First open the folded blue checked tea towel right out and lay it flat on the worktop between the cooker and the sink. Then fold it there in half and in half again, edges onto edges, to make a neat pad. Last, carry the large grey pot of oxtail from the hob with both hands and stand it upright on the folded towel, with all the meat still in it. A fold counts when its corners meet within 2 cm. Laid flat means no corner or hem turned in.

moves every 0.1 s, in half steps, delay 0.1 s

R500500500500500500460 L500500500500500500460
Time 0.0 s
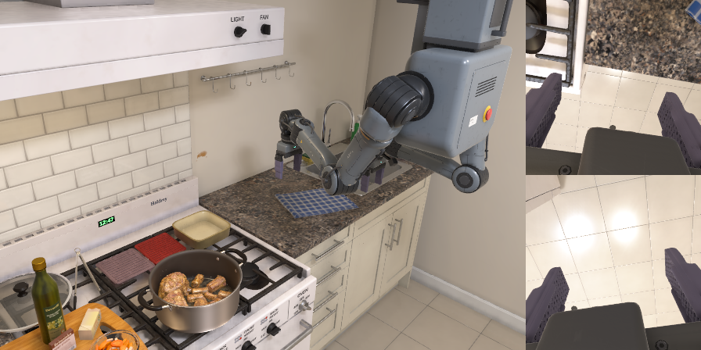C525 R617705655500600500569500572094e684663595 L532687641500600500569500572094e567652561

R484488519504502505460 L500500500500500500460
R459470549508506510460 L500500500500500500460
R442460569511508515500
R439458572511510517460
R442458569512510514470 L500500500500500500460
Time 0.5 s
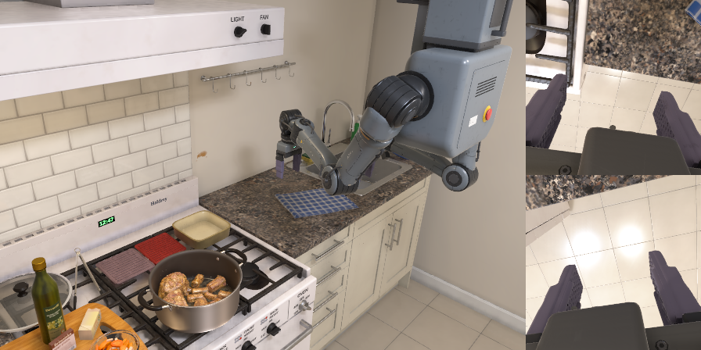C525 R608699666491599506573502569059e677664600 L532687642500600500569500572078e567652561

R441456572512508514500 L500500500500500500468
R439456572513508516500
R441456572513510516500
R443456571512510514500
R441456572513508516500
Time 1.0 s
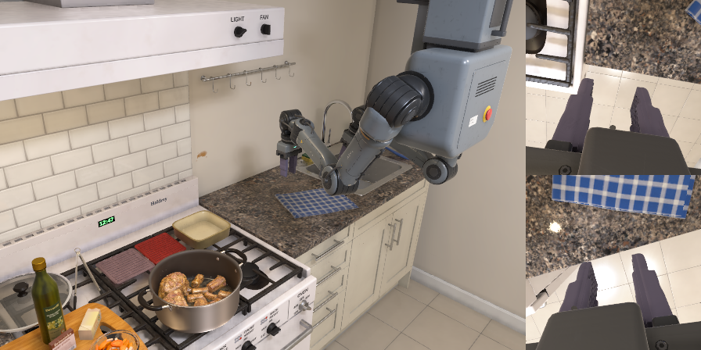C525 R592687686479596519578505562036e665664613 L532687641500600500569500572038e567652561

R441456572513508516500
R443456571512510514500
R457466552509508511500
R481484523
R498498501501500502500
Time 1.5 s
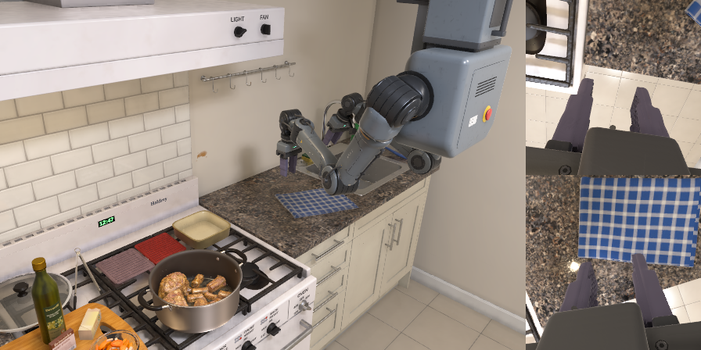C525 R578676703469590530582509557036e654661627 L532687642500600500569500572038e567652561

hold
hold
L498500501500502500500
L494502502502508504500
L488504507503516507500
L483506511502528510500
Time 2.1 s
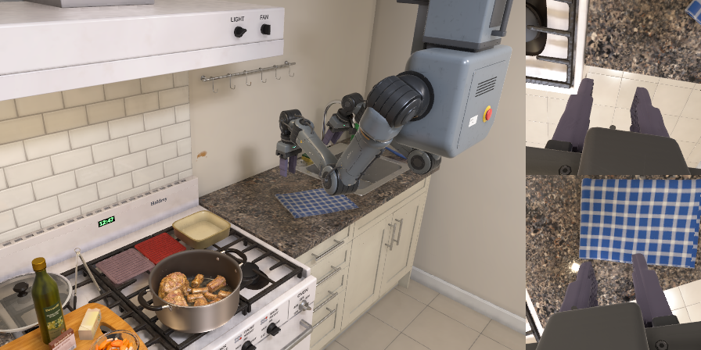C525 R578676703469590530582509557036e654661627 L531687642499600501571500570038e567652561

L483504516503538512500
L485502515502546510500
L490500513501554508500
L495496513499560507500
L498494512498566505500
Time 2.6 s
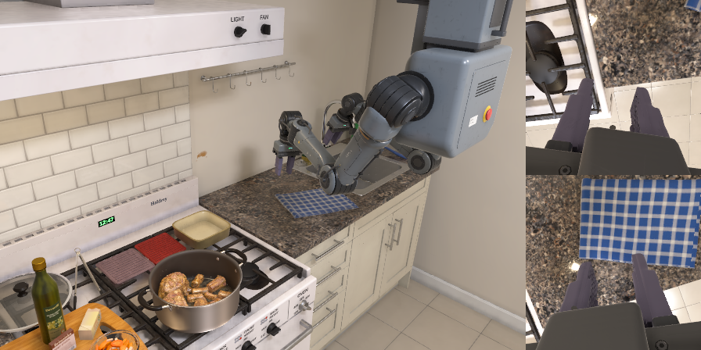C525 R578676702469590530582509557036e654661627 L527688645491599505592507539038e566652561

L500494511496572506500
L500494511495578509500
L499492513496584510500
L499492513496588510500
L503492514496590510500
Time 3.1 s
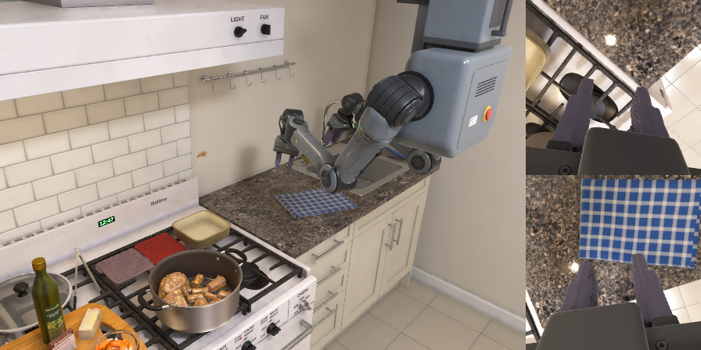C525 R578676702469590530582509557036e654661627 L527686649488599508594514469038e566651563

L503492514496592510500e503500501
L503492512495594513500e502500499
R500502500 L504494509495594515500
L506492510495592515500
L506494510495590515500
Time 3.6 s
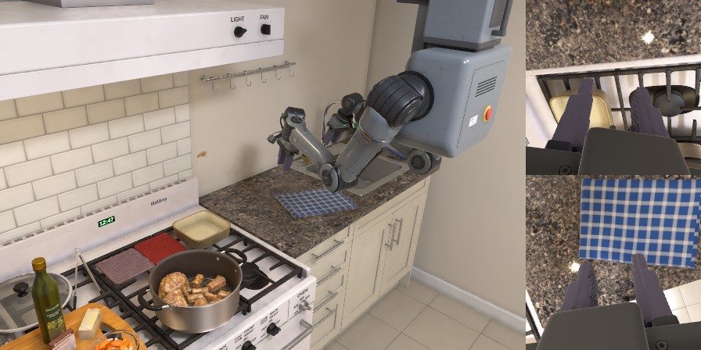C525 R578676702469590530582509557036e654661627 L528684652487598515533519408038e567650564

L508494510496588517500
L507494508496584517500e503500503
L509494505495578515500e505500502
L509496505495574515500e504498505
L507496506497568514500e502498506
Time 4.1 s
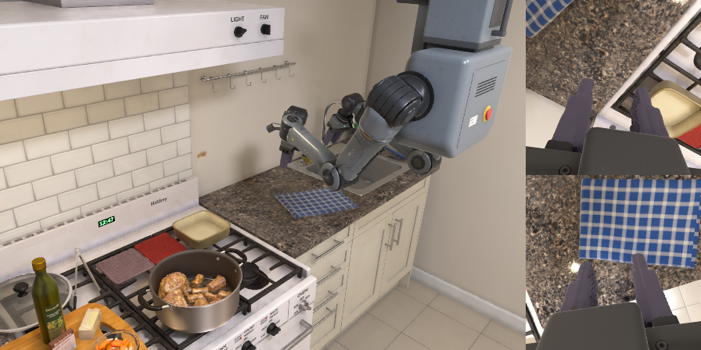C525 R578676702469590530582509557036e654661627 L530682654487597522452513413038e568650566

L506496504497560514500
L507496501498552512500
L505498502499544509500
L505498502499534507500
L503498501499524507500
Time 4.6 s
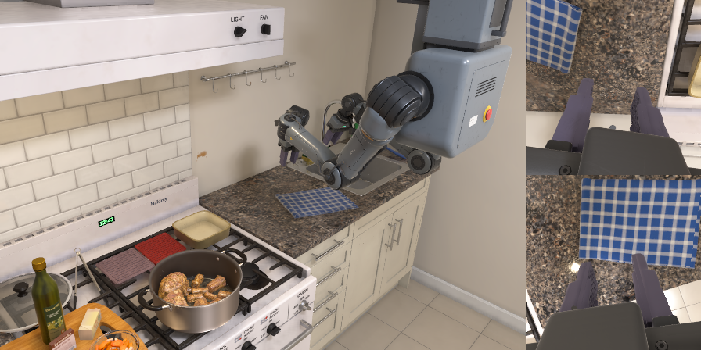C525 R578676703469590530582509557036e654661627 L532681655489596527413503451038e568649567

L503500501500516504500
hold
hold
L500500500500500500500
hold
hold
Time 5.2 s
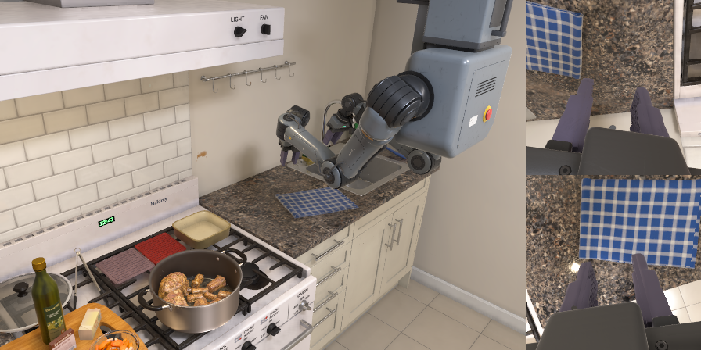C525 R578676703469590530582509557036e654661627 L532681655489595528407500463038e568648568

B499498500
B498491500
B496482500
B493472500
B490463500
L503500501 B488455500
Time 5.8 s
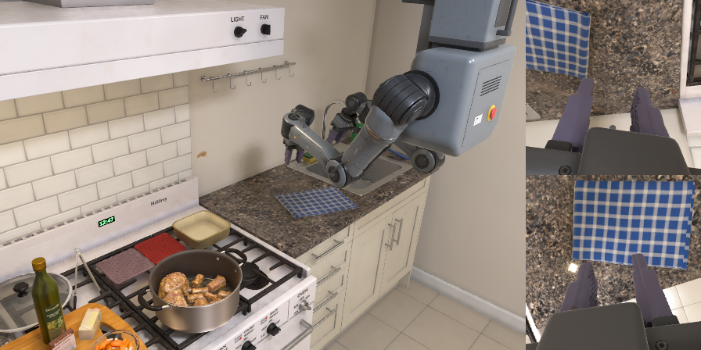C525 R584676706469590530582509557036e661661631 L538681659489595528407500463038e574648571

B487448500
B486443500
B485439500
B484436500
B483435500
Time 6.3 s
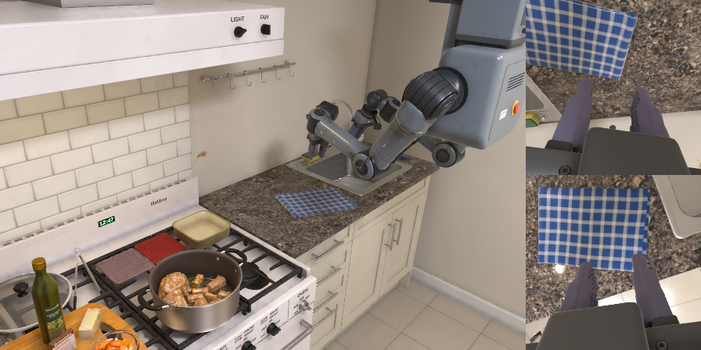C525 R612676724469590530582509557036e692661651 L567681677489595528407500463038e606648591

B483435500
B484437500
B485440500
B486445500
B488451500
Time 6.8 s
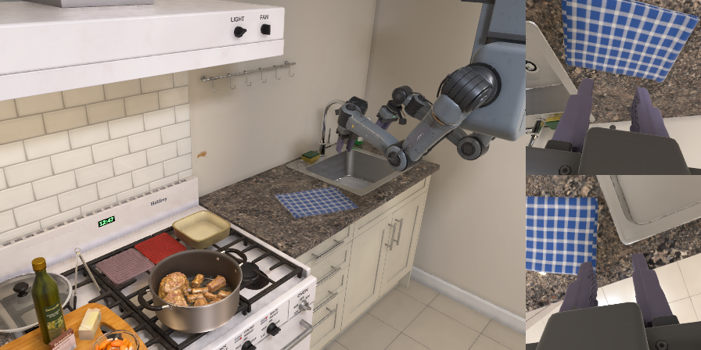C525 R640676742469590530582509557036e717661666 L595681695489595528407500463038e631648607

B490458500
B491466500
B493474500
B496484500
B498493500
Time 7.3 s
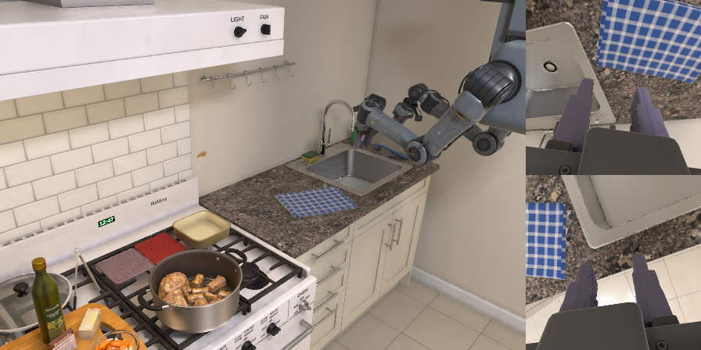C525 R660676754469590530582509557036e736661678 L614681706489596528407500463038e650648618

hold
hold
hold
hold
hold
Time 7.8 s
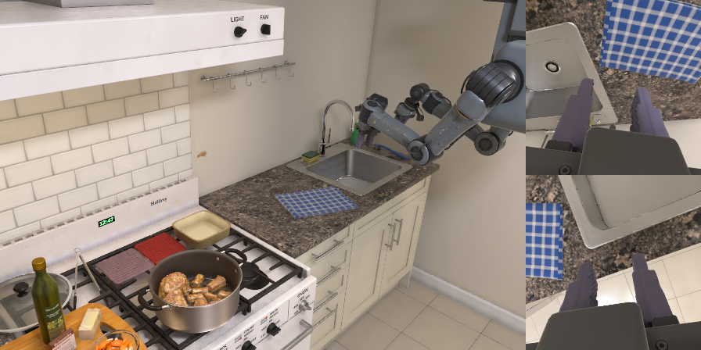C525 R661676754469590530582509557036e737661679 L615681707489595528407500463038e651648619

R500502500 L500502500
R500508500e500508500 L500508500e500508500
R500518500e500518500 L500518500e500518500
R500528500e500528500 L500528500e501528502
R500536500e500536500 L500536500e501536502
R500544500e502542499 L500542500e499542498
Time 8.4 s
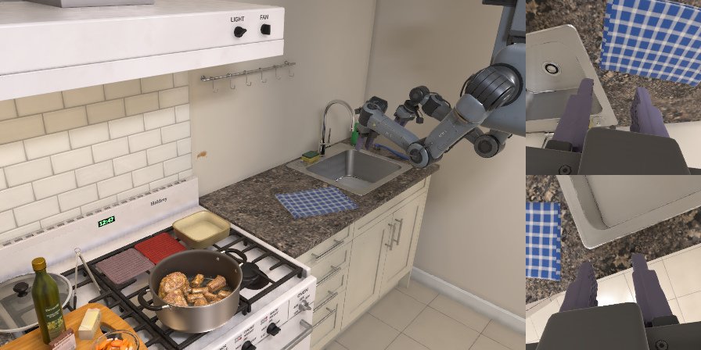C525 R661680754469590530582509557036e738665679 L616685707489596527407500463038e651652619

R500550500e503542497 L500550500e493544494
R500548500e503542497 L500550500e493542494
R500542500e502540499 L500542500e497540499
R500540500e500540500 L500538500e500540500
R500540500e500540500 L500540500e500540500
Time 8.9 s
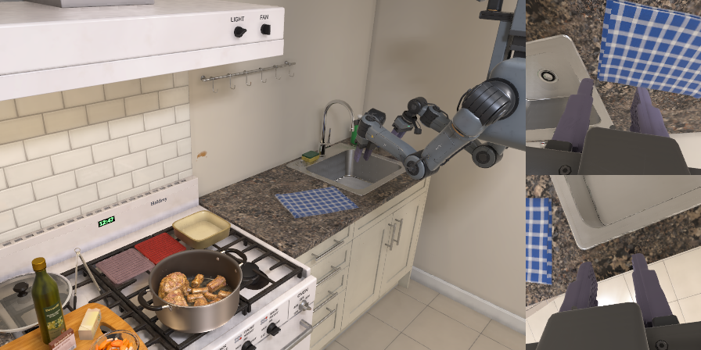C525 R661693754469590530582509557036e738676678 L616698707489596527407500463038e650664618

R499538498e500540500 L500540500e501540502
R500538500e500540500 L500540500e500540500
R500538500e500540500 L500538500e503540501
R500542500e500540500 L500540500e500540500
R500540500e500540500 L500538500e500540500
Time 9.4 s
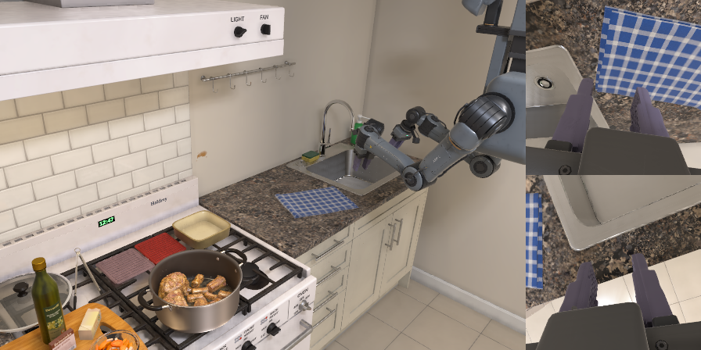C525 R661704754469590530582509557036e738687678 L616709707489596528407500463038e650675618

R500540500e500540500 L498540501e499540498
R500538500e500540500 L500540500e500540500
R500540500e500540500 L499540498e500540500
R500536500e500540500 L500536500e503540501
R500540500e500540500 L500540500e500540500
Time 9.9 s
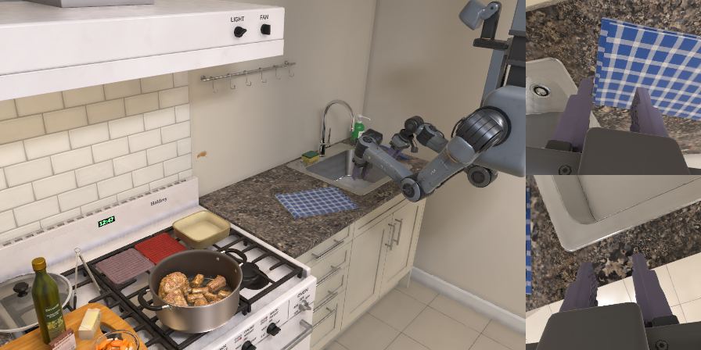C525 R661715754469590530582509557036e738698678 L615720707489595528407500463038e650686618

R500540500e500540500 L500540500e498540501
R500542500e500540500 L500540500e498540501
R500538500e500540500 L500540500e500540500
R500538500e500540500 L500540500e500540500
R500538500e500540500 L500538500e503540501
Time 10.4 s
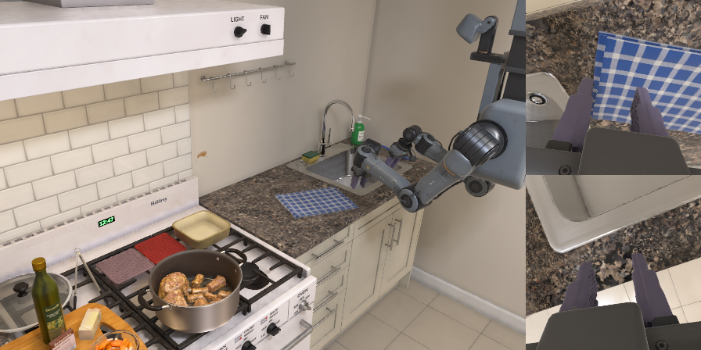C525 R661726754469590530582509557036e738709678 L615731707489595528407500463038e650697618

R500538500e498540501 L500536500e503540503
R500530500e496540502 L500530500e509538507
R500520500e496530502 L500520500e509530507
R500510500e498516501 L501510502e503516503
hold
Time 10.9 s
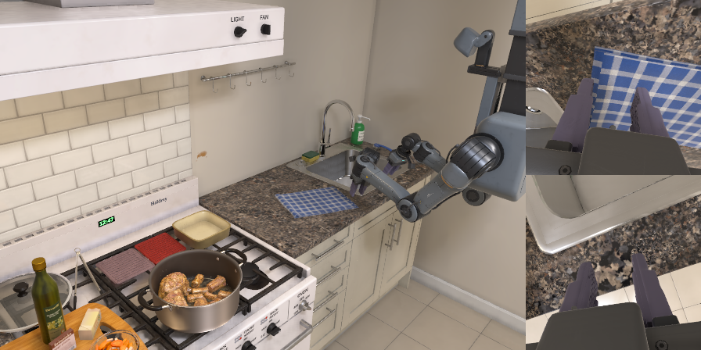C525 R661735754469590530582509557036e738720679 L615740707489595528407500463038e651707619

hold
hold
hold
hold
L489530509
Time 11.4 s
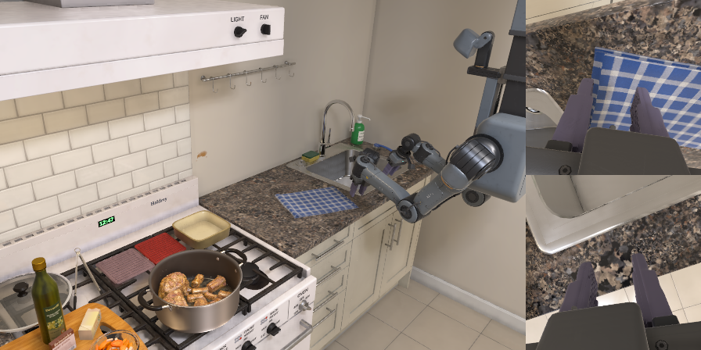C525 R661735754469590530582509557036e737720679 L615740707489595528407500463038e651707619

L476560516500498500500
L467570515
L473566513
L484554509
L494536502
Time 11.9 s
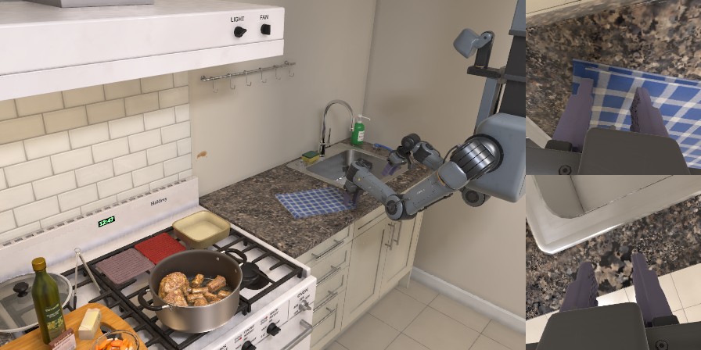C525 R661735754469590530582509557036e738720679 L610755711489596527407500462038e637705615

L500518500
L501510497500498500500
L501510497
hold
L501510497500500500490
L501506497500500500490
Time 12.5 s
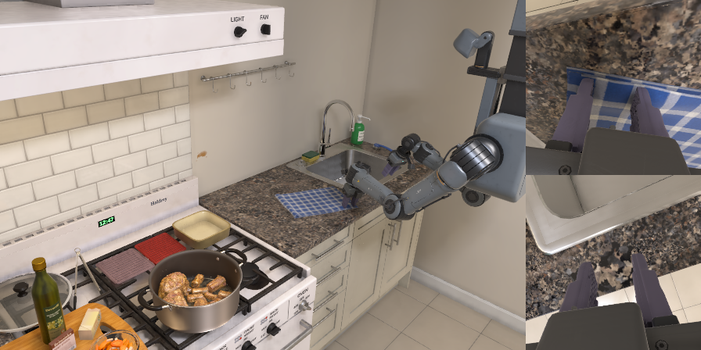C525 R661735754469590530582509557036e738720679 L609757711488595528408500461038e635704614

L503504497500500500490
L502504499500500500490
L501504497498500501490
L501504497498500501490
L502504499500500500491
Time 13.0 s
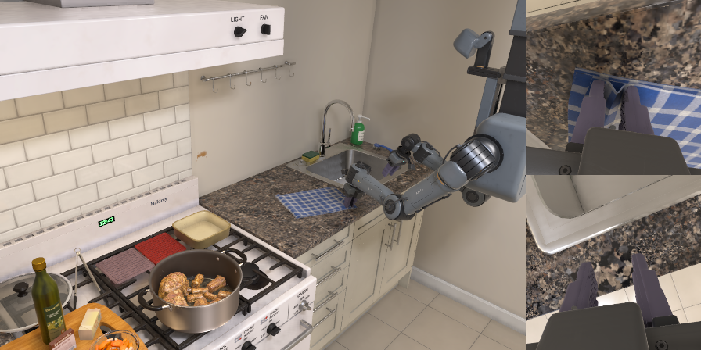C525 R661735754469590530582509557036e738720679 L609757711488595527408500461017e635704614

L502504499500500500492
L501504497500500500496
hold
L501504497500502500504
hold
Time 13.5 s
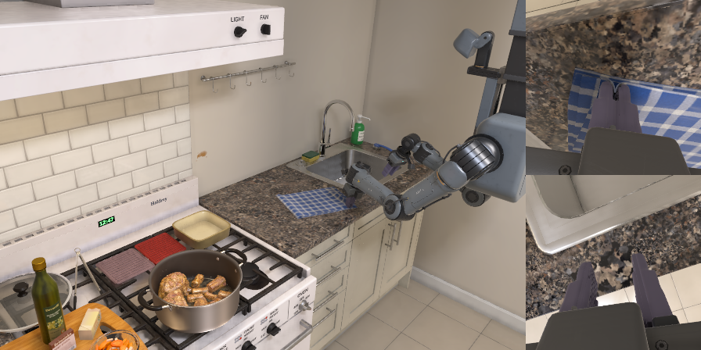C525 R661735754469590530582509557036e738720679 L609757711488595528408500461003e635705614

hold
L500502500497500499495
hold
L502498499500500500500
L501496497
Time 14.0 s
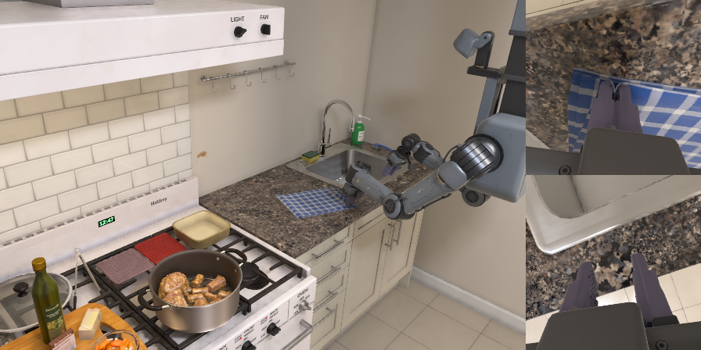C525 R661735754469590530582509557036e738720679 L609757711489596527408500462004e635704615

L500490500
L498482505
L484468524
L470460543e488460544
L459470558e478446552
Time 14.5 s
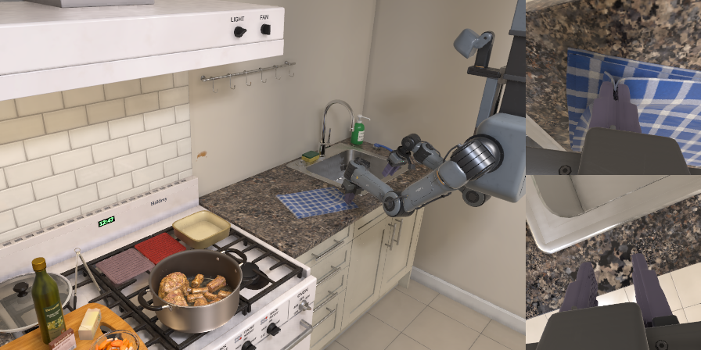C525 R661735754469590530582509557036e738720679 L607752714489596527408500462003e635702617

L458492560
L455512559
L456522557e490420560
L471516535
hold
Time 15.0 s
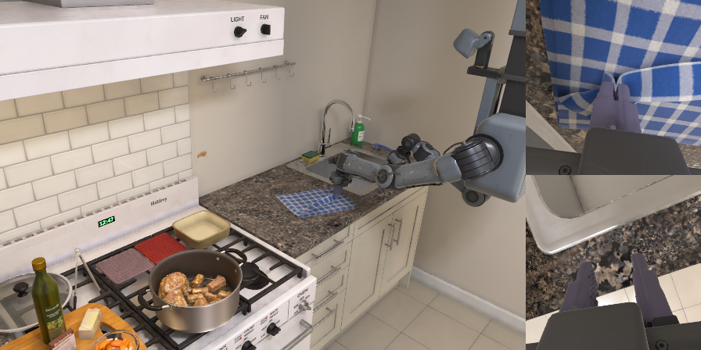C525 R661735754469590530582509557036e738720679 L596752730489596527407500462003e630683633

hold
hold
hold
hold
hold
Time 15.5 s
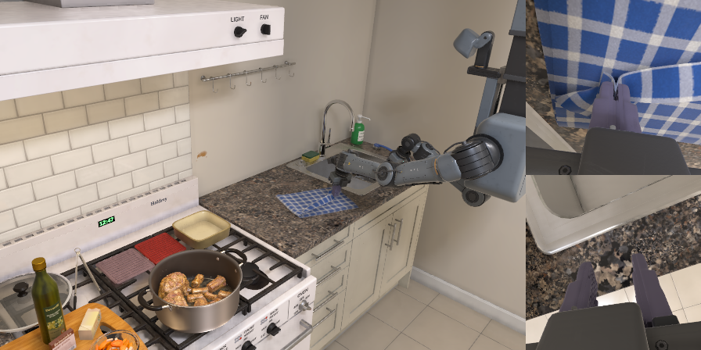C525 R661735754469590530582509557036e738720679 L595753730489596527408500462003e630681634

hold
L500500500500500500534
hold
L500500500
hold
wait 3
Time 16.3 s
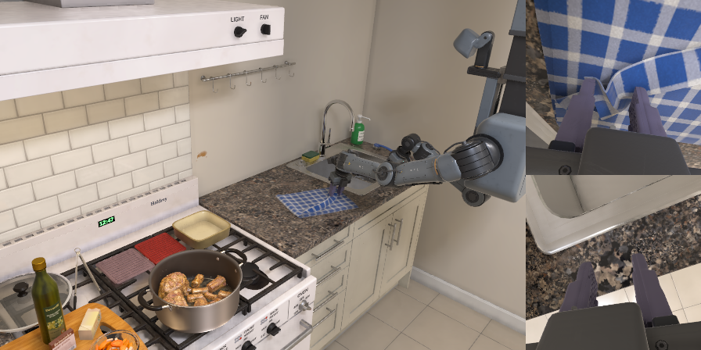C525 R661735754469590530582509557036e738720679 L595753730489596527408500462037e630681634

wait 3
L509472490
L518446475
L523456456
L530478442
L533492433e538570454
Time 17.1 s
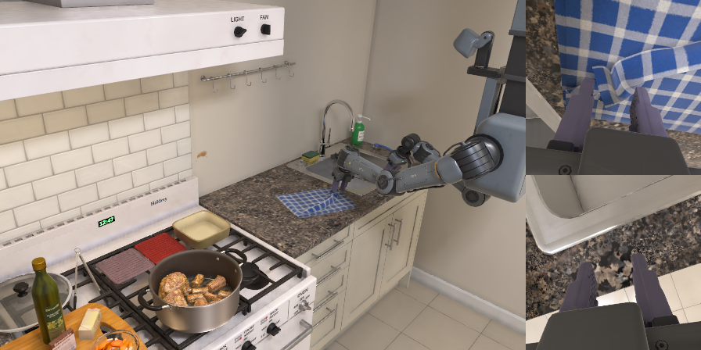C525 R661735754469590530582509557036e737720679 L599745725489595528407500462037e630689628

L536498429
L538502428
L533502433
L519502458
hold
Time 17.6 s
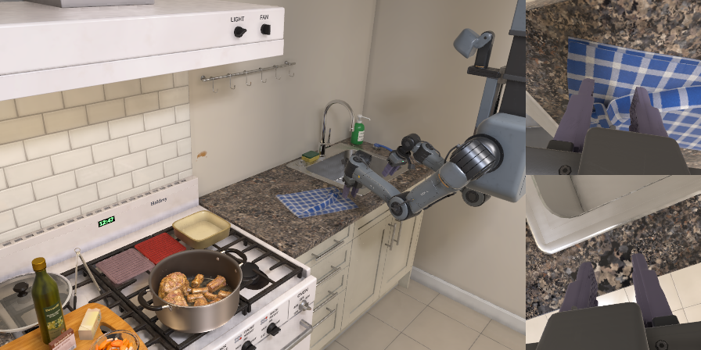C525 R661735754469590530582509557036e737720679 L608743707489595528408500462037e643706617

hold
hold
L497524510
L494548517
L490554517
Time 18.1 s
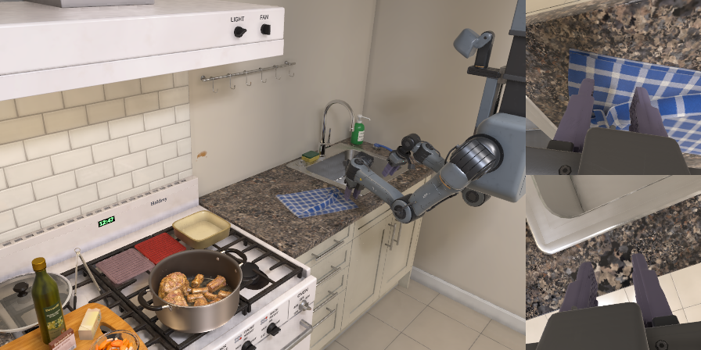C525 R661735754469590530582509557036e738720679 L609745706489596527407500462037e643707616

L492548516
L496540510
L499528503
L500514500
hold
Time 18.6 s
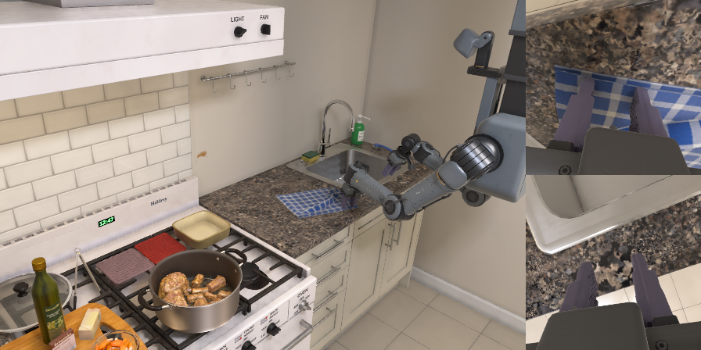C525 R661735754469590530582509557036e738720679 L607757709489596527408500462037e635704613

L500502500
hold
L499502498500498500490
L499502498500498500490
L500502500500500500490
hold
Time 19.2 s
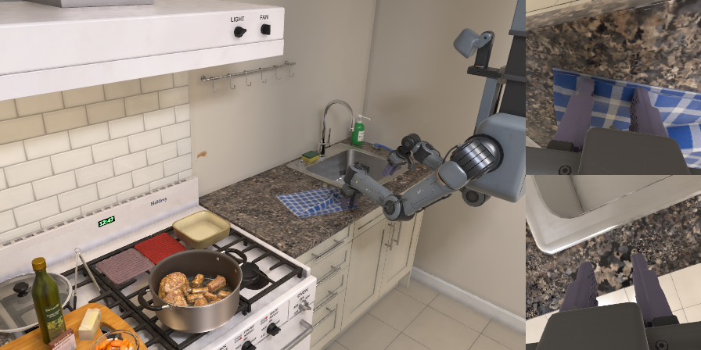C525 R661735754469590530582509557036e738720679 L607758709489596527408500461030e634705613

L500502500500500500490
L502502499500500500490
L501502497500500500490
hold
L500502500500500500491
hold
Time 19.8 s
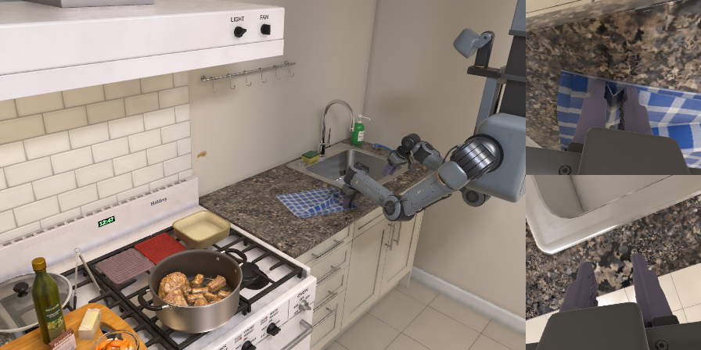C525 R661735754469590530582509557036e738720679 L607758709489595528408500461017e634705613

L500500500498500501497
hold
L500502500500500500504
hold
hold
hold
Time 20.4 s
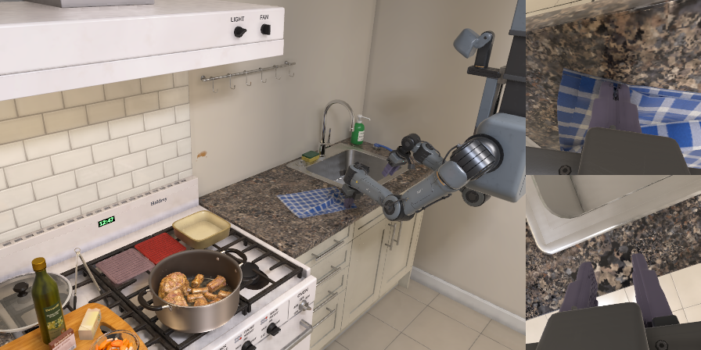C525 R661735754469590530582509557036e738720679 L607758709489596527408500461004e634705613

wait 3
L500500500500500500495
L500498500
L500496500
L500494500
L500488500
R497502499 L497478499502498499500
R486504486499502498500 L477454492516484496500e516518487
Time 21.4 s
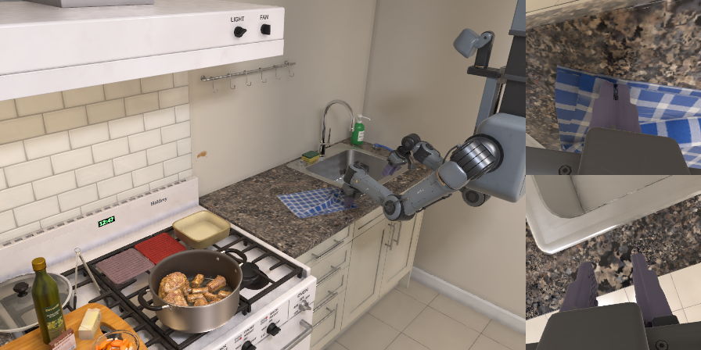C525 R661735754469590530582509557036e738720679 L607756709489596527408500461003e635705613

R474506474499504498500 L456430483529468491500e523528471
R467506468499504498500 L444420475532462489500e525526472
R466506469498504496500 L441416477533460491500e526522479
R466506471498504496500 L442416478535460490500
R468508470497504497500 L443418476535460490500
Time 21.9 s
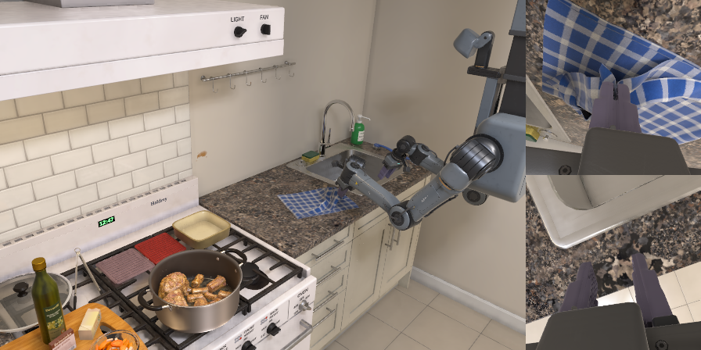C525 R654736748472591530583508555036e739719683 L596738705486588546422518440003e641710608

R463508463497504497500 L440424475532460489500
R457508459498504496500 L438432476529458486500
R454508456498506496500 L436442474527456482500
R451510453497506497500 L433452473524456479500
R443512445497506497500 L430462472520454475500
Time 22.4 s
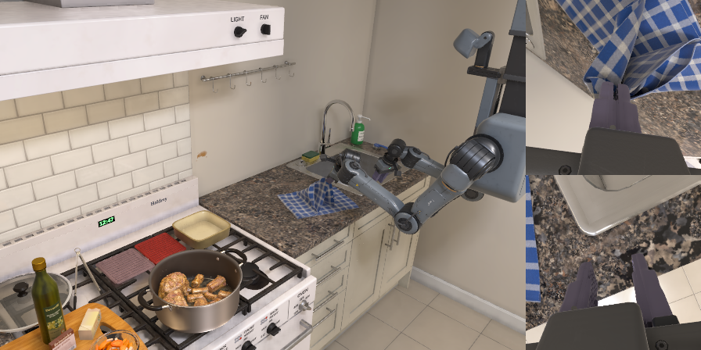C525 R643739738476592530586506550036e735717688 L579718698474574562454547425003e645712608

R437512441498508494500 L428470471518454471500e498488522
R437510441498508494500 L428476471518454471500e495488519
R436512440496506495500 L430478470517454472500
R436514438496506495500 L429476469517452472500
R436512438496508495500 L426476467516452470500
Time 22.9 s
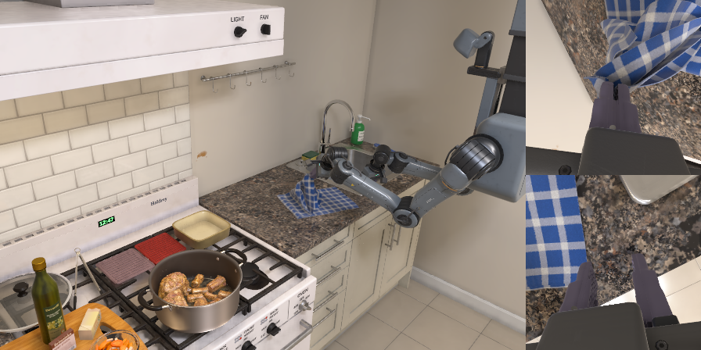C525 R627742722483594529590503544036e723712690 L560710690466571562503567426003e643708613

R436510440498508494500 L427478469518454469500
R441510444498506494500 L432478472517458474500
R464506465 L460486482509472485500
L489496494502490495500
hold
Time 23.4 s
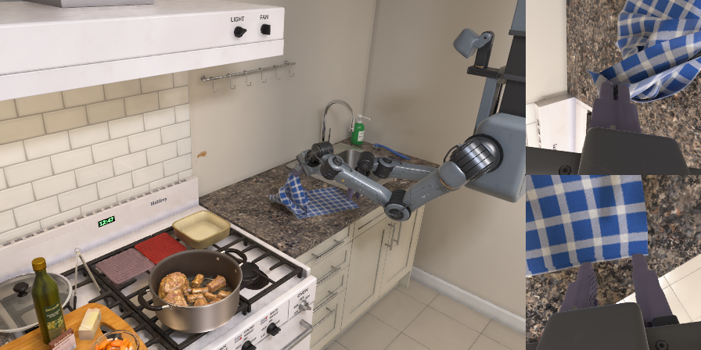C525 R611745707489595528592500539036e707705685 L542704682460571558546570445003e635704615

hold
R497500499
hold
L500500500
hold
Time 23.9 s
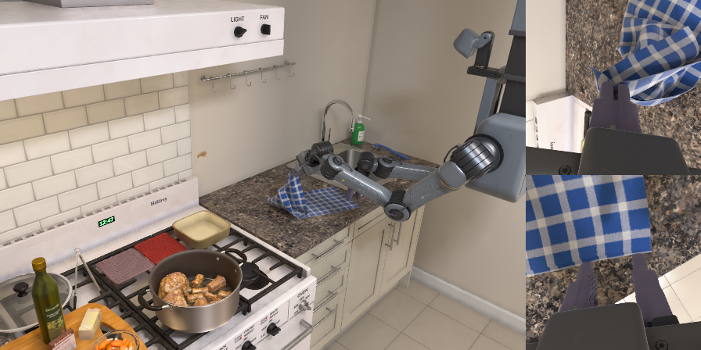C525 R612745707489596527592500539036e707705685 L542704682460571558546570445003e635704615

hold
hold
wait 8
R499532520500502500500
R498564538498502501500
R499564530
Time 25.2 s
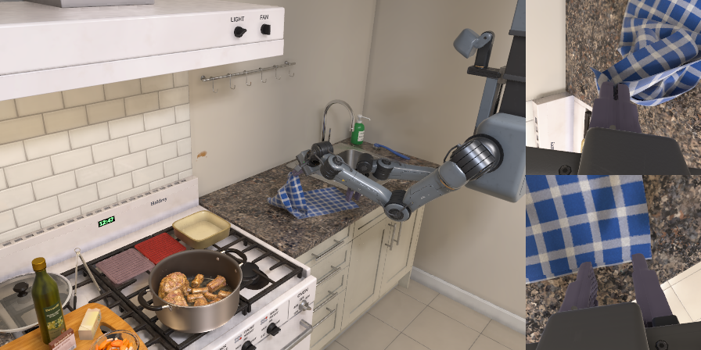C525 R612750710489596527592500538036e707705685 L542704682460571558546570445003e635704615

R499546513
R499524503
hold
hold
hold
hold
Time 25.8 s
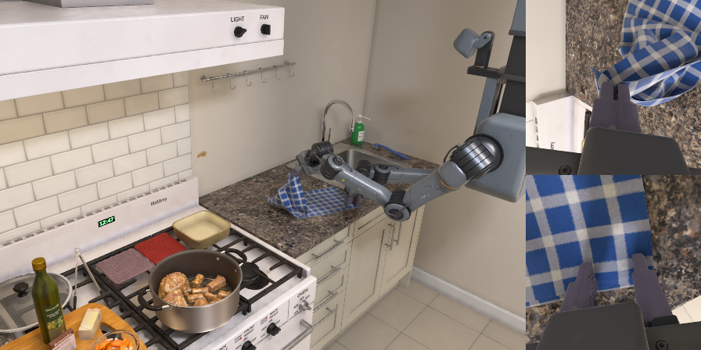C525 R611758713488596527592500538036e707705684 L542705682460571558546570445003e635704615

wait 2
R502504499500500500490
R502502499500500500490
R502502499500500500490
hold
R502502499500500500490
hold
R500502500500500500503
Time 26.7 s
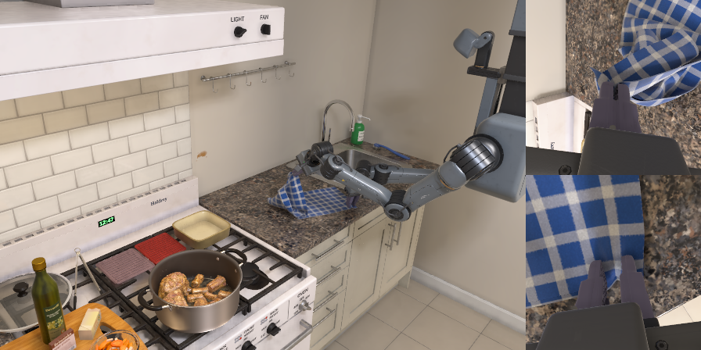C525 R611758713488596527592501538017e707705684 L542704682460571558546570445003e635704615

hold
hold
hold
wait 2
R502502499500500500518
hold
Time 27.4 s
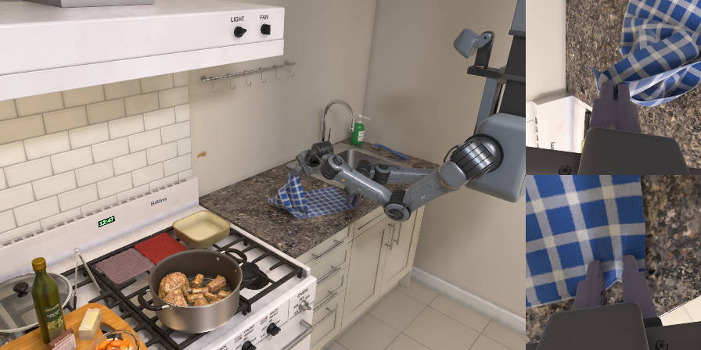C525 R611758713488596527592501538026e707705684 L542704682460571558546570445003e635704615

hold
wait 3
R510502503500500500490
R517502506500500500490
R515502505500500500490
hold
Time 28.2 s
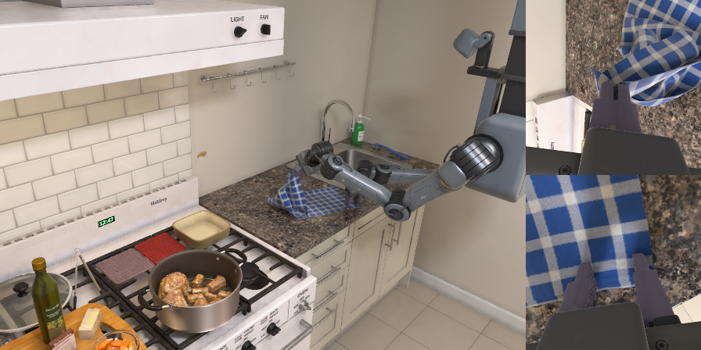C525 R613758714488596527592501538038e709706685 L542704682460571558546570445003e635704615

hold
R500502500499500498490
hold
hold
hold
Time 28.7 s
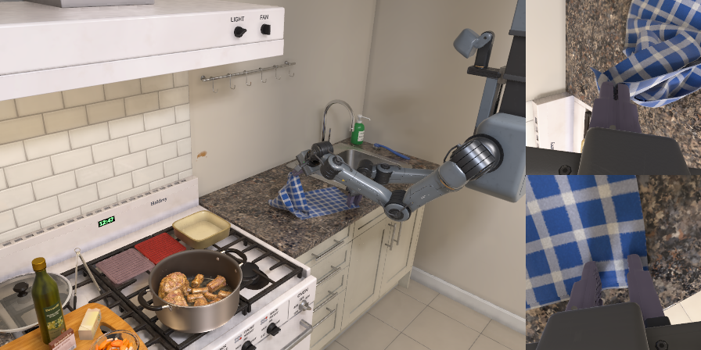C525 R614758714489596526592500538028e709706685 L542704682460571558546570445003e635704615

R499502498501500502490
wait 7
R500502500500500500491
R500502500500500500491
R499502498500500500491
hold
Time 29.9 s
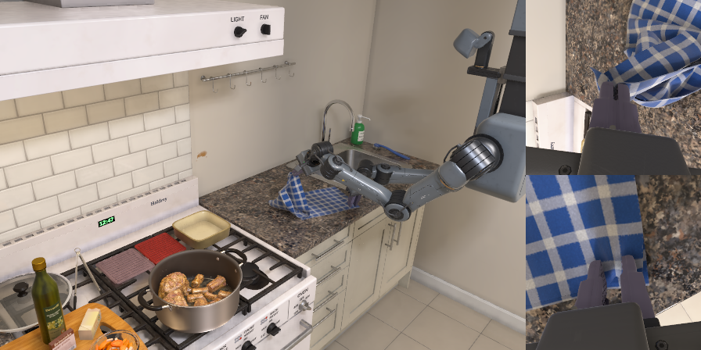C525 R614758714488596527592501538018e709706685 L542704682460571558546570445003e635704615

hold
R500502500500500500497
hold
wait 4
R501500497500500500495
R501498497
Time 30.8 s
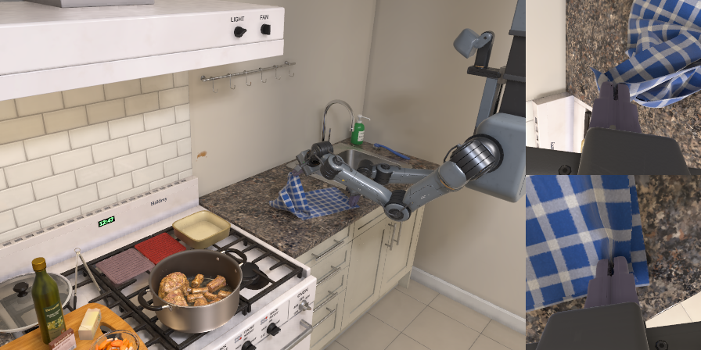C525 R614758714488596527593501538004e709706685 L542704682460571558546570445003e635704615

R500496500
R500494500
R500488500
R502478504503498501500 L500498500502498499500
R508450525509494507500 L506482498511488495500
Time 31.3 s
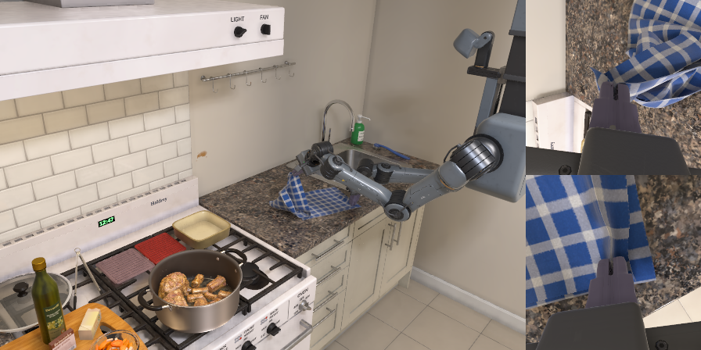C525 R614756714488596527592501538002e709706685 L542704682460571558546570446003e635704615

R517422547517490515500 L511466495520478492500
R524408559521488520500 L513462495524472490500
R523406557524486521500 L512460493524472490500
R523408556523486519500 L512458493524472490500
R521408556523486519500 L511458495524472490500
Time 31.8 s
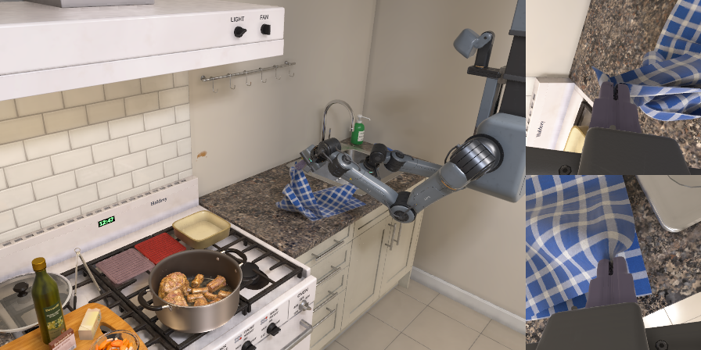C525 R619733727470586541587507549002e721709695 L545695681453563561561574471003e641706616

R522406558524488521500 L510460494524472490500
R521404556522488521500 L511460491524472490500
R523404556521486520500 L510458494524474490500
R522404554522488517500 L509456494526474489500
R522404554522490517500 L507452495528476489500
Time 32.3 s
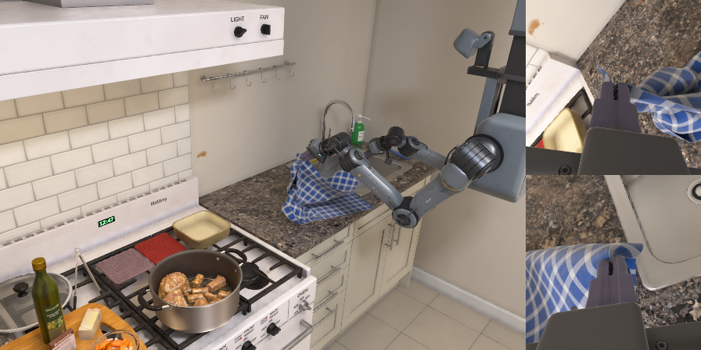C525 R625707743450569552578511561002e732709704 L548683679442554561571570506003e643709613

R524404553519492516500 L506446500529478486500
R526406554518494512500 L503440503532480483500
R525404555519496510500 L500436504534482482500
R524404553519496510500 L500434506534482484500
R526404552517498510500 L500432504534482484500
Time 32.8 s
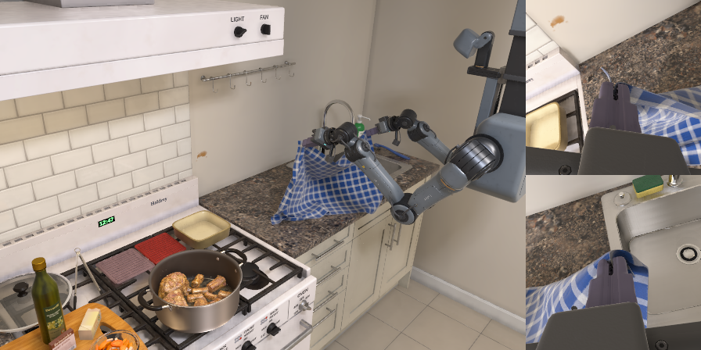C525 R632680757439552560573508568002e734709705 L549667679437544564576551539003e643707616

R527404550517498510500 L497432503536484481500
R526402552517498510500 L499432507536484481500
R526402552516498508500 L499432507536482481500
R527406550516498508500 L497432503536482483500
R527406551517498510500 L499432503536484483500
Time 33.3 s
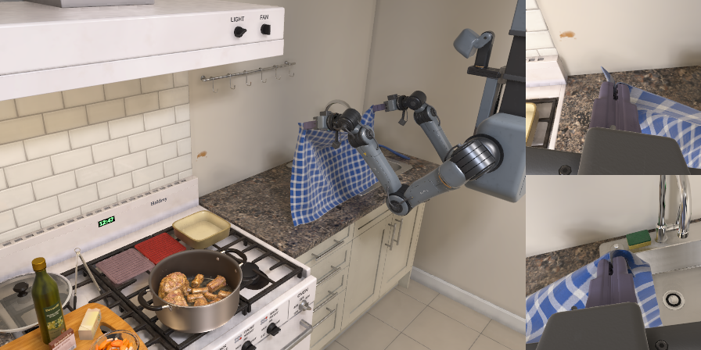C525 R639654771433536565571504571002e723705703 L549649681433534567574520564003e639701622

R526410548516498508500e452464509 L500438504533486485500e481474516
R516444528510498504500e471474509 L499460503520490490500e485482511
R506482510 Le493494503
hold
R499502498 L499502498500500500500
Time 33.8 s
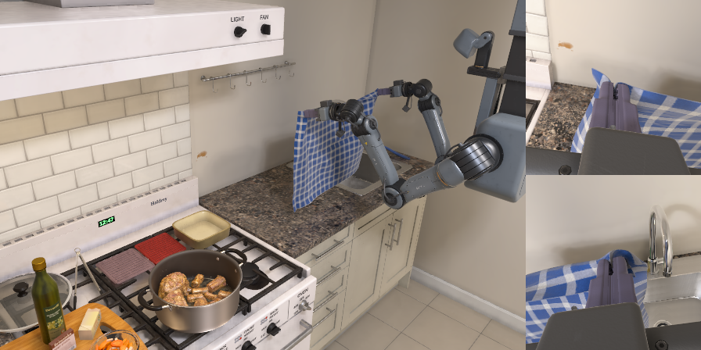C525 R643639779431527567569500572002e713699704 L549638681430527566569500572003e635696625

hold
hold
hold
hold
hold
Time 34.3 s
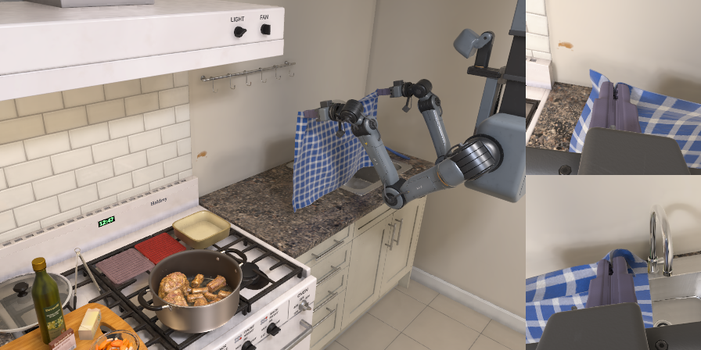C525 R643639779431527567569500572002e713699704 L549638681430527567569500572003e635696625

hold
hold
hold
hold
B501502500
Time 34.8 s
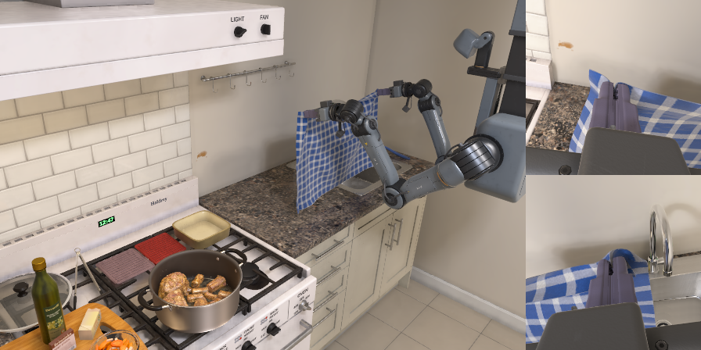C525 R643639779431527567569500572002e713699704 L549638681430527567569500572003e635696625

B504508500
B510519500
B517531500
B523541501
B527548501
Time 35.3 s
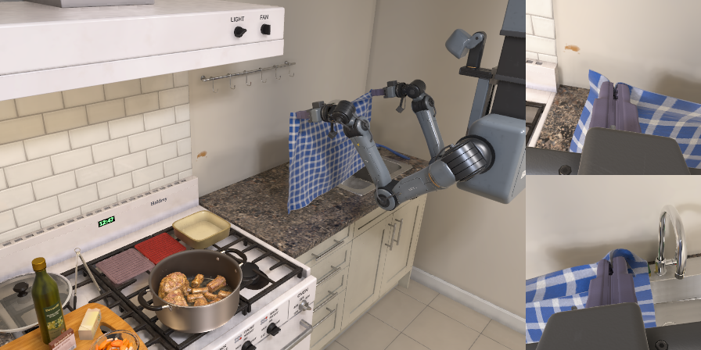C525 R633639776430527567569500572002e705699702 L538638678430527566569500572003e627696622

B528552501
B528552500
B526548500
B523541500
B517531501
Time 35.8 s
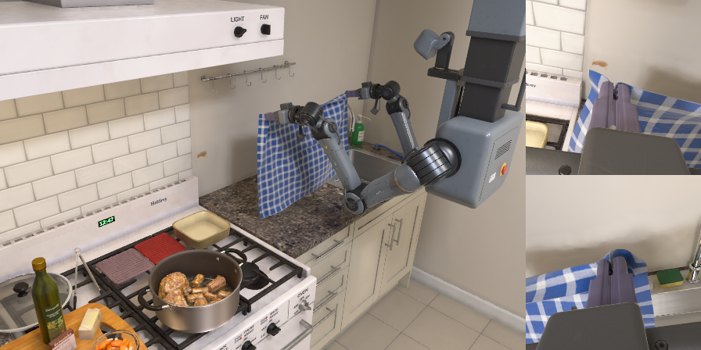C525 R602639766430527567569500572002e675699692 L508638668430527566569500572003e597696613

B511520501
hold
hold
hold
hold
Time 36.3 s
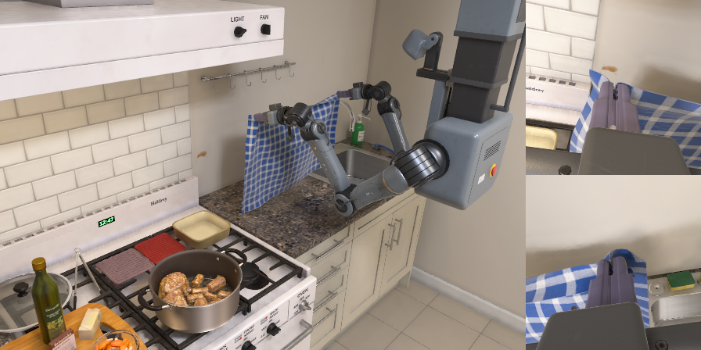C525 R595639764430527567569500572002e664699689 L501638665430527566569500572003e587696610

hold
hold
hold
hold
hold
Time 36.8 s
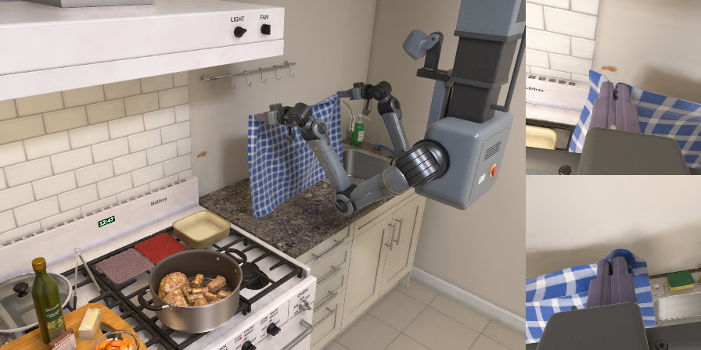C525 R594639764430527566569500572002e665699689 L500638665430527566569500573003e587696610

hold
hold
hold
hold
hold
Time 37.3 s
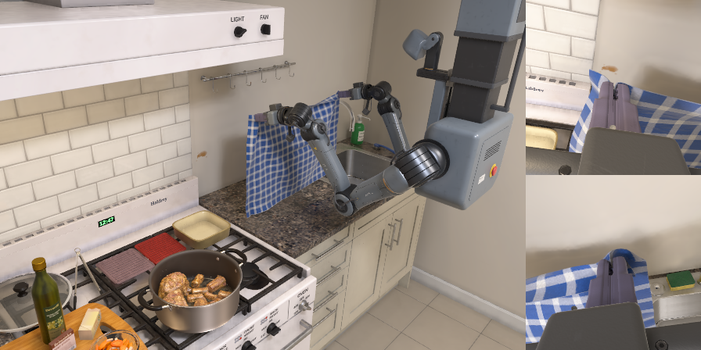C525 R594639764430527566569500572002e664699689 L500638665430527566569500573003e587696610

hold
hold
hold
hold
hold
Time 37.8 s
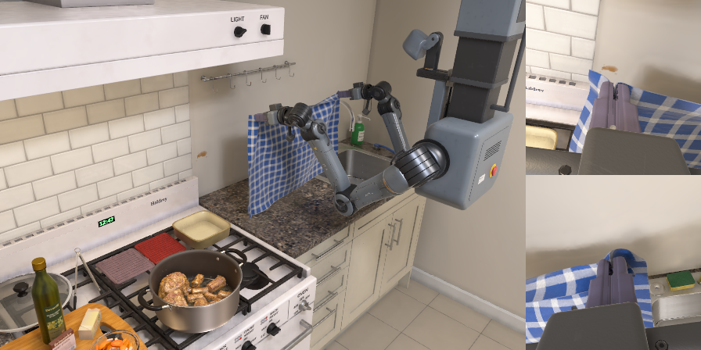C525 R594639764430527566569500572002e664699689 L500638665430527566569500573003e587696610

hold
hold
hold
hold
hold
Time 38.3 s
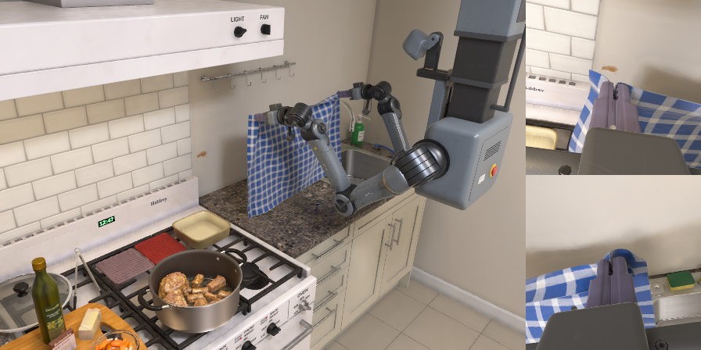C525 R594639764430527566569500572002e664699689 L500638665430527566569500573003e587696610

hold
hold
hold
hold
hold
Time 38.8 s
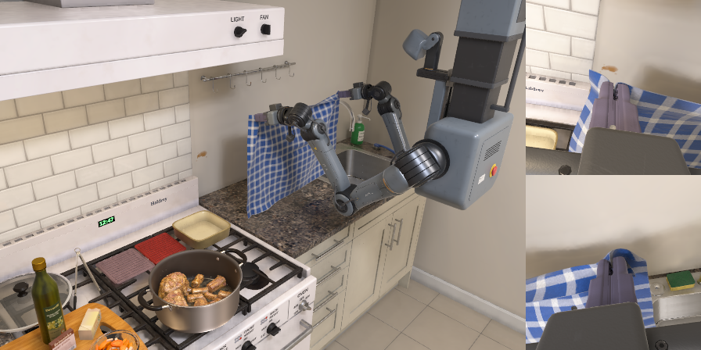C525 R594639764430527566569500572002e664699689 L500638665430527566569500573003e587696610

hold
hold
hold
hold
hold
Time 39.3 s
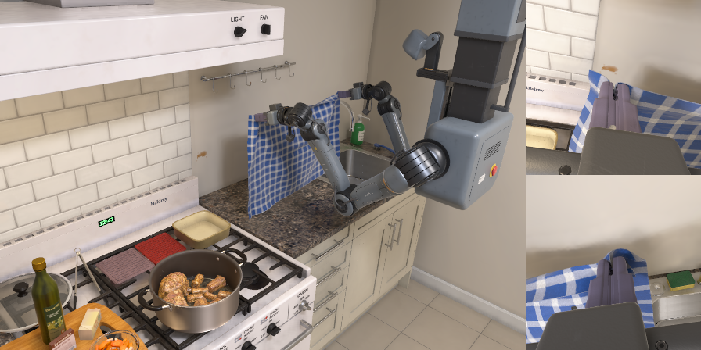C525 R594639764430527566569500572002e664699689 L500638665430527566569500573003e587696610

hold
hold
hold
hold
Le494506490
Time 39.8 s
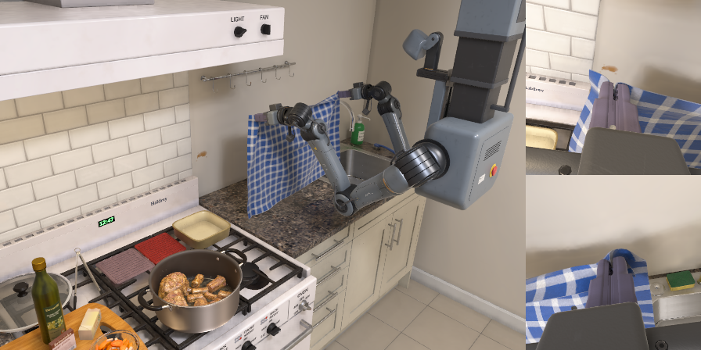C525 R594639764430527566569500572002e664699689 L500638665430527566569500573003e587696610

Le487510479
Le486510477
Le488506481
Le487506484
Le487504484
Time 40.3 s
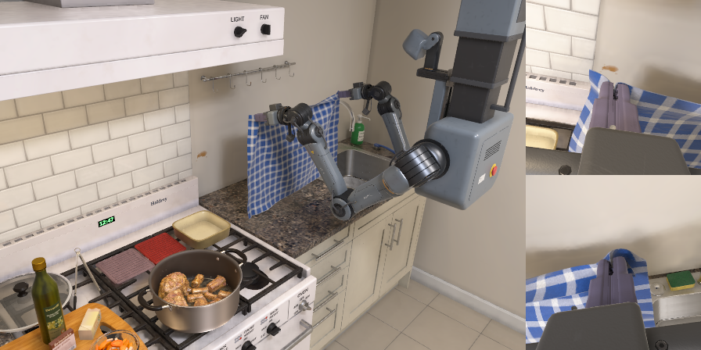C525 R594639764430527566569500572002e664699689 L500638665430527566569500573003e584698605

R483496522499500498500 L482498520499500498500e473486492
R459492558496500495500 L455494555496502495500e456460509
R439494579496500495500 L434496577
R430504578500500500500 L426506578
R428518573503500503500 L425518571503500503500
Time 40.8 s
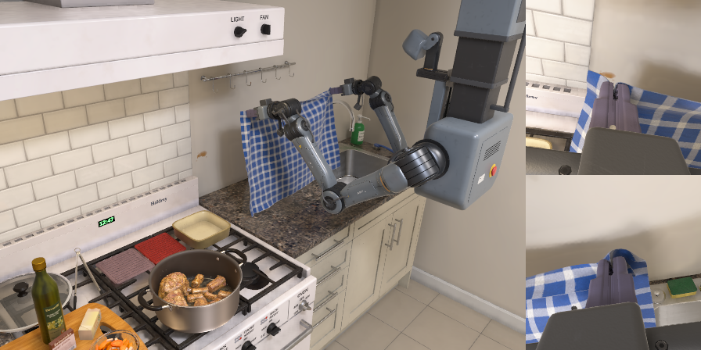C525 R584638776431530566569500572002e662691696 L490638677431530566569500572003e575692604

R426522573506500504500 L425522570506500504500
R424520574507500506500 L424520572505500507500
R424520574505502507500 L422518573505498507500
R427520571504500505500 L425518570504498505500
R429518570506500504500 L428518568504500505500
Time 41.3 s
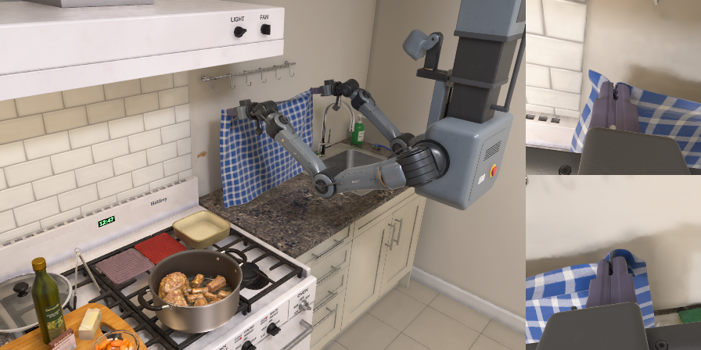C525 R564644796430525567569500572002e660678706 L469644697430525567569500572003e567678609

R455528544499500498500 L455530542500500500500
R508554493488500487500 L507556491488498487500
R549580452478500479500 L547580451478498477500
R564588439475500476500 L561586438475500476500
R561580443477500475500 L558580442475500476500
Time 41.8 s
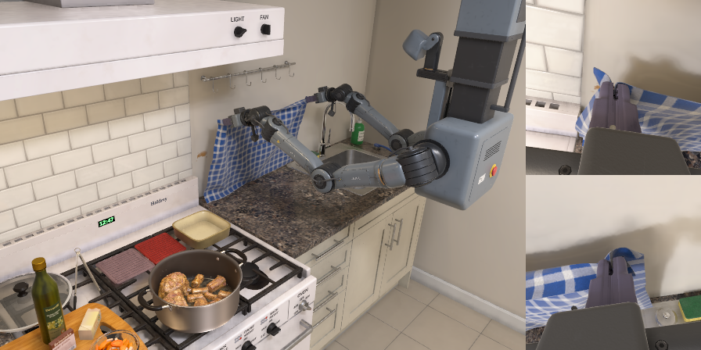C525 R563658797433538564569500572002e658674707 L468658698433538564569500572003e565674610

R559578444476500473500 L558578442474500474500
R563580442476500473500 L560580441477500475500
R562580440477500475500 L560582441478500477500
R560582441478500479500 L557582444482500482500
R561580443484500483500 L551578451489500489500
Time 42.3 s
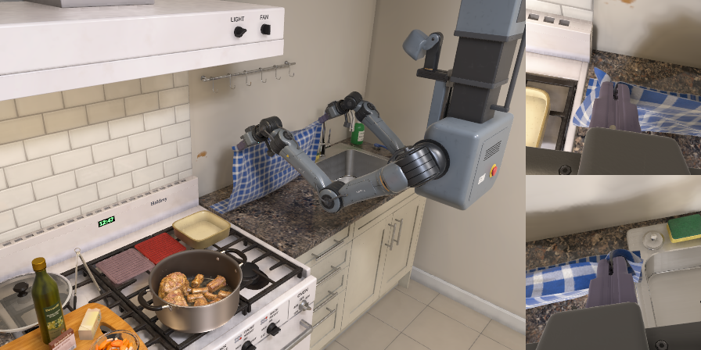C525 R579679781445565553569500572002e663690699 L484679682445564554570500572003e573690604

R561578443488500487500 L546578455
R559578444492502490500 L544580458500498500500
R557578444493500492500 L540578460504498505500
R558578446493500492500 L538576461505500507500
R558578446493500492500 L540576460504500505500
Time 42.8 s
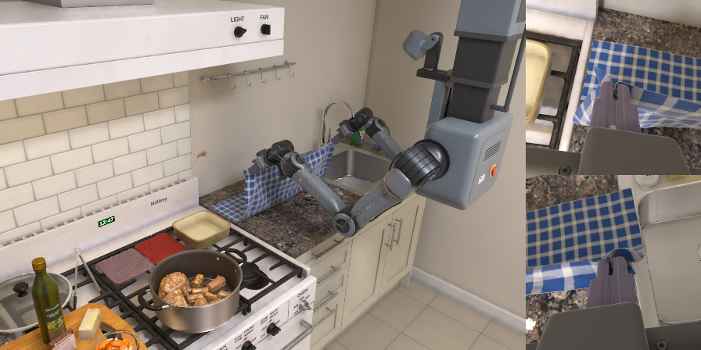C525 R595700766452574546569500572002e671706685 L497701671445565553569500572003e586707592

R556578447493500492500 L544576458503500503500
R556578447493500492500 L546576455503500503500
R556576447492500490500 L549576450
R556576447492500490500 L552576448
R555576449492500490500 L552576448
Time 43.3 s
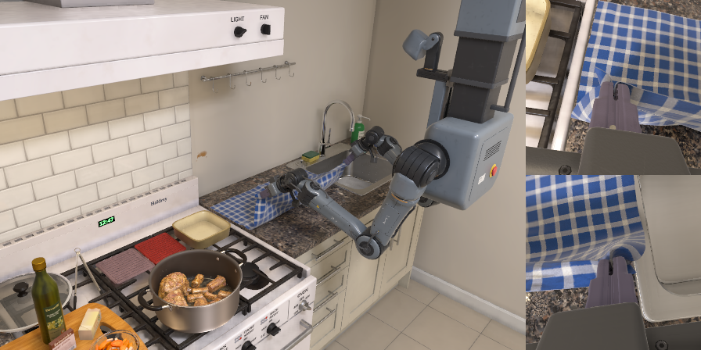C525 R612724749458582540569500572002e685719664 L511724657444562555570500572003e609721574

R555576449492500490500 L552576448e575516446
R552574448491500489500 L551574449
R551572451488500487500 L549572450
R548572454488500487500 L548572452
R544568458488500487500 L543568457
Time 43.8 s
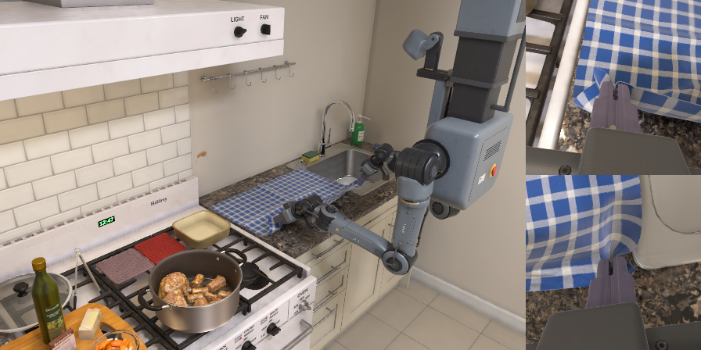C525 R625742737466588532569500572002e695723653 L524742644444562554569500572003e624724562

R538564465488500487500 L537562463
R532556472492500490500 L531548470
R528544473495500493500 L526526474
R524530479496500495500 L522510480
R511512491497500497500 L511504489
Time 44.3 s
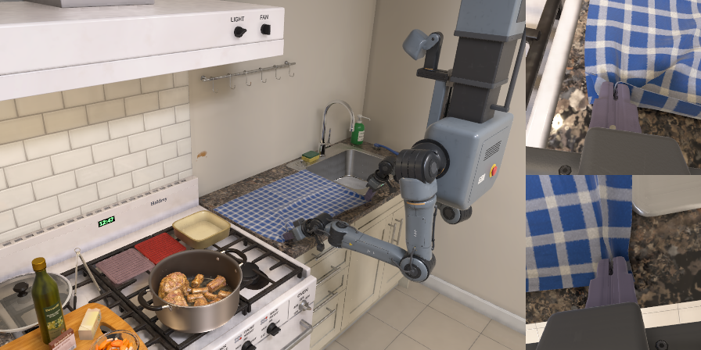C525 R635758728474593525569500572002e703724646 L533754635444562555569500572003e636723552

hold
hold
hold
R507504506499500498540 L508504488504500505500
R513504512 L515506479508500510500
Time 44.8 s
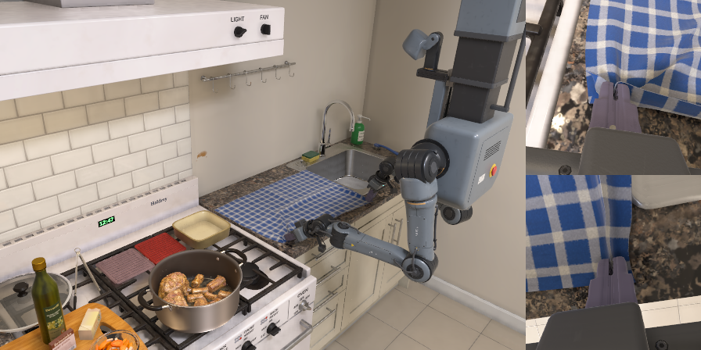C525 R635758728474593524569500572002e704724645 L534754635443561555570500572003e638722550

R519504516 L518506475511498511500
R519504516 L515506479508498510500
R515504511 L508506484504498505500
hold
hold
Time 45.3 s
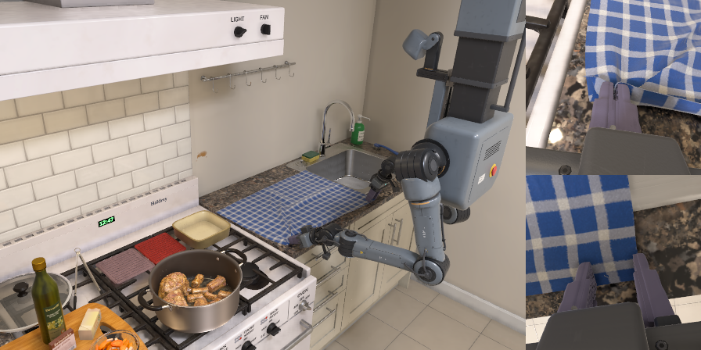C525 R639758731475594524569500572042e701724644 L538755630438552559569500572003e645720545

R499504498500500500500
hold
hold
L501506497497500499540
hold
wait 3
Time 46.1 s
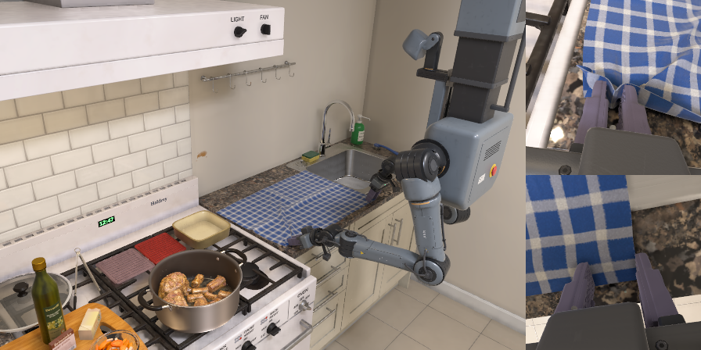C525 R639758731475594524569500572042e701724644 L538755630438552559569500572022e645720544

hold
hold
hold
hold
L500500500
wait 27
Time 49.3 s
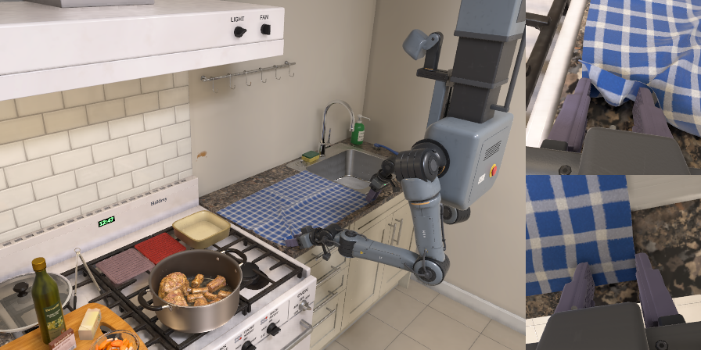C525 R639758731475594524569500572042e701724644 L538755630438552559569500572043e645720545

hold
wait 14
R507482495 L505480491499500498500
R511462491502496499500 L507460486494502496500
R505458496506488498500 L503462492478510488500
R498462505507482497500 L495472504463516478500e434518523
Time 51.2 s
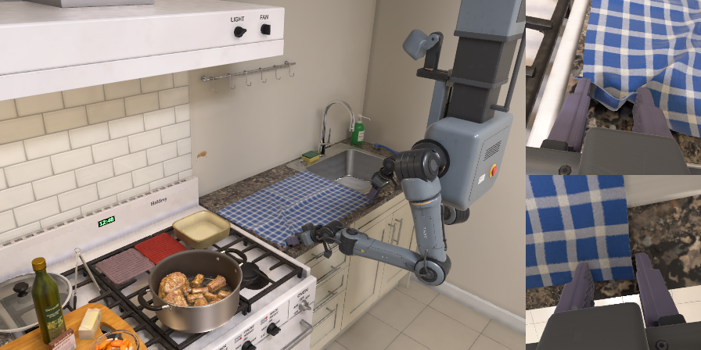C525 R641754730474594524569500573042e699723642 L539751629440554558570501572043e645720543

R492464512509478496500 L487474512455520475500e419522561
R492466512509476496500 L486476508451520475500e429516611
R496470510509476494500 L488476503448520474500
R495470509509478496500 L493478505453520474500
R496480506506486498500 L496484506469512482500
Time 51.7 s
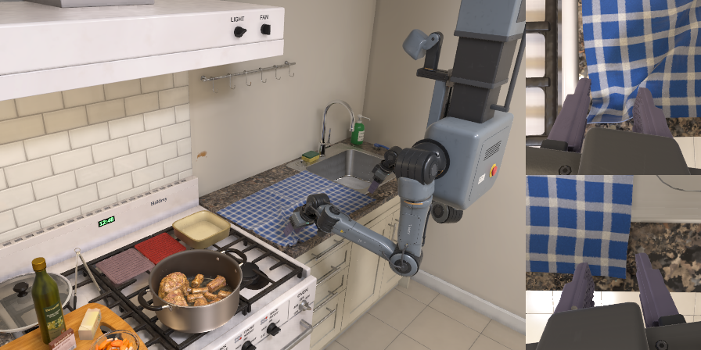C525 R639744732473592527552491585042e692722643 L537744629463585537582511556043e628723564

hold
hold
hold
hold
hold
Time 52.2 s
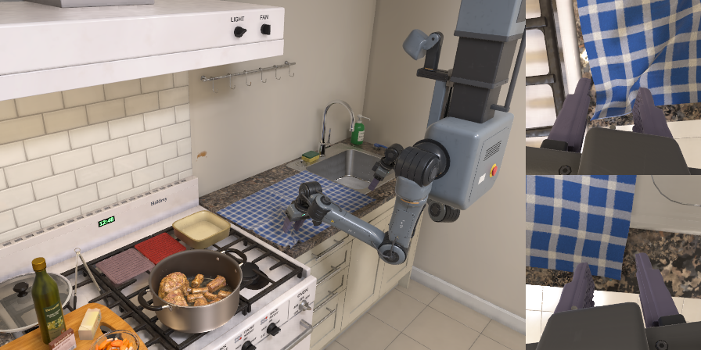C525 R639742732472592527547488588042e690722643 L536742630472592527586511550043e622722574

hold
L501500502
hold
hold
hold
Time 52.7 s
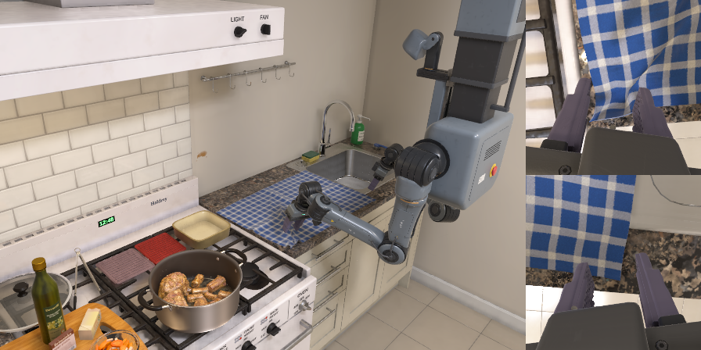C525 R639742732472592527547488588042e690722643 L536742630472592527586511550043e622722574

L512516493498484490491
L527532487497470482500
L535538486495464478500
L533536486495466478500
L519522492497478486500
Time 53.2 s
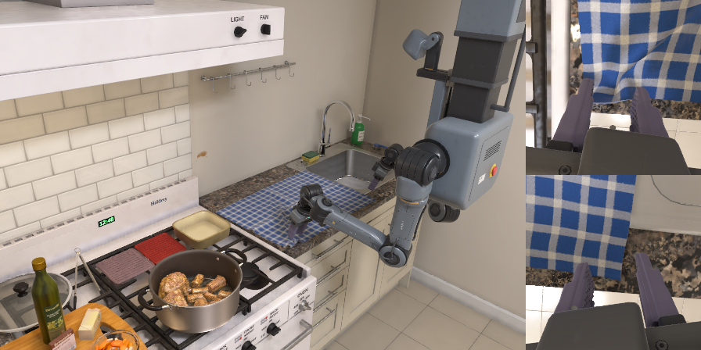C525 R639742732472592527547488588042e690722643 L542748628479596519574502568034e623723571

hold
hold
hold
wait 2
R498518496494512502466 L490504497500500500474
R497536493491526506500 L480510498
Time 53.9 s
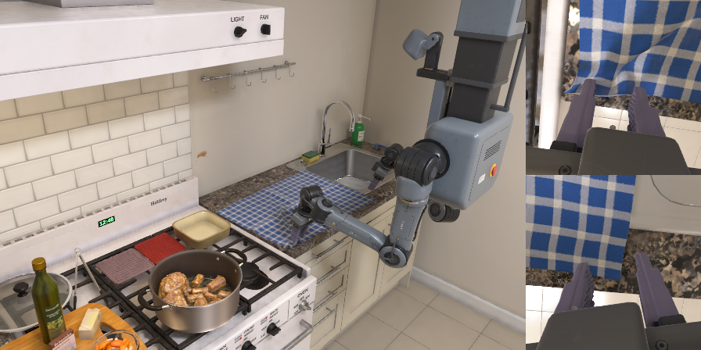C525 R639742732472592527547488588042e690722643 L543750627482597517569500572034e623723570

R496542491490530508500 L477512496
R496540491490528508500 L478510498
R495536493491522506500 L482514499
R497536497494516502500 L487522499
R499532498 L495528498
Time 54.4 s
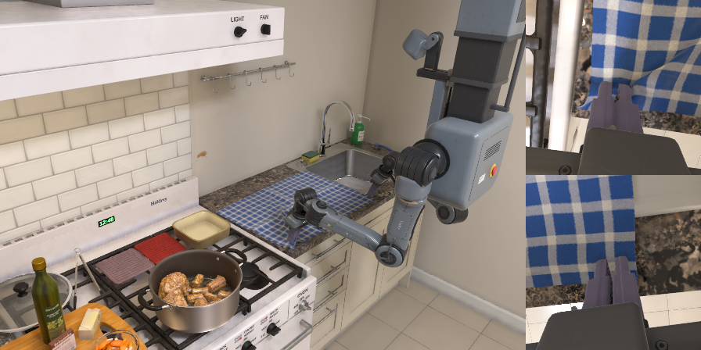C525 R638752730473593526567499574006e699723643 L538753627482597517569500572005e620723571

R502528499 L498528496
R503518503 L502518488
R507506506 L503506481
R511504506 L507506475
R513500505 L509502475
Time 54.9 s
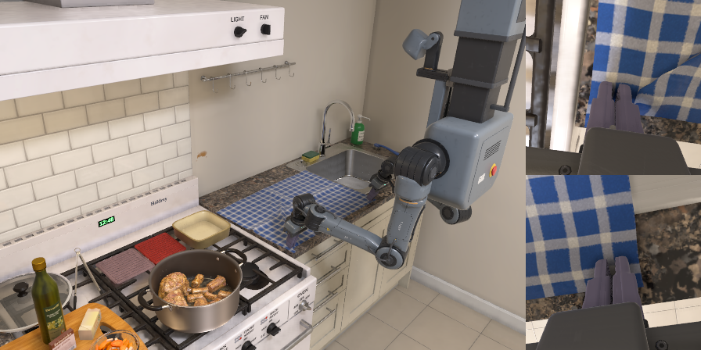C525 R638758731473593526569500572007e702724644 L537758624482597517569500572005e621723568

R512480502500500500497 L506482483
R508462499 L501462493
R502468499 L498468501
hold
R502500499500500500508 L502498499
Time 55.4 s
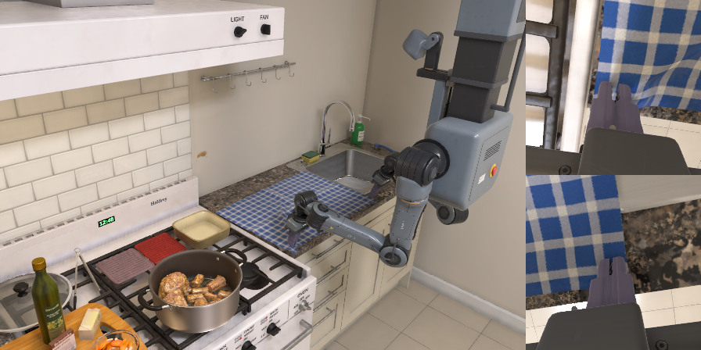C525 R640752731473593526569500572000e698723642 L538753621482597517569500572005e623723571

hold
hold
hold
hold
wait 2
R495502498 L477502522
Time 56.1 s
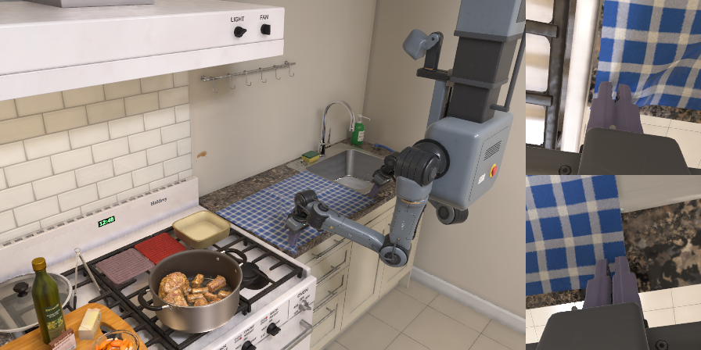C525 R641752731473593526569500572006e698723642 L538752621482597517569500572005e623723571

R490504496 L456502546
R486504497 L445500555
R488504496 L448502553
R491508495 L453504549
R491510495 L458506545
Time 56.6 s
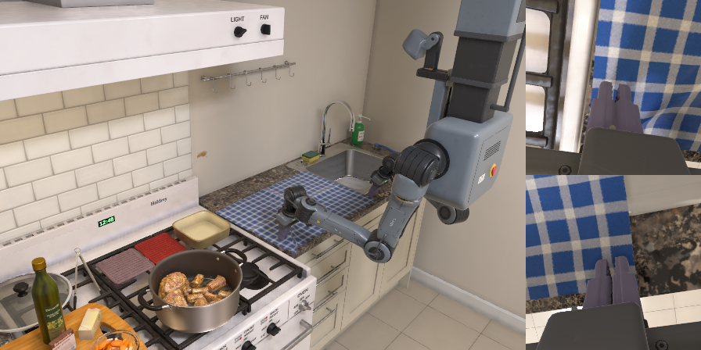C525 R638753731473593526569500572006e700723643 L527753632482597517569500572005e609721575

R493512499 L473514530
R496516502 L486520514
R500520500 L494524507
R500518500 L493522505
L497514503
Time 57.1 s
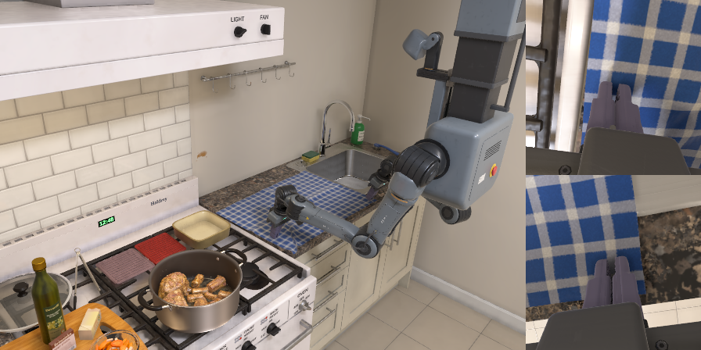C525 R637757730473593526569500572006e702724645 L521757639482597517569500572005e600719577

R501506502 L499506503
R509506505 L495506504
R515506509 L490506508
R516506513 L487506510
R515506511 L489506509
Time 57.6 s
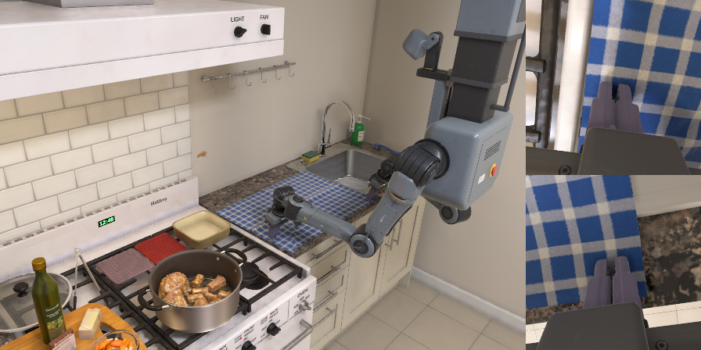C525 R637758732473593526569500572006e702724645 L519758641482597517569500572005e598718577

R511506506 L493506505
R507500501 L499500503
R503474503 L501474502
R498450505 L499450503
R495458504 L495458504
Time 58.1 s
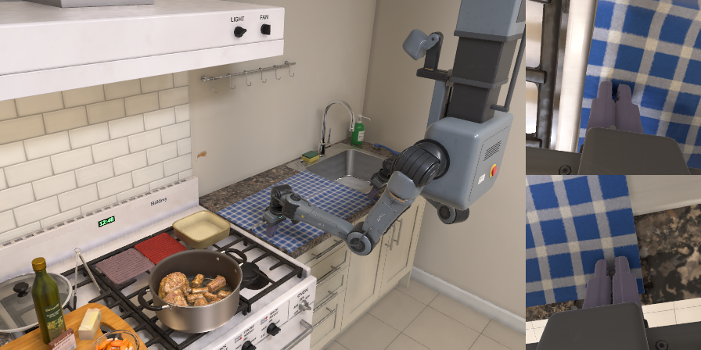C525 R640756733473593526569500572006e699724644 L517756642482597517569500572005e596717579

hold
hold
R502500499
hold
hold
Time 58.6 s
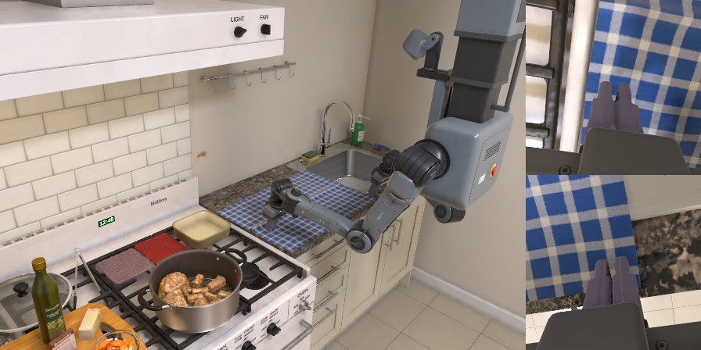C525 R639750733473593526569500572006e696723644 L517751643482597517569500572005e596716581

R498500501
R499500503
hold
hold
hold
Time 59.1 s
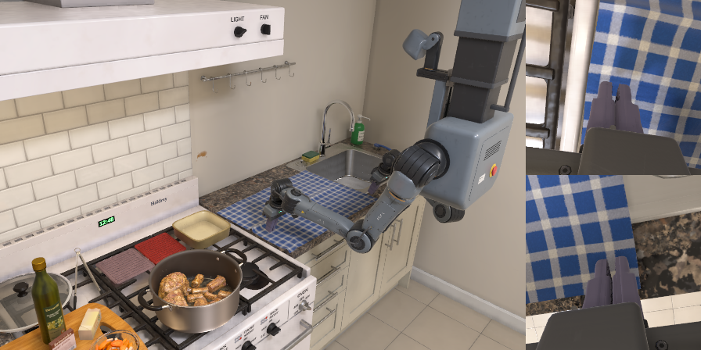C525 R639750734473593526569500572006e696723645 L516751643482597517569500572005e596716581

R479500517500476494536 L493498509496524500537
R456498535499450487500 L484496519491550499500
R444492547500442485500 L476492527491558499500
R449494545502442484500 L479494522491558499500
R456500542500442483500 L485498517489558500500
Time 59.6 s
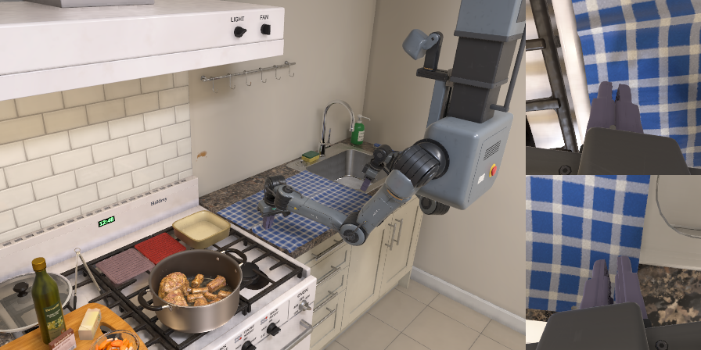C525 R630749742475595517540495591017e685720654 L513750647488598516590503544007e591712586

R455498542500444483500 L483498518489558500500
R451494544500444485500 L479494522489558500500
R451496544500442485500 L480494521491558499500
R453498543500442485500 L482498518491558499500
R454496545501444487500 L482498518489558500500
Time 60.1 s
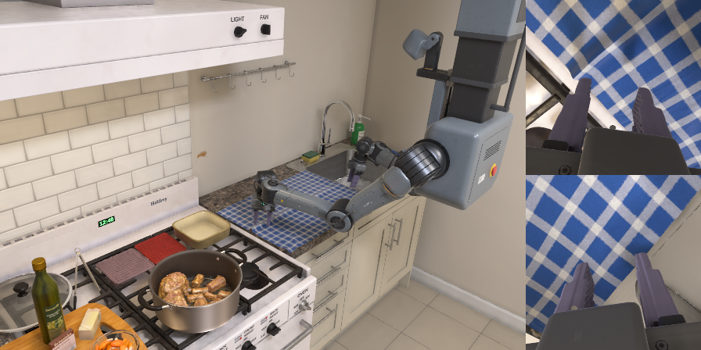C525 R617749753484599505484493599042e674711677 L508749652496599511599505489042e579703593

R451496544501442487500 L480496521489558500500
R451496544500442485500 L480494519491556499500
R453498543500444485500 L480494519491556499500
R458498541501448487500e466396570 L482496518491554499500
R478500526501468491500e474432537 L487498510494534500500
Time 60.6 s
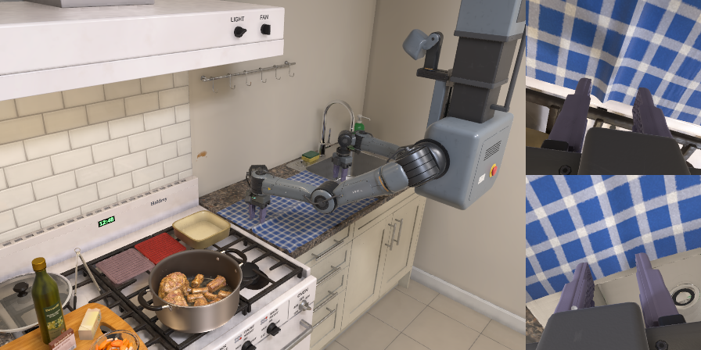C525 R604748765498600500435498576042e667689702 L503748657500600502578501438042e565687597

R495502509e491476510
hold
hold
hold
R497498499
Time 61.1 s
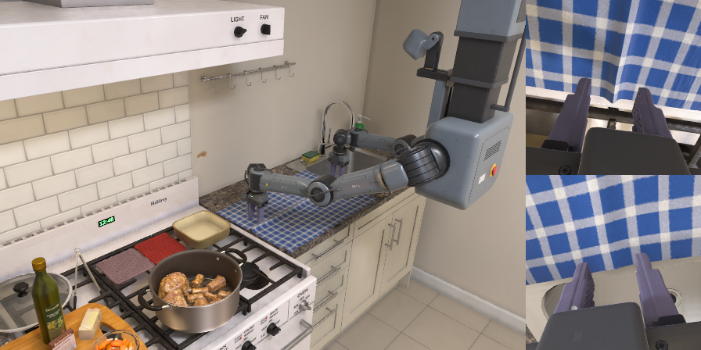C525 R602748768500600500428500570042e664680707 L502748658500600500572500431042e562682599

L501516497500500500505
L503546497
L503556497
L502546499
L498528501
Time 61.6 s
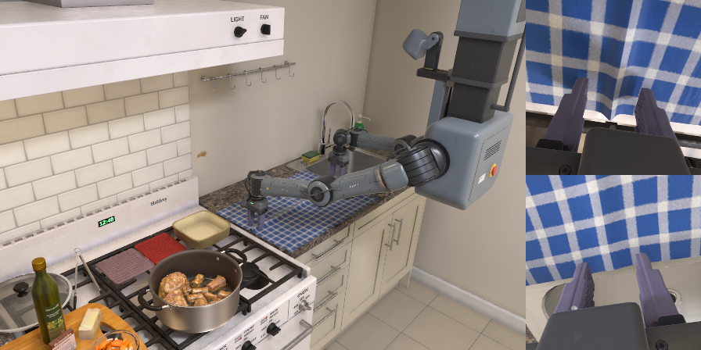C525 R602748768500600500428500570042e664680707 L502757657500600500572500431047e561682598

hold
L502506499
hold
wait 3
L501506502500500500515
L498504505
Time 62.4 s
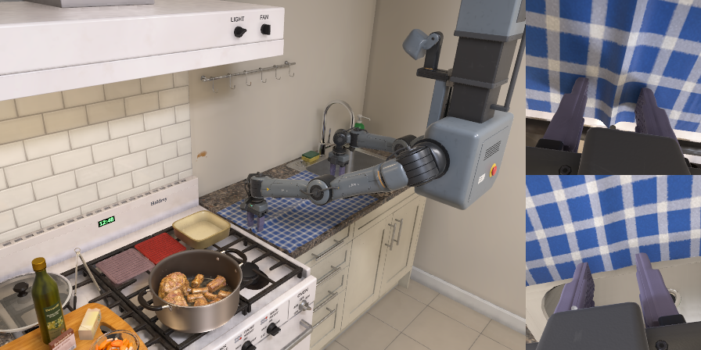C525 R602748768500600500428500570042e664680707 L502759658500600500572500431047e561681599

L498504505
L498504505
hold
L500506500
hold
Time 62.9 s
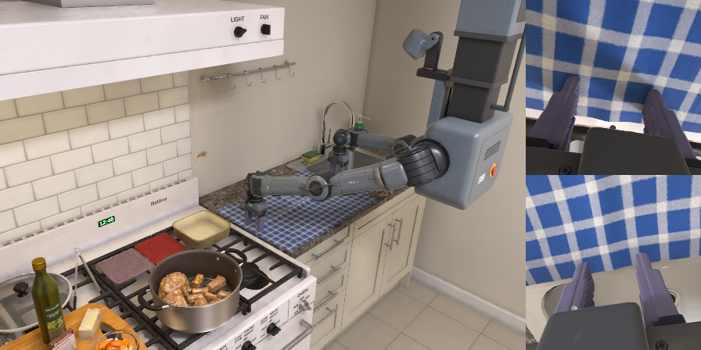C525 R602748768500600500428500570042e664680707 L500759659500600500572500431062e561678600

hold
L502484499
L502464499
L500452500
L500454500
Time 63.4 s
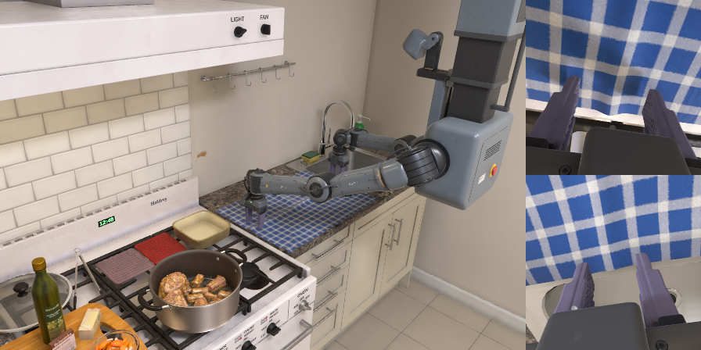C525 R602748768500600500428500570042e664680707 L501754659500600500572500431062e561679600

L500472500
L500490500
hold
hold
hold
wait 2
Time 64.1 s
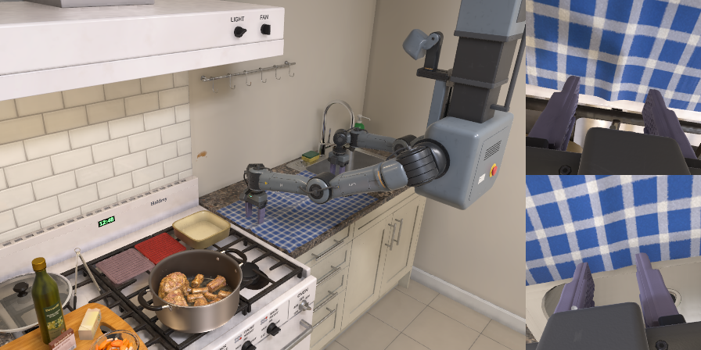C525 R602748768500600500428500570042e664680707 L501749659500600500572500431062e560679599

L502502499
hold
hold
hold
R504530498500498500500 L500528500500498500479
R509556496500496500500 L500554500
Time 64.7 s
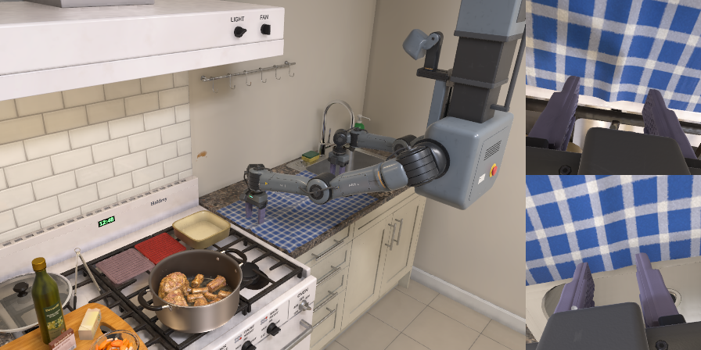C525 R602748768500600500428500570042e664680707 L501750659500600500572500431062e561680599

R509554494 L501552497
R501534497 L500534500
R498514501 L498516501
hold
hold
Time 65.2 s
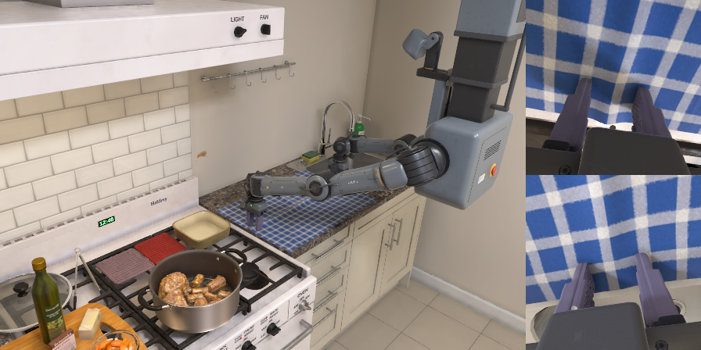C525 R603758767500600500427500568042e664680707 L501759659500600500573500431041e561678600

hold
hold
R502506499498500501490 L501506497500500500490
R502506499498500501490 L501506497500500500490
R503506497500500500490 L501506497500500500490
hold
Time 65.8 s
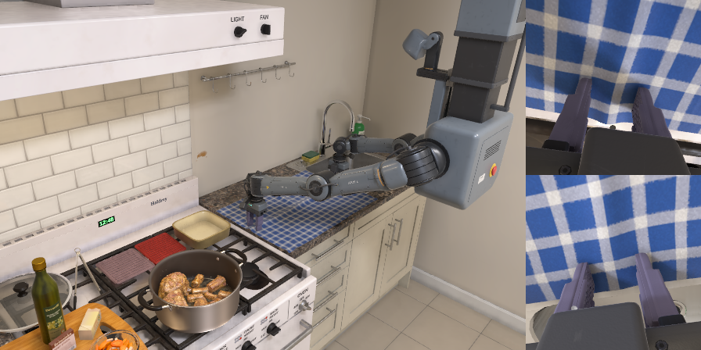C525 R603758767500600500427500568042e663679707 L501759659500600500573500431041e560678600

R503506497 L503506497502500499490
R503506497500500500490 L504506498502500499490
R503506497500500500490 L503506497500500500490
R503506497500500500490 L503506497500500500490
hold
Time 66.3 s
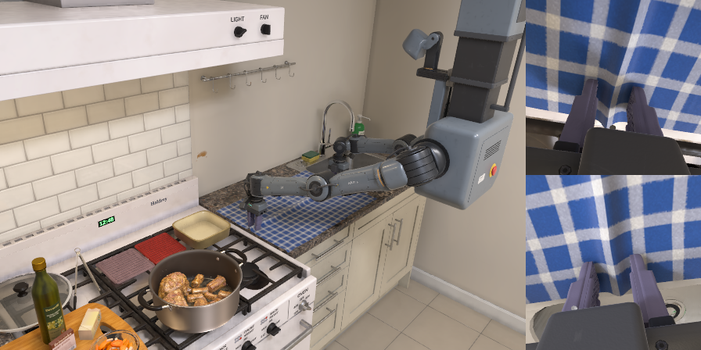C525 R603758767500600500427500568026e664680707 L500759659500600500572500431024e560678600

R503506497497500499490 L504506498499500498490
R501506497497500499490 L504506498499500498490
R501506497500502500494 L502506499500500500494
L503506497
L505506496500500500503
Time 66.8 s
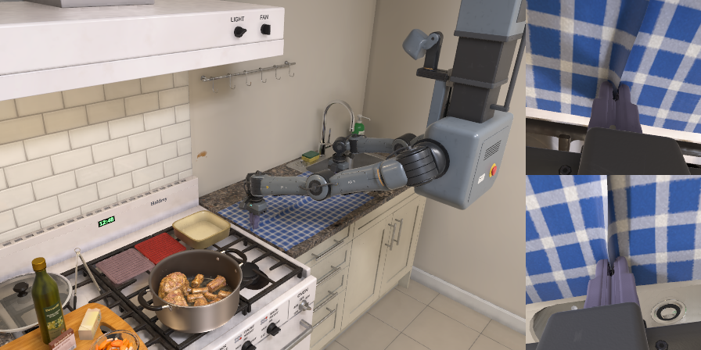C525 R603758767500600500427500569004e663679707 L500759659500600500573500431004e560678601

hold
hold
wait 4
R505504496 L503504497499500498495
R503502497 L503502497
R503500497498500501495 L503500497
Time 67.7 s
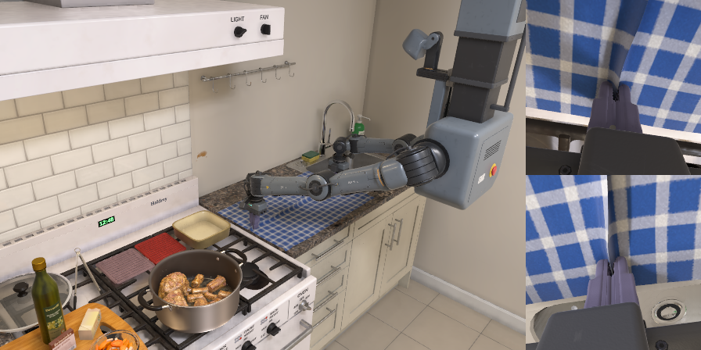C525 R603758767500600500427500569004e663680707 L500759659500600500573500431004e560678600

R503496497 L504496498
R502490499 L502490499
R498480501503500501500 L498480501503500501500
R496456502510500509500 L497456503511500511500e505538470
R500434500518500518500 L499432503521500520500
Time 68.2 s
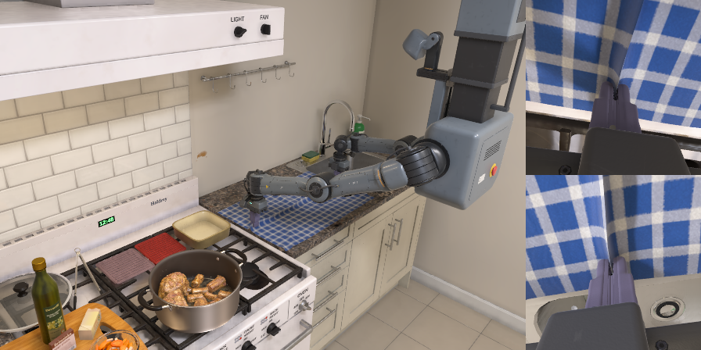C525 R603754767498600501427498569003e664681707 L501755659499600502573502431003e560679599

R506426500522500523500 L502422499524500522500
R504422500523500525500 L500418500523500525500
R500418504521500526500 L495416504523500525500
R498418505521502524500 L495416504522500523500
R496414506522502521500 L494412507522500521500
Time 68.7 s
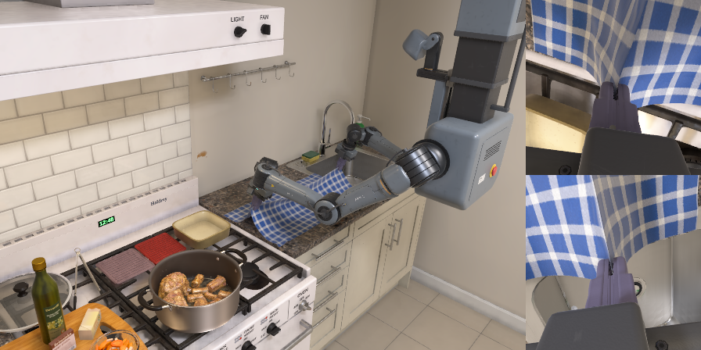C525 R603731768474594524432465565003e672700695 L500731660474593525568536436003e569696590

R493412509521500520500 L491408510519500520500e520514507
R486408514518500518500 L486406514516500519500e519508516
R482410518516500517500 L482412518515500515500e508496519
R471426529512500513500 L470426527512500513500
R458444539507500508500 L458444539507500508500
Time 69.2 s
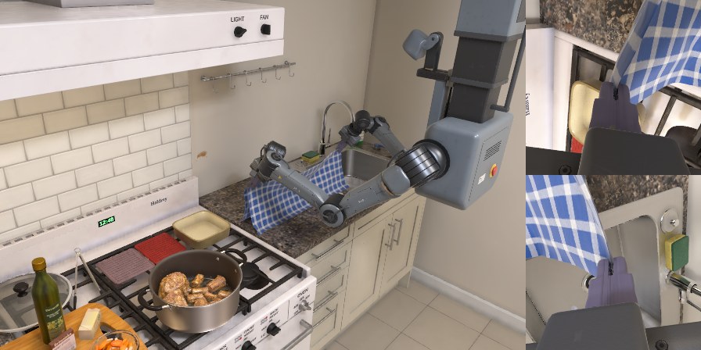C525 R600709771461584537439446558003e670700693 L497709663461584538561554442003e572698593

R443464551 L446464552
R446486552 L446486552
R489522515 L486522512500500500500
R537554468 L533554465
R562576440 L562574440
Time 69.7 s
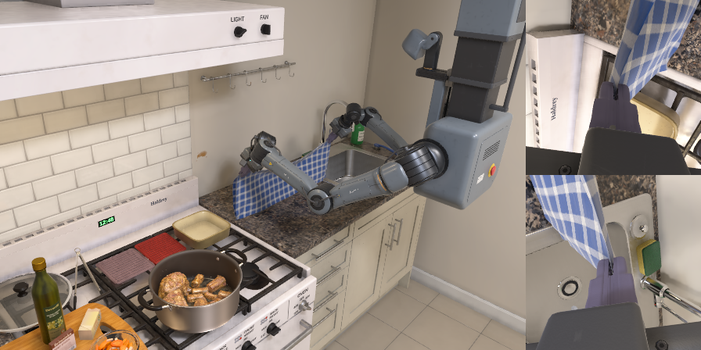C525 R591706780459582539441443557003e670690704 L488705672459582539560557443003e562687592

R560572441 L561572443
R554564448 L555564449
R554564448 L554564448
R558568446501500502500 L557568444503500501500
R556568447504500505500 L555568445504500505500
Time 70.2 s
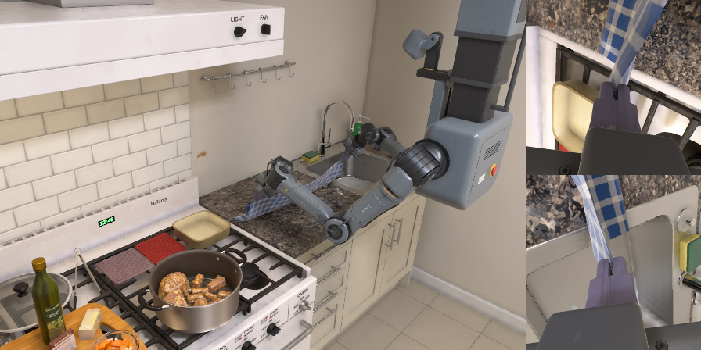C525 R607725764459582539441443557003e683709689 L504724656459582539560557443003e576707579

R556566447507500506500 L554568448507500508500e543538379
R554566448508500510500 L553566450510500509500
R554566448509500511500 L555564449510502509500
R552564448509498511500 L554564448508502510500
R549556452511498511500 L549558452511500511500
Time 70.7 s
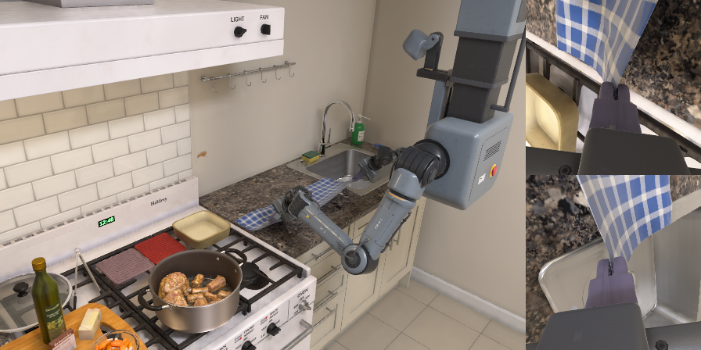C525 R623743749453576545445435553003e716718677 L519743641453576545555565447003e587715545

R546548455511500511500e604484458 L546548455512500513500
R544540458511500511500e584484453 L543540457512500513500
R542534461511500511500 L539532458511498511500
R539522464 L537522463
R535512469 L533512469
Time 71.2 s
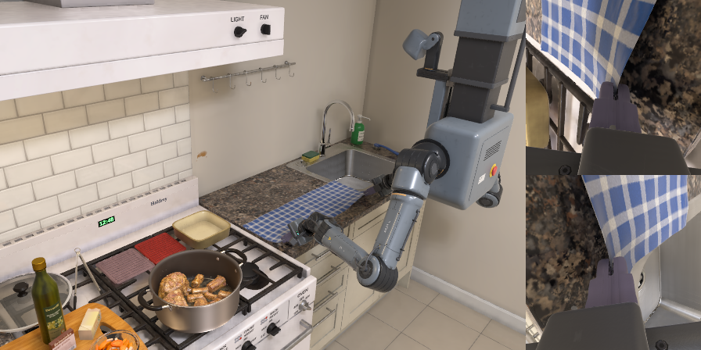C525 R635755737446567551451425546003e743714666 L532754629446567552548574454003e594709518

R517504484 L517504482501500502500
R505502496
hold
hold
hold
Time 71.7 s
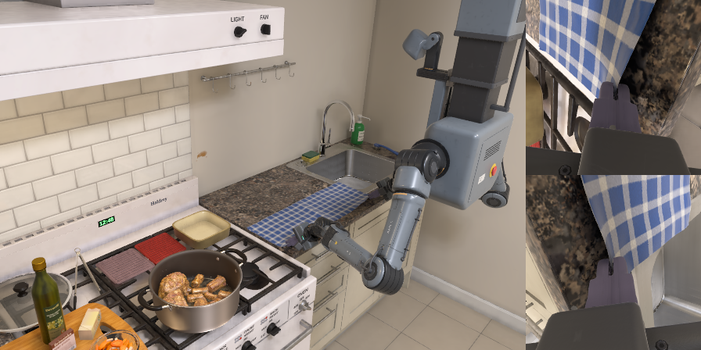C525 R639756734446566552452425546003e748712663 L535755626446566552548575454003e596707513

R500500500501500502500
hold
R500500500500500500513 L500500500500500500513
hold
hold
hold
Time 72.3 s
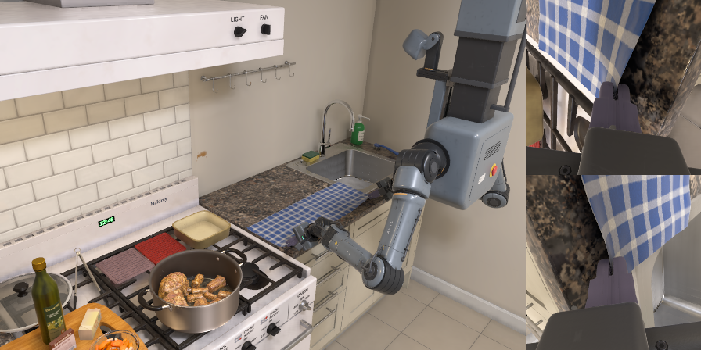C525 R639756734446566552452425546003e748712662 L535756626446566552548575454003e597707513

hold
hold
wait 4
R502502499
hold
hold
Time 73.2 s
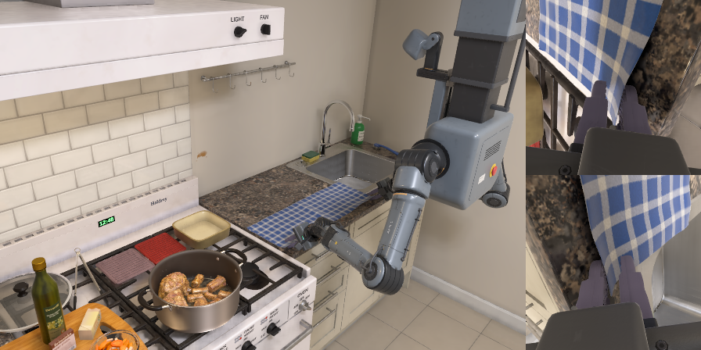C525 R639756734446566552452425546016e748712662 L535755626446566552548575454016e597707513

hold
R513484484500500500538 L518484486500500500538
R520468470501496497500 L536468477501496497500
R489454468502484488500 L544452497504484488500
R442440478503472481500 L541440531506472483500
R412442491506464478500 L536442557508464477500
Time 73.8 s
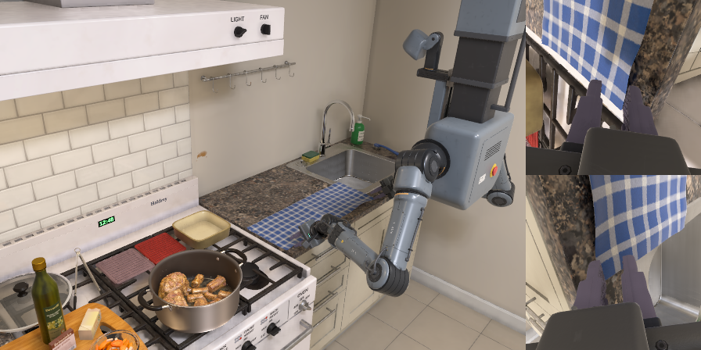C525 R640750728445568549447427543027e751710663 L542749623446568550553573458031e599706511

R406460487506460474500e392530564 L543460562508462473500
R408482481506460472500e372530552 L551482557508462473500
R408496481506460474500e369520545 L547498552508462473500
R404504481506458474500e362510539 L545506553508458473500
R401508480507454469500 L555508562509456470500e420478606
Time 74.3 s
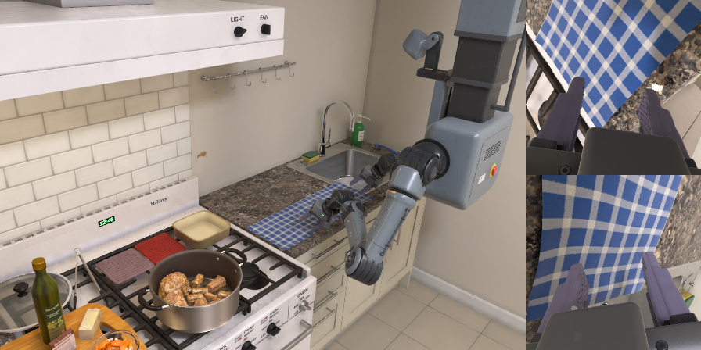C525 R615741724448578534421441514054e723716679 L554740639448577537579560487054e584710532

R394506478507452469500 L556506563509454468500e470498605
R393506477507452469500 L561508566509454468500e506514604
R397508480508452467500 L564508567509454468500e524518600
R397506480509454468500 L562506568511456468500e537520595
R395504480507454469500 L560504568511456468500
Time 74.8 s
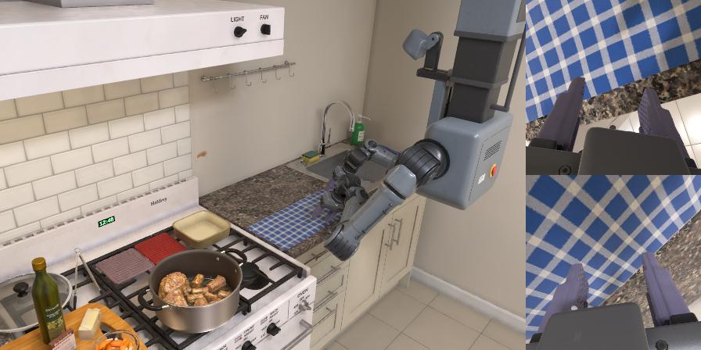C525 R587743718461590520410467471054e683708689 L570743656459588523589534529054e575709561

R397506480506452467500 L560506566511454468500
R404504483506456472500e383402498 L556506563509458470500
R419504488505464476500e400412478 L551504555507464475500
R429508486506468478500e409412468 L545504546506468478500
R453504491505478485500e439438473 L527502530505478485500
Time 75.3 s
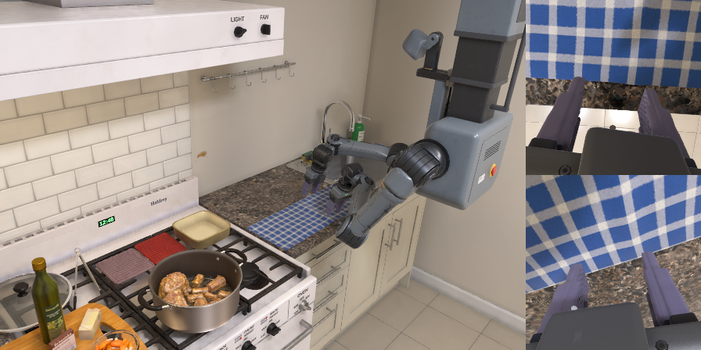C525 R560744713481597513425494435054e650683691 L586744674476595518576506565054e588712583

L509500511
R500504500
hold
L500500500
hold
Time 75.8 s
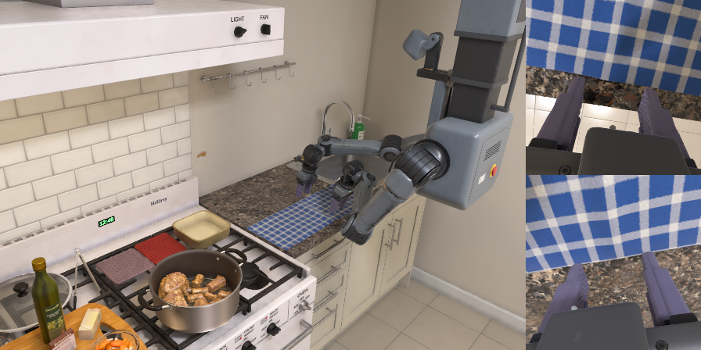C525 R554745712486598514431500427054e642675687 L589744678481596518569500572054e592713588

L496510502500502500500
L488534507502504499500
L482552509503506501500
L486554508501506502500
L487546505501506502500
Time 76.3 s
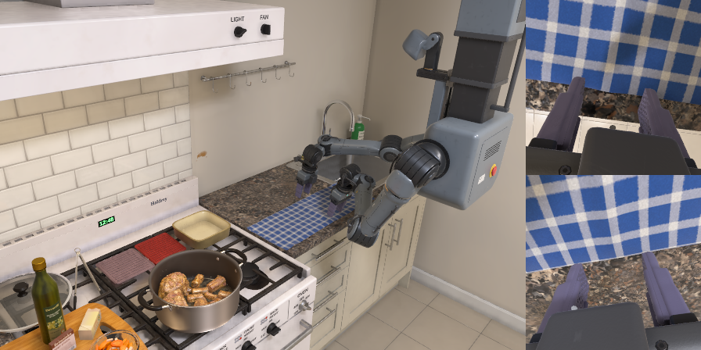C525 R554745712486598514431500428054e642675687 L587751679482596519571499571054e599715587

L493534503
L498524501500500500500
L500512500
hold
hold
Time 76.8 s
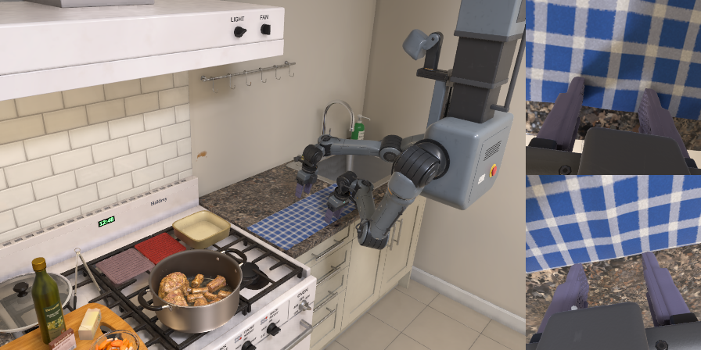C525 R554745712486598514431500428054e642675687 L585758680481596520573500569054e607717587

L501510497500500500490
L501510497500500500490
L501510497500500500490
hold
hold
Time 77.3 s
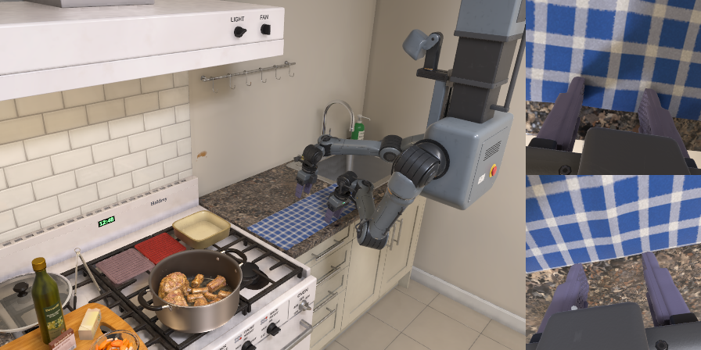C525 R554745712486598514431500428054e642675687 L585758680481596520573500569054e606717587

L501510497499500498490
L500510496499500498490
L503510497499500498490
L503510497500500500490
L503510497500500500490
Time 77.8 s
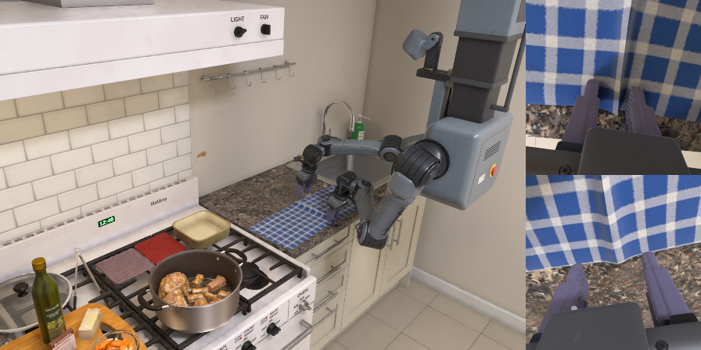C525 R554745712486598514431500428054e642675687 L585758680481596520573500569026e606717587

L503510497499500498490
L503510497499500498492
L503510497500500500492
L503510497500498500497
hold
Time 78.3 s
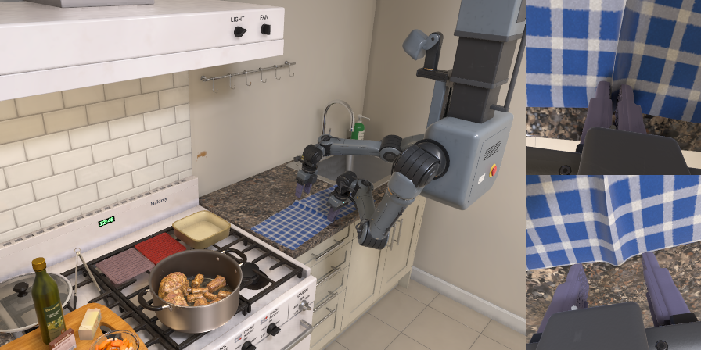C525 R554745712486598514431500428054e642675687 L585758680481596520573500568009e607717586

hold
hold
hold
R500500500500500500487 L502508495499500498490
L502506495
L500504496
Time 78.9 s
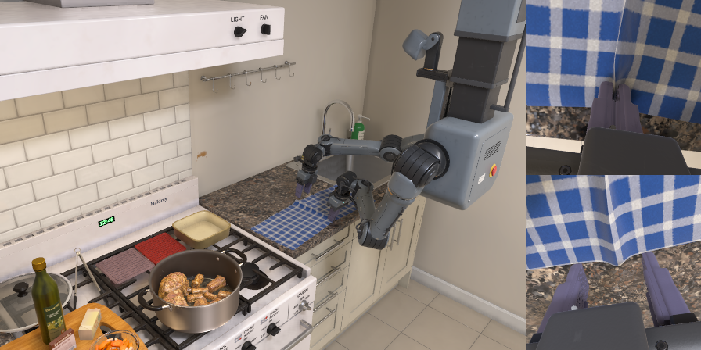C525 R554745713486598514431500428054e642675687 L585758680482596520572499569004e607718586

L501500497
L501494497
R500504500 L501482497
R494516507500504500500 L500458500
R488528513500508500500 L500442500
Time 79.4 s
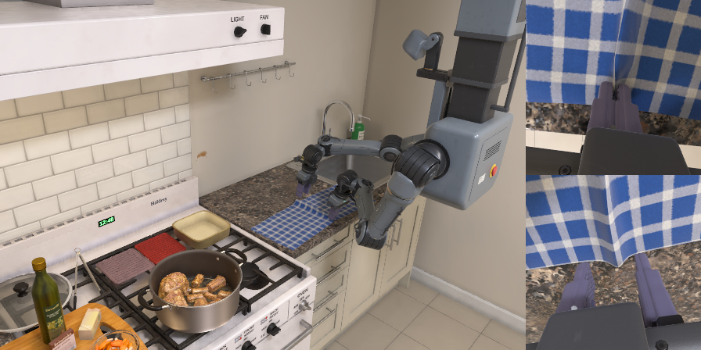C525 R554745713486598514431500428041e642675687 L585755679482596520572500569004e605717586

R489520511500508500500 L497460499
L500486500
hold
hold
hold
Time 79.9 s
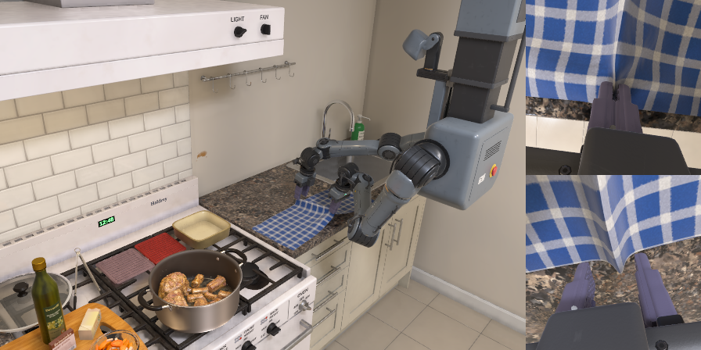C525 R553749714487598514428500431041e639672686 L586748680482596520572499569004e598715587

hold
hold
hold
R504528494500498500495
R509552490
R509552490
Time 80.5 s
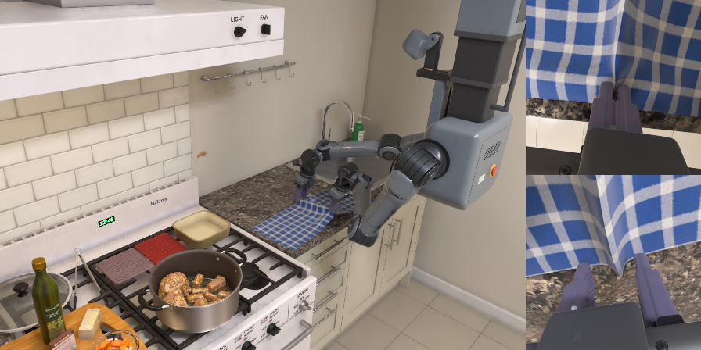C525 R553753714487598514428500430041e640673685 L585748680482596520572500569004e598715587

R501536497
R498518501
hold
hold
hold
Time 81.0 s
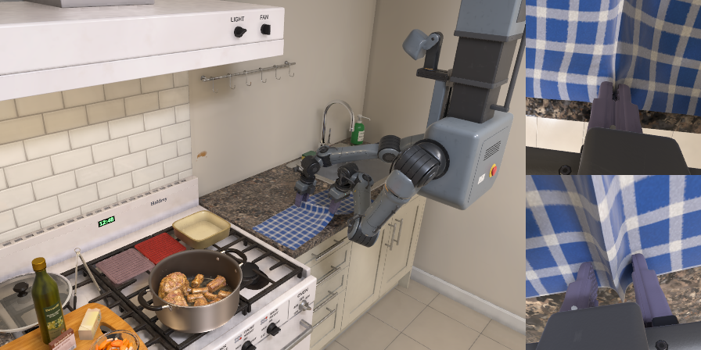C525 R553758713486598514428500430036e639674683 L585748680482596520572500569004e598715587

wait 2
R504510498500502500490
R504510498500502500490
R504510498500500500490
hold
R504510498499500498490
R504510498499500498490
R504510500500500500490
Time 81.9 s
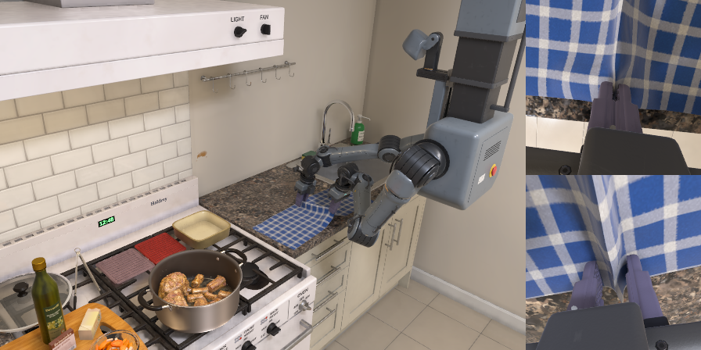C525 R553758713486598514428500430026e639674683 L585748680482596520572500569004e598715587

R506510500
hold
R504510498500500500491
L501500497
R506510500500500500497
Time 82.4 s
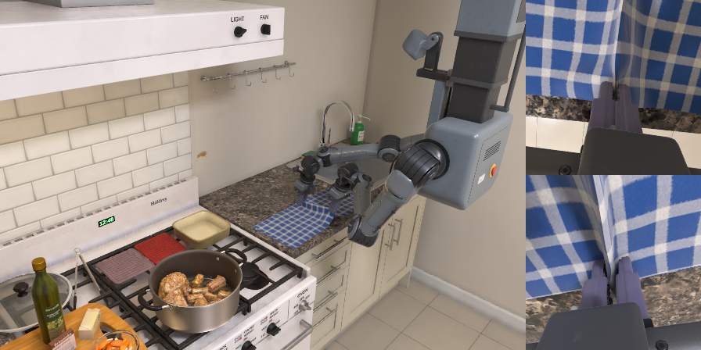C525 R553758713486598514428500430008e639674683 L585748680482596520572500569004e598715587

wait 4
R506508500
hold
R506506500
R504502500
R504494500
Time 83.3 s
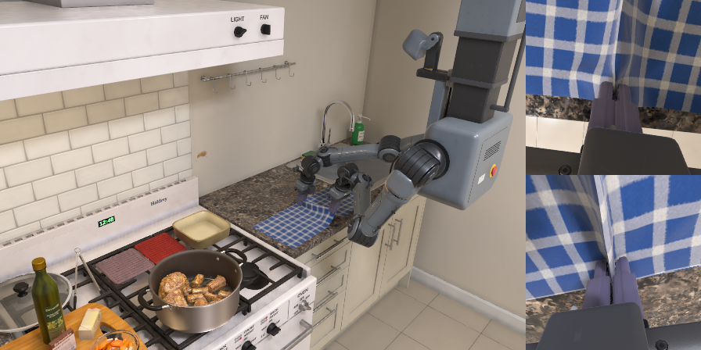C525 R553758713486598514428499430007e640675684 L585748680482596520572500569004e598715587

R504488498
hold
Le509506490
R500500500 Le515510483
Le515510483
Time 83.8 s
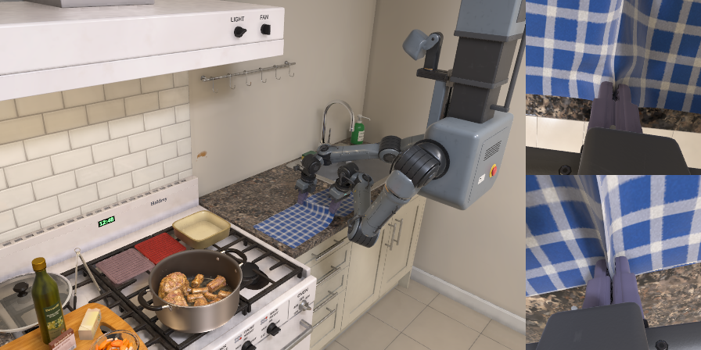C525 R554756713486598514428500430006e640675684 L585748680482596520572500569004e598715586

Le515508485
Le514508488
Le515508489
hold
R499474509497510503500 L491482499498508505500e497500499
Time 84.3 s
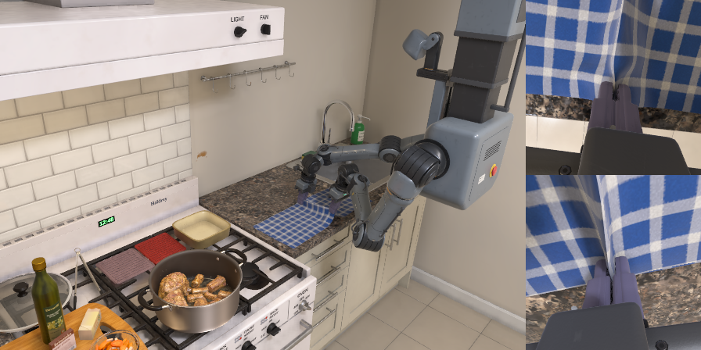C525 R554756713486598514428500430006e640675684 L585748679482596520572500569004e602718583

R498434520492522512500 L476454499490520513500e478490509
R496412532489528520500 L461436501486528519500
R496412538486532523500 L453432506488532522500
R494420537485534528500 L446436511487534527500
R490428539489536532500 L437436519488536533500
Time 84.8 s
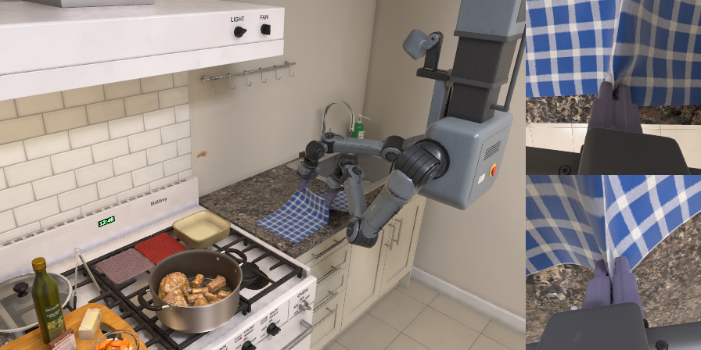C525 R553740719476596510417484446006e646678691 L578736680473595516583515553004e595714586

R489432541490538534500e538542508 L431436526488536535500
R490434543489538537500 L429436527489538537500
R490436545489538537500 L427436528490538539500
R488434546490538539500 L428436529490538539500
R488434544489538537500 L429434533488538535500
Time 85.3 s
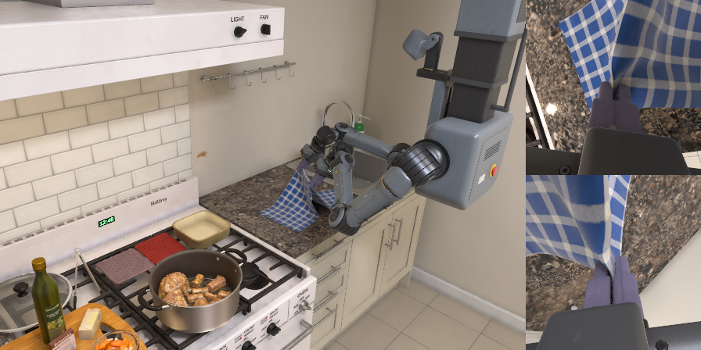C525 R550721730449585514414452480006e656687694 L559718686448583520585548519004e580705591

R491434542489538532500 L431434532489536532500
R494430537492536527500 L434432534492536527500
R496428532494536522500 L435430535493534520500
R498430527495534513500 L438428538493532514500
R499428524494532507500 L442428539493532509500
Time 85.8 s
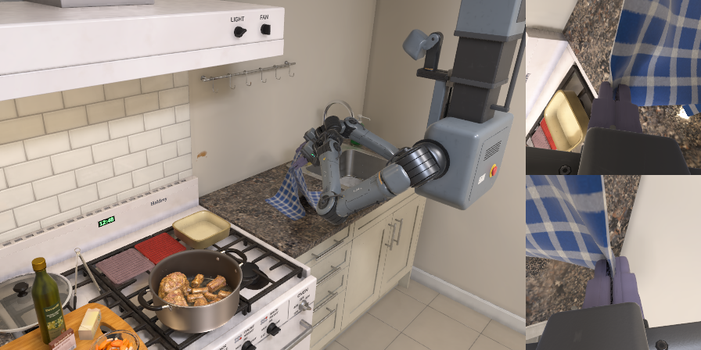C525 R548702741434570528431429514006e660691695 L540700695436569533570570487004e570695594

R498426520495532504500 L442426539493530505500
R497430519494532502500 L442428539493528503500
R492438523494528502500 L440438544493526505500
R482450531496524502500 L438450549493522505500
R470466538496520502500 L436464554495518504500e475422540
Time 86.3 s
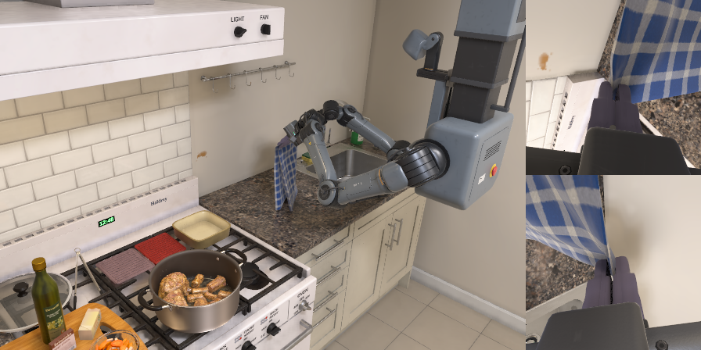C525 R547683747442569543441428537006e654683696 L524681707444569546559572463004e571687606

R459480547497516503500 L432480560497514503500e471412535
R451490550499512503500 L428492562497510503500e480408536
R451498550498510501500 L431496563497508503500e495406541
R461500542498508501500e462428487 L442498549497506503500e507418538
R479500524 L469500524
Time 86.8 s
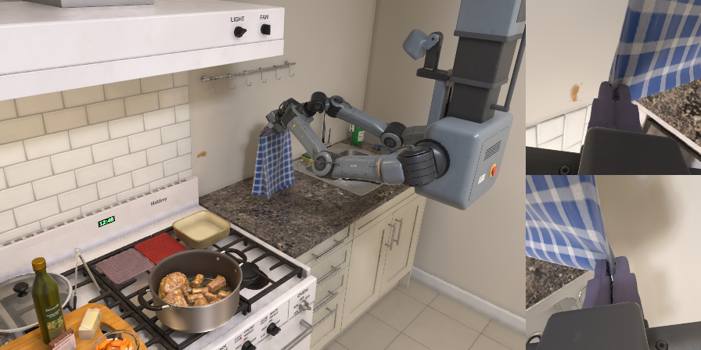C525 R536678760448570549449428547006e645662699 L506675724449570550551572453004e567663617

L490502502501498502500
hold
hold
hold
hold
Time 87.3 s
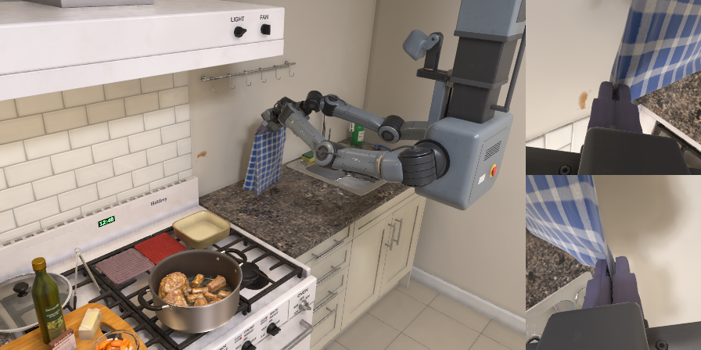C525 R533677762448570550450428548006e642657698 L503675727449569551550572452004e568657620

hold
hold
hold
hold
hold
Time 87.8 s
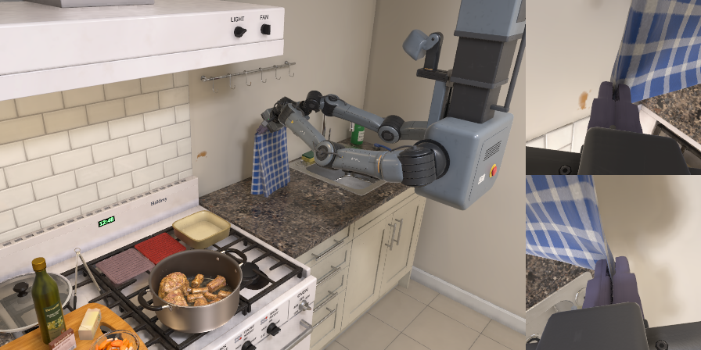C525 R533677762448570550450428548006e642657698 L503675727449569551550572452004e568657620

hold
hold
hold
hold
hold
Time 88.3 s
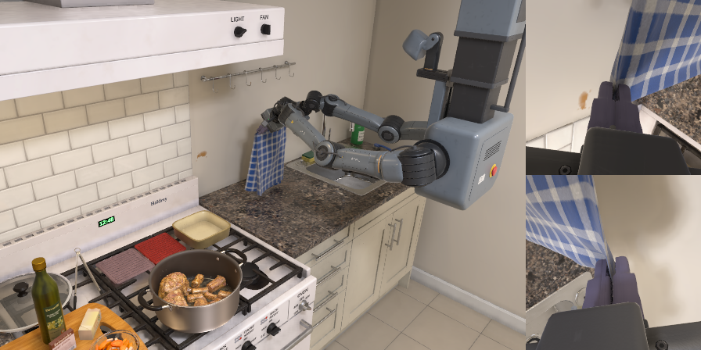C525 R533677763448570550450428548006e642657698 L503675727449569551550572452004e568657620

hold
hold
hold
hold
hold
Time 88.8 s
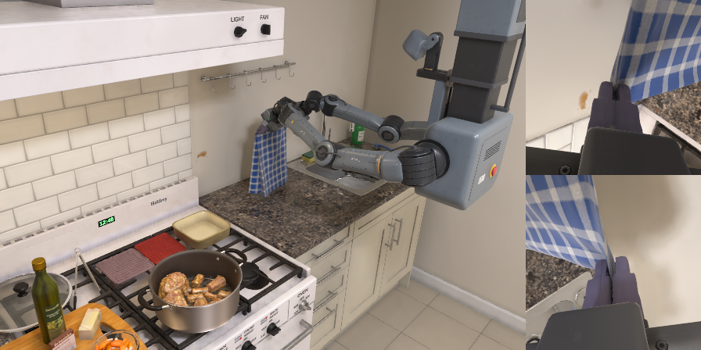C525 R533677763448570550450428548006e642657698 L503675727449569551550572452004e568657620

hold
hold
hold
hold
hold
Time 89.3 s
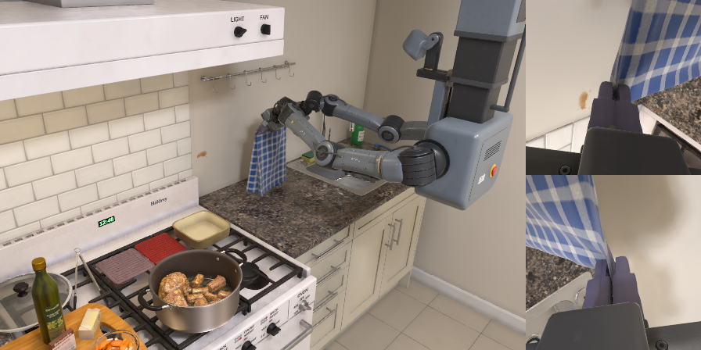C525 R533677763448570550450428548006e642657698 L503675727449569551550572452004e568657620

hold
hold
hold
hold
hold
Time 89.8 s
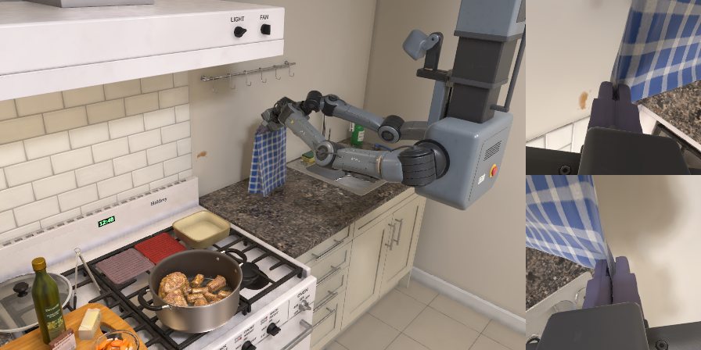C525 R533677763448570550450428548006e642657698 L503675727449569551550572452004e568657620

hold
hold
hold
hold
hold
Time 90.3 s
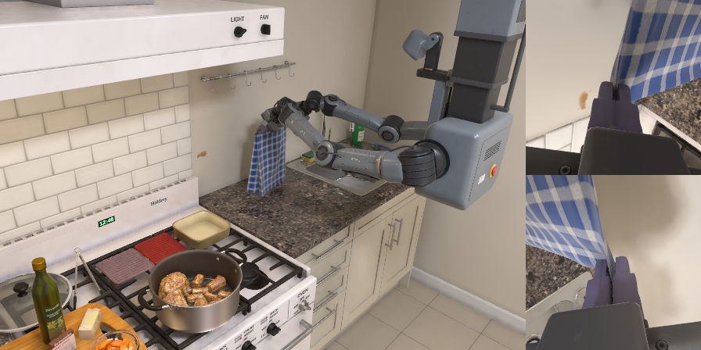C525 R533677763448570550450428548006e642657698 L503675727449569551550572452004e568657620

hold
hold
hold
hold
hold
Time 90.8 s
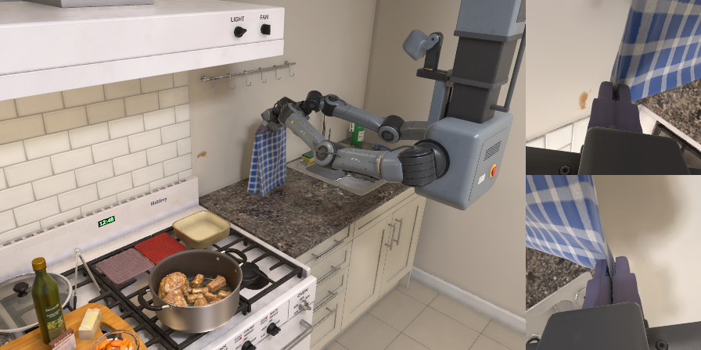C525 R533677763448570550450428548006e642657698 L503675727449569551550572452004e568657620

hold
R522524480499500498500 L516524476497498499500
R545548458497500497500 L538548456495498498500
R556564447494500496500 L551564445494498496500
R555558449496498495500 L549558445495498493500
R550554454496498495500 L546556449496498495500
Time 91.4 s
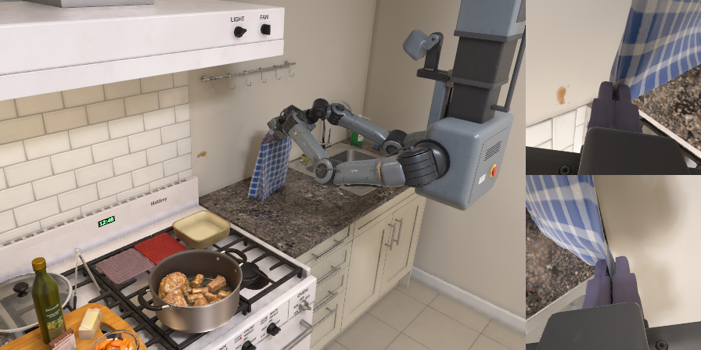C525 R542687754450572548449431550006e648673698 L511684718450572549552570450004e568671614

R552560453496500495500 L548560448494498496500
R553566455496500495500 L548568448
R549570456 L545570451497498497500
R547574457498500496500 L544574454
R547578457 L542578455497498499500
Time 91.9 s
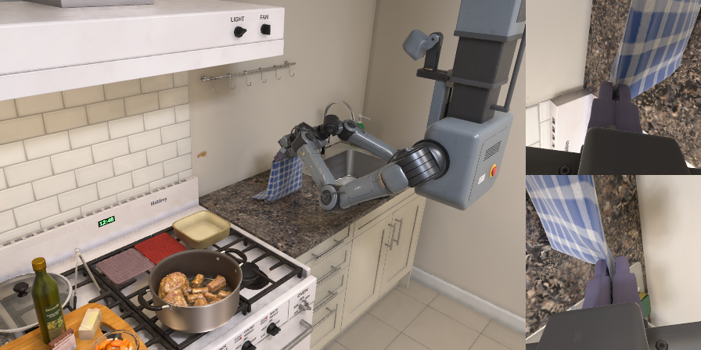C525 R555703741452575546446434552006e661693693 L524701706453575547554567448004e573691603

R547578457497500499500 L542580455
R547578457 L542578455497500499500
R545576458 L543578452
R547574457 L546578453500498500500
R549572456503498501500 L548574452501498502500
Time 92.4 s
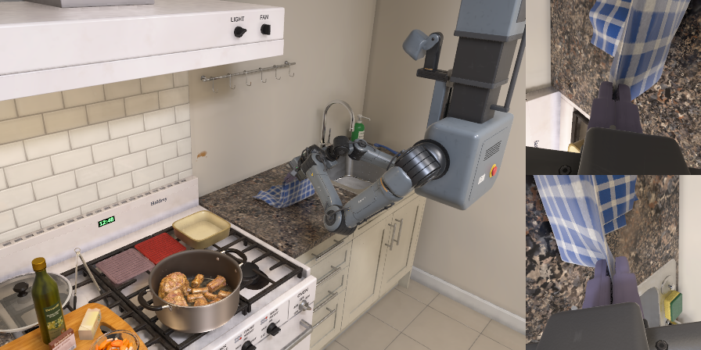C525 R567724730453576545446435553006e677706690 L536721694453575546554566447004e577704587

R550570454503498503500 L549572450503498503500
R552568453504500505500e580510515 L549570450504500505500
R552566453505500507500 L548568448505500507500
R551564451507500506500 L550566447505498507500
R550560454507500506500 L551564449506498504500
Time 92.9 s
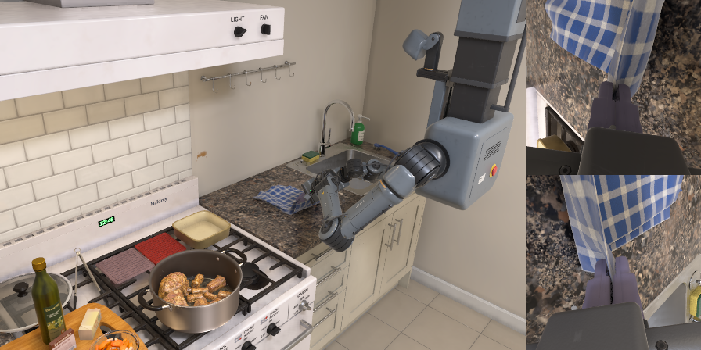C525 R581742717449571548449430550006e697709694 L549739682450571549551570450004e571706567

R549554456505498507500 L548556452506500504500
R545546458504498505500 L544548454504500505500
R544536460504500505500 L540540456504498505500
R541528464503500503500 L536532457504498505500
R538518465 L534520460
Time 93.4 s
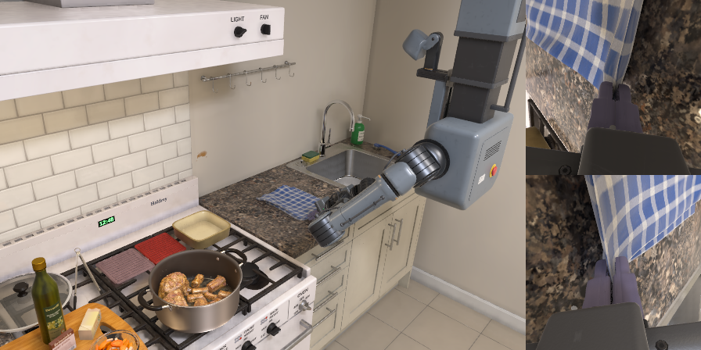C525 R593754706446566552453425546006e706703703 L561752670447566553547575454004e560697559

R531510470 L529512465
R519504484 L517506478
L504504490
R501500502
hold
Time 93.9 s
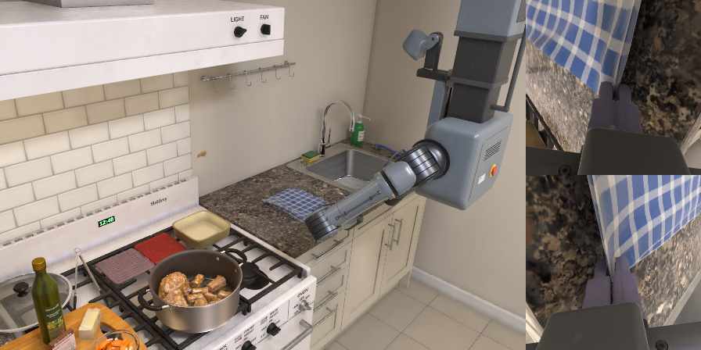C525 R598756701446566552453425546006e708701705 L567754665446565553547576455004e557693560

hold
hold
R501500502500500500516
hold
hold
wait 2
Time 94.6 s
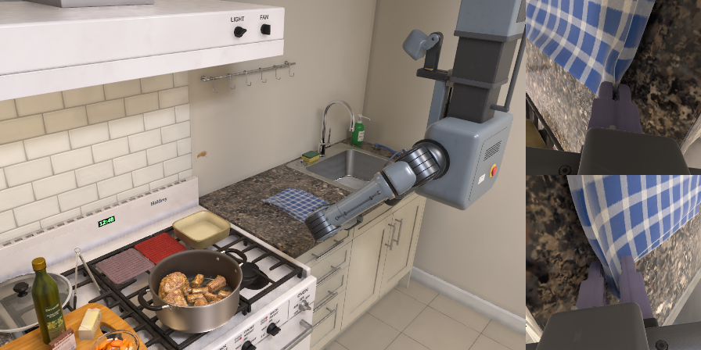C525 R598755701445566552453424546021e708701705 L566754665446565553547576455004e557693560

hold
hold
hold
Le495494504
Le482474514
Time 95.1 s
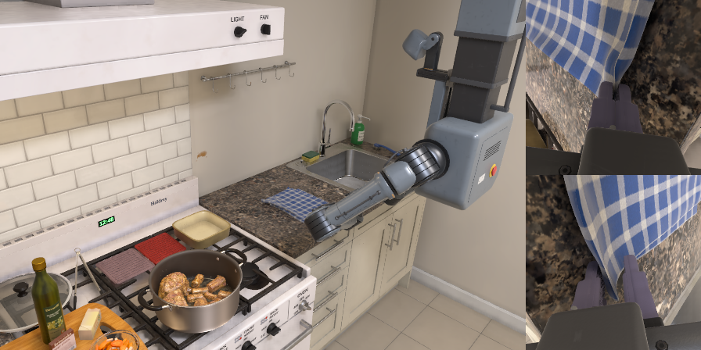C525 R598755701445565552453424546021e707701705 L566754665446565553547576455004e557693560

L502500499e470458523
Le469456525
L502500499497500499500e476460525
Le480460525
Le483462528
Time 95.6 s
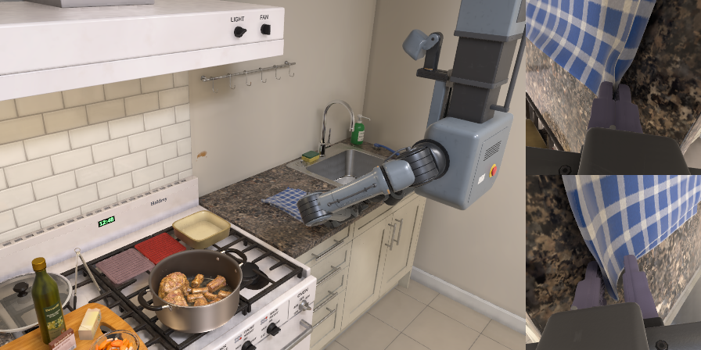C525 R598755701445565552453424546021e707701705 L566754665446565553547576455004e550683567

L501502497e484462530
Le488464533
Le493466535
Le496466538
Le498466542
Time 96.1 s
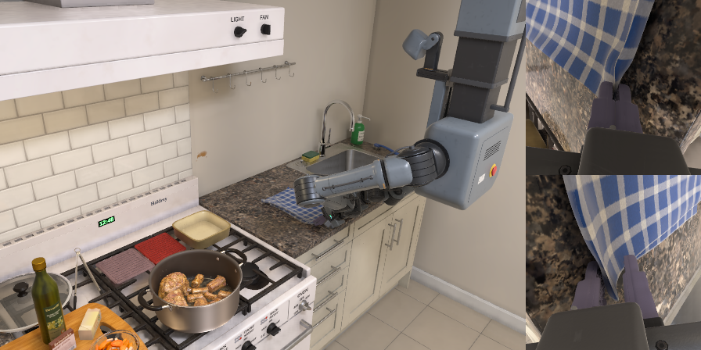C525 R598755701445565552453424546021e707701705 L566754665446565553547576454004e546670579

Le501466545
Le505464550
R503506497499500498540 Le509462555
R514498486499500498540 L502498499e507472538
R530484468499498498540 L502494499e503490512
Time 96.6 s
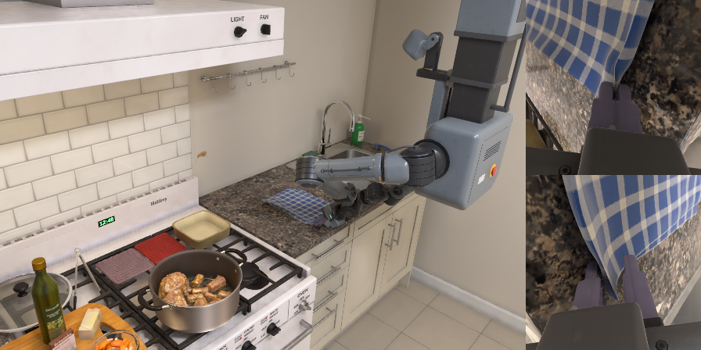C525 R598755701445565552453424546022e707701705 L566754665446565553547576454004e547661590

R539472469491500506540 L499478503498498496500
R539464490480502515540 L492452512498494490500
R536460509472502520538 L488432518497492486500e488520460
R534456521465502525500 L483422522496490484500e492508481
R525458524464502528500 L479416528499488481500e497482503
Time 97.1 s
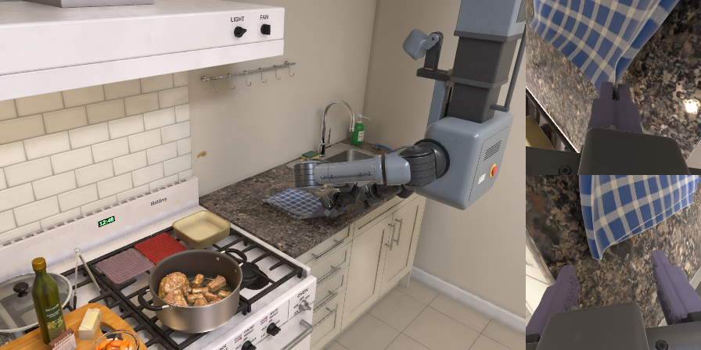C525 R608746698438567542462428558078e722698706 L565742667449571549555570455004e545662585

R515462526465502525500 L475414530501482480500e497466519
R495468526467500524500 L473414535506478483500e497444529
R482476529468500522500 L473418539511472480500e498420533
R473480528468502522500 L470418543516470481500e504402531
R467478531470502521500 L470418543516468481500e506400530
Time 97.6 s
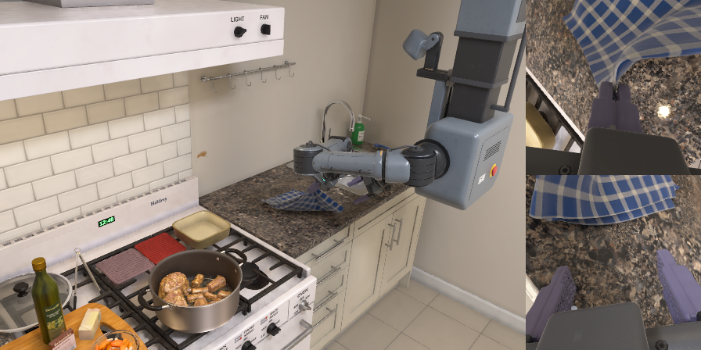C525 R608737705424561522478444580080e738690708 L558719677454577544575560473004e545650590

R467478531472502520500 L470418543515468479500e512404523
R469478530472502520500 L471418544515468479500e513424516
R469480525473502520500 L472420542517468478500e512448513
R470482523477502518500 L473426539517468478500e512450508
R474484517482500514500 L473430539518468475500e512458508
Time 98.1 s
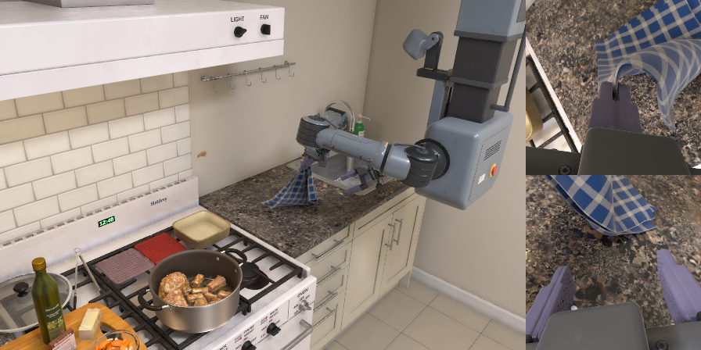C525 R600732713414550509489464593080e736688710 L550696689457580542589545507004e547627595

R477486514485500511500 L474434537518466471500e509474507
R480488510489502509500 L475438534518466469500
R481488508490502508500 L475440534518466469500e508486510
R481490506490500506500 L475442534518466469500e513472512
R481490508490500506500 L475442534518466469500e516470513
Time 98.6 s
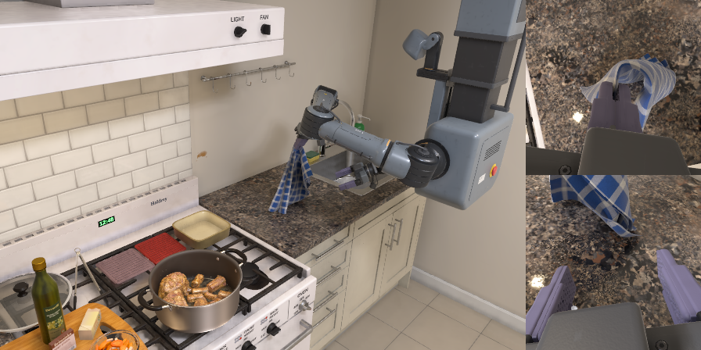C525 R594728716409542504492475597080e733690709 L543679698466584543590515541004e550620598

R481490508491500506500 L474442532518466469500
R483488505492500507500 L479444532518466469500
R481490508490502508500 L480452530516466470500
R481492508490502506500 L484464524511466469500
R481490506491500506500 L488476518509464468500
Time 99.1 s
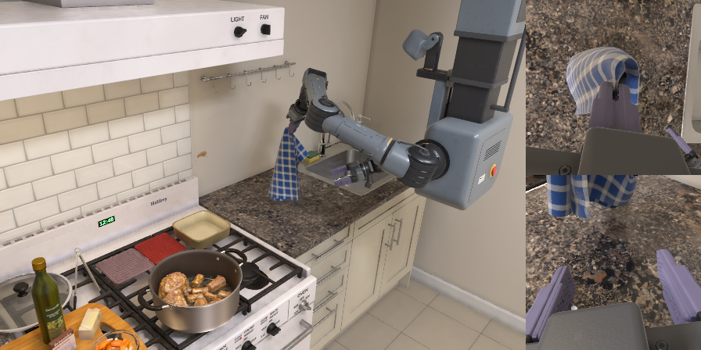C525 R589725718407536501494484599080e729693709 L536664707477586546571483568004e554615602

R483488505491500506500 L492486516509464468500
R483490507490500506500 L495492513507464469500
R481490508490500508500 L496494510506464467500
R481488508490502508500 L495492513506464467500
R481490508490502506500 L492492512506464467500
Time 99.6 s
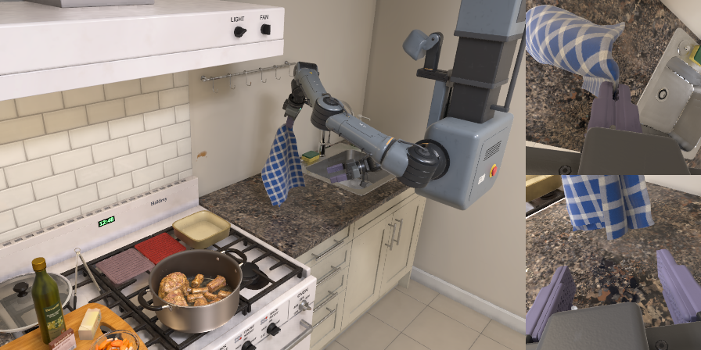C525 R584722720405530498495492600080e725695709 L534661711488588546535460585004e560615610

R483490507490500506500 L496490512506464467500
R483490507492500507500 L495492513506464467500
R487492505493500505500 L496494510505474476500
L497496503503488490500
L500498500
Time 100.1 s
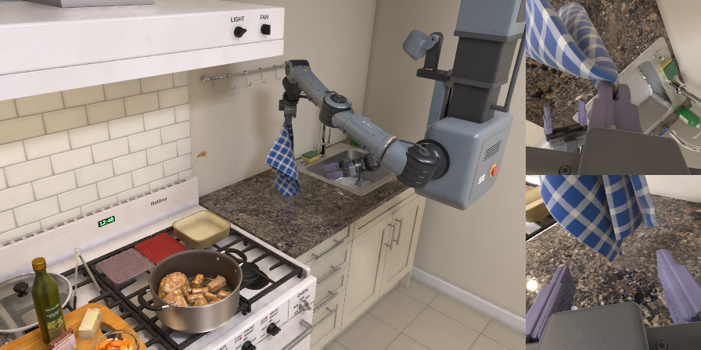C525 R579720721403525496496500600080e721697708 L533659714498588548497452587004e567615618

hold
hold
hold
hold
hold
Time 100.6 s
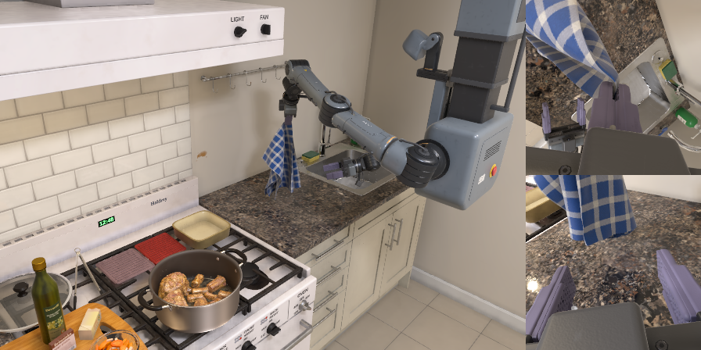C525 R579720721403525496496500600080e721697708 L533659714498588548497452587004e567615617

hold
hold
hold
hold
hold
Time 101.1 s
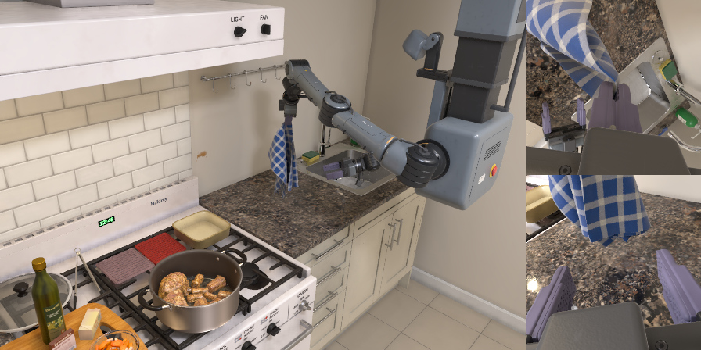C525 R579720721403525496496500600080e721697708 L533659714498588548497452587004e567615617

hold
hold
hold
hold
hold
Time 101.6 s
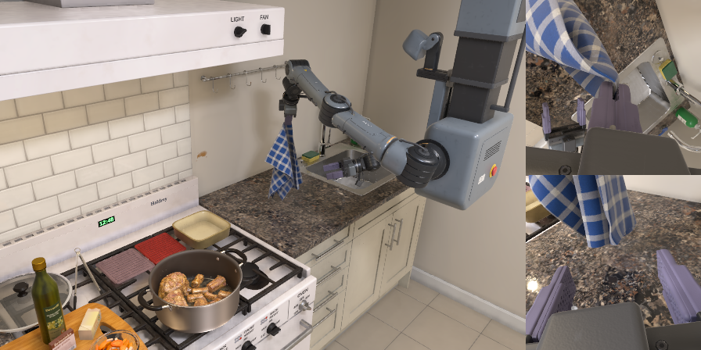C525 R579720721403525496496500600080e721697708 L533659714498588548497452587004e567615617

hold
hold
hold
hold
hold
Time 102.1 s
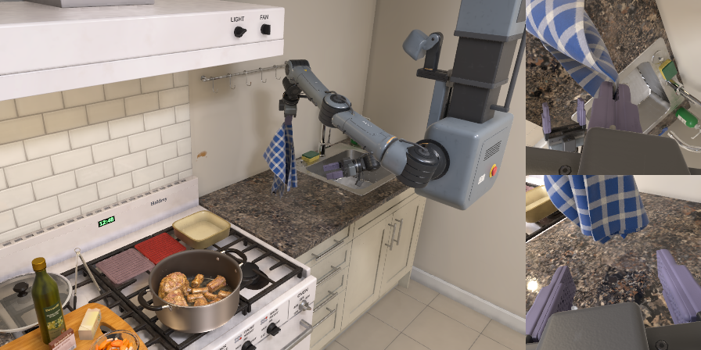C525 R579720721403525496496500600080e721697708 L533659714498588548497452587004e567615617

hold
hold
hold
hold
hold
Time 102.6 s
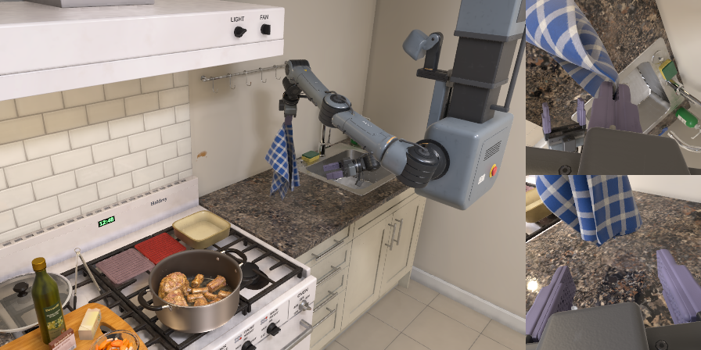C525 R579720721403525496496500600080e721697708 L533659714498588548497452587004e567615617

hold
hold
hold
hold
hold
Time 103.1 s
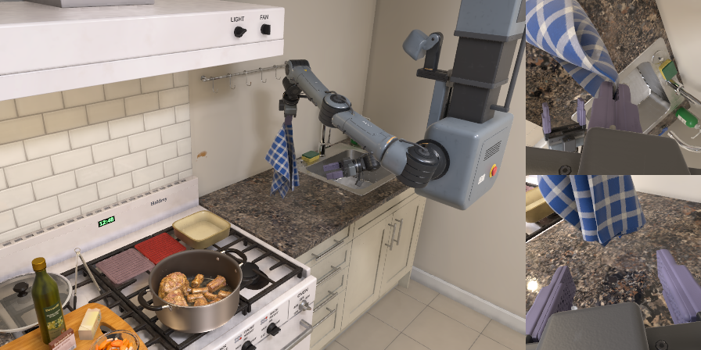C525 R579720721403525496496500600080e721697708 L533659714498588548497452587004e567615617

hold
hold
hold
hold
hold
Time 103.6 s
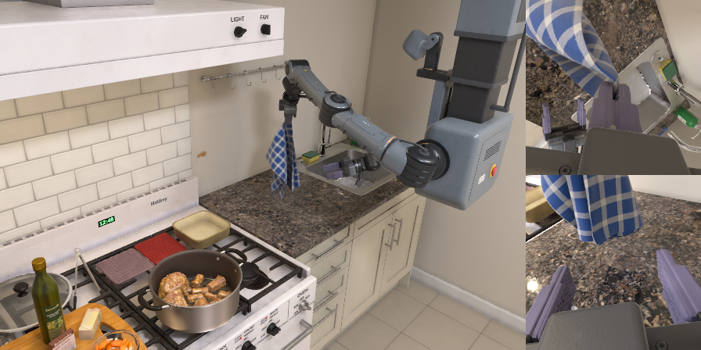C525 R579720721403525496496500600080e721697708 L533659714498588548497452587004e567615617

hold
hold
hold
hold
hold
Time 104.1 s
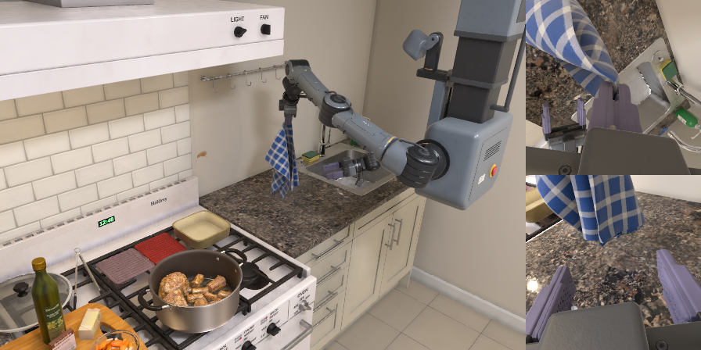C525 R579720721403525496496500600080e721697708 L533659714498588548497452587004e567615617

hold
hold
hold
hold
hold
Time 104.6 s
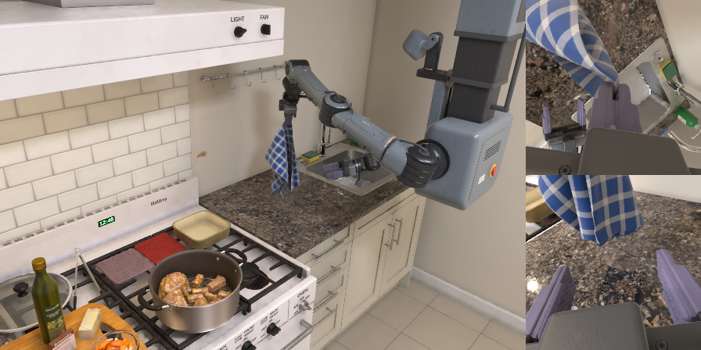C525 R579720721403525496496500600080e721697708 L533659714498588548497452587004e567615617

hold
hold
hold
hold
hold
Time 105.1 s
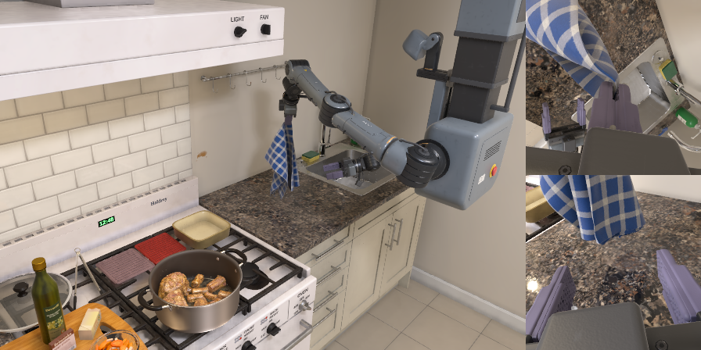C525 R579720721403525496496500600080e721697708 L533659714498588548497452587004e567615617

hold
hold
hold
hold
hold
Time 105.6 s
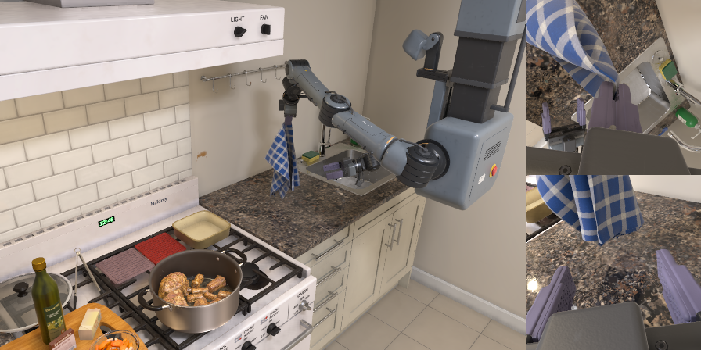C525 R579720721403525496496500600080e721697708 L533659714498588548497452587004e567615617

hold
hold
hold
hold
hold
hold
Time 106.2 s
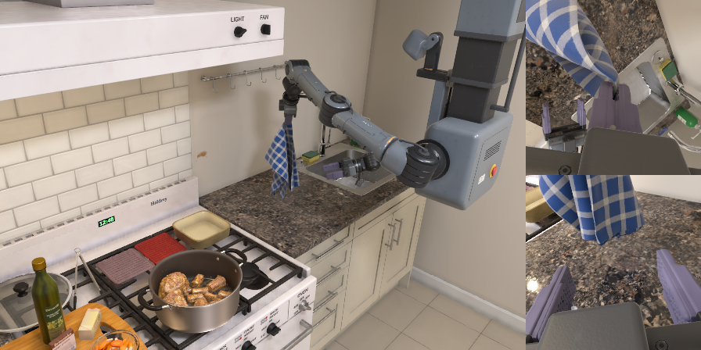C525 R579720721403525496496500600080e721697708 L533659714498588548497452587004e567615617

hold
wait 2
Re500492506
Re502482514
R497500499500502500504e502480516
R489504483501518502500e499510492
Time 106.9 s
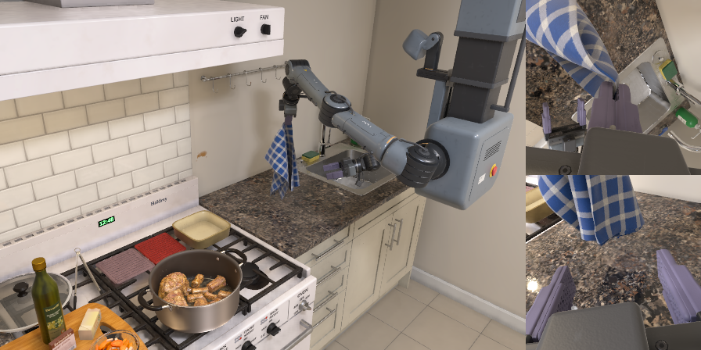C525 R579720721403525496496500600080e721695710 L533659714498588548497452587004e567615617

R477510464502538506500e489548457
R470516447502550506500
R470514447502552506500
R466512453502552506500
R461514458502552504500
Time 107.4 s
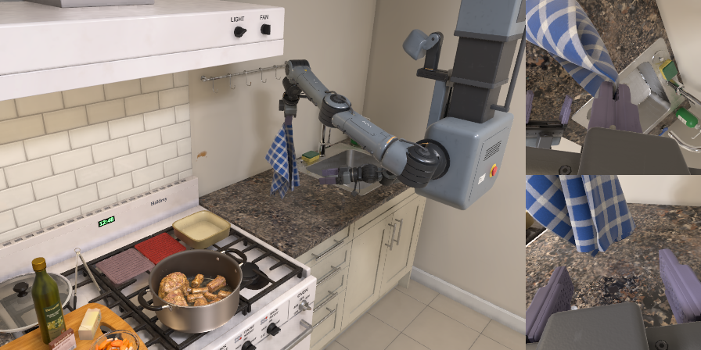C525 R573723711408520533533499594084e711711692 L533659714498588548497452588004e567615617

R452516457502552504500
R442516459502552506500
R438516460502550504500
R438514460502546504500e350478391
R457508468501534502500e388468427
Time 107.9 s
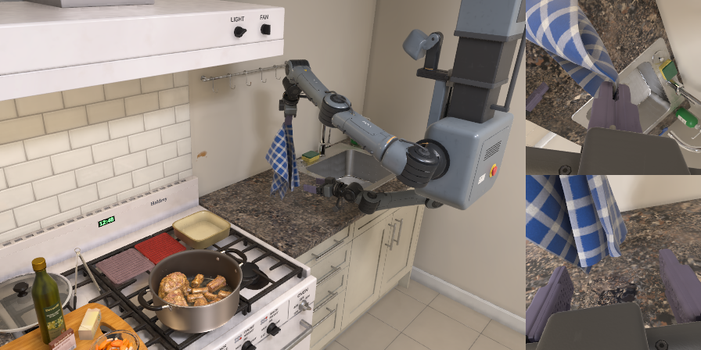C525 R560726701429516568569500572084e683718666 L533659714498588548497452588004e567615617

R481500486
R499502498
hold
hold
hold
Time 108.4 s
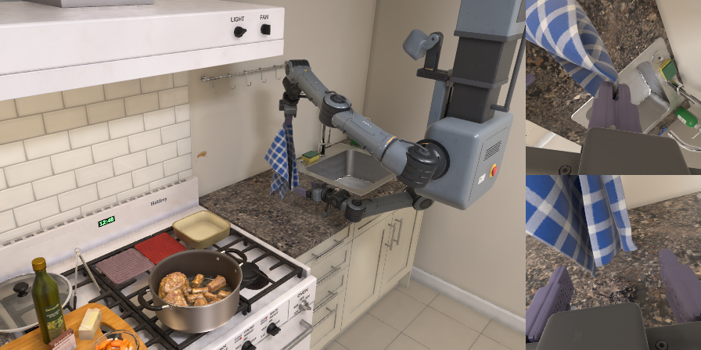C525 R555728697439515578579500561084e669714657 L533659714498588548497452587004e567615617

hold
R498500501
hold
hold
hold
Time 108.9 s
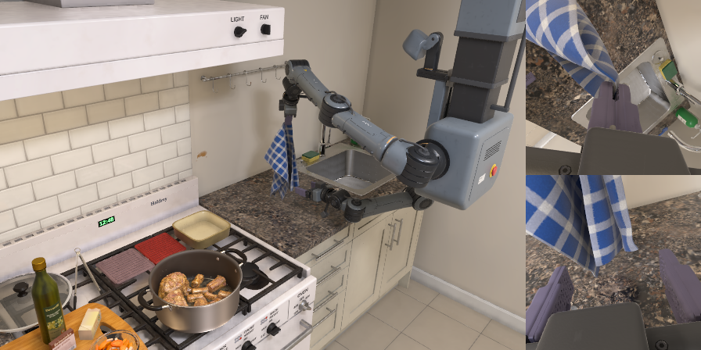C525 R554728697439515578579500561084e668714656 L533659714498588548497452587004e567615617

hold
hold
hold
hold
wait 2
R485500517512496493494
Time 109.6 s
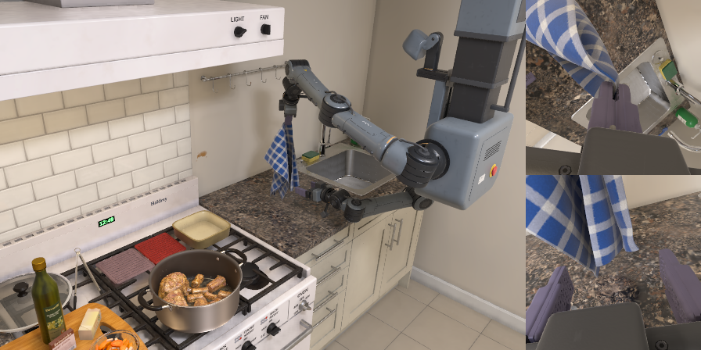C525 R554728697439515578579500561084e668714656 L533659714498588548497452587004e567615617

R469500534522492485500
R464500543521492483500
R466502540516494487500
R471504534
R473504530501498497500
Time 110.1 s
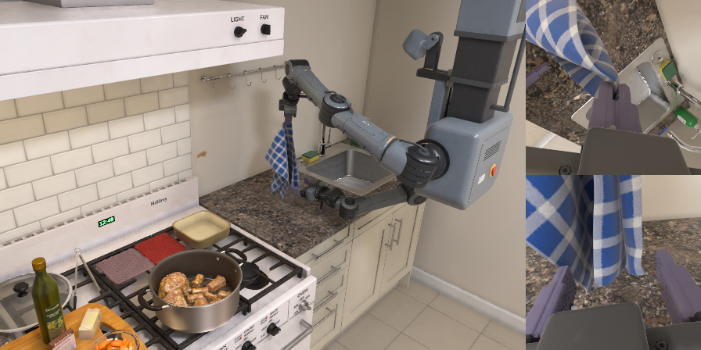C525 R547728706437510577575482564078e663710661 L533659714498588548497452587004e567615617

R475504530
R477504529500500500500
R485502517
hold
L500500500
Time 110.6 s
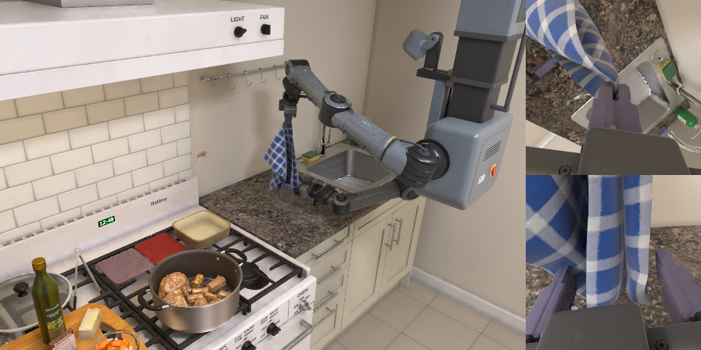C525 R541729713436510576574481564078e657706663 L533659714498588548497452587004e567615617

hold
hold
hold
hold
hold
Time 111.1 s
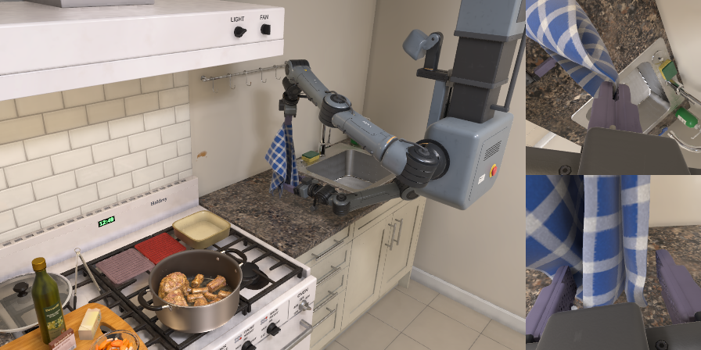C525 R541729713436510576574481564078e658706663 L533659714498588548497452587004e567615617

hold
hold
hold
hold
hold
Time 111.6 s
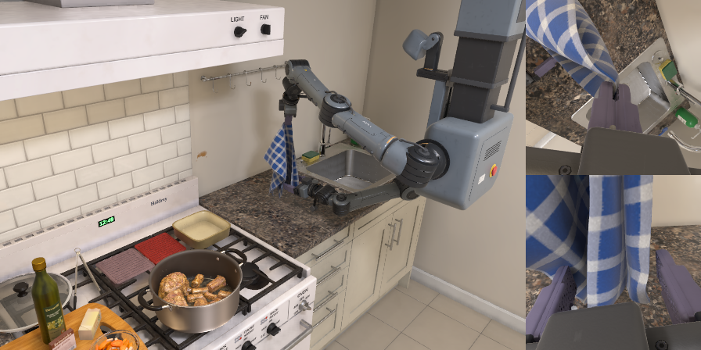C525 R541729713436510576574481564078e658706663 L533659714498588548497452587004e567615617

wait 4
R500500500500500500460
R500500500500500500460
R500500500500500500460
hold
R500500500500500500460
R500500500500500500460
R498500501500500500490
R498500501500500500490
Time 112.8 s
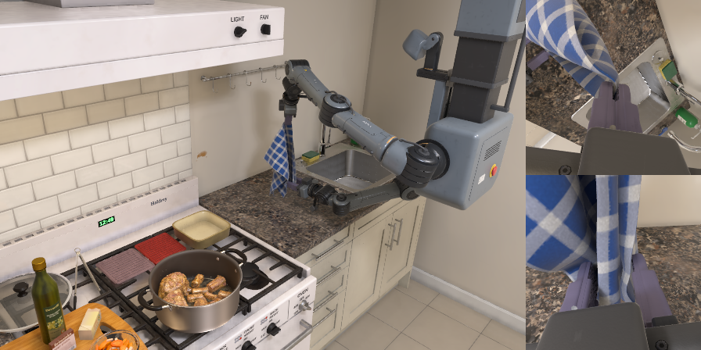C525 R541729713436510576574481564028e658706663 L533659714498588548497452587004e567615617

R500500500500500500492
R500500500500500500492
R500500500500500500492
R500500500500500500490
R500500500500500500495
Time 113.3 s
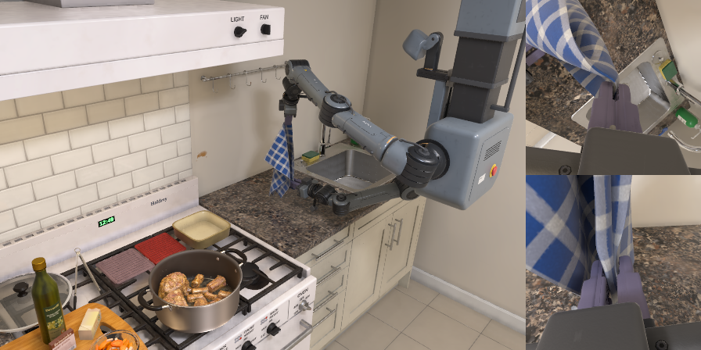C525 R541729713436510576574481564008e657706663 L533659714498588548497452587004e567615617

hold
hold
R500500500500500500495
hold
hold
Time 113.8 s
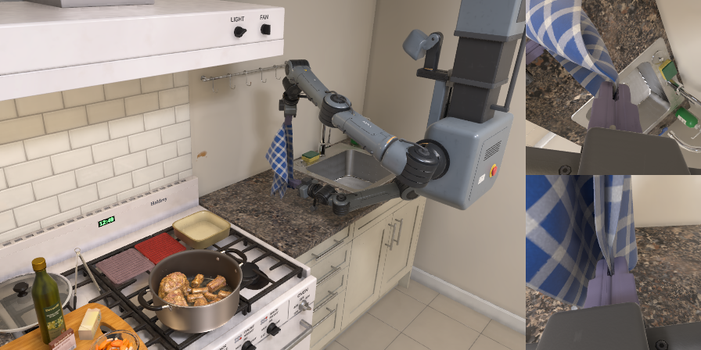C525 R541729713436510576574481564004e657706663 L533659714498588548497452587004e567615617

hold
R500500500500500500490
hold
hold
hold
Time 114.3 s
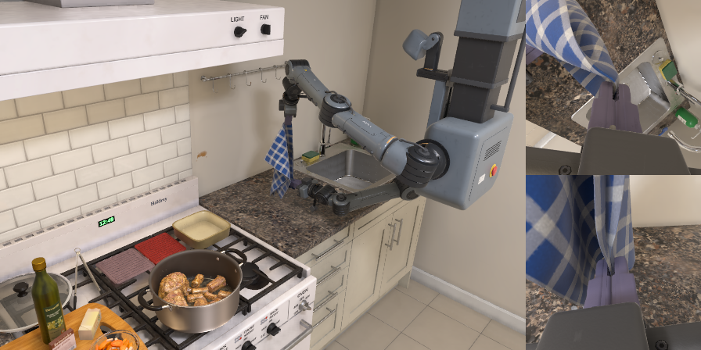C525 R541729713436510576574481564005e657706662 L533659714498588548497452587004e567615617

hold
hold
hold
hold
hold
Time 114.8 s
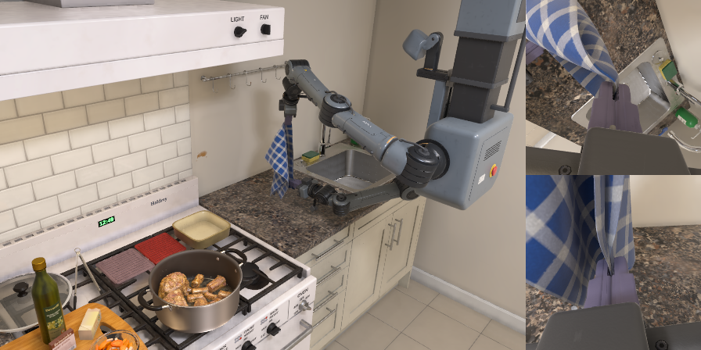C525 R541729713436510576574481564004e657706662 L533659714498588548497452587004e567615617

hold
hold
hold
hold
hold
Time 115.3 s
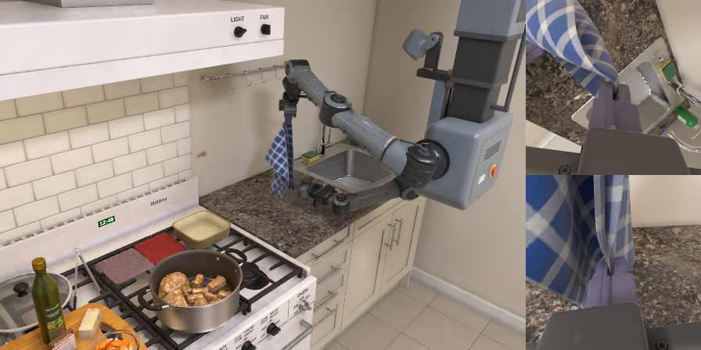C525 R541729713436510576574481564004e657706662 L533659714498588548497452587004e567615617

hold
hold
hold
hold
hold
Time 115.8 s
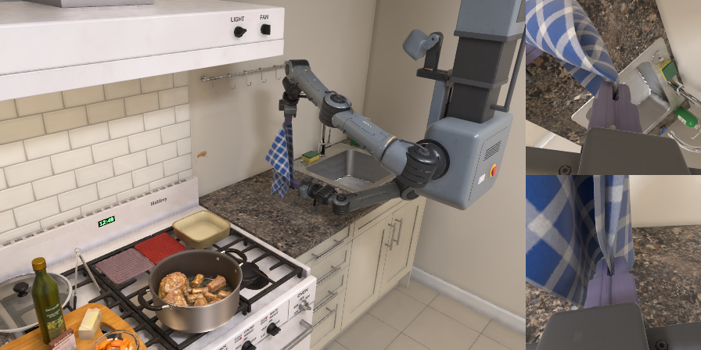C525 R541729713436510576574481564004e657706662 L533659714498588548497452587004e567615617

hold
hold
hold
hold
R521494513502490488500 L494498496504496490500
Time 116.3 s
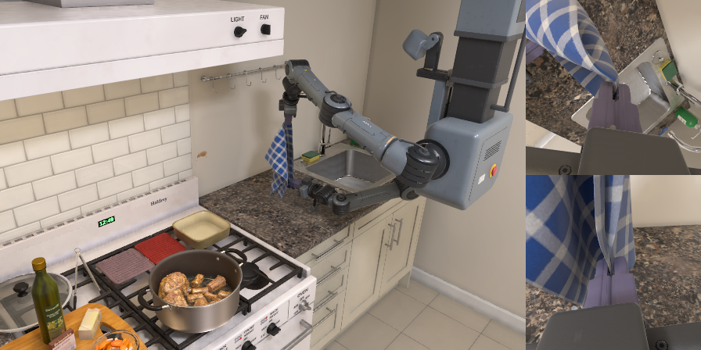C525 R541729713436510576574481564004e657706662 L533659714498588548497452587004e567615617

R541488526505478476500e588532583 L488498492507492480500
R553486535506474474500e602524597 L486500493509490475500
R550484532506472472500 L485500495509488475500e502504504
R544478529506472472500 L482502492508488477500
R541474533506474472500 L483502494508488477500
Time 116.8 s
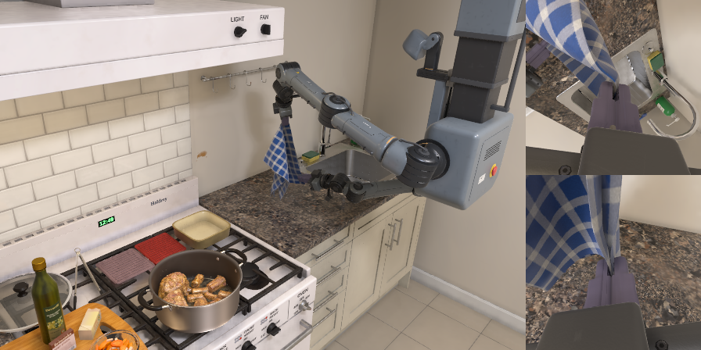C525 R552725719426523563554464576004e677711681 L530659712510583555480448583004e567616617

R539474536503474471500 L483506494508488477500
R535470538503474471500 L483506494509488479500
R530468542506474472500 L483510494511488478500
R526468543506474472500 L483512494511488478500e482520488
R523466545506476472500 L483516494511488478500e473526481
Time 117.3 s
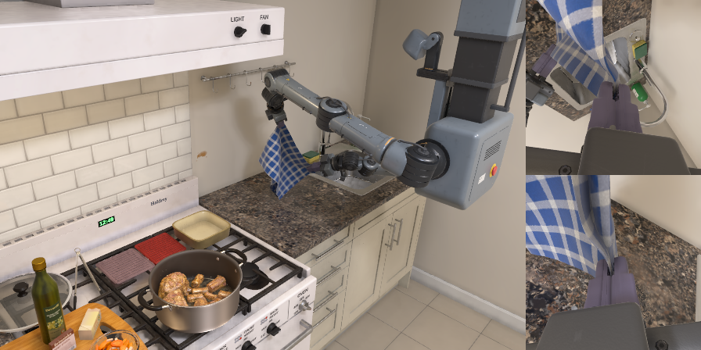C525 R561717730421541546523450583004e694706697 L525661710520575563460447575004e564619616

R518466544505476470500 L483516494511488478500e465532471
R514466544507476469500 L482520492513488479500e455552458
R508466542508478471500 L483520494514488481500e461560462
R505468539508480471500 L480524493514488481500e467568466
R502468536508482471500 L482526492515490483500e474570468
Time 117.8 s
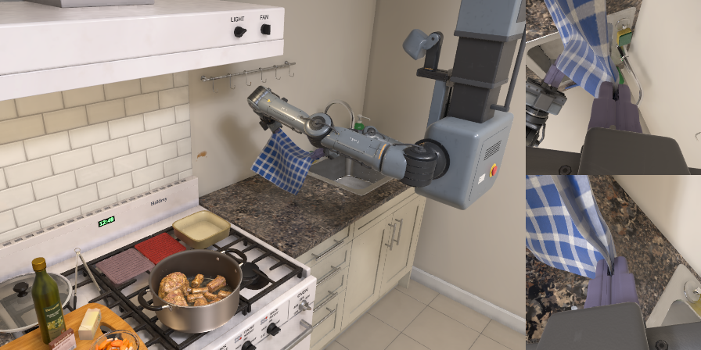C525 R565708742426559533491442581004e690697707 L520667709525563573442449564004e555630609

R499468535509482468500e439432531 L483528494515490485500e478574468
R497468534510484466500 L479534496515490485500e484572466
R492472529512486465500 L483544494515490485500e487576469
R487468527514486466500 L481540495518490486500
R484478524515486468500 L481550495519490488500
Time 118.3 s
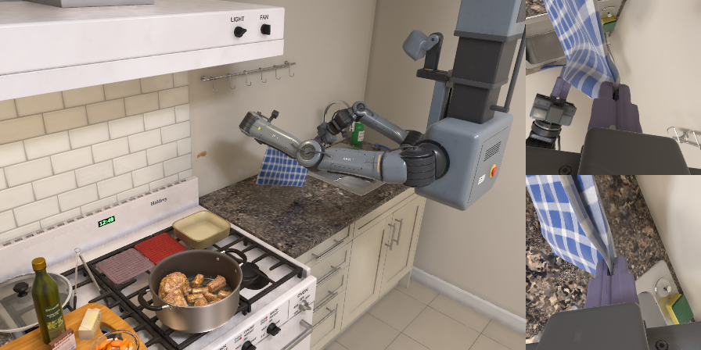C525 R564699751442576530461442572004e673679714 L515676707526548583430450551004e550650600

R480484521514488471500 L483556494517490489500
R476488516514490471500 L482562492518490491500
R474492511515492472500 L481564495519490492500
R483496507510496483500 L488544496513492495500
R494500502506498493500 L495518498
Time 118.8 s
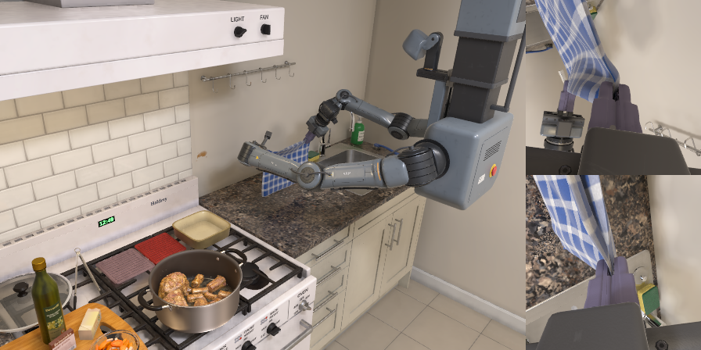C525 R558695756461585535439447560004e656659712 L510693705522532592421450536004e551667594

L498502501
R500500500500500500500
hold
hold
hold
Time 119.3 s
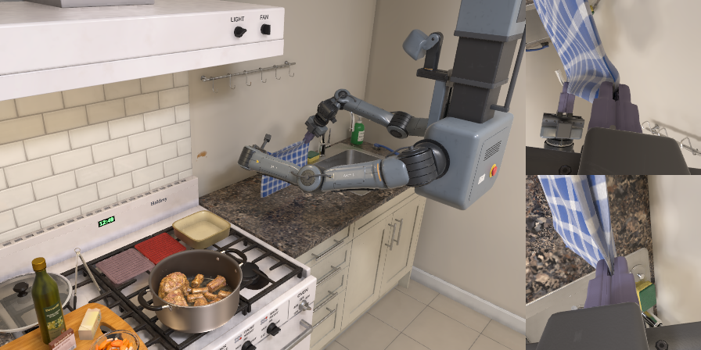C525 R558695756462585536439447559004e655657711 L510693705521531593421450535004e551669593

hold
hold
hold
hold
hold
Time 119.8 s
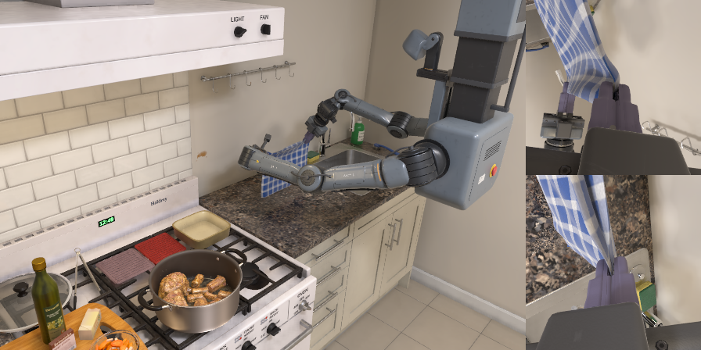C525 R558695756462585536439447559004e655657711 L510693705521531593421450535004e551669593

hold
hold
hold
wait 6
R507536495503500503500 L509536494500506506500
R514570488504500505500 L516570487498512512500
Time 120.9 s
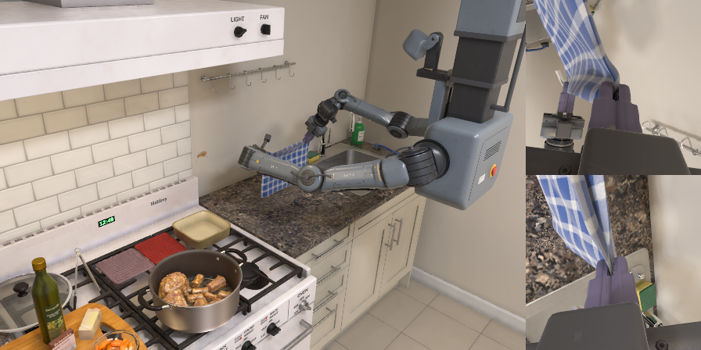C525 R558695756462585536439447559004e655657711 L510693705521531593421450535004e551669593

R527584476505498507500 L527584476496516512500
R531574470507498506500 L531576470497516514500
R539570463507500506500 L538570461496516517500
R545568456505500507500 L548570452492518518500
R549566452507500506500 L551568449493518520500
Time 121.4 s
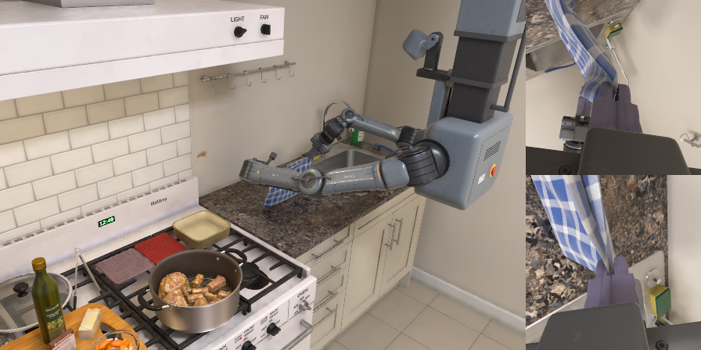C525 R565715749457581541442441556004e670676713 L518713699529537588434441546004e553674591

R548562454507500508500 L549564452493518520500
R550564454507500508500 L549564452492518523500
R550564454507500508500 L551564451490518523500e510538444
R549562452507498508500 L551566449491518525500
R549560452507498508500 L549564450491518525500
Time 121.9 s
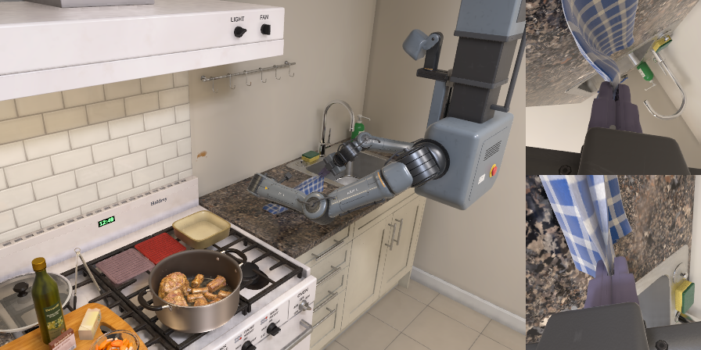C525 R579733736452575546446434552004e691689714 L532732685535550579456434561004e556689576

R548560454507500508500 L549562452491518525500
R545556456508500510500 L546558453492516527500
R540548460509500511500 L541552457494512526500
R539540464508500510500 L538546461495510526500
R537534468507500508500 L535536464498508520500
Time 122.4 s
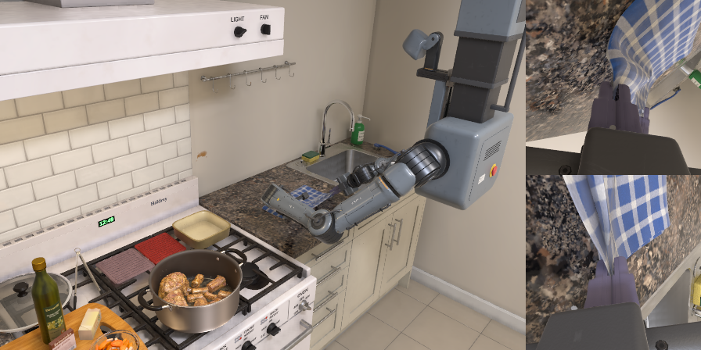C525 R592748724446567551452426546004e706688716 L545748672532564570483431571004e561697561

R533526469507500506500 L531526466500504515500
R531518470504502505500 L530518468499502509500
R531510475 L527512472
R518504486 L517506484
hold
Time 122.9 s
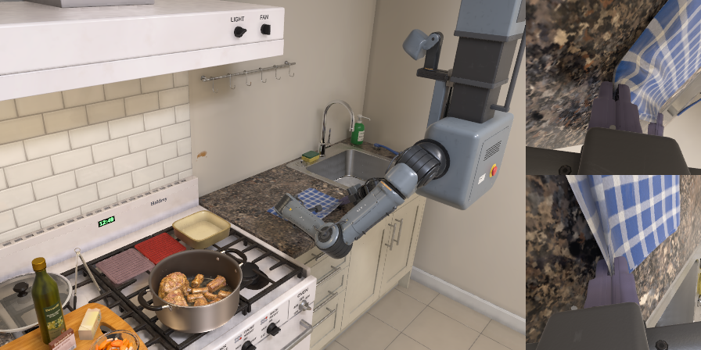C525 R601755715443562554455422543004e708685718 L554755663526569568494431572004e566701549

R498500501 L497500499
hold
hold
hold
hold
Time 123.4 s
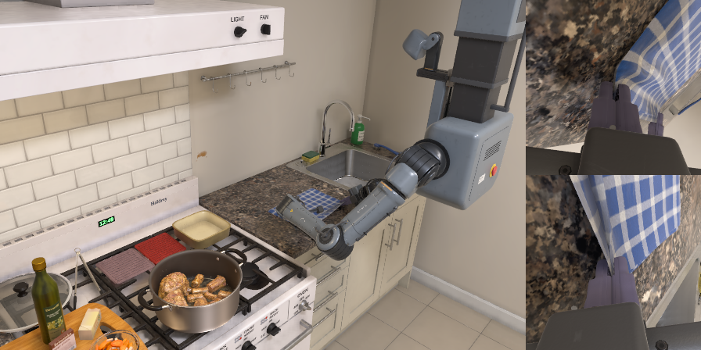C525 R602755714443562554456421543004e708685718 L554755662527569568494431572004e566702548

R500500500500500500512 L500500500500500500512
hold
hold
hold
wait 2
L500500500
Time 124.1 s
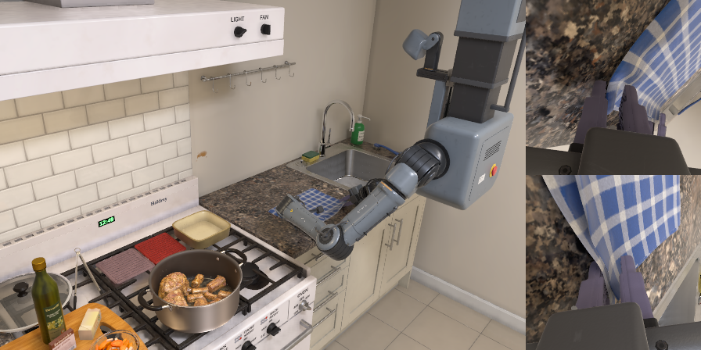C525 R602755714443562554456421543016e708685718 L554755662527569568494431572016e566702548

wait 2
R517486484500500500528 L491486478500500500528
R532474472496502502500 L483472457501500502500
R523466482480510508500 L479462463503502507500
R509458505463520515500 L481456484507502512500
R505456522456526520500e564518478 L480452499508502514500
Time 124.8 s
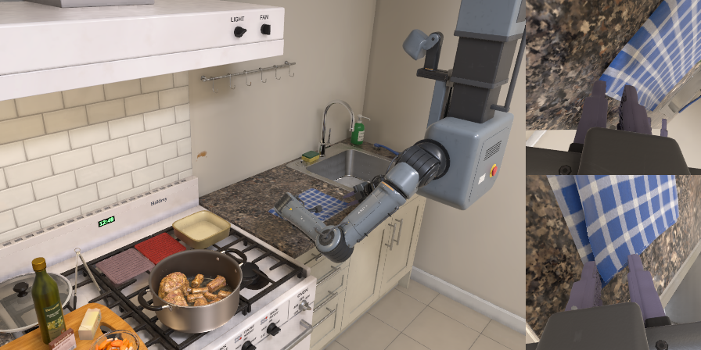C525 R606749711443565550461425554036e713685718 L551749655524568569497430571018e565699542

R503458523456526520500e546518479 L481456501508502514500
R500456522453526522500e531516481 L479454502509502516500
R499454524448530521500 L478452500509502518500
R500452526446530522500 L479452502509502518500
R500454526446530522500 L479452502508502519500
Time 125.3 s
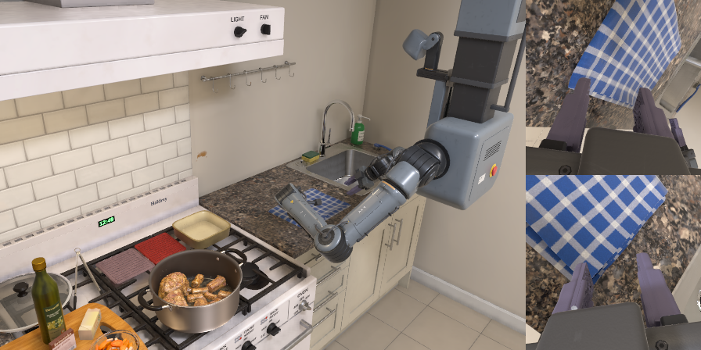C525 R606737717440573534493453588044e725689713 L545736656515566574510425565044e563696537

R500458526446532522500 L479456502508504519500
R499462524444532523500 L479462502509504518500
R497468525444530523500 L478468500509502518500
R497472525447530524500e518490501 L479472502509502518500
R497472525447532524500 L479474502509502518500
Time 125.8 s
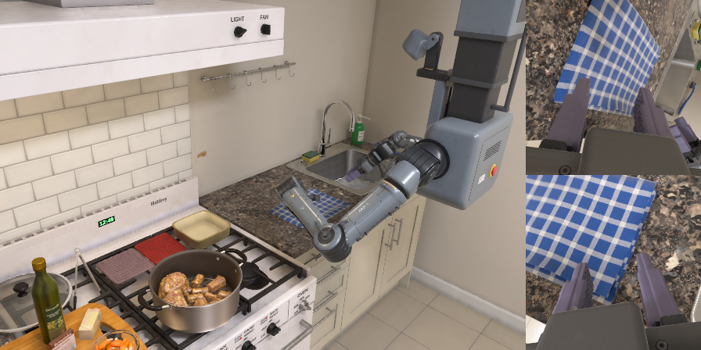C525 R606726724432571515526505596044e728688713 L539725656506561579525423558044e561693533

R497472525447532524500 L479474502509502518500
R495472526447530524500 L478474500509502518500
R496472528447530524500 L478474500509502518500e497488486
R498470527447530524500 L479474502509504518500
R498470527447530524500 L479474502509504518500
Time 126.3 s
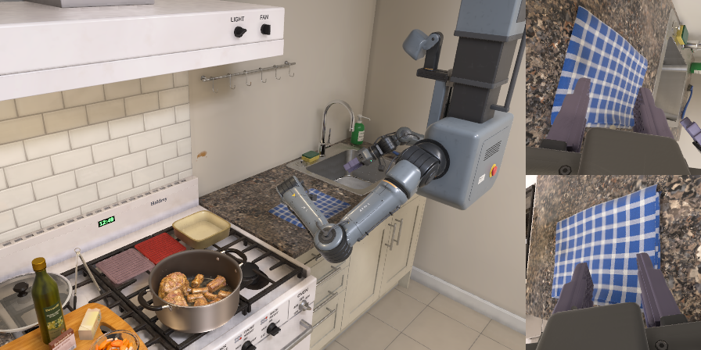C525 R605718731419559503544557569044e733689711 L533718657498555584539423551044e561691530

R498478520459522517500 L485480500507502512500
R497490510481510508500 L494490500502500506500
R499498503
hold
hold
hold
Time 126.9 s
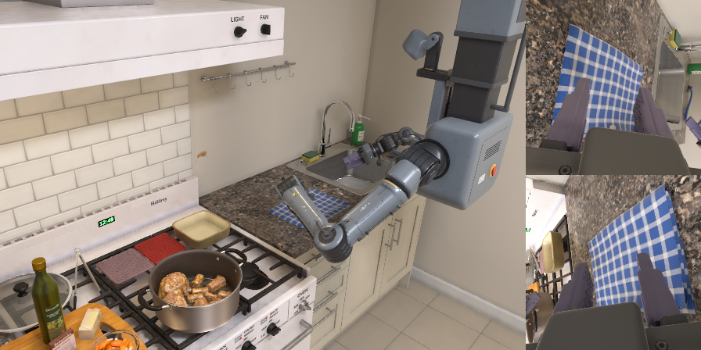C525 R605714734414551501545576548044e734691709 L531714657495551586546425547044e561689528

R480518521520488496500
R461536542538474493500
R454540551545468494500 L498500501
R456542550545468494500
R457544548545468493500
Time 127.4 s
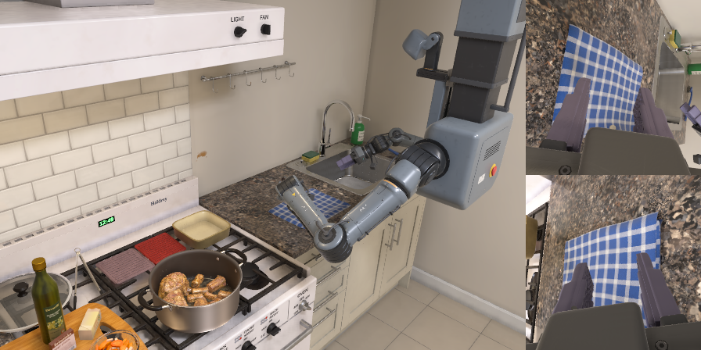C525 R597722743416554499536557574044e725690712 L531714657495551586546425547044e561690528

R458542550545470493500
R456542550545470493500
R458544550546470492500
R457544548545470493500
R455548544543470493500
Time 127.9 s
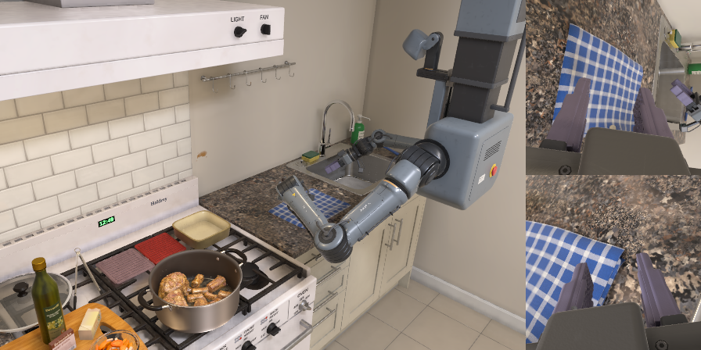C525 R585734757420560499513518598044e706686718 L531714657495551586546425547044e561690528

R456552540541472494500
R457554537539476495500
R463550530535478495500
R468546526528480495500
R473536524524486495500e403466473
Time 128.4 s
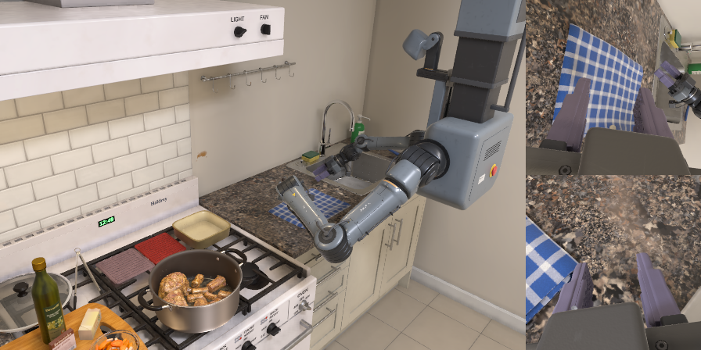C525 R573748766423564501488483598044e682679717 L531714657495551586546425548044e561690528

R485518517516492496500e443476482
Re483492494
hold
hold
hold
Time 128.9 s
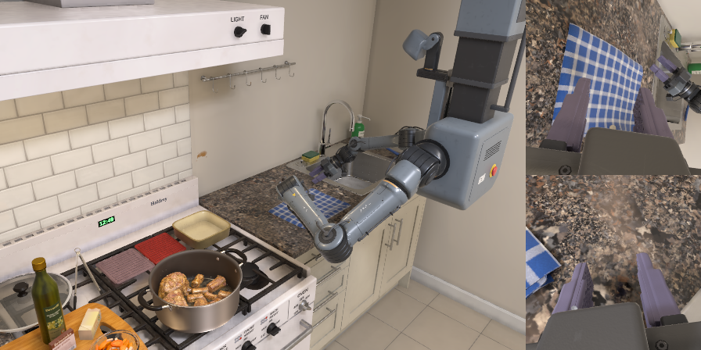C525 R571751769424565503482474595044e668674714 L531714657495551586546425547044e561690528

R498502496497504499468
R499498487493516494500
R499494477488528487500
R501488471484536483500
R499486466484542481500
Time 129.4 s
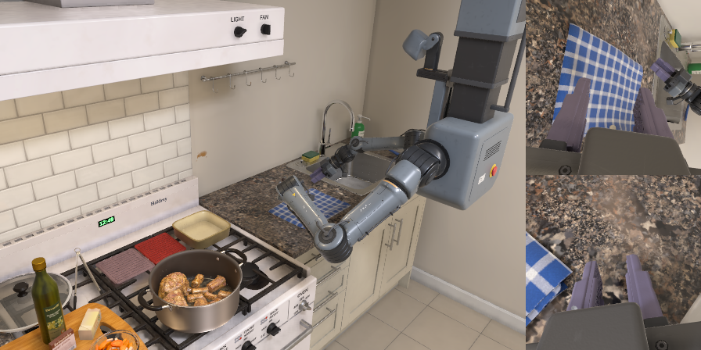C525 R571750766430570510495482598019e675678716 L531714657495551586546425547044e561690528

R498488462483546479500
R499490460481546480500
R499496460480546478500
R501506461480546478500
R500514459480546478500
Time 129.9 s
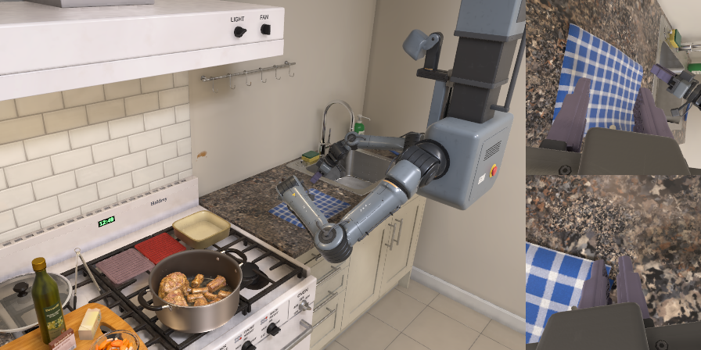C525 R570748755452585522535496594012e675680714 L531714657495551586546425547044e561690528

R502522456480546478500
R499522460484542481500
R500522468487534484500
R501524476490522487500
R502526488495510493500
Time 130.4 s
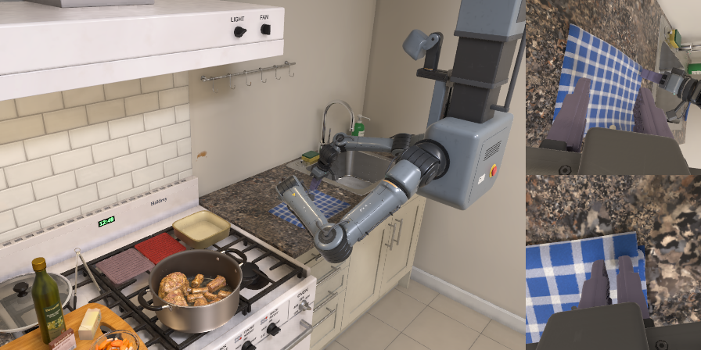C525 R571754745476595521567500574012e660679705 L531714657495551586546425547044e561690528

R499522498
hold
R500502500
hold
hold
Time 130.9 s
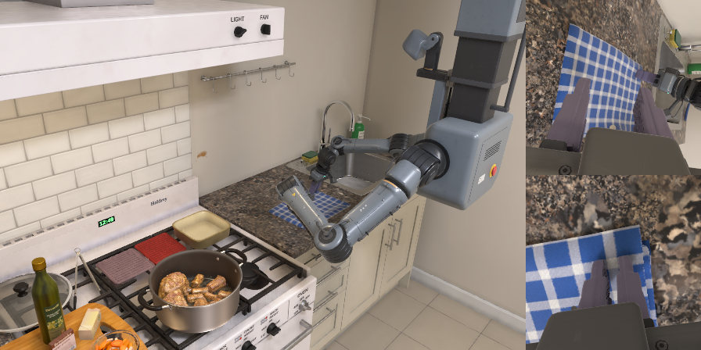C525 R571757744478595521569500572012e656678703 L531714657495551586546425547044e561690528

R500504500
hold
R500504494
R500504489
R499504481
R498504475
R498504473
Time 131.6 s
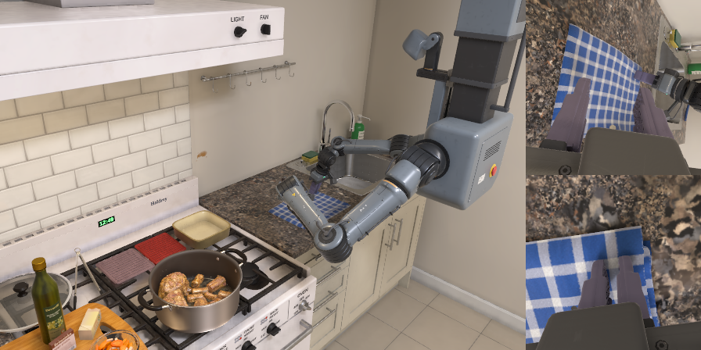C525 R570757741478595521569500572012e657679702 L531714657495551586546425547044e561690528

R498504475
R498504475
R499504477
R500504485
hold
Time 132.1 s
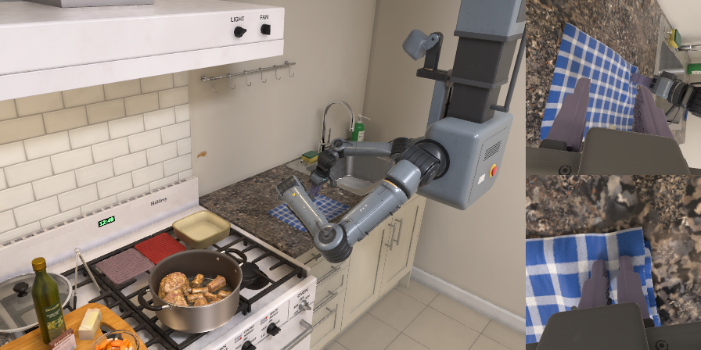C525 R569757736478595521569500573012e659682701 L531714657495551586546425547044e561690528

hold
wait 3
R504504505
R506504510
R509504518
R510504520
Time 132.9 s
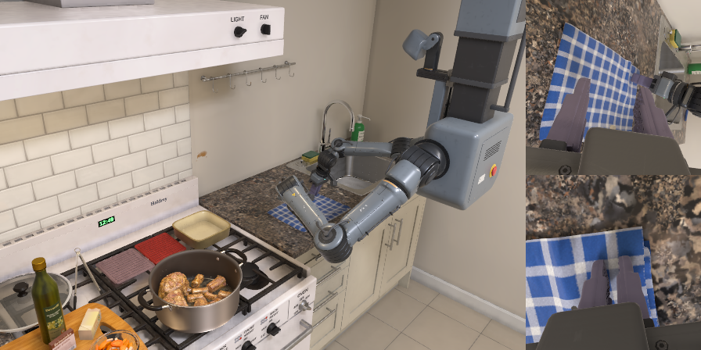C525 R570757737478595521569500573012e659682702 L531714657495551586546425547044e561690528

R510504520
R509504516
R506504510
R504502505
R503496501
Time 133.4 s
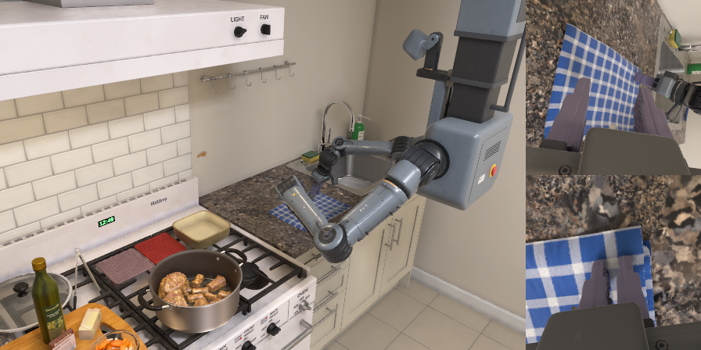C525 R572757741478595520569500573012e659681703 L531714657495551586546425547044e561690528

R503490501
R501490502
hold
hold
hold
R490486508500500500526
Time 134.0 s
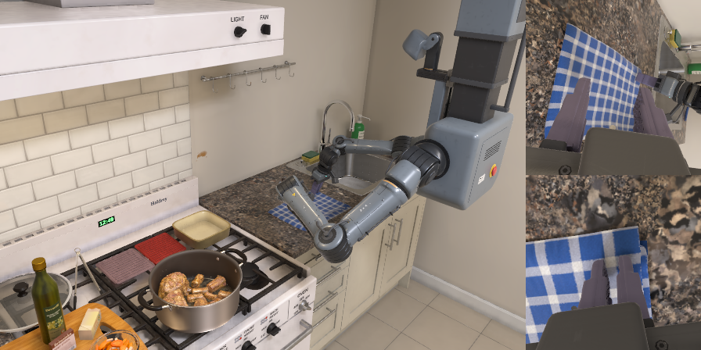C525 R572756741478595520569500573012e660681704 L531714657495551586546425547044e561690528

R483472516
R478464520
R482468520
R489480511
R497494503
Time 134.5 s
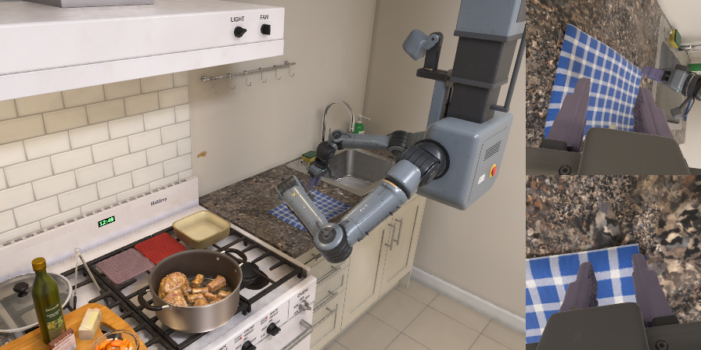C525 R568749745478595520569500573038e654674703 L531714657495551586546425547044e561690528

hold
hold
hold
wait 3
R501500502
hold
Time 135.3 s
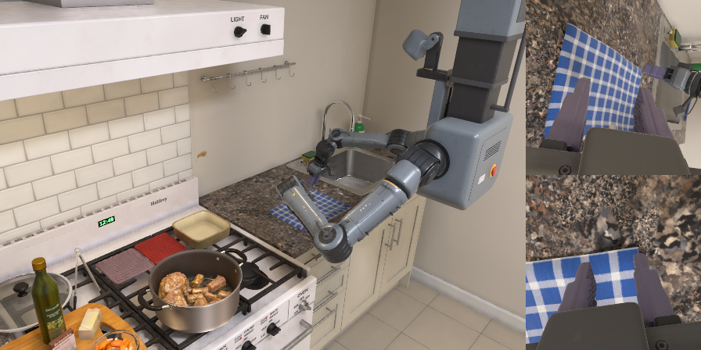C525 R568748745478595520569500573038e654673703 L531714657495551586546425547044e561690528

hold
hold
R489526505505502507500
R480548510512502513500
R487550505
R494534502
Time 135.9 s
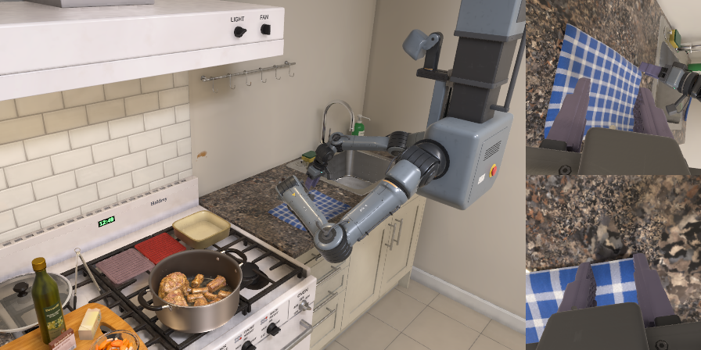C525 R566753747475594524570500572038e655677702 L531714657495551586546425547044e561690528

R496516502
hold
hold
hold
R501506497
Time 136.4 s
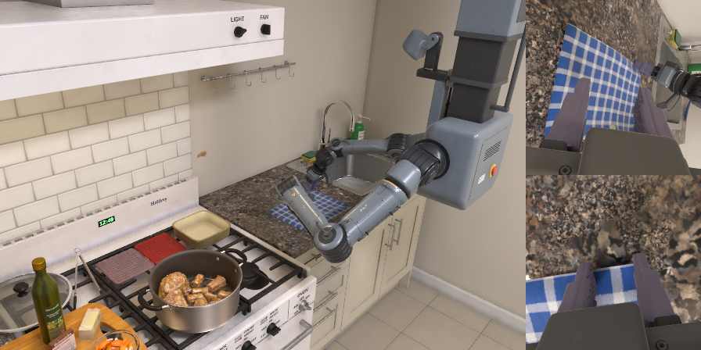C525 R565757747473593526569500572038e654677701 L531714657495551586546425547044e561690528

R503502497500500500500
hold
hold
hold
R495504493500500500490
R491504489500500500490
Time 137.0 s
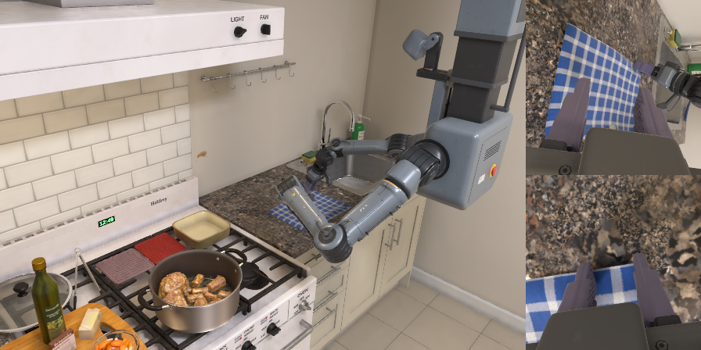C525 R565757747473593526569500572038e654678701 L531714657495551586546425547044e561690528

R488502486500500500490
R489502485
R494504490500500500490
R498504496500500500490
R501502497500500500490
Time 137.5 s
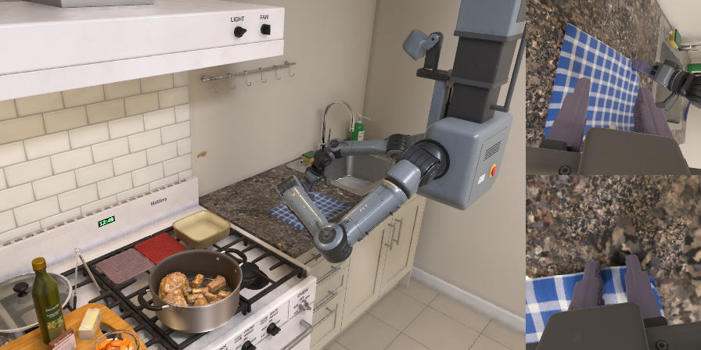C525 R562757744473593526570500572019e652677699 L531714657495551586546425547044e561690528

R502504499500500500491
R502504499499500498493
R502502499499500498497
hold
hold
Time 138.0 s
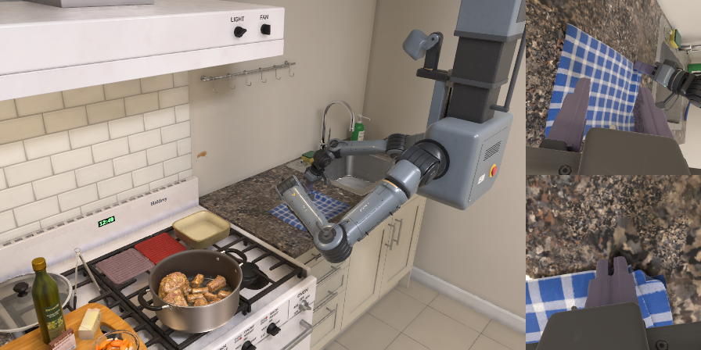C525 R562757744473593526570500572004e652677699 L531714657495551586546425547044e561690528

hold
hold
R502502499500500500495
R502500499
R503498501
R500494500
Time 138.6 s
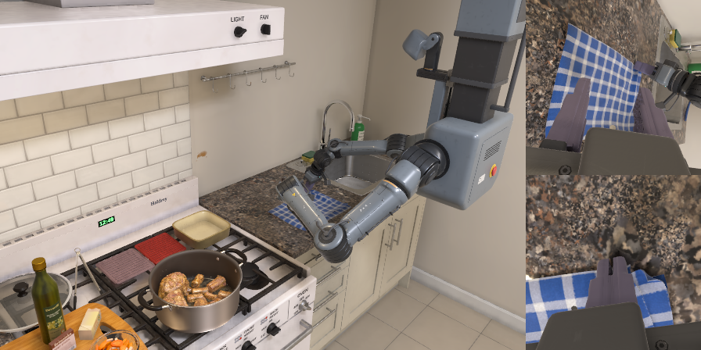C525 R562757744473593526569500572002e652677699 L531714657495551586546425547044e561690528

R500488500
R500484500
R500480496
R502478488e508498510
R503478486
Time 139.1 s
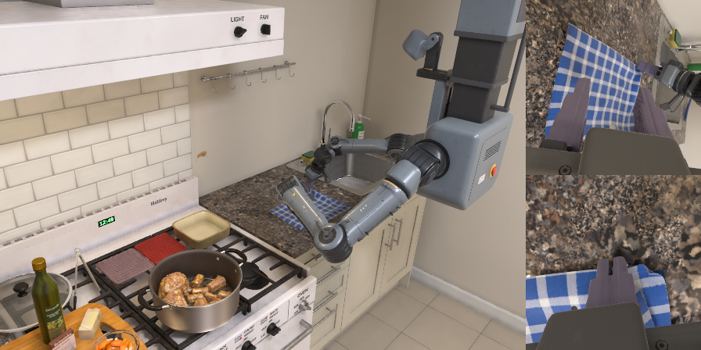C525 R562753743473593526570500572002e654677700 L531714657495551586546425547044e561690528

R501478487
R501488491
hold
R500500500
hold
R499504503
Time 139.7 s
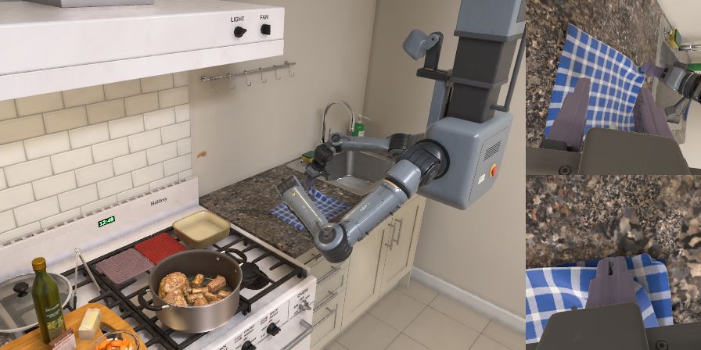C525 R563749741473593526569500572002e655678702 L531714657495551586546425547044e561690528

R499520509
R499536513
R499538513
R499528509
R500514504
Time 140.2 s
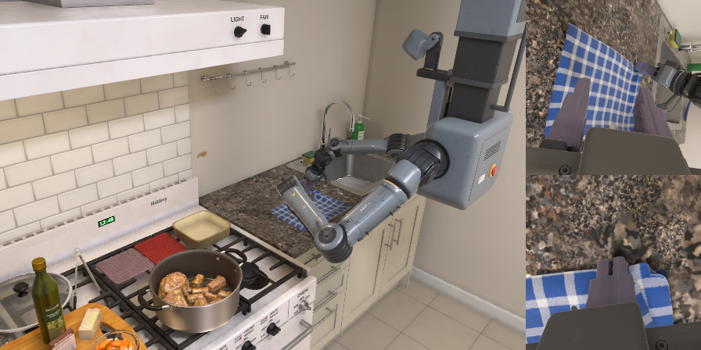C525 R562756743474593526570500572002e653677700 L531714657495551586546425547044e561690528

hold
hold
hold
R507504506500500500538
R513504512
R518504517
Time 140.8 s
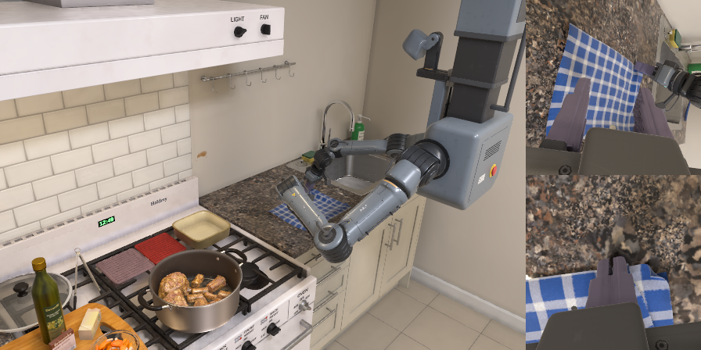C525 R563757744473593526569500572002e652677699 L531714657495551586546425547044e561690528

R518504517
R512504508
hold
hold
hold
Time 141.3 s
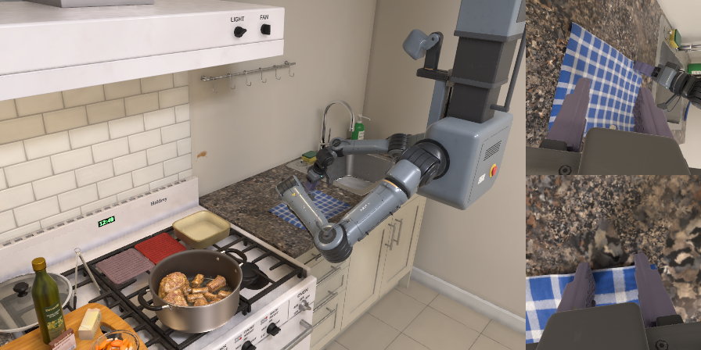C525 R565757747473593526569500572040e655677701 L531714657495551586546425547044e561690528

hold
R507486497
R513468495
R526456494
R534454493
R526472496
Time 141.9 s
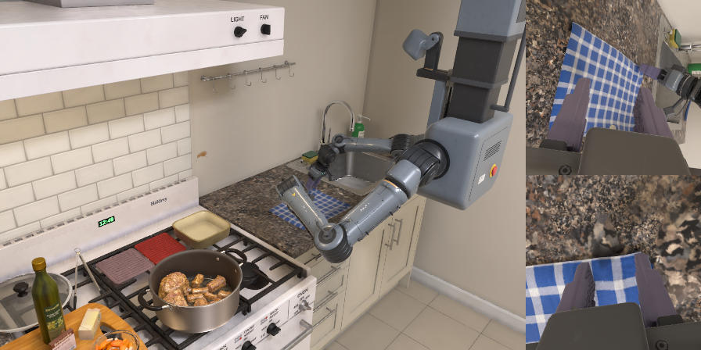C525 R568751746473593526569500572040e660679705 L531714657495551586546425547044e561690528

R510490498
hold
hold
R502500521507478508500
R505498539518456517500
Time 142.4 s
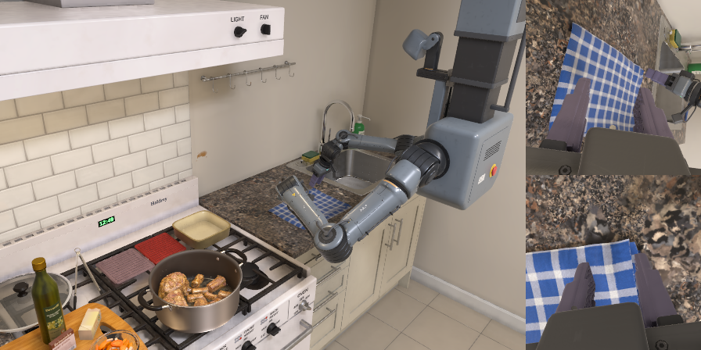C525 R572747745473593526569500572040e664681707 L531714657495551586546425547044e561690528

R511498547521448520500
R507498543519448520500
R503502540519448520500
R505504539521448520500
R504508537521450520500
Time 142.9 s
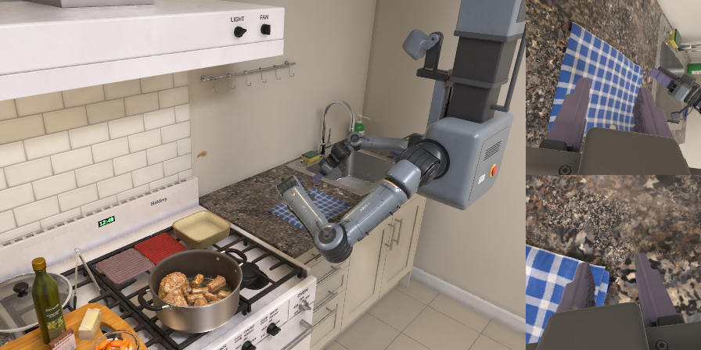C525 R573747757447581523531494595040e681682715 L531714657495551586546425547044e561690528

R502514536520450522500
R500518532520448522500
R501516528518452518500
R500508517512470513500
R498500505504490505500
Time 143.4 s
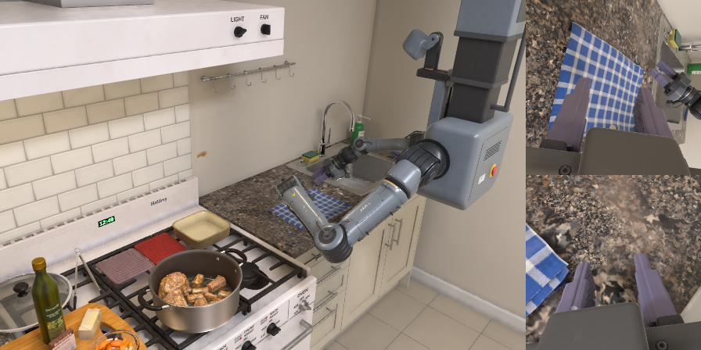C525 R574751766426567506487477596040e680679717 L531714657495551586546425547044e561690528

hold
hold
hold
hold
R524490464501488487500
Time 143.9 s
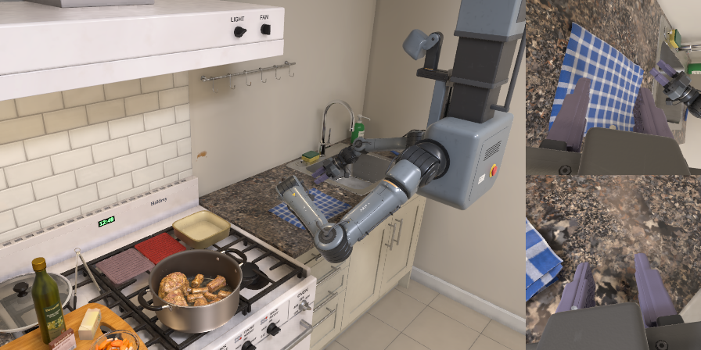C525 R574751767424565504483475595040e678678716 L531714657495551586546425547044e561690528

R549478428502476473500e570482534
R560474419502472469500
R558476416501472470500
R554484411500470468500
R554494409500470468500
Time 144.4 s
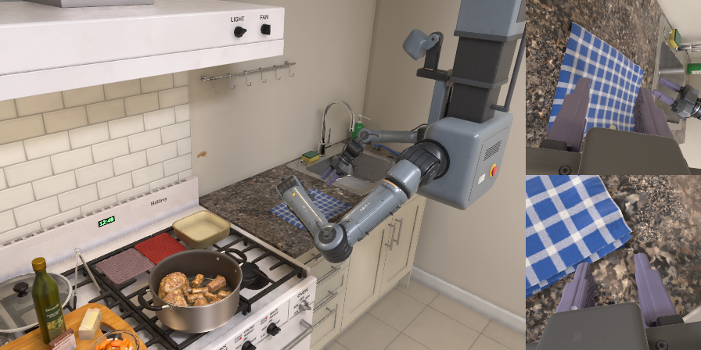C525 R586745748442581490458480588040e691674723 L531714657495551586546425547044e561690528

R551502408500470468500
R553508407502472467500
R550508406502472467500
R546508412501472470500e474484500
R529506445501482480500e479484502
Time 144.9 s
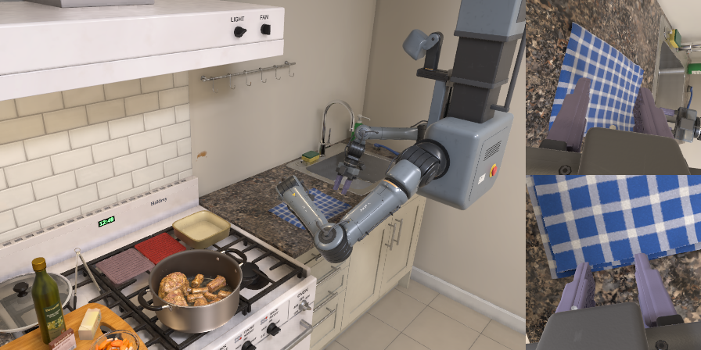C525 R600746723473594480432496573040e691671724 L531714657495551586546425547044e561690528

hold
hold
hold
R490528487
R483552479499498498500
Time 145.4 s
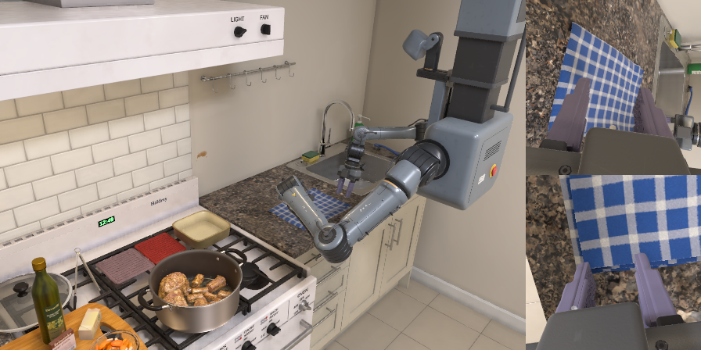C525 R602747718479596479428499570040e688669724 L531714657495551586546425547044e561690528

R486552482
R496536495
R503518501
hold
hold
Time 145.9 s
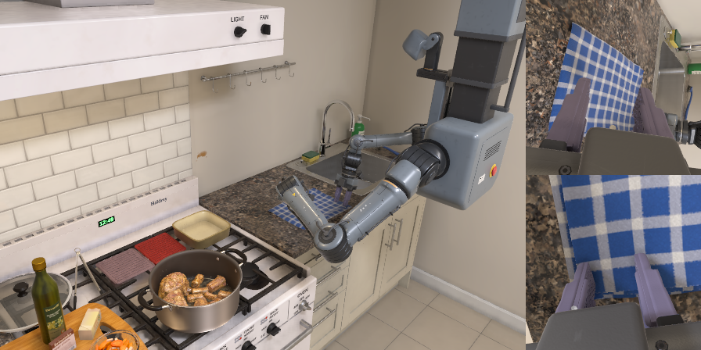C525 R600757715480596478428500569040e684673721 L531714657495551586546425547044e561690528

hold
R505504496500500500490
R510502492500500500490
R510502494500500500490
hold
hold
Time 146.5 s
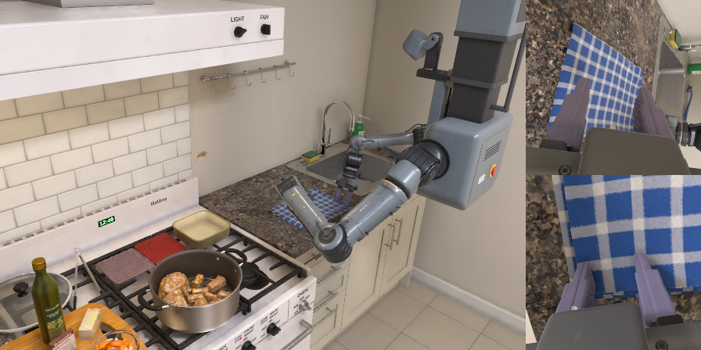C525 R601757714479596479428500569037e686673722 L531714657495551586546425547044e561690528

R502502499499500498496
hold
hold
hold
hold
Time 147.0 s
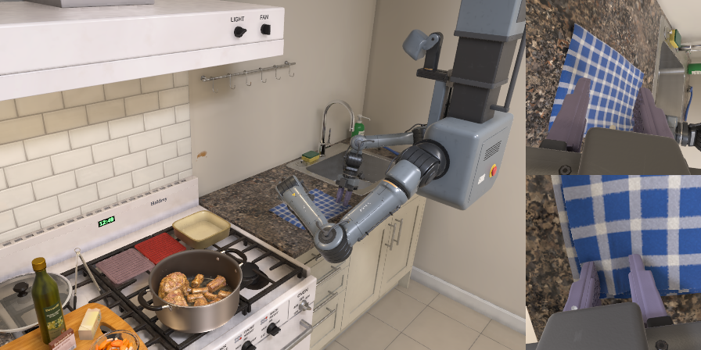C525 R601757714480596478428500569028e686673722 L531714657495551586546425547044e561690528

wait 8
R505502496500500500490
R506502493500500500490
R505502496500500500490
hold
R502502499500500500503
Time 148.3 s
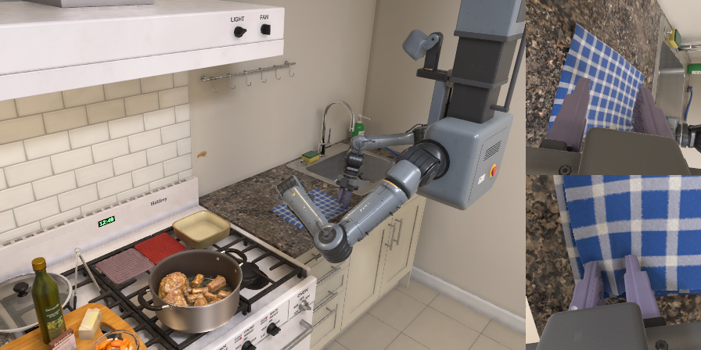C525 R602757714480596478428500569018e686674722 L531714657495551586546425547044e561690528

hold
hold
hold
hold
hold
R508502493500500500518
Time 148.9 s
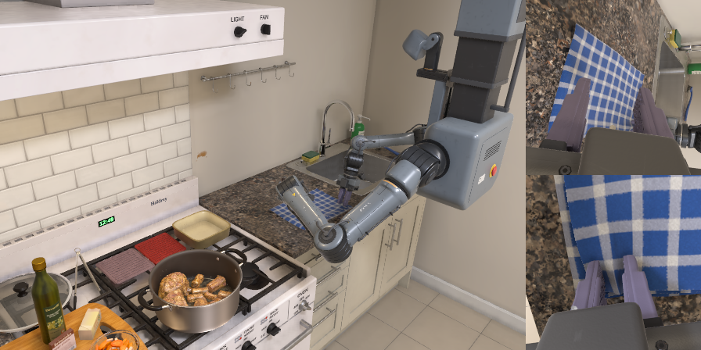C525 R602757713480596478427500569021e687674722 L531714657495551586546425547044e561690528

R514502488
R513502490
hold
hold
hold
R505478502497502499505
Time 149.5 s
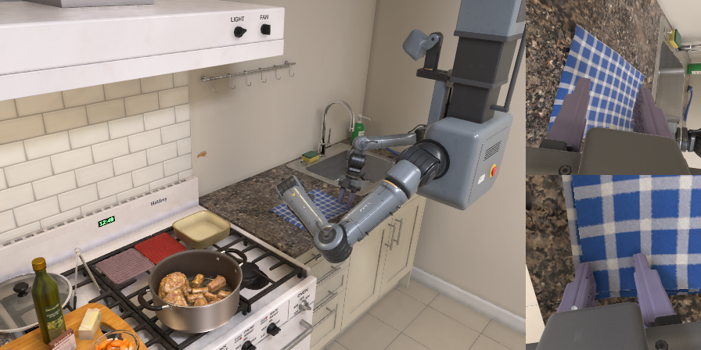C525 R604757712480596479428500569039e689674722 L531714657495551586546425547044e561690528

R507454508496506502500
R504442516485524506500
R501442519471546509500
R500442522466556512500
R499442524465560514500
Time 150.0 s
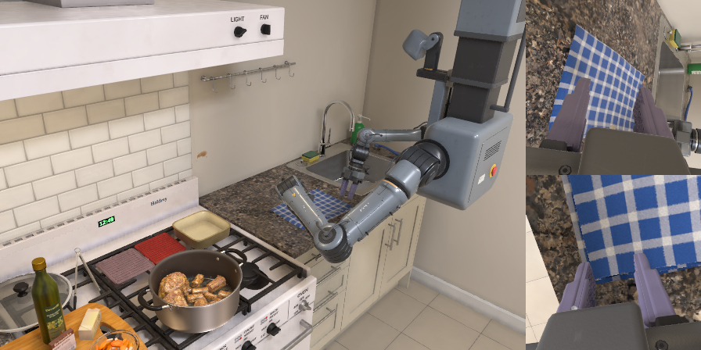C525 R605746715471592472442506581044e696672724 L531714657495551586546425547044e561690528

R497444525465560514500
R497446525465560514500
R498448527463560515500
R500454526463560515500
R499458529465560514500e569506485
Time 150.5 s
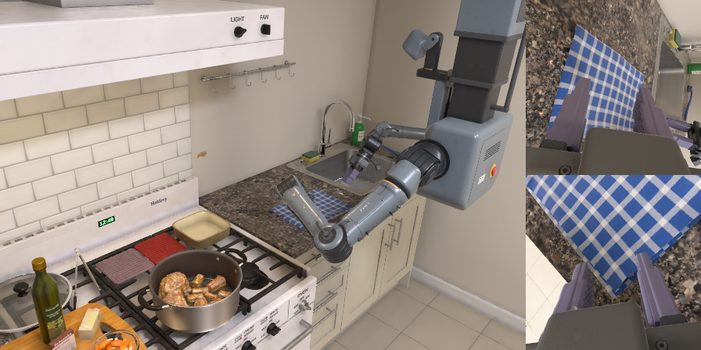C525 R604730721442576469491532594044e716674724 L531714657495551586546425547044e561690528

R499460530465562514500e567504484
R500460532465562514500
R502462532463560515500
R502462532464560517500
R502466532467556514500
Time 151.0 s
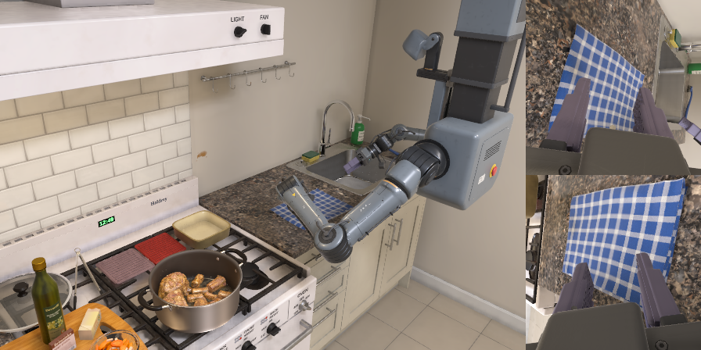C525 R605719730420558487534563569044e732676719 L531714657495551586546425547044e561690528

R501480519480534508500
R500492506493512505500
hold
hold
hold
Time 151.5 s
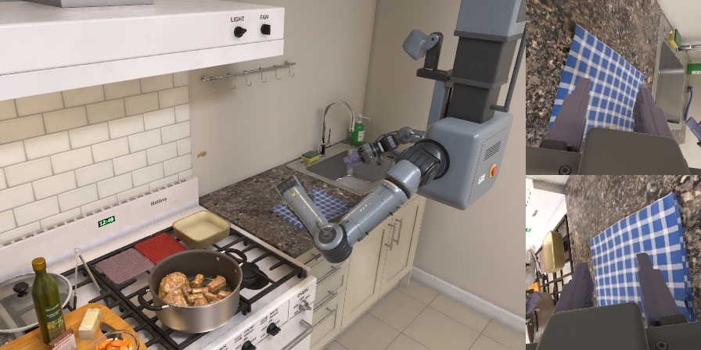C525 R605714734414551501545576547044e738677716 L531714657495551586546425547044e561690528

B499503500
B498508500
B497514500
B496520500
B495525500
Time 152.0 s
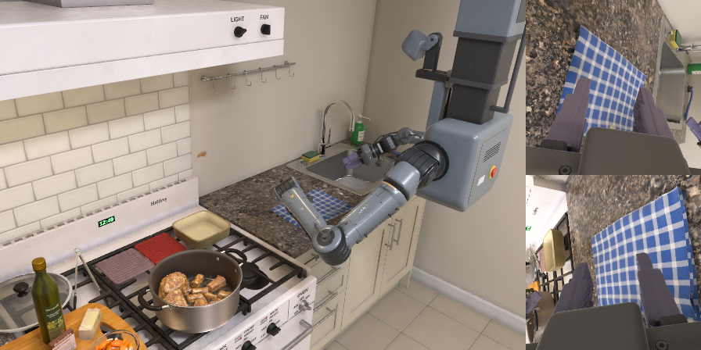C525 R603714730414551501545576547044e736677713 L529714653495551586546425547044e559690525

B494531501
B492536501
B491541501
B491546500
B490550500
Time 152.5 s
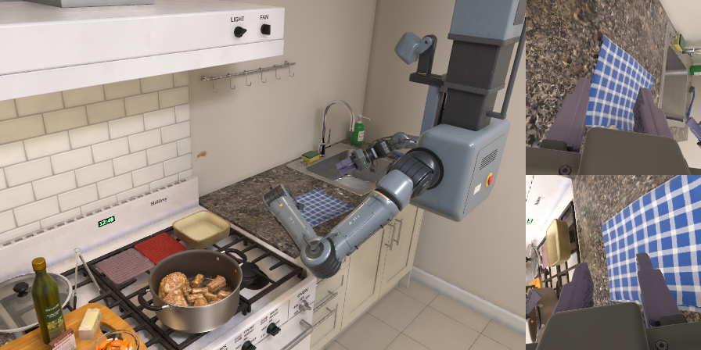C525 R592714713414551500545576548044e726677698 L518714636495551586546425548044e550690510

B489553501
B488557501
B487561501
B486564501
B486566501
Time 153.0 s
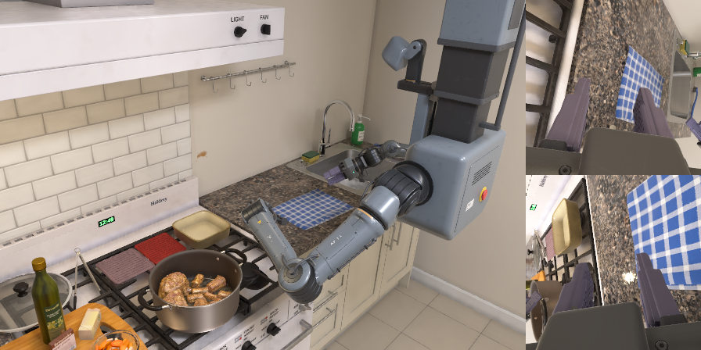C525 R575714686414551500545576548044e710677672 L501714608495551586546425548044e534690483

B486568500
B486569500
B485570501
B485571501
B485571501
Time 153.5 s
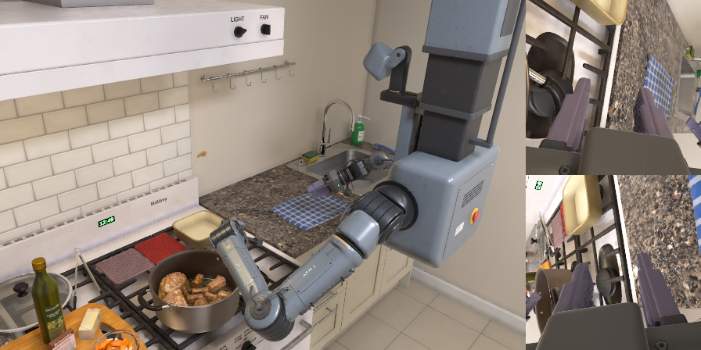C525 R554714652414551500545576548044e690677639 L481714575494551586545425548044e514690450

B485571501
B486570501
B486569501
B486567501
B486565501
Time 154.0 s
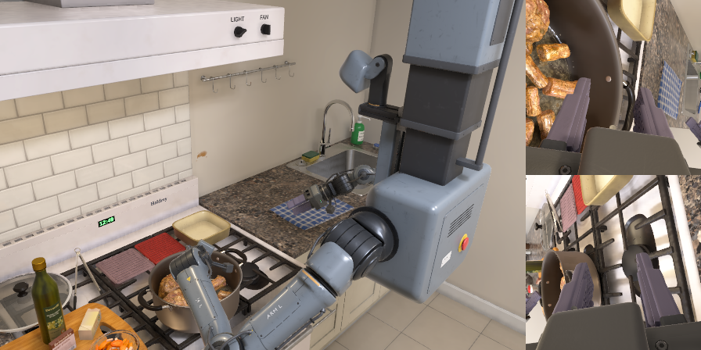C525 R533714618414551500545576548044e668677605 L460714540494551586545425548044e493690415

B487562501
B488558501
B489555500
B489552500
B490547501
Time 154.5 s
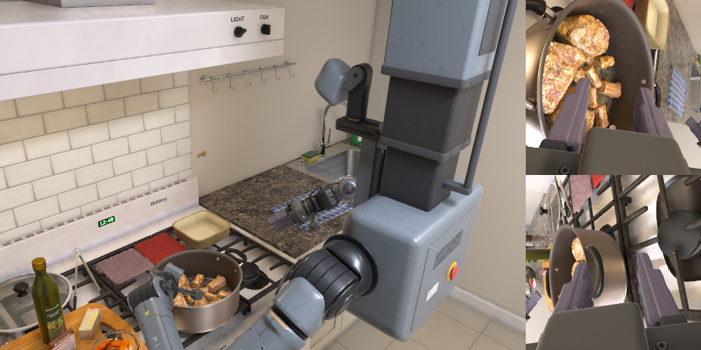C525 R515714590414551500545576548044e650677576 L442714511494551586545425548044e476690386

B491542501
B492538500
B493533500
B494528500
B495522500
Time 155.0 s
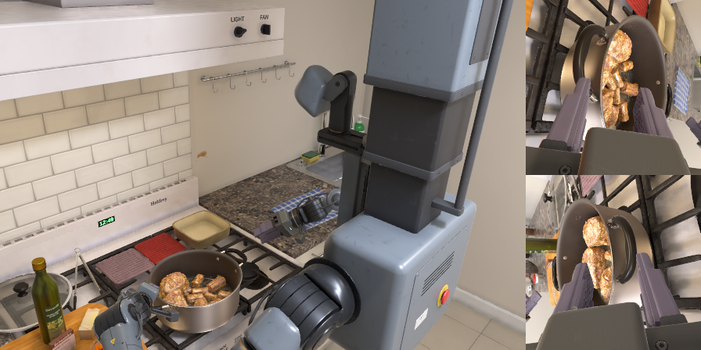C525 R504714570414551499544576548044e638677556 L431714492494551586545425548044e464690365

B497517500
B498511501
B499505501
hold
hold
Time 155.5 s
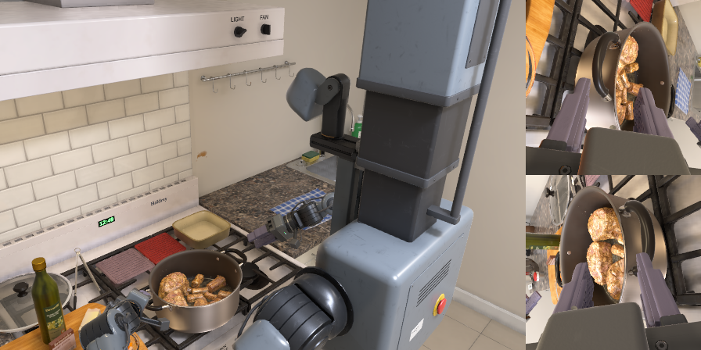C525 R500714564414551499544576548044e634677549 L427714486494551586545425548044e460690358

hold
hold
hold
hold
R490518508 L496518517
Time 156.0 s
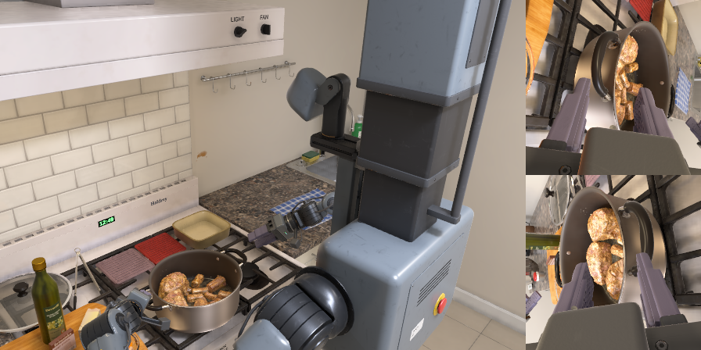C525 R500714565414551499544576548044e634677549 L427714486494551586545425548044e460690358

R483538516500502500500 L492538533
R477544518 L492544540500502500500
R479544517502502499500 L492542538
R479544517 L492542538
R482540518500502500500 L493540535
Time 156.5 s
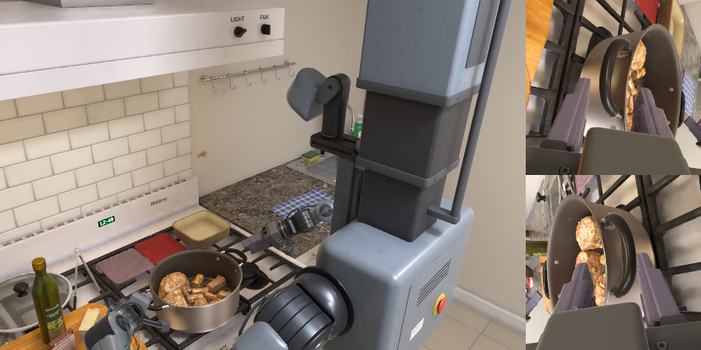C525 R495724569414551500545575548044e628683548 L425724495495551586545425548044e460694367

R487524512500502500500 L496524523
L499508507500500500500
L499502498
hold
hold
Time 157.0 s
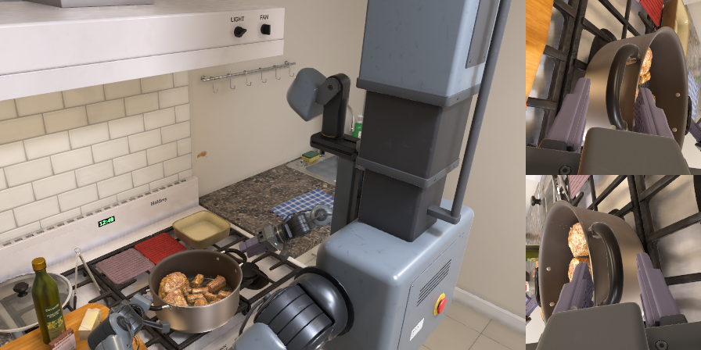C525 R493729571414551501545575548044e624686547 L425729499495551586545425548044e461697372

hold
R487508501 L499506513
R477516501 L500514526
R470516499 L498518531
R470516501 L497516529
R472518501 L499516529
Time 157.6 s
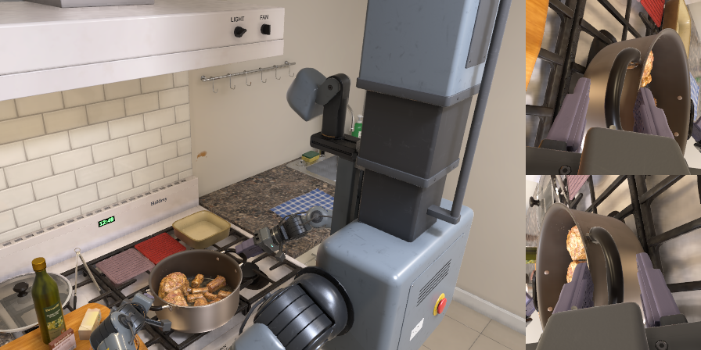C525 R489731571414551501545575548044e620688547 L424731503495551586545425548044e461698377

R472516501 L501516528
R483510500 L499510518
hold
hold
hold
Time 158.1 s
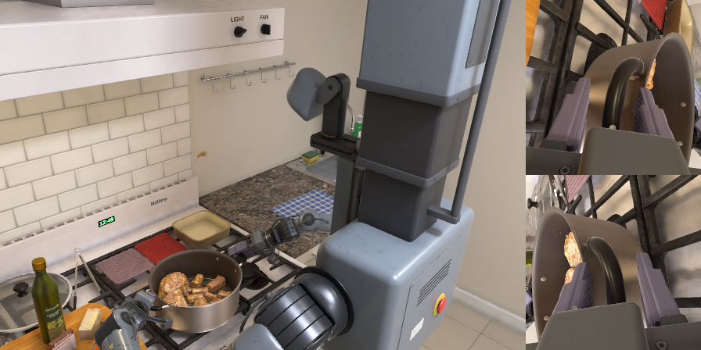C525 R484734571414551501545575548044e614690546 L424734509495551586545425548044e461699382

R499502498499500498460 L502500499500500500460
R499502498499500498460 L500500500500500500460
R499502498500500500460 L500500500500500500460
hold
hold
R499504498502500499466 L500500500500500500464
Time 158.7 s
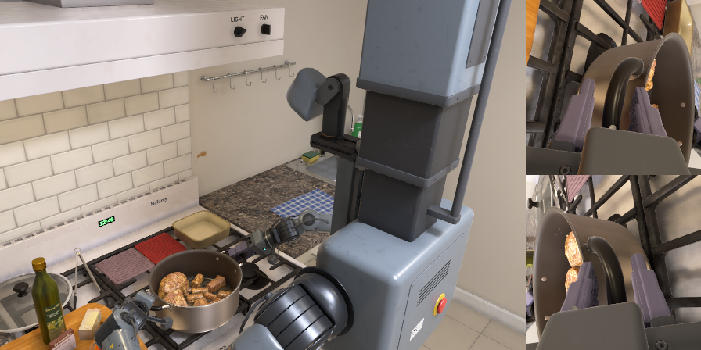C525 R483734571414551501545575547021e614691546 L424734509495551586545425548021e461699382

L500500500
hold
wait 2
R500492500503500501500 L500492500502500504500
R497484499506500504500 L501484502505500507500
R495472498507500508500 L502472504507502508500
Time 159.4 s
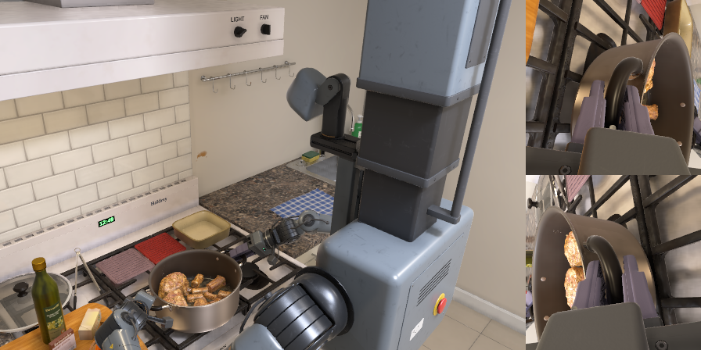C525 R483734571414551502545575548020e615691546 L424734509494551586546425548019e461699382

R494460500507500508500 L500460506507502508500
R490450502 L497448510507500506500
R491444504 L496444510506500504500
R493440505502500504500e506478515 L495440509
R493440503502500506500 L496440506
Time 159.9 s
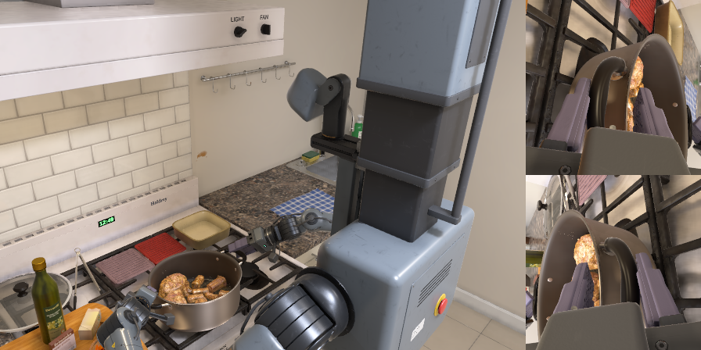C525 R484727570412548504543574551049e617690547 L425728509492548587549425545049e461699380

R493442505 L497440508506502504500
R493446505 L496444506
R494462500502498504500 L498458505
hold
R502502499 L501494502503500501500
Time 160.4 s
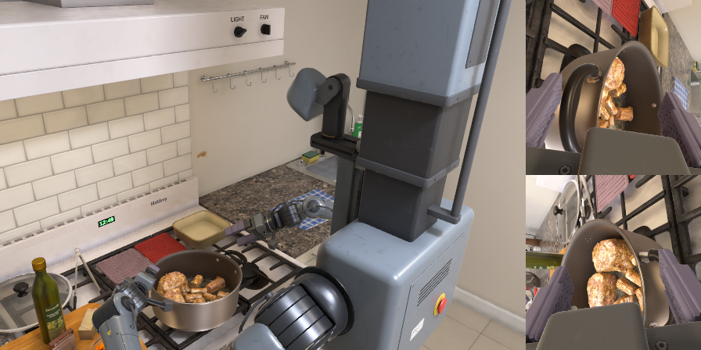C525 R483715571411546504541575552083e618686549 L424716509492546588550425544094e459696380

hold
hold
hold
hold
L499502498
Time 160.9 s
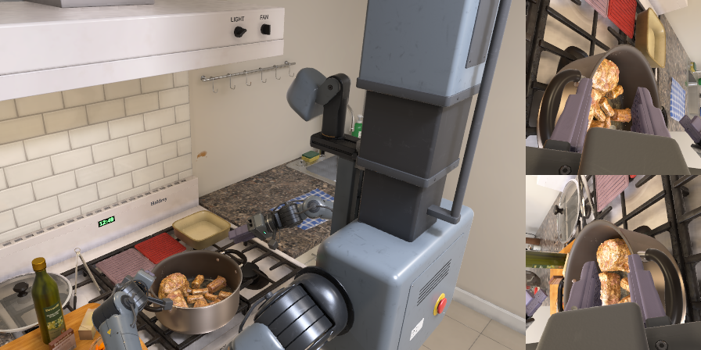C525 R483715571411545504541575552022e618686549 L424715510492545589550425543033e459696380

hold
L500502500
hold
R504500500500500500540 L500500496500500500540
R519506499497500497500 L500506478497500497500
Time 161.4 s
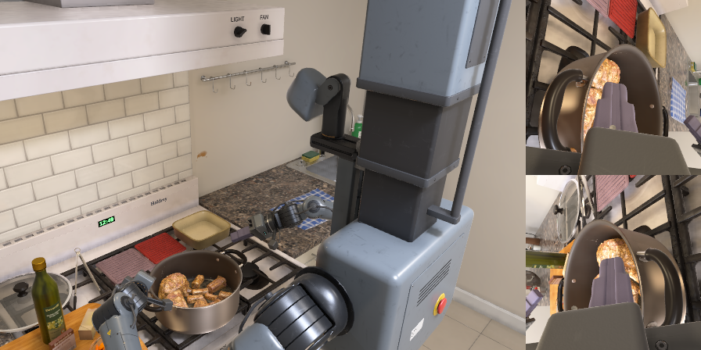C525 R483715571411545504541575552000e618686549 L424716509492545589550425543000e459697380

R537514496493500494500 L502512458493500494500
R545518494493500492500 L504514451493500494500
R543518495495500493500 L502516452495500493500
R532524498496500495500 L501524465495500493500
R519532499497500497500 L501532480
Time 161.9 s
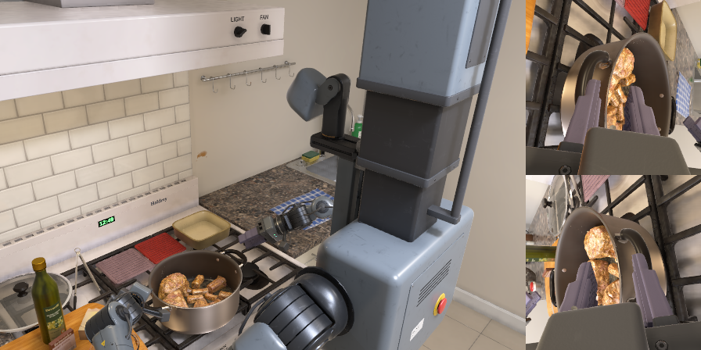C525 R493719570414550502545575549040e625683549 L425719498494550586546425547033e459695372

R504540498 L500540496
R493542499 L500544506
R482536499 L497536519
R473526502 L496526528
R467522503 L498520533
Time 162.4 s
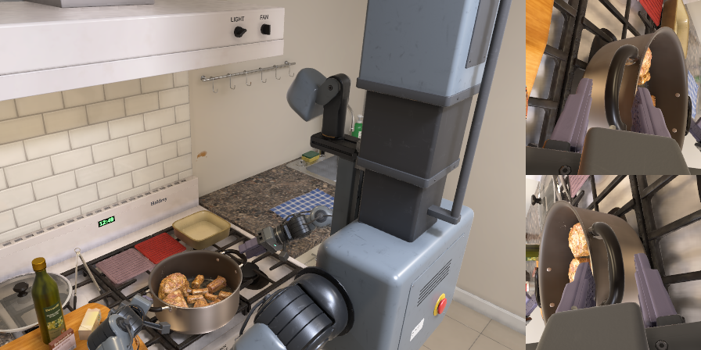C525 R492729569414551501545575548040e624687547 L425730500495551586546425547040e462698372

R466520501 L498520533
R468520500 L498522533
R470520499 L498518531
R480510499 L499510520
R493502499
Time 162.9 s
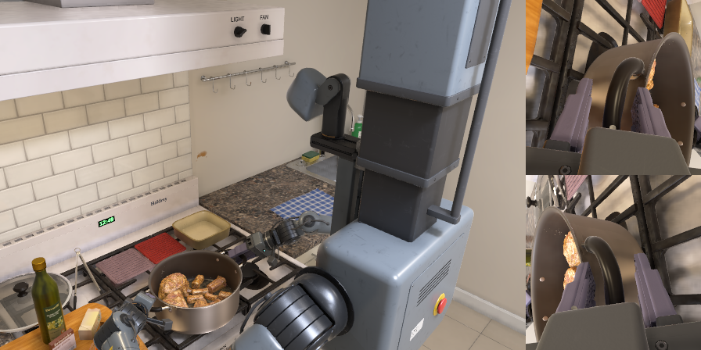C525 R483735570414551502546575548040e615691546 L424735508495551586546425547040e462700381

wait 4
L500498500
hold
hold
R497500499500500500460 L500496500500500500460
hold
hold
hold
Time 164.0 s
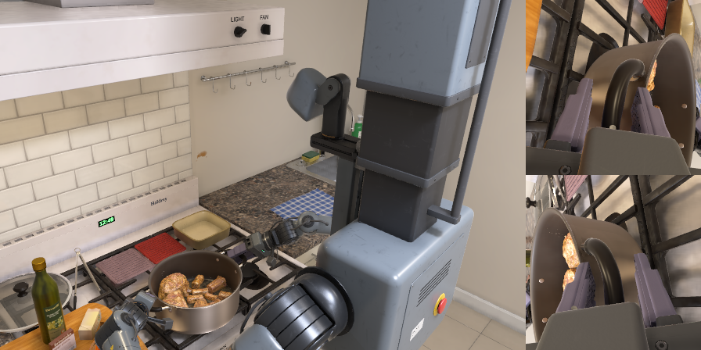C525 R483735570414551502546575548040e614691546 L424735509494551586546425548040e462700382

hold
hold
hold
R500500500500498500500
hold
hold
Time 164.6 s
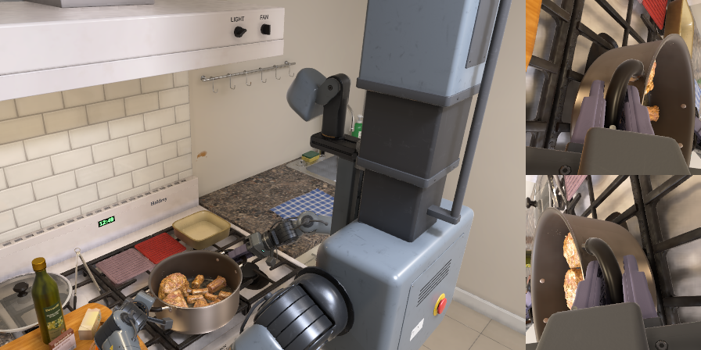C525 R482735570414551501546575547021e614691546 L424735509495551586545425548019e462700382

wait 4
R500492500503498503500 L501490502503502503500
R499484498507498506500 L502482504505502507500
R497476499509498507500 L502474506507502508500
R491470499510498509500 L499470507507502508500
R487472501507498508500 L497474510507502506500
hold
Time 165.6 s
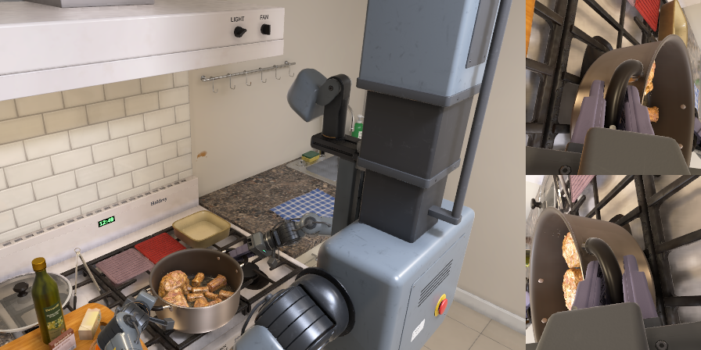C525 R483733569413548504544575550021e615692545 L425732508493548587549425545019e463701381

hold
hold
R489468500 L499472507
R489454500e501482513 L499456507
R488446503503498503500 L499450509500502500500
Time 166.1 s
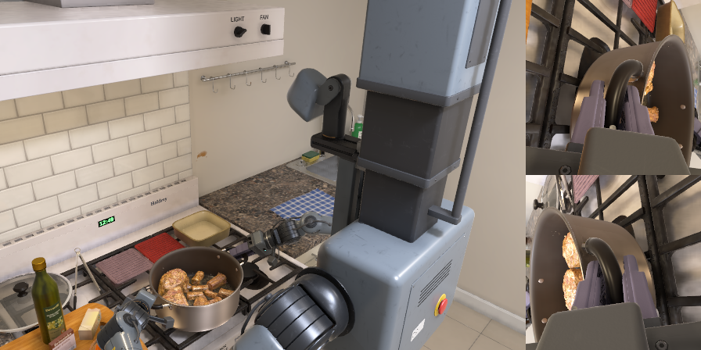C525 R483731569412548504544575550021e616691545 L425730508492548588549425545019e463700380

R490448502 L499452509
R491446499503498503500 L499452509
R490446497502498504500 L499450507
R489446500502496504500 L499450507
R489450500 L499454509503502501500
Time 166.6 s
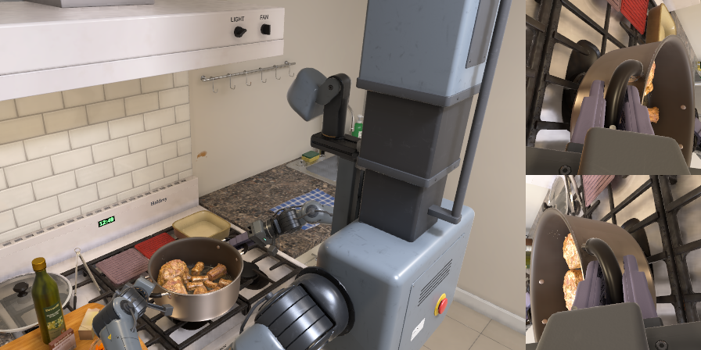C525 R483721569413549504544575549021e617687548 L424720508493549587548425546019e460698381

R491462499 L499466509
L500478506
R490484497
hold
hold
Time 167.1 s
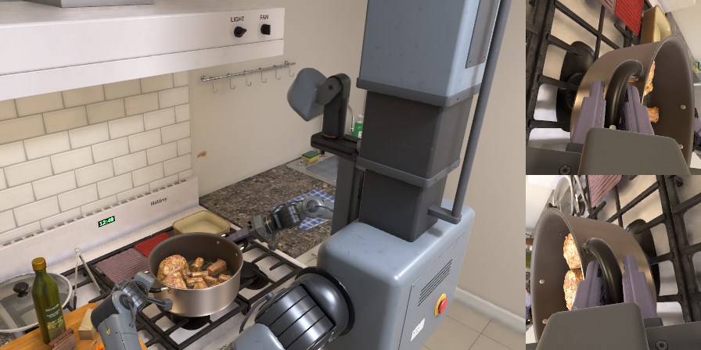C525 R483717569413549503544575549021e617686549 L425717508493548587548425546019e459696381

B501497500
B501492500
B502486500
B503481499
B504475499
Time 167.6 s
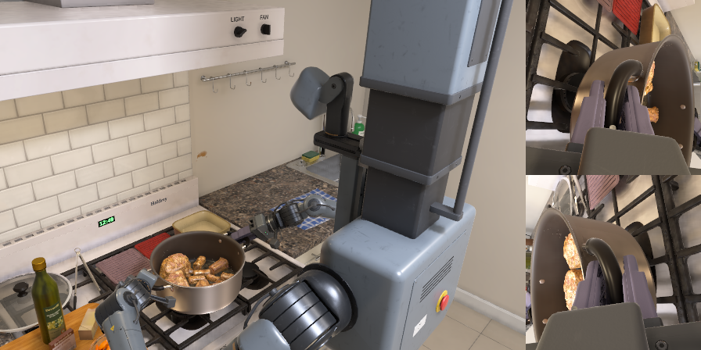C525 R485717573413549503544575549021e618686552 L427716512493548587548425546019e461696383

B505470499
B506465500
B507460499
B508455499
B509451499
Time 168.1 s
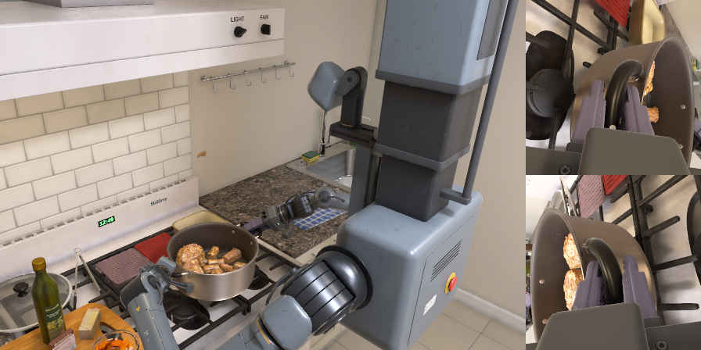C525 R496717589413549504544575549021e628686566 L437716528493548587548425546019e470696398

B509447499
B509443499
B510440499
B511437498
B511435498
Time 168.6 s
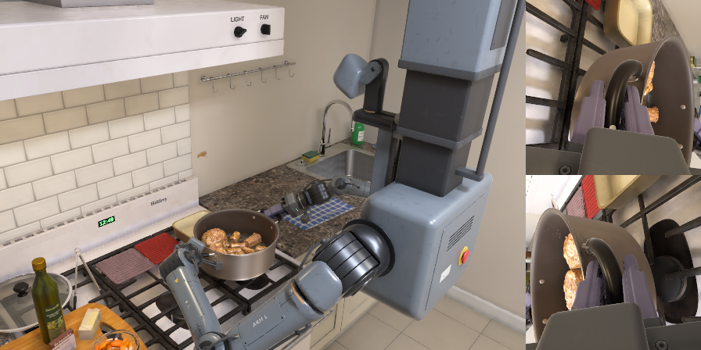C525 R514717616413549504545575548021e645686592 L455717555493548587548425545019e487696424

B512433499
R491482499503498501500 L501488508 B512431499
R491482499 B512429498
R492482501 B512428498
L501486508501502502500 B512428499
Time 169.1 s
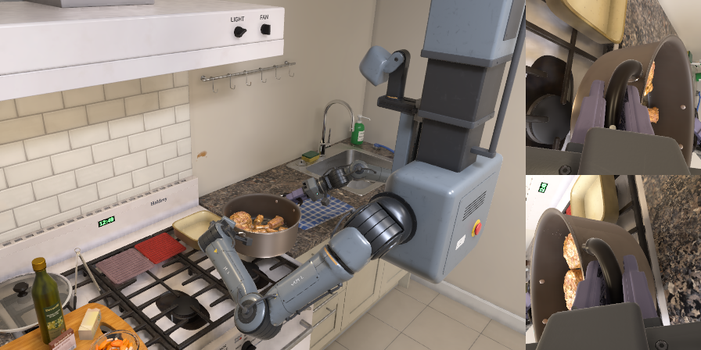C525 R536717649413549505545575548021e667686623 L477717589494548587548425545019e507696457

B512428499
B512429498
B512430498
B512431499
B512433499
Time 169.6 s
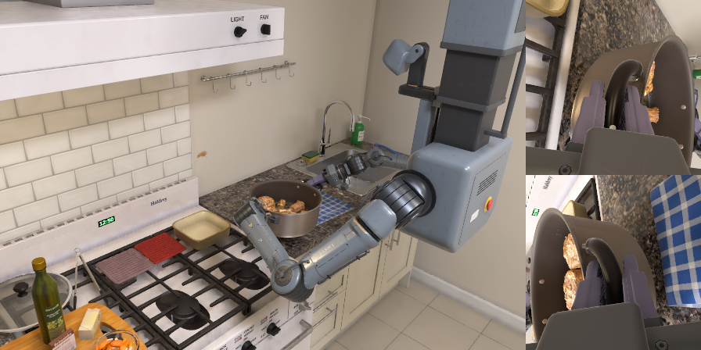C525 R560717682413550505546575548021e690686656 L500717623495549587549425545019e529696491

B511435498
B510437498
B510440499
B510444499
B509448499
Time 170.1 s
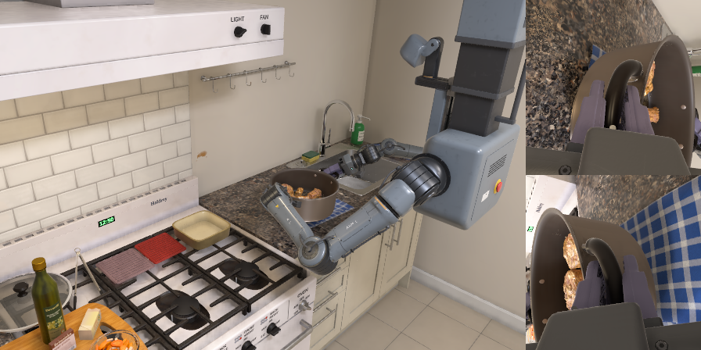C525 R581717712413550506546575547021e711686686 L520717653495549587549425545019e549696522

B508452499
B507457499
B507461499
B506466499
B505471500
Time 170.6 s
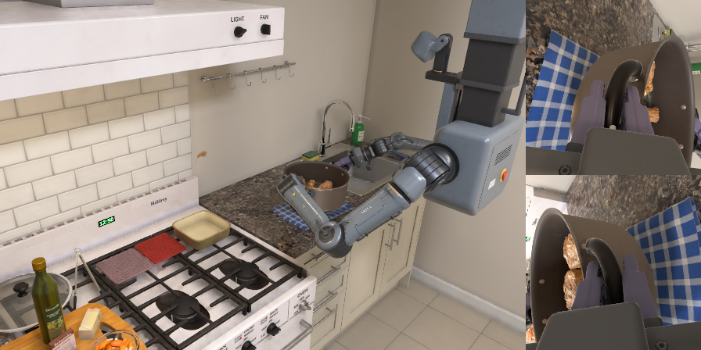C525 R595717733413550506546575547021e726686707 L534717674495549587549425545019e564696544

B504476500
B503481500
B502487499
B501493499
hold
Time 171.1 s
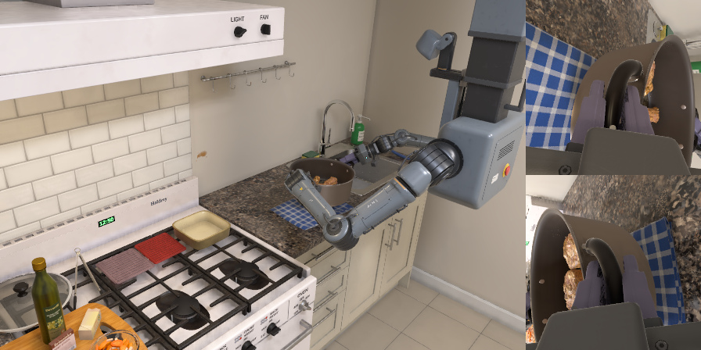C525 R602717742413550506546575547021e734686718 L541717683496549587549425544019e571696554

hold
hold
hold
hold
R480500493 L490504502502502499500
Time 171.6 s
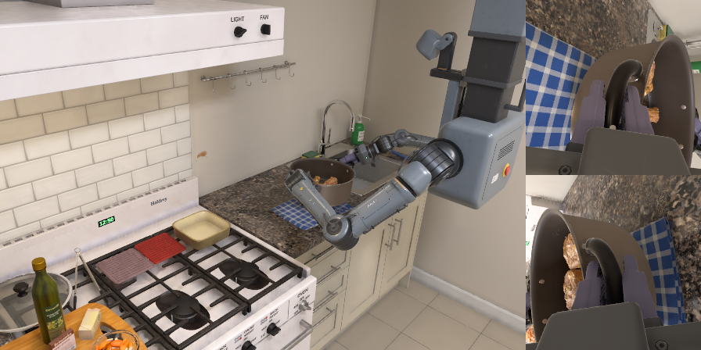C525 R601717742413550506546575547021e734686718 L541717683496549587549425544019e571696555

R469518487501496502500 L479520496
R464526480500496500500 L474528489499502498500
R465522482 L474524489497502499500
R463522485501498502500 L475524493499500498500
R466520486501498502500 L476524495499500498500
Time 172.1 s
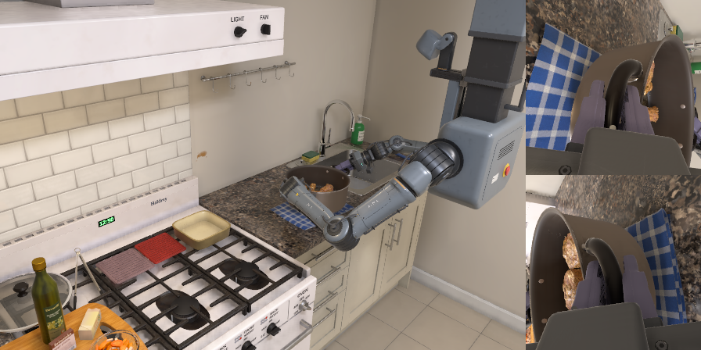C525 R596726739414551505547575546021e729690716 L535725680497550586548425545019e571696554

R474516489 L484520498
R483510494503498501500 L490512502
R488504498 L496506506
R492502501 L497504508500502500500
R490502502 L496504506
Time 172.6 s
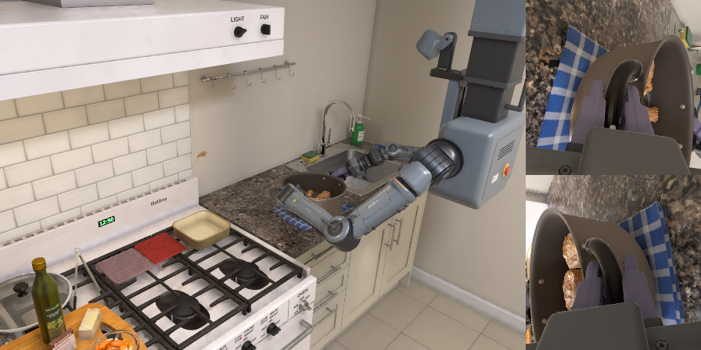C525 R593734737414552505548575546021e725693714 L532733678497551586547425546019e572697554

R492504501 L498506505
R496502500500498500500
L501502502
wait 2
R497502499500498500518 L501502502500500500519
hold
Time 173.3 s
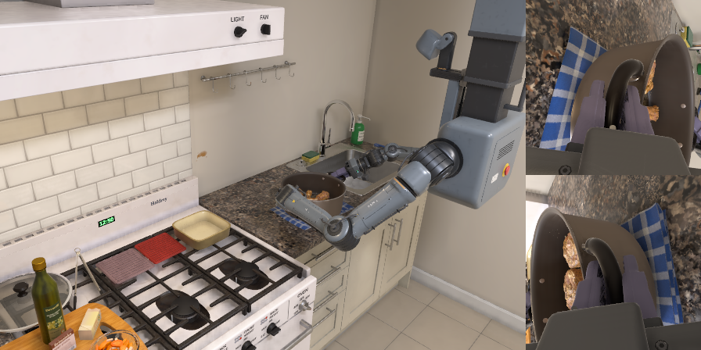C525 R592734738414551505547575546021e724694713 L532734678497551586547425546019e572697555

hold
hold
hold
R497500499
hold
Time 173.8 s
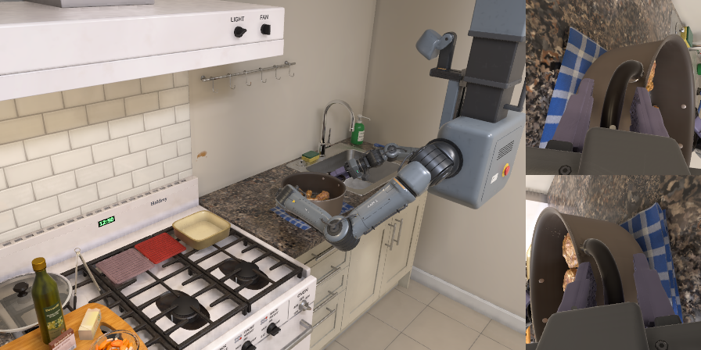C525 R592735738414551504547575546038e724694713 L532734679497551586547425546038e572698555

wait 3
L500502500
L499502498
hold
L499500498
hold
hold
R518488497 L501488480
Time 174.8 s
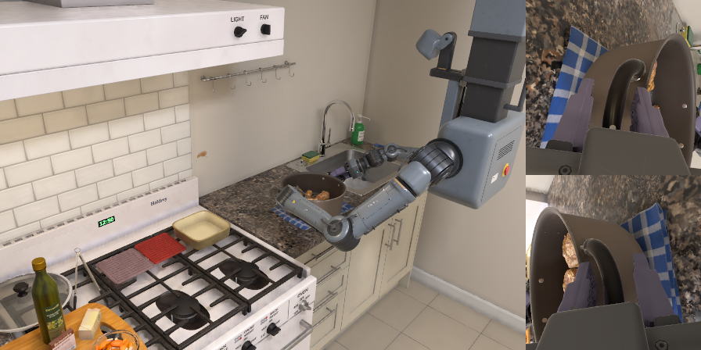C525 R592735738414551504547575547038e724694713 L532734679498551586547425546038e572698555

R535478496 L500478463
R544474497 L501474454
R545474499 L502474456
R546470501e549474510 L502470456
R548466500 L502466452
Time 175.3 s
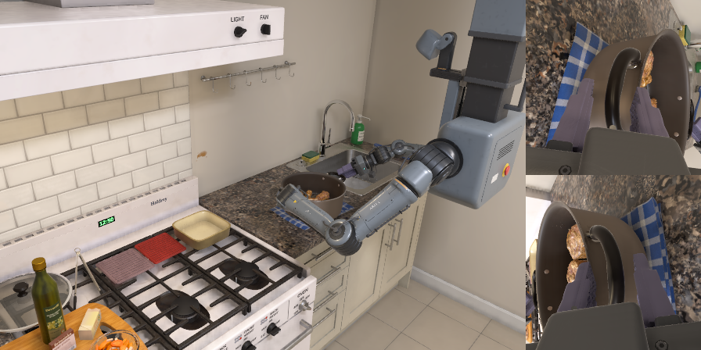C525 R602728737414551504547575546039e736689715 L532728668497551586547425546038e572695543

R553456498 L502454447
R556446494 L501444444
R559440497 L500440442
R555444497 L501444445
R534466499 L502466467
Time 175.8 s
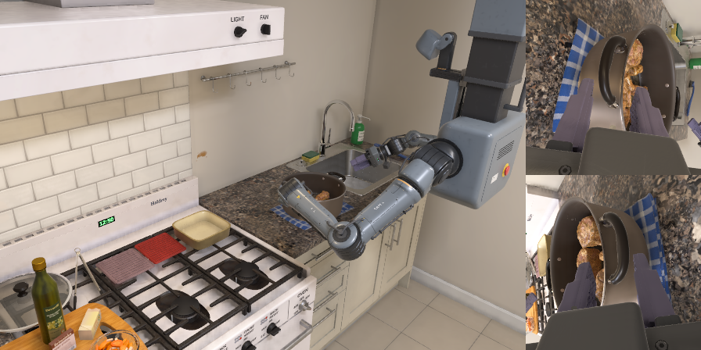C525 R616716736414551504547575546039e749681717 L532716655497551586547425546038e572689531

R508488499
R498498501 L498498501
hold
hold
hold
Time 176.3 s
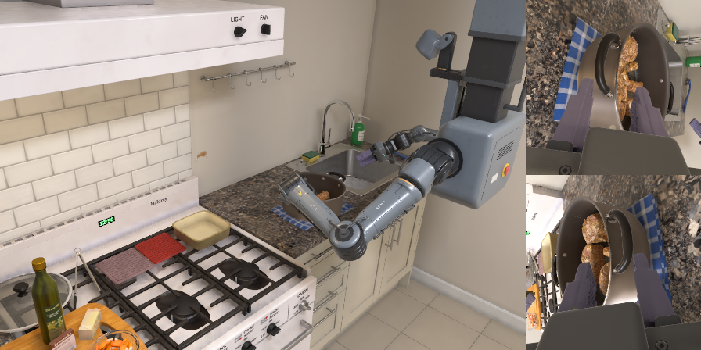C525 R620712736414551504547575547039e753677717 L533711650498551586547425546038e571686527

hold
hold
hold
hold
hold
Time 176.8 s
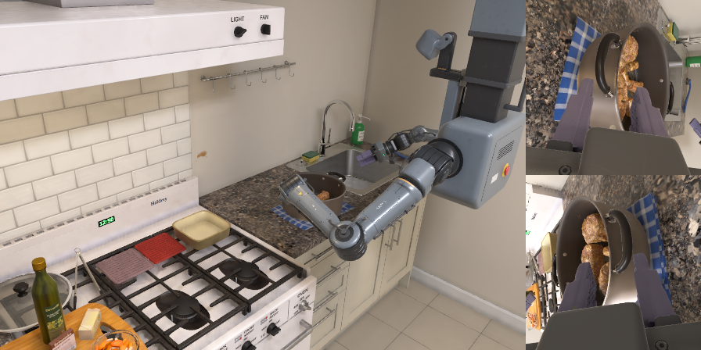C525 R620712736414551504547575547039e753677717 L533711650498551586547425546038e571686527

hold
hold
hold
hold
hold
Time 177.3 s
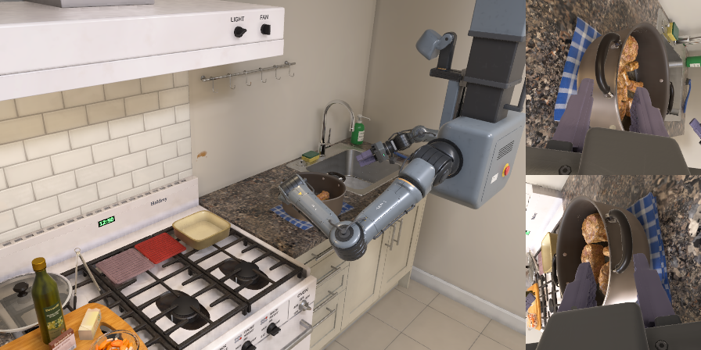C525 R620712736414551504547575547039e753677717 L533711650498551586547425546038e571686527

done
